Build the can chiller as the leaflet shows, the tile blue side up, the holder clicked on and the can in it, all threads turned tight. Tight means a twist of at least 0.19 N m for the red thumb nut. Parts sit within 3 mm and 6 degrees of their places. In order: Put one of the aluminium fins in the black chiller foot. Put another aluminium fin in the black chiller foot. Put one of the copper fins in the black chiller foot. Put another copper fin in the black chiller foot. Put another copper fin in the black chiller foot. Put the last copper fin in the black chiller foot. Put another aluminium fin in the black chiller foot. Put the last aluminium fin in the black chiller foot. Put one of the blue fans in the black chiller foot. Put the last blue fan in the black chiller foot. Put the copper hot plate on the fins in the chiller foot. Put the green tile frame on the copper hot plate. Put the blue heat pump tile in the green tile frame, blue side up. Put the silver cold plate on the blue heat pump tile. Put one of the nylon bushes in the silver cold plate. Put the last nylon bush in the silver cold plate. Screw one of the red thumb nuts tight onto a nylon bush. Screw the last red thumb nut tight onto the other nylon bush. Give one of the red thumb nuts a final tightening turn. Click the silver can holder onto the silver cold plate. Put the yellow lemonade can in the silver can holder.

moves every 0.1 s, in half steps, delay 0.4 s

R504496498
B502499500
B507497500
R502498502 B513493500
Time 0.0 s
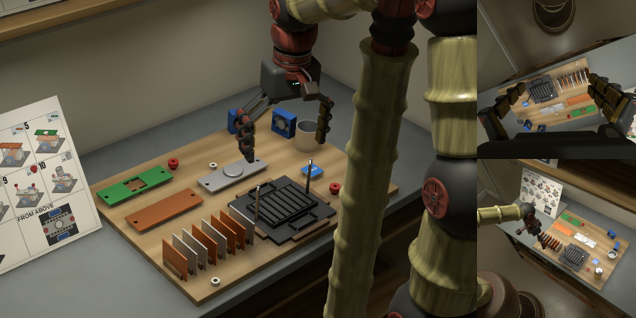C535 R527700541500600499407500462132e565585455

B519490500
R504500504 B525487500
B531484500
B536481500
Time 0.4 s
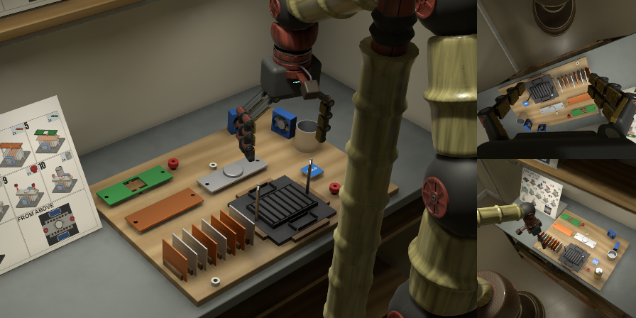C535 R528700543501600499407500462132e565585456

B539480499
B541479499
B542478500
B542478500
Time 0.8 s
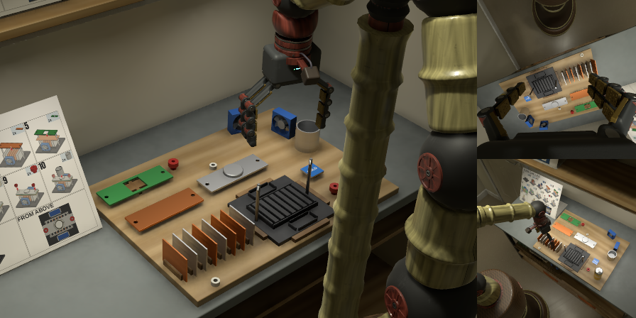C535 R529701556501600499407500462132e566585468

B541479500
B539480500
B536481500
B532484499
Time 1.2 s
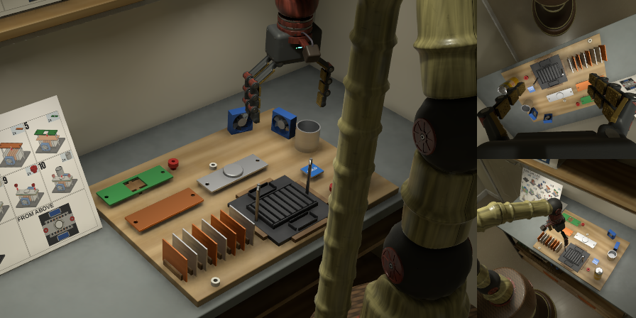C535 R531700576501600499407500463132e568585487

B526487500
B520489500
B515492500
B508496500
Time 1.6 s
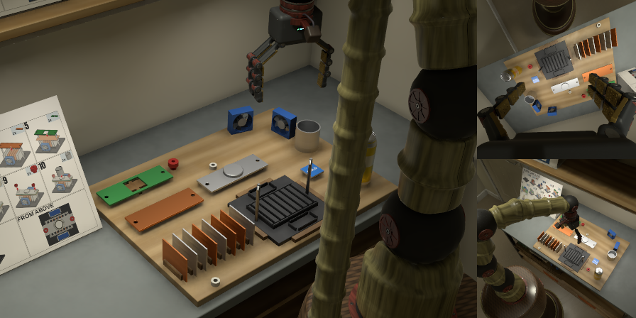C535 R533700594500600499407500463132e570585505

hold
hold
hold
hold
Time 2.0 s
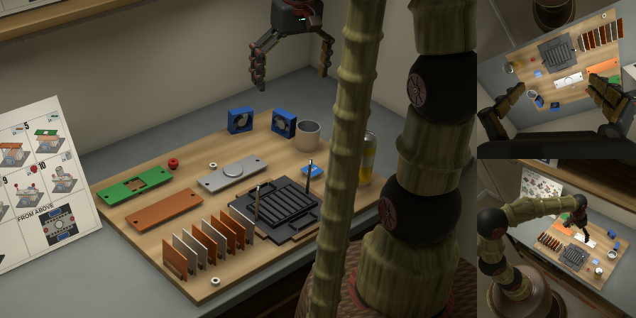C535 R534700603500600499407500463132e571585515

hold
hold
hold
hold
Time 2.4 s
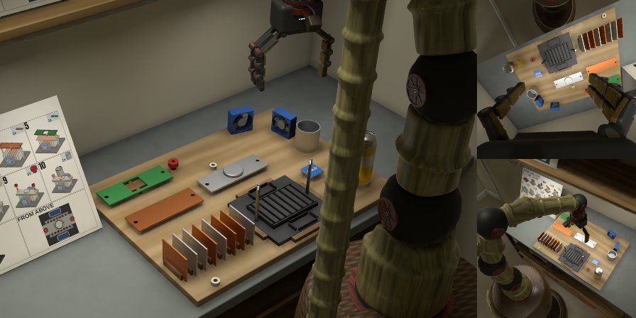C535 R534700603500600499407500463132e571585516

hold
hold
Re498508506
Re498512502
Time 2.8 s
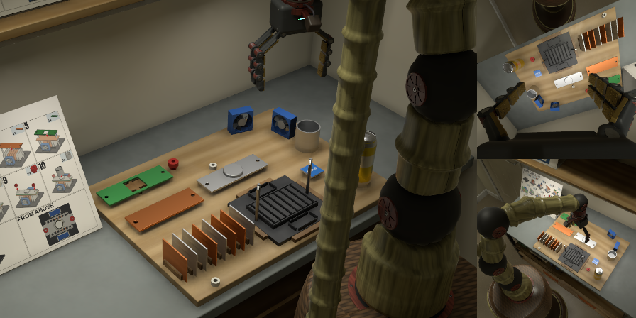C535 R534700603501600499407500463132e571585517

Re500518500
Re500520498
Re502524498
Re502528498
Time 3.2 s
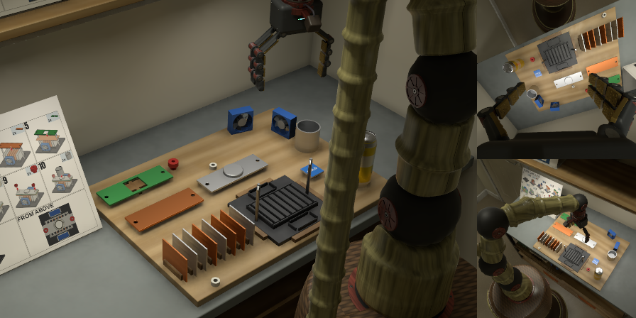C535 R534701603501600499407500463132e571585517

R504496498e502532496
Re502534496
Re502536496
Re502536496
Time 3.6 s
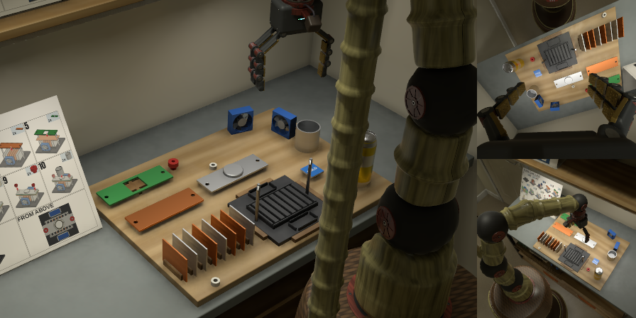C535 R534700603500600499407500463132e572589515

Re502536498
Re500536498
Re500536498
Re500536498
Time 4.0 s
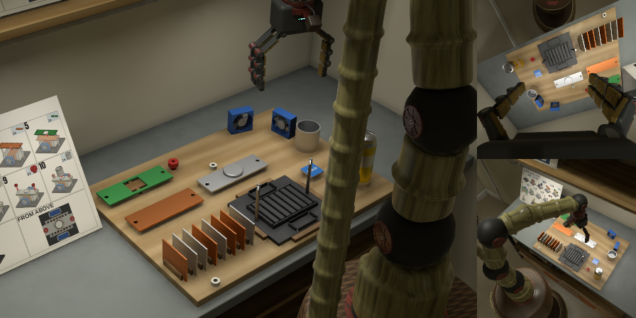C535 R534700603500600499407500463132e573596512

Re500536500
Re500536500
Re500536500
Re500536502
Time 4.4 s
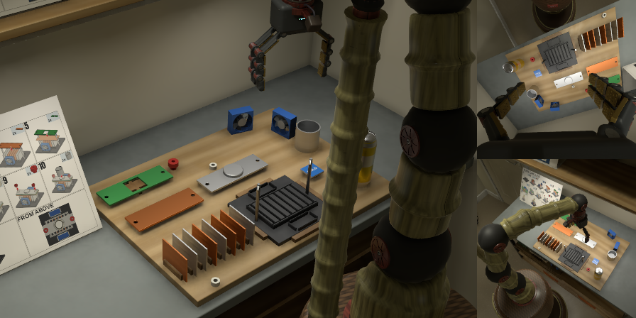C535 R534700603500600499407500463132e574603510

Re500536502
Re500536502
Re498536502
R504498498e498536502
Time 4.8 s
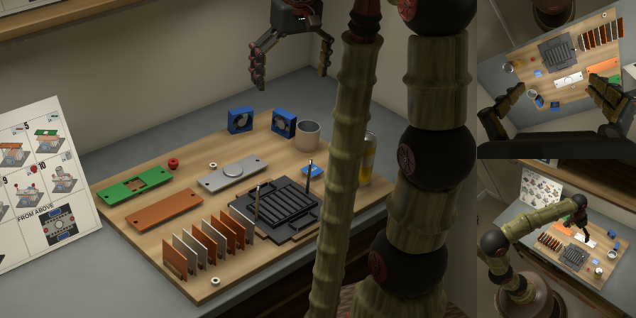C535 R534700603500600499407500463132e574611509

Re498536504
Re498534504
R502498498e498526506
Re498518506
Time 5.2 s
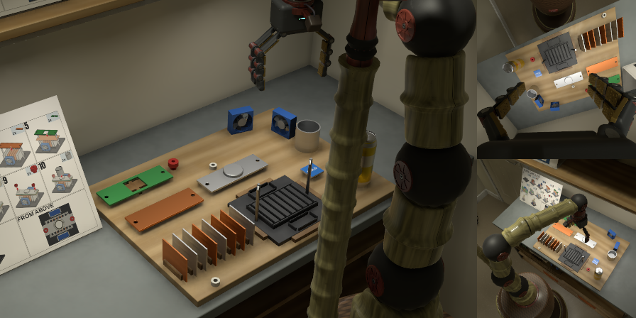C535 R534700603500600499407500463132e575618508

hold
Re498506506
hold
hold
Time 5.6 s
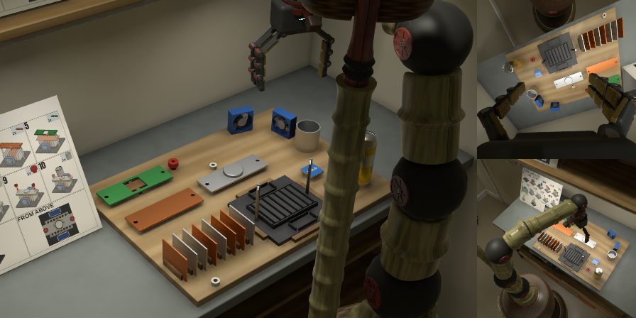C535 R534700603500600499407500463132e575625507

hold
hold
R497510490500508500462
R491526480500518500500
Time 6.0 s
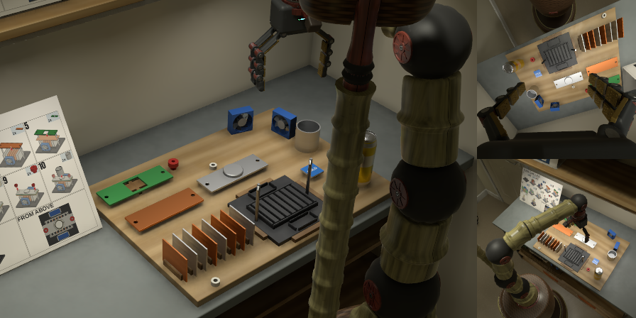C535 R534700603500600499407500463132e575627507

R482548467500532500500
R474564457500544502500
R467574450500550502500
R465576448500552502500
R465578448500554502500
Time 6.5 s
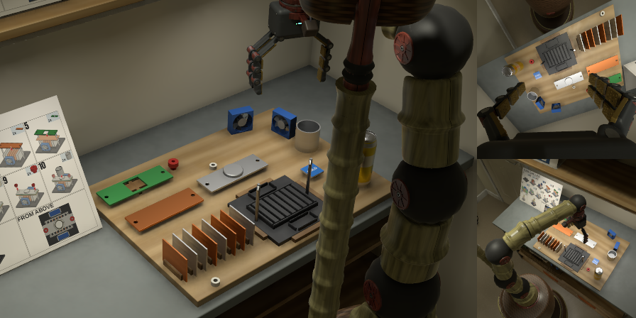C535 R533702602501600499406500467132e575627506

R467578448500554502500
R467578448500554502500
R465576448500554502500
R465576448500554502500
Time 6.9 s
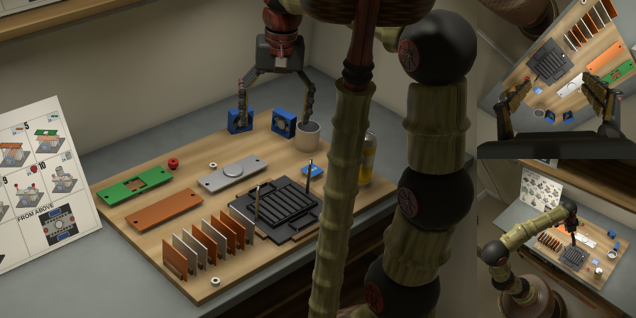C535 R525719592501600499400501504107e576627503

R467576450500552502500
R472566455500546502500
R478554463500536504500
R489540479500522504500
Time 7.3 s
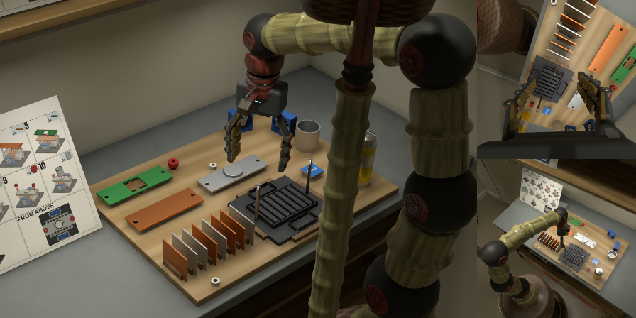C535 R518736581501600500410501543094e575628502

R497526490500510502500
R500512498
hold
hold
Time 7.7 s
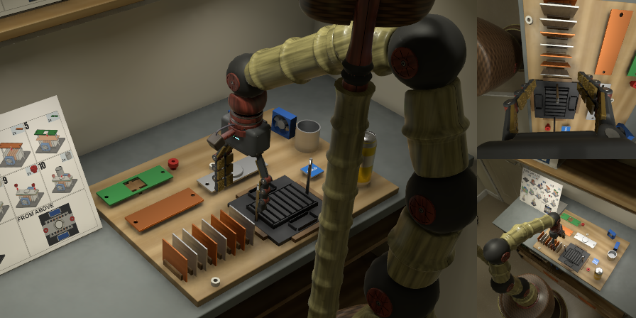C535 R511751571501600500429500571094e572629504

hold
hold
R504496498
R504494498
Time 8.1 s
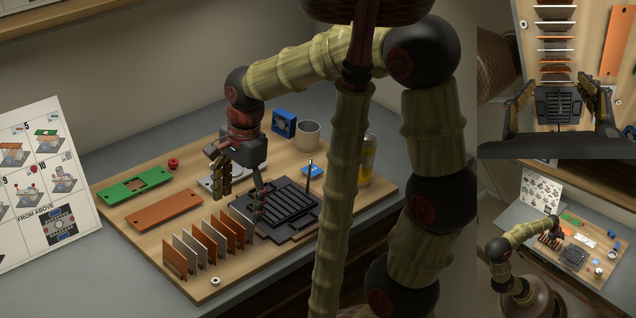C535 R510755570500600500432500574094e571630505

hold
hold
hold
hold
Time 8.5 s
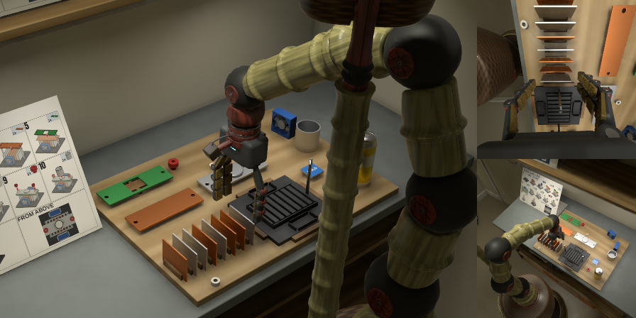C535 R511755570500600500432500574094e571630505

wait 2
R504508498
R504520498
R504530498
R502532500
R504528500
R504518498
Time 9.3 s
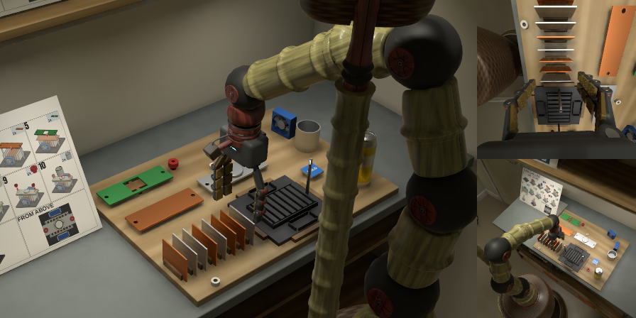C535 R511755570500600500432500574094e571630505

R502508498
hold
hold
R504496500500500500483
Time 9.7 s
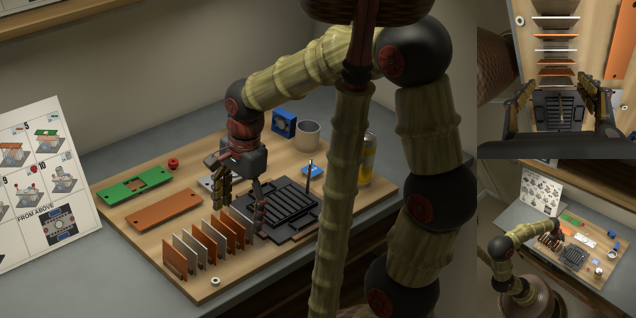C535 R511762570500600500432500574094e569631508

hold
hold
R502496498
hold
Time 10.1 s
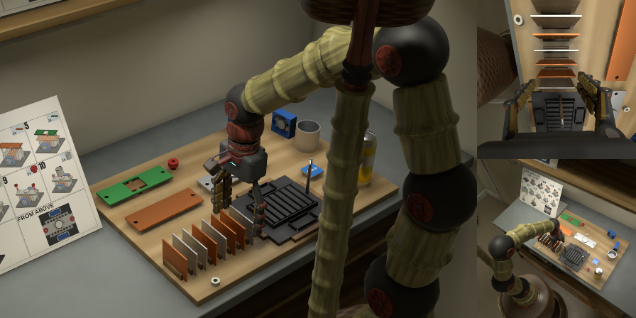C535 R511764570500600500432500574094e568631509

hold
hold
hold
hold
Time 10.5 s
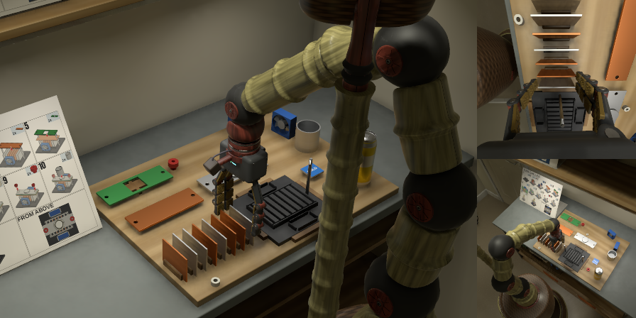C535 R511764570500600500432500574083e568631509

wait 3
R502480498
R504458500
R508428506
R516412509
R525400521
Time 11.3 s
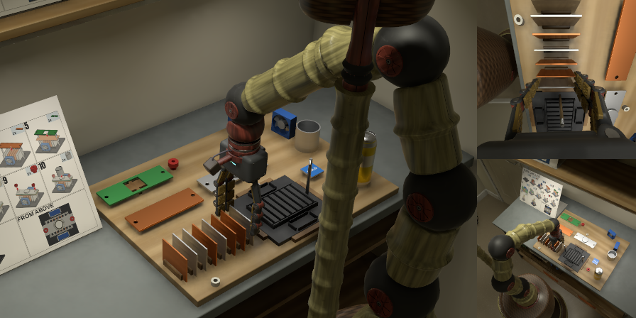C535 R511763570500600500432500574079e568631508

R534402530
R538418534
R540440534
R544476540
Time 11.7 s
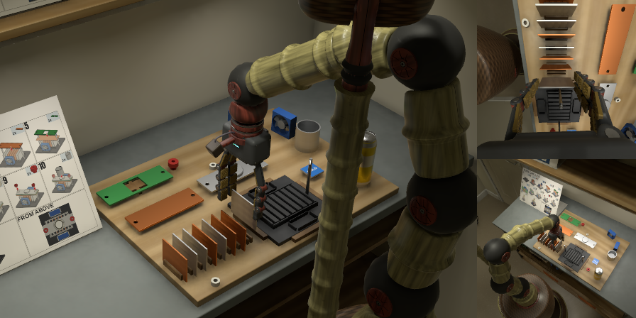C535 R512751571500600500432500573079e573629503

R552508547
R561538557
R567550563
R571556564
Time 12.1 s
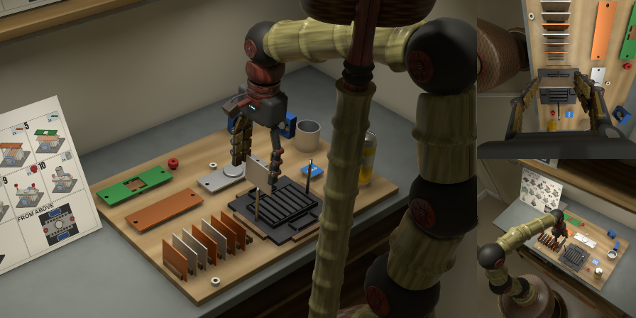C535 R519734578499600500432500574079e578628498

R569558563
R561554555
R550548543
R531538524
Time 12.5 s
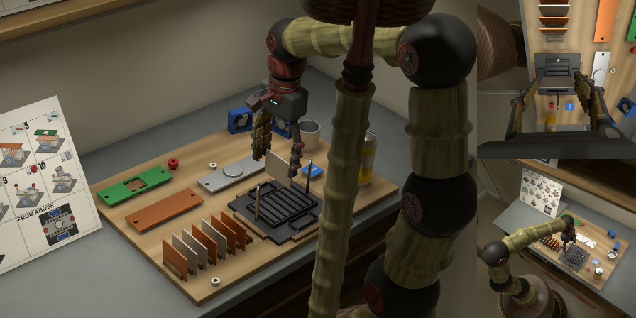C535 R531740589499600499432500574079e575628504

R514528509
R504516500
hold
hold
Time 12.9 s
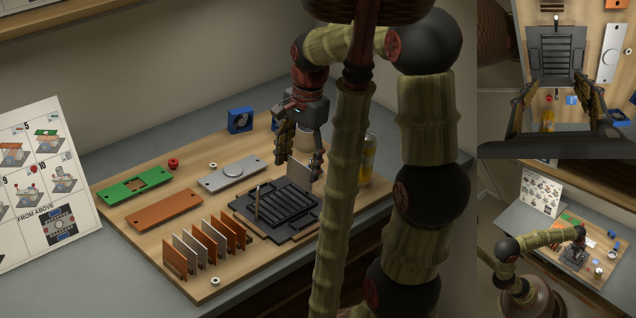C535 R543752601499600499432500574079e573630515

hold
hold
hold
hold
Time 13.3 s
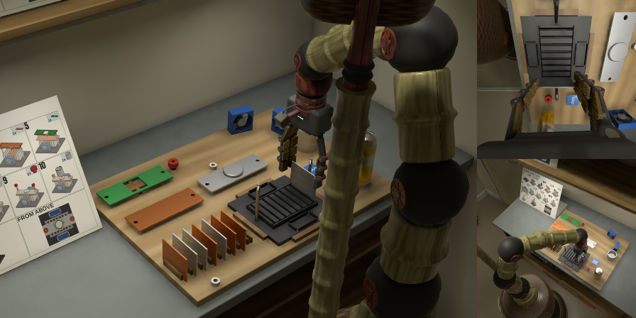C535 R545757602500600500432500574079e573631518

R502506498
R502516498
R502520498
R502516500500502500500
hold
R502500498
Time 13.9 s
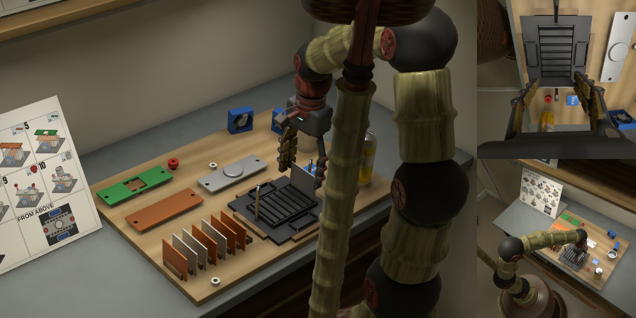C535 R545757602500600500432500574079e573631518

hold
hold
R502498500500502500513
hold
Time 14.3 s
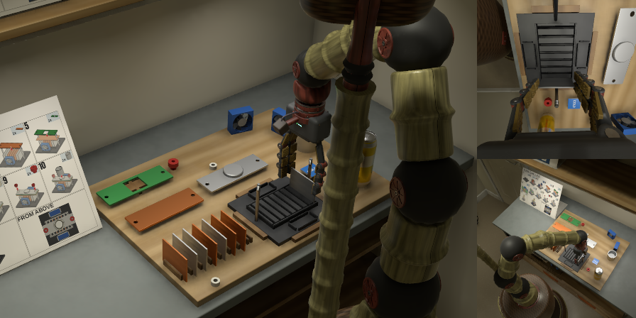C535 R545761602500600500433500574079e572632520

hold
hold
hold
hold
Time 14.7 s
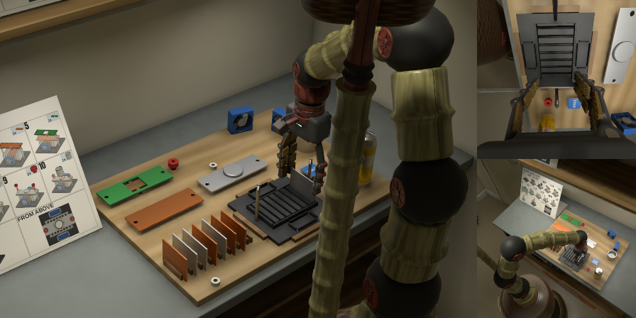C535 R545761602500600500433500575079e572632520

R502488498
R502472498
R502460498
R502462498
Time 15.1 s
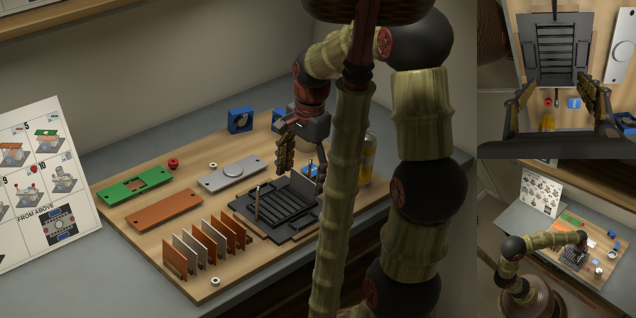C535 R545761602500600500434500575092e572632520

R502472498
hold
hold
hold
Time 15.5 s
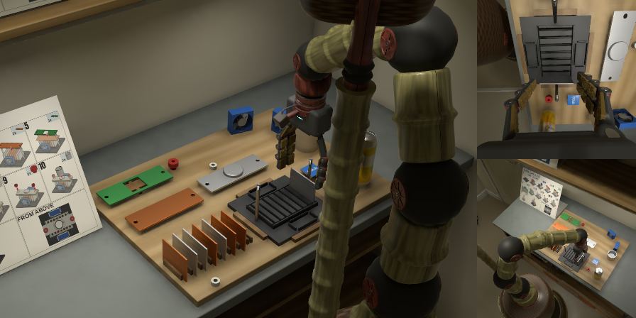C535 R545757602500600500434500575092e573631518

hold
hold
hold
hold
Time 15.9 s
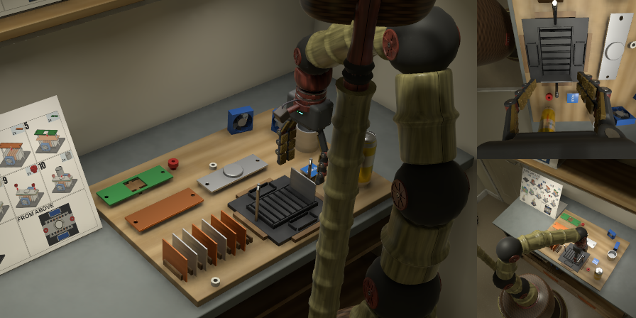C535 R545753602500600500434500575092e573631516

hold
hold
R489498489
R475498473
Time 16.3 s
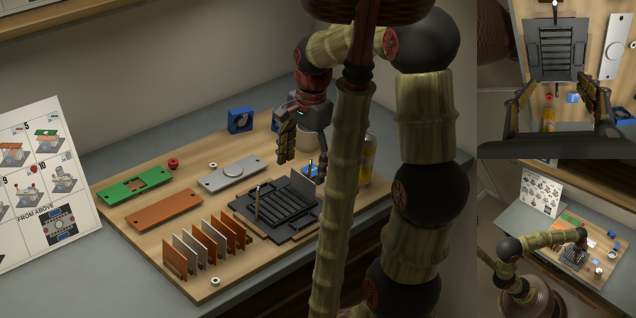C535 R545753602500600500434500575092e573631516

R454496452
R437496437500498502500
R426496430
R424498428
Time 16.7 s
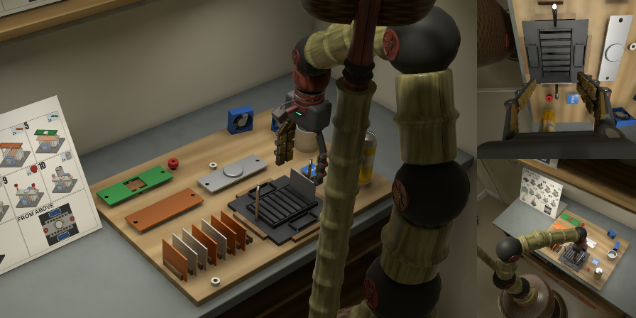C535 R543754601500600500434500575092e573631516

R424498430
R424498430
R424498430500498502500
R424496428
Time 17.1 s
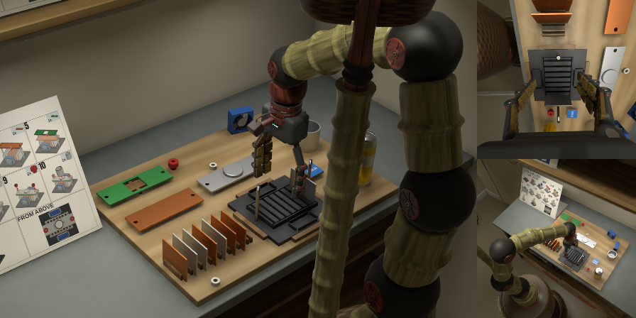C535 R529753588500600500433500574092e573630510

R426496428
R430498431
R441500445
R456500458
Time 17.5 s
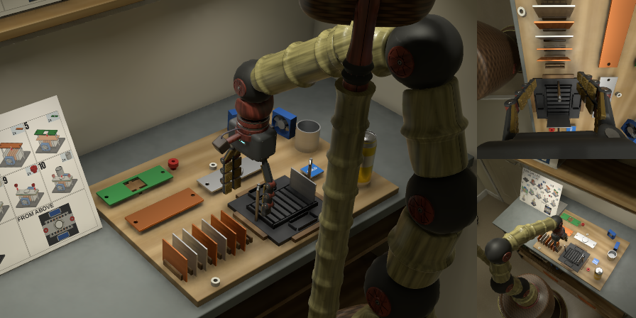C535 R513754573501600501432500574092e572630505

R475506475
R489512489498498502500
hold
R502500500498500502500
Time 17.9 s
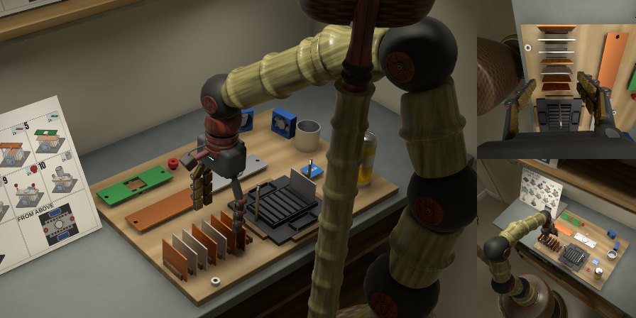C535 R499754560501600501432500573092e570630504

hold
hold
hold
hold
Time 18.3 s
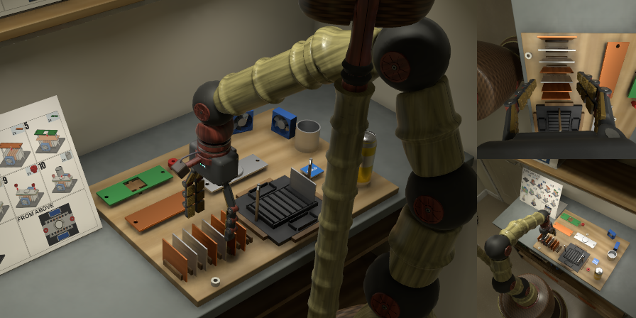C535 R497756558501600500432500573092e568630505

hold
R502514500
R502528500
R502534500
R502526500
R504514498
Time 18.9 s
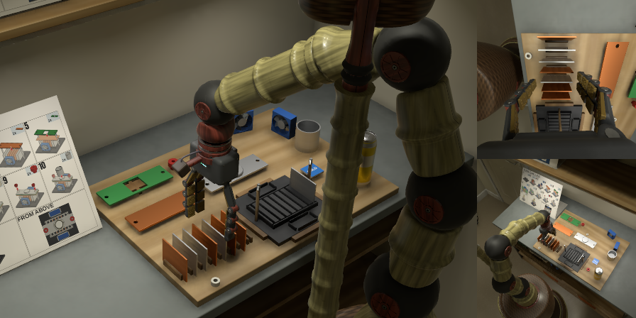C535 R497756558500600500432500573092e568630505

hold
hold
R502496500500500500485
hold
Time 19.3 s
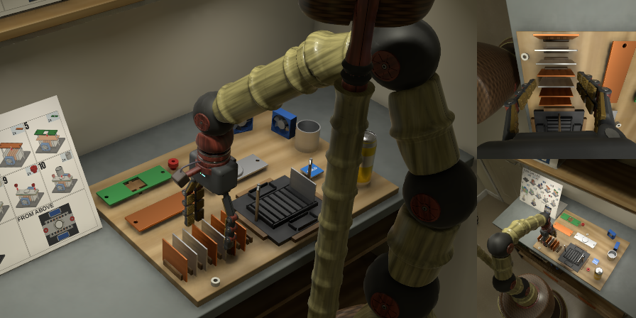C535 R496763558500600500432500573092e564631507

Re494494504
hold
hold
R502496498
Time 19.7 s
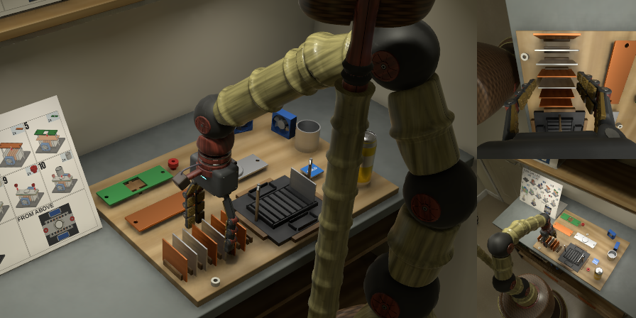C535 R497764558500600500432500573092e564631508

hold
hold
hold
hold
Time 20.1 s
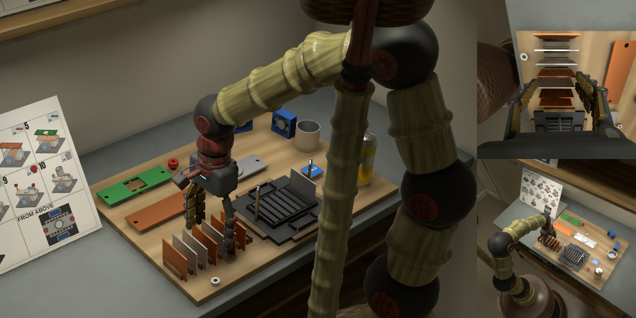C535 R497764558500600500432500573082e564631508

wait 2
R504478498
R504456500
R504430502
R510416505
R527416521
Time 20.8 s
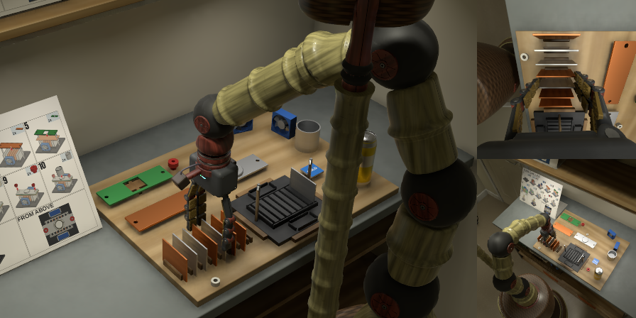C535 R497764558500600500432500573079e564631508

R544426538
R561440555
R573450564
R577458566
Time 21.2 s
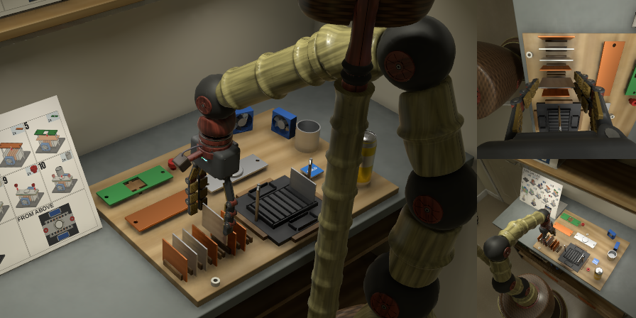C535 R497751558500600500432500573079e570629503

R573464562502500498500
R561478555
R552496547
R557524549
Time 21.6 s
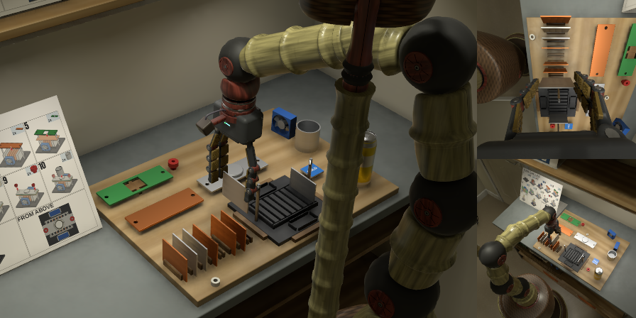C535 R509738569499600499432500573079e576628500

R565548557
R569562561
R567564559
R559560551
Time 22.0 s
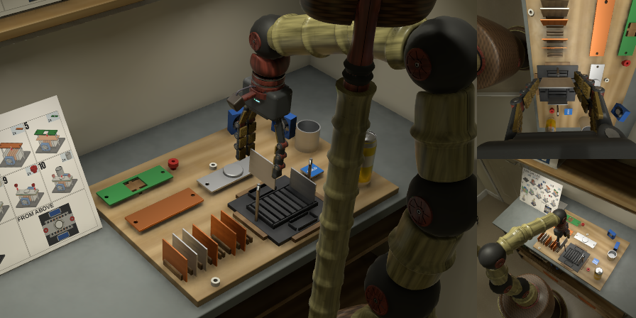C535 R522734581499600499432500573079e577628500

R548554542
R531544524
R515532511
R504516502
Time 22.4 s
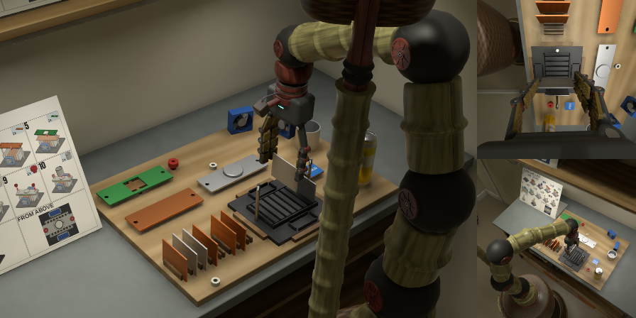C535 R533744592499600499432500573079e574629508

R502504498
hold
hold
hold
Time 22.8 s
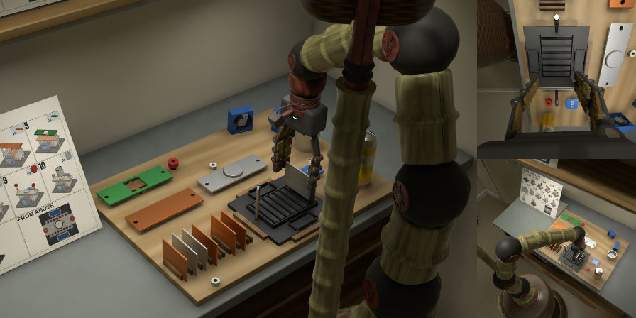C535 R542756599499600499432500573079e573631516

hold
hold
hold
R502506500
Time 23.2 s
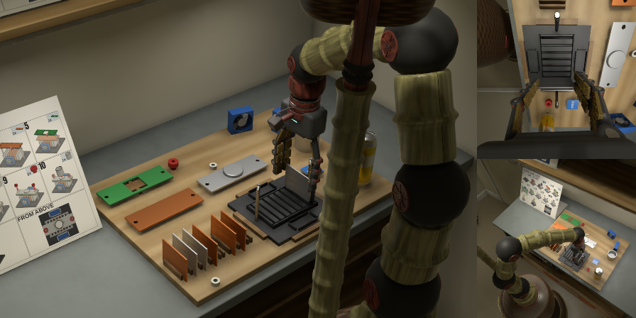C535 R542756599500600500432500573079e572631516

R502516500
R502520500500502502500
R502516500500504502500
R504508498
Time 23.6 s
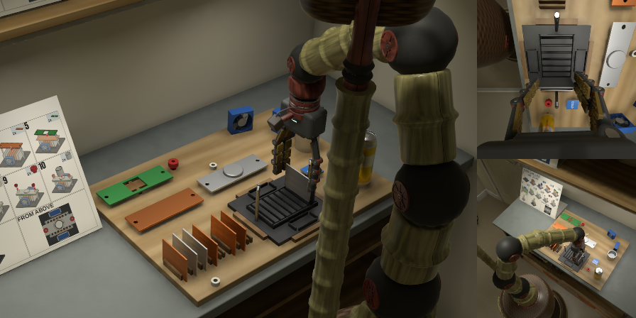C535 R542757599500600500432500573079e572631516

hold
R502498498500500500497
hold
hold
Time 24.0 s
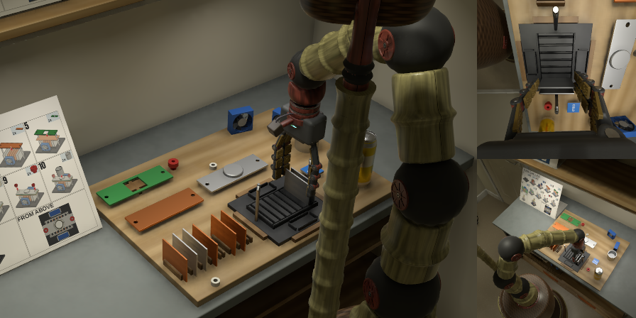C535 R542761599499600500433500574079e572632518

hold
hold
hold
R502498498500500500513
hold
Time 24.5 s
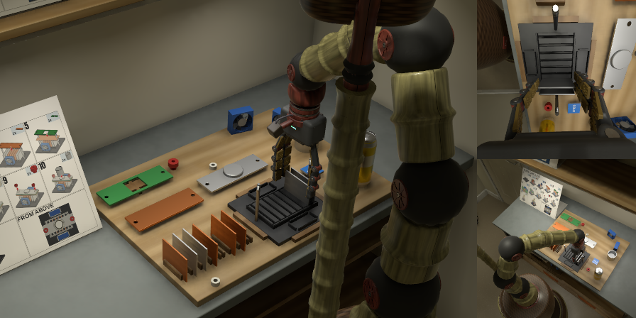C535 R542761599499600499433500574079e572632518

hold
hold
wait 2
R502488500
R502472500
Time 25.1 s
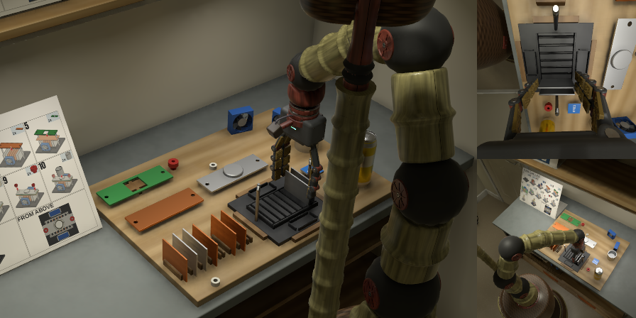C535 R542761599500600499433500574083e572632518

R502460500
R504462498
R504474498502500500503
R502486500
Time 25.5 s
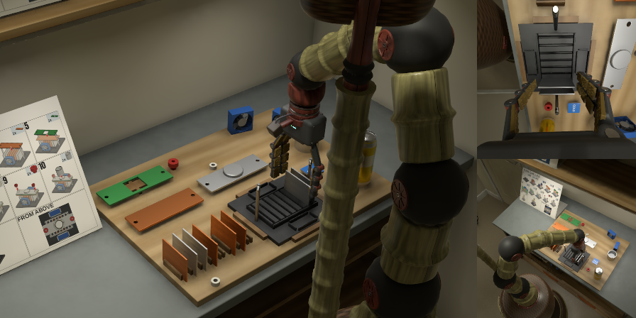C535 R542760599500600499433500574092e572632518

hold
hold
R502498498498500500503
hold
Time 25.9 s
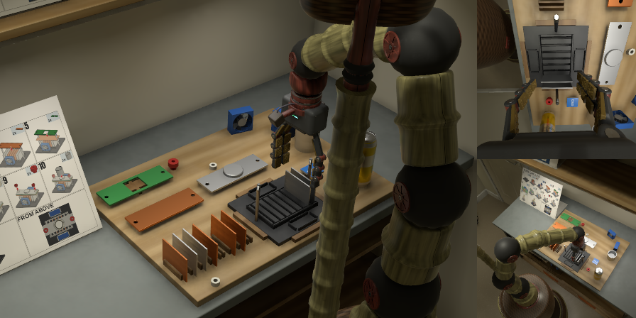C535 R542754599500600500433499574092e573631514

hold
hold
hold
hold
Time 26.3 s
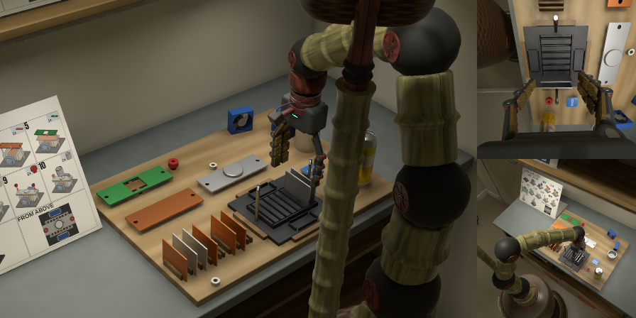C535 R542754599500600500433500574095e573631514

R489498489
R475498473
R454498452
R435496435
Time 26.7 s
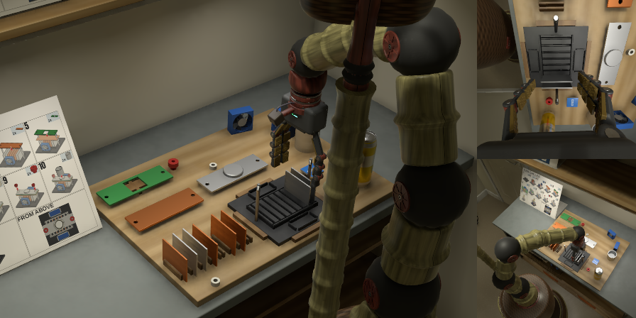C535 R542754599500600500433500574095e573631515

R426498428
R424498428
R424498428
R424496428500498502500
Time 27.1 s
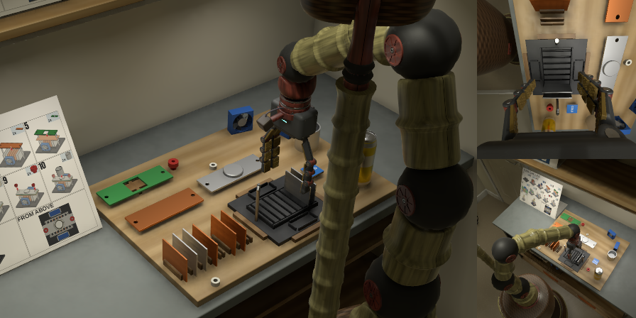C535 R534754592500600500433500574095e573630512

R426498428
R430498429
R441498443
R456500456
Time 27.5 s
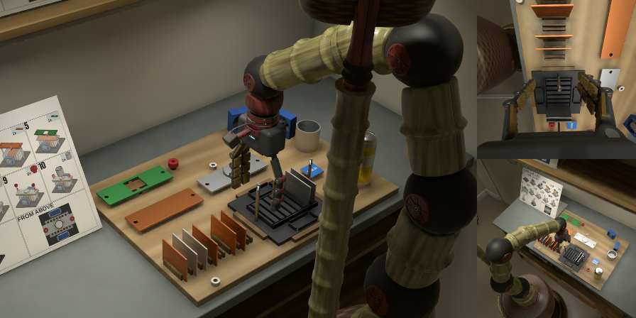C535 R518754577501600500433500574095e572630506

R475508475
R489512489
R500508496498500502500
R502502498
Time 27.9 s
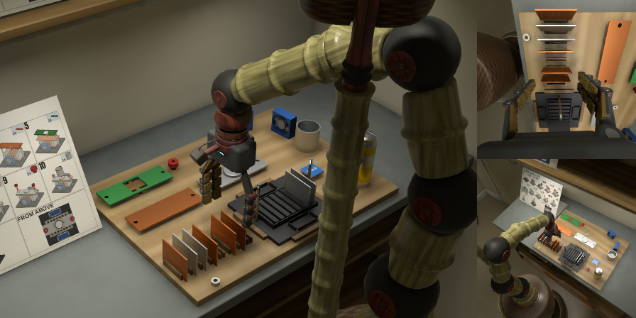C535 R504754564501600501432500574095e571630504

hold
hold
hold
hold
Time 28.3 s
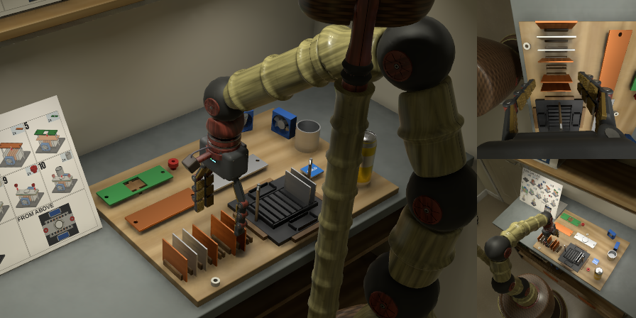C535 R501756562500600500432500574095e569630505

hold
R504512500
R502528500
R502534500
R502526500
R504512498
R504502498
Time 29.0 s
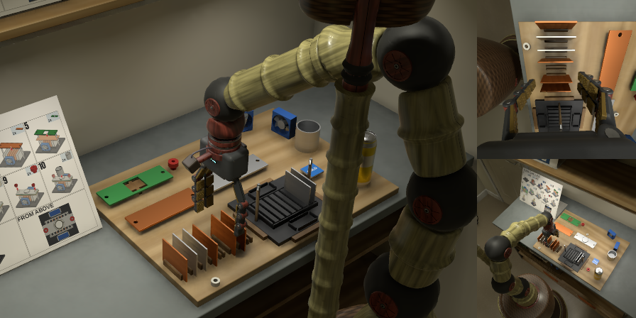C535 R501757562500600500432500574095e569630505

hold
R502496500500500500482
hold
hold
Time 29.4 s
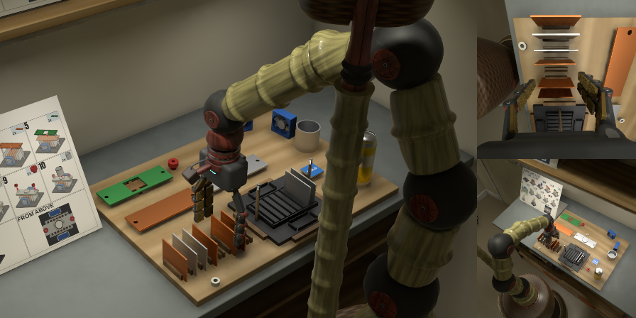C535 R501764562500600500432500574095e566631508

hold
hold
hold
hold
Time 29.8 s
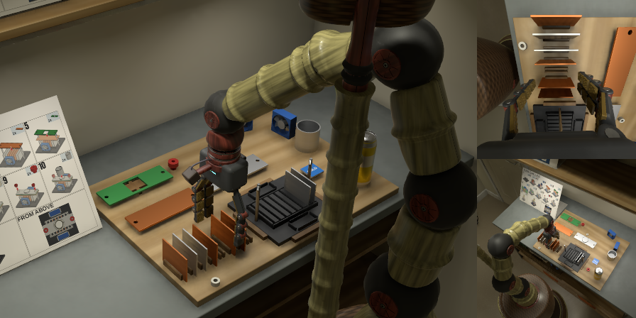C535 R501763562500600500432500574095e566631508

hold
hold
R502498498500500502497
hold
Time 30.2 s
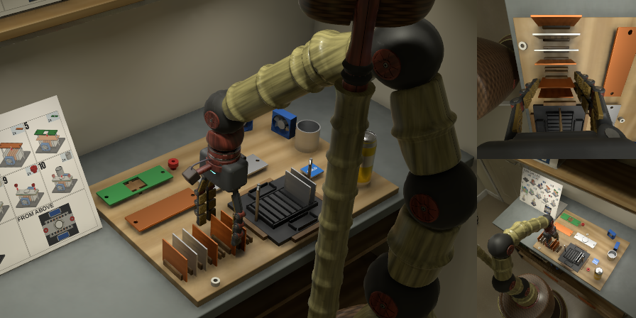C535 R501763562500600500432500574080e566631508

Re490496509
R502498500500500500500
hold
hold
hold
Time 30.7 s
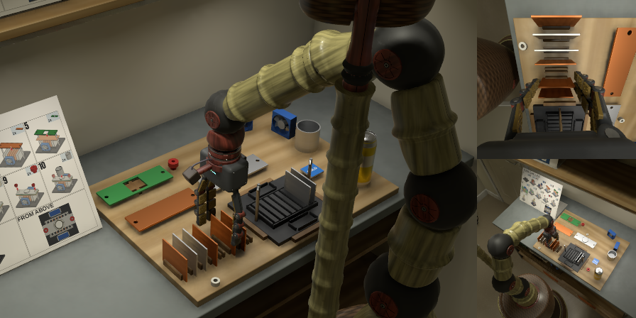C535 R501763562500600500432500574079e566631508

hold
R502478500
R504456500
R506428502
R512412505
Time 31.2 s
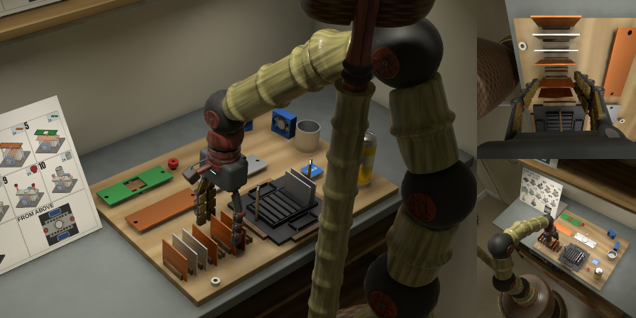C535 R501763562500600500432500574079e566631508

R527412523
R546422540
R561434555
R567444561
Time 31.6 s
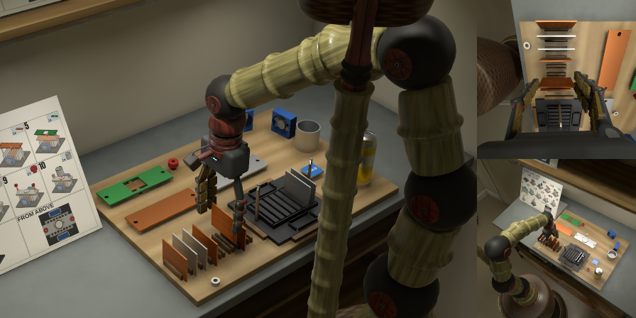C535 R502753562500600500432500573079e569630505

R563458555
R550470543
R536484530
R529498525
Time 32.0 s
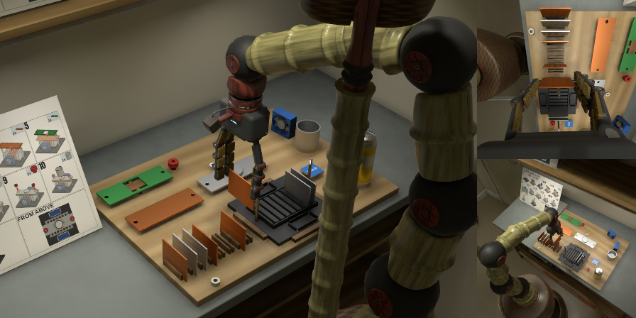C535 R511738571499600499432500574079e576628500

R533520528
R544540538
R554558547
R559566553
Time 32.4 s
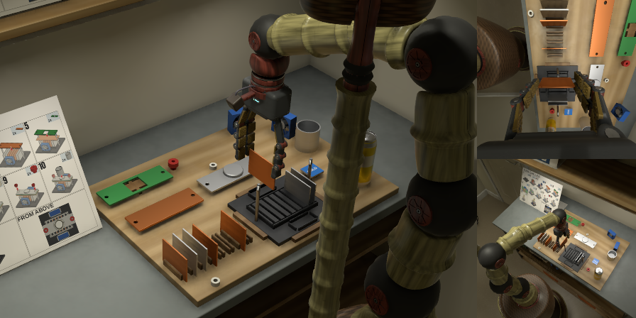C535 R521733580499600499432500574079e577627499

R557564551
R550556543
R531544526
R514532509
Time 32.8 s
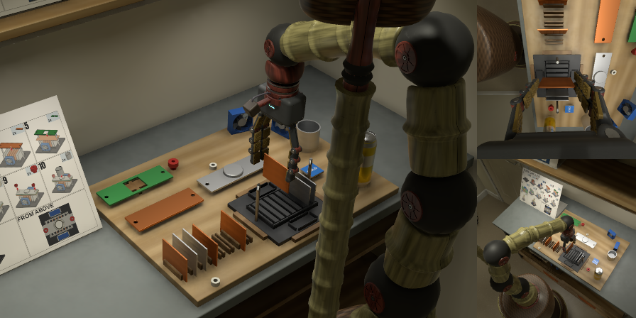C535 R530743589499600499432500574079e575628504

R506514500
hold
hold
hold
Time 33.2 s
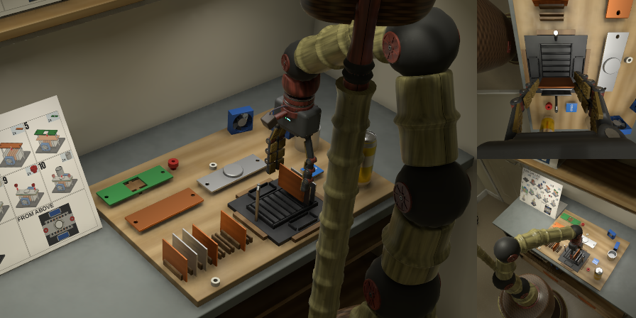C535 R538755597499600499432500574079e572630514

hold
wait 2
R502506500
R504516500
R504520500498502500500
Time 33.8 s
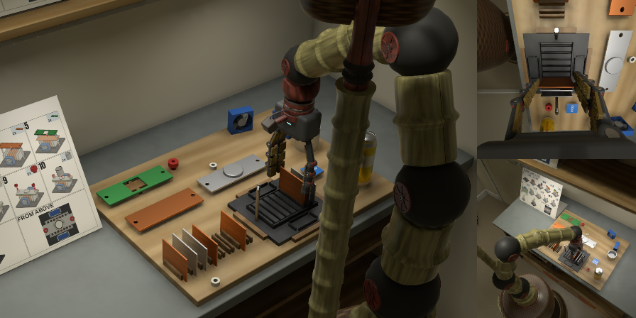C535 R538756597500600500432500574079e572631515

R502516500
R502506500500502502500
hold
hold
hold
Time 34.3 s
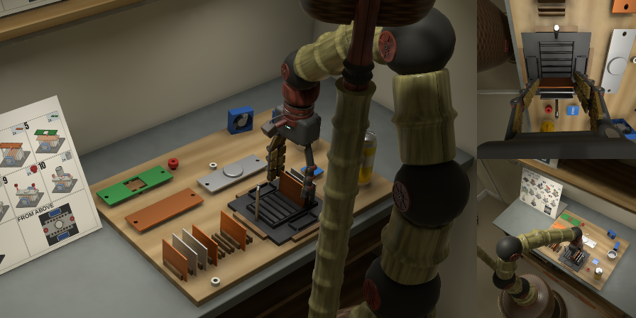C535 R538760597500600499433500574079e571631517

R502498500500500500513
hold
hold
hold
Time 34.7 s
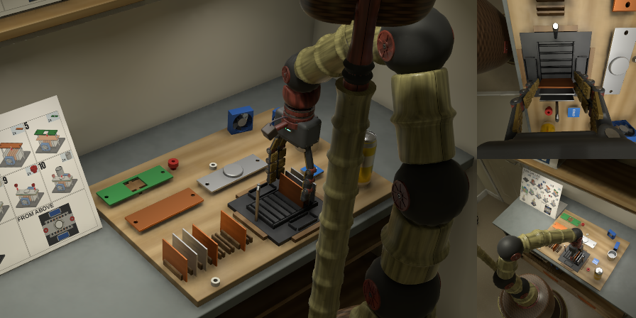C535 R538761597499600499433500574079e571631517

hold
hold
hold
hold
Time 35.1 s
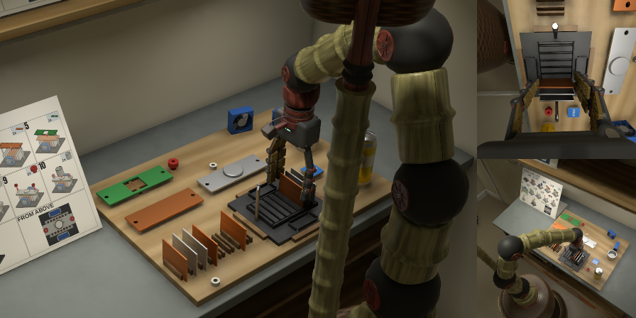C535 R538761597499600499433500574080e571632518

R502494498
R502480498
R502466498502500498500
R502460498
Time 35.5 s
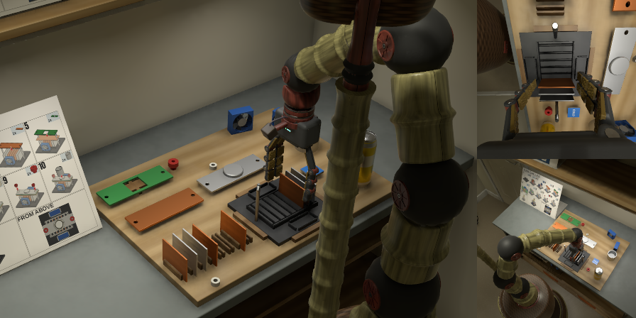C535 R538761597499600499433500574092e571632517

R502466498
R502480500
hold
hold
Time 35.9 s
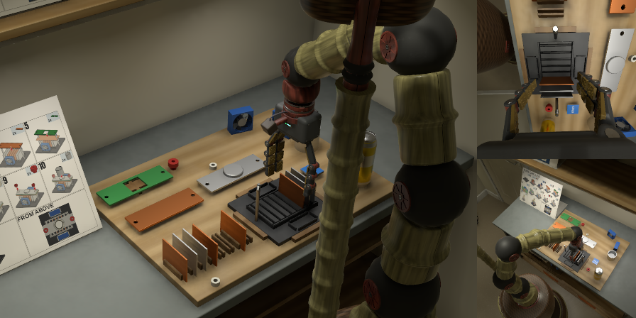C535 R538757597500600500433500574092e572631515

R504498498
hold
hold
hold
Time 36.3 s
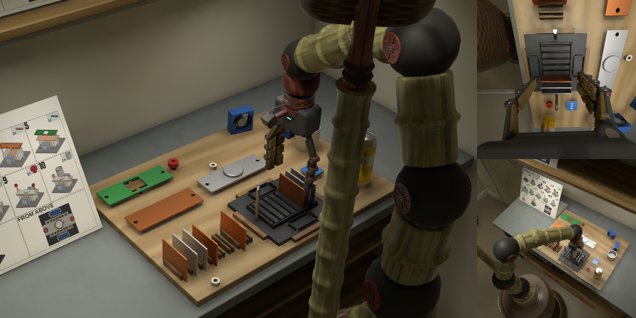C535 R538753597500600500433500574092e573630513

hold
hold
R489498487
R474498471
R453498450
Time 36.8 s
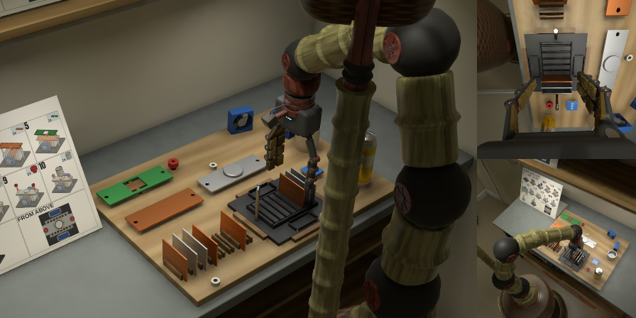C535 R538754597500600500433500574092e573630513

R435496433
R426498426
R424498426500498502500
R426498428
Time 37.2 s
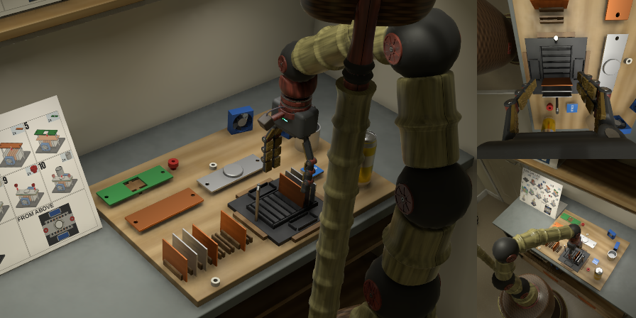C535 R536754594500600500433500574092e573630512

R430498429498498502500
R441500439
R456502454
R475508473
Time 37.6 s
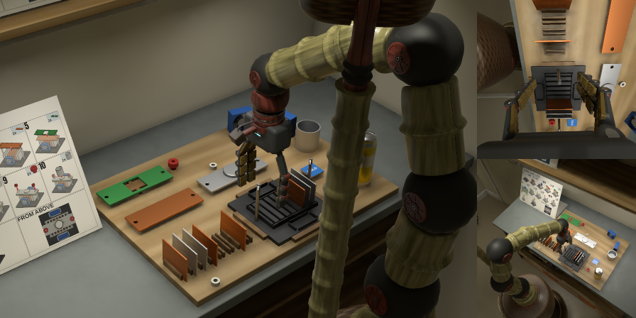C535 R521754579501600501433500574092e572629506

R489512489
R500510496
hold
hold
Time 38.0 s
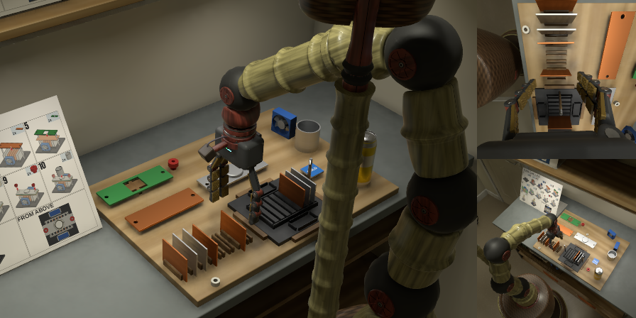C535 R508754567501600501432500573092e571629504

hold
hold
hold
R500496502
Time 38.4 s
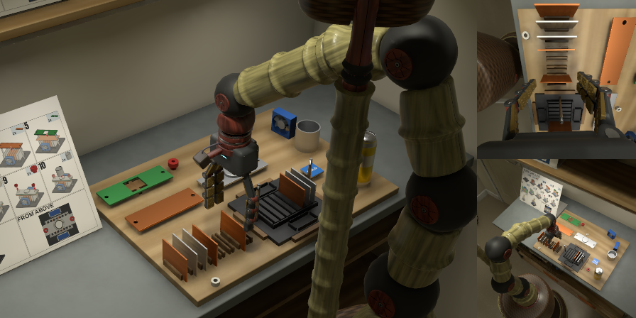C535 R506757566500600500432500574092e570630505

hold
hold
hold
hold
hold
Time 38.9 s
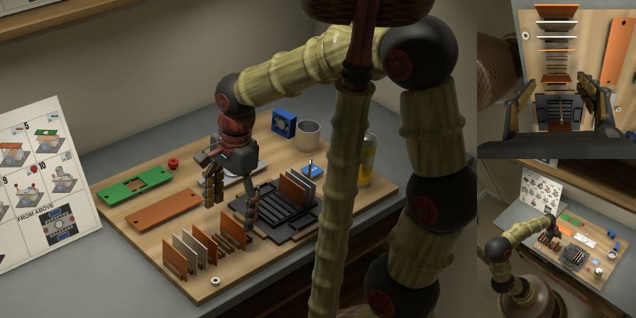C535 R506756566500600500432500574092e570630505

hold
R504512498
R506528496
R504534496500498500500
R502526498
R504514498
hold
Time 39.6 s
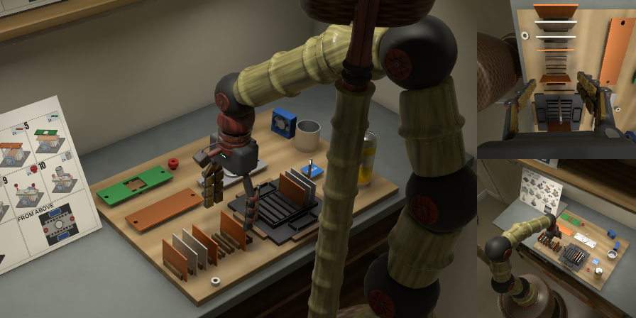C535 R506757566500600500432500574092e570630506

hold
R502496500500500500484
hold
hold
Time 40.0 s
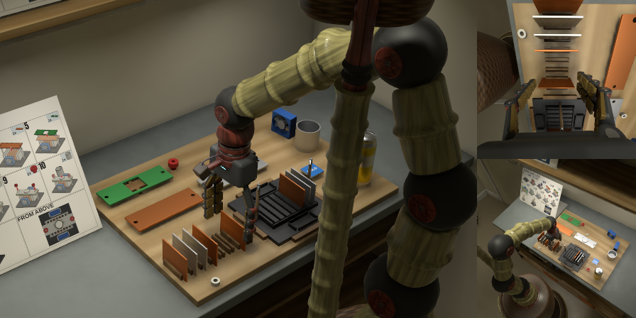C535 R506764565500600500432500573092e567631508

hold
hold
hold
hold
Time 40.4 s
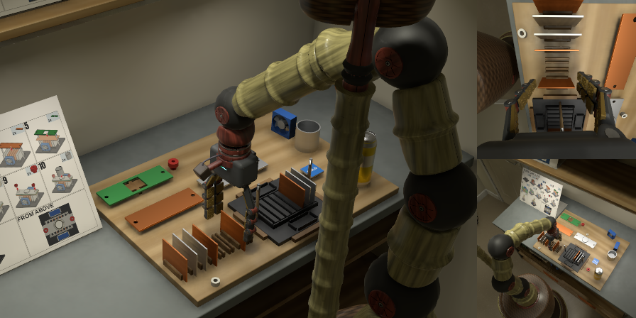C535 R506763565500600500432500573092e567631508

hold
hold
hold
hold
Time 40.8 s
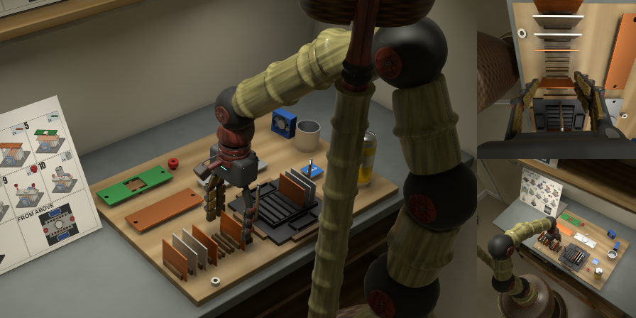C535 R506763565500600500432501573080e567631508

hold
R502480498
R504462500
R508440504
R514426509
R527416525
R542418538
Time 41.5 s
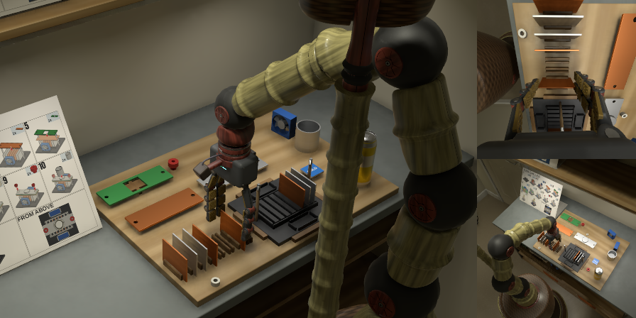C535 R506763565500600500432501573079e568631507

R548422544
R548428544
R544448540
R540472536
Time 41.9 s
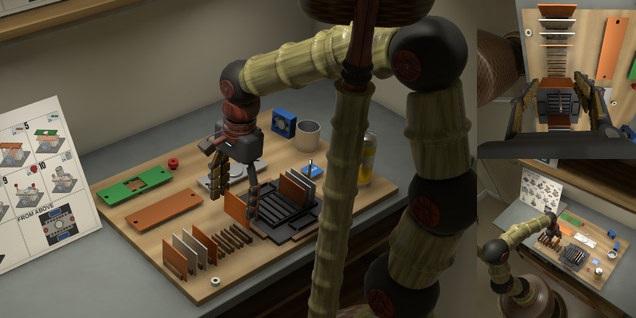C535 R509748568500600500431500573079e574629502

R542508538
R546538546
R551562549
R552570547
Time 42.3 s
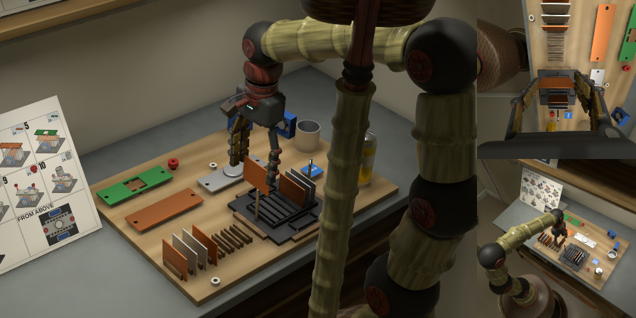C535 R518734577499600499432500573079e578628499

R548568542
R538560532
R523546517
R510530505
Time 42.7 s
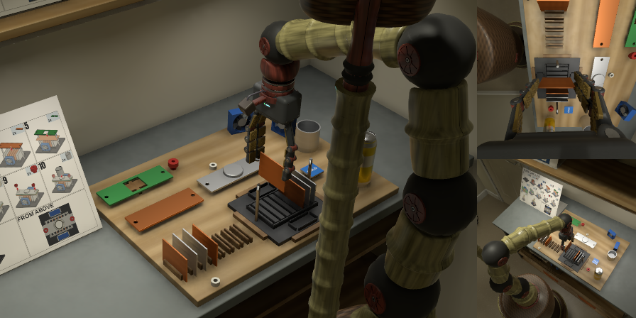C535 R527741587500600499432500573079e575628504

R504514500
hold
hold
hold
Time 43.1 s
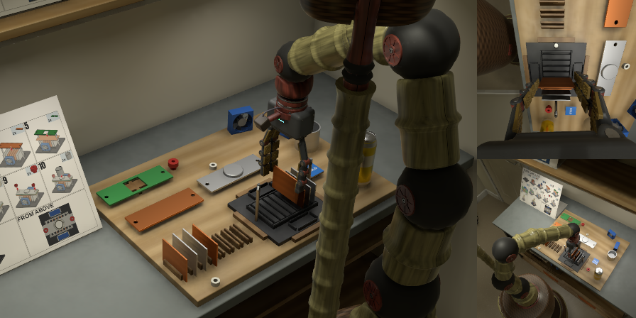C535 R535754594500600499432501573079e572630513

hold
hold
hold
R504506498
R504516498500502502500
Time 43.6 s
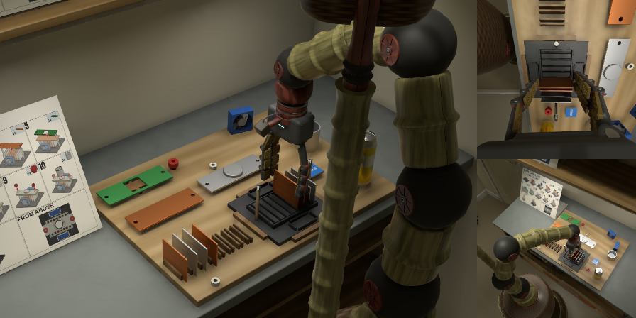C535 R535757594500600500432500573079e572631514

R504520500500504502500
R504516500
R502508500500502500500
R502500498
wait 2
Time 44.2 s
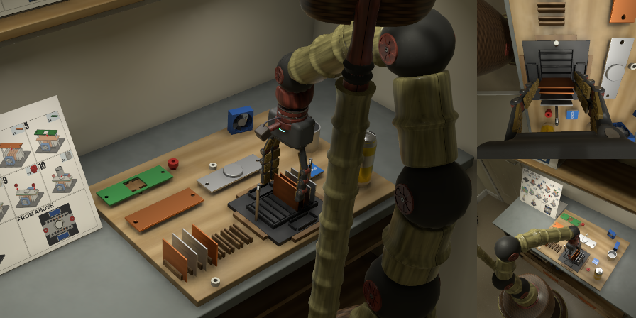C535 R535760594499600499433500574079e571631515

R502498498500502500513
hold
hold
hold
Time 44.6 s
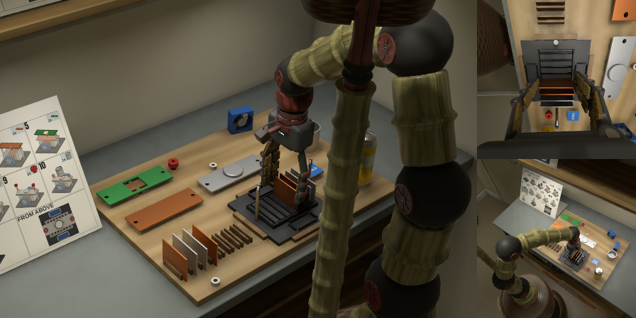C535 R535761594500600500433500574079e571631516

hold
hold
R504488500
R504472500
R502462500
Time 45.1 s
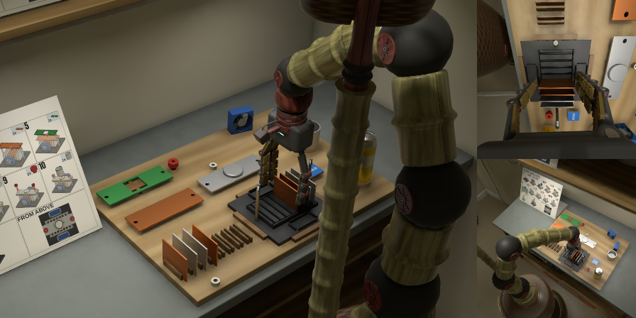C535 R535761594500600500433500575092e571632516

R502462498
R502474500
R502486500
hold
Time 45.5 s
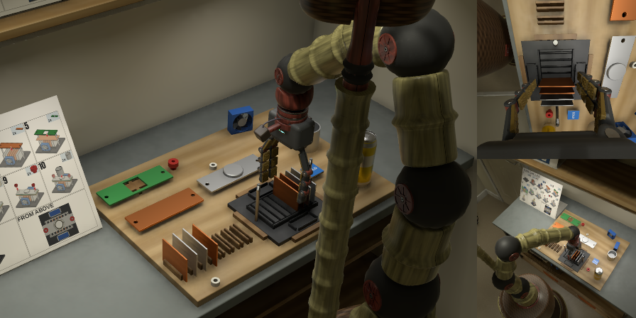C535 R535759594500600500434500575092e571631514

hold
hold
hold
R504498498
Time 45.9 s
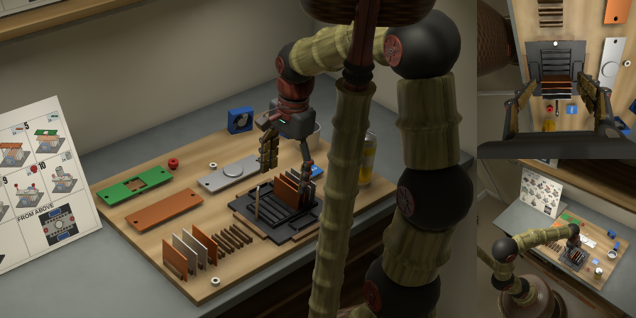C535 R535754594500600500434500575092e572630512

hold
R504498498
hold
hold
hold
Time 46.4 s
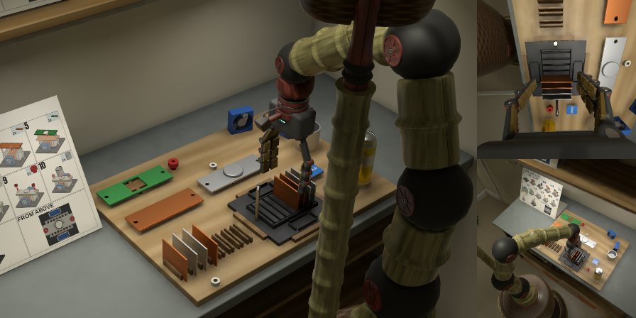C535 R535754594500600500434500575092e572630512

R489496487
R473498473
R452498452
R435496437
R426496430500498500500
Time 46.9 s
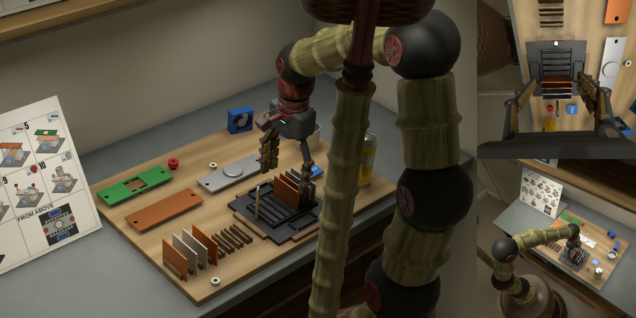C535 R535754594500600500434500575092e573630512

R424498428
R422496430
R422496430
R424496428
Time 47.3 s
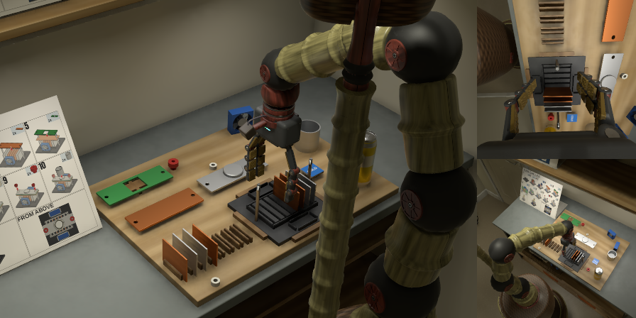C535 R526754585500600500434500575092e572630508

R424496426498498504500
R422496428
R422496428
R424498430
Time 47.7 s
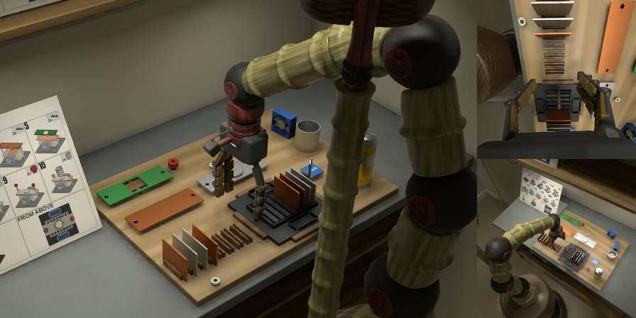C535 R509754570501600500433501574092e571630505

R428498432
R441498443498498502500
R456498456
R475506475
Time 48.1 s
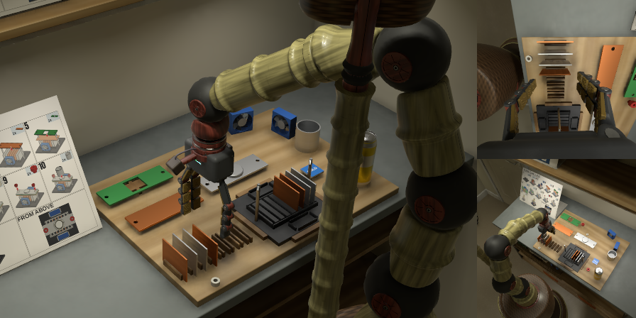C535 R492754555501600501432500574092e567630505

R489512489
hold
hold
hold
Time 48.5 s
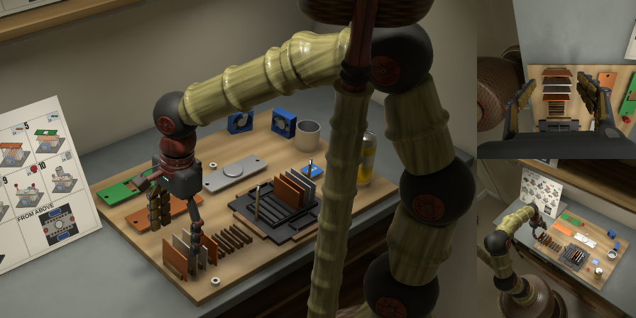C535 R479754543501600501432500573092e561631505

R504498498
hold
R502498500
hold
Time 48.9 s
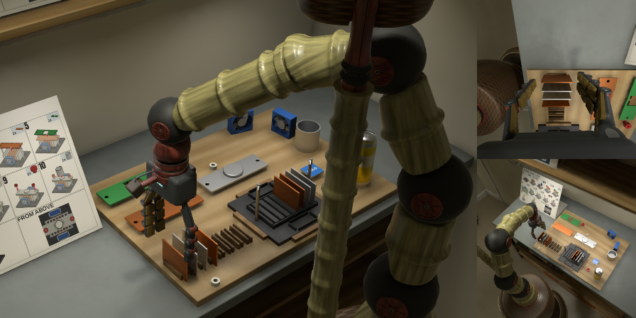C535 R478756541500600500432500573092e559631505

hold
hold
R502512500
R502528500500502500500
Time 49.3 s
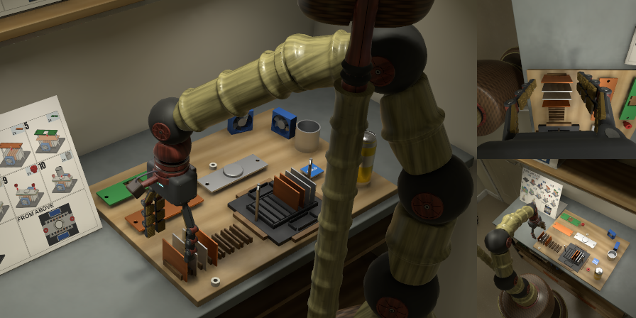C535 R478756541500600500432500573092e559631505

R502534500
R502526500
R504512500
hold
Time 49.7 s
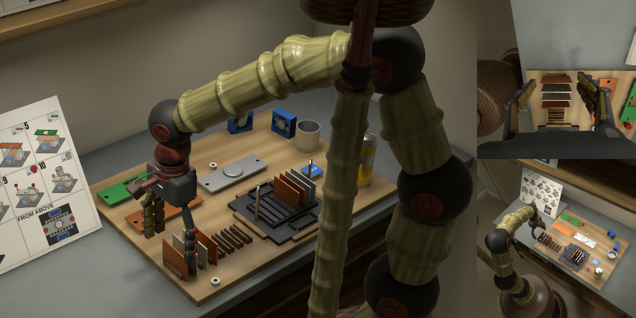C535 R478758542500600500432500573092e559632505

hold
R502496498500500500484
hold
hold
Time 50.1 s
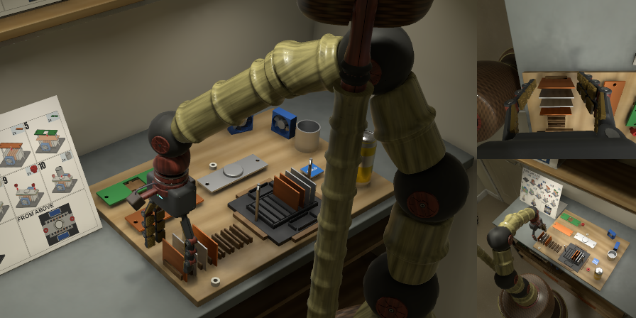C535 R478764542500600500432500574092e556633507

hold
Re492492502
hold
hold
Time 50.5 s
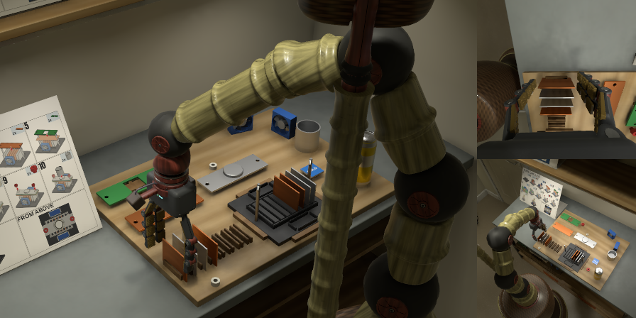C535 R477764542500600500432500574092e556633507

hold
hold
hold
hold
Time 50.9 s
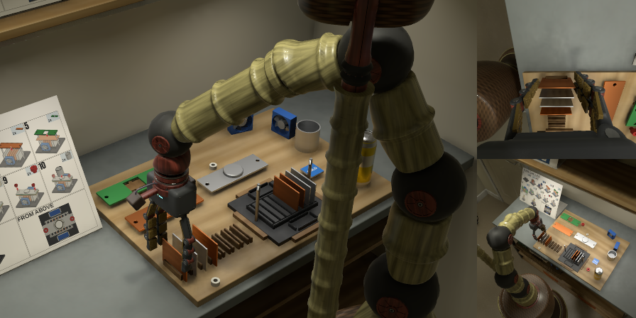C535 R478763542500600500432500574080e555632507

hold
R502478500
R504454500
R506426502
R512414505
R529420523
R548438542
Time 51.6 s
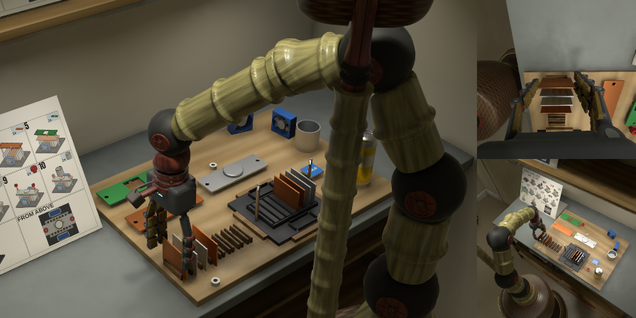C535 R477761542500600500432501574079e556632507

R567456561
R580466570
R588472574
R588472574
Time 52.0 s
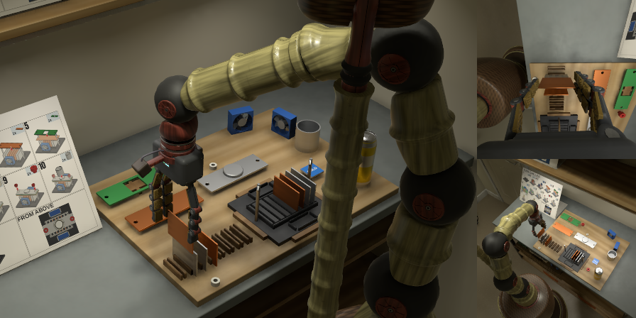C535 R482745545500600500432500574079e565629503

R586472574
R586472574
R580476570
R571480562
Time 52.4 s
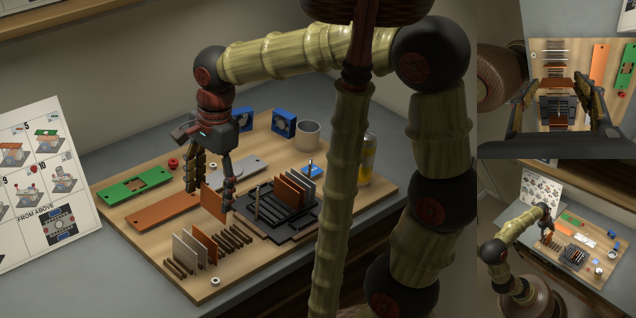C535 R496739558499600499432500574079e573628501

R559496549
R548514540
R546546540
R550572545
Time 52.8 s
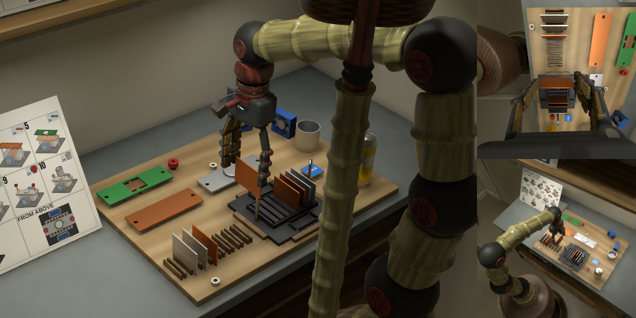C535 R515734575499600499432500574079e577628499

R550582543
R544578536
R527558521
R512538507
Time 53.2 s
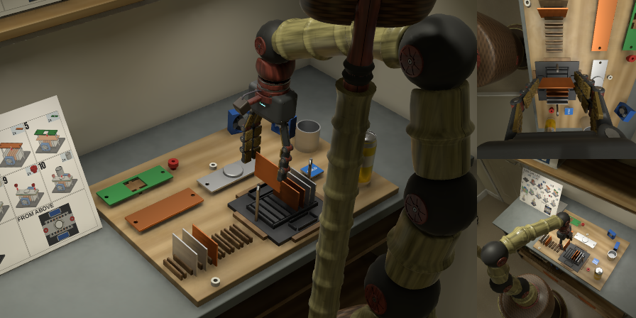C535 R525740584499600499432500574079e576628502

R504516500
hold
R502496498502500500500
hold
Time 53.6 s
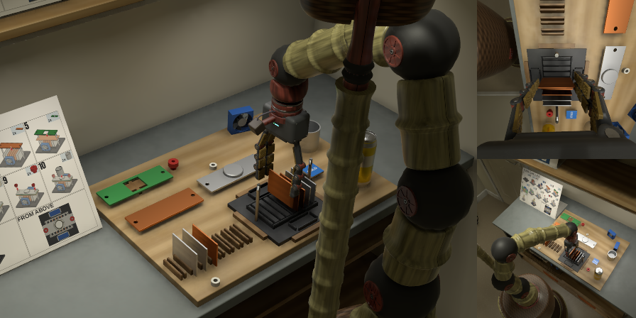C535 R532755591499600499432501574079e572630511

hold
hold
hold
hold
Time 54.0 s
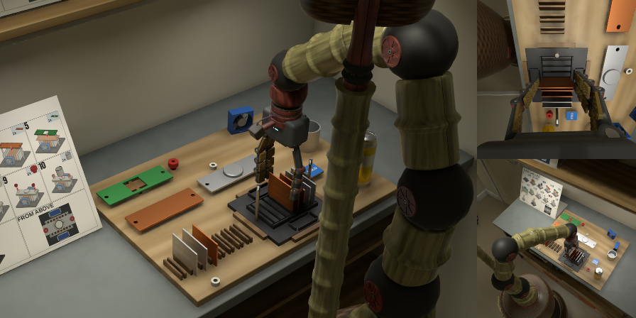C535 R532757591500600500432500574079e572630512

R502506500
R504516500
R504520500498502502500
R502516500498504502500
R502508500
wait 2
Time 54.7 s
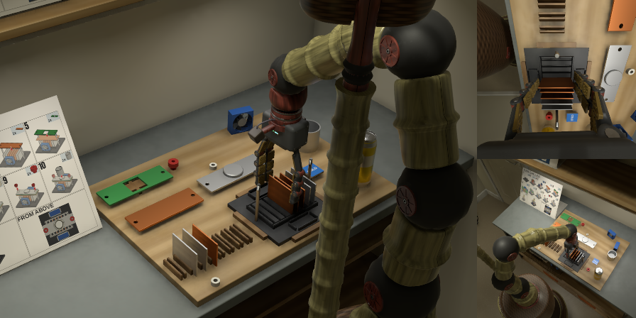C535 R532759591500600500432500574079e571631513

R504500498500500500512
hold
hold
hold
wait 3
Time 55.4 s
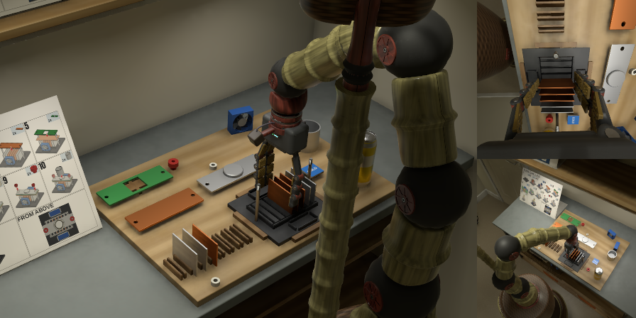C535 R532761591499600499433500575079e571631515

hold
R502486500
R502470500502500500500
R502462498
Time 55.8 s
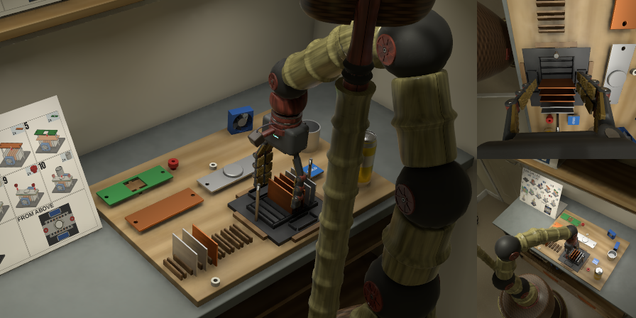C535 R532761591499600499433501575092e570631515

R502464496502500500503
R502474500
R502486500
hold
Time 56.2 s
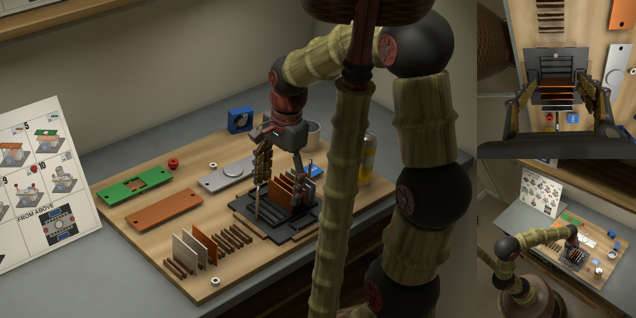C535 R532759591499600499433500575091e571631513

hold
hold
hold
R491496488
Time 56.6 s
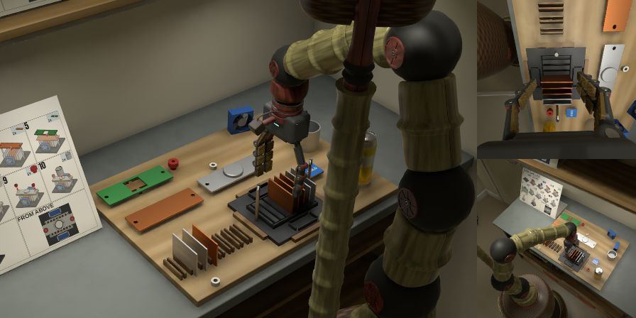C535 R532754591500600500433500575091e573630510

R475496473
R454498452
R437498437
R426498430498498500500
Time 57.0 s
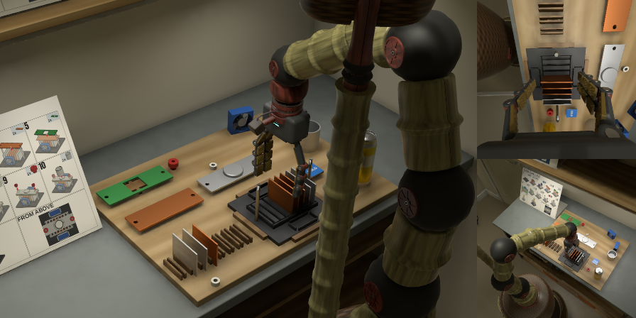C535 R532754591500600500433500575094e573630510

R424496428
R424498428
R426498428
R426496428
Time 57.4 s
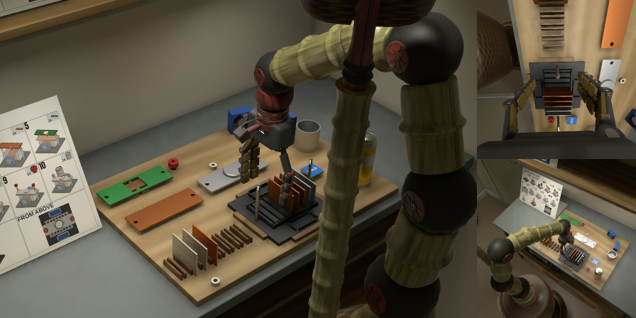C535 R523754582500600501433500575094e572630507

R430496431498498504500
R441498443
R456500456
R475506475
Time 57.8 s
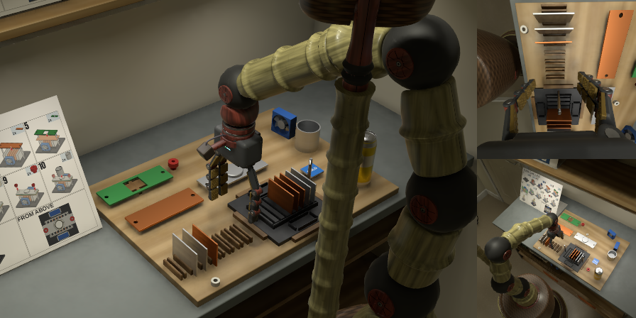C535 R506754567501600500433500574094e570630505

R491512488
R500510496
hold
R502496500500500500500
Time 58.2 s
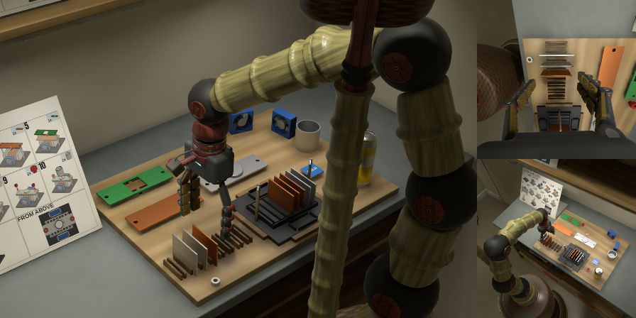C535 R494754556500600500432500573094e567630504

hold
hold
hold
hold
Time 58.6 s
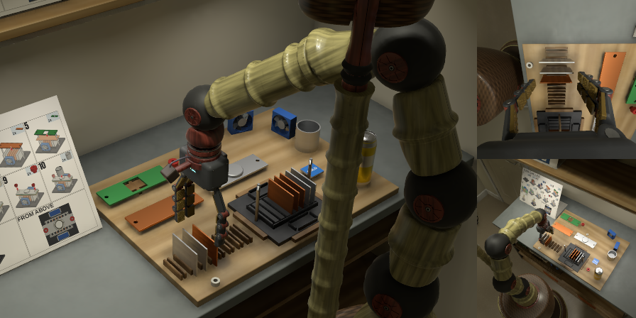C535 R492757553500600500432500573094e566630505

hold
R504512498500498500500
R506528498
R504534498
R504526498
R502514498
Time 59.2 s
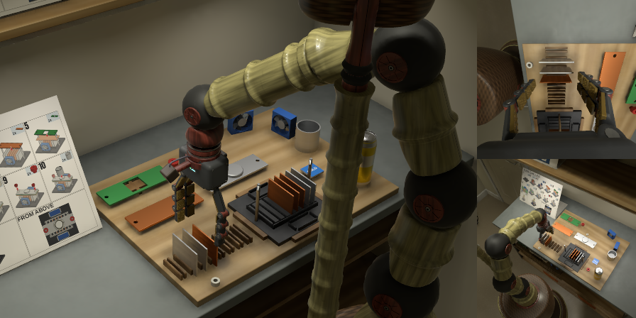C535 R492756554500600500432500573094e566630505

Re492494504
hold
R502496500500500502482
hold
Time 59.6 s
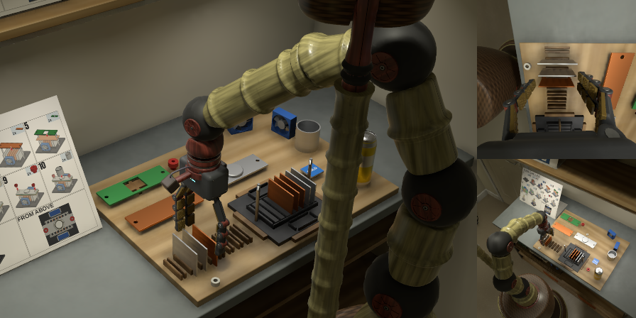C535 R492763553500600500431501573094e563631507

R504496500500500500500
hold
hold
hold
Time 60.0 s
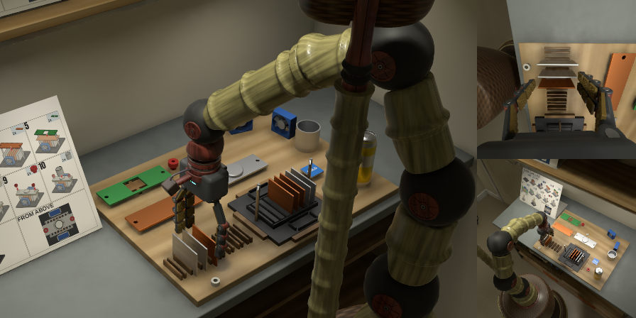C535 R492764553500600500431500573094e563631507

hold
hold
hold
R502498498
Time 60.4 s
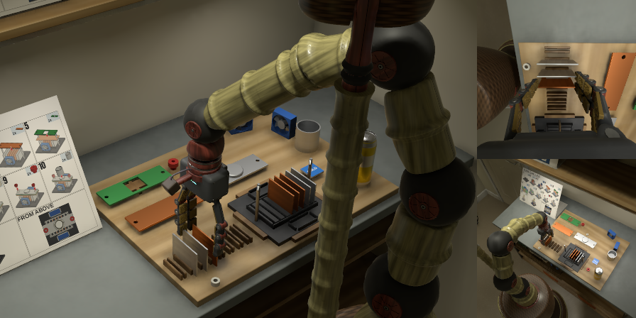C535 R492763553500600500432500573080e563631507

hold
hold
hold
hold
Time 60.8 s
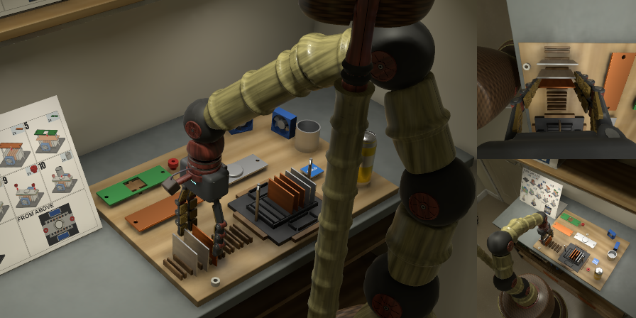C535 R492763553500600500431500573079e563631507

R504480498
R504460498
R506440502
R512432509
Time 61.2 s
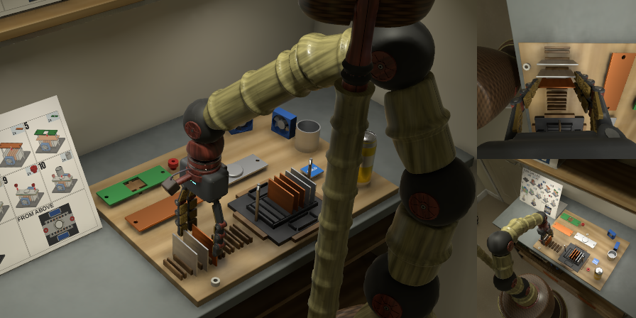C535 R492763553500600500431500573079e563631507

R531434526
R548444544
R561448555
R567446561
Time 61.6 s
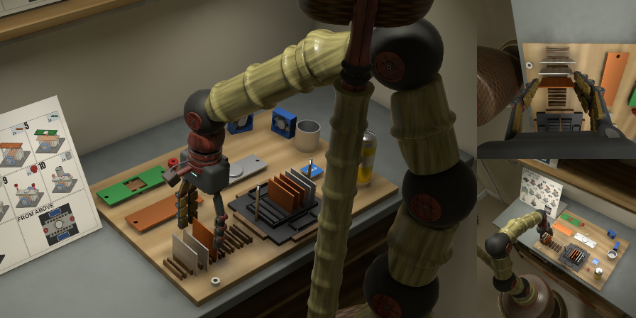C535 R492757553500600500431500573079e566630505

R569444563
R567446561502500498500
R557454551
R544466540
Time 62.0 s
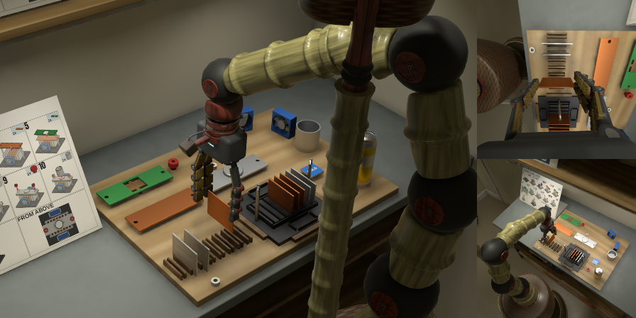C535 R499746560499600499432500573079e573628501

R536480530
R529492525
R529506527
R533524528
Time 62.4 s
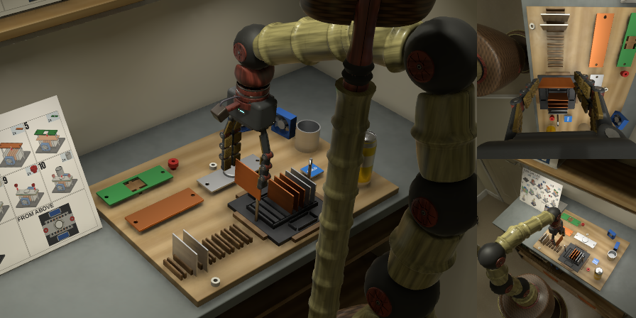C535 R514734574499600499432500573079e577628499

R536552532
R536576530
R529584527
R523576519
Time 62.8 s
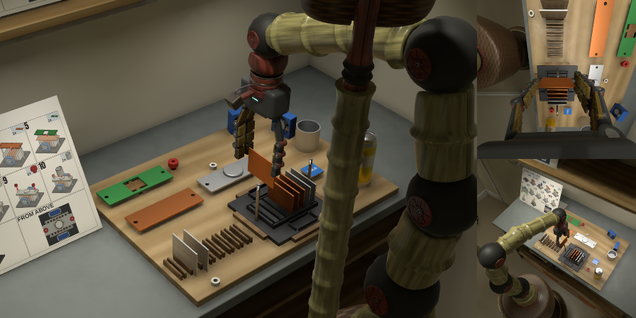C535 R520733580499600499432500573079e577628500

R514554509
R508532502
R504512498
hold
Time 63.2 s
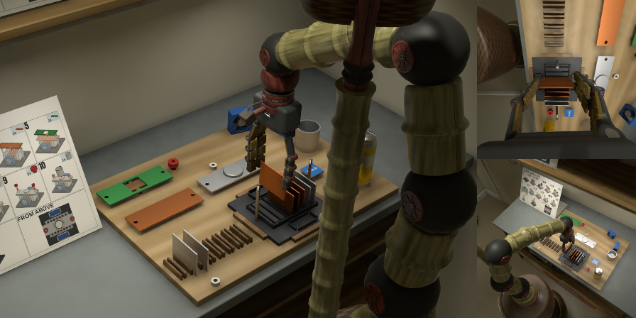C535 R527748587500600499432500573079e574629507

hold
hold
hold
hold
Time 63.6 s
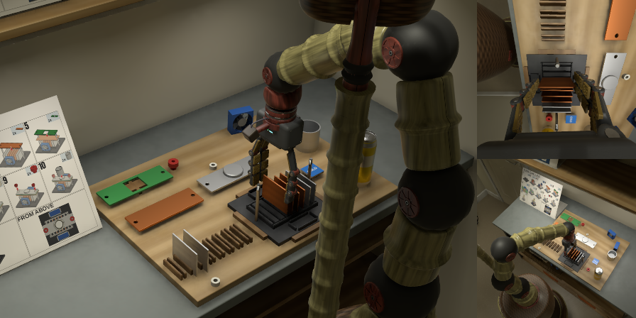C535 R529757588500600499432500573079e572630511

R502496500
hold
R502496500
hold
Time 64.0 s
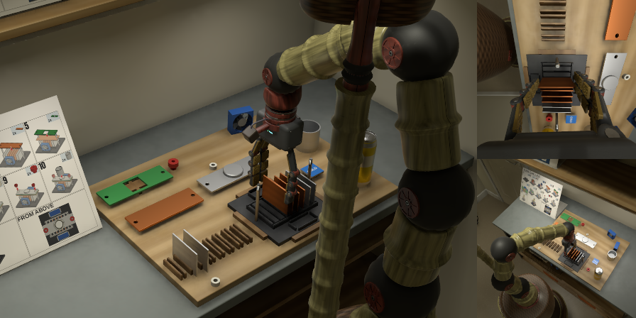C535 R529757588500600500432500573079e572630511

hold
hold
hold
hold
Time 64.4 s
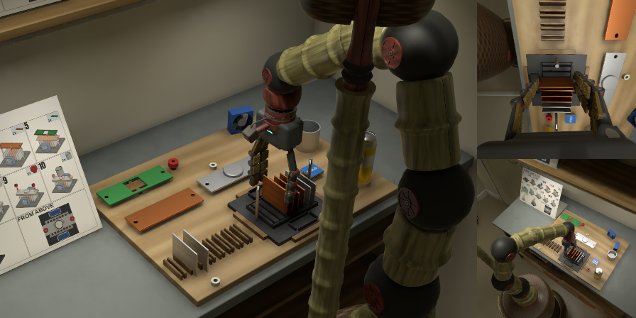C535 R529756588500600500432500573079e572630511

hold
R502506500500502502500
R504516502498502502500
R504520500498504502500
R502516500500504500500
hold
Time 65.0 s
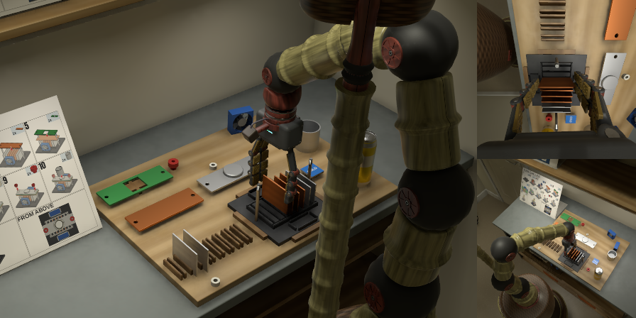C535 R529756588500600500432500573079e572630511

R502502498500502500500
hold
hold
R502498500500502500513
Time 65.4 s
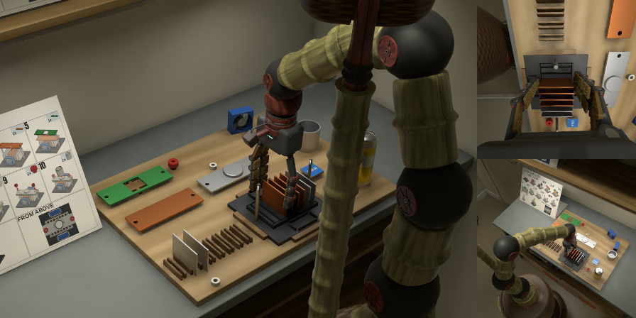C535 R529761588499600499433500574079e570631513

hold
hold
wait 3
R504496498
hold
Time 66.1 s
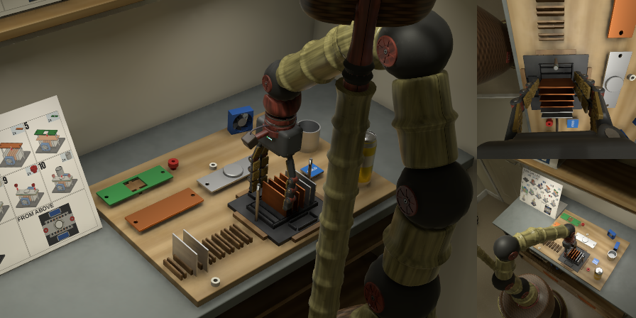C535 R529761588499600499433500574080e570631514

R504488498
R502472500
R502462500502500500500
R504462498
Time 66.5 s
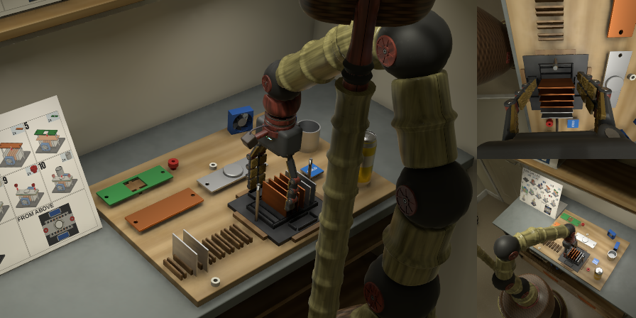C535 R529761589499600499434500575092e570631514

R504474498
R502486500
hold
hold
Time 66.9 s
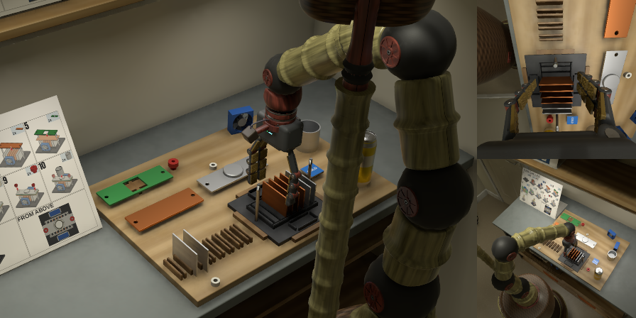C535 R529757589499600500434500575092e571630511

hold
R491498486
R477498473
R456498454
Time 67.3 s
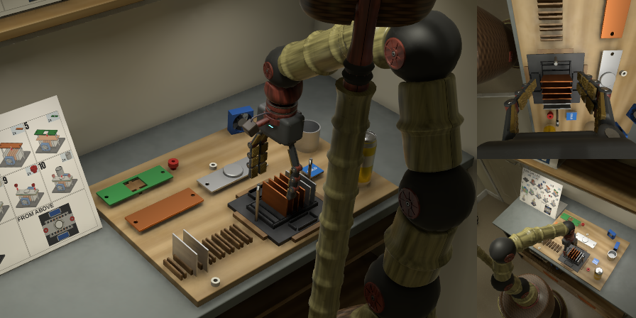C535 R529754589499600500434500575092e572630510

R439496441500498500500
R429496434
R426498432
R426498430
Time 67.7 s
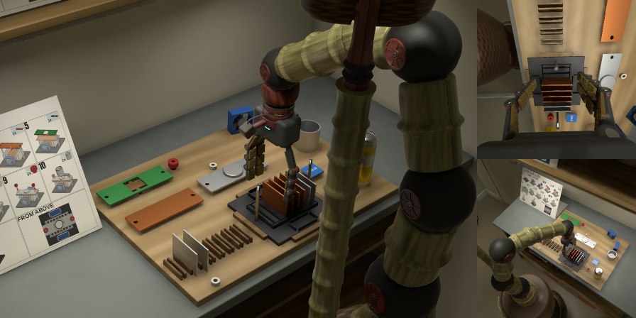C535 R526754586500600500434500575092e572630509

R428496430498498502500
R428496430
R426498430498498502500
R426498432
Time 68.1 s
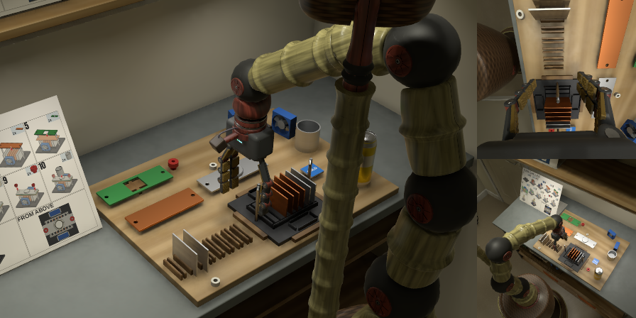C535 R514754575501600500433500574092e571630506

R433498435498498502500
R445498447
R460500460
R479506477
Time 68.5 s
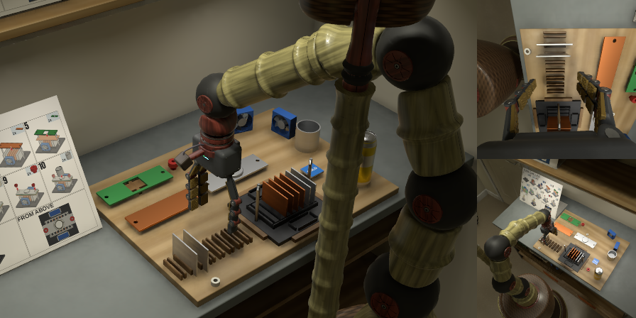C535 R496754558501600501432500574092e568630505

R491512490
R500508496
hold
R502496498
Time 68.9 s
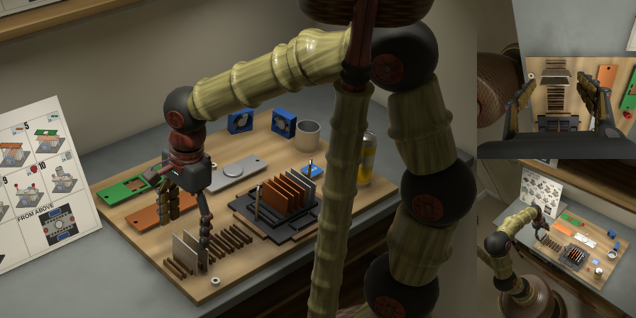C535 R483754547501600501432500573092e563630505

hold
hold
hold
hold
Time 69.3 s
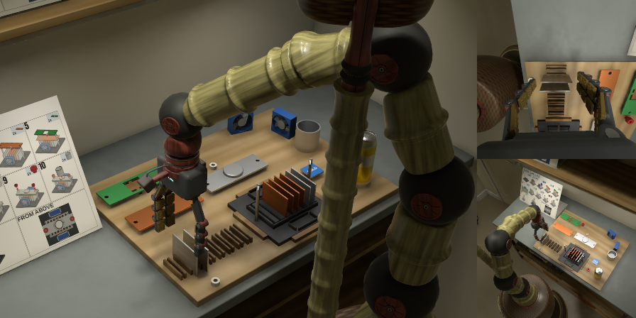C535 R482756546500600500432500573092e562631505

hold
R504512500
R504528500
R502534500
R502528498
R504514498
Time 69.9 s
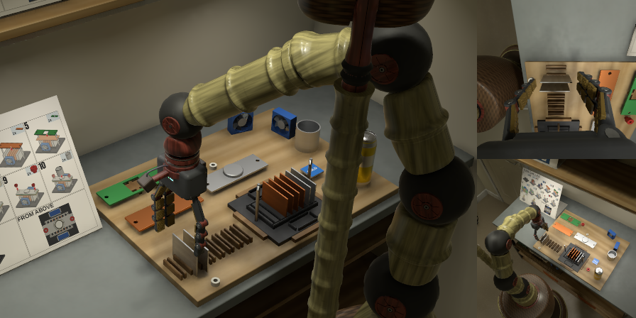C535 R482756546500600500432500573092e562631505

hold
hold
R502496500500500502484
hold
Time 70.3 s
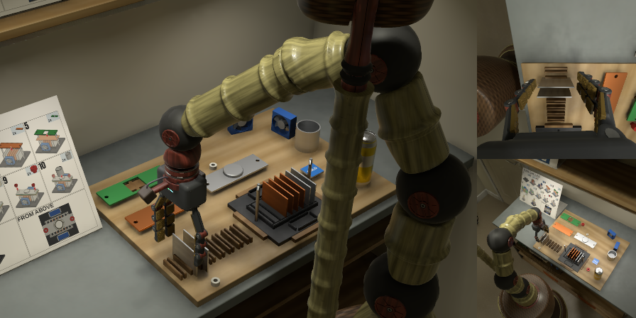C535 R482764546500600500432501573092e558632507

hold
hold
hold
hold
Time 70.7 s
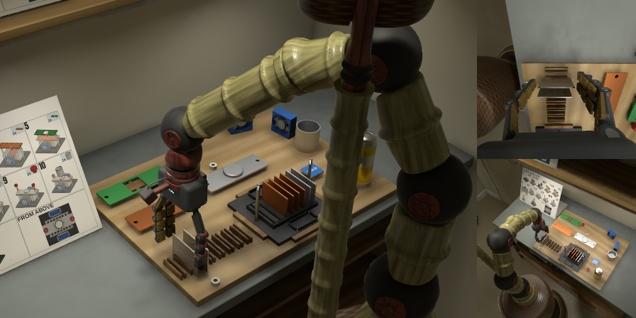C535 R482763546500600500432500573092e558632507

hold
hold
hold
hold
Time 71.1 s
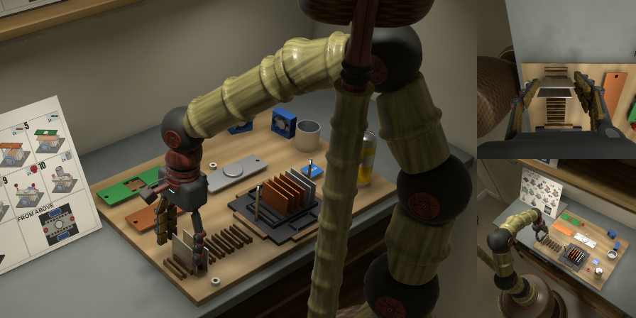C535 R482763546500600500432500573079e558632507

R502480498
R502458498
R504432500
R508420502
R519418513
R533428526
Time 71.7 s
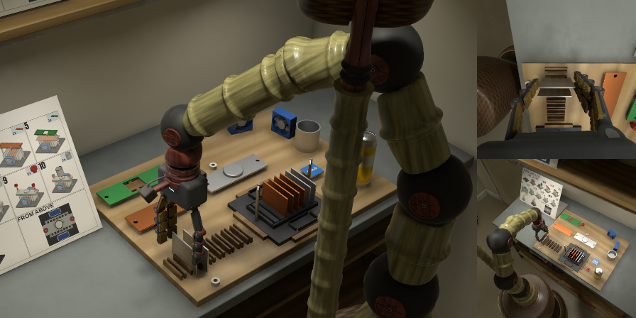C535 R482761546500600500432500573079e559632507

R552444545
R569460561
R578468568
R580470570502500498500
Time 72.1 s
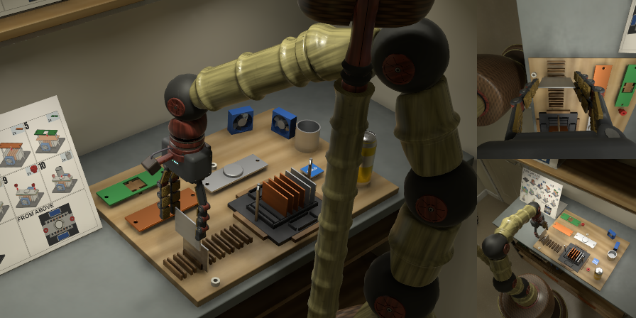C535 R485746548499600500432500573079e567629503

R580470570
R580470570
R580474570
R580480570
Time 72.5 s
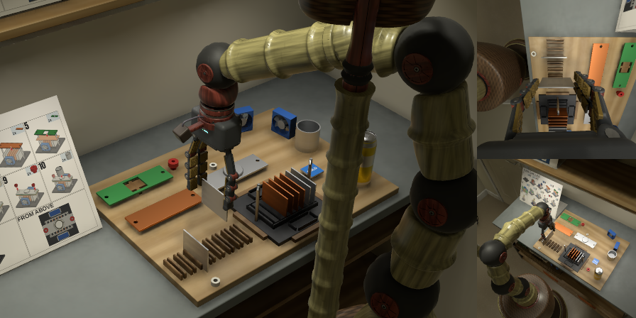C535 R498737561499600499432500573079e574628500

R571494562
R557510551
R538532534
R523550519
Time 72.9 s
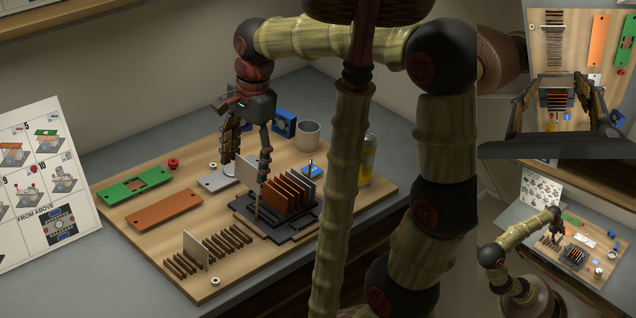C535 R515732575499600499432500573079e578628499

R512562507
R506564500
R502562500
R502560498
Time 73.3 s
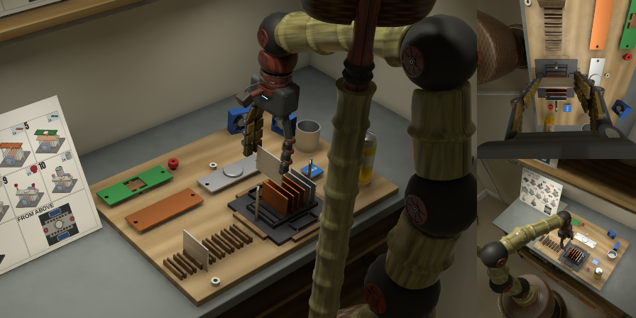C535 R525736585499600499432500573079e576628501

R502548500
R502532498
R502512498
R504502498
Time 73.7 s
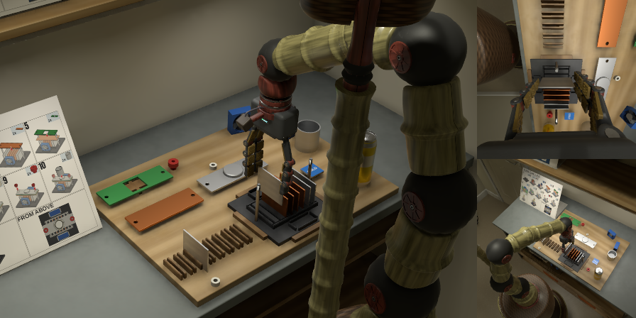C535 R525750586500600500432500573079e573629507

hold
hold
hold
hold
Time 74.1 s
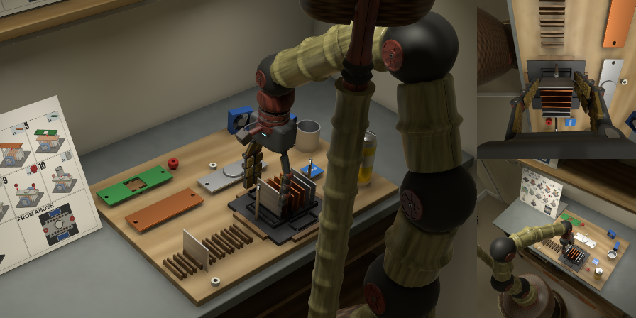C535 R525756586500600500432500573079e571630510

hold
R502506498
R502516500498502502500
R504520500
R504516500500504502500
Re491496512
R502500498500502500500
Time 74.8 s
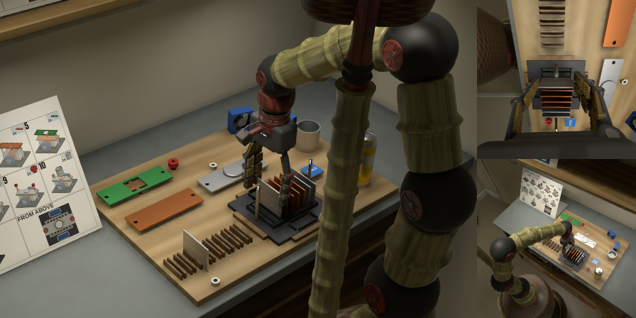C535 R525757586500600500432500573079e571631510

R502498500
hold
R502498500500502500513
hold
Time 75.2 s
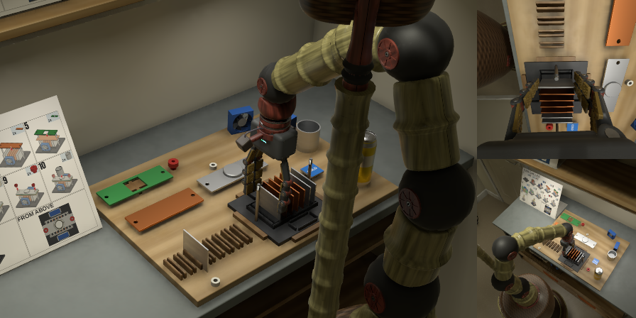C535 R526761586498600499433500574079e570631512

hold
hold
hold
hold
R504494498
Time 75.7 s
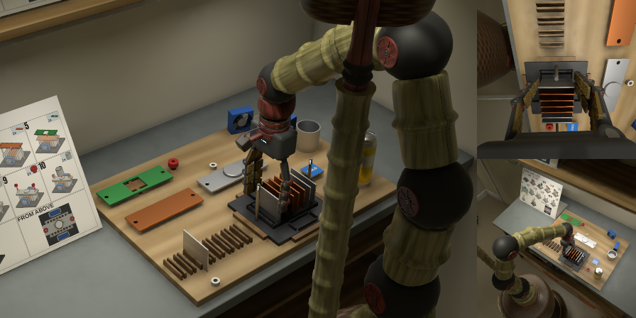C535 R526761586499600499433500574079e570631513

R504480498
R502464498502500500500
R502460498502500498500
R504468498
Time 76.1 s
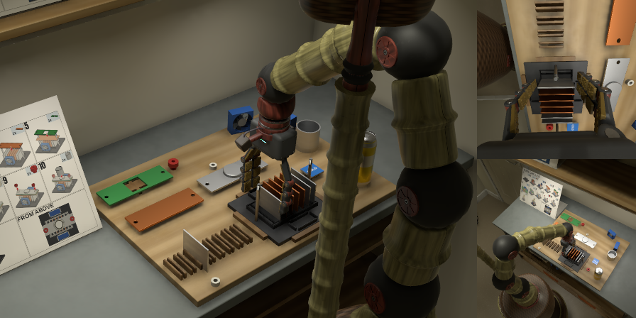C535 R525761586499600499434500575092e570631513

R502480500
hold
hold
hold
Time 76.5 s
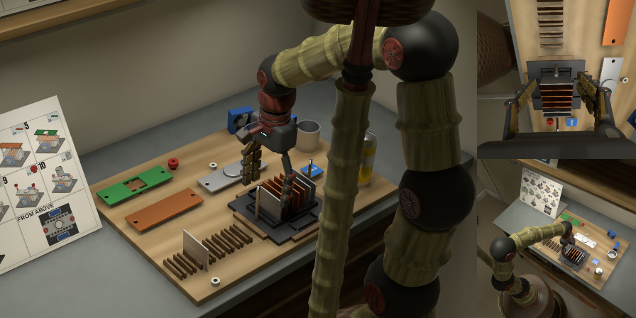C535 R526756586500600500434500575092e572630510

R491498488
R477498475
R456498454
R439496439500498500503
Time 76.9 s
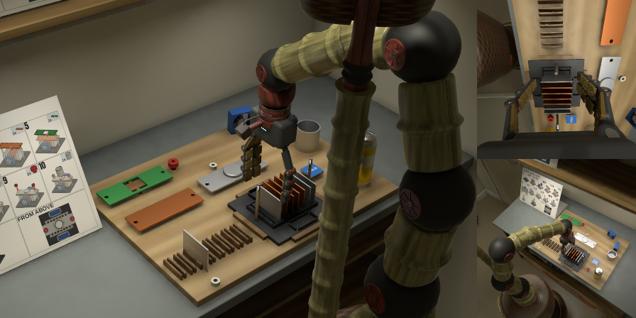C535 R526754586500600500434500575092e572630509

R428496432
R428498430
R428500430
R428498430
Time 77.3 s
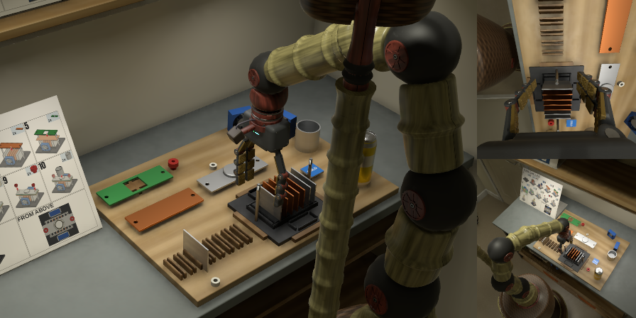C535 R520754581500600500434500575092e572629507

R428498430
R433498433498498504500
R445498445
R462500460
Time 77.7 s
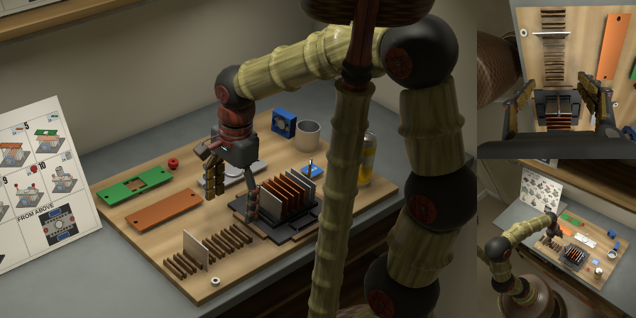C535 R505754566501600500433500574095e570629505

R479508477
R491514488
hold
hold
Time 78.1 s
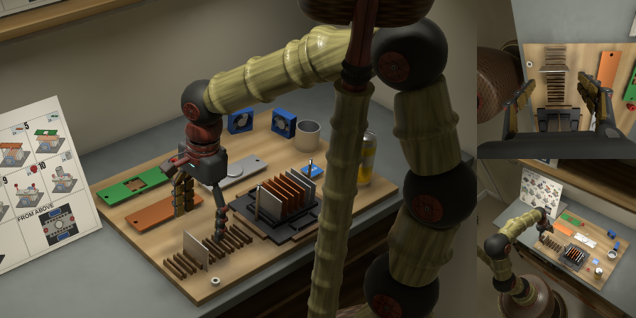C535 R490754553500600501432500574095e566630505

hold
hold
R502498500
hold
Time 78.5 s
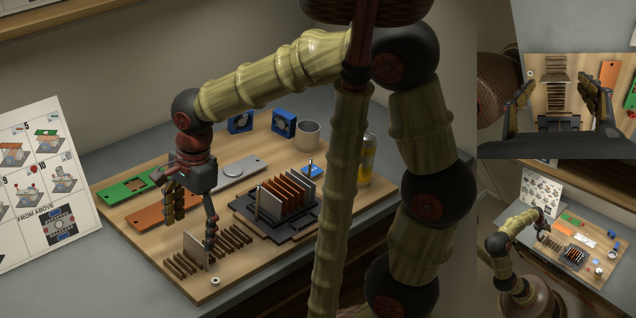C535 R487756550500600500432500574095e564630505

hold
hold
R506502496
R508508494500498500500
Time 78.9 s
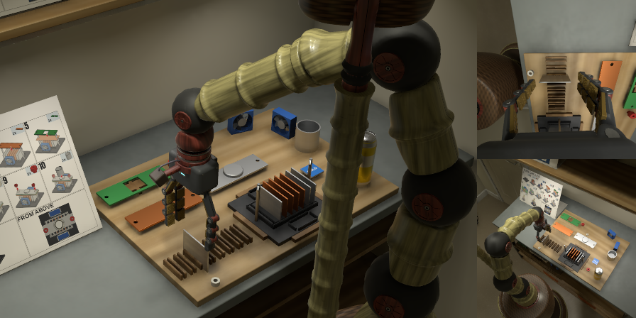C535 R487756550500600500432500574095e564630505

R506520494
R502530498
R502528500
R502518500
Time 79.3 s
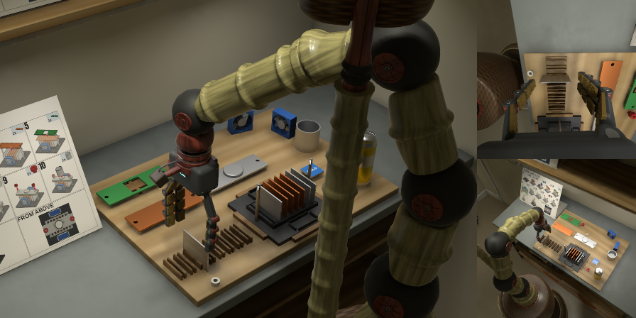C535 R487757549500600500432500574095e564630505

hold
hold
hold
R502496500500500500482
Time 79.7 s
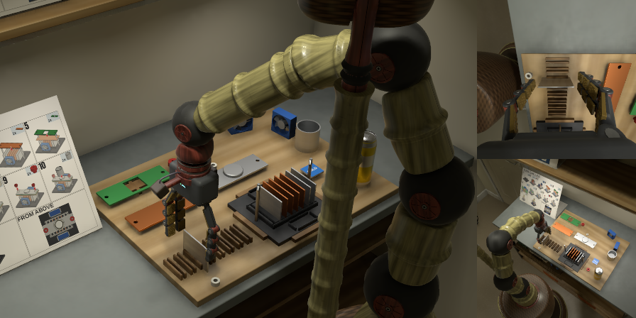C535 R487763549500600500432500573095e561631507

hold
hold
hold
hold
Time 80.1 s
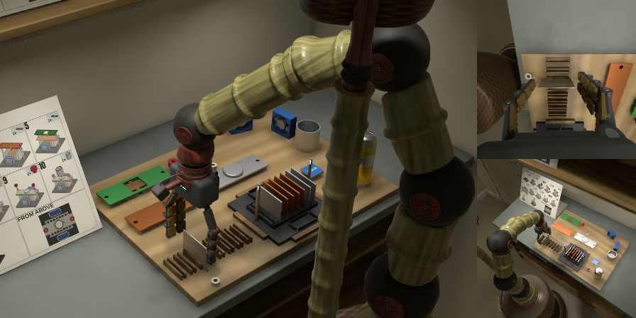C535 R488763549500600500432500573095e561632507

hold
hold
hold
hold
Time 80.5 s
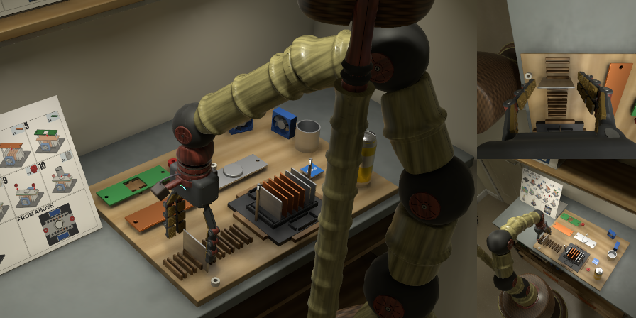C535 R488763549500600500432500573091e561632507

hold
R502498498
hold
hold
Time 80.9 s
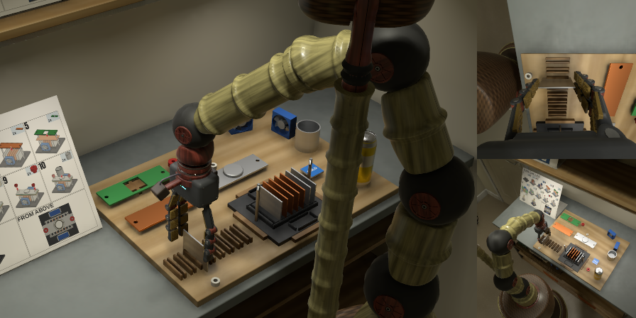C535 R488763549500600500432500573079e561632507

hold
hold
R504480500
R504462500
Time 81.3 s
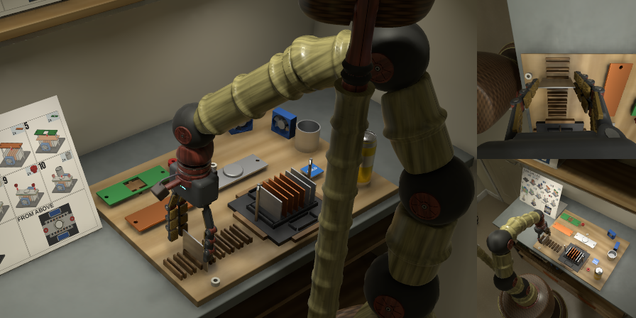C535 R488763549500600500432500573079e561632507

R508444504
R517438511
R533442528
R550452547
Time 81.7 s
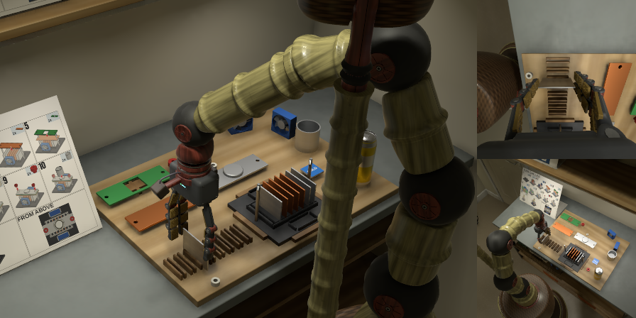C535 R488761549500600500432500573079e561631507

R565454561
R569450565
R571448566
R571450566
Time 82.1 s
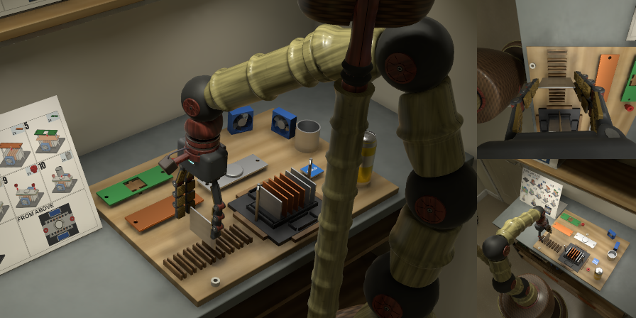C535 R492750553500600500432500573079e568629503

R571454566
R569460563
R559472553
R546490542
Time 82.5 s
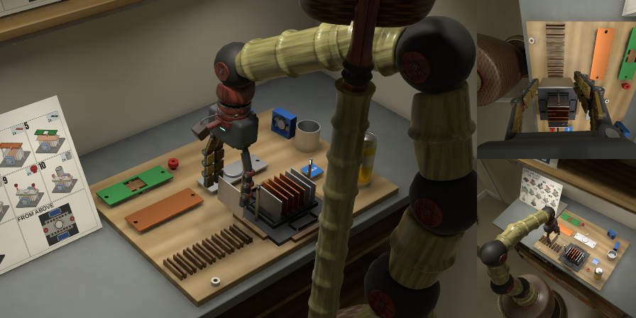C535 R506740567499600499432500573079e575628501

R529520529
R519544515
R510558507502502498500
R506562502
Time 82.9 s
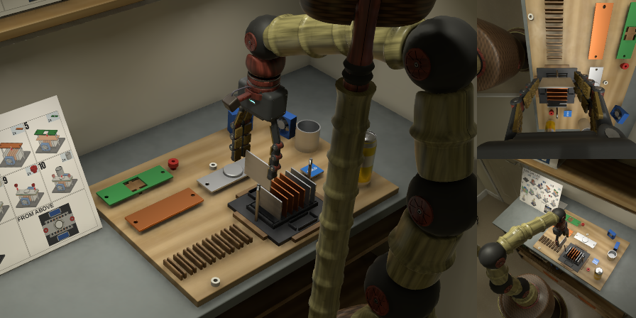C535 R519733580499600499432500573079e577628500

R504564498502500500500
R502558498
R502544500
R502530500
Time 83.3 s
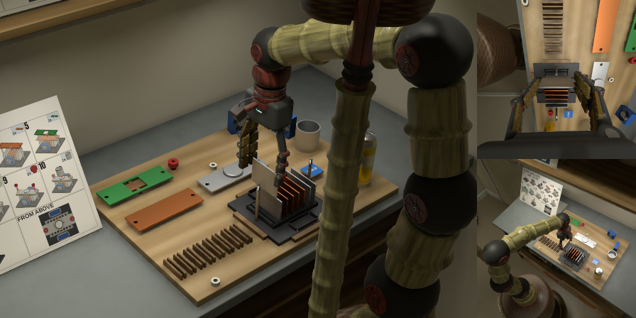C535 R522743583500600499432500574079e575628503

R502514498
R502502498
hold
hold
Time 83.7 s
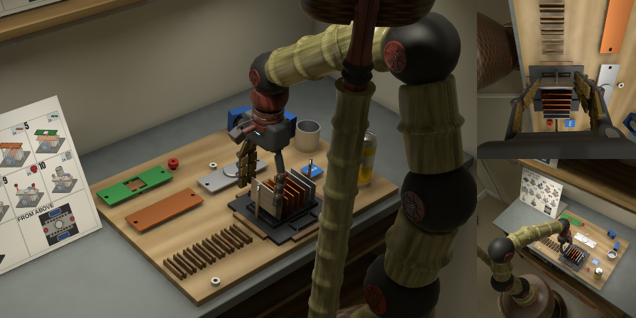C535 R522755583500600500432500573079e572630508

hold
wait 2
R504506500
R504516500498500502500
R504520500498502502500
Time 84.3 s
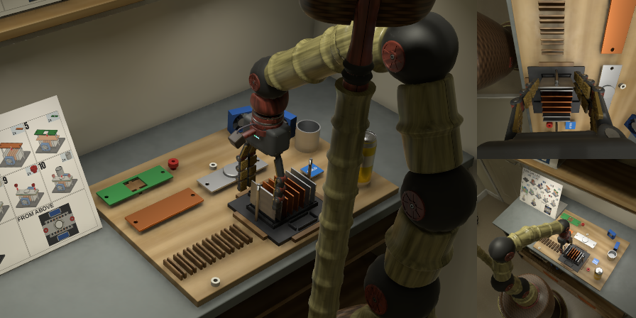C535 R522756583500600500432500573079e571630509

R502516500498504502500
R502508498
hold
hold
R502498498500500500513
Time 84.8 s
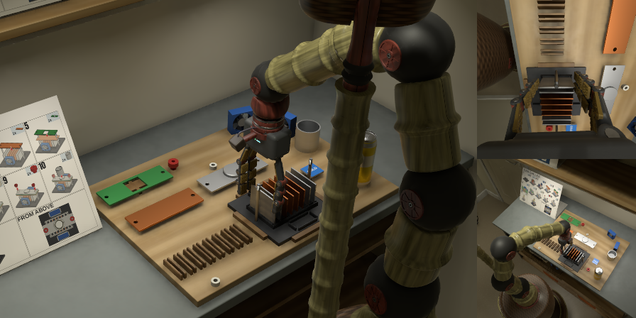C535 R522759583499600499433500574079e570631511

hold
hold
hold
hold
hold
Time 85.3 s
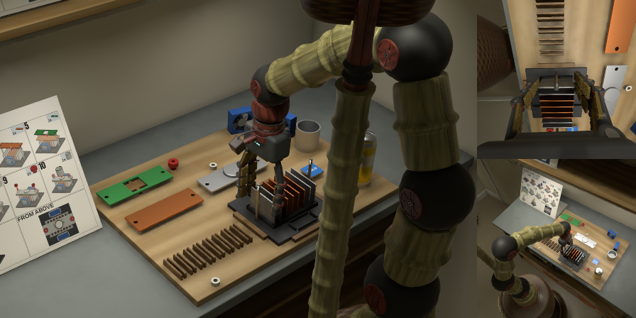C535 R522761583499600499433500575079e570631512

R504494500
R504480500502500500500
R502464500502500498500
R502460498502500498500
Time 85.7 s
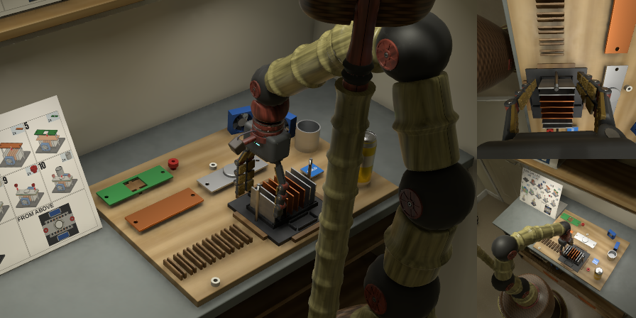C535 R522761583499600498433500575092e570631512

R502466498
R504480500
R504492500
hold
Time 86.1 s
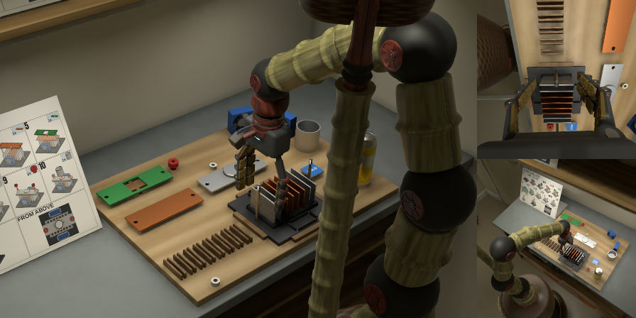C535 R522756583500600499433500575092e571630510

R502498498
hold
hold
hold
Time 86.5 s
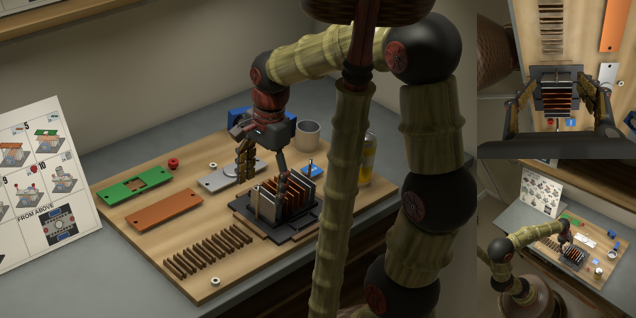C535 R522753583500600500433500575092e572630508

R509496512500506500484
R516496529500514500500
R525496559500526500500
R534496582500536500500
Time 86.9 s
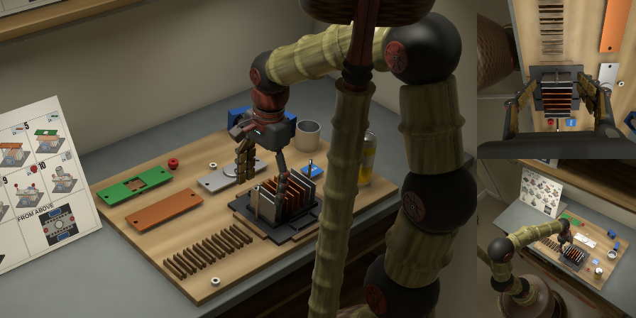C535 R522753583500600500433500575092e572630508

R543496598502542500500
R545496602502544500500
R545496602502544500500
R545496602502544500500
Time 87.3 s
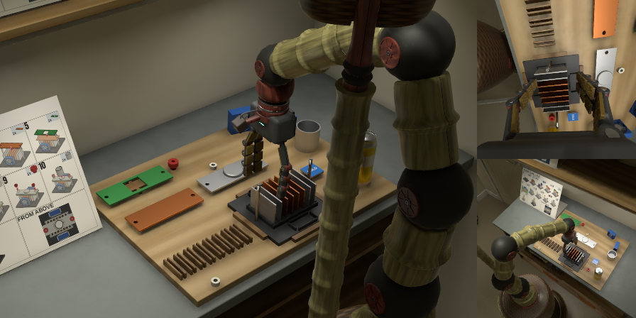C535 R526753592500600499444500583086e571630512

R545496604502544498500
R545496604502544498500
R543496602502546500500
R543496602502546500500
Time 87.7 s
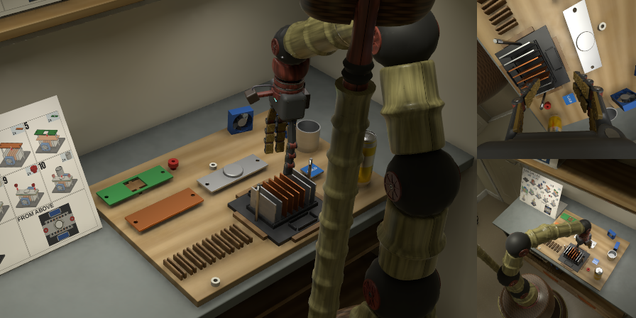C535 R535753613499600499474501596076e568633526

R545494602502544500500
R543496598502542500500
R534496582504536500500
R525500561504528498500
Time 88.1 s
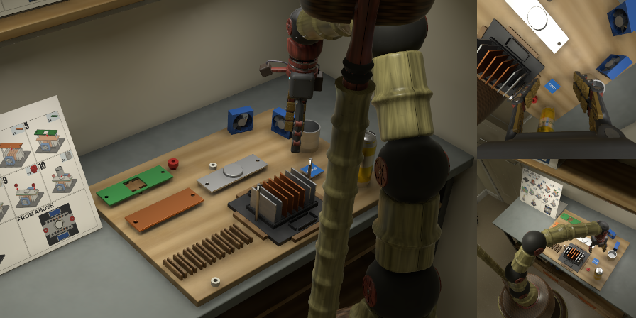C535 R543753636499600499507501600076e568639542

R516506533502516498500
R507510514502506500500
R500508502
hold
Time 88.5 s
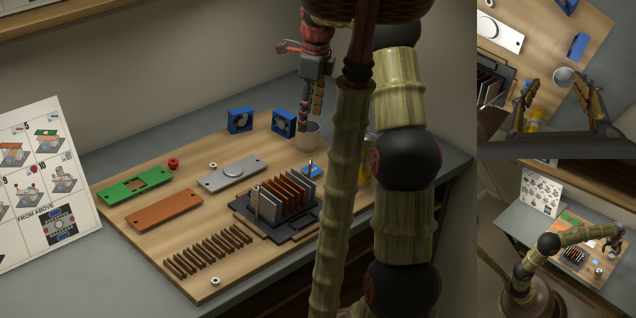C535 R551753655499600499535501594076e569646557

hold
hold
hold
hold
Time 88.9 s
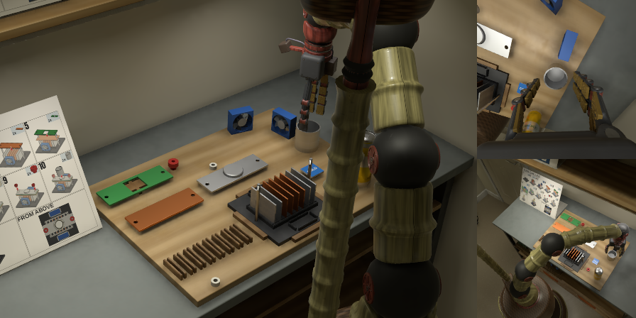C535 R553755658500600500539501592076e569649561

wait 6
R500506496
R500516496
R500526496
R500530496500502500500
R502526496
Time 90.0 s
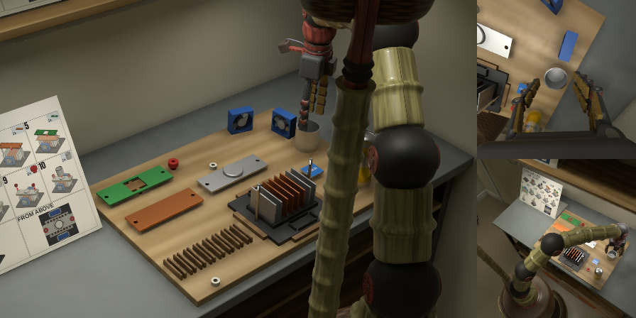C535 R553756658500600500539500592076e569649561

R502516498
hold
R500498498
R500496498500500500472
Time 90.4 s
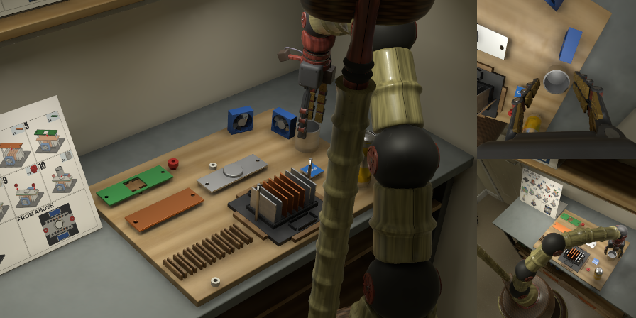C535 R553762658500600500540500592076e569650562

hold
hold
hold
hold
hold
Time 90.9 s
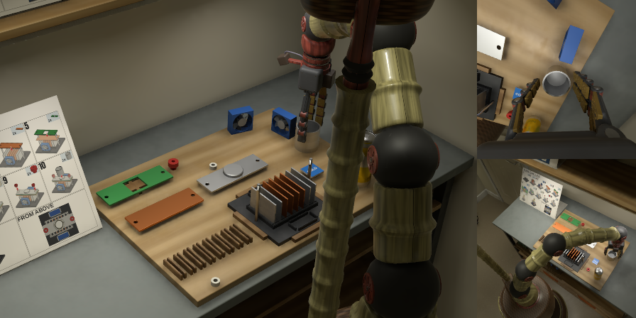C535 R553763658500600500540500592076e569651563

hold
hold
hold
hold
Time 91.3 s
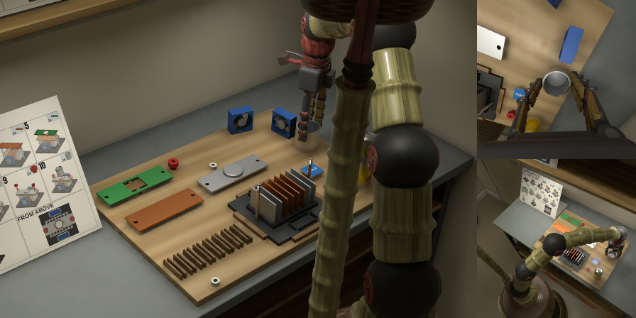C535 R553763658500600500540500592060e569651563

hold
hold
hold
hold
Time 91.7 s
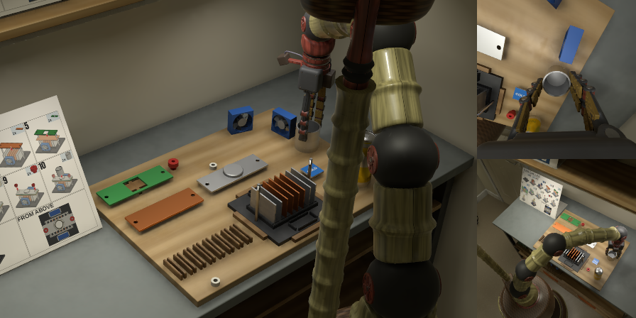C535 R553763658500600500540500592058e569651563

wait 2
R500484498
R500474496
R503470488
R507480476
R508496470
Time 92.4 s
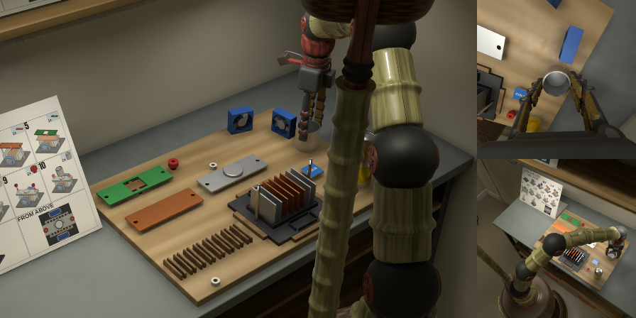C535 R553763658500600500540500592058e569651563

R506512468
R505520478
R501516490
R502510496
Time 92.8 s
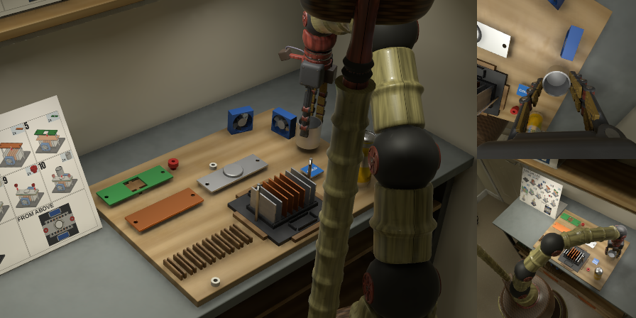C535 R553759656500600500540500592058e569648560

hold
hold
hold
hold
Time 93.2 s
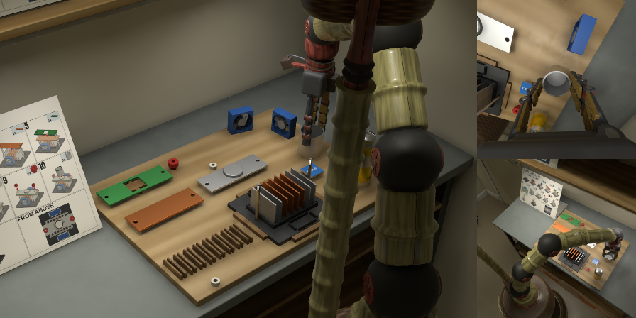C535 R554763651500600500540500592058e570647558

R500498498500500500512
hold
hold
hold
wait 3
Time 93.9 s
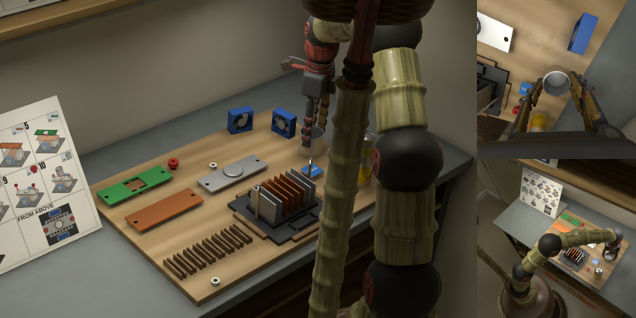C535 R554763651500600500540501592058e570648558

hold
hold
hold
R502478498
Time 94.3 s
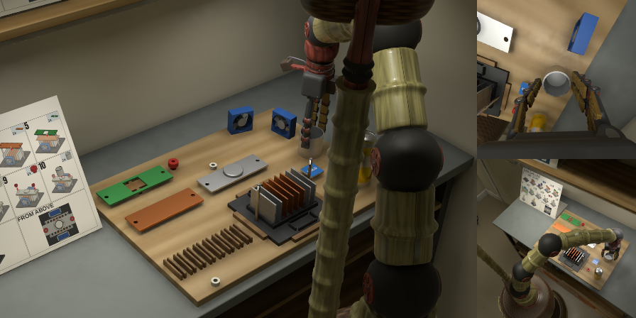C535 R554764651500600500540501592070e570648558

R500462498502498500506
R498452502502492500500
R492458506500482500500
R481470525500458500500
R472484537500436498500
R466494546500422498500
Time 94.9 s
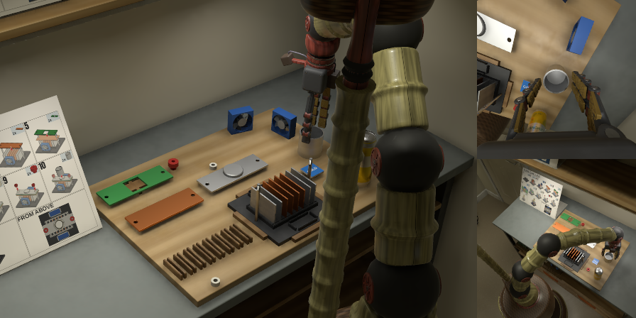C535 R554759652500600500539500592070e570646556

R464494550500414500500
R465492550500412500500
R464492546500416500500
R470494540502426500500
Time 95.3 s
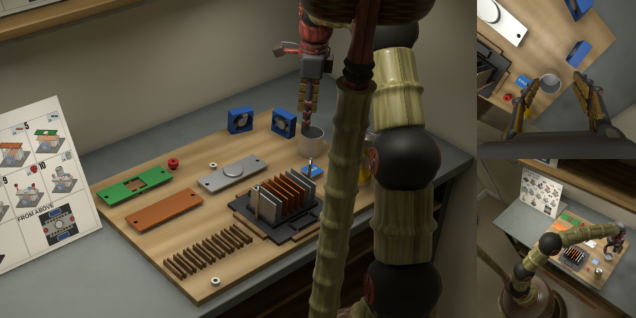C535 R550754658500600500504500600076e568648559

R478498531502440500500
R487506519502464500500
R492512508502484500500
R498508500
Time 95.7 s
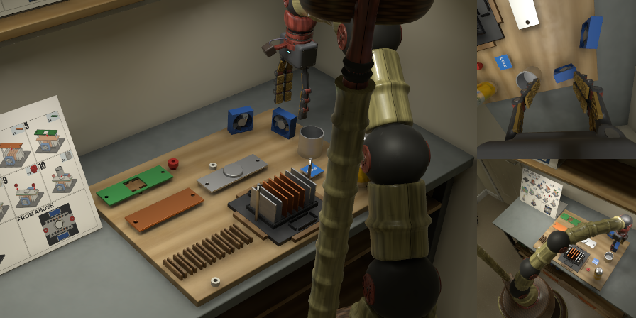C535 R542753669500600499445501583076e564655568

hold
hold
hold
hold
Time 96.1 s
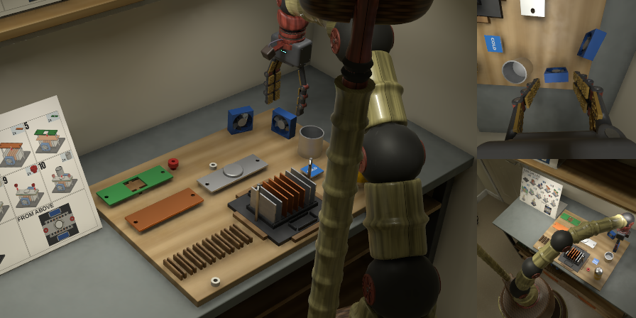C535 R539755672500600500427500568076e562659572

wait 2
R502512500
R502526500
R502532500
R502524498
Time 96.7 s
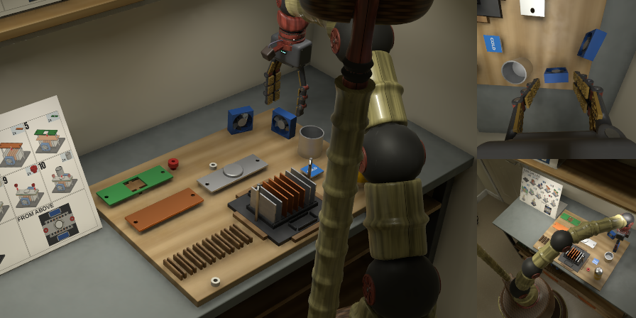C535 R539755672500600500427500568076e562659572

R502514496
hold
hold
R500496498500500502480
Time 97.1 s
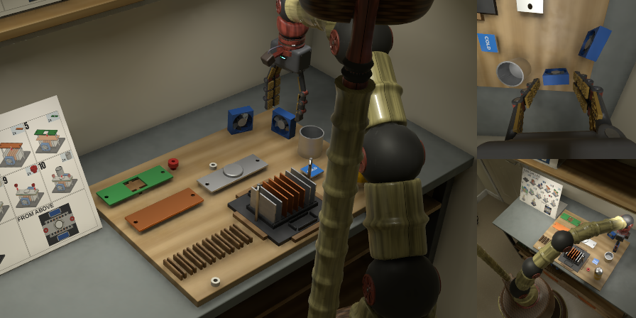C535 R539760673500600500427500568076e562660574

hold
R502496500500500500500
hold
R500496498
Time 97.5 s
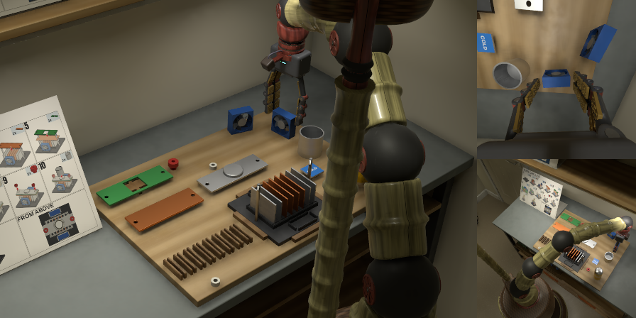C535 R539762673500600500427500568076e562661574

hold
hold
hold
hold
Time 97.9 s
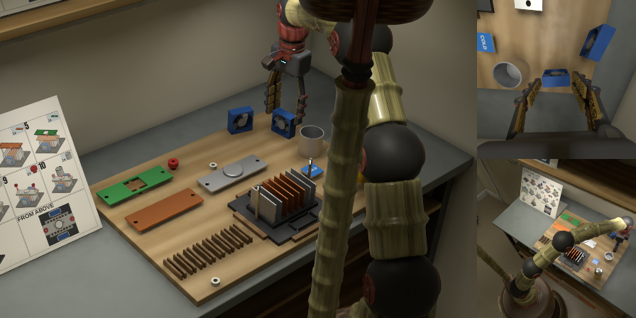C535 R539762673500600500427500568067e562661574

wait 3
R502480498
R502462496
R500448494500498500500
R497448484500492500500
R492462466500480500500
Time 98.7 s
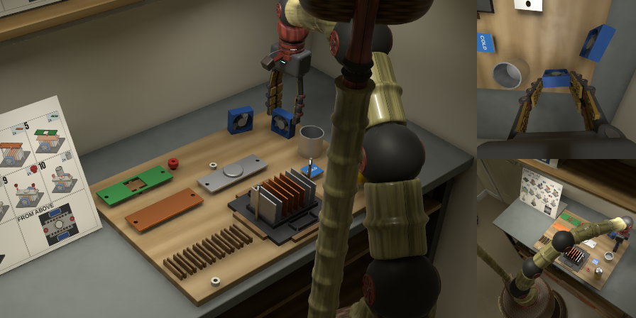C535 R539762673500600500427500568059e562661574

R487482445500466500500
R482494421500452500500
R479494405500442500500
R477494397498436498500
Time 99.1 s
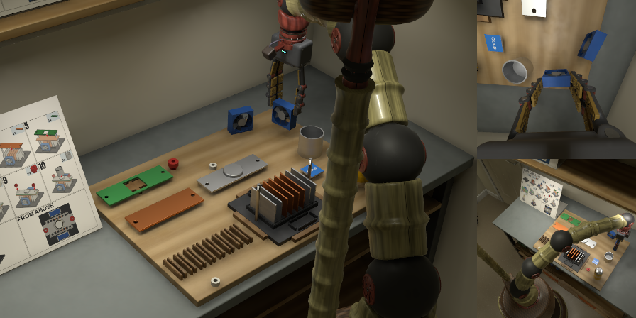C535 R539754672500600500425500566059e562658571

R477496397498436498500
R477498399498436500500
R477498399498436500500
R477496397498436500500
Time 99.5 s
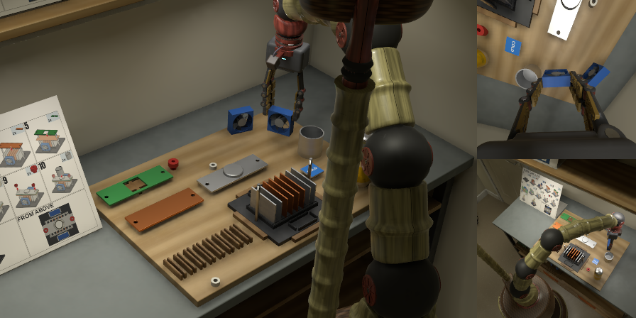C535 R535752656500600501408499538059e563648559

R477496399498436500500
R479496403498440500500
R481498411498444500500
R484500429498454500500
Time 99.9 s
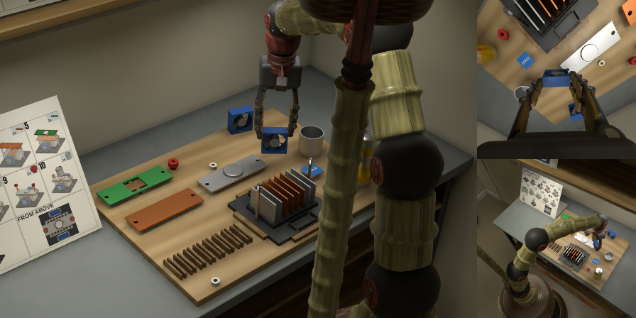C535 R530752635500600501400500491059e563640543

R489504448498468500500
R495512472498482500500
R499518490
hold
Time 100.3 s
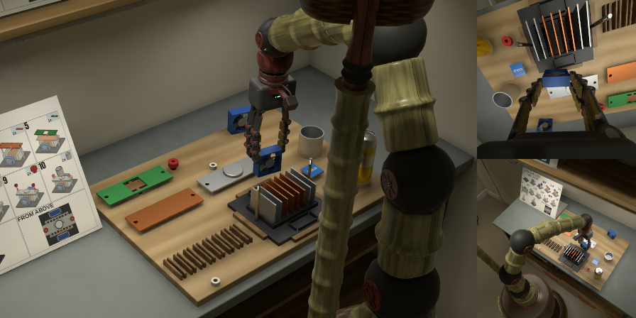C535 R525752614500600501414500449059e565635528

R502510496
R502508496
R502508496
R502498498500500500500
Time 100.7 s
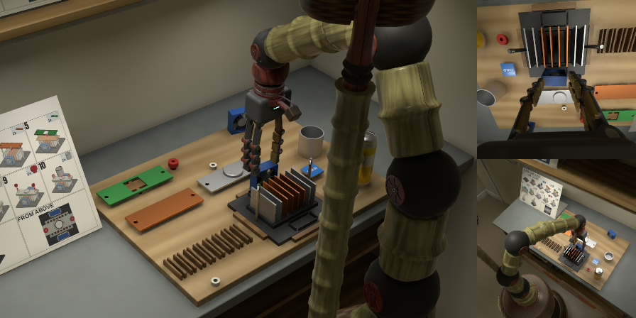C535 R524754607500600501424501435056e565634525

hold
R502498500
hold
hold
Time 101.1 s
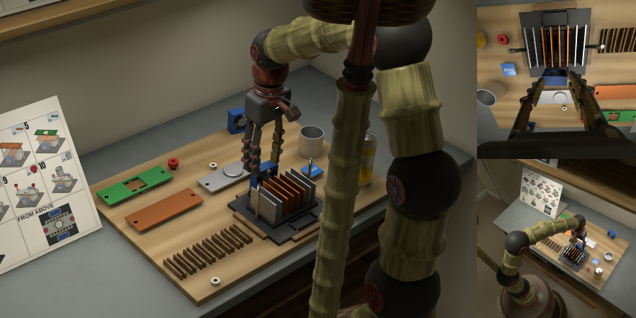C535 R524754607501600501424501435056e565634525

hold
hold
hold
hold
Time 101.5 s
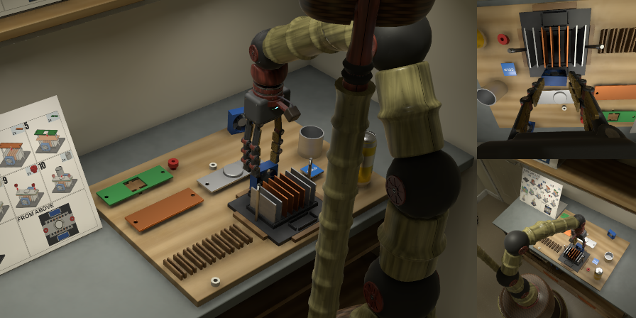C535 R523754607501600501424502435056e565634524

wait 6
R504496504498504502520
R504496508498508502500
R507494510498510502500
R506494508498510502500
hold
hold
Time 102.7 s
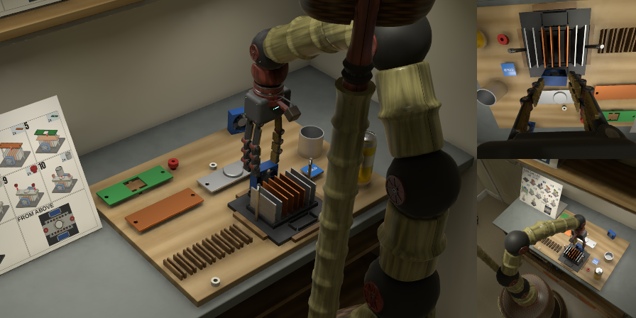C535 R524753607501600501423501436056e565634525

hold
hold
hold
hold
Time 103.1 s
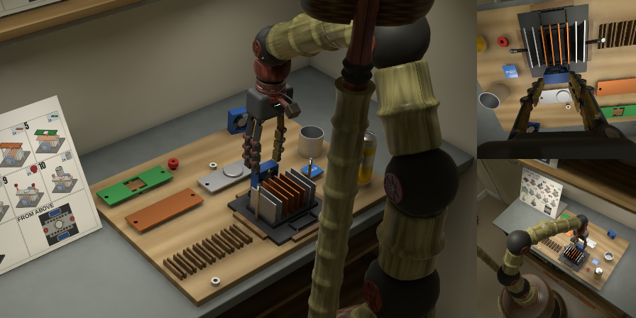C535 R524753609500600499419499441056e565634526

hold
hold
hold
R504496500
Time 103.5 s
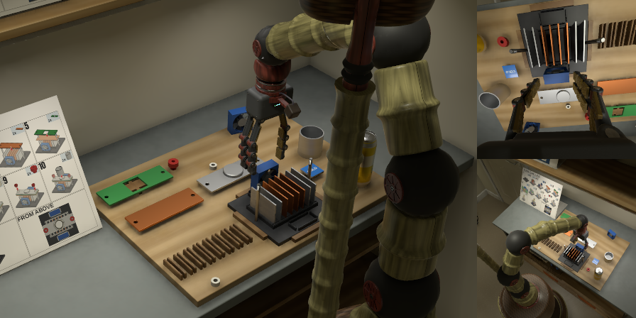C535 R524753609500600499419499441076e565634526

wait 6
R504506496500494502500
R502516494500490502500
R502520496500492500500
R502518498
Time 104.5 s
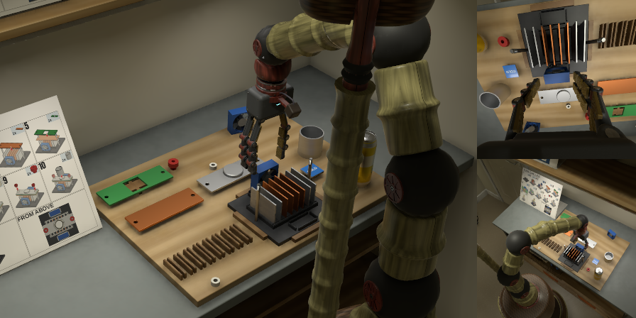C535 R524753609500600499419499441076e565634526

hold
hold
hold
R504498498500500500480
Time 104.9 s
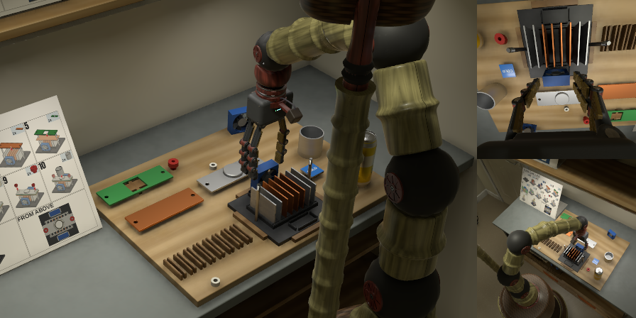C535 R524756609499600499422499437076e565635527

hold
hold
R502496500
hold
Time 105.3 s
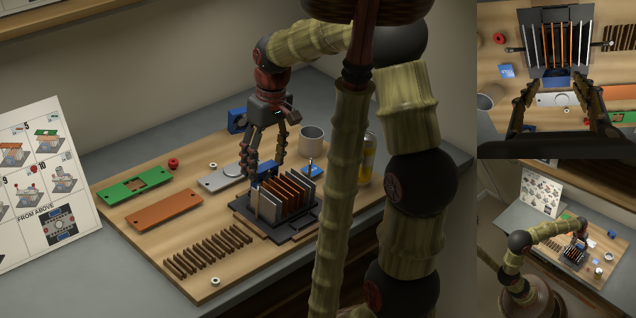C535 R524757609499600499423499437076e565635527

hold
hold
hold
hold
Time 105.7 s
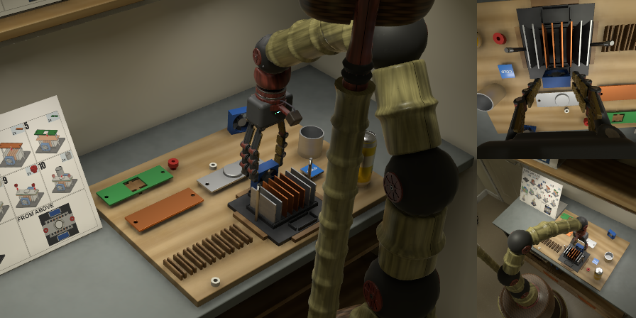C535 R524758609499600499423499437068e565635527

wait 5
R502490498
R502482496
R499482490502498500500
R499490486
R499494490500498500500
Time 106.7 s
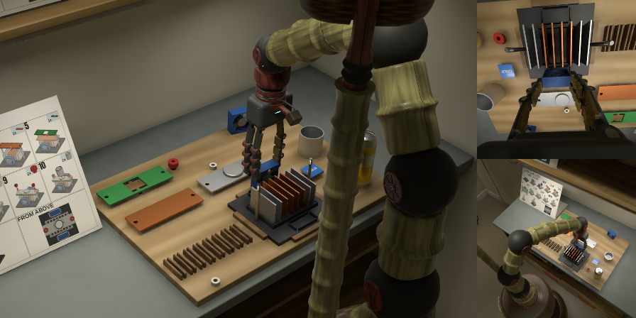C535 R524757609500600499423499437059e565635527

hold
hold
hold
hold
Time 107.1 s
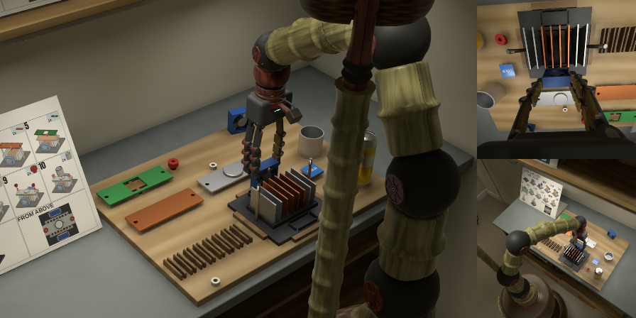C535 R524755607500600500423500436059e565634525

hold
hold
R502506498
R502516498
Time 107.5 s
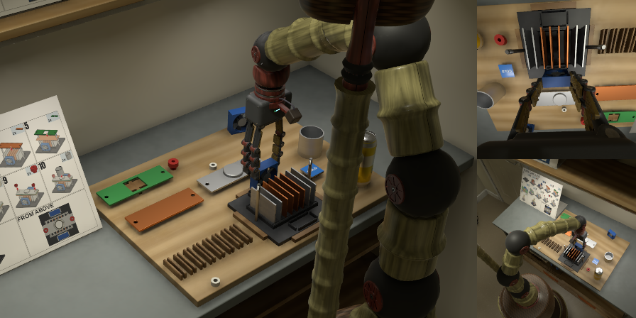C535 R524755607500600499424499436059e565634525

R502520498
R502514498
R502506498
hold
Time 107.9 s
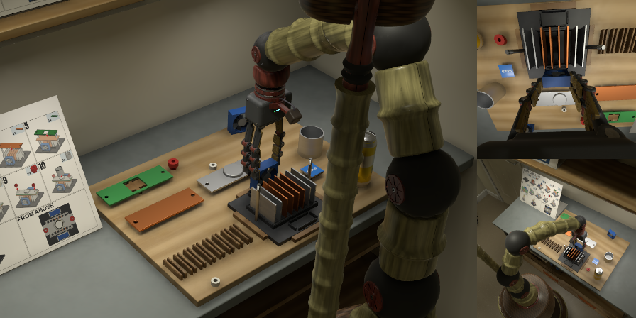C535 R524756607500600500424500436059e565634525

hold
R504496500500500502510
R504496500500500502509
R504496498500500500500
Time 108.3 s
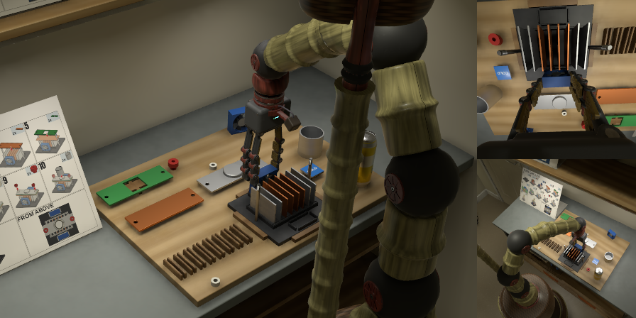C535 R524760607500600500424500435059e564635527

hold
hold
R502498500
hold
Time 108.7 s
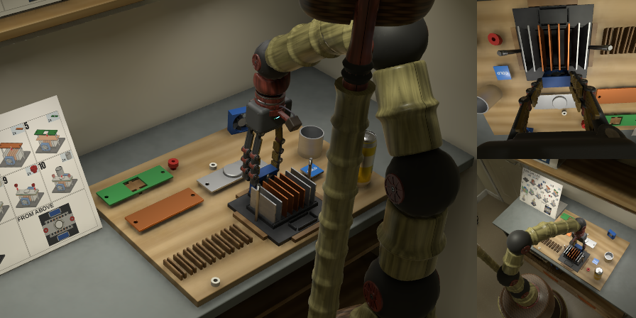C535 R524759607499600500424499436061e565635527

hold
hold
R502478498
R502460500500500500508
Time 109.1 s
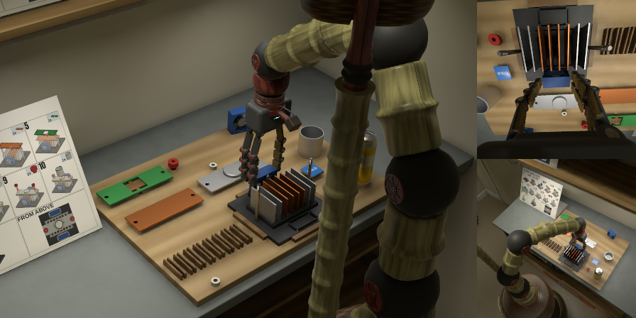C535 R524760607499600500424499435068e564635527

R501452510500502500500
R499462522
R495478552500506500500
R488492583500510500500
R485502601500512500500
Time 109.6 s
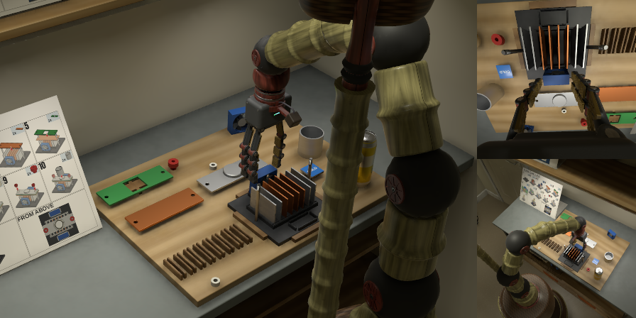C535 R524757607499600500424499435068e565634525

R483502605500512500500
R485500607502512500500
R485498605502512502500
R483498605502512502500
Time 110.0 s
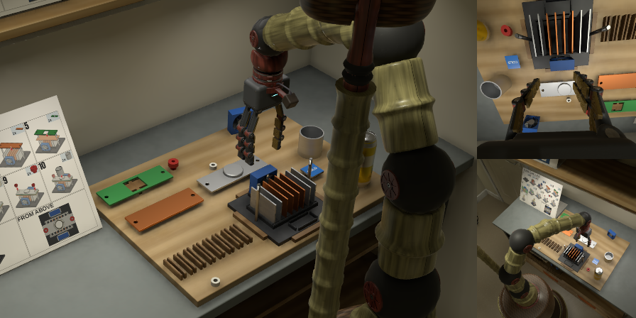C535 R522751617499600499421499439076e563636532

R483500607502512500500
R484500609502514500500
R485502603502512500500
R488502585502510502500
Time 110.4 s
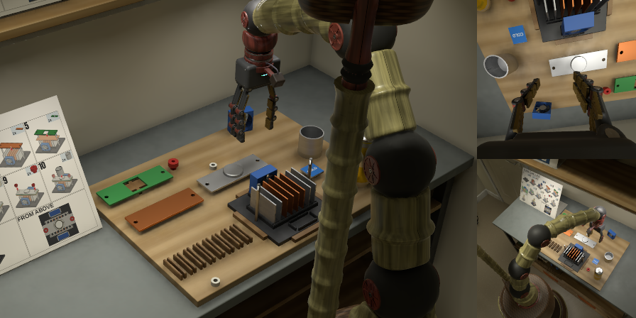C535 R518752641500600499416499446076e557645550

R491504565504508502500
R496508536
R499514514502502500500
R500510502
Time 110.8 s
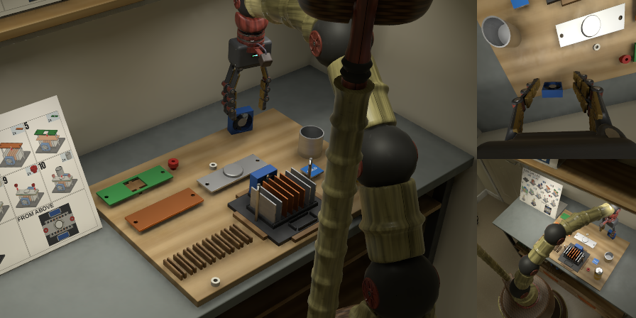C535 R514752664500600498411499454076e552659569

hold
hold
hold
hold
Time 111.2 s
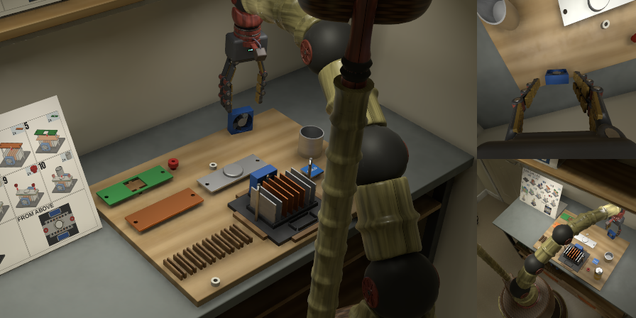C535 R512755673499600499409499458076e550666576

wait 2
R502510498500498500500
R500524498
R500530498500498500500
R502522498
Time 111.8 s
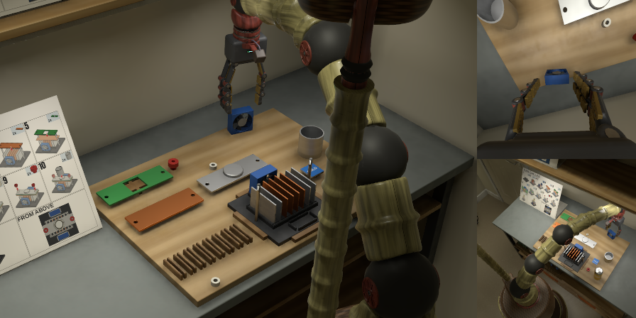C535 R512756673499600499409499458076e549667576

R504510498
hold
R502496498
R502496498500500500480
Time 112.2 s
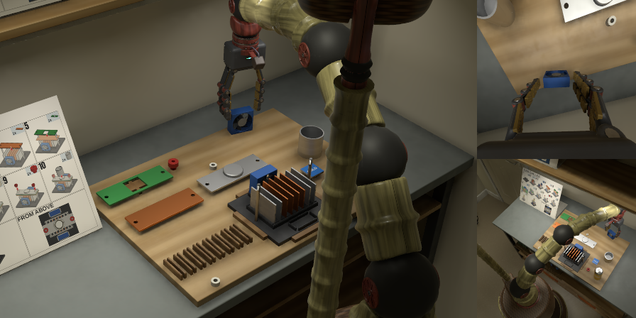C535 R512761673500600499410499457076e549668577

hold
hold
hold
hold
R502496498
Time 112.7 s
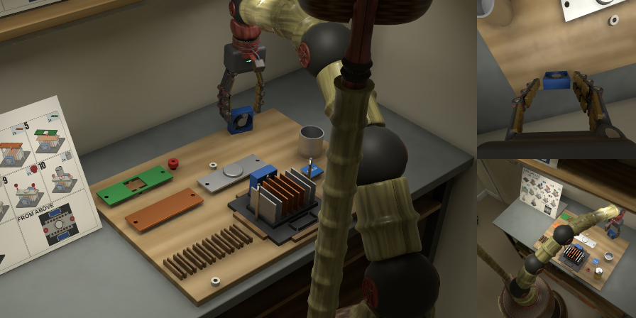C535 R512762673500600499410499457076e549668577

hold
hold
hold
hold
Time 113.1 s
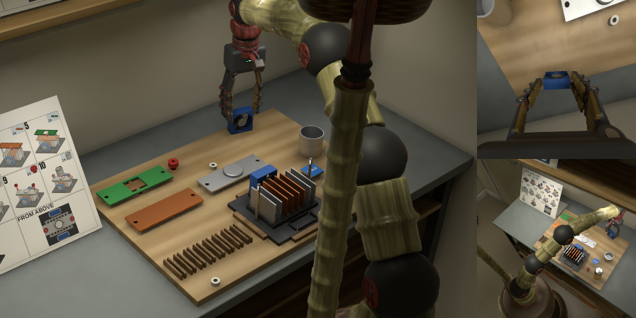C535 R512762673500600499410499457063e549668577

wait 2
R502480498
R504460498
R504438496
R507432488
R512446469500498500500
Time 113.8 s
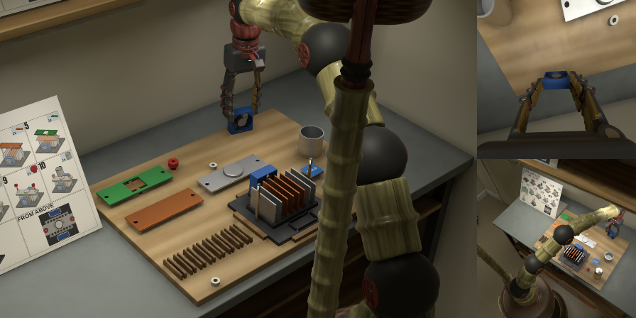C535 R512762673500600499410499457059e549668577

R521464447500496500500
R530478422500494500500
R537480406500492500500
R539480400500492500500
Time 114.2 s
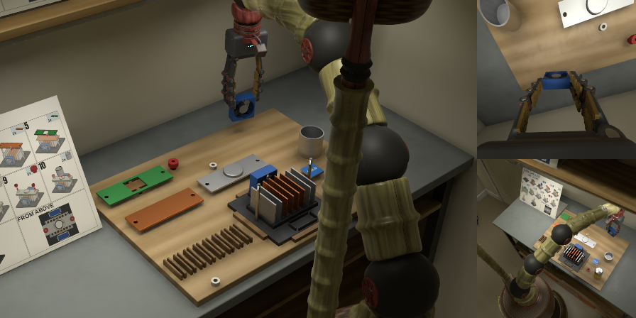C535 R512750672500600500410499457059e550665575

R539478400498492500500
R537474402496492500500
R537470404498492500500
R539466404498492500500
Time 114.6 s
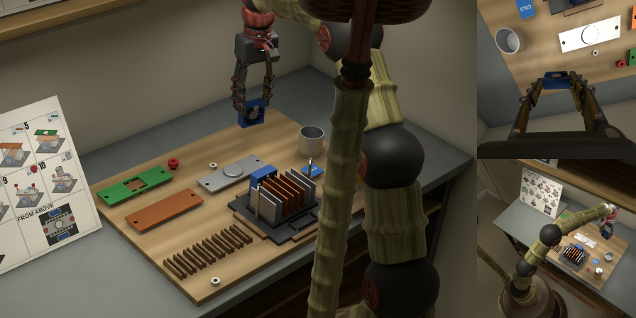C535 R519746655499600501412500452059e555652561

R539464402498492500500
R537462404498494498500
R537464404498494498500
R537468404498492498500
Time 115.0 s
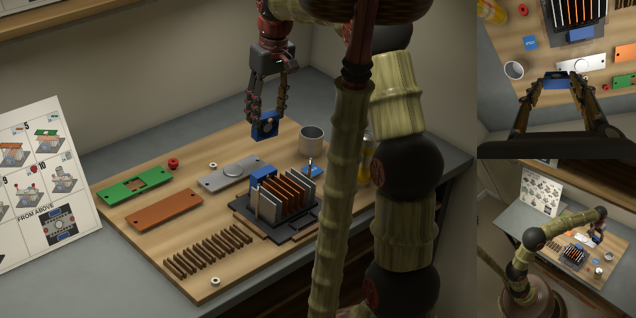C535 R526741634499600501415499447059e562640542

R539474402498492500500
R539490402498492500500
R539510402498492500500
R535528408496492498500
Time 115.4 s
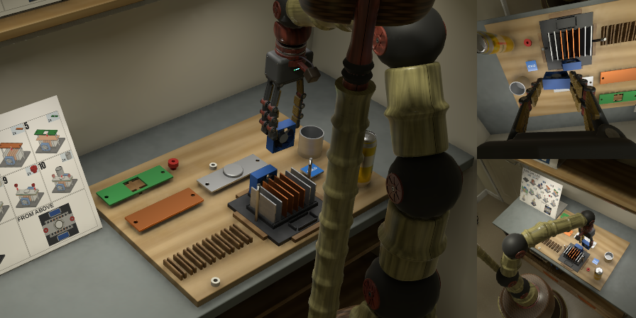C535 R534734613499600501418500443059e570632522

R532540418498494498500
R523550439498496500500
R516554459
R509558482498498500500
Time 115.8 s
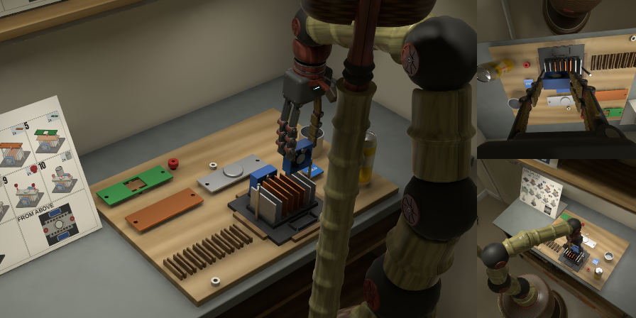C535 R542734593499600501422500438059e577629502

R504558494
R502546498
R502530496
R504512498
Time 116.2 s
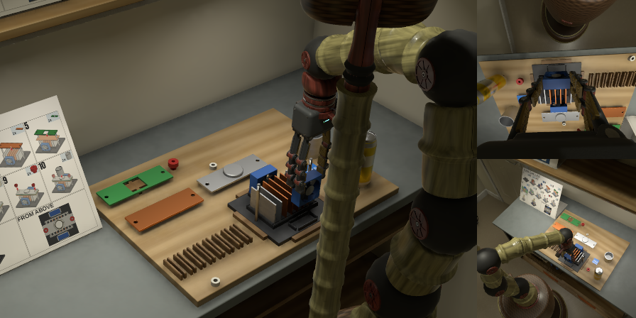C535 R546746581499600500423499436059e581629494

R504502498
hold
hold
hold
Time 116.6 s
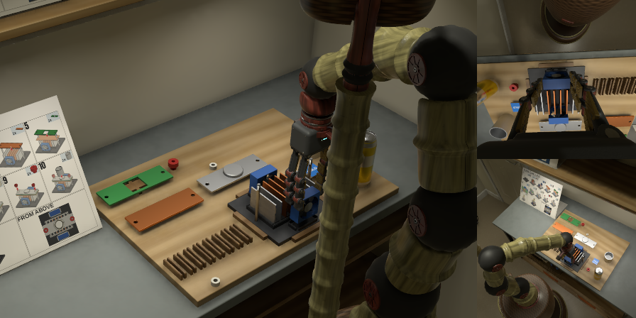C535 R546755580499600499424499435059e579630498

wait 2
R502506498
R500516498
R500520500
R502514500
R502506498
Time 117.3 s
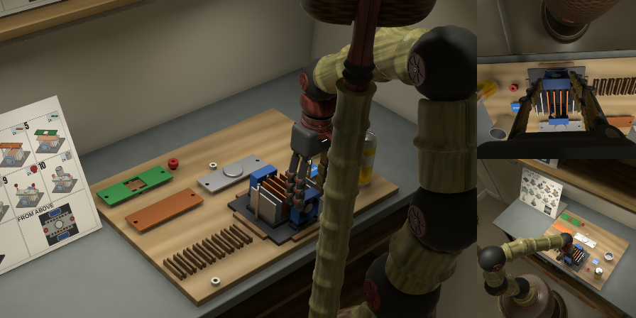C535 R546755581499600499424499435059e579630498

R502500498
hold
hold
R504500498500500500510
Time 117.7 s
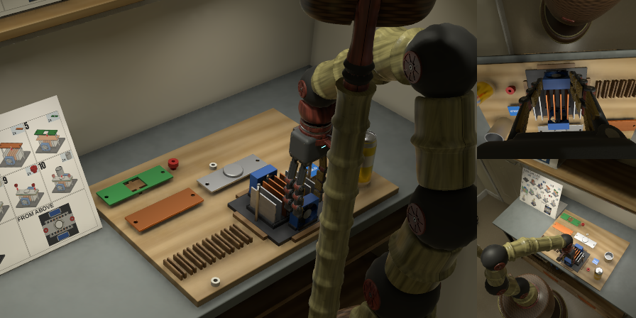C535 R546759581499600499424499435059e578631500

R504500498500500500509
hold
hold
hold
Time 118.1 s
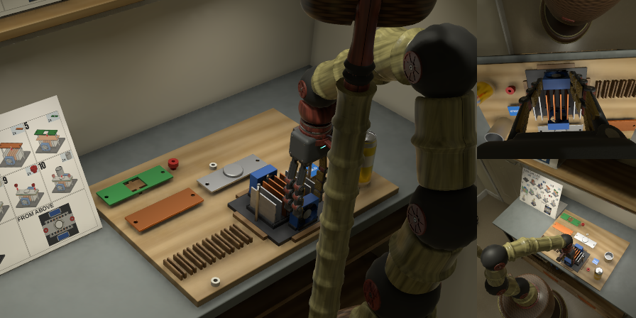C535 R546759581499600499424499435059e578631501

hold
hold
hold
R502478500
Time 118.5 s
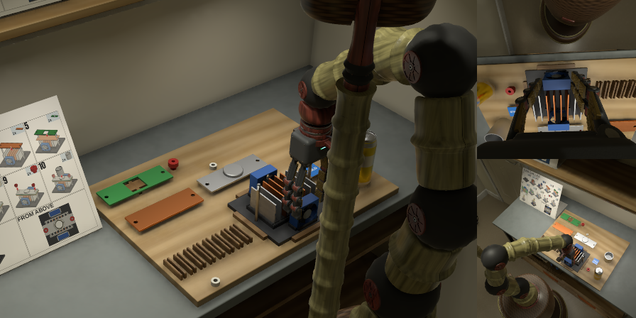C535 R546760580499600499424499435068e578631501

R500458500
R496448500502496500500
R484454499500488500500
R456472502500472500500
R428492508500458500500
R406504509500444500500
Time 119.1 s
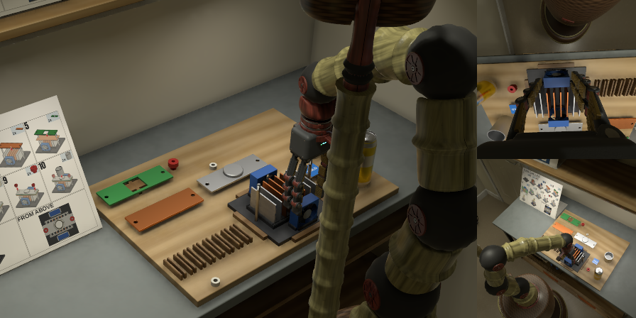C535 R546756581499600499424499435068e579630498

R394504511500436502500
R390506510500434502500
R390510508500434502500
R392514508500434502500
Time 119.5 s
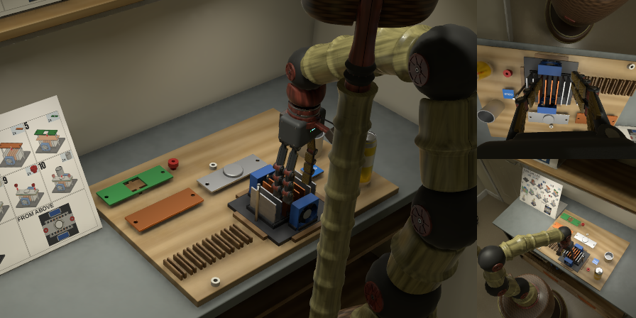C535 R537750581500600500437500422068e578630500

R392518510500434504500
R394524511500436504500
R394526511500436504500
R394526509500436502500
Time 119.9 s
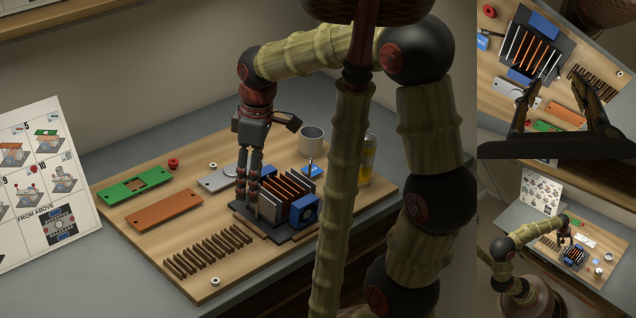C535 R514752584501600500480500402068e569631511

R400524509502440502500
R416522506502450504500
R438520505500460504500
R466522504500476504500
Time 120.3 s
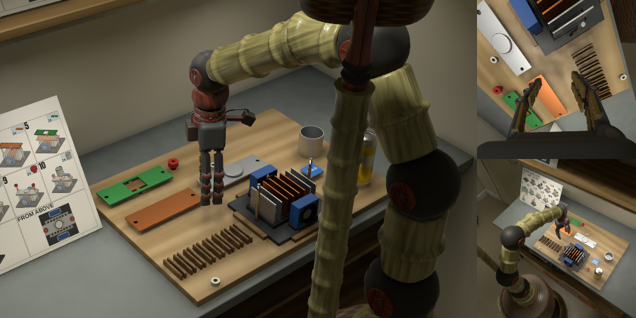C535 R491757586500600499528499404068e555636521

R486522503500490502500
R500514500
hold
hold
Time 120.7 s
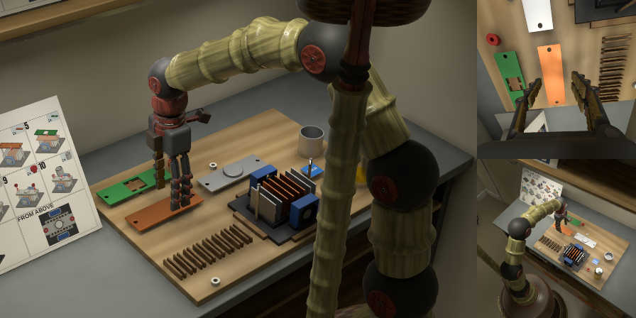C535 R472763588501600499561499421068e542642528

hold
hold
hold
hold
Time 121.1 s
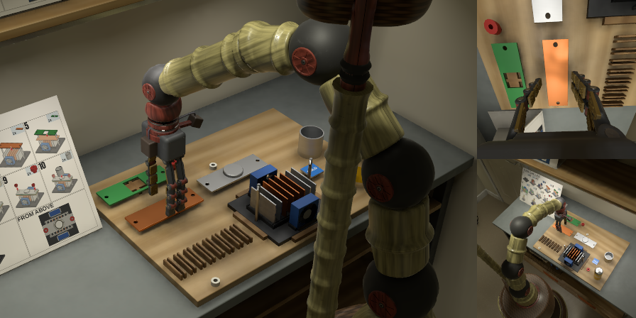C535 R470766588500600499565499424068e540643530

R502506498
R504516500
R504520500
R502516500
R502508498
hold
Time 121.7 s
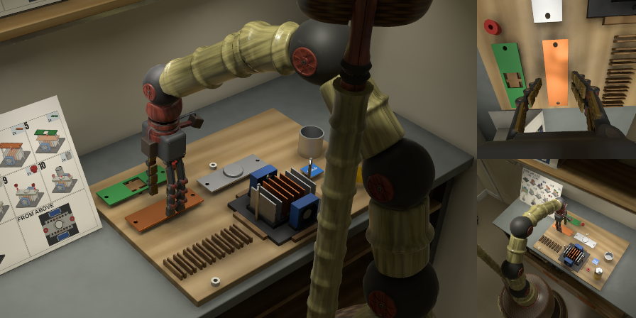C535 R470767588500600499565500424068e540643530

hold
R504494500500500502482
hold
R502496500
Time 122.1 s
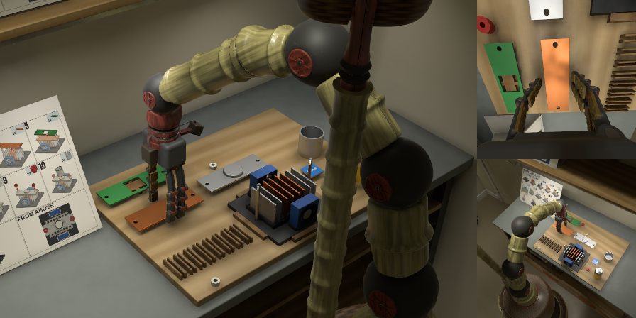C535 R470771588500600499565499424068e538645531

hold
hold
hold
hold
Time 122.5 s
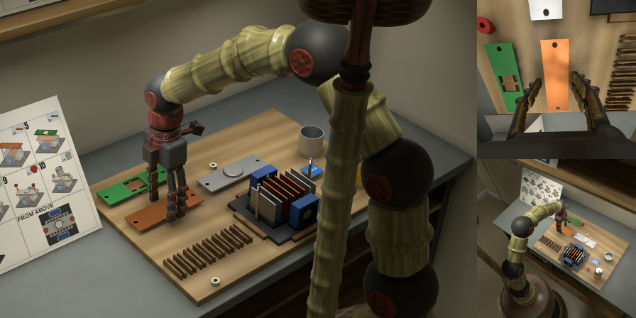C535 R471771588499600499565500424068e539644531

hold
R502496500500500500493
R502496500500500500504
hold
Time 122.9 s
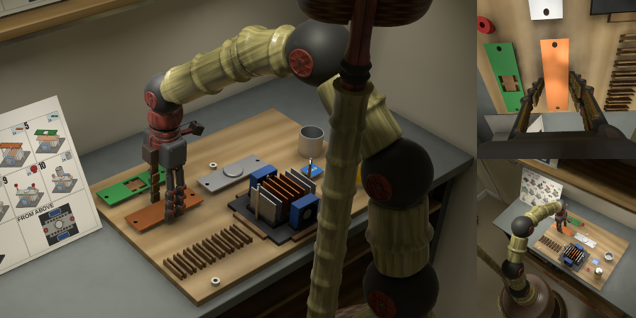C535 R470771588499600499565500424055e539645531

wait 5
R504480498
R508462498
R524450501
R546448502
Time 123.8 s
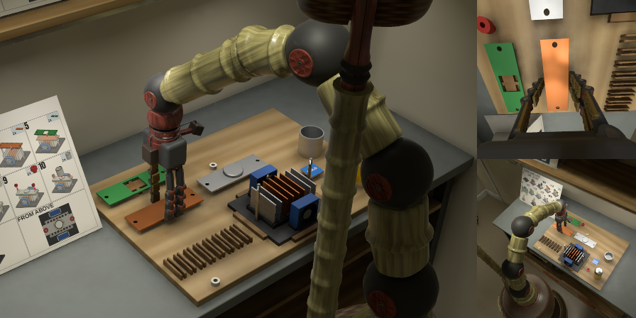C535 R470771588499600499565500424055e539645531

R570446504
R590444505
R598444507
R599444509
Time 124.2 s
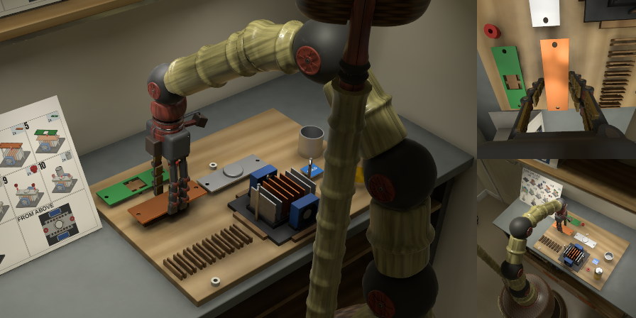C535 R473764589499600499565500424055e542642529

R597446509
R598448507
R602454507
R605460509502500498500
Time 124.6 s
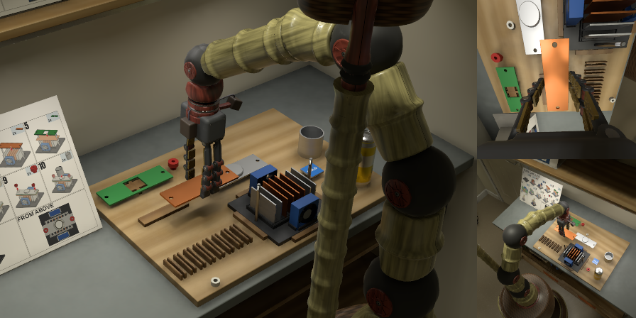C535 R492754590498600499565501424055e555636523

R605470509
R600478507
R584486506
R564494505
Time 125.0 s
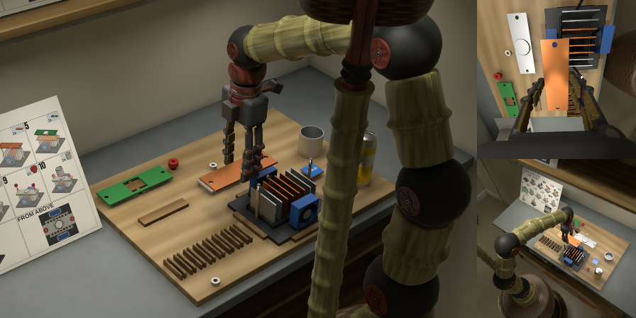C535 R513744592498600499565501424055e567632514

R538506504
R516512501
R504508500
hold
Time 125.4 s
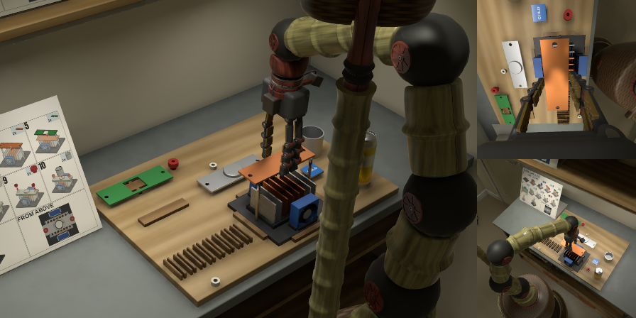C535 R532741593498600500565501424055e574630507

hold
hold
hold
hold
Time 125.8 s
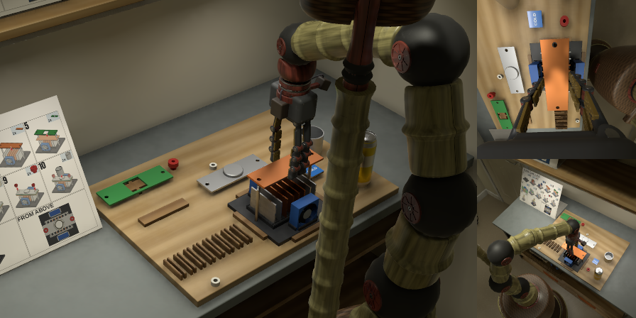C535 R535744594499600500565500424055e575630507

hold
R504504500
R504516498
R504524498
R502526500
R502528498
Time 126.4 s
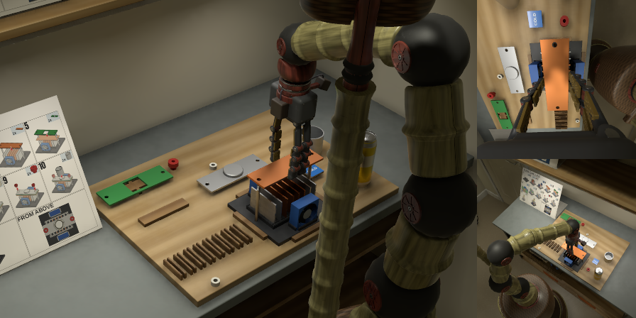C535 R535744594499600500565500424055e575630507

R502528498
R504522498
R504514500
R502506498
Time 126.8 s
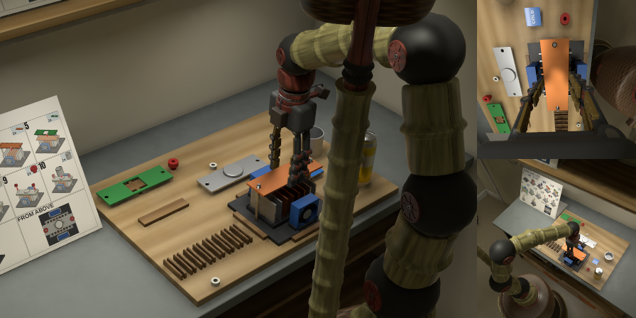C535 R535749594499600500565500424055e574631509

R502498498
hold
hold
R502498500500500500510
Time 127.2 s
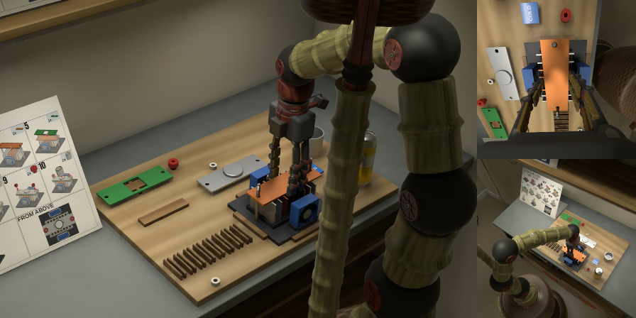C535 R535755594499600500565500424055e573632511

R502498500500500500509
hold
hold
hold
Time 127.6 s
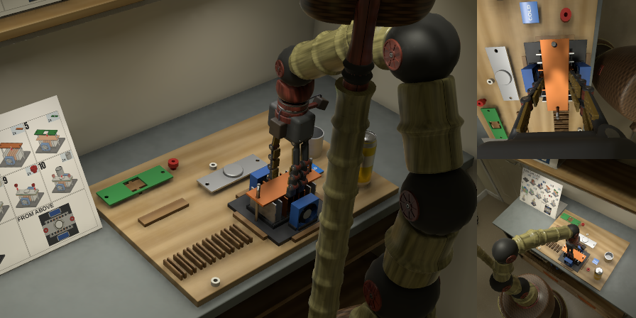C535 R535755593499600500565500424055e573632512

hold
hold
hold
hold
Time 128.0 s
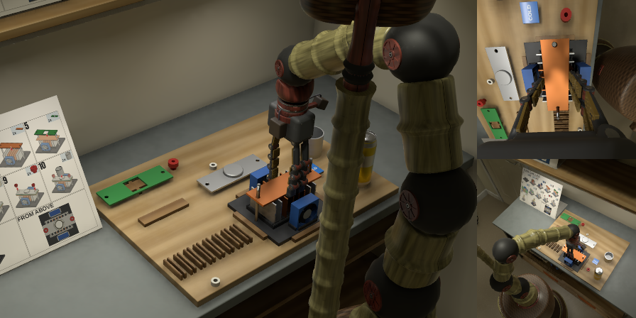C535 R535755594499600499565500424060e572632512

hold
R502482500
R496468500500500500505
R478468503
R456478506
R434486511
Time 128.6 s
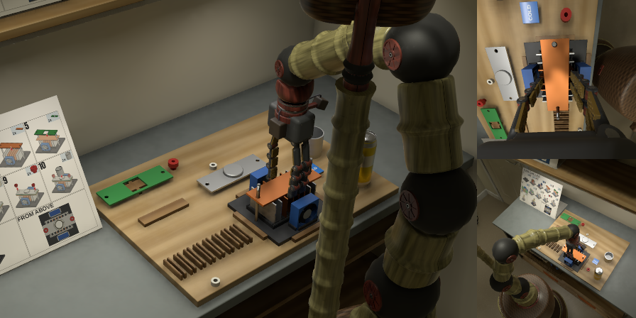C535 R535756594499600500565500424064e572632512

R421488514
R425494512
R432500509
R427510512
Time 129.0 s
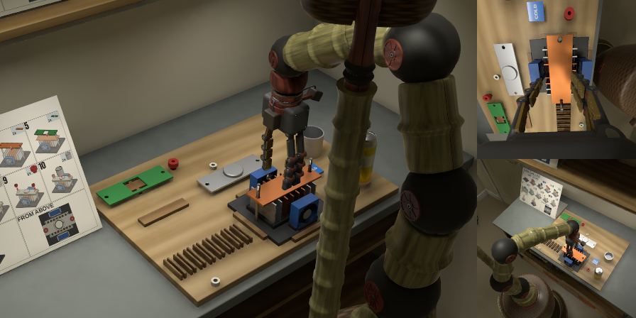C535 R530750594500600500565500424067e572631512

R411516517
R403520519
R401522517
R403522517
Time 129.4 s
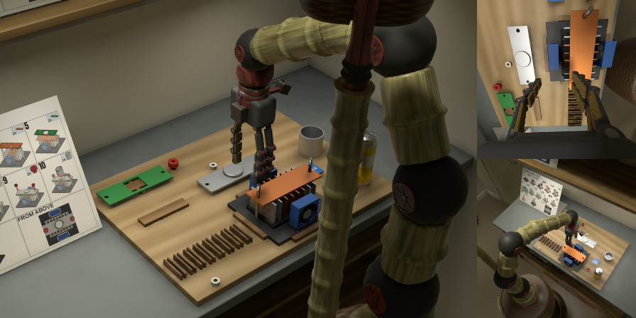C535 R514750598500600499565499424069e565633519

R403520517
R403520517
R401520517
R403520517
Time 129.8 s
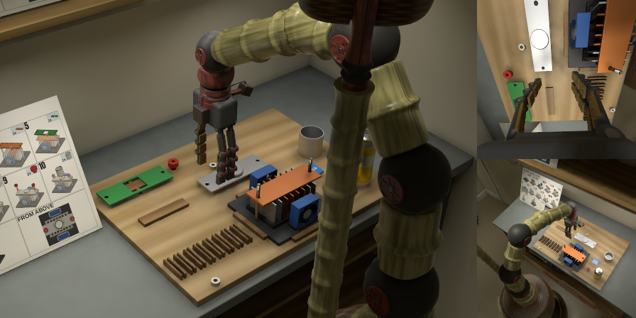C535 R493754601501600499565499424069e553638529

R407520519
R421518514
R438516511
R466514506
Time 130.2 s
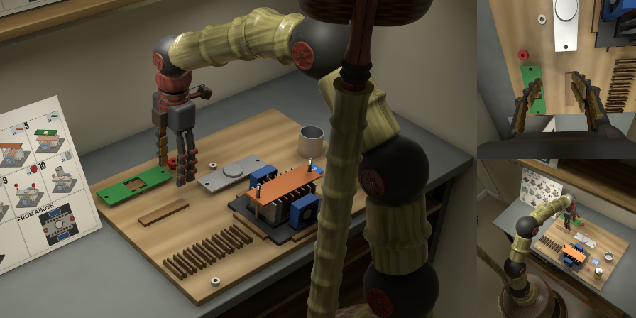C535 R472759605501600499565499424069e539646537

R488514503
R500508500
hold
R502496500500500502500
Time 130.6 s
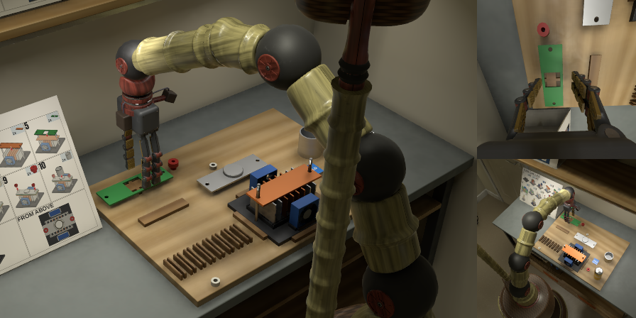C535 R454764609501600499565499424069e527655543

hold
hold
hold
hold
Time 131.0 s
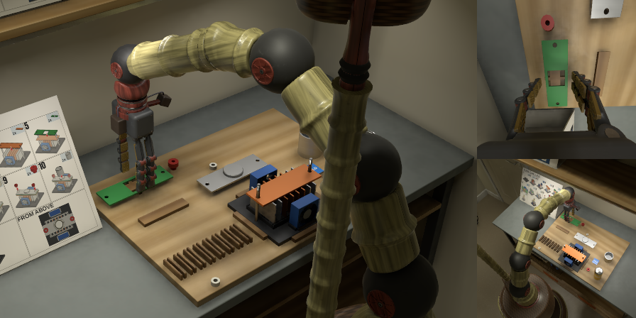C535 R452767609500600500565500424069e525656544

hold
R504506498
R504516498
R502518498
R502512500
R502506500
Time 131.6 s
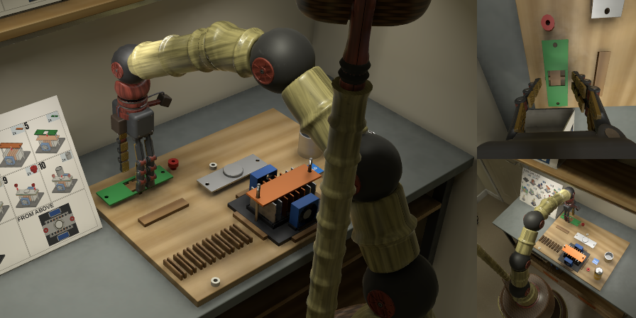C535 R452767609499600500565500424069e525656544

hold
hold
R504496498500500500483
hold
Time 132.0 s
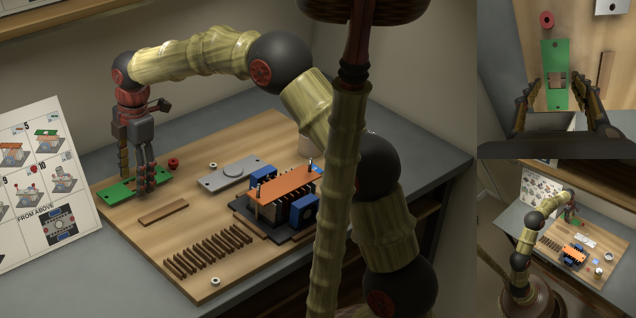C535 R452771609499600499565500424069e525657545

hold
R502494500
hold
R502496498
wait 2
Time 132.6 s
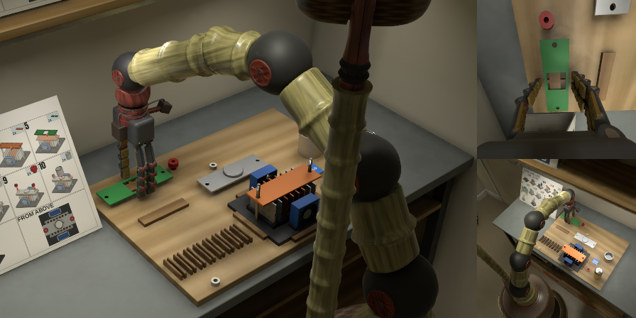C535 R452771609500600499565500424066e525658545

R502498500500500500496
hold
hold
hold
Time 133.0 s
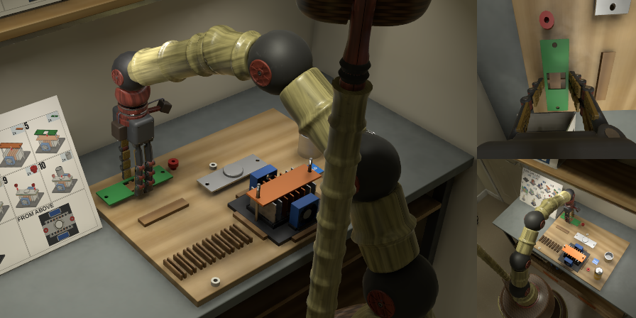C535 R452771609499600500565500424055e525657545

R504498498
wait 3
R504480498
R508462498
R528454495
R554458489
R581462486
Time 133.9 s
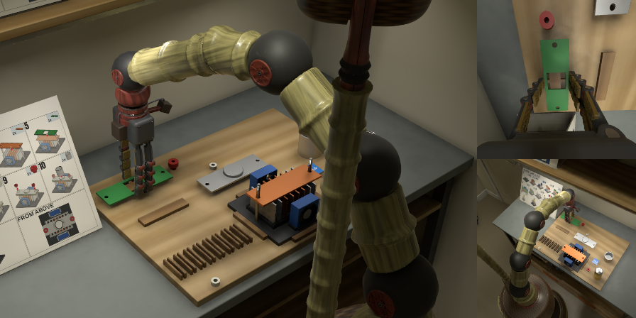C535 R452771609500600500565500424055e525658545

R601462483
R609464478
R611462478
R611462478
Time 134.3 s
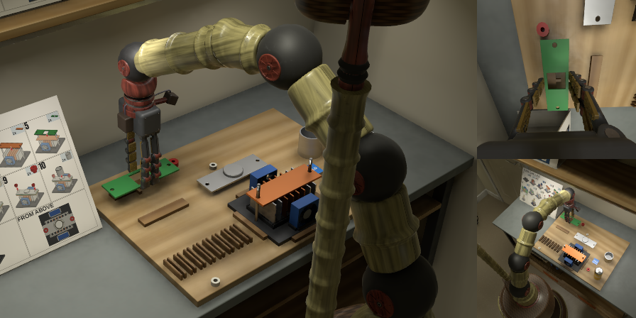C535 R457764608499600500565500424055e530652542

R609464480
R609462480
R611462480
R611462480
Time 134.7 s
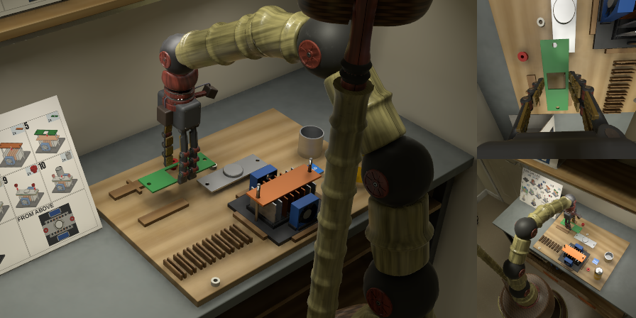C535 R479756604498600500565501424055e545642534

R611464480
R611466480
R607470480
R591476483
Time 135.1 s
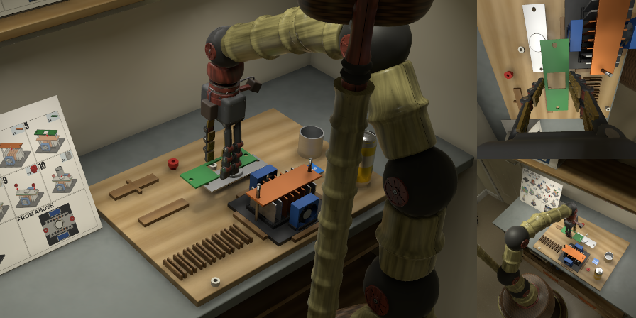C535 R499750600498600500565501424055e560635523

R569486488
R542502494
R520512497
R506510500
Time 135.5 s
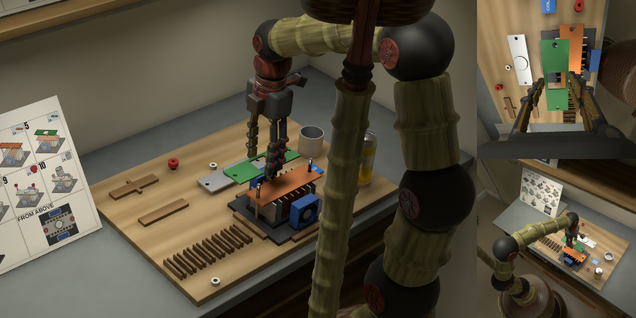C535 R525743595498600500565501424055e572631511

R502502500
hold
hold
hold
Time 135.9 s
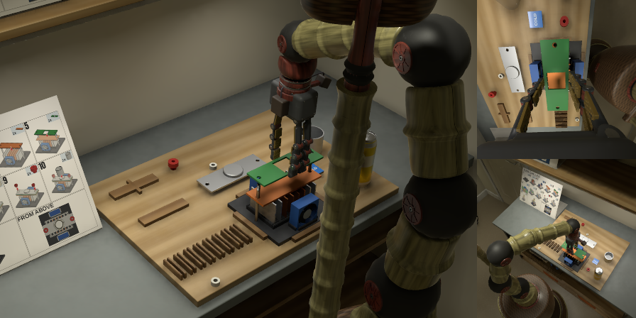C535 R535743594499600499565500424055e575630507

hold
hold
R504510498
R504524498
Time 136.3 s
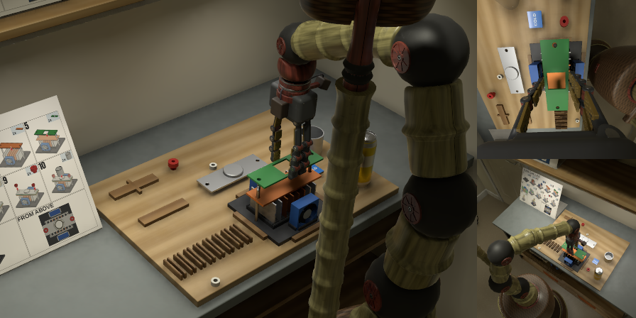C535 R535744594499600499565500424055e575630507

R504534498
R502534500
R502530498
R502524498
R502514498
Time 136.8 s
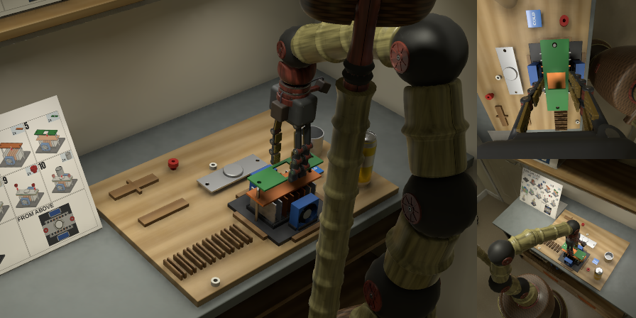C535 R535746594499600499565500424055e574631508

hold
hold
R504498498500500500510
R504498498500500500509
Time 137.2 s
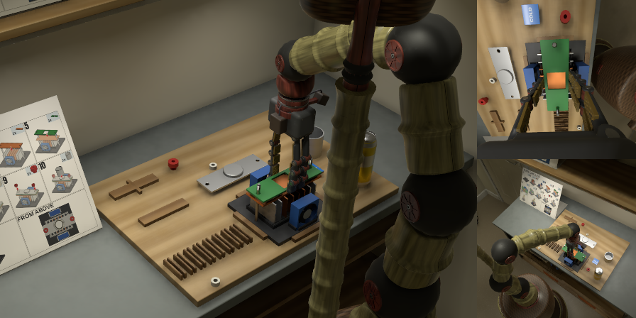C535 R535753594499600499565500424055e573632511

hold
hold
R502498500
R502496500
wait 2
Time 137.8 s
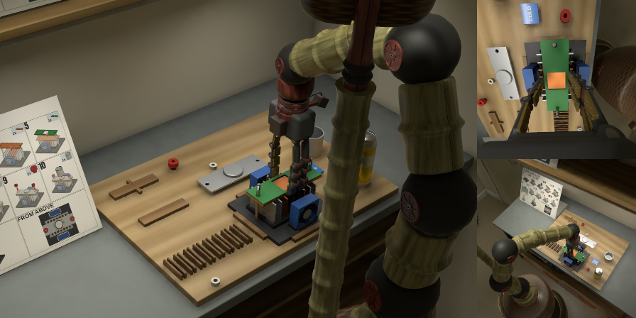C535 R535754594499600499565500424055e573632511

hold
R502480500
R504462502500500500488
R508448508
R517448519
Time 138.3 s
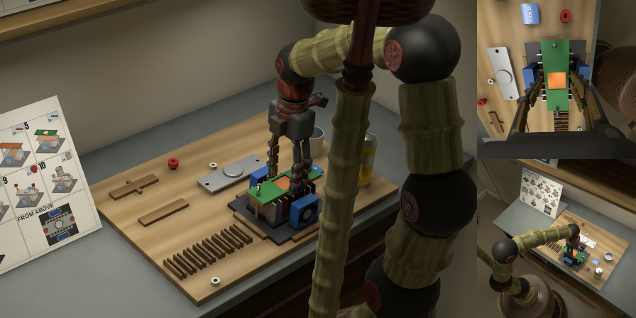C535 R535754594499600499565500424064e573632511

R528456547
R540468568500500500500
R548482584
R553492587
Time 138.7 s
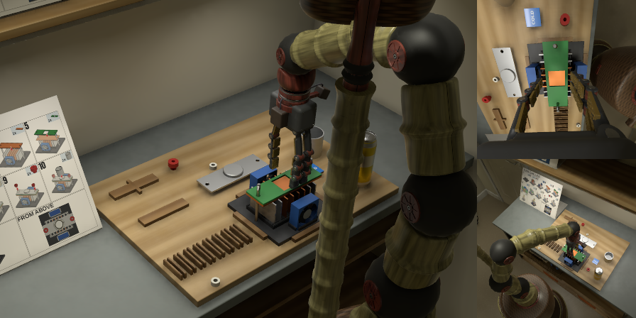C535 R535748594500600499565500424064e574631509

R548514580
R542536570
R533564554
R526582543
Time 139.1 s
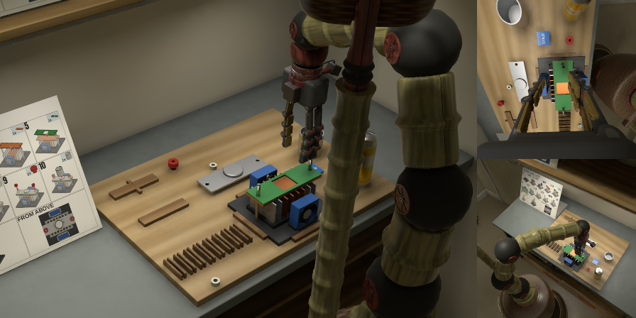C535 R543741608499600499565500424052e573631516

R518584529
R513572519
R506552508
R502532502
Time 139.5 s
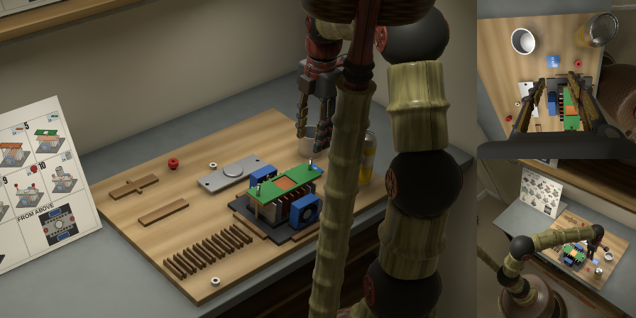C535 R551749623499600498565500424052e572635531

R500516498
hold
hold
hold
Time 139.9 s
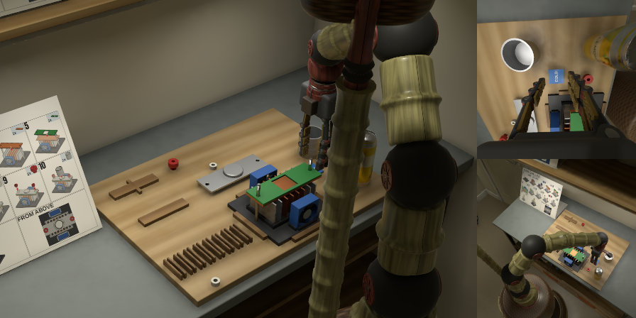C535 R554764629499600499565500424052e571640540

hold
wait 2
R500496498
hold
hold
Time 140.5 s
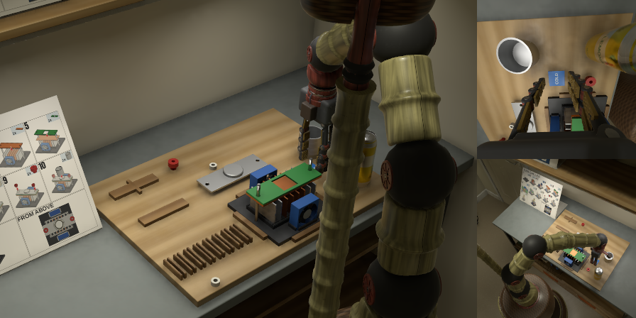C535 R554766628499600499565500424052e571641541

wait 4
R502506496
R502516496
R500518498
R500512500
R500506498
R502500496
hold
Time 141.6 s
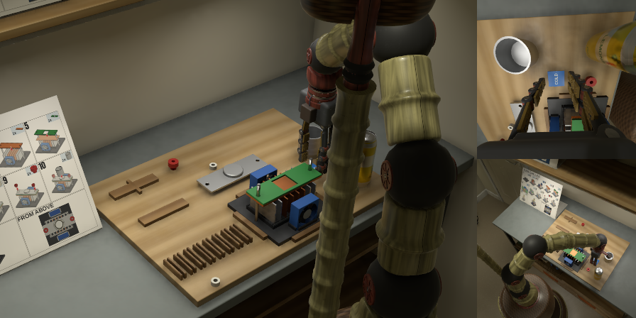C535 R554768628499600499565500424052e571641542

R502496498500500500485
hold
hold
hold
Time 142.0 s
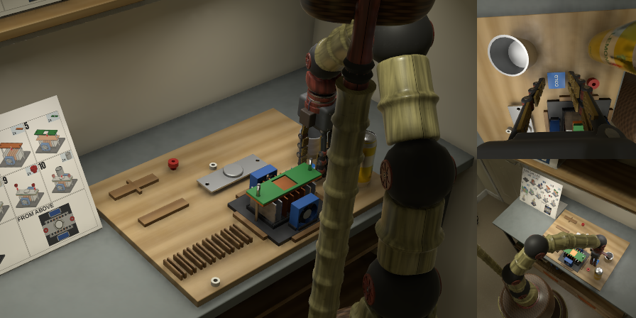C535 R554771628499600499565500424052e571642543

hold
hold
hold
hold
hold
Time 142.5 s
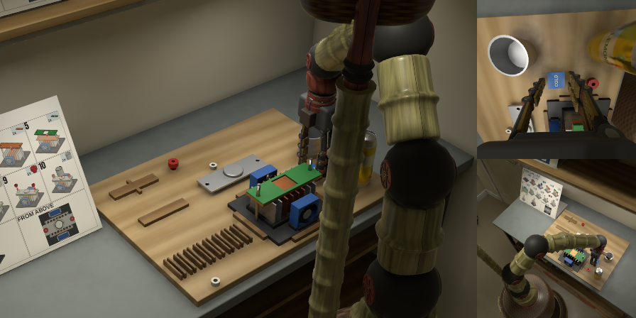C535 R554771628499600499565500424051e571642543

R500496500502500500497
hold
hold
R502498498
hold
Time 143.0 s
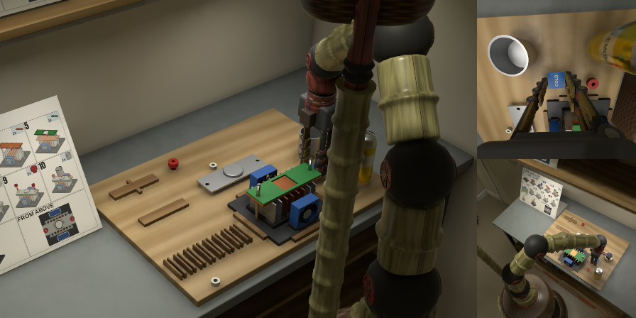C535 R554770628499600499565500424039e571642543

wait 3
R502480498
R500458496
R493430484
R486414471
R482404463
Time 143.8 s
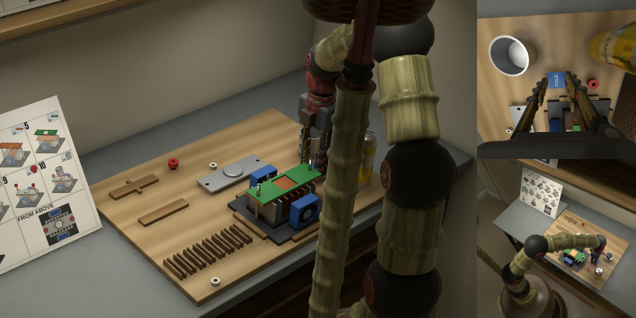C535 R554770628499600500565500424039e571642543

R478410457
R478428457
R478450457
R473474451
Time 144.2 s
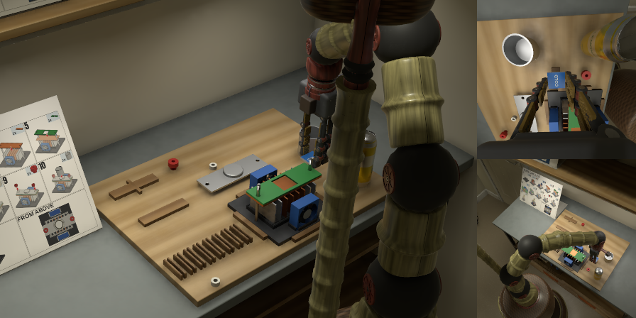C535 R552758625499600500565501424039e572638535

R467490438
R460504422
R456512414
R460522424
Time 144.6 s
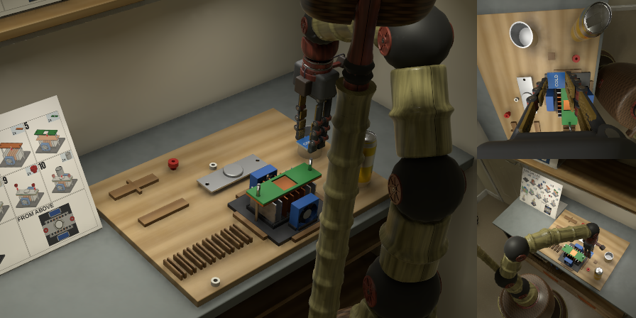C535 R548743617500600501565501424039e573633523

R469528444
R484528469e494498502
R495524488e493498512
R502514498498500502500e495500512
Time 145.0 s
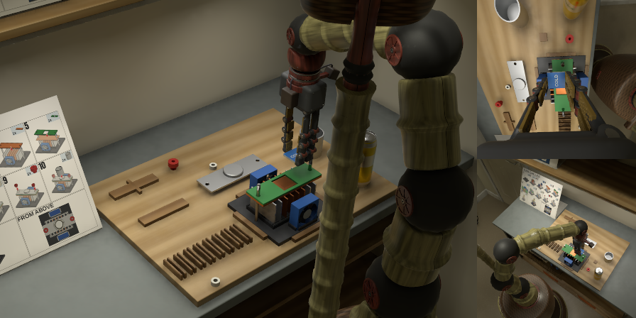C535 R539744602500600501565500424039e574631511

Re496502508
hold
hold
hold
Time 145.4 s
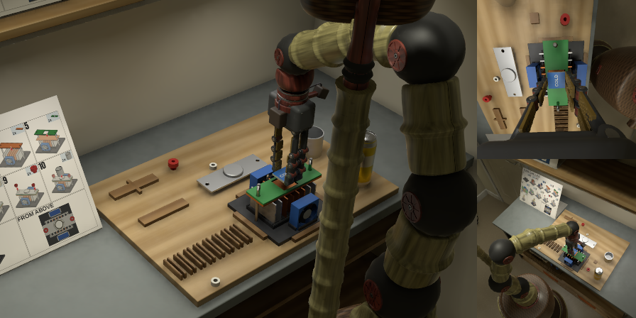C535 R535749594500600500565500424039e573630509

hold
hold
R504498500
hold
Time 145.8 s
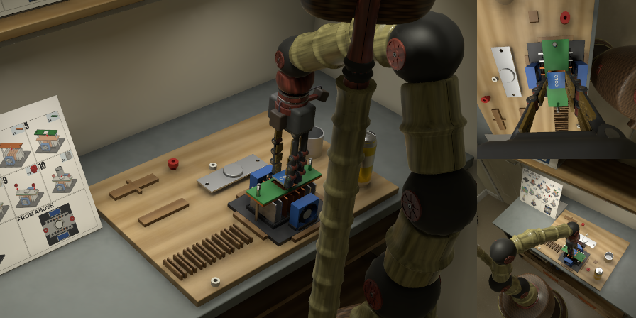C535 R535750594499600500565500424039e573631510

hold
R502496500
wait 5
R504502496
R504508496
R502508496
R502506498
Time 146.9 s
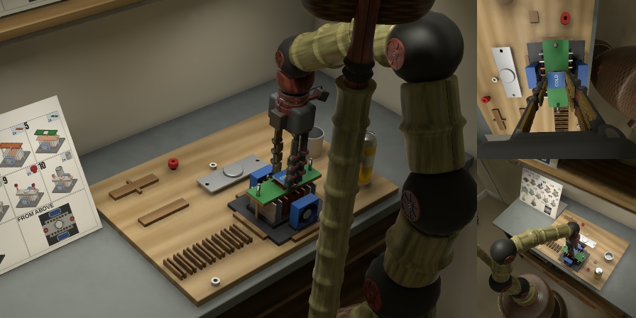C535 R535750594499600500565500424039e573631510

R502502500
hold
hold
hold
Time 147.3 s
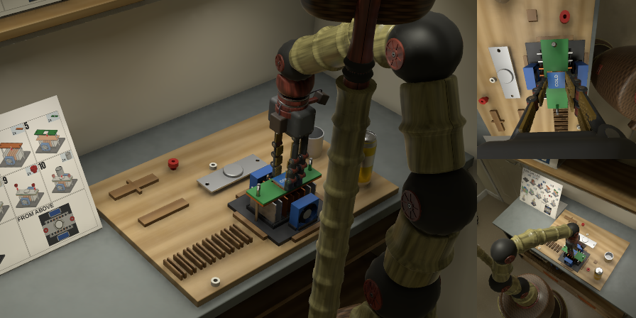C535 R535752593500600500565500424039e573631510

R502498498500500500507
hold
hold
hold
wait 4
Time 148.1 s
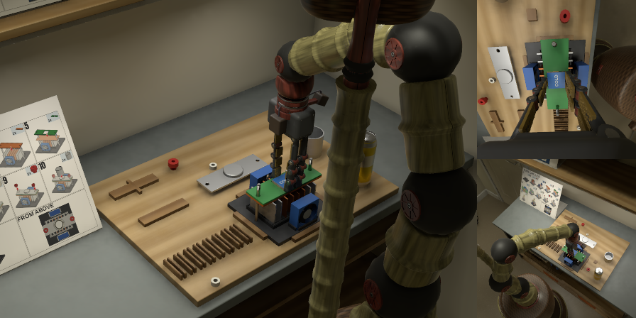C535 R535753593500600499565500424039e573631511

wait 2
R502482500
R500470504500500502524
R487472519
R474486533500500500500
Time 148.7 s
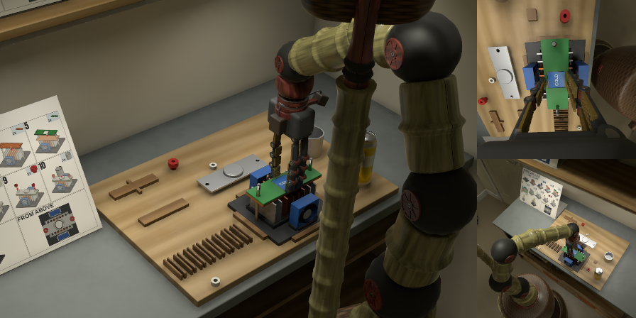C535 R535753593500600499565500424046e573631511

R455498556
R444506571
R442510573
R445510567
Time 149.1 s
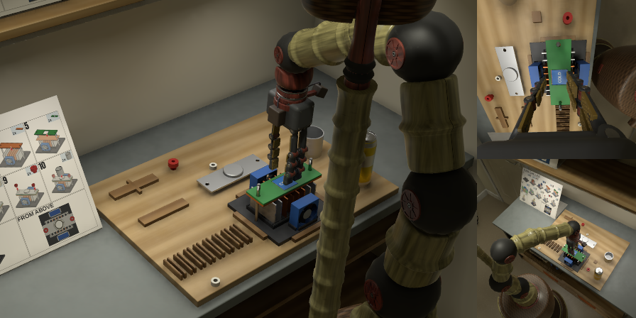C535 R534749595499600500565501424046e573631511

R455508556
R464508544
R476512531
R481520525
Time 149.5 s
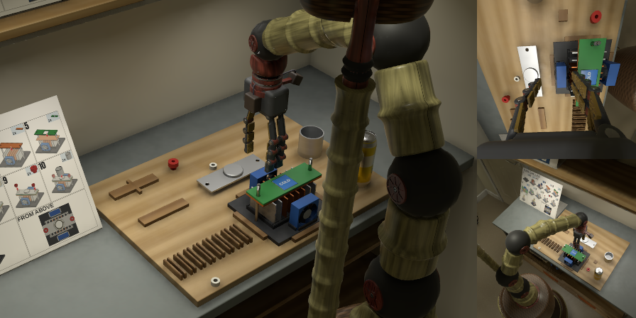C535 R521751611500600499565499424070e565634525

R479538525
R477552529
R485548521
R494530508
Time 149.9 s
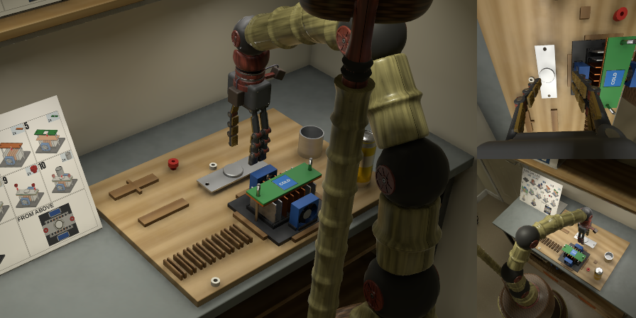C535 R513754620500600499565499424070e559638536

R502510498
hold
hold
hold
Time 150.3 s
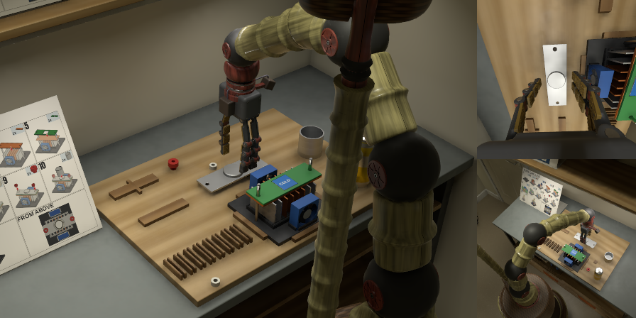C535 R509764625500600499565499424070e554644544

hold
hold
hold
hold
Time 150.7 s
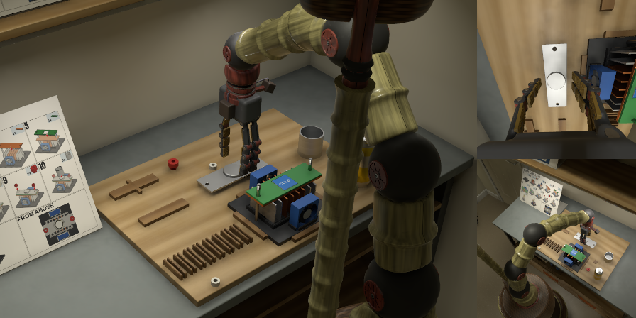C535 R509765624499600500565500424070e554644544

hold
R502510500
R500524500
R502528500
R502520500
R504510498
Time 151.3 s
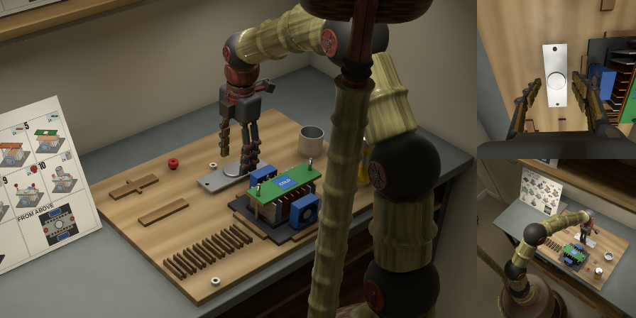C535 R509765625499600500565500424070e554644544

hold
hold
R502496500500500500482
hold
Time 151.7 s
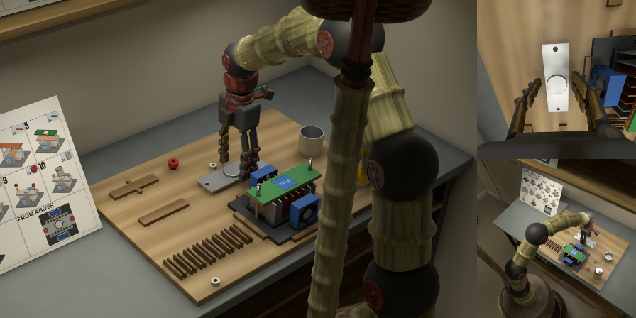C535 R509770625499600500565500424070e553646546

hold
hold
hold
hold
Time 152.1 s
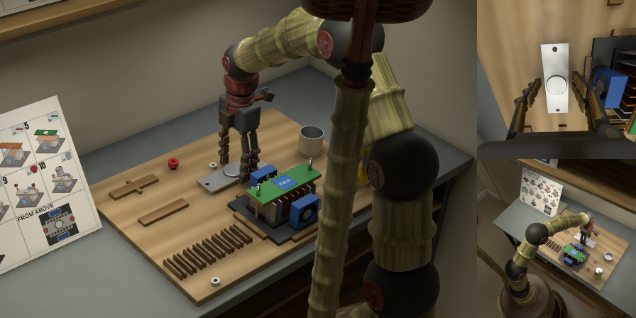C535 R509771625499600500565500424070e552646546

hold
hold
hold
R502498498500500500496
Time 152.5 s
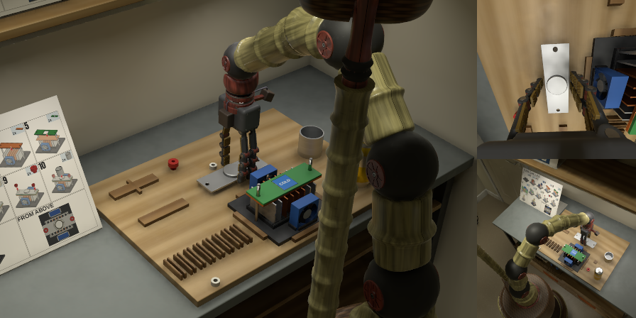C535 R509771625499600500565500424058e552646546

hold
hold
hold
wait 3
R502480498
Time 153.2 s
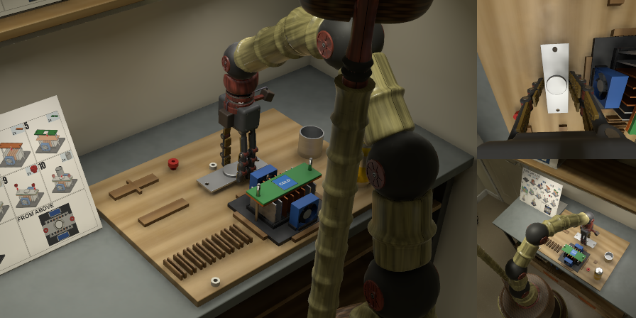C535 R509771625499600500565500424055e552646546

R504458496
R515434487
R531422470
R546418456
R557426441
R563436433
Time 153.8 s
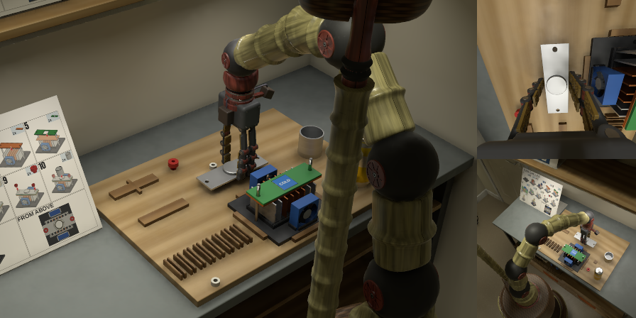C535 R509767625500600500565500424055e553645545

R567446431
R568454428
R567462431
R555474441
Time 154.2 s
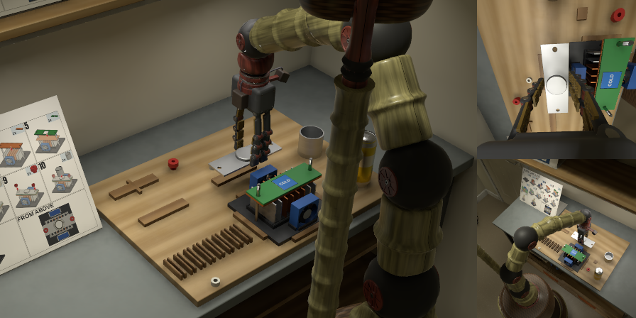C535 R517752616499600500565501424055e562636531

R542488456
R525506477
R511516489
R506512498
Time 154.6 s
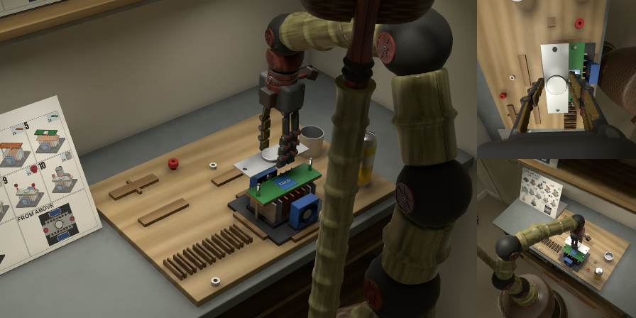C535 R529743603499600500565501424055e572631513

hold
hold
hold
R502496498
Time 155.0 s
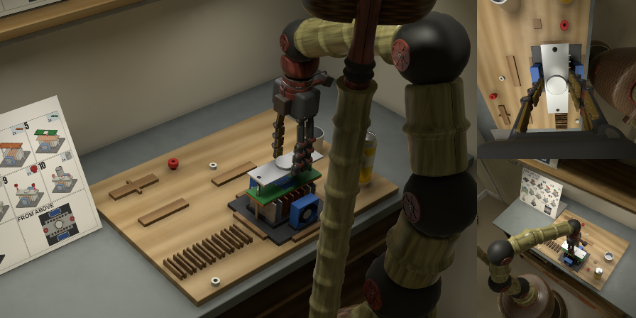C535 R536742595499600500565500424055e575630508

hold
hold
hold
hold
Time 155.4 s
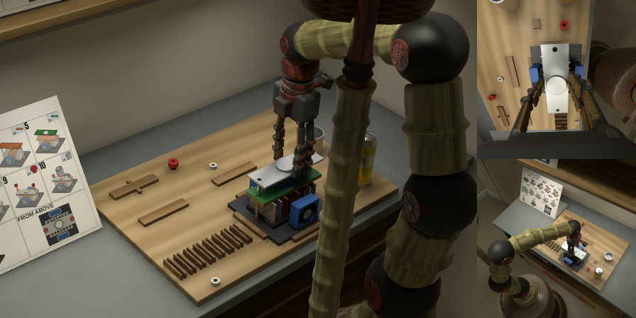C535 R537744595500600500565500424055e575630508

hold
R502508498
R502520498
R502528498
R502528500
R502526500
R502522500
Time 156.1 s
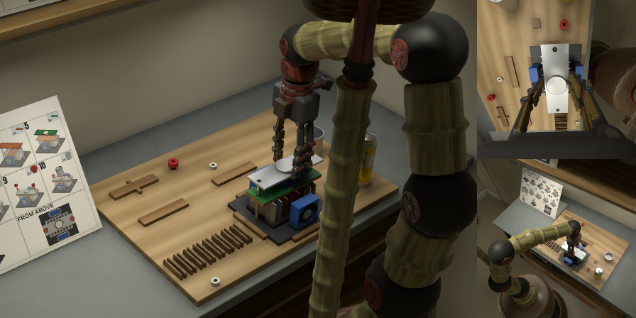C535 R536745595500600499565500424055e574630508

R502510498
hold
hold
R504498498500500500510
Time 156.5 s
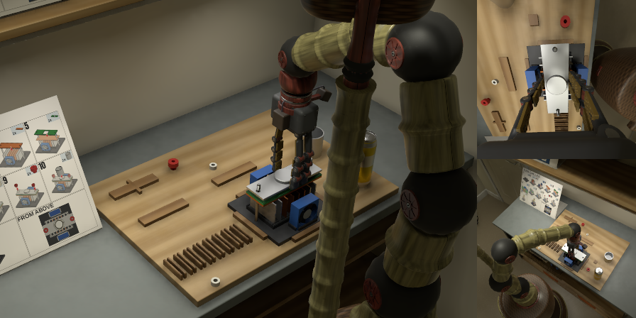C535 R536752595500600499565500424055e573631511

R504498500500500500508
hold
hold
R502498498
hold
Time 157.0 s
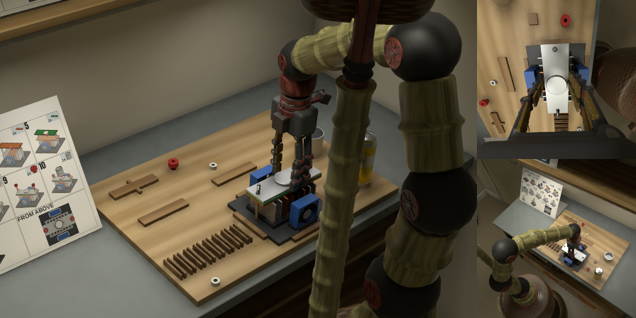C535 R536753595500600500565500424055e573631512

hold
hold
R502480500
R502462498500500502466
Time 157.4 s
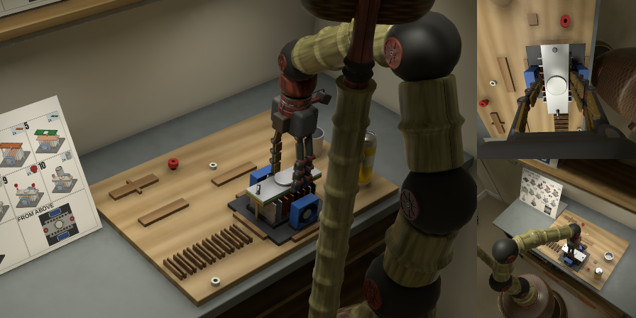C535 R536753595500600499565500424063e573631512

R498450492
R493452478500500500500
R476464457
R461478434500502500500
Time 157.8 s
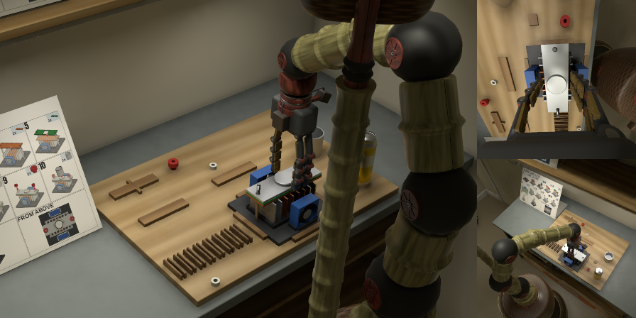C535 R536751595500600500565500424063e573631511

R452488418
R449492412498502502500
R449506412498502502500
R450520414498502502500
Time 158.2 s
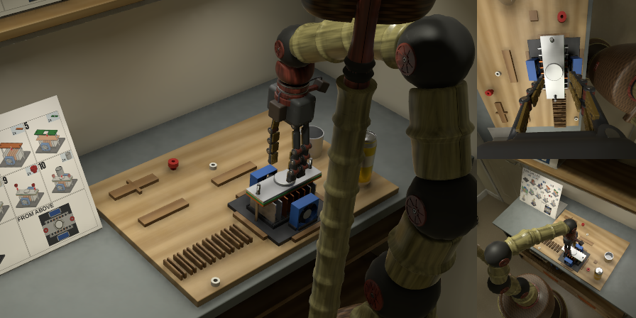C535 R532743589500600500564500424055e576630505

R450534416498502502500
R450542416498504502500
R450546416
R450546416498502502500
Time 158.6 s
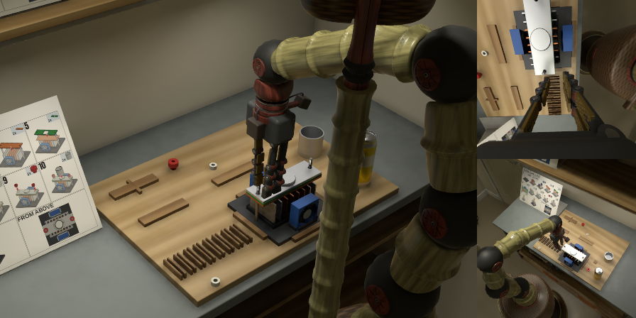C535 R523742573500600501563501423030e580629496

R452546416498502502500
R454546418496502502500
R458544430496502502500
R467540446
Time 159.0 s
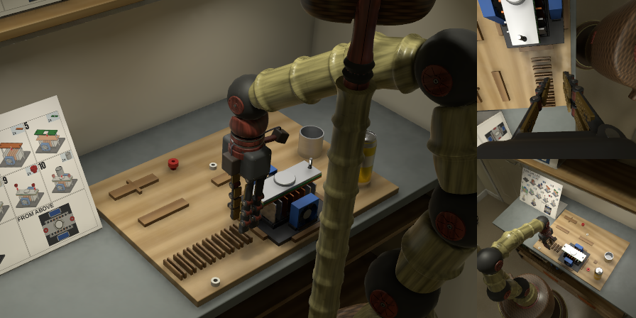C535 R510752553500600501562501421029e581630495

R482534467
R495526486
R502516496
hold
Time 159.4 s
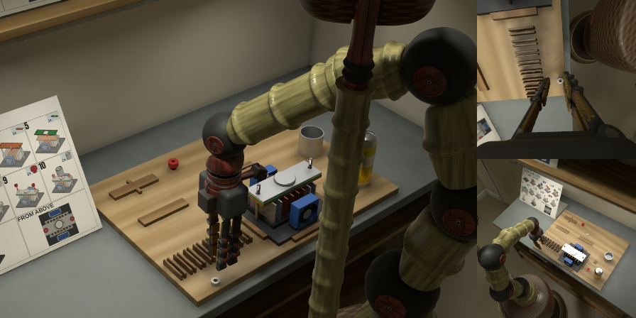C535 R501762538500600500560500420029e577631498

hold
hold
hold
hold
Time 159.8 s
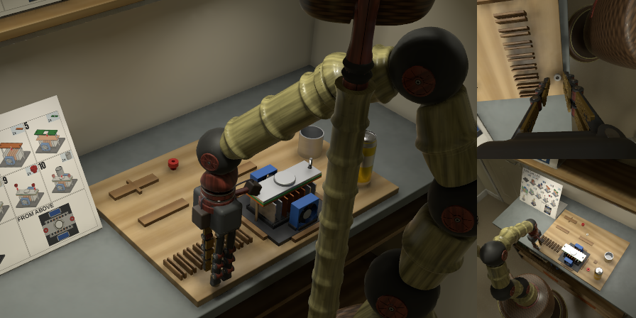C535 R499767535500600500560500420029e573632499

hold
R504508500
R506520500500502500500
R506524498
R502520498
R502510498
hold
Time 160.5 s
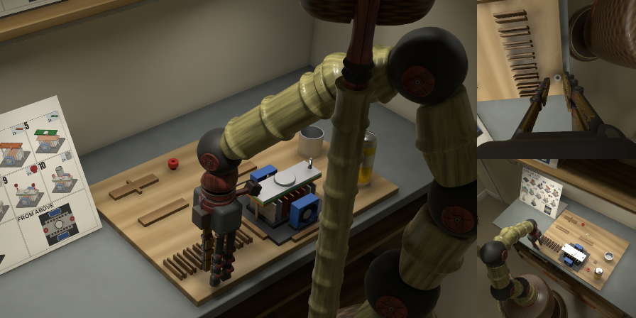C535 R499768535499600499560500420029e572632500

hold
R504496500500500502483
hold
hold
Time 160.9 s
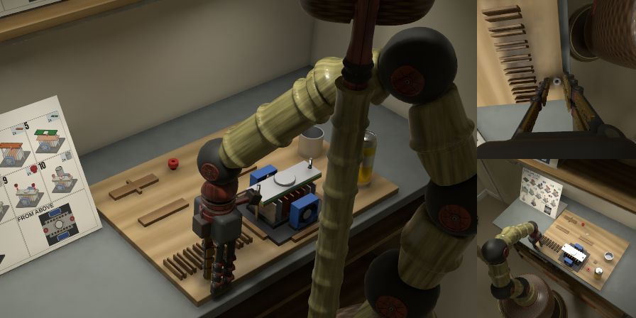C535 R499773535500600499560499420029e569633501

hold
hold
hold
hold
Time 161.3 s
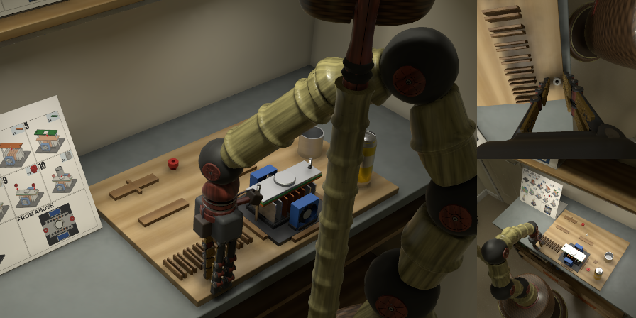C535 R499773535499600499560500420030e570633501

hold
hold
hold
hold
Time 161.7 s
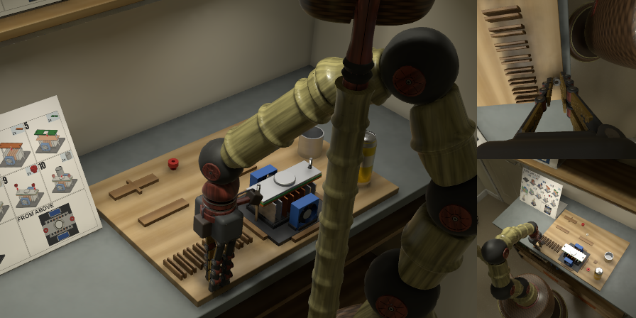C535 R499773535499600499560500420016e570633501

hold
R502482500
R504464506
R513454523
R524452543
R531446562
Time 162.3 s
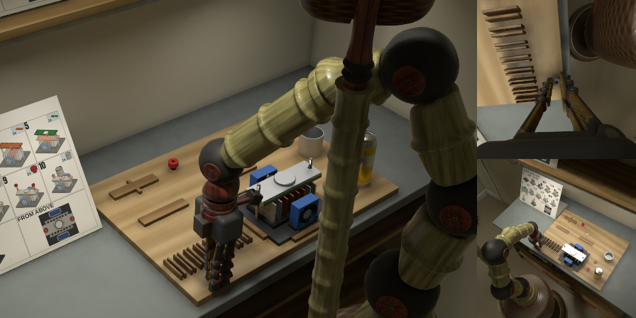C535 R499772535499600499560500420015e570633501

R536442574502500498500
R538440580
R540440582
R540440582
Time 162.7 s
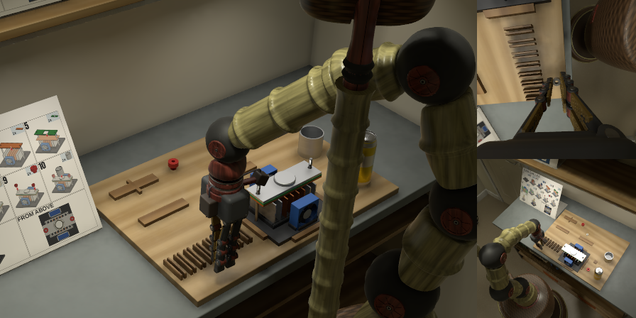C535 R502763541498600499560500420015e575631499

R540440580
R538440580
R538442578
R534450568
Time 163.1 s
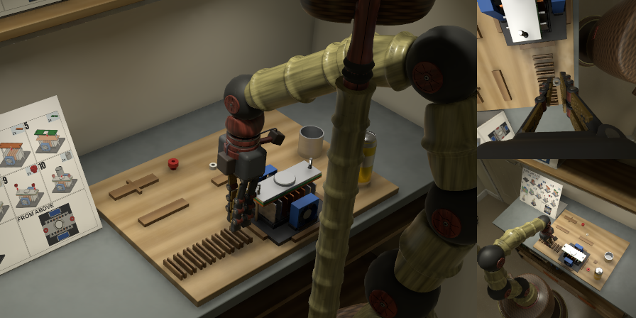C535 R510751558498600499560500420015e578630497

R527462553
R518478533
R511490515
hold
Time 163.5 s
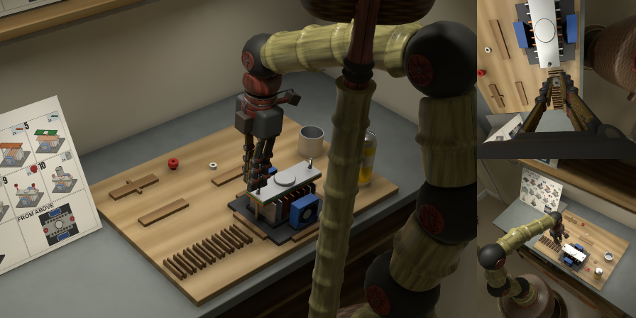C535 R517739575498600499560500420015e578629499

R502498500
hold
R502498500
hold
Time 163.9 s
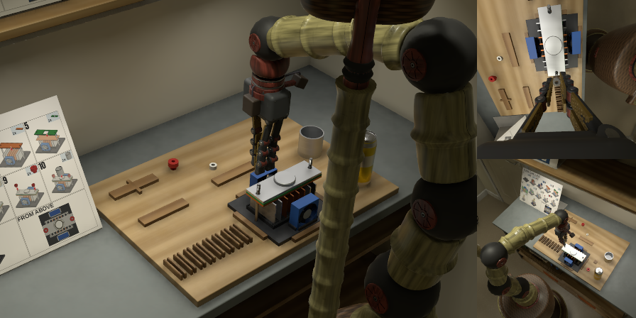C535 R520735582499600499560500420015e576629501

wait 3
R504512500
R504530500
R504544498
R502546498
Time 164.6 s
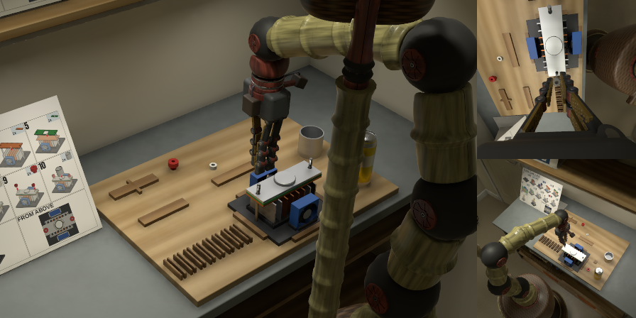C535 R520735582499600499560500420015e576629501

R502542498
R502534498
R502526500
R504522500
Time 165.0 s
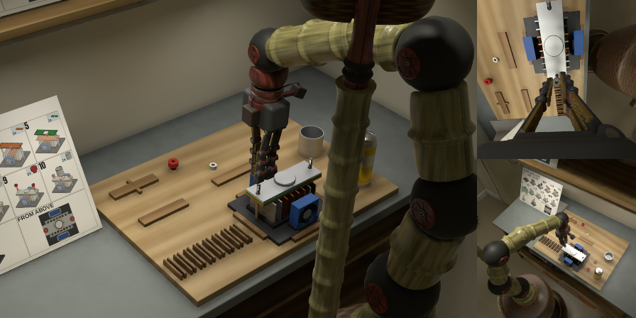C535 R520743582499600499560500420015e575629503

R504512498
hold
R502496500
hold
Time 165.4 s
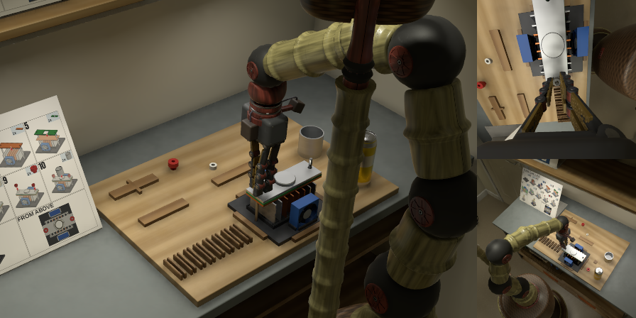C535 R520750582499600499560500420015e573630506

R502496500500500500509
hold
hold
hold
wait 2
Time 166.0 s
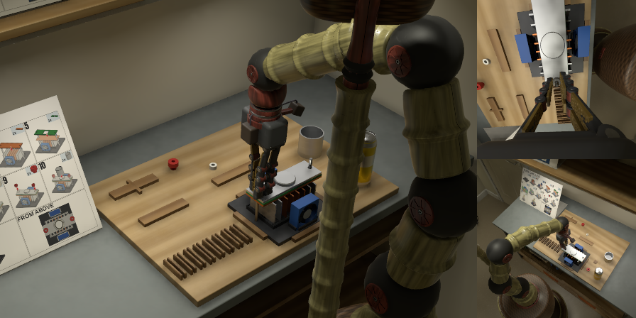C535 R520752582499600499560500420015e573631507

hold
hold
R504480498
R504462498500500500505
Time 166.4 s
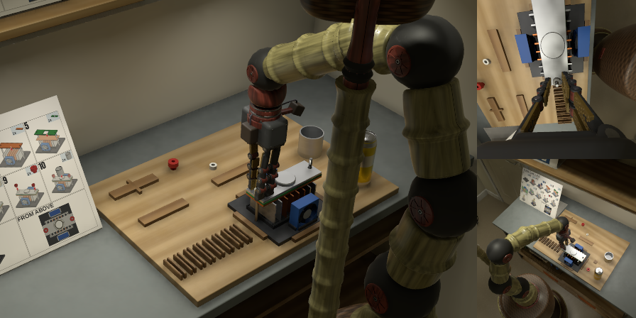C535 R520752582499600499560500420024e573631507

R502448502
R498450508
R487470529
R476496549
R466520572
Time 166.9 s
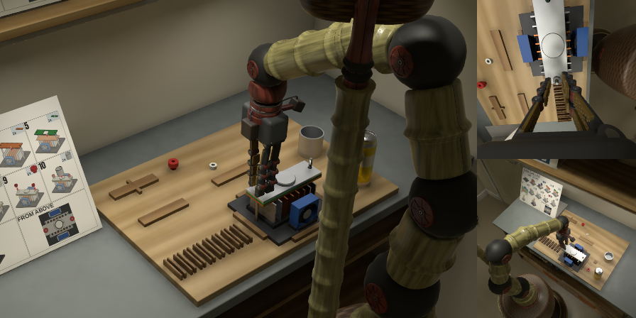C535 R520749582499600499560500420024e574630505

R460532584
R460538586
R460540584
R460542582
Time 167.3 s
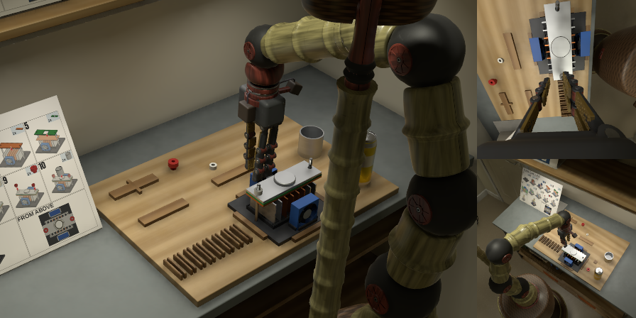C535 R518742587499600499560500420029e571630509

R460542584
R460542584
R462542582
R468538570
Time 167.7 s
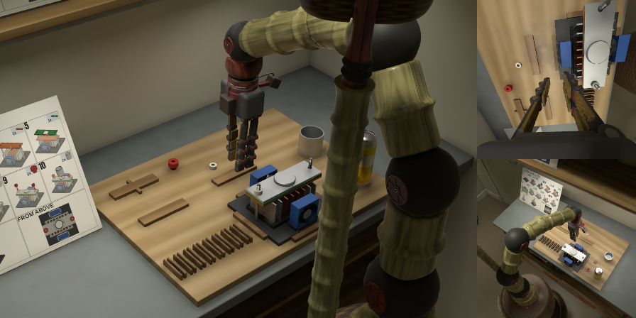C535 R510749603500600498560499420029e560635527

R475532555
R486524533
R497520512
R502510502
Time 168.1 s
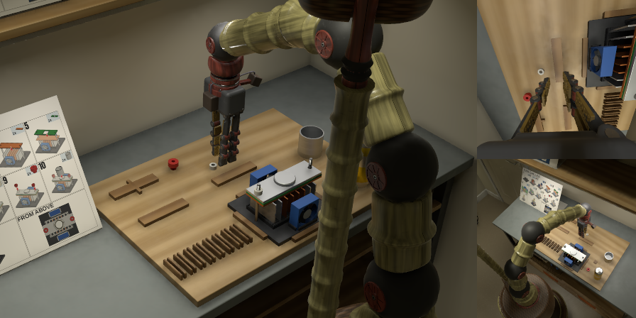C535 R499760624500600498560498420029e550645544

hold
hold
hold
hold
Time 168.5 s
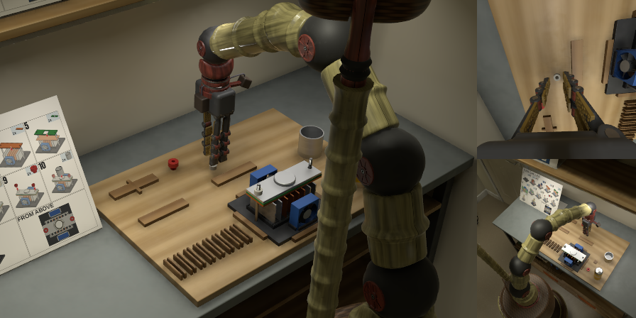C535 R495767632500600499560499420029e546650552

hold
R502496498
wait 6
R502510498
R502522498
R502526498
R502518500
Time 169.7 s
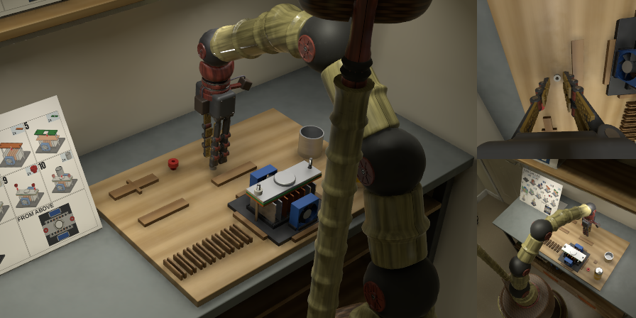C535 R495767632499600499560500420029e546651552

R504508498
R504500498
hold
R502496498500500500483
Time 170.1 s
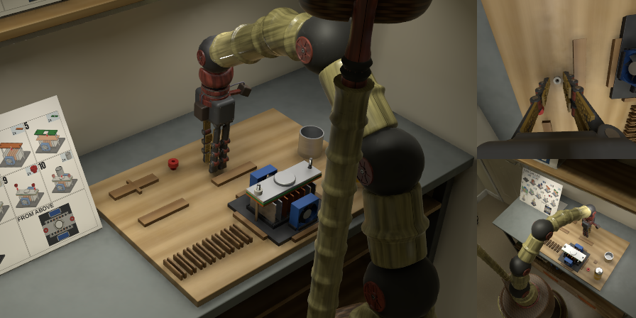C535 R495772632499600499560500420029e545652553

hold
hold
hold
hold
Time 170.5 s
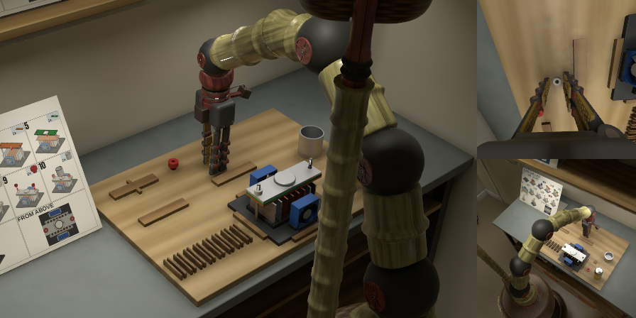C535 R495773632499600499560500420030e545652553

hold
hold
hold
hold
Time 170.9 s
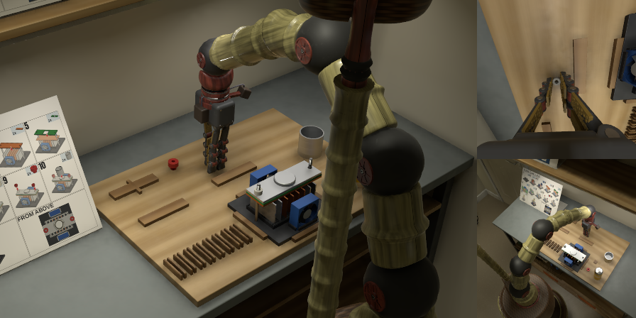C535 R495773632499600499560500420016e544652553

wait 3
R506480498
R512462495
R533450486
R557450473
R576446464
R588442457
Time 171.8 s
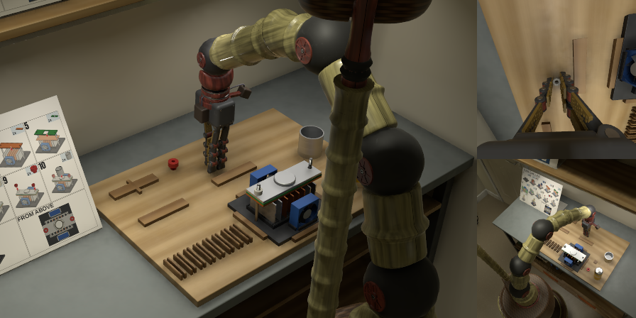C535 R495772631500600499560500420016e545652553

R592442457
R594442457
R594442457
R594442457
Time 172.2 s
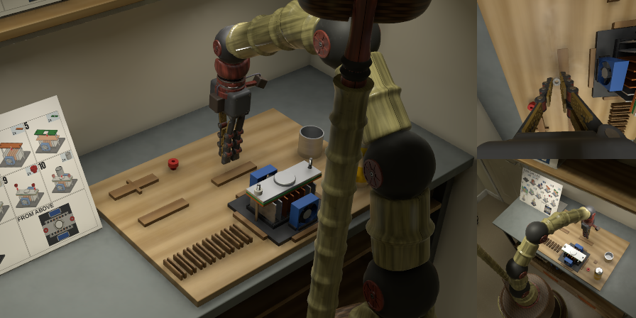C535 R506762627499600500560501420016e553644545

R594442455
R592442457
R582448462
R566458469
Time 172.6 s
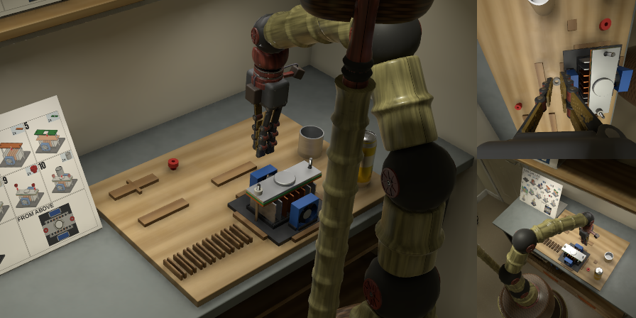C535 R525750618498600500560501420016e565636530

R543476480
R524490491
R510498497500500498500
R504498498
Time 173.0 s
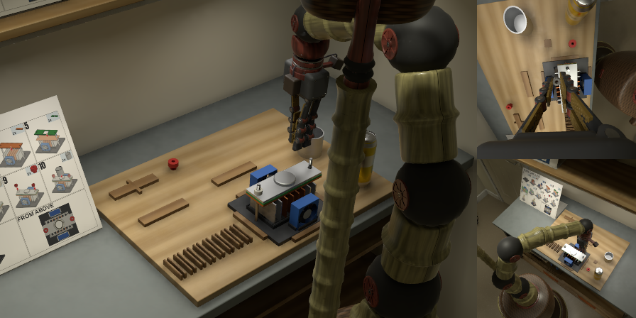C535 R543738609498600500560501420016e574631516

hold
hold
hold
hold
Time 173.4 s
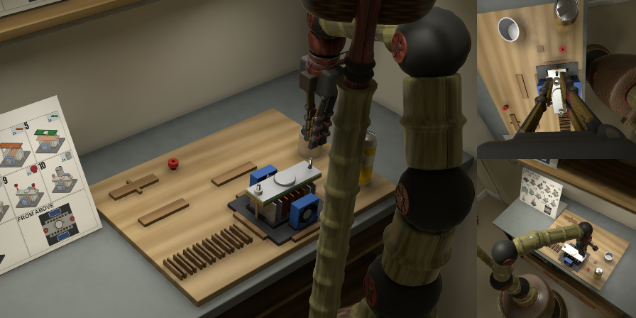C535 R549736606499600499560500420016e575630512

hold
hold
hold
R502512498
R502528500
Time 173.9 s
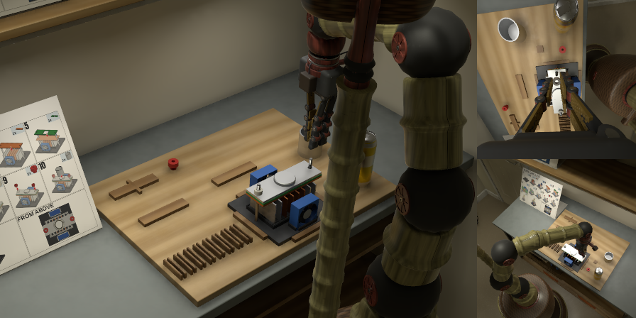C535 R549736606499600500560500420016e576630511

R502542500
R502546500
R502544498
R502536498
R502528498
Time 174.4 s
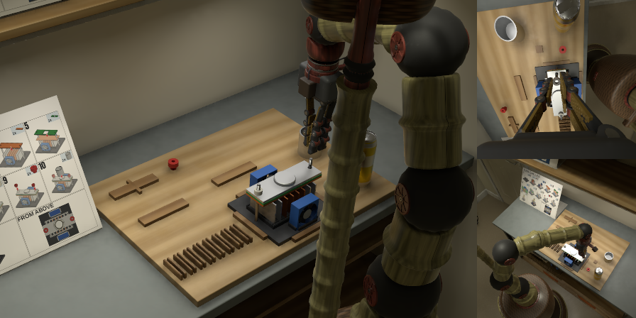C535 R549740606499600499560500420016e575630513

R502522498
R502510498
hold
hold
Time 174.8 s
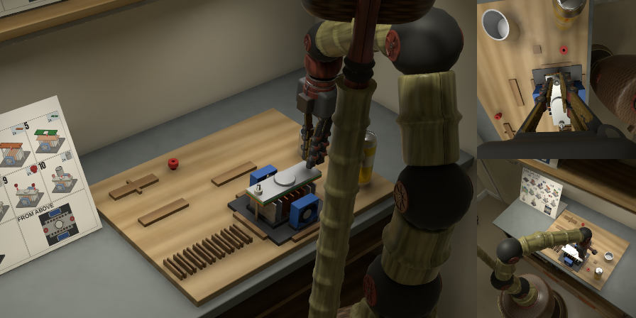C535 R549749606499600499560500420016e574632516

hold
hold
R502498500500500500510
R502498500500500500509
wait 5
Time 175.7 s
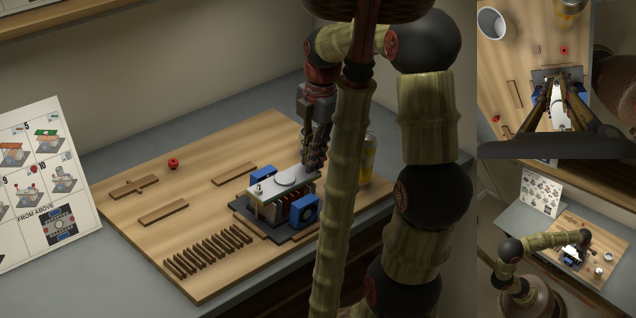C535 R549752606499600499560500420016e574632517

hold
hold
hold
hold
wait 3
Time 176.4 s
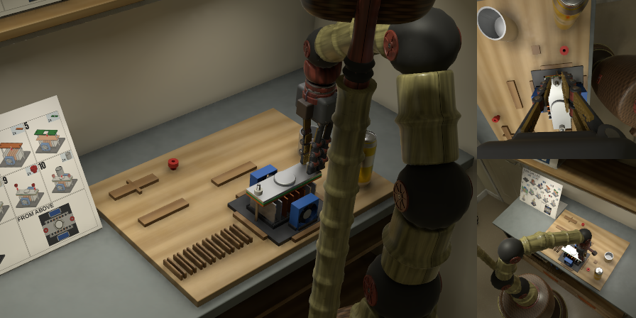C535 R549752606499600499560500420024e574632518

R502480498
R502462498500500500513
R504452500500498500500
R512458501500494500500
R528482507500488500500
R545510512500480500500
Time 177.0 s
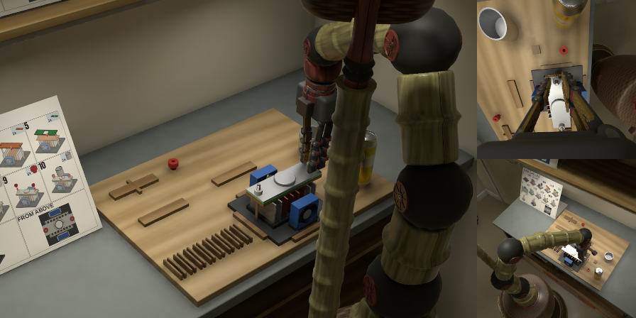C535 R549751606499600499560500420025e574632517

R555546515500476500500
R555570515500476500500
R547578512500478500500
R538572508502482500500
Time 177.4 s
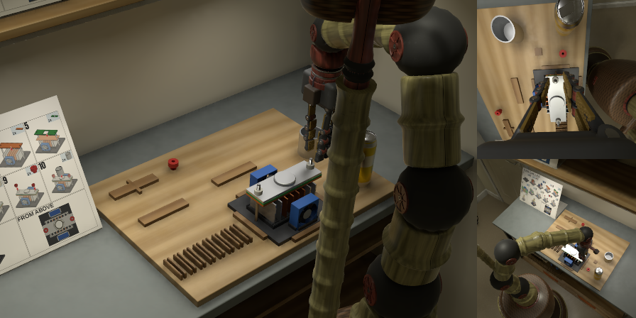C535 R553744607499600500565500424035e575631514

R524552503
R510532499502496498500
R502512498
hold
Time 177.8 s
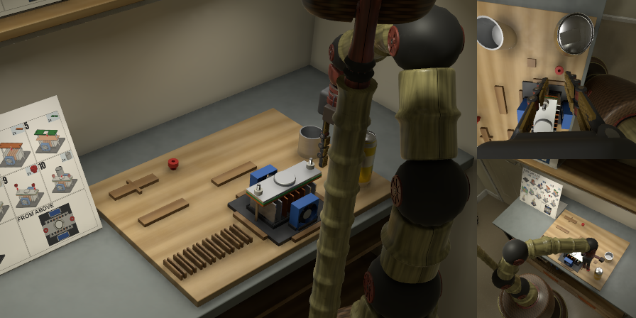C535 R563758611499600499577500436038e576633522

hold
hold
hold
hold
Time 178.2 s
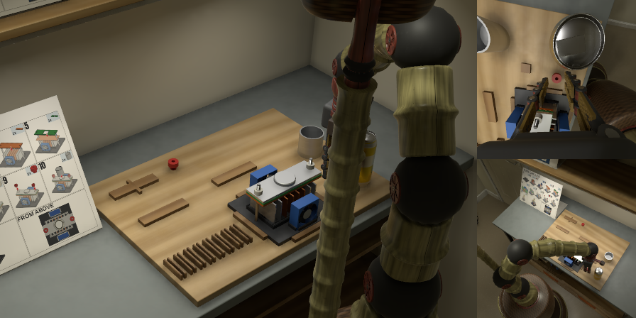C535 R566765611499600500579500438038e576635526

R500498498
hold
R500498498
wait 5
R500510498
R500522498
R502528498
R502520498
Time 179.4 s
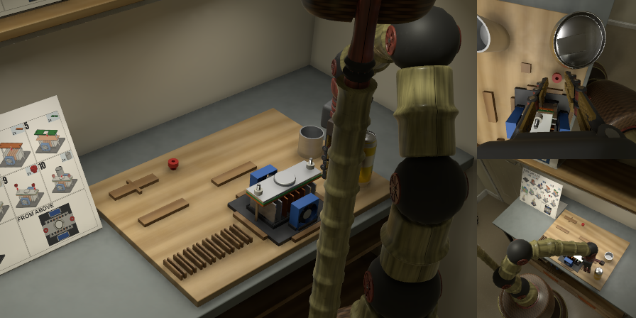C535 R565765611499600500579500438038e576635526

R502510498
R500502498
hold
R500498498500500500482
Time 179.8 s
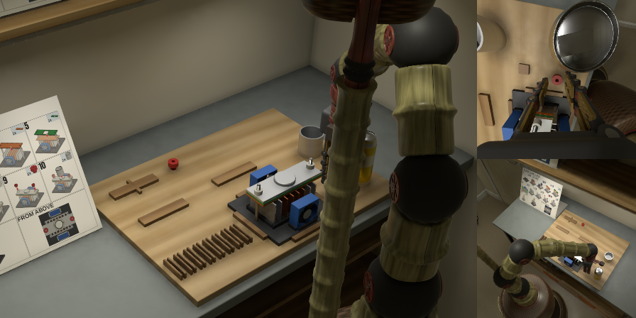C535 R565769611500600500579500438038e576636528

hold
R502496498
hold
hold
hold
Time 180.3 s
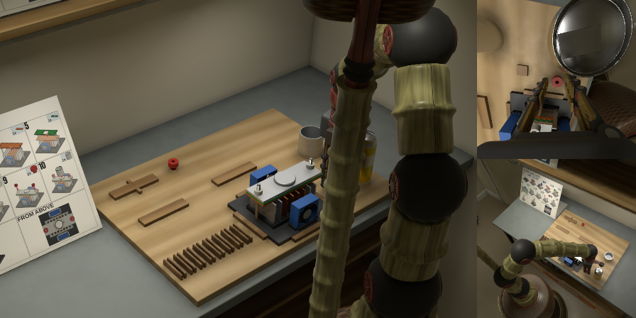C535 R565771611500600500579500438038e576637529

hold
hold
hold
hold
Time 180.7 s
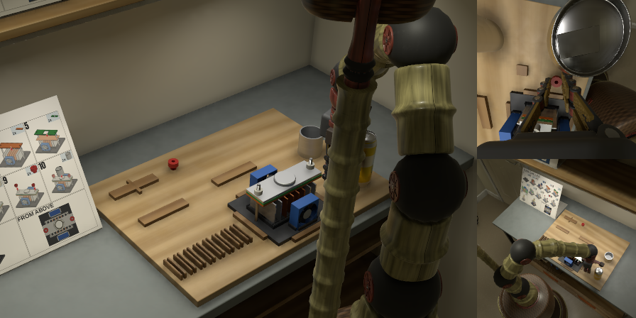C535 R565771611500600500579500438023e576637529

R500482498
R498462498500496500500
R488434495500484500500
R478414491500472500500
R467404488500462500500
R463404486500456500500
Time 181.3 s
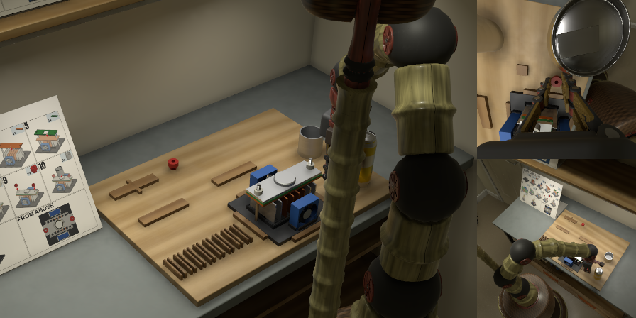C535 R565770611500600500579500438023e576636528

R459408486500450500500
R457414486498448502500
R459430486498452502500
R467450490498458502500
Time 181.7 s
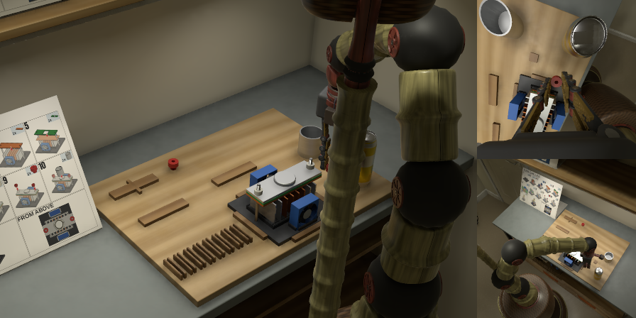C535 R561754610500600500589500454023e576632519

R480472493500472500500
R490490497500486500500
R498498498
hold
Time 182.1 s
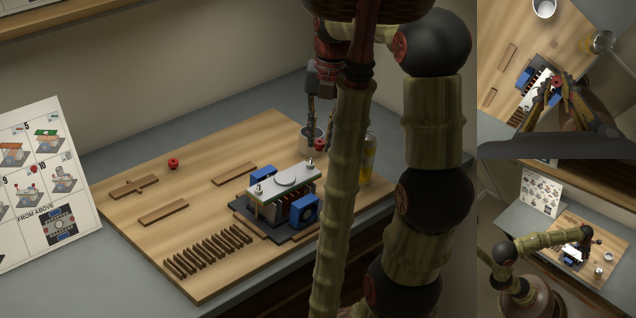C535 R552736607500600500599500488023e576630511

hold
hold
hold
hold
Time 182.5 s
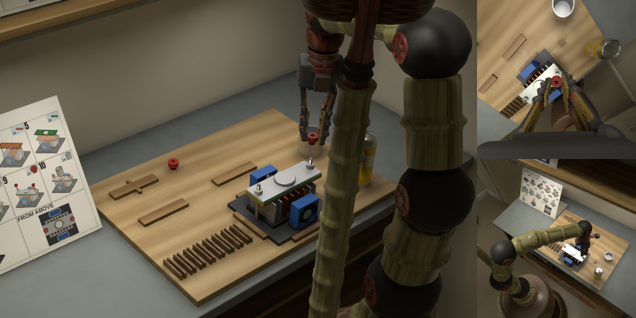C535 R549733606500600500600500502023e576629511

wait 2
R504508498
R504520498
R504534498
R502540498
R502536498
R502528500
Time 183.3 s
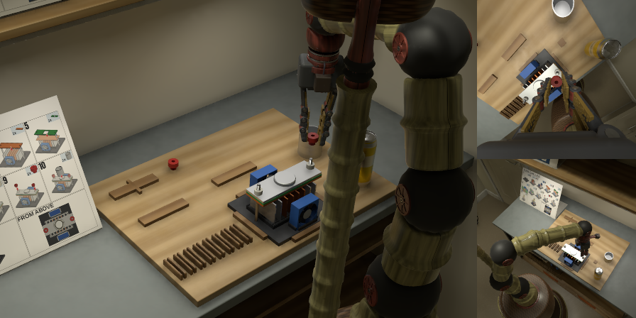C535 R549734606500600500600500502023e576630511

R502520498
R502514498500508500500
R502506498500550500500
R502500500500594502500
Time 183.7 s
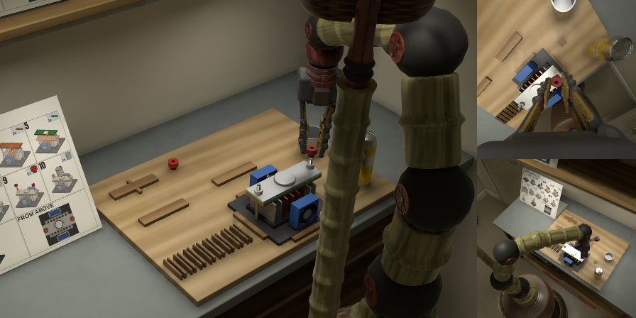C535 R549742606500600500600500502023e575631513

R500500500500616502500
R500500500498622500500
R500498500498622500500
R500498500498622502500
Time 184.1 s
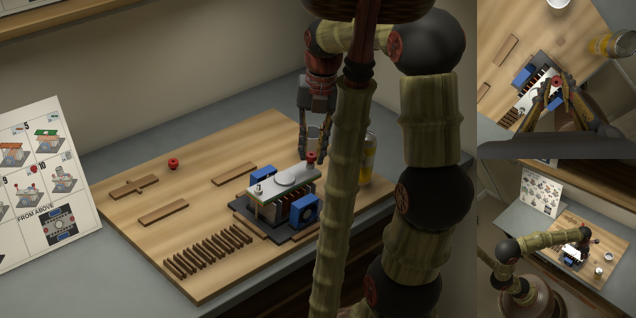C535 R549746606500600500600500495023e575631515

R502498498500622502500
R502498498500622502500
R502498498498622502500
R502500498498622502500
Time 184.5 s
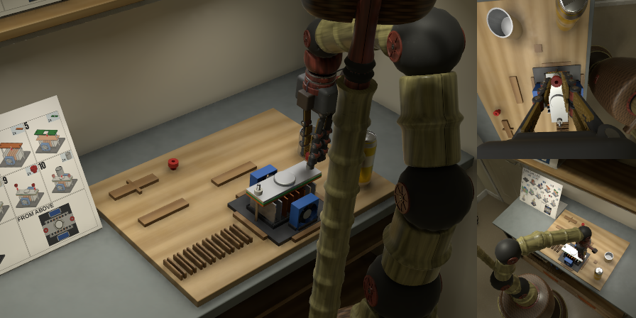C535 R549746606500600499554500416023e574631515

R502500498498620500500
R502500498498620500500
R502498498498622502500
R502498498500622502500
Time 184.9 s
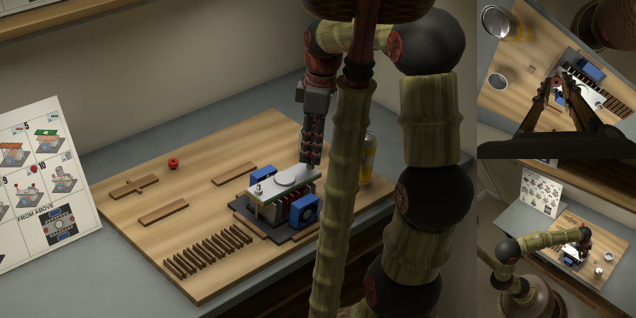C535 R549746606499600500468500405023e575631515

R500498498498622502500
R500498498498622502500
R500498498500622502500
R500498498500622502500
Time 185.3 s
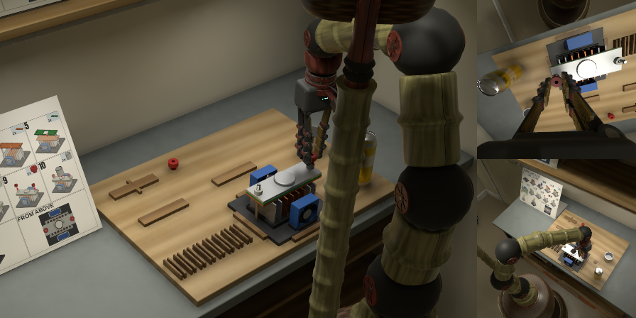C535 R549746606500600500406500465023e575631515

R500498498500622502500
R500498498500622502500
R498498498500622502500
R498498498500622502500
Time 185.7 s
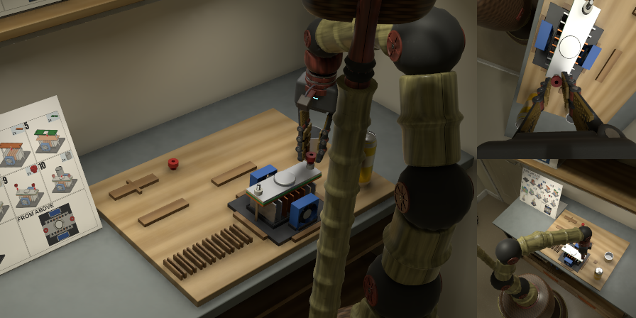C535 R549746606500600500414500552023e574631515

R498498498500620502500
R498498498500620502500
R498498498500622502500
R498498498500614502500
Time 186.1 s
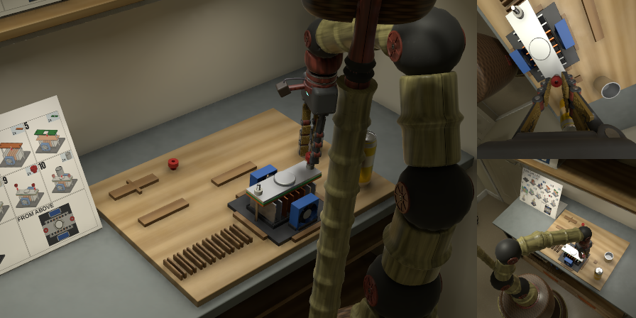C535 R550746606500600499487500599023e574631515

R500498498500572502500
R500498498500528502500
hold
hold
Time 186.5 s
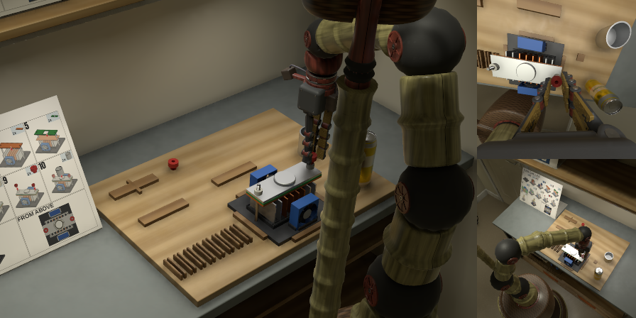C535 R549746606500600500560500580023e574631515

R500498500500498502510
R500496500500490502508
R500496500500450500500
R500496500500406500500
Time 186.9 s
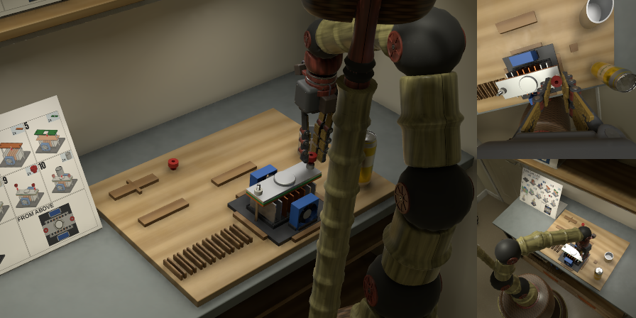C535 R549746606500600500588500547023e575631515

R500498498500382500500
R502496498500378502500
R502496498502378500500
R504496500502378500500
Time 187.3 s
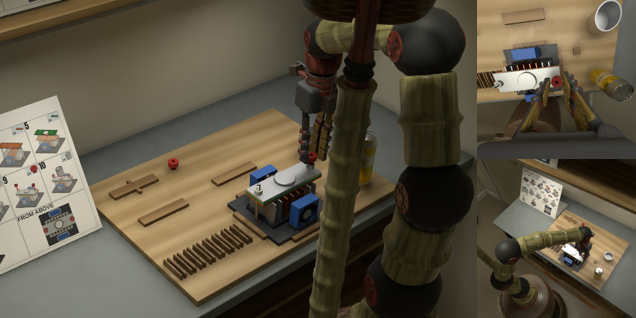C535 R549746606500600500574500567031e574631515

R502498498500378500500
R502498500500378500500
R502498500502378500500
R502496498502378500500
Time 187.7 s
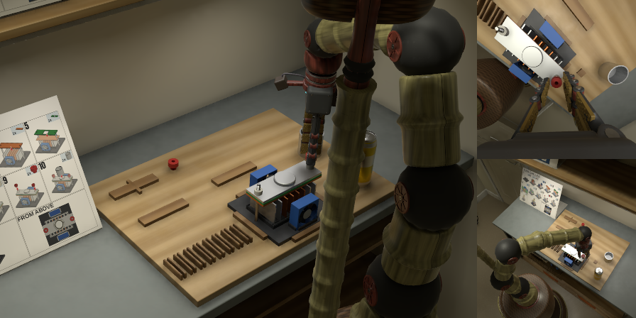C535 R549746606500600500495500600031e575631515

R502496498502378500500
R502498500500378500500
R502498500500378498500
R502498500502378498500
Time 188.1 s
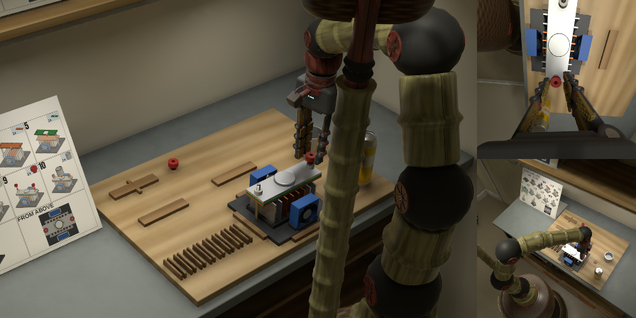C535 R549746606499600500419499558031e575631515

R502496498502378500500
R502496496500378500500
R502498498500378500500
R502498498502378500500
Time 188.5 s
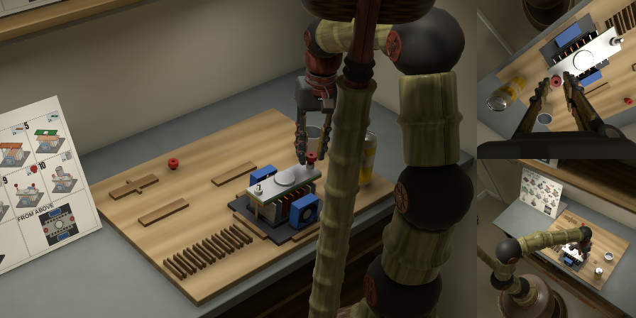C535 R549746607500600499404499472031e574631515

R502498498502380500500
R502496496502380500500
R502498498502378500500
R502498500502378500500
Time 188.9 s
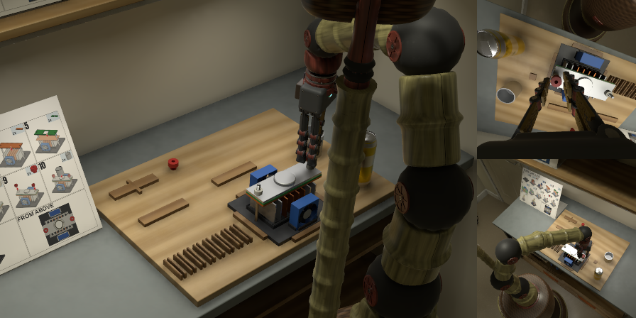C535 R549746606499600499462499408031e574631515

R502498500500378498500
R502496498500378498489
R502496498502378500500
R502496498502386502500
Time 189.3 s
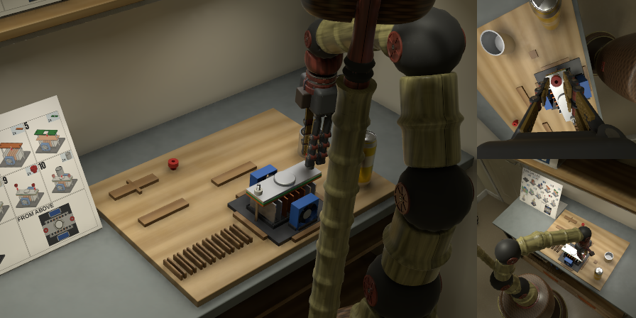C535 R549746606499600500548500412031e575631515

R504498498500428500500
R502498498500482500500
R502498498500546500500
R502498498500596500500
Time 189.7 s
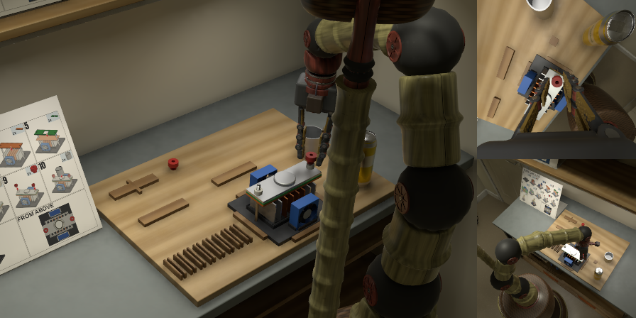C535 R549746606500600500596500472031e575631515

R502498498498618500496
R502498498498622502500
R500498498498622502500
R500498498500622500500
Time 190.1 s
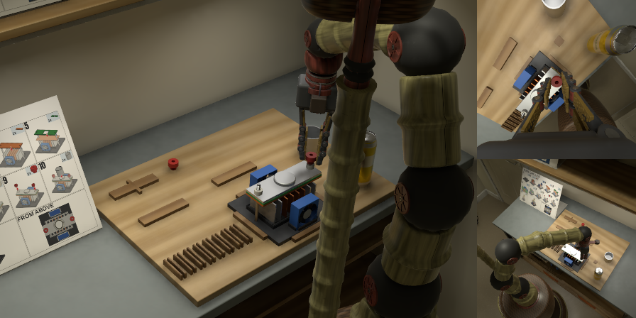C535 R549746606499600500598500480023e575631515

R500498498500622500500
R500498498498622502500
R500498498498622502500
R500498498498622502500
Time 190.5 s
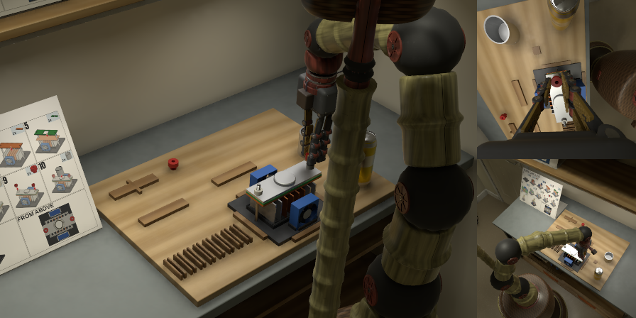C535 R549746606499600500545500411023e575631515

R500498498498622502500
R500498498498622502500
R500498498500622502500
R500498498500622502500
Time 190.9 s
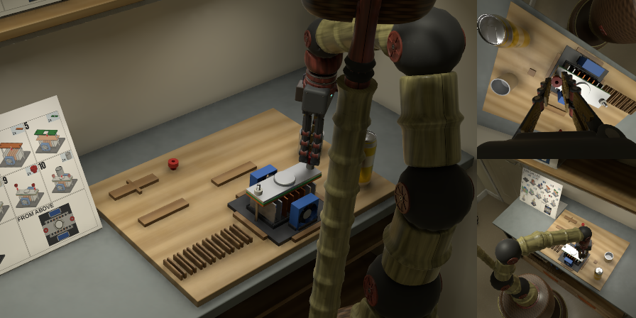C535 R549746606500600500459500409023e575631515

R500498498498622502500
R500498500498622502500
R498498500500622502500
R498498500500622502500
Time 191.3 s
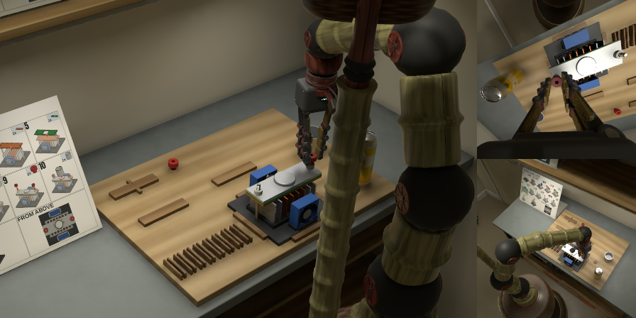C535 R549746606500600500403500475023e575631515

R500498500500622502500
R500498500500622502500
R500498500500622502500
R500498500500622502500
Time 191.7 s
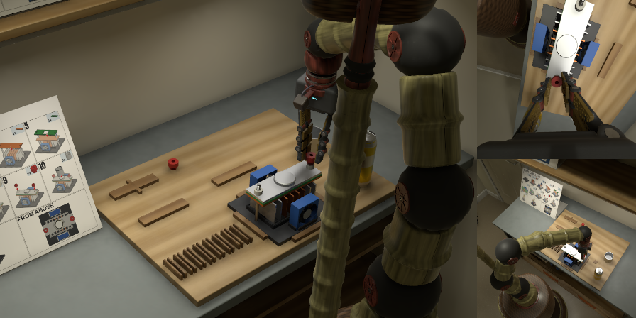C535 R549746606500600499414500551023e574631515

R500498498500622502500
R500498498500622500510
R500498498500622500508
R500498498500614502500
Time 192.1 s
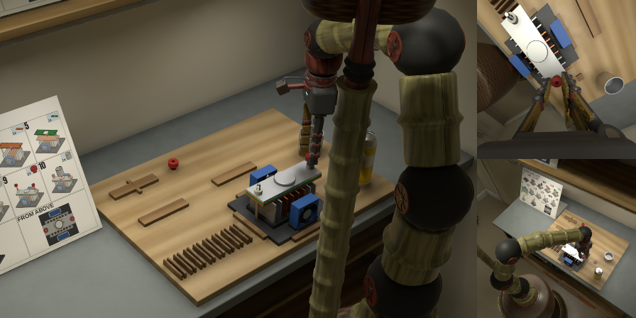C535 R549746606499600499497501600023e574631515

R502498498500572502500
R502498498500528500500
hold
hold
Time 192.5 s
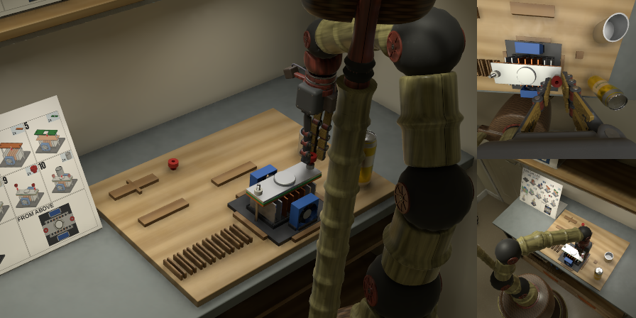C535 R549746606500600500576500565023e574631515

hold
hold
hold
R502496500500450502500
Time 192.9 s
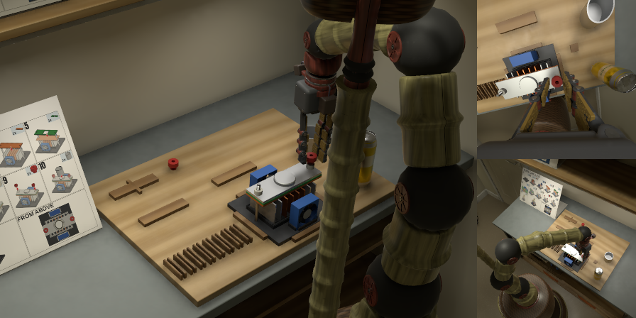C535 R549746606500600500588500547031e575631515

R502496500500400500500
R502498500500380500500
R500498498502378500500
R502498498502378500500
R502496498502378500500
R502496500500378500500
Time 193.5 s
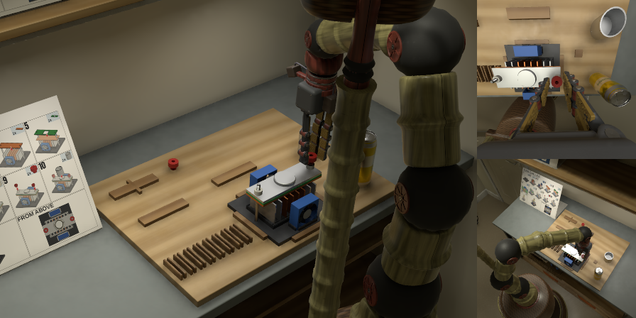C535 R549746606499600500567501574031e575631515

R502498500500378498500
R502498500502378498500
R502498498502378500500
R502496498500378500500
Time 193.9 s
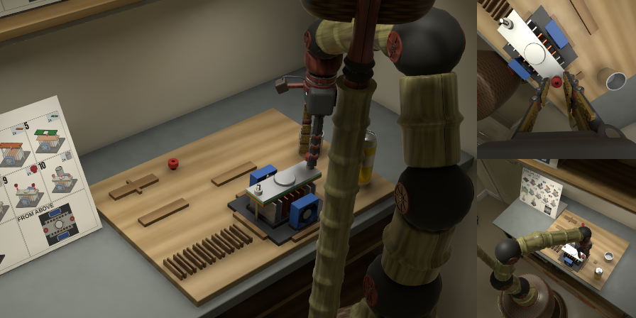C535 R549746606499600500484500599031e575631515

R502496498500378500500
R502498500500378500500
R502498498502378500500
R502498498502378500500
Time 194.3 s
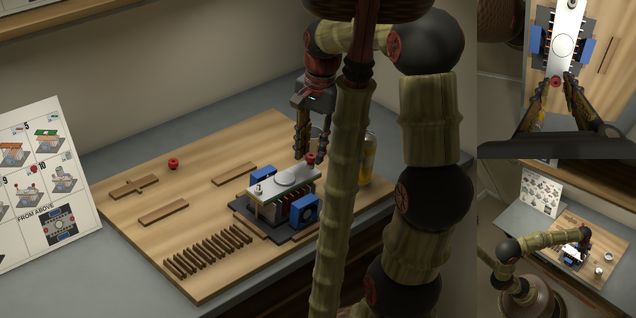C535 R549746606499600500413500548031e575631515

R502496498502378500500
R502496498502378500500
R502498498502380500500
R502498498502380498500
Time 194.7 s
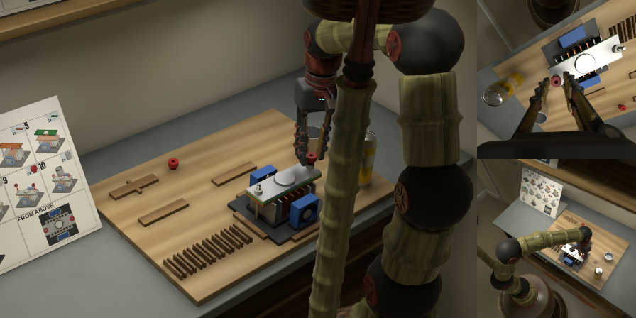C535 R549746606499600499408499462031e574631515

R502498498502378498500
R502496498500378500500
R502496498500378500500
R502498500502378500500
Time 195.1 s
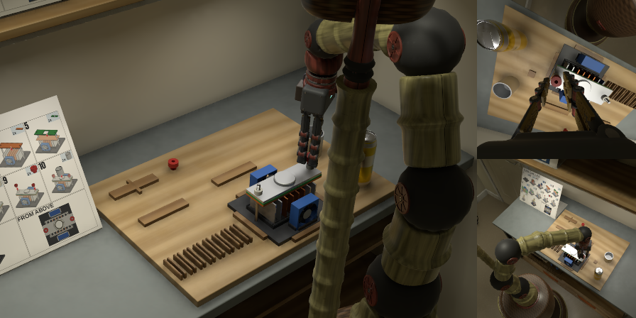C535 R549746606499600500472499404031e575631515

R502498498502378500489
R504498498502378500500
R504496498502386500500
R502496498500428500500
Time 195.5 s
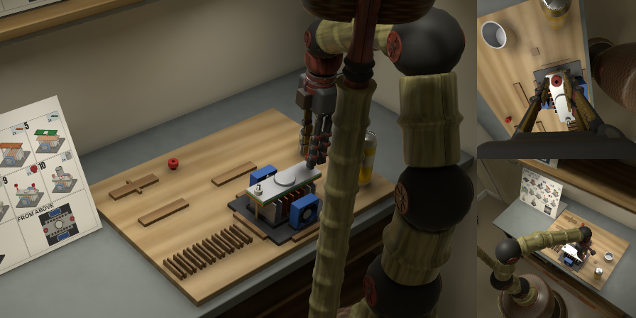C535 R549746606499600499557500418031e575631515

R502498498500482500500
R500498500500546500500
R502498498500594500500
R502496498500616500500
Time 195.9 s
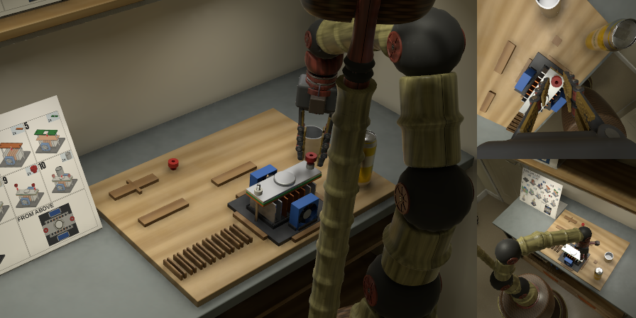C535 R549746606499600500600501492031e575631515

R502498498498622500500
R500498500498622502500
R502498498498622502500
R502498498500622500496
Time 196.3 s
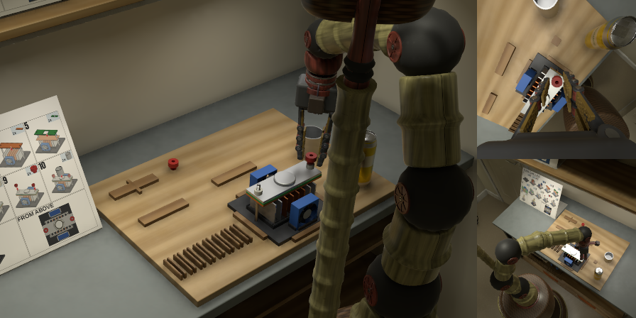C535 R549746606499600500595501469030e575631515

R502498498498622500500
R502498498498622500500
R502498498498622500500
R502498498498622502500
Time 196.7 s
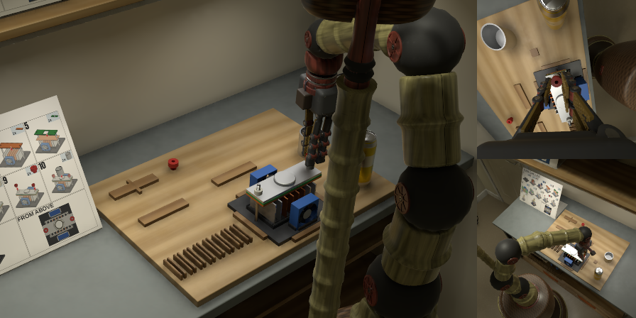C535 R549746606499600500535500406023e575631515

R502498498498622502500
R502498498498622502500
R500498498498622502500
R500498498498622502500
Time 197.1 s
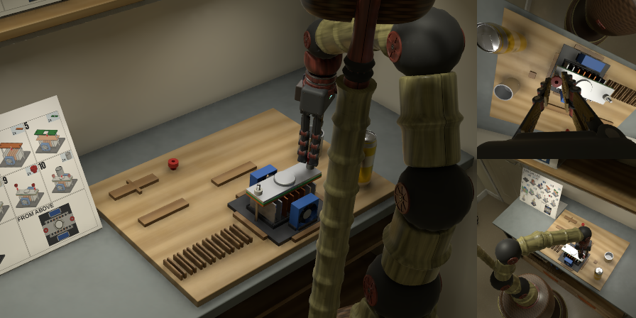C535 R549746606500600500459500409023e574631515

R500498498498622502500
R500498498500622502500
R500498498500622502500
R500498498500622502500
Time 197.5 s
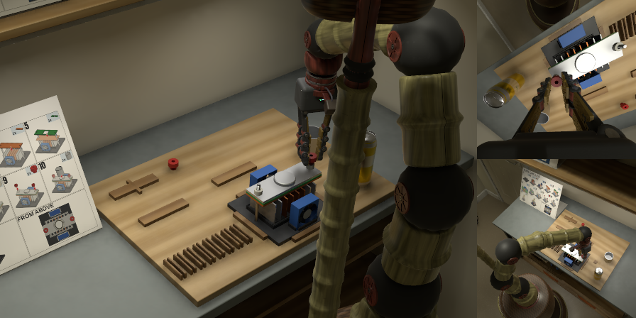C535 R549746606500600500401500486023e574631515

R498498498500622502500
R498496498500622502500
R498496498500622502500
R498496498500622502500
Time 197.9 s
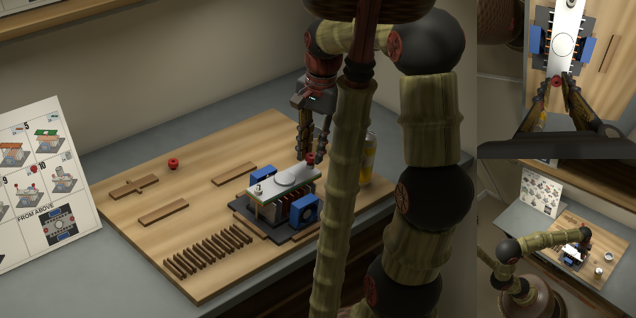C535 R550746606500600500427500569023e574631515

R498496498498622502510
R498496498498622502508
R500496498500614502500
R500496498500572502500
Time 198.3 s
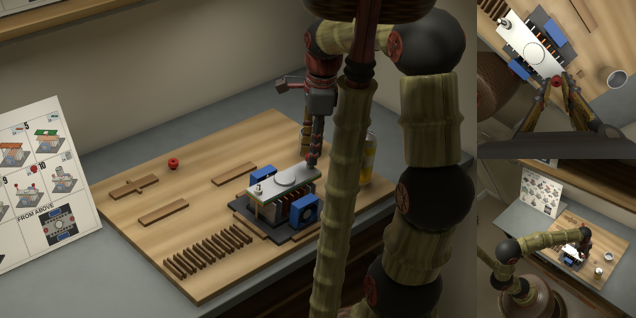C535 R550747606500600500508500600023e574631515

R502498498500528500500
R502498500
hold
hold
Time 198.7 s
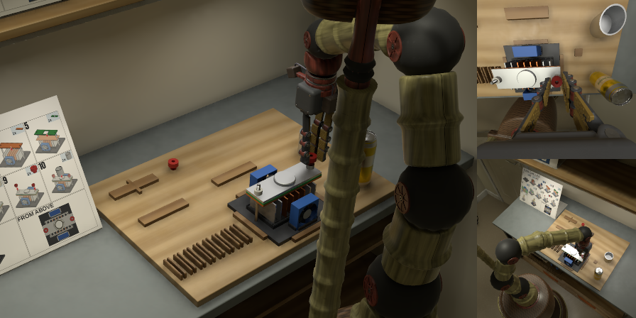C535 R549747606500600499582501557028e574631515

hold
hold
hold
hold
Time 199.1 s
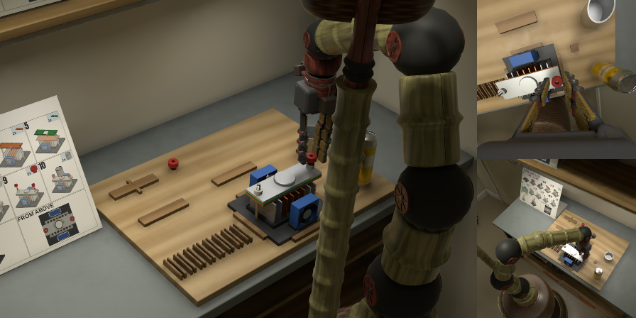C535 R549747606500600499588500547031e574631515

R504496498
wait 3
R500498500500450500500
R502498500502400500500
R502496500502380500500
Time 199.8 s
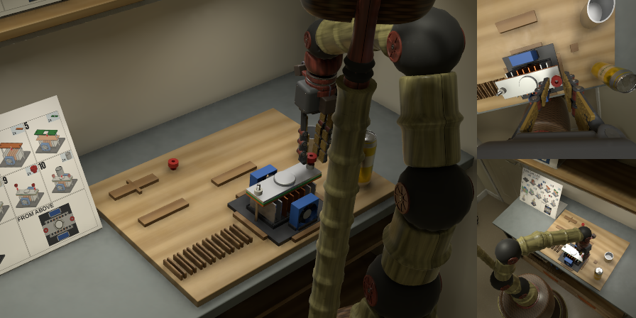C535 R549746606500600499588501547031e575631515

R502496498500378500500
R502496498500378500500
R502498500500378500500
R502498500502378500500
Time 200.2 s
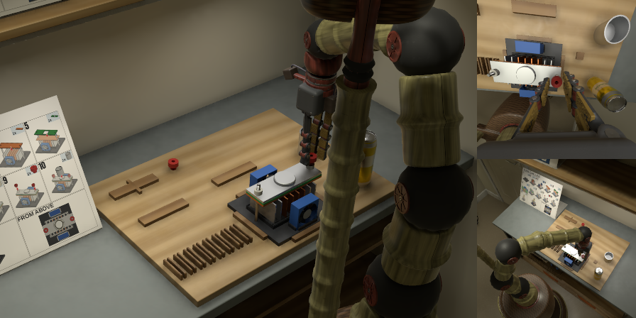C535 R549747606500600500558500582031e575631515

R502498498502378500500
R502496498500378500500
R502496500500378500500
R502498500502378500500
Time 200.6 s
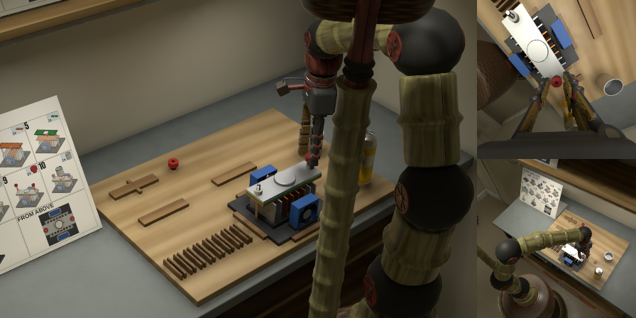C535 R549746606499600499472500596031e575631515

R502498498502378500500
R502498498502378498500
R502498498502380498500
R502498498500380500500
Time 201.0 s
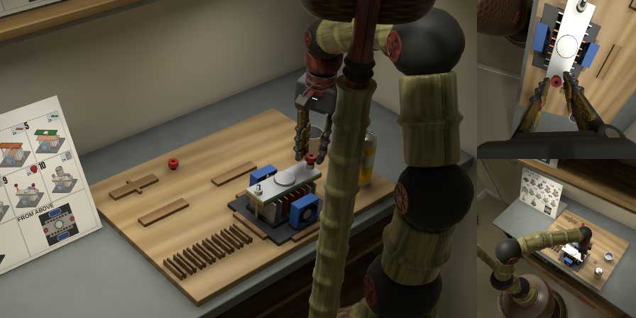C535 R549746606499600499408499538031e575631515

R502496498500378500500
R502496500502378500500
R502496498502378500500
R502498498502378500500
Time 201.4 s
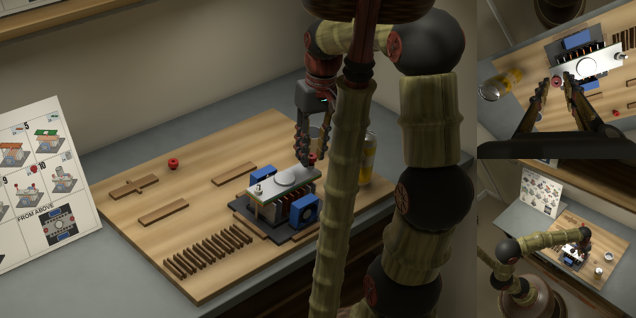C535 R549747606500600500412500452031e575631515

R502498498502378498500
R502498498502378498500
R502496498500378500500
R502496498500378500500
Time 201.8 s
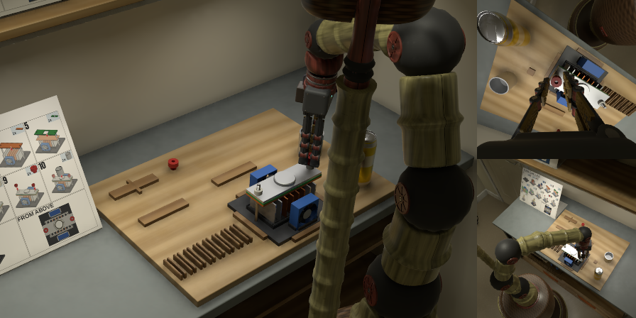C535 R549746606499600500483500401031e575631515

R502498498502378500489
R502498498502378500500
R502498498502386500500
R502496500500428500500
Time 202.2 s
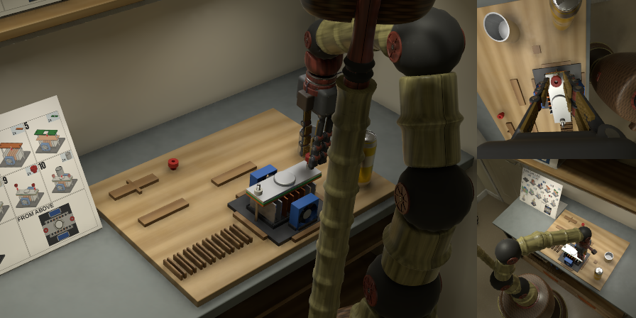C535 R549746606499600499566500425031e575631515

R502498498500482500500
R502496500500546500500
R502496498500596500500
R502496498500618500496
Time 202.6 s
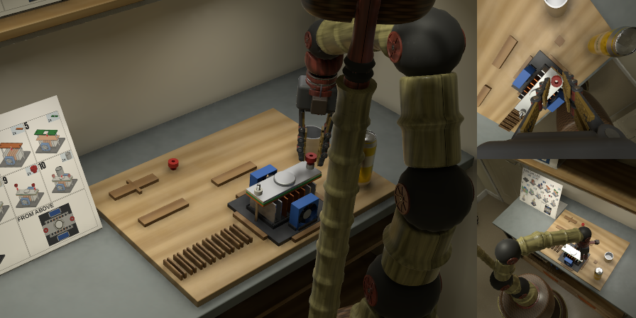C535 R549747606499600500600501499025e575631515

R502496498498622500500
R502496498498622502500
R502496498498622502500
R502496498498622500500
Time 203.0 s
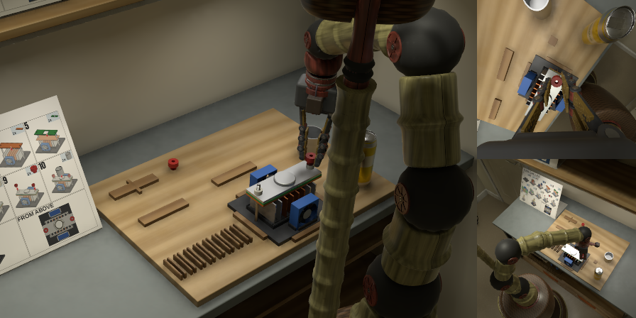C535 R549747606499600500591500459023e575631515

R504496498498622500500
R504496498498622500500
R504496498498622500500
R502496498498622500500
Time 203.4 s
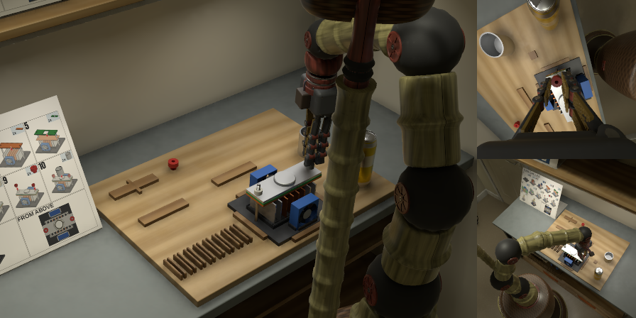C535 R549747606499600500525500403023e575631515

R502496498498622502500
R502496498498622502500
R502496498498622502500
R502496498498622502500
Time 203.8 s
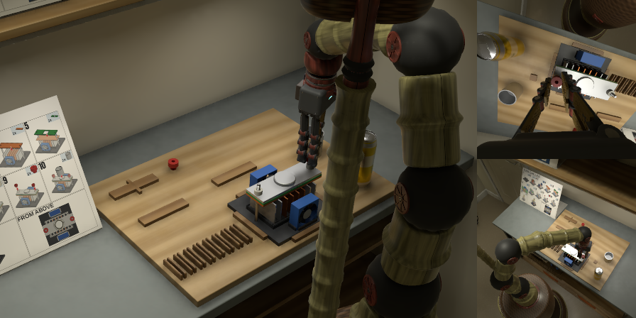C535 R549747606500600500440500420023e575631515

R502496498498622502500
R502496498500622502500
R500496498500622502500
R500496498500622502500
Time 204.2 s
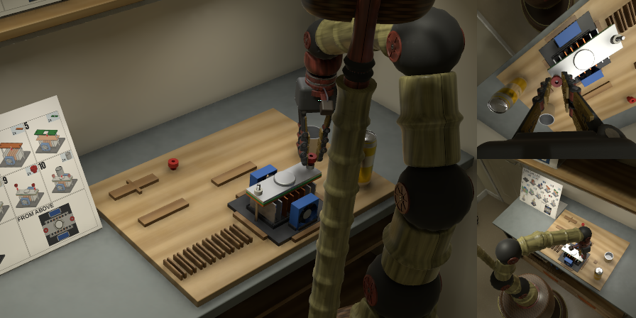C535 R549747606500600500400500497023e574631515

R500496498500622502500
R500496498500622502500
R500496498500622502500
R500496498498622502500
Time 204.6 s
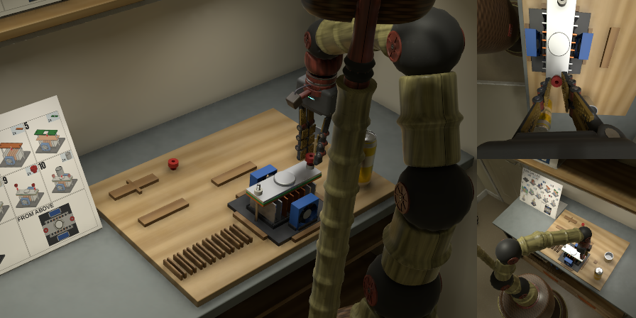C535 R550747606500600500427500569023e574631515

R500496498498622502510
R500496498500622500508
R500496498500614500500
R502496498500572502500
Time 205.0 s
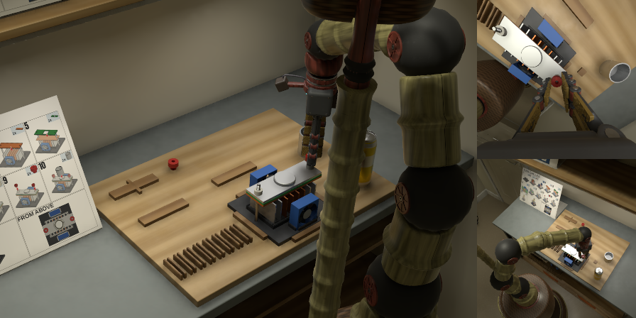C535 R550747606500600500520500598023e575631515

hold
R502498498500504500500
hold
hold
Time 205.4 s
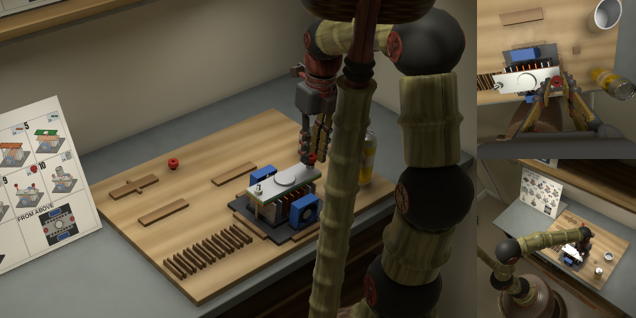C535 R549747606500600500586501551025e575631515

hold
hold
R502496498500454500500
R502498500500410500500
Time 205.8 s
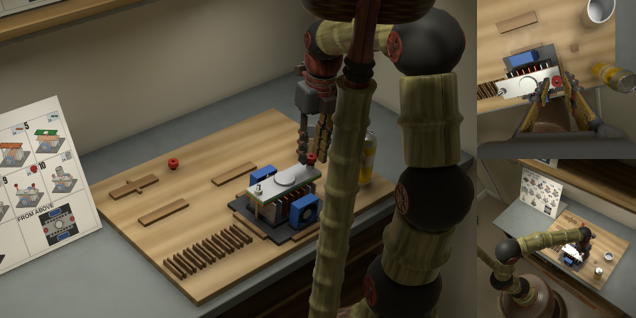C535 R549747606499600500588501547031e575631515

R502498500500392500500
R502498500502390500500
R502496498502390500500
R502496498500390500500
R502496498500390500500
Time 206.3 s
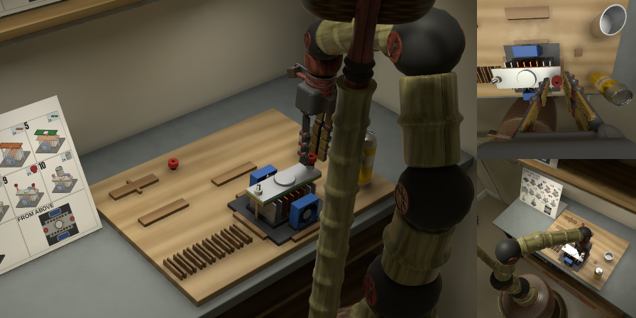C535 R549747606499600500569501572031e574631515

R502498500502388500500
R502498500502388500500
R502498498500390500500
R502498500500390500500
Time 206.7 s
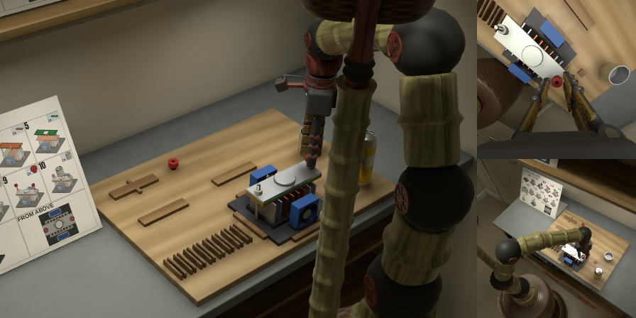C535 R549747606499600500495500600031e575631515

R502496500502390500489
R502496498502390500500
R502496498502398500500
R502498498500434500500
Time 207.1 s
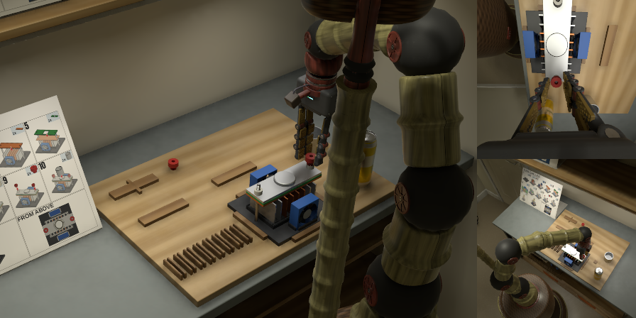C535 R549747606499600499424500565031e574631515

R502498500500482500500
R502498500500542500500
R502496498500586500500
R500496498500606500500
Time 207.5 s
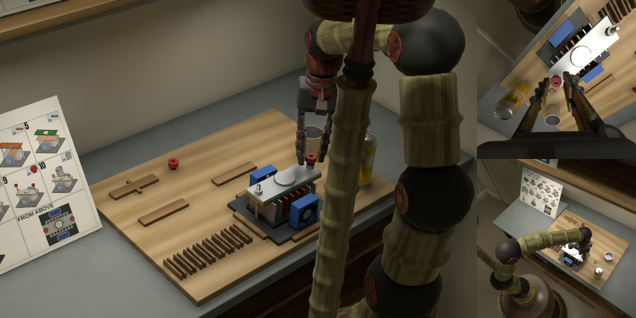C535 R549747606499600500400499491031e575631515

R500496498500610500500
R500496498500612502496
R500496498498612502500
R500496498498610502500
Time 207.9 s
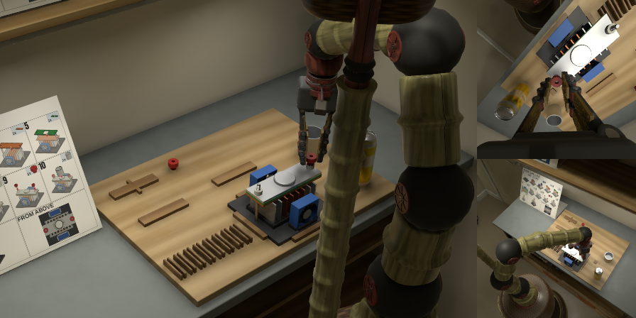C535 R549747606499600500400499502024e575631515

R502496498500610502500
R502496498500610500500
R502496498500610500500
R502496498500612500500
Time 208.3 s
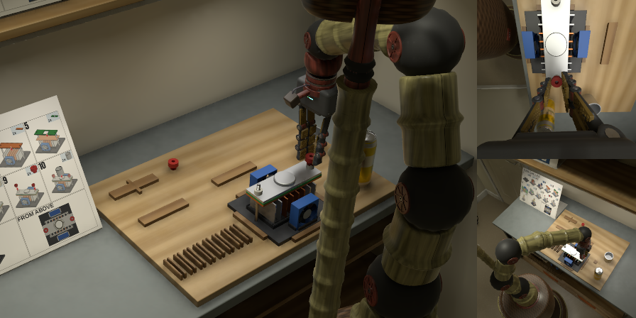C535 R549747606500600499441500581023e574631515

R502496498500612502510
R502496498500610502508
R502496498498602500500
R502496498498566500500
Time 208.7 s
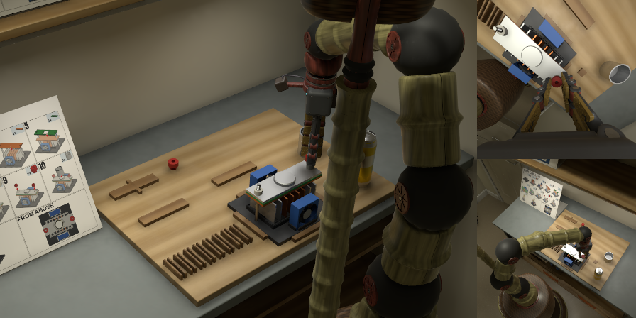C535 R549747606500600499517501598023e574631515

hold
hold
R502498498
hold
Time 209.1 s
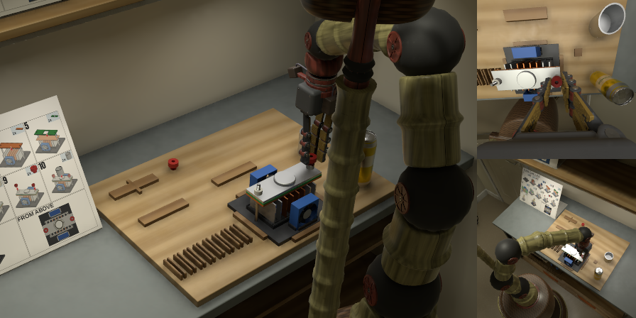C535 R549747606499600500583501556024e575631515

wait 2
R502478498
R502460498500498500507
R496458500502484500500
R486470505500466500500
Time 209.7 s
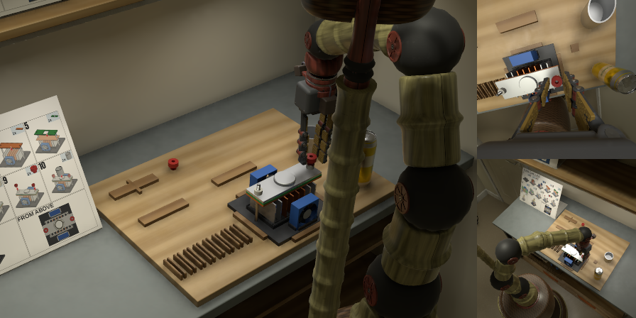C535 R549747606499600499588501547031e575631515

R474486507500440500500
R465500512500418500500
R458508510500408500500
R459508512502406500500
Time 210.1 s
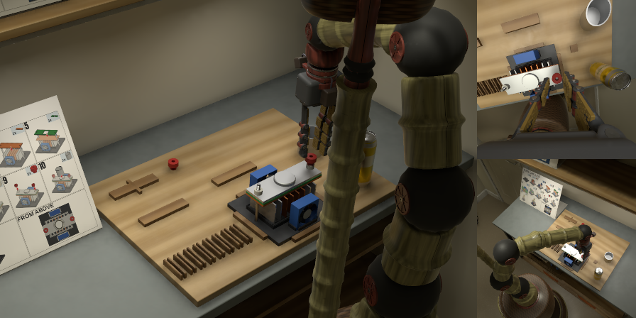C535 R549741606499600500586501551031e575630513

R460508510502406500500
R462508510502406502500
R461510512500406502500
R461510512500406500500
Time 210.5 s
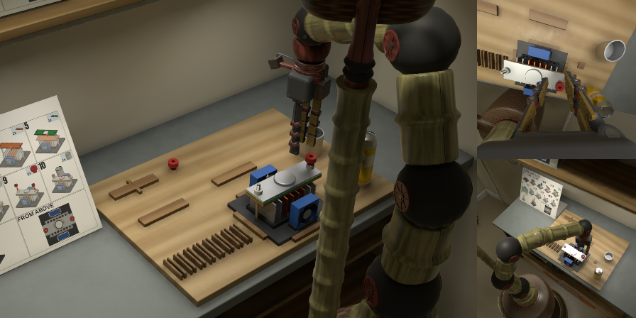C535 R542741608500600499547501588038e573631517

R461510512500406500500
R461508512502406502500
R460508510502406502500
R460508510502406500500
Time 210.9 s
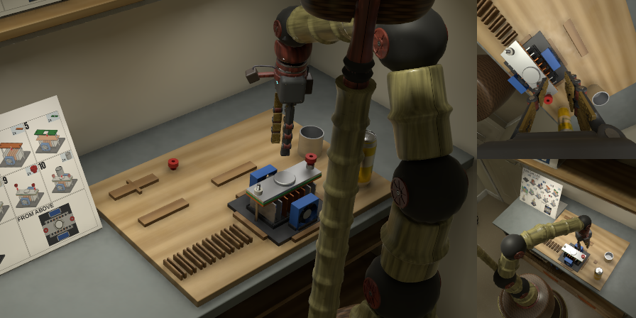C535 R533743611499600500479500598038e569633522

R460510510500406500500
R461510512500406500500
R463510512500406502500
R463510512502404502500
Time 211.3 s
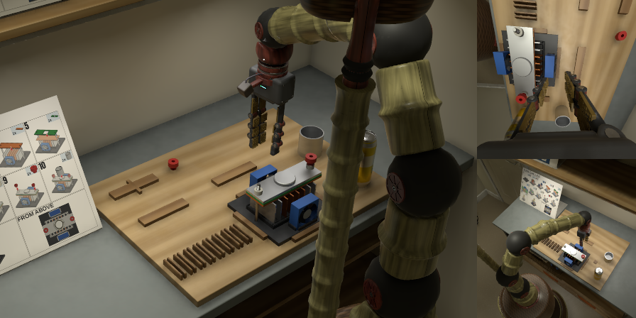C535 R524746614500600500421500562038e565634527

R463510512502406502500
R461508512502406500500
R461508512502406500500
R461508512502406502500
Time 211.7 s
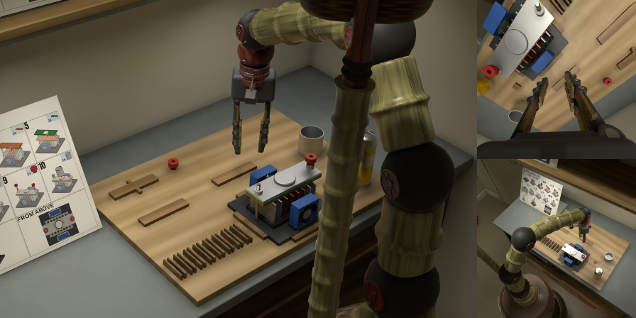C535 R515748617500600499400500497038e561637532

R460510510500406502500
R461508512502406500500
R463510512502406500500
R461508512502404500500
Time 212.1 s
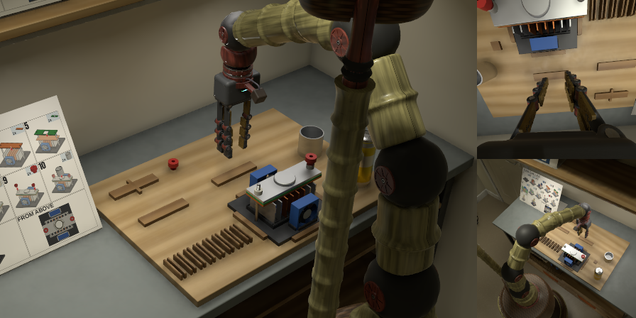C535 R506751619500600500426500433038e556640536

R460510510500406502500
R461510512500406502500
R461510512502406502500
R463508512502406500500
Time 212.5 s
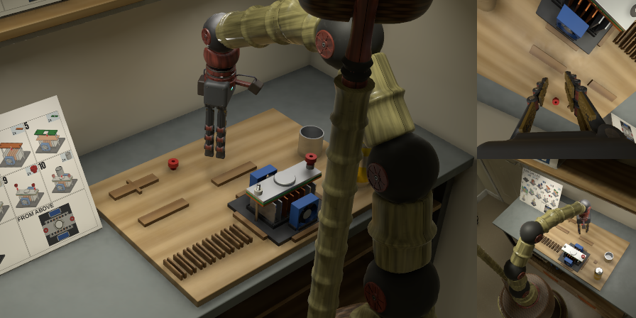C535 R497754622500600500486500401038e550643541

R462508510502406500500
R460508510502406502500
R460510510502406502500
R463508512502406502500
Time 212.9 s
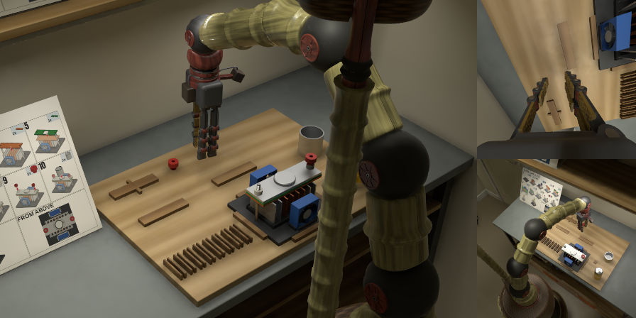C535 R488757625499600499553499415038e545647546

R465510512502412500500
R468512510502424500500
R480516505500452502500
R494518500500478502500
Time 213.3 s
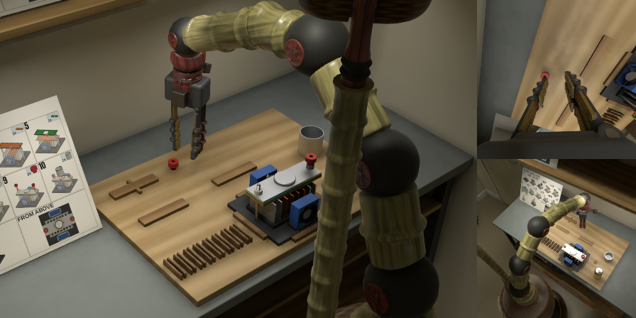C535 R479759628500600499595500469038e539651549

R502510500500492502500
hold
hold
hold
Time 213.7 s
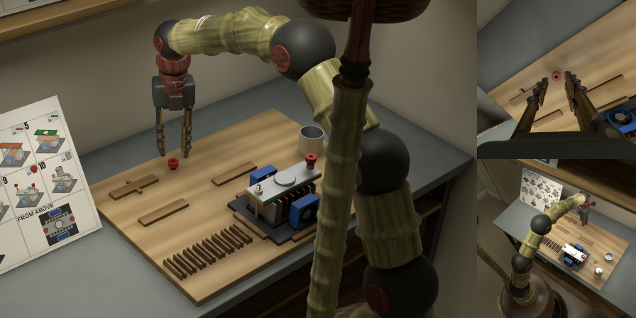C535 R472763630500600499598500522038e534656553

hold
hold
hold
R504510498
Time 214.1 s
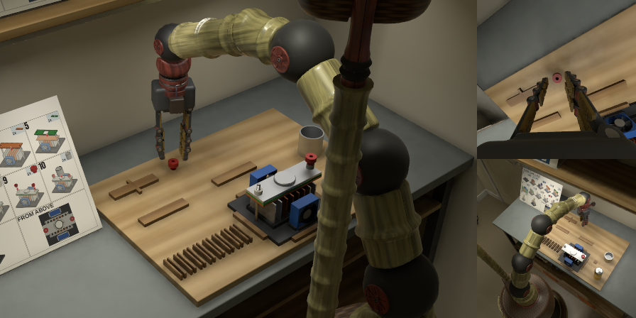C535 R472765630499600499597501525038e534656553

R504524498
R504530498
R502522500
hold
R502500498
R502496498502500500482
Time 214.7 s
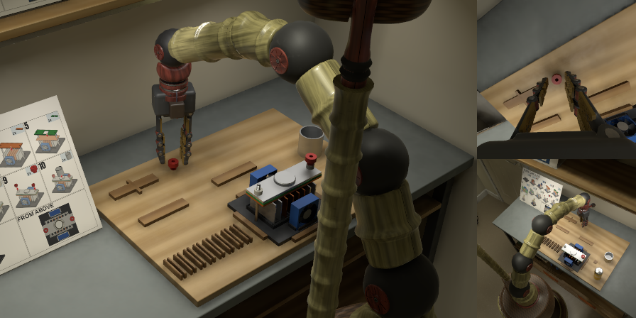C535 R472768630499600499597501525038e534657554

hold
hold
hold
hold
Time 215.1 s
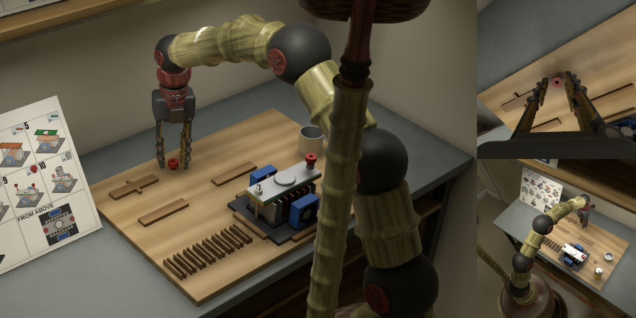C535 R472771630499600499597501525038e533658555

hold
hold
hold
hold
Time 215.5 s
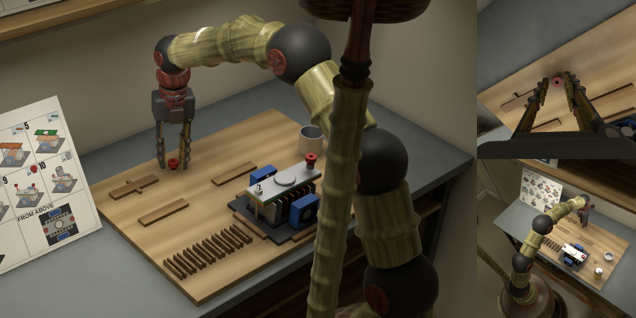C535 R472771630499600500597501525035e533658554

R502496500500500500496
hold
hold
R504496498
hold
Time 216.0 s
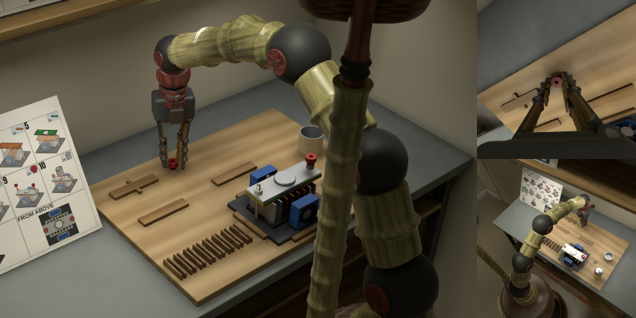C535 R472771630499600500597501525023e533658554

hold
hold
hold
R504480498
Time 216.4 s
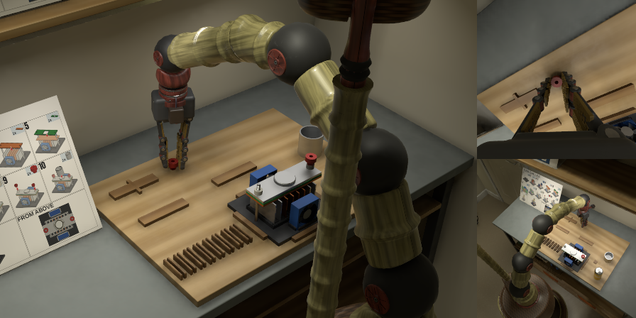C535 R472771630500600500597500525023e533658554

R508464494
R523454479
R542454460498498500500
R557450443
R567448433500496500500
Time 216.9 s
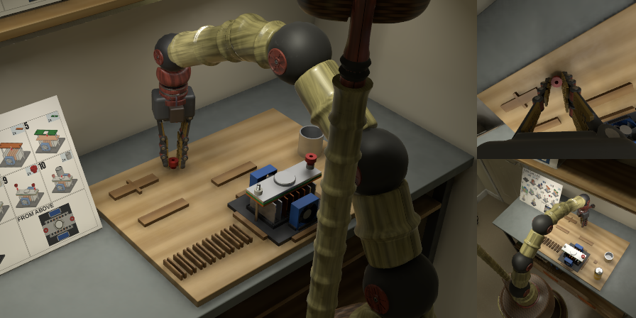C535 R472769630499600500597501525023e533658554

R572450428500496498500
R572450428498496498500
R570450428498494498500
R571450430
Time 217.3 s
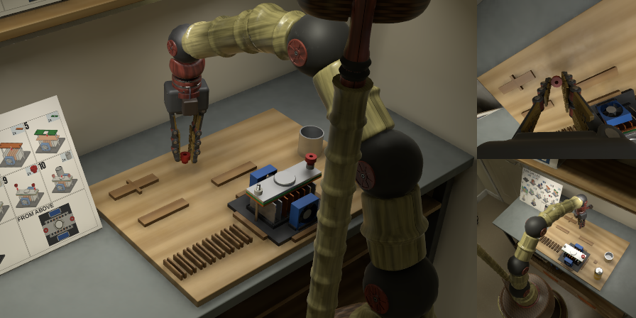C535 R481759621499600500597501526023e541649546

R572448428498496498500
R574448428498496498500
R572448428498496498500
R571450430498496498500
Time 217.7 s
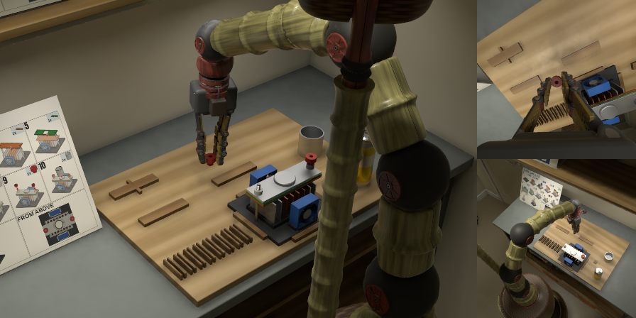C535 R496749605499600501596501530023e554638530

R561456441498496498500
R550466451498496498500
R532480468
R519492485
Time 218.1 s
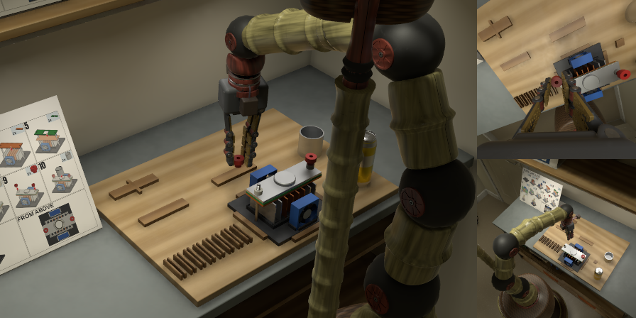C535 R509740592499600500595501532023e567631513

hold
R504498498
hold
hold
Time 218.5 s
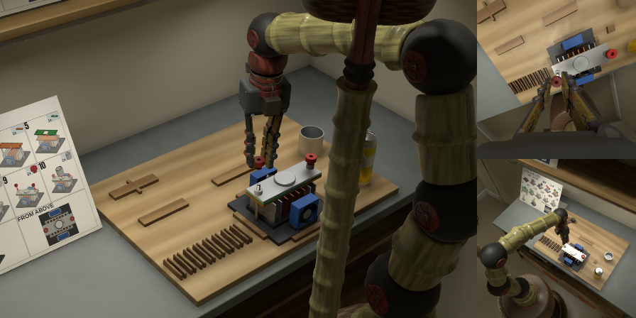C535 R520733581499600500594501534023e576629501

hold
R502496500
hold
hold
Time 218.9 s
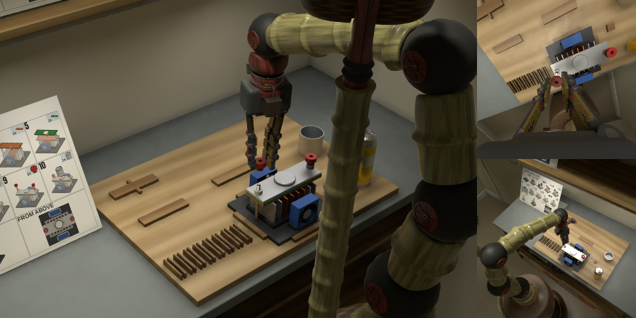C535 R520733581500600499594500534023e577629500

hold
R502508498
R502520498
R502534500
R502540500
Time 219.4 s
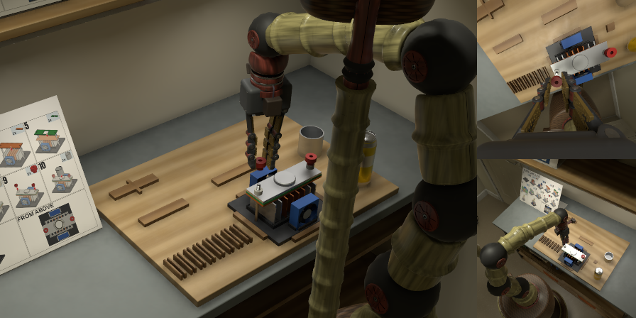C535 R520733581500600499594500534023e577629500

R504536498
R504526498
R504518498
R502514500500508502500
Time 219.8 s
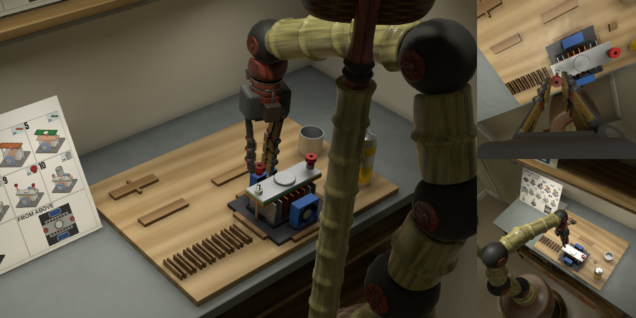C535 R520738581500600499594500534023e576629502

R502508500500548502500
R502500500500594500500
R502498500500616500500
R502498500498620500500
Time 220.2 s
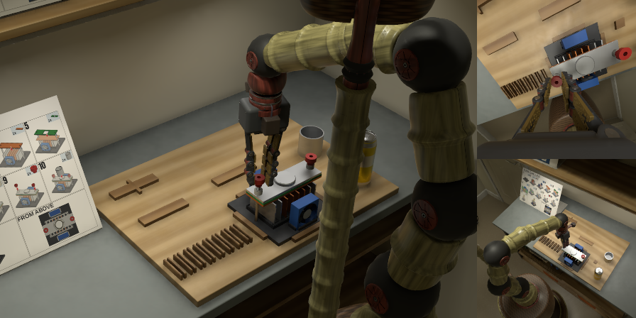C535 R520745581500600499594500534023e574630504

R502498500498622502500
R502498500498622502500
R502498500498622500500
R504498500498622500500
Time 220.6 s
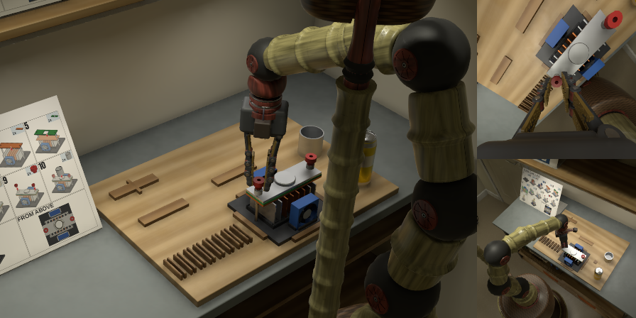C535 R520746581500600500599500489023e574630504

R504498500500622500500
R504498500500620500500
R504498500498620502500
R504498498498622502500
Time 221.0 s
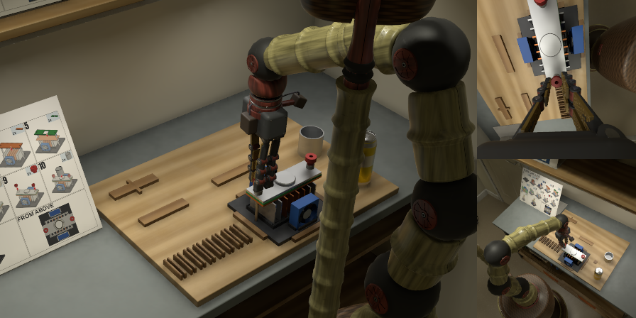C535 R520746581499600499544500410023e574630504

R502498498498622500500
R502498498498622500500
R502498498498622502500
R502498498500622502500
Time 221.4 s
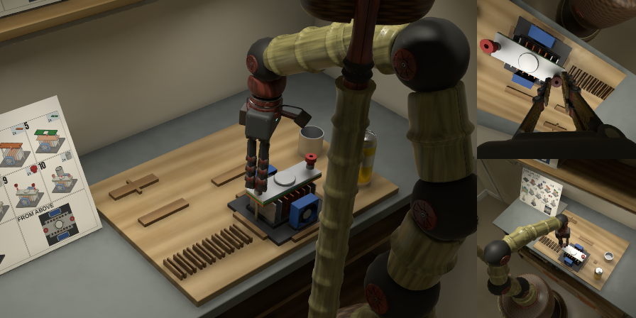C535 R520746581500600500468500405023e574630504

R502498498498620502500
R502498498498620502500
R500498498498622502500
R500498498500622502500
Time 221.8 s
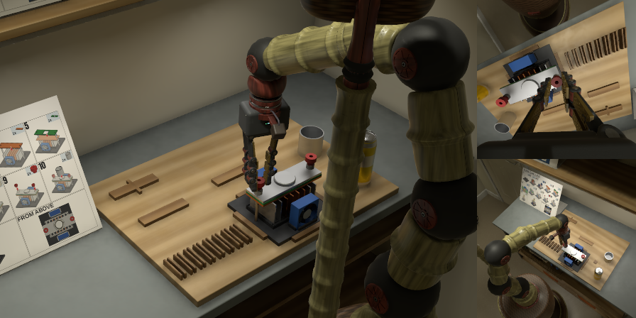C535 R520746581500600500406500466023e574630504

R500498498500622502500
R500498498498622502500
R500498498498622502500
R500498500498620502500
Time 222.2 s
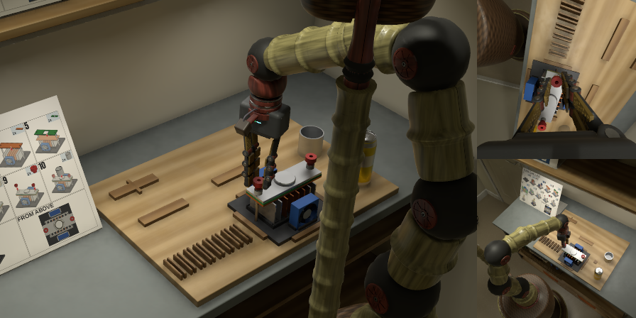C535 R520746581500600499420500561023e574630504

R500498500498620500500
R500498500498614500500
R500498500500572502500
R500498500500528502500
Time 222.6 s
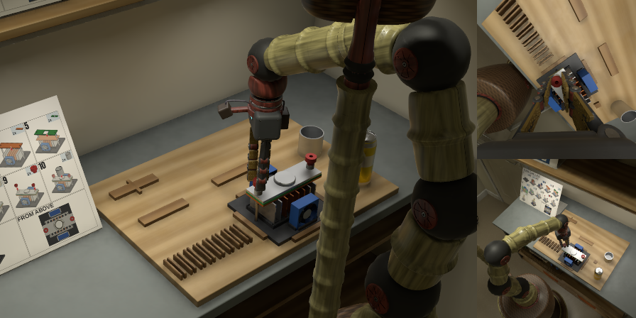C535 R520746581499600500498500600023e574630504

hold
hold
R500498500500498502510
R500496500500490502508
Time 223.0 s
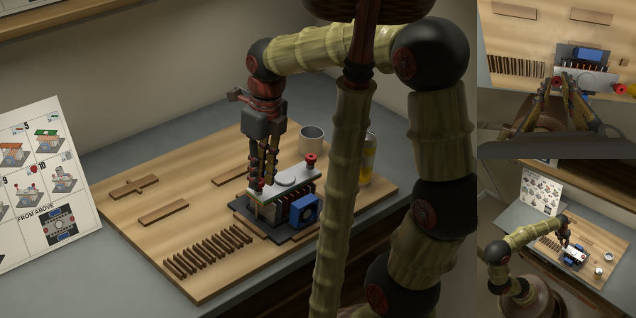C535 R520746581500600499566501575023e574630504

R500496500502448502500
R500496500502404502500
R500496500502382500500
R500496500502376500500
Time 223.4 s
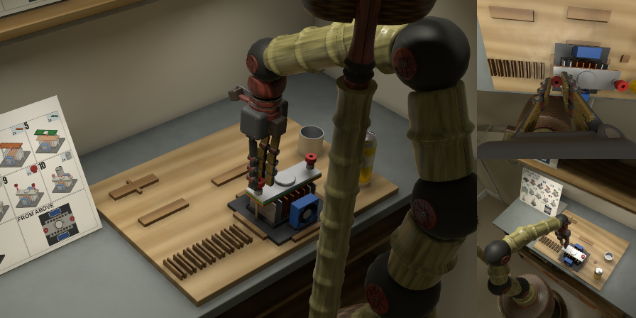C535 R520746581500600499567501574023e574630504

R500496500502374502500
R502496498500376502500
R504496498500378500500
R504496500502378500500
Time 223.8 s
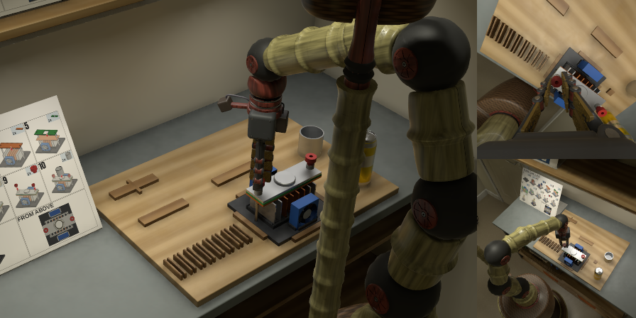C535 R520746581500600500507500600023e574630504

R504498500502378500500
R504498500502378500500
R504498500502378500500
R504496500502378500500
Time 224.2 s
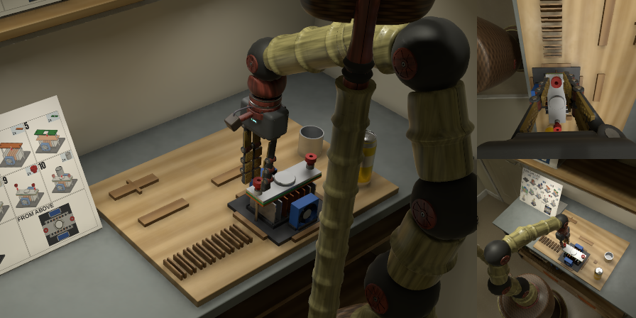C535 R520746581499600499433500575031e574630504

R504496498502378500500
R502496498502378500500
R502498500502378500500
R502498500502378498500
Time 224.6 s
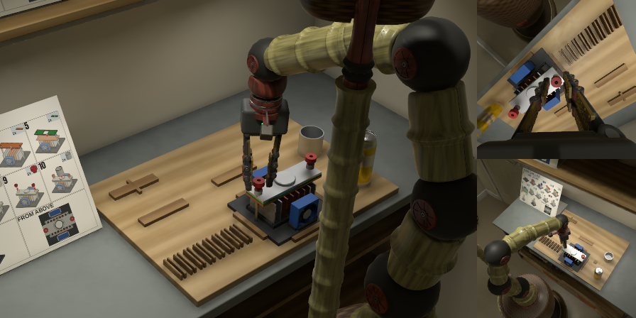C535 R520746581499600500401499483031e574630504

R502498500502378498500
R502496498502378500500
R502496498500378500500
R502496498500378500500
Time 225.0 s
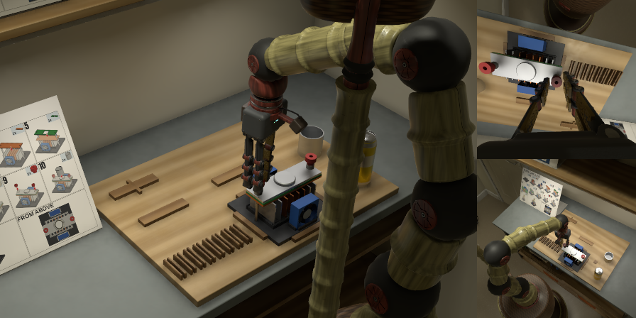C535 R520746581499600500452499412031e574630504

R502498500502378500500
R502498500502378500500
R502496498502378500500
R502496498502380500489
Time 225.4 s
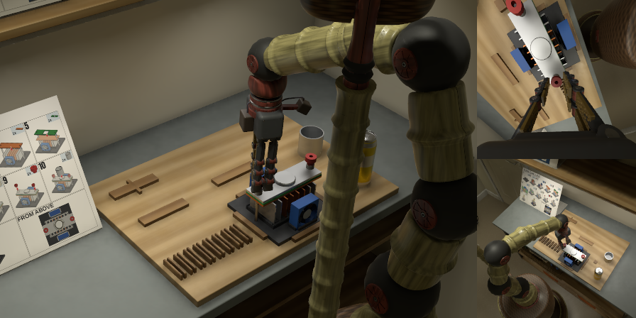C535 R520746581499600499528500404031e574630504

R502498498502380500500
R504498500502386500500
R504496500500428500500
R502496498500482500500
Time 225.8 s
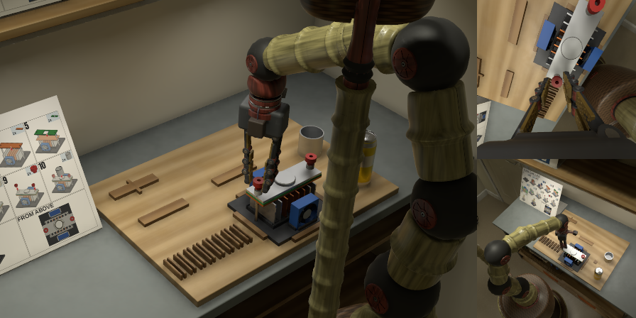C535 R520746581499600500596500473031e574630504

R502496498500546500500
R502496498500594502500
R502496498498618502496
R502496498498622502500
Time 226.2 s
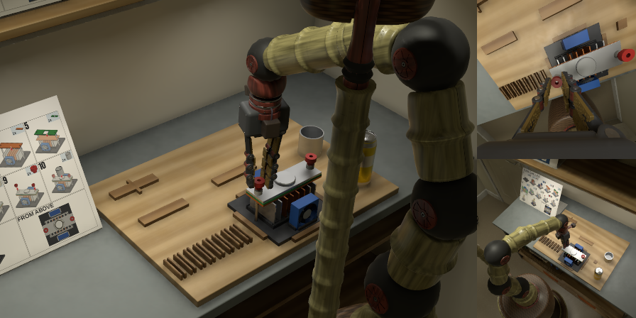C535 R520746581500600500593501536023e574630504

R502496498498622502500
R502496498498622502500
R502496498498624502500
R502496498498624502500
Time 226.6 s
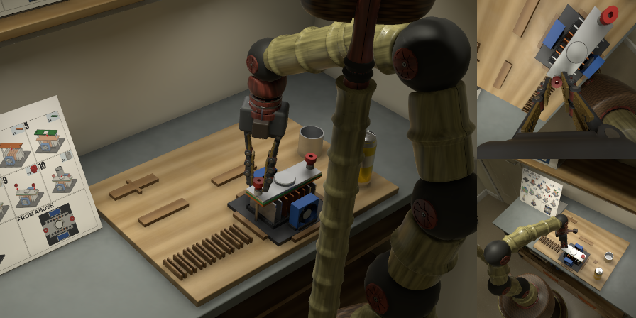C535 R520746582499600500598501481023e574630504

R502496498498622502500
R502496498498622502500
R502496498498624502500
R500496498498622502500
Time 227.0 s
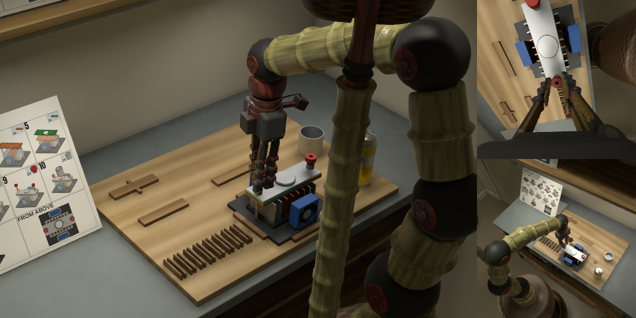C535 R520746582500600500536500407023e574630504

R500496500498622502500
R500496500498622502500
R500496500498622502500
R500496500498622504500
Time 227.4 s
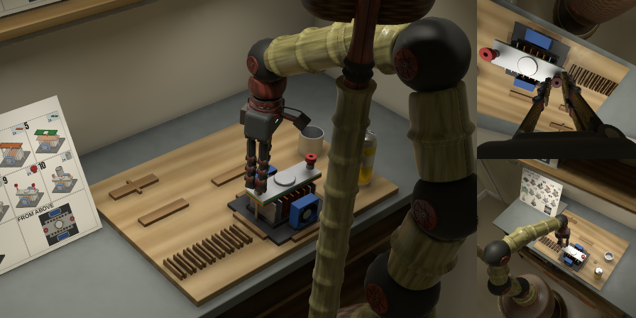C535 R520746581500600500449500414023e574630504

R500496500500622504500
R500496500500622502500
R500496500500622502500
R500496500500622502500
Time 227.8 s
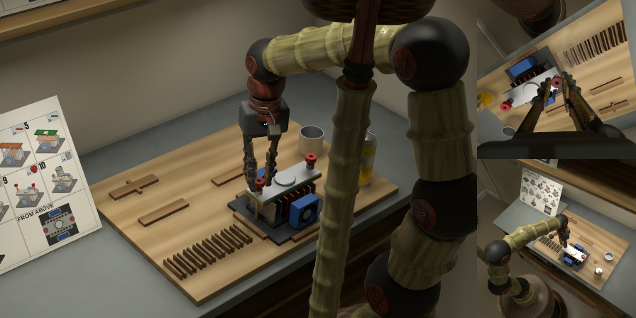C535 R520746581501600499401500486023e574630504

R500496500500622502500
R502496500500622502500
R502496500500622502500
R502496500500622502510
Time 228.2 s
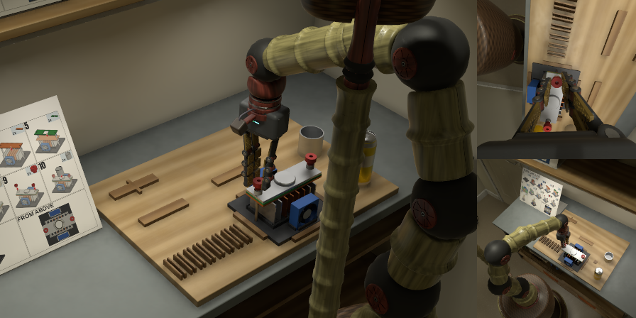C535 R520746581500600499427500568023e574630504

R502496500500622502508
R502496500498614502500
R502496500498572500500
R502498498500528500500
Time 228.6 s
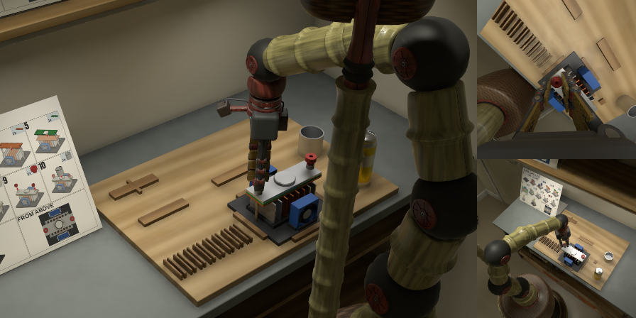C535 R520746581500600500508501600023e574630504

R502498498
hold
hold
hold
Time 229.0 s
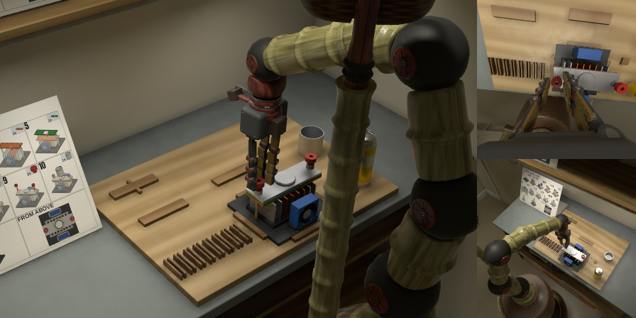C535 R520746581500600499567501574031e574630504

R504498500500450500500
R504498498500400500500
R502498498502380500500
R502496498502378500500
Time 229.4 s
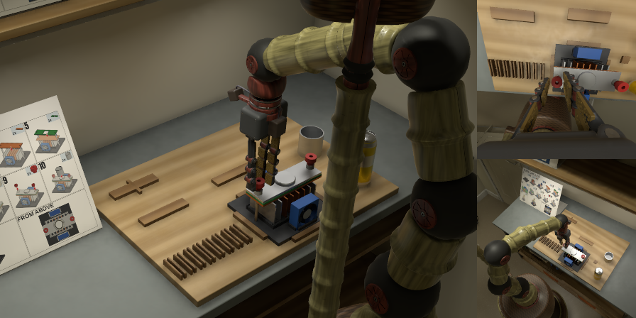C535 R520746581499600500568501574031e574630504

R504496500502378500500
R504496500502378500500
R504498500502378500500
R504498498500378500500
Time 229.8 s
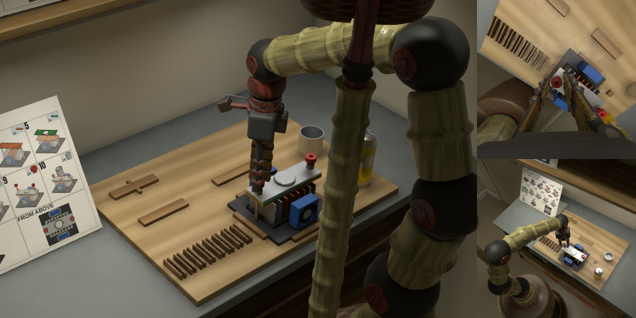C535 R520746581499600500506500600031e574630504

R504498500500378498500
R502496500502378500500
R502496500502378500500
R504496498502378500500
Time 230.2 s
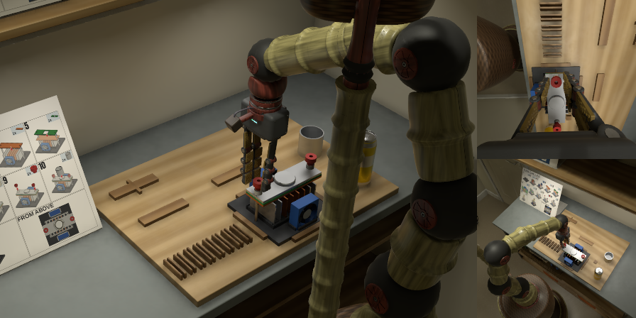C535 R520746581499600500425499566031e574630504

R502498498502378500500
R502498500502378500500
R502496500502378500500
R504496500502378500500
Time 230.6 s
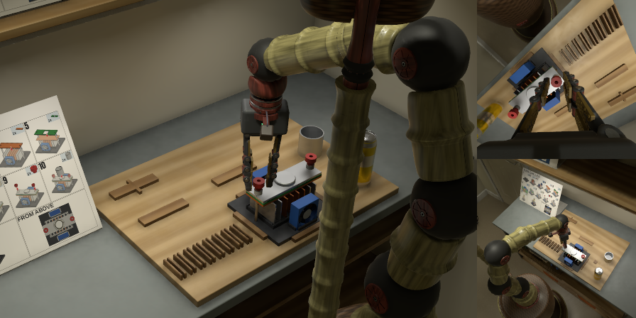C535 R520746581499600500401499483031e574630504

R504496498502380498500
R502498498502380498500
R500498498500378500500
R502498498500378500500
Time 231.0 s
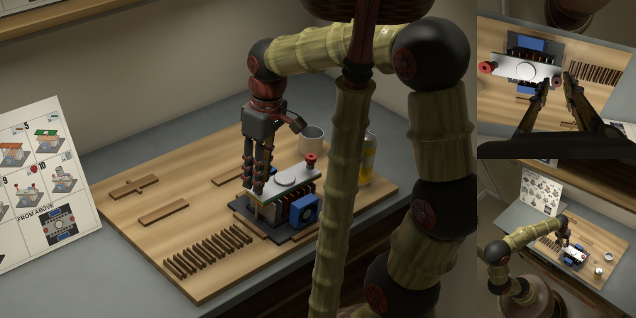C535 R520746581499600500452499412031e574630504

R504496500502378500500
R502496500502378500500
R502496498502378500500
R502498498502378500489
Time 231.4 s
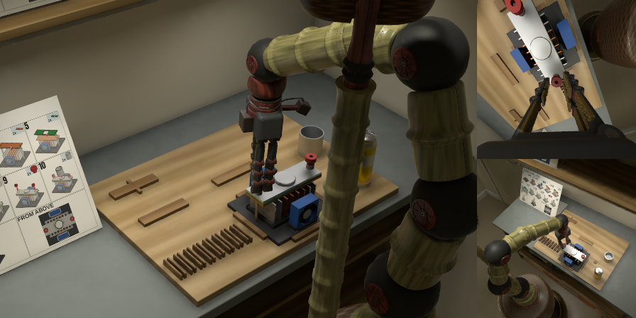C535 R520746581499600499538499408031e574630504

R502498498502378500500
R502496500500386500500
R502496500500428500500
R502498500500482500500
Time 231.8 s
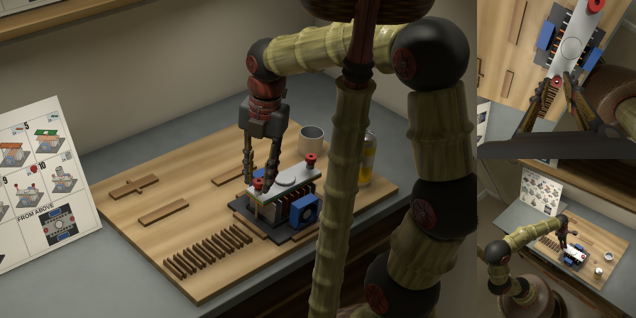C535 R520746581500600500596500472031e574630504

R504498498500546500500
R502498498500594502500
R504498498500618502500
R502498498498622502496
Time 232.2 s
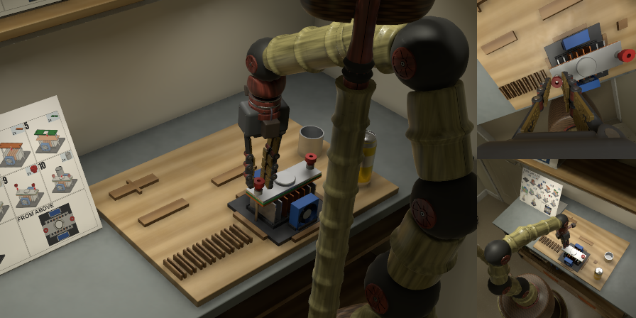C535 R520746581500600499593501536024e574630504

R502498498498622500500
R502498498498622500500
R502498498498622502500
R502498498498622502500
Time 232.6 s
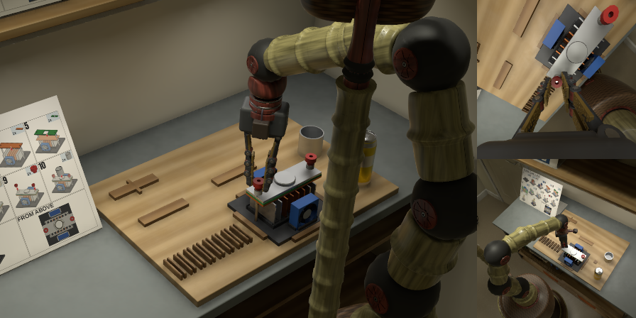C535 R520746582499600500595501470023e574630504

R502498498498622502500
R502498498498622502500
R502498498498622502500
R502498498498622502500
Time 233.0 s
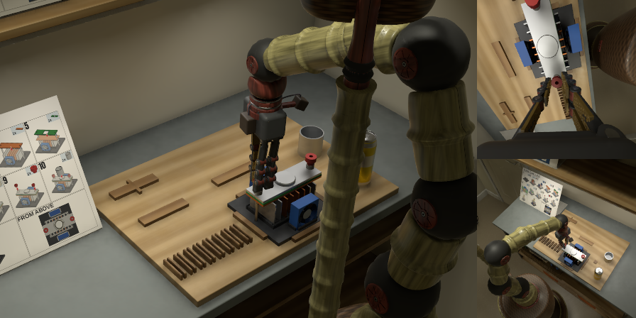C535 R520746582500600500536500407023e574630504

R500498498498622502500
R500498500498622502500
R500498500498622502500
R500498500498622504500
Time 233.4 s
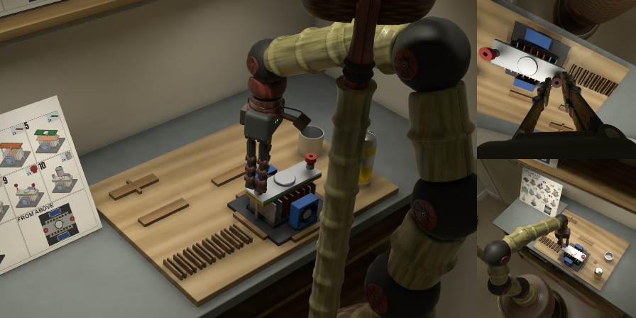C535 R520746581500600500460500409023e574630504

R500498500500622504500
R500498500500622502500
R500498500500622502500
R500498500500622502500
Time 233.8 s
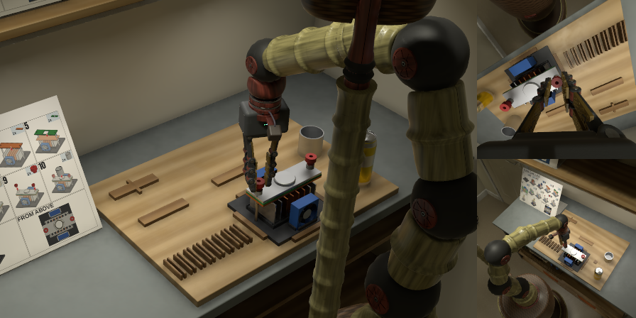C535 R520746581500600500401500485023e574630505

R500498500500622502500
R500498500500622502500
R502498500498622502500
R502498500498622502510
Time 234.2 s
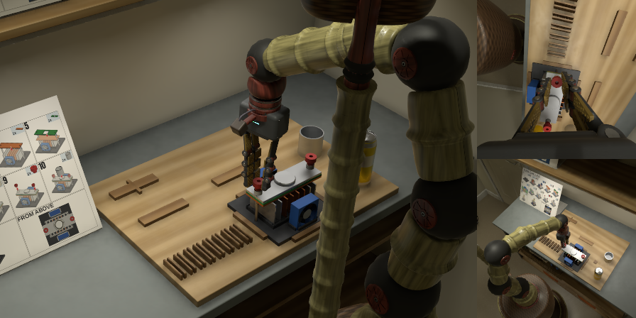C535 R520746581500600500427500568023e574630504

R502498500500624502508
R502498500500614500500
R502498500500572500500
R502498500500528500500
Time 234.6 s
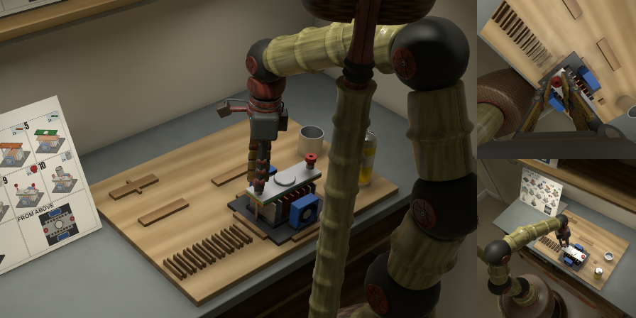C535 R520746581500600499508501600023e574630505

hold
hold
hold
hold
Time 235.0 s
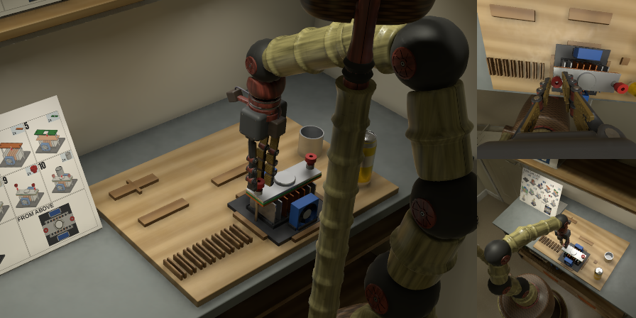C535 R520747581500600500567500574028e574630505

R502496498500450502500
R502496498500400500500
R504496498502380500500
R504498500502378500500
R504498500502378500500
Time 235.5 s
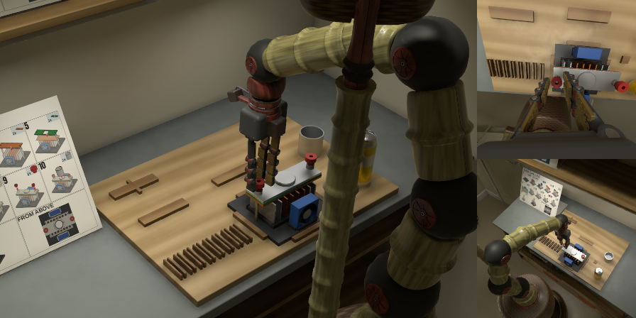C535 R520747581500600500565500576031e574630504

R504498500500378500500
R502496498500378500500
R502496500502378500500
R504496500502378500500
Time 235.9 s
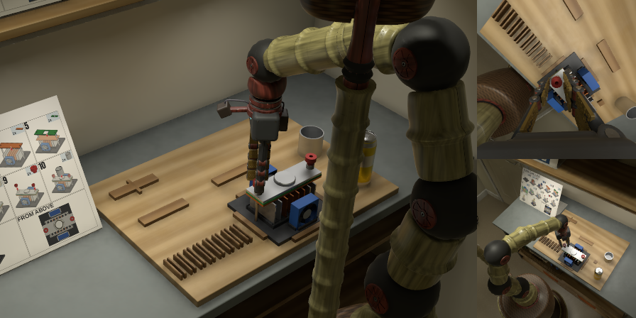C535 R520747581499600500483500599031e574630504

R504498498502378500500
R504498500502378500500
R502496500502378500500
R502496500502378500500
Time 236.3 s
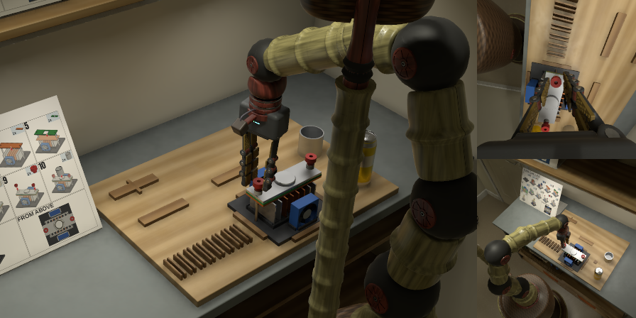C535 R520746581499600500412499548031e574630504

R502498498502378498500
R504498498502378498500
R502496498502378500500
R502496500500378500500
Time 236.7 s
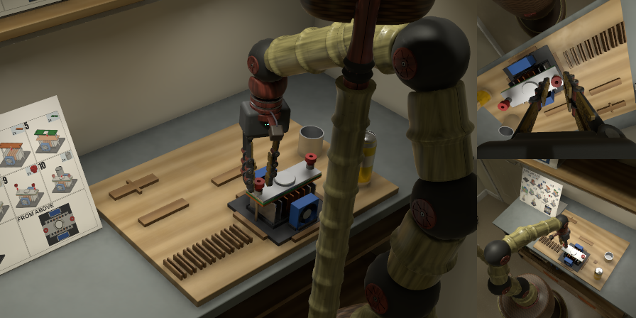C535 R520746581499600500408499462031e574630504

R504498500500378500500
R502498500502378500500
R502496498502380500500
R502496498502378500500
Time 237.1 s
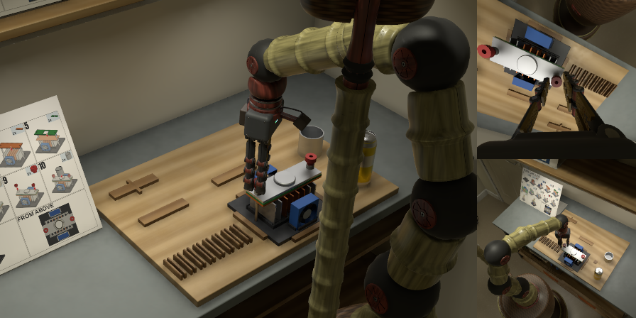C535 R520746581499600500473500404031e574630504

R502498498502378500500
R502498498502378500500
R502496498502378500489
R502496500502378500500
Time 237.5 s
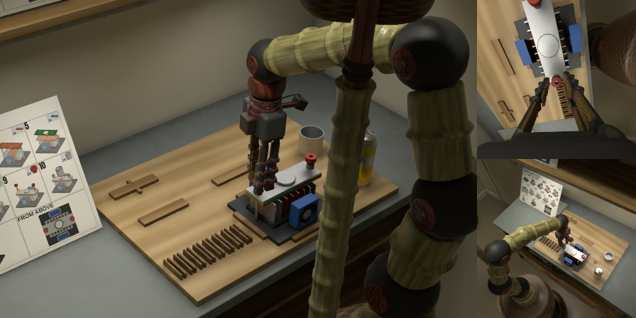C535 R520746581500600499558500418031e574630504

R502496500500388500500
R502498500500428500500
R504498500500480500500
R502498498500546502500
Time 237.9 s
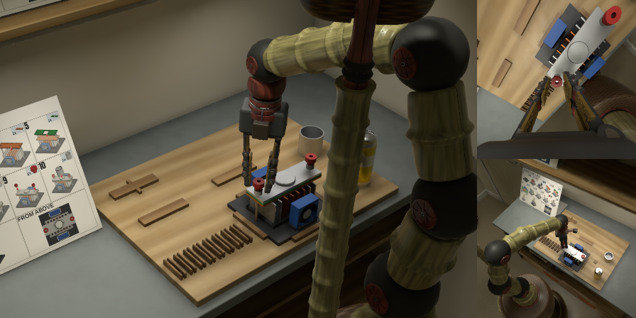C535 R520746581499600500600501495031e574630504

R502498498500596502500
R502498498500618500496
R502496498498622500500
R502496498498622502500
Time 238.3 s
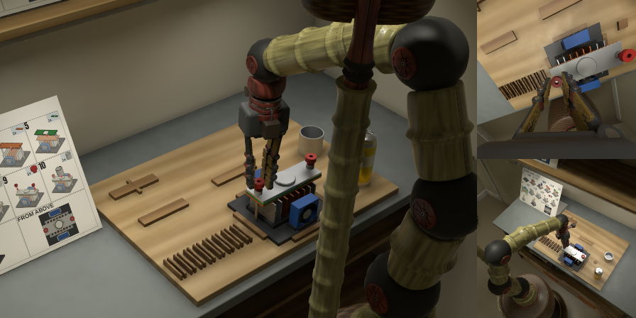C535 R520747581500600499595501532024e574630505

R502496498498622502500
R502496498498622502500
R502498498498622502500
R502498498498622502500
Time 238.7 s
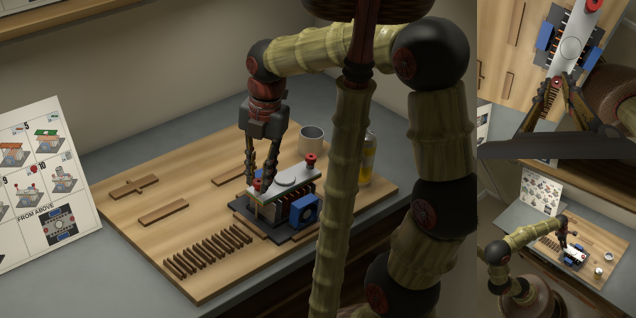C535 R520747581500600500586500449023e574630504

R502498498498622502500
R502498498498622502500
R502498498496622502500
R502498498496622502500
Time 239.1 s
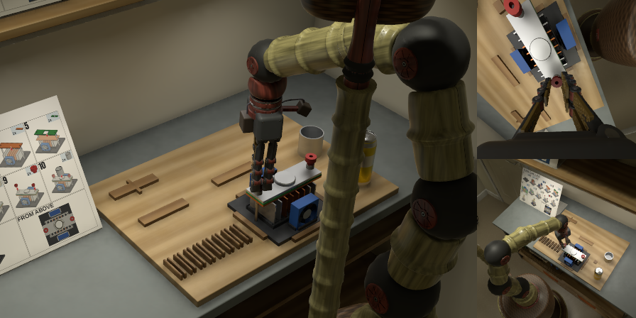C535 R520747581499600500514500401023e574630504

R502496498498622502500
R502496498498622502500
R502496500498622502500
R500496500498622502500
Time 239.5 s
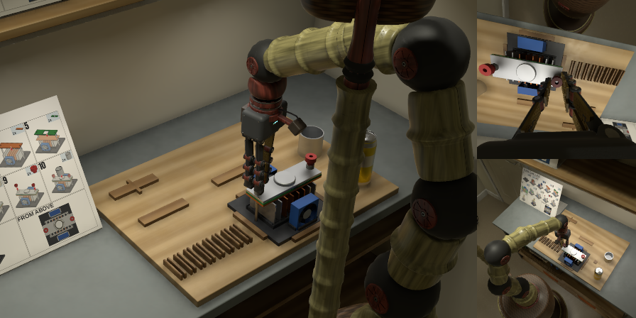C535 R520747581500600500432500427023e574630504

R500496500500622502500
R500496500500622502500
R500496500500622502500
R500496500500622502500
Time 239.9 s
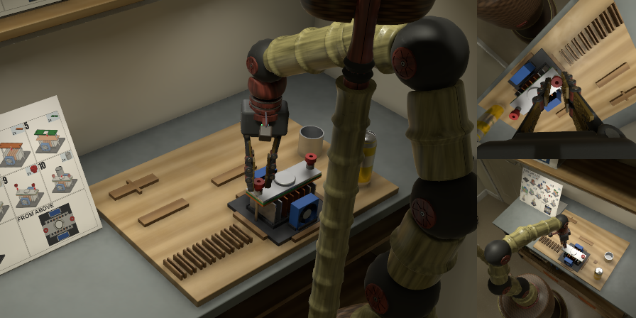C535 R520747581500600499400500508023e574630504

R500496500500622502500
R500496500498622502500
R500496500498622502510
R500496500500622502508
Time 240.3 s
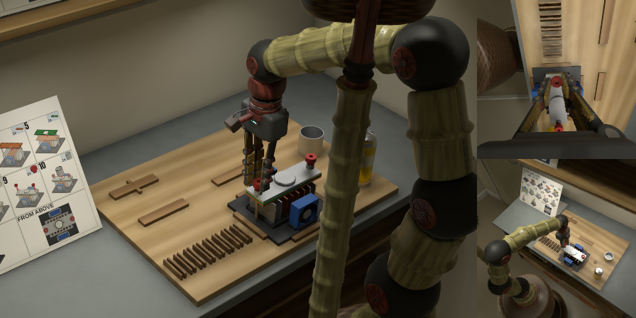C535 R520747581500600500444500583023e574630505

R500496500500614500500
R502496500500572502500
R502496500500528502500
hold
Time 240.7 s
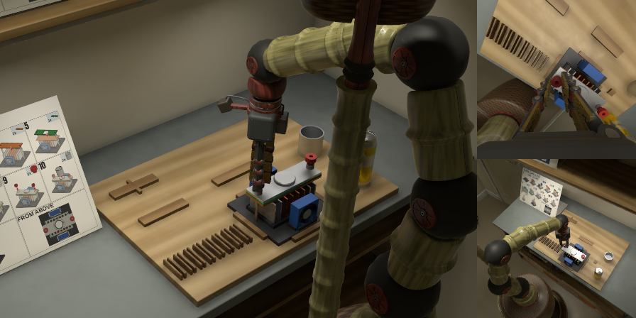C535 R520747581500600499530501595023e574630505

hold
hold
hold
R502498498500450500500
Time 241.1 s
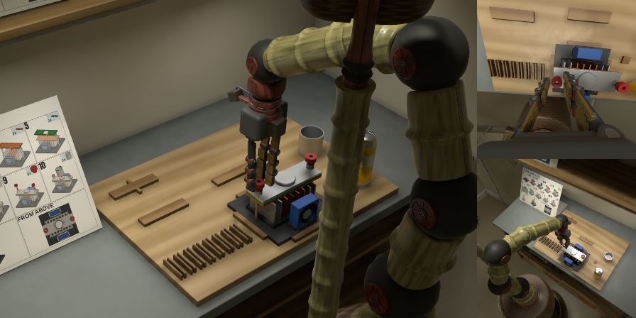C535 R520747581499600500568501574031e574630504

R502498498502400500500
R502498500502380500500
R504496500502378500500
R504496500502378500500
R504496498502378500500
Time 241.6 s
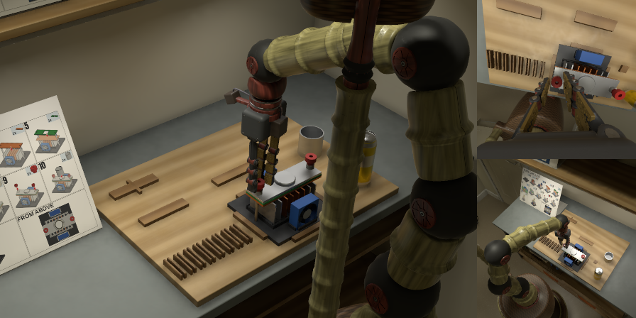C535 R520747581499600499548501588031e574630504

R504498498502378498500
R504498500502378498500
R502498500500378500500
R502496500500380500500
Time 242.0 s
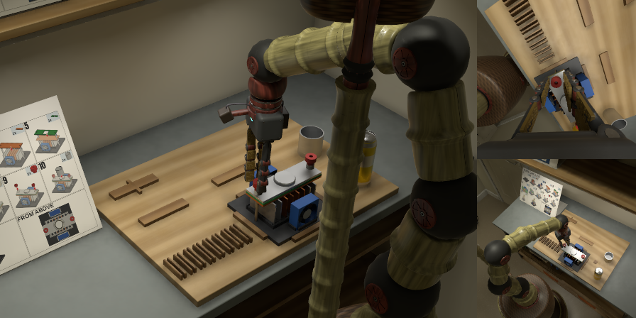C535 R520747581499600500472500596031e574630504

R504496500502380500500
R504496498502378500500
R504498498502378500500
R502498500502378500500
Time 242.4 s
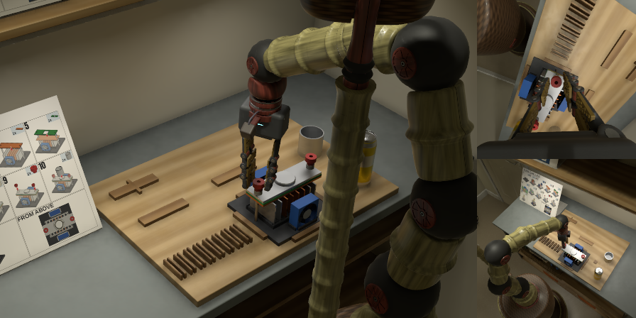C535 R520747581499600499404499527031e574630504

R502498500502378498500
R502496498502378498500
R502496498500378500500
R502496498500378500500
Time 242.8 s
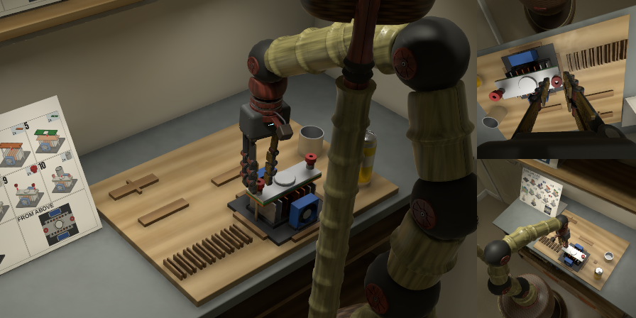C535 R520747581499600500418499442031e574630504

R502498500502378500500
R502498500502378500500
R502496498502380500500
R502496498502380500500
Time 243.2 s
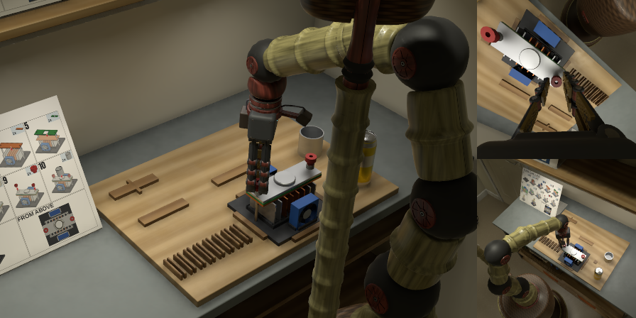C535 R520747581499600499494499400031e574630504

R502496498502378500500
R504498500500378500485
R502498500500378500500
R502498500502386500500
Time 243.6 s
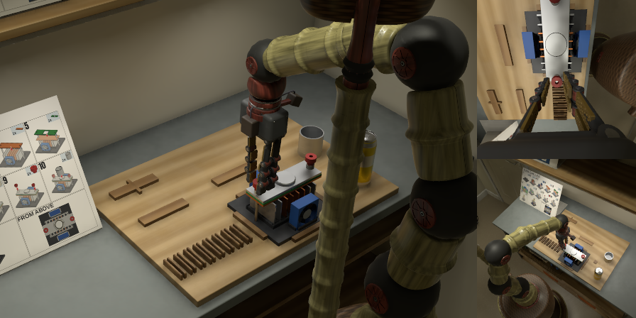C535 R520747581500600500574500433031e574630505

R502496498502428500500
R504496498500480500500
R502496498500542502500
R502496498500588502500
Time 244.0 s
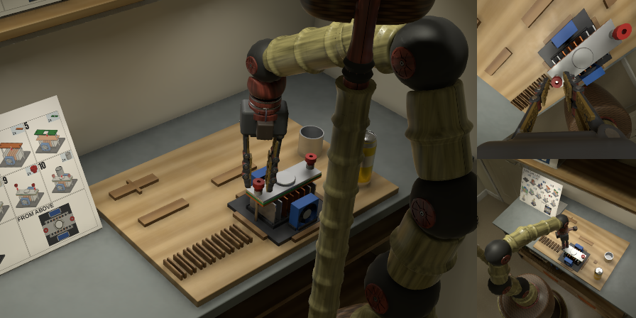C535 R520747581500600499600500505031e574630505

R502496498498608502500
R502496498498612502492
R502496498498612502500
R502496498498612500500
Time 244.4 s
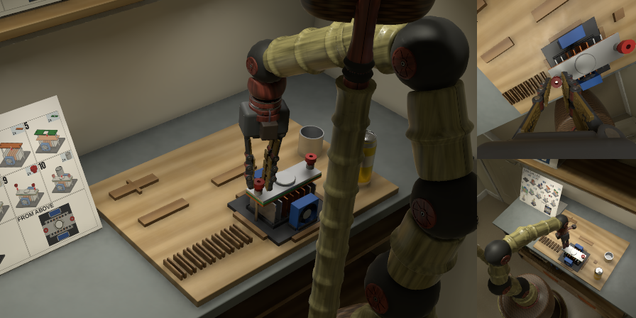C535 R520747581500600500599500515023e574630504

R502496498498612502500
R502496498498610502500
R502496498498610502500
R502496500498610502500
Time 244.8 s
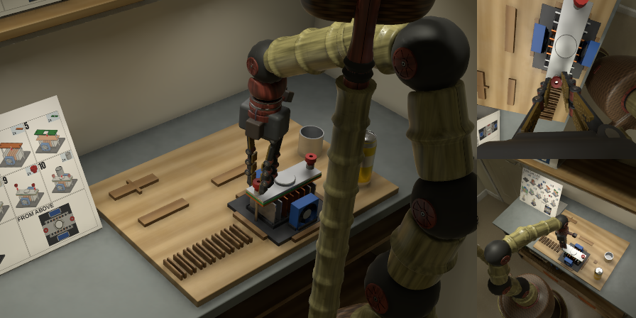C535 R520747581500600500579500439023e574630504

R502496500498612502500
R502496500498612502500
R502496500498610502500
R502496500498610502500
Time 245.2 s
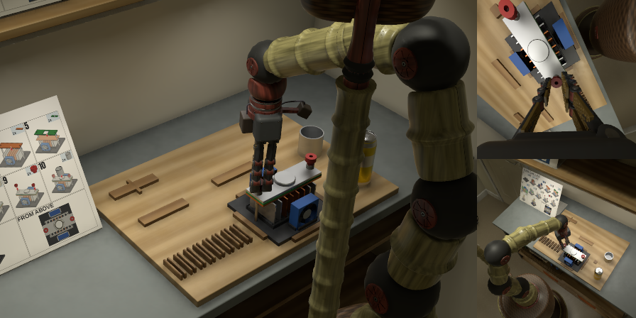C535 R520747581500600500510500400023e574630504

R502496500498612502500
R502496500498612502500
R502496500498610504500
R502496500500610504500
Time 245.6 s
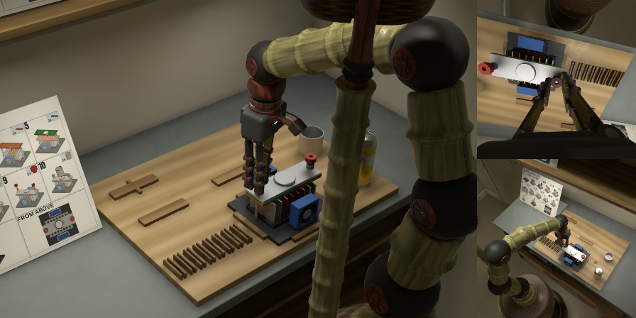C535 R520747581500600500434500425023e574630504

R502496500500612502500
R502496500500606502500
R502496500500568502500
hold
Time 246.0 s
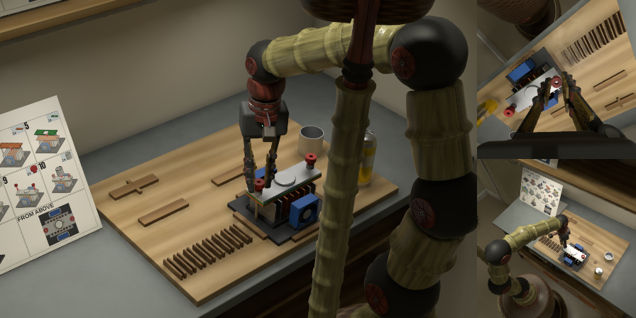C535 R520747581500600499400500496023e574630505

R502496500500506502500
hold
R502496500500502502510
R502496500500502500508
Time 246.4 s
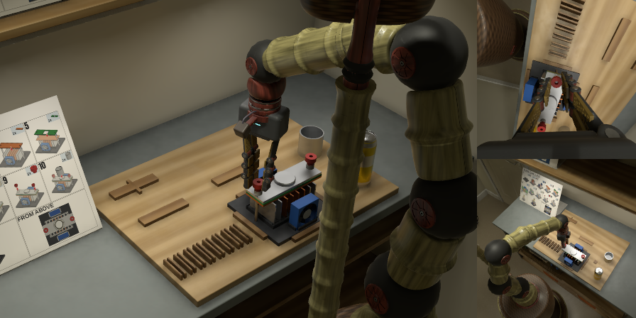C535 R520747581500600499415500552023e574630505

hold
hold
hold
hold
hold
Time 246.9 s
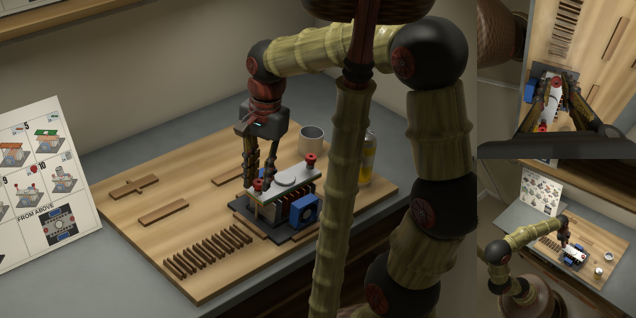C535 R520747581500600499415500553023e574630505

hold
R504480498
R504462500502500502505
R510452503
R519458511500500500500
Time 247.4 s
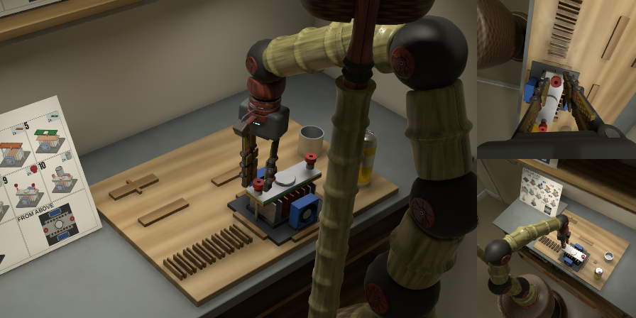C535 R520747581500600499415500553031e574630505

R538476530
R558496547
R573506560
R581508566
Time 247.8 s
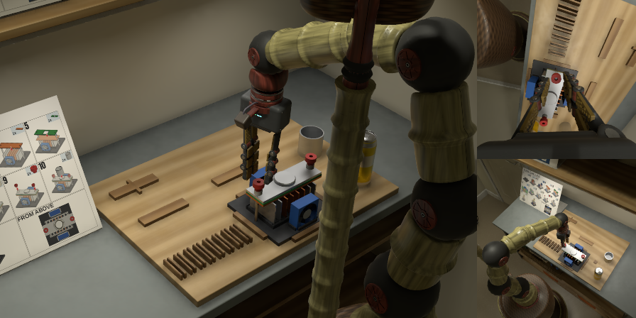C535 R521741582499600500415499553031e576629502

R583510566
R579510562
R563516549
R544522534
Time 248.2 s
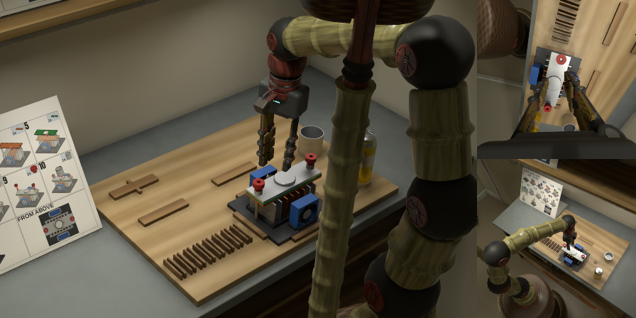C535 R531739591499600499415499553036e575629505

R523526517
R508524504
R502514498
hold
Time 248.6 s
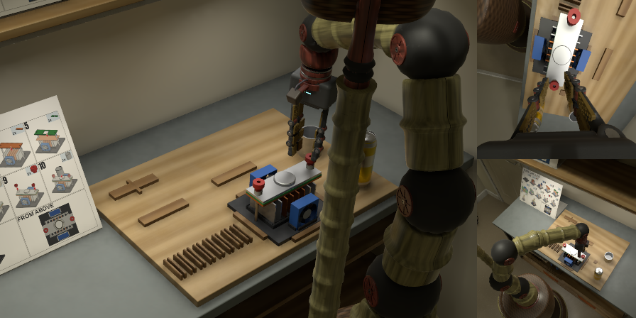C535 R547742604498600499415499553036e575630512

hold
R502496498500500500481
hold
hold
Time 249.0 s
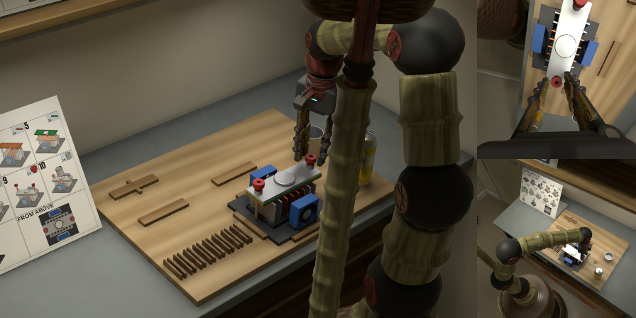C535 R549747606499600499415499553036e575631515

hold
hold
hold
hold
hold
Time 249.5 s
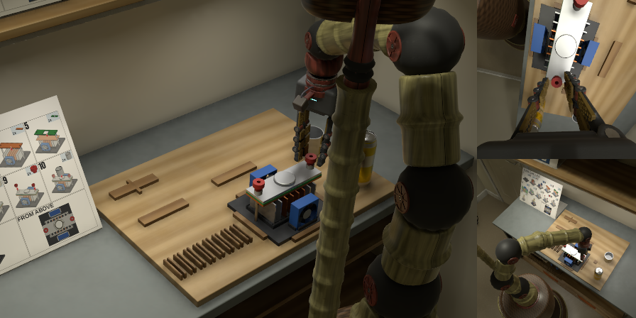C535 R549747606499600499415500553036e575631515

hold
R502498500500500500492
hold
hold
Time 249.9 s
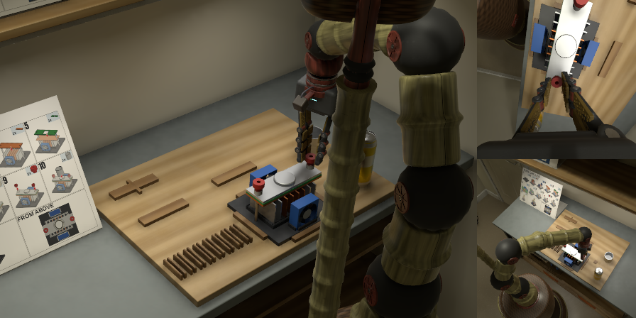C535 R549747606499600499415500553023e575631515

hold
hold
hold
hold
R500498500500540500500
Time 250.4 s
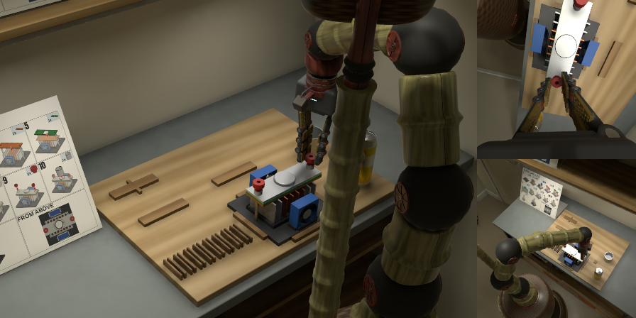C535 R549747606499600499415500553023e574631516

R500498500500572500500
R500498500500556500500
hold
R500498500502506502500
hold
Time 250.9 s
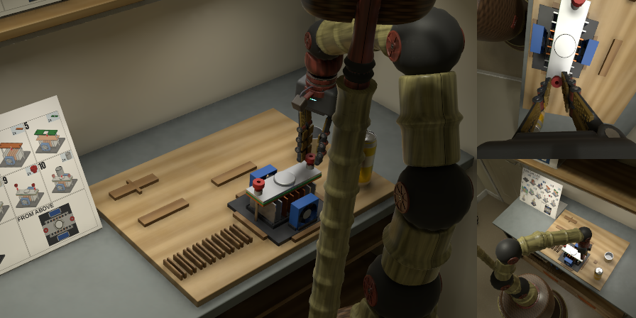C535 R549747606499600499421500562023e574631516

hold
R500498500500544500500
R500498500500588500500
R500498500500608502500
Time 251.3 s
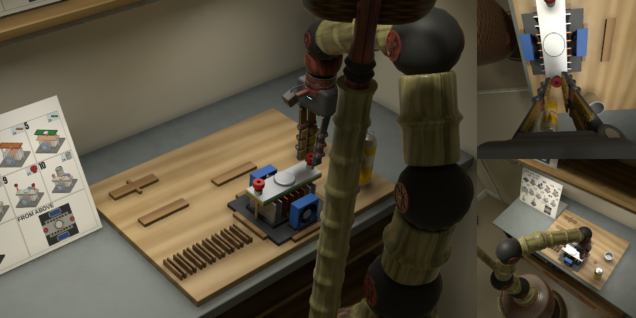C535 R549747606500600499438501579022e574631516

R500498500502602502500
R502498500502566500500
R502498498500528500500
hold
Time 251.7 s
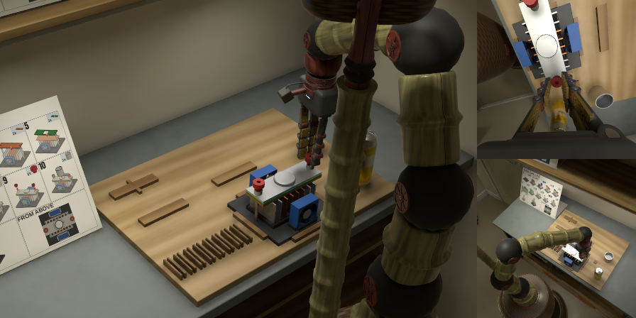C535 R549747606500600499464501593023e574631516

hold
R502498498500544500500
R502498498500588500500
R502498498500608500500
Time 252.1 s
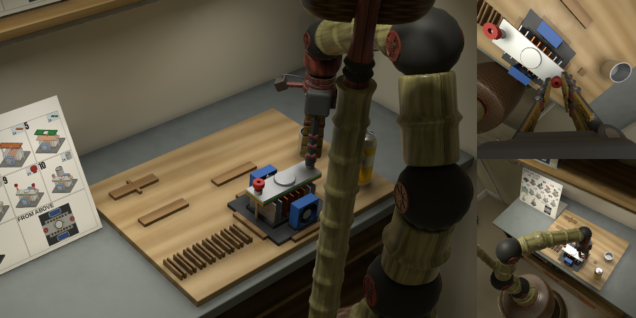C535 R549747606499600499512501599023e574631516

R502498498500602502500
R502498496500566502500
hold
R502498496498508500500
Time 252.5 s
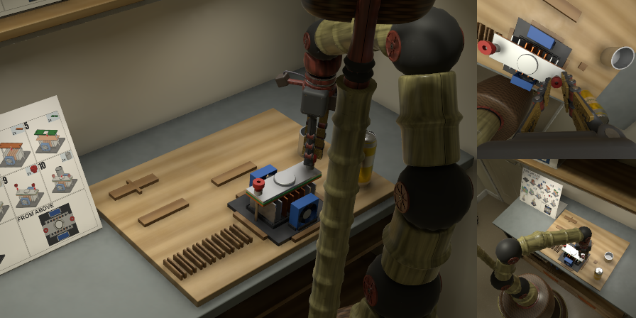C535 R549747606500600500541501591022e574631515

R502498496498504500500
hold
R502498496498502500510
R502498496498502500508
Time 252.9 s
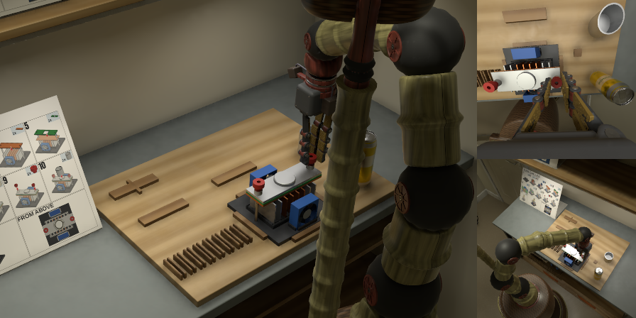C535 R549747606499600500578500562023e575631515

hold
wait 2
R502496498500500500500
R502496500
hold
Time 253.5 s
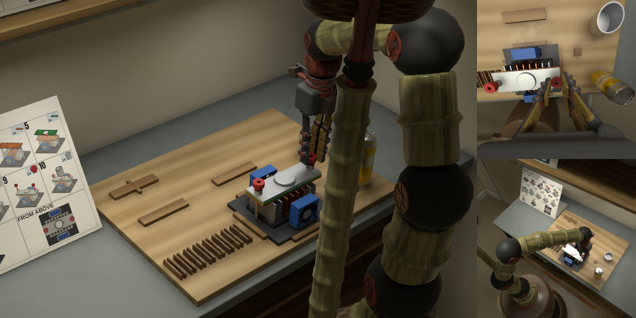C535 R549747606499600500579501561023e574631515

hold
R502482498
R502464500500500500540
R502454504500500500540
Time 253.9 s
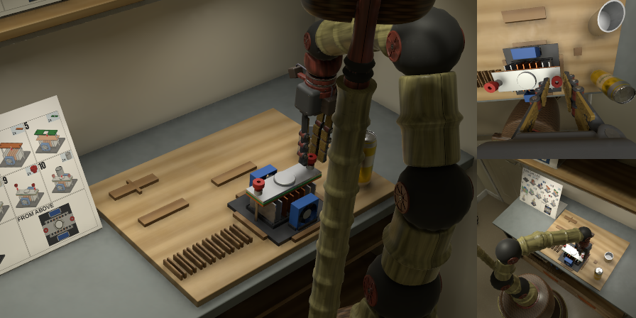C535 R549747606499600500579501561031e574631515

R505458512500498500540
R506478536500494500540
R509498562500490500540
R510518582500488500540
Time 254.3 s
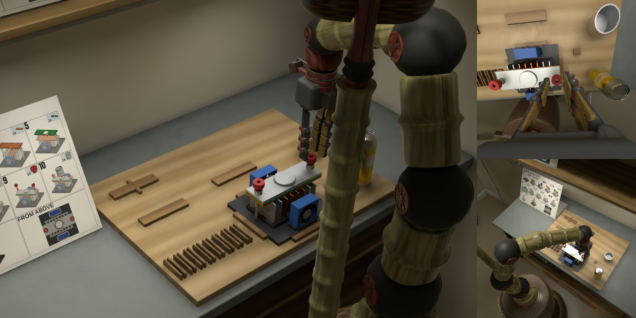C535 R549743606499600500579501561031e575631514

R513524591500486500537
R515528593500484500500
R515530591502484500500
R515530591504486500500
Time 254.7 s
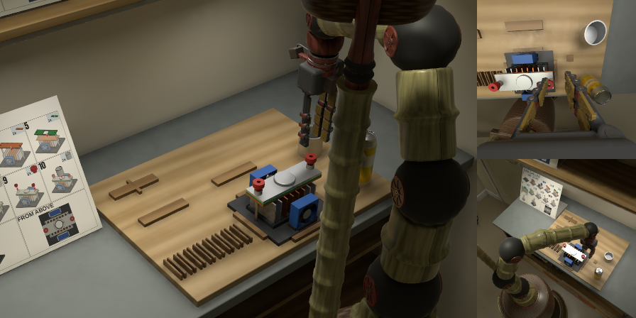C535 R550740616499600499576501565042e574631519

R512530587504486500500
R510528572502488500500
R507528554502490500500
R504524530
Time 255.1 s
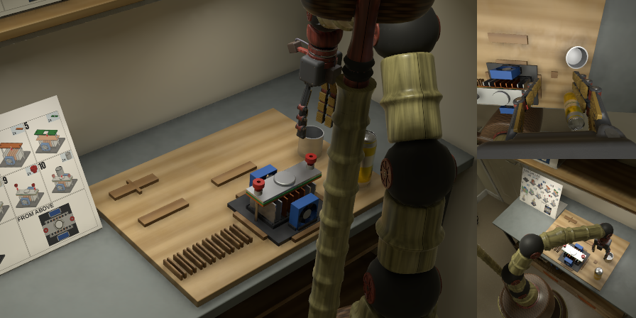C535 R553747636499600498568502573076e572637538

R503520510
R500510500
hold
hold
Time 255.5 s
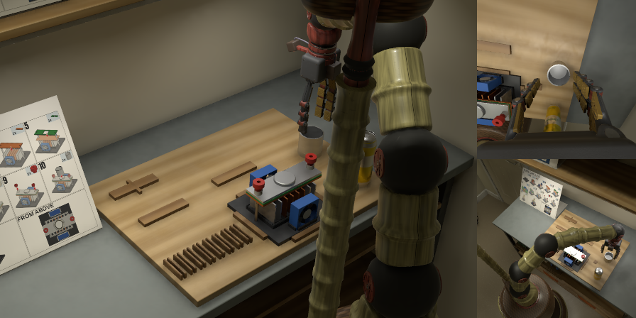C535 R554753651499600498562502578076e571645553

hold
hold
hold
hold
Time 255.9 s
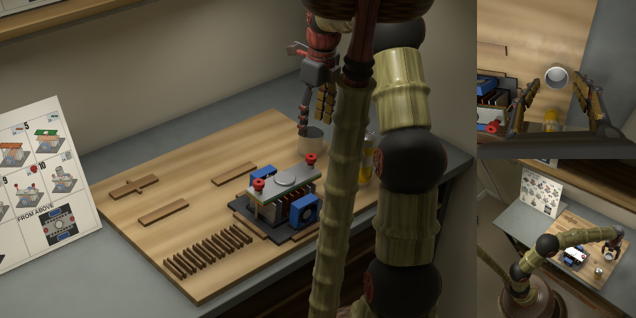C535 R555756651500600499562501579075e570646555

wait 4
R500514498
R500530498
R500536498
R500528498
R500516496
hold
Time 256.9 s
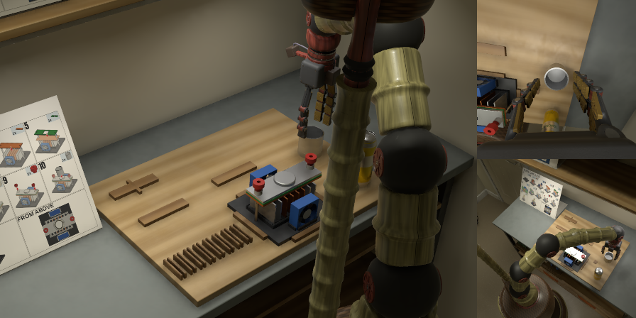C535 R554758651500600500562501579075e570646555

hold
R500496498500500500472
hold
hold
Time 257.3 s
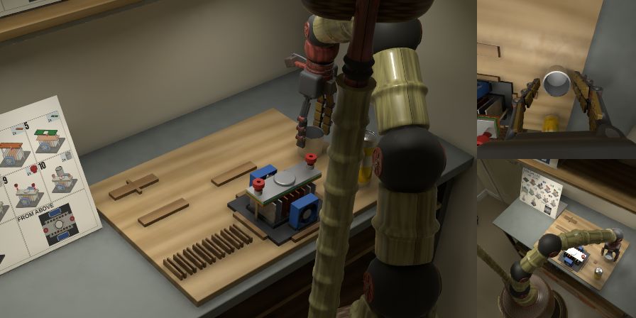C535 R554764651500600499562501579076e570648558

hold
hold
hold
hold
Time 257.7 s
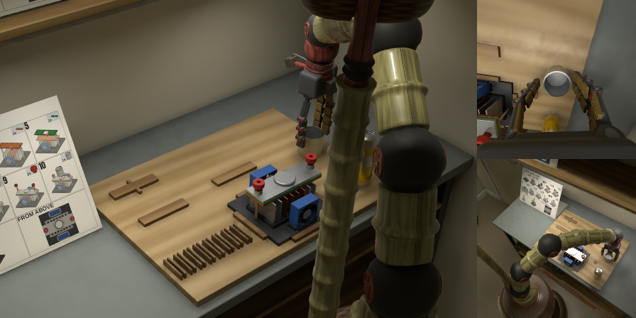C535 R554764651500600499562501578075e570648558

R500496498
hold
hold
hold
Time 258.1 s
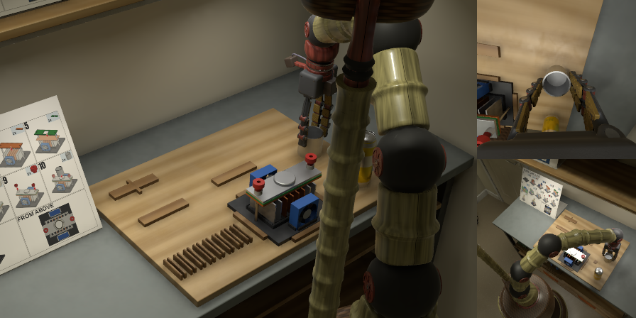C535 R554764651500600499562501579059e570648558

hold
hold
hold
hold
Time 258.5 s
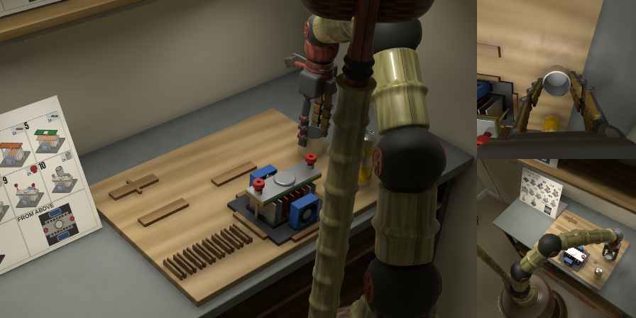C535 R554764651500600499562501579058e570648558

hold
R502480496
R500464492
R493450476
R486446455
R479440435
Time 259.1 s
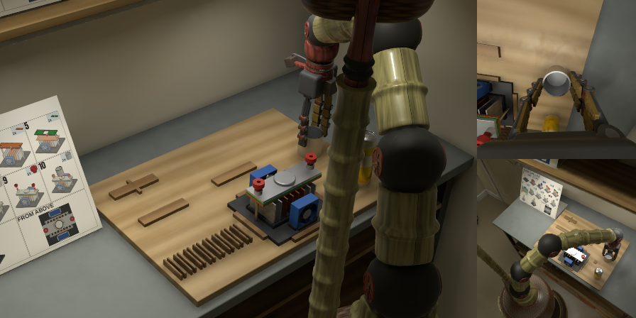C535 R554764651500600499562501579058e570648558

R476436423
R474436419
R472436419
R472438419
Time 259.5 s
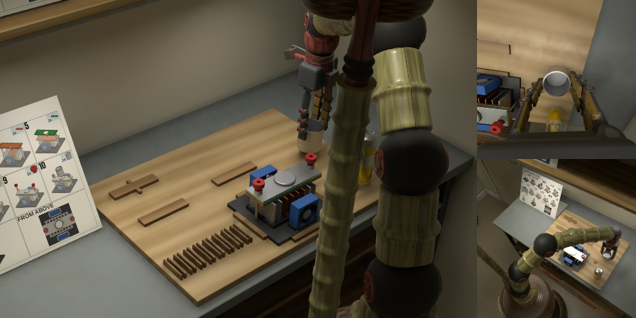C535 R553755647500600500562500579058e570644551

R472440417
R471450411
R469464407
R469482405
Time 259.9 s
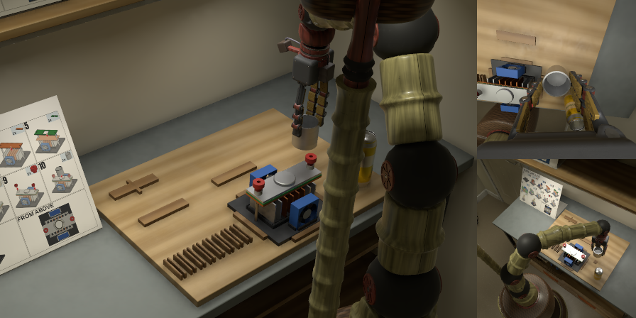C535 R547742630500600500562500579058e571636534

R469498407
R474510421498498502500
R481518441
R490522466
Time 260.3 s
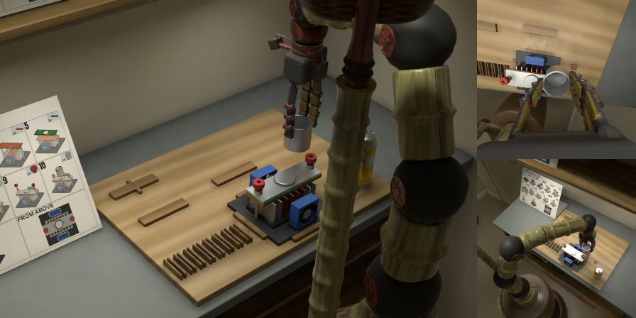C535 R541732612500600500562500578058e573630517

R497520486
R502510498
hold
hold
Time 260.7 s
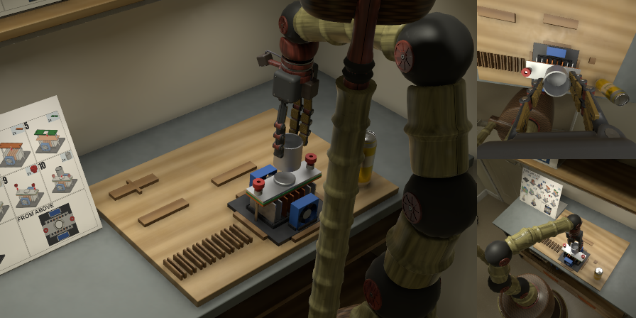C535 R535734595500600500561500579058e576629505

hold
hold
hold
hold
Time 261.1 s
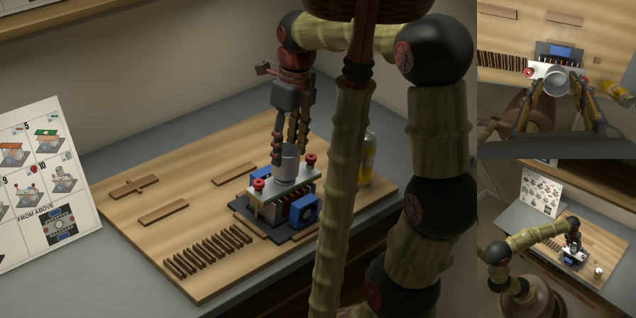C535 R534737594499600499561501579058e576629505

R504498500
hold
hold
hold
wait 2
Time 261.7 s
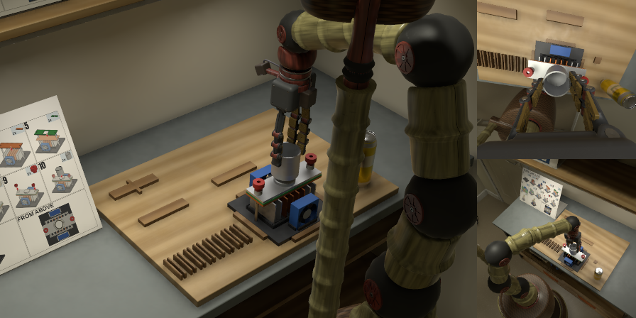C535 R534737594499600500561501579058e576629505

hold
R504506498
R502514498
R502520498
R502518500
R502514498
R504518498
R502522500
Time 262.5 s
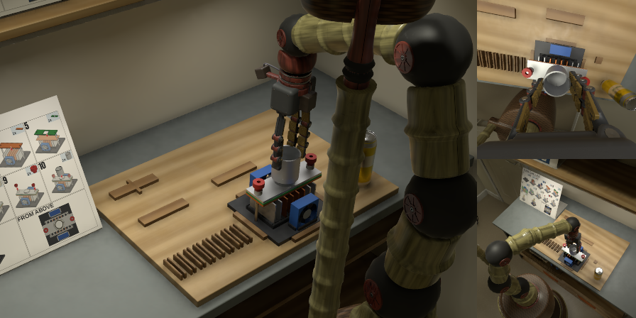C535 R534740594499600500561501579058e575630506

R502526500
R502530498
R502528498
hold
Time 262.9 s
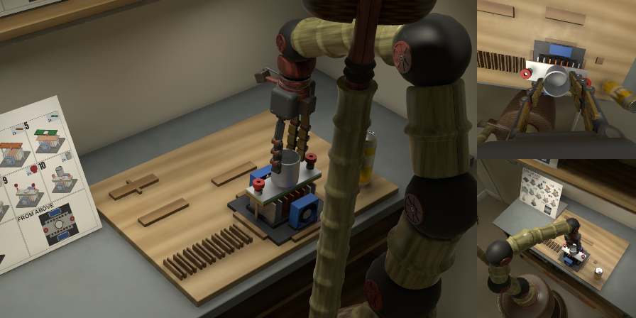C535 R535742594499600500561500579058e575630507

hold
hold
R504512496
R504504496
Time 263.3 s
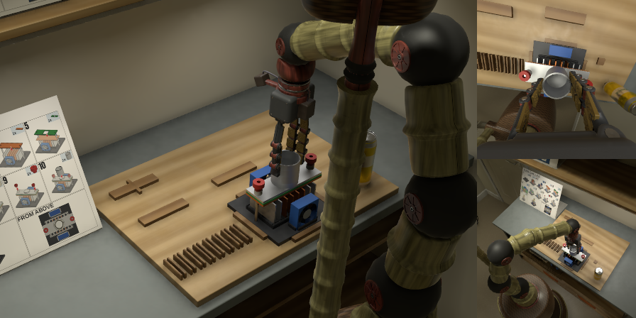C535 R534744594499600500562500579058e574630508

R504498496
R504494496
hold
hold
R504494498500500500512
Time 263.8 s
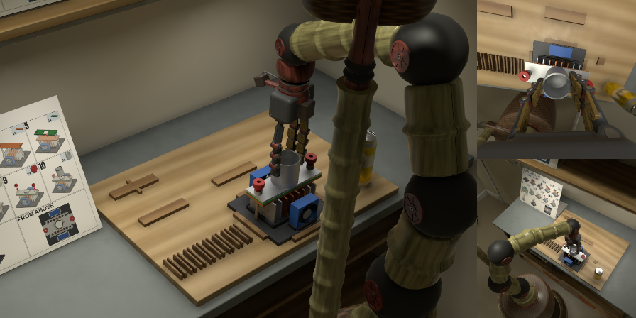C535 R534744594499600500562500579058e574630508

hold
hold
hold
R504494498
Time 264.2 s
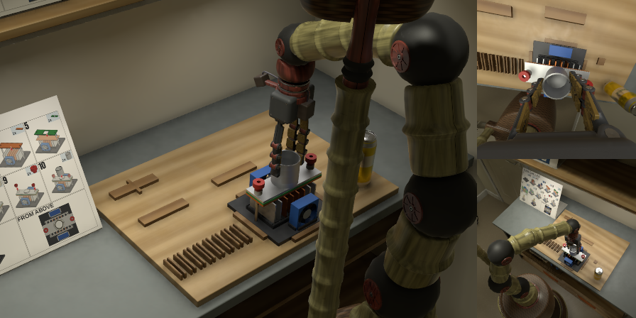C535 R534744594499600500562500579057e575630507

hold
hold
hold
hold
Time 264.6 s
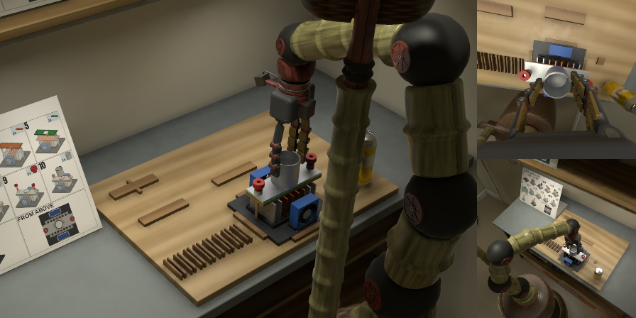C535 R534743594499600500562500579069e575630507

hold
R504482498
R504464498
R504444500
R508438502
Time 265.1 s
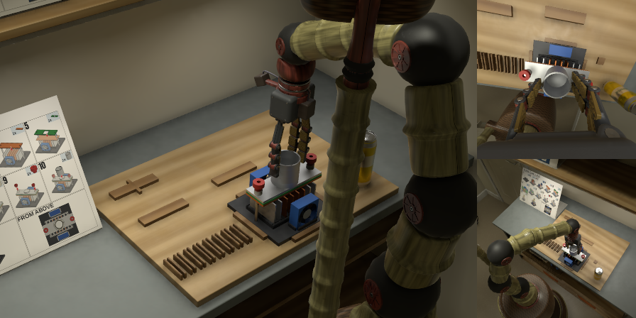C535 R534743594500600500562500579070e575630507

R523454513
R541476524
R564492537
R580500546
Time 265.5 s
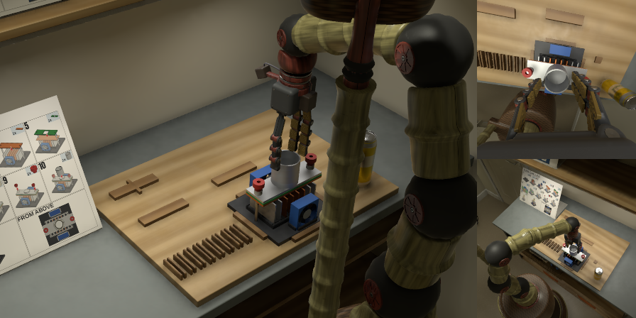C535 R535739594500600500562500579070e576629505

R589504550
R591502551
R591502553
R591502551
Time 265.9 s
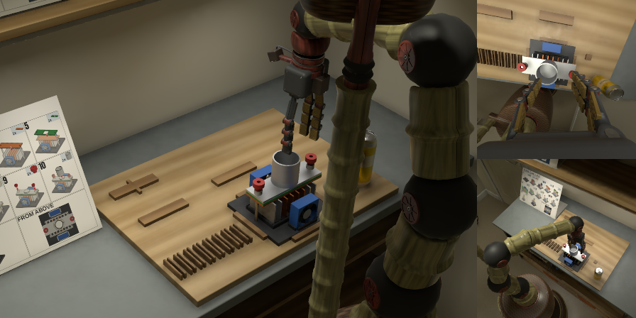C535 R542731599499600500562501579070e577629505

R589502550
R583502548
R568506539
R549510528
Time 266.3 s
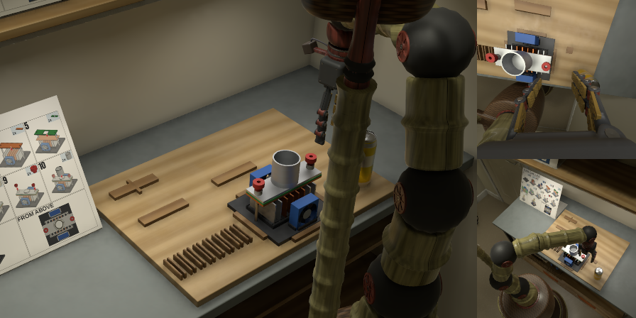C535 R561732610498600499562502579070e577630512

R527514513
R510518503
hold
R500502498
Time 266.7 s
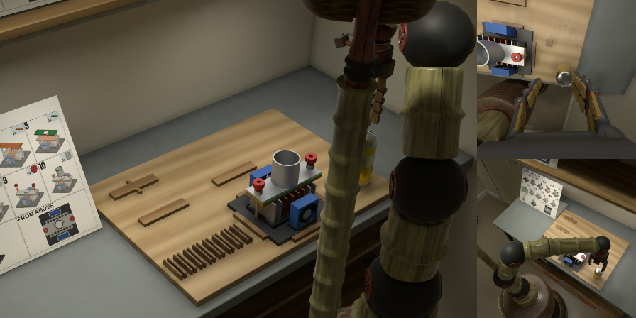C535 R578733620498600499562502579070e580631521

hold
hold
hold
hold
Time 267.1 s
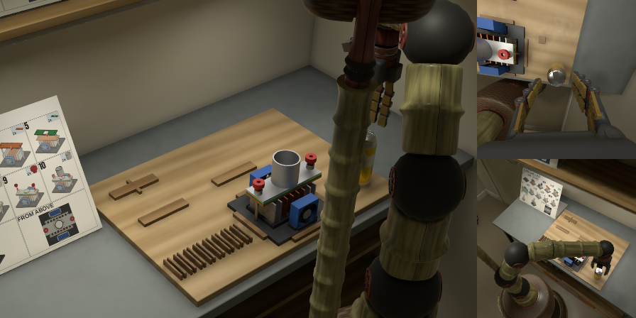C535 R581737622499600500562501579070e580632523

R498498498
hold
R498496496
R500496496
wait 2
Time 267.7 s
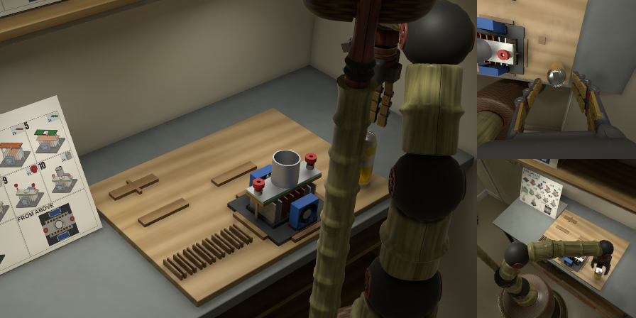C535 R581737622499600500562501579070e580632523

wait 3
R502512500
R502526500
R500540500
R500542500
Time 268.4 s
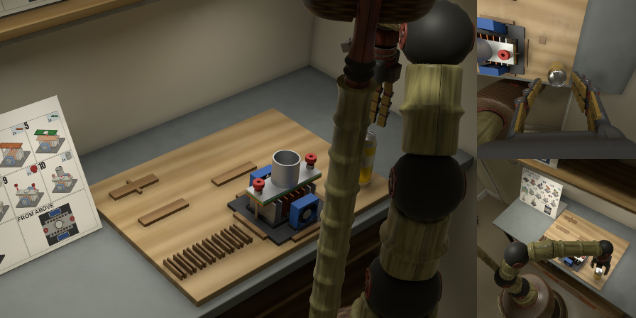C535 R581737622499600500562501579070e580632523

R500538498
R500528496
R500512498
hold
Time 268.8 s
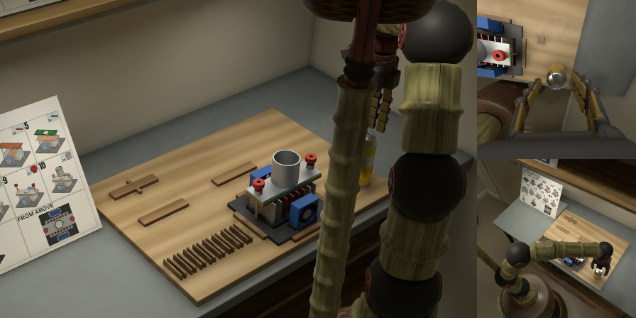C535 R581742623499600500562501579070e580633525

R500496498
R500496498500500500478
hold
hold
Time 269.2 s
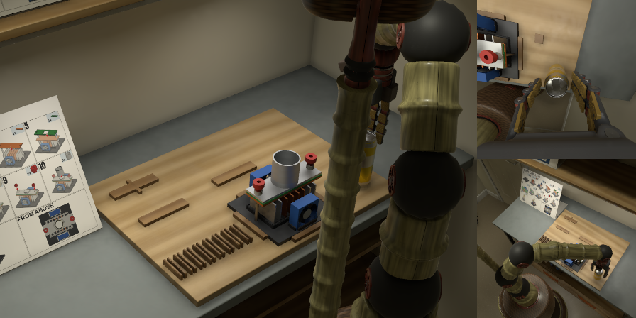C535 R581749622499600500562501579070e580634528

hold
hold
hold
hold
hold
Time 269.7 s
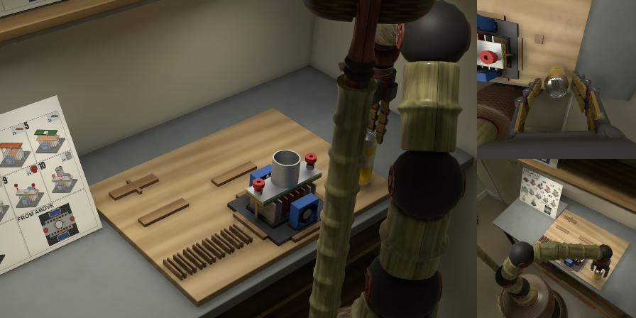C535 R581749623499600500562501579070e580634528

hold
hold
R502498498500500500496
hold
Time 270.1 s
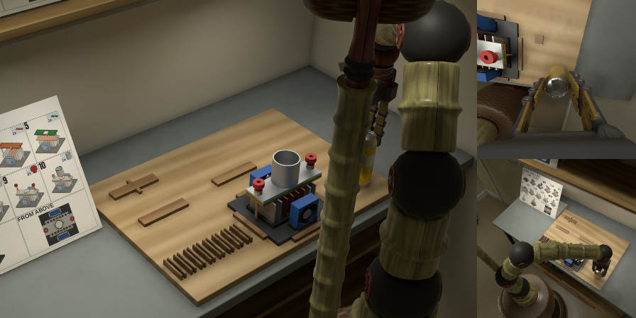C535 R581749622499600500562501579051e580634528

hold
R500498498
hold
hold
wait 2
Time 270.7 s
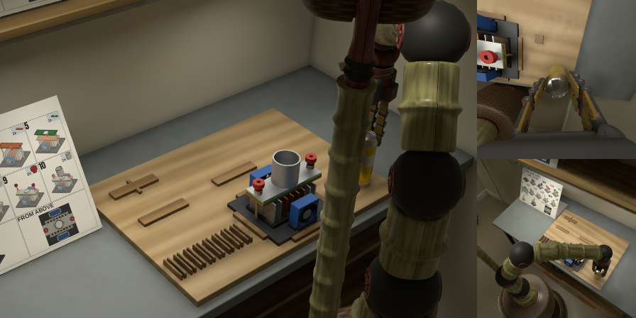C535 R581749622499600500562501579051e580634528

R500484496
R498468496
R485450489
R471438479
R452426466
R440418461
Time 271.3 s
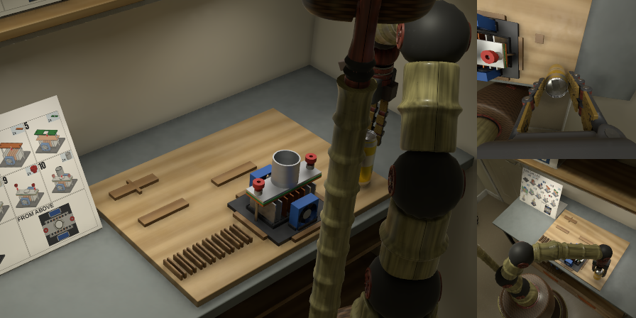C535 R581747622499600499562501579051e580634527

R434416457
R432416457
R430418456
R427424452
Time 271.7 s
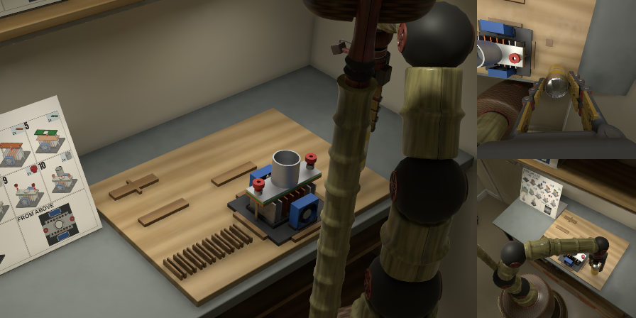C535 R574734618499600500562500579051e579631520

R421434448
R417446446
R419460450
R428474456
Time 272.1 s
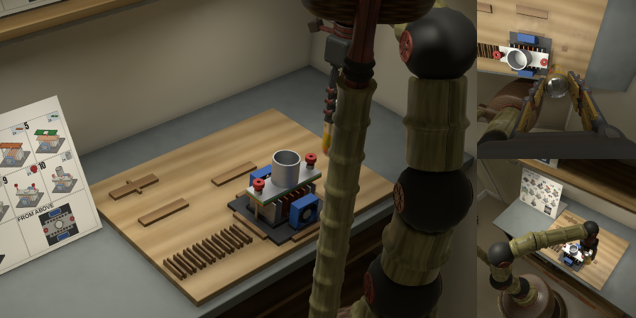C535 R559718609500600500562500579051e578628508

R446486465
R463496476
R481506487
R494512494
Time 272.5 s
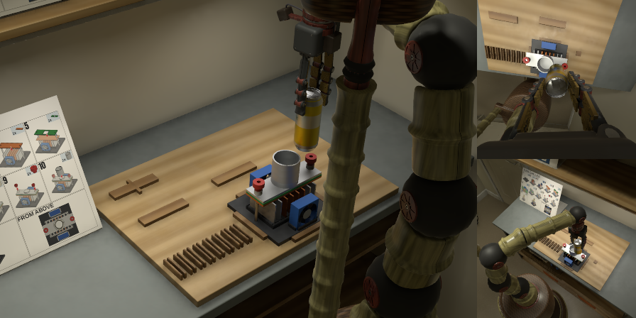C535 R542708598500600500562500579051e578627501

R502508498
hold
hold
hold
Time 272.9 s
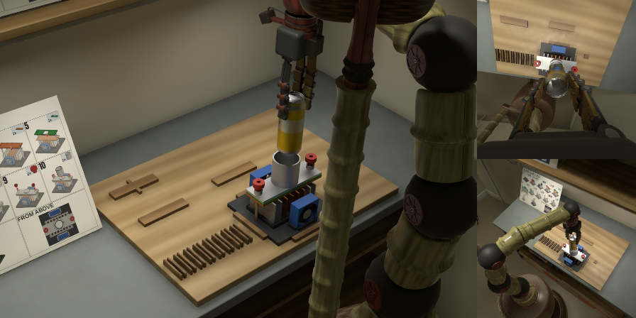C535 R535709594500600500562500579051e578627499

R502496498
hold
R504496500
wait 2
R504496498
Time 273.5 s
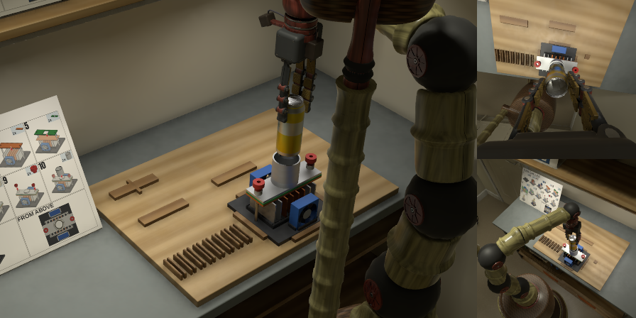C535 R535710594499600500562501579051e578627499

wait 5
R502508498
R502520500
R502530500
R502534500
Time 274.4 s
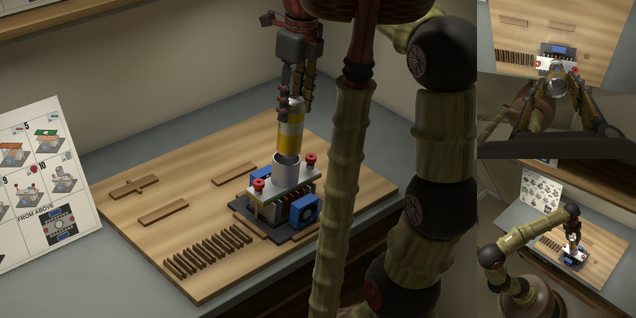C535 R535710594500600500562501579051e578627499

R502538498
R504536498
R504528498
R504520498
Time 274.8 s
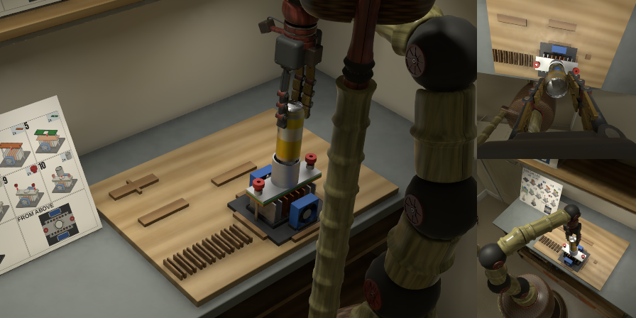C535 R535714594500600500562501579051e578628500

R502508498
hold
R502496500
hold
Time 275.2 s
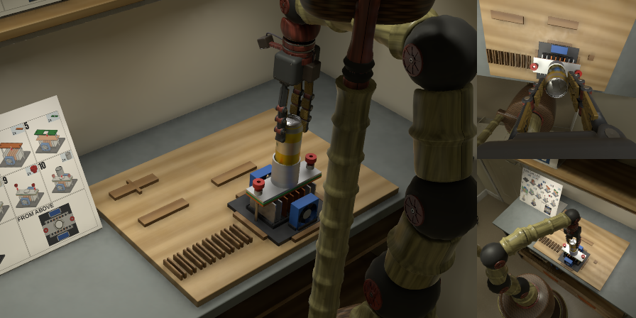C535 R535723594499600500562501579051e577628501

hold
hold
R504498498500502500521
hold
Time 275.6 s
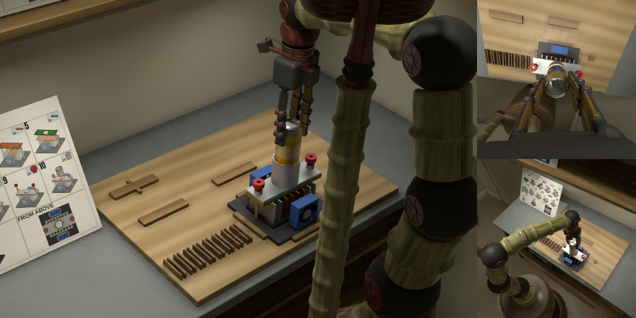C535 R535724594500600500562501579051e577628501

hold
hold
hold
hold
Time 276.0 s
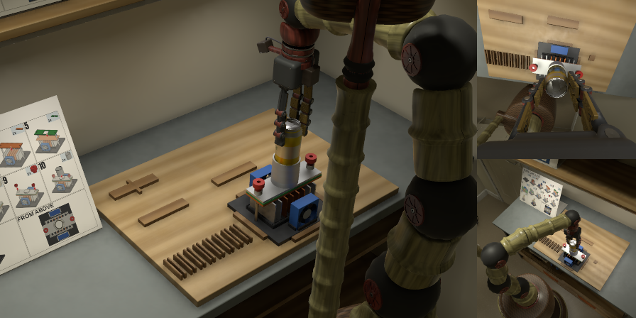C535 R535724594500600500562501578051e577628502

hold
hold
R502486500500498502518
R502470500
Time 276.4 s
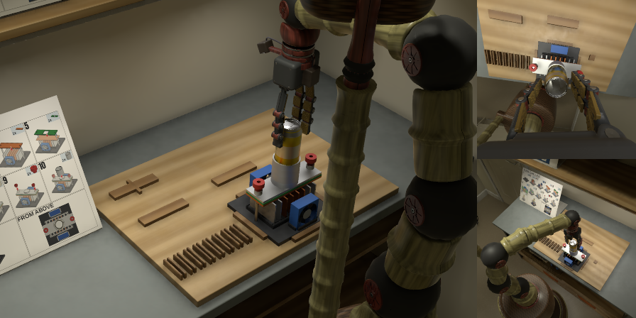C535 R535725594500600499562501578071e577628502

R504454498500500500500
R506440496
R507440488
R515452473
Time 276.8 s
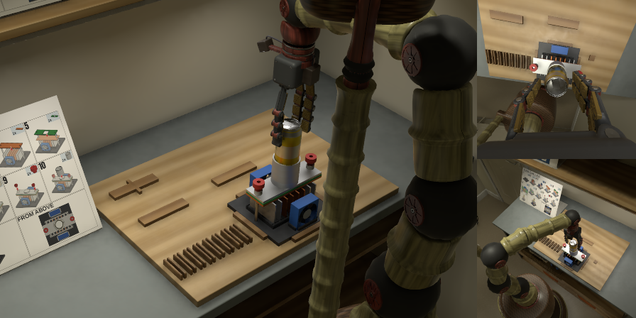C535 R535723594499600499562501579072e577628502

R522466457
R527474445
R527480447
R520486461
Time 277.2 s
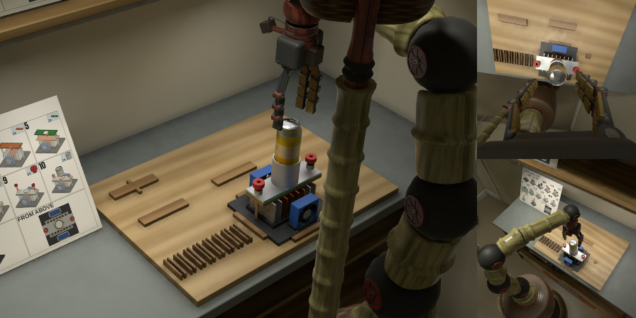C535 R535712592499600500562501579090e579627499

R513492479
hold
hold
hold
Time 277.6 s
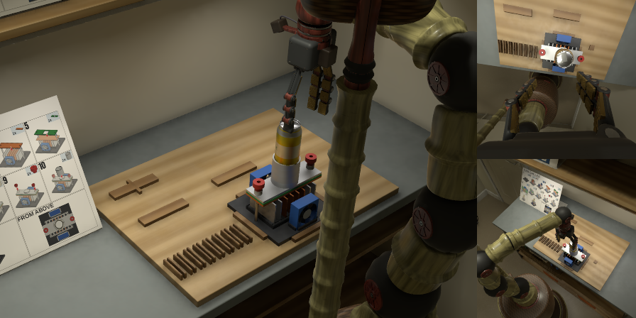C535 R540707583499600500562501579090e583628488

hold
hold
R504496498
hold
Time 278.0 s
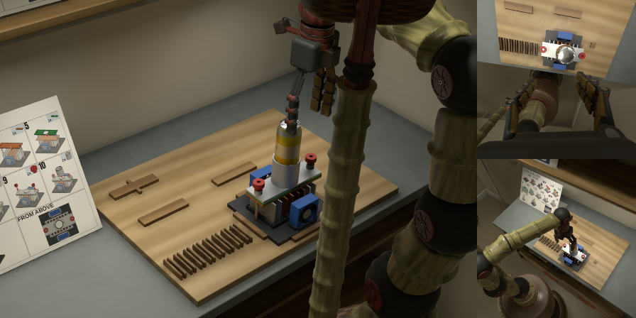C535 R541707581499600499562501579090e584628486

hold
hold
hold
hold
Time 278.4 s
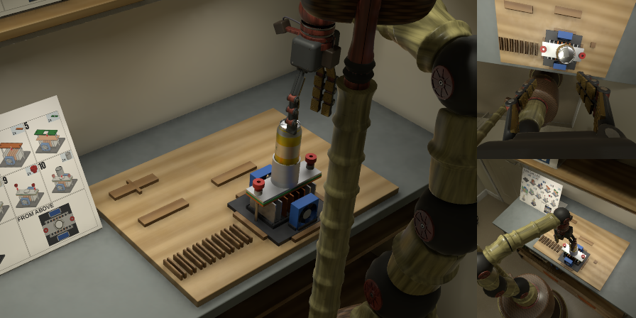C535 R541707580499600499562501579090e584628486

hold
hold
hold
hold
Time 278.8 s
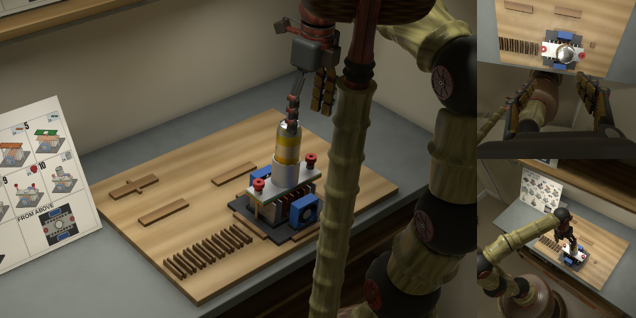C535 R541707580499600499562501579090e584628485

done
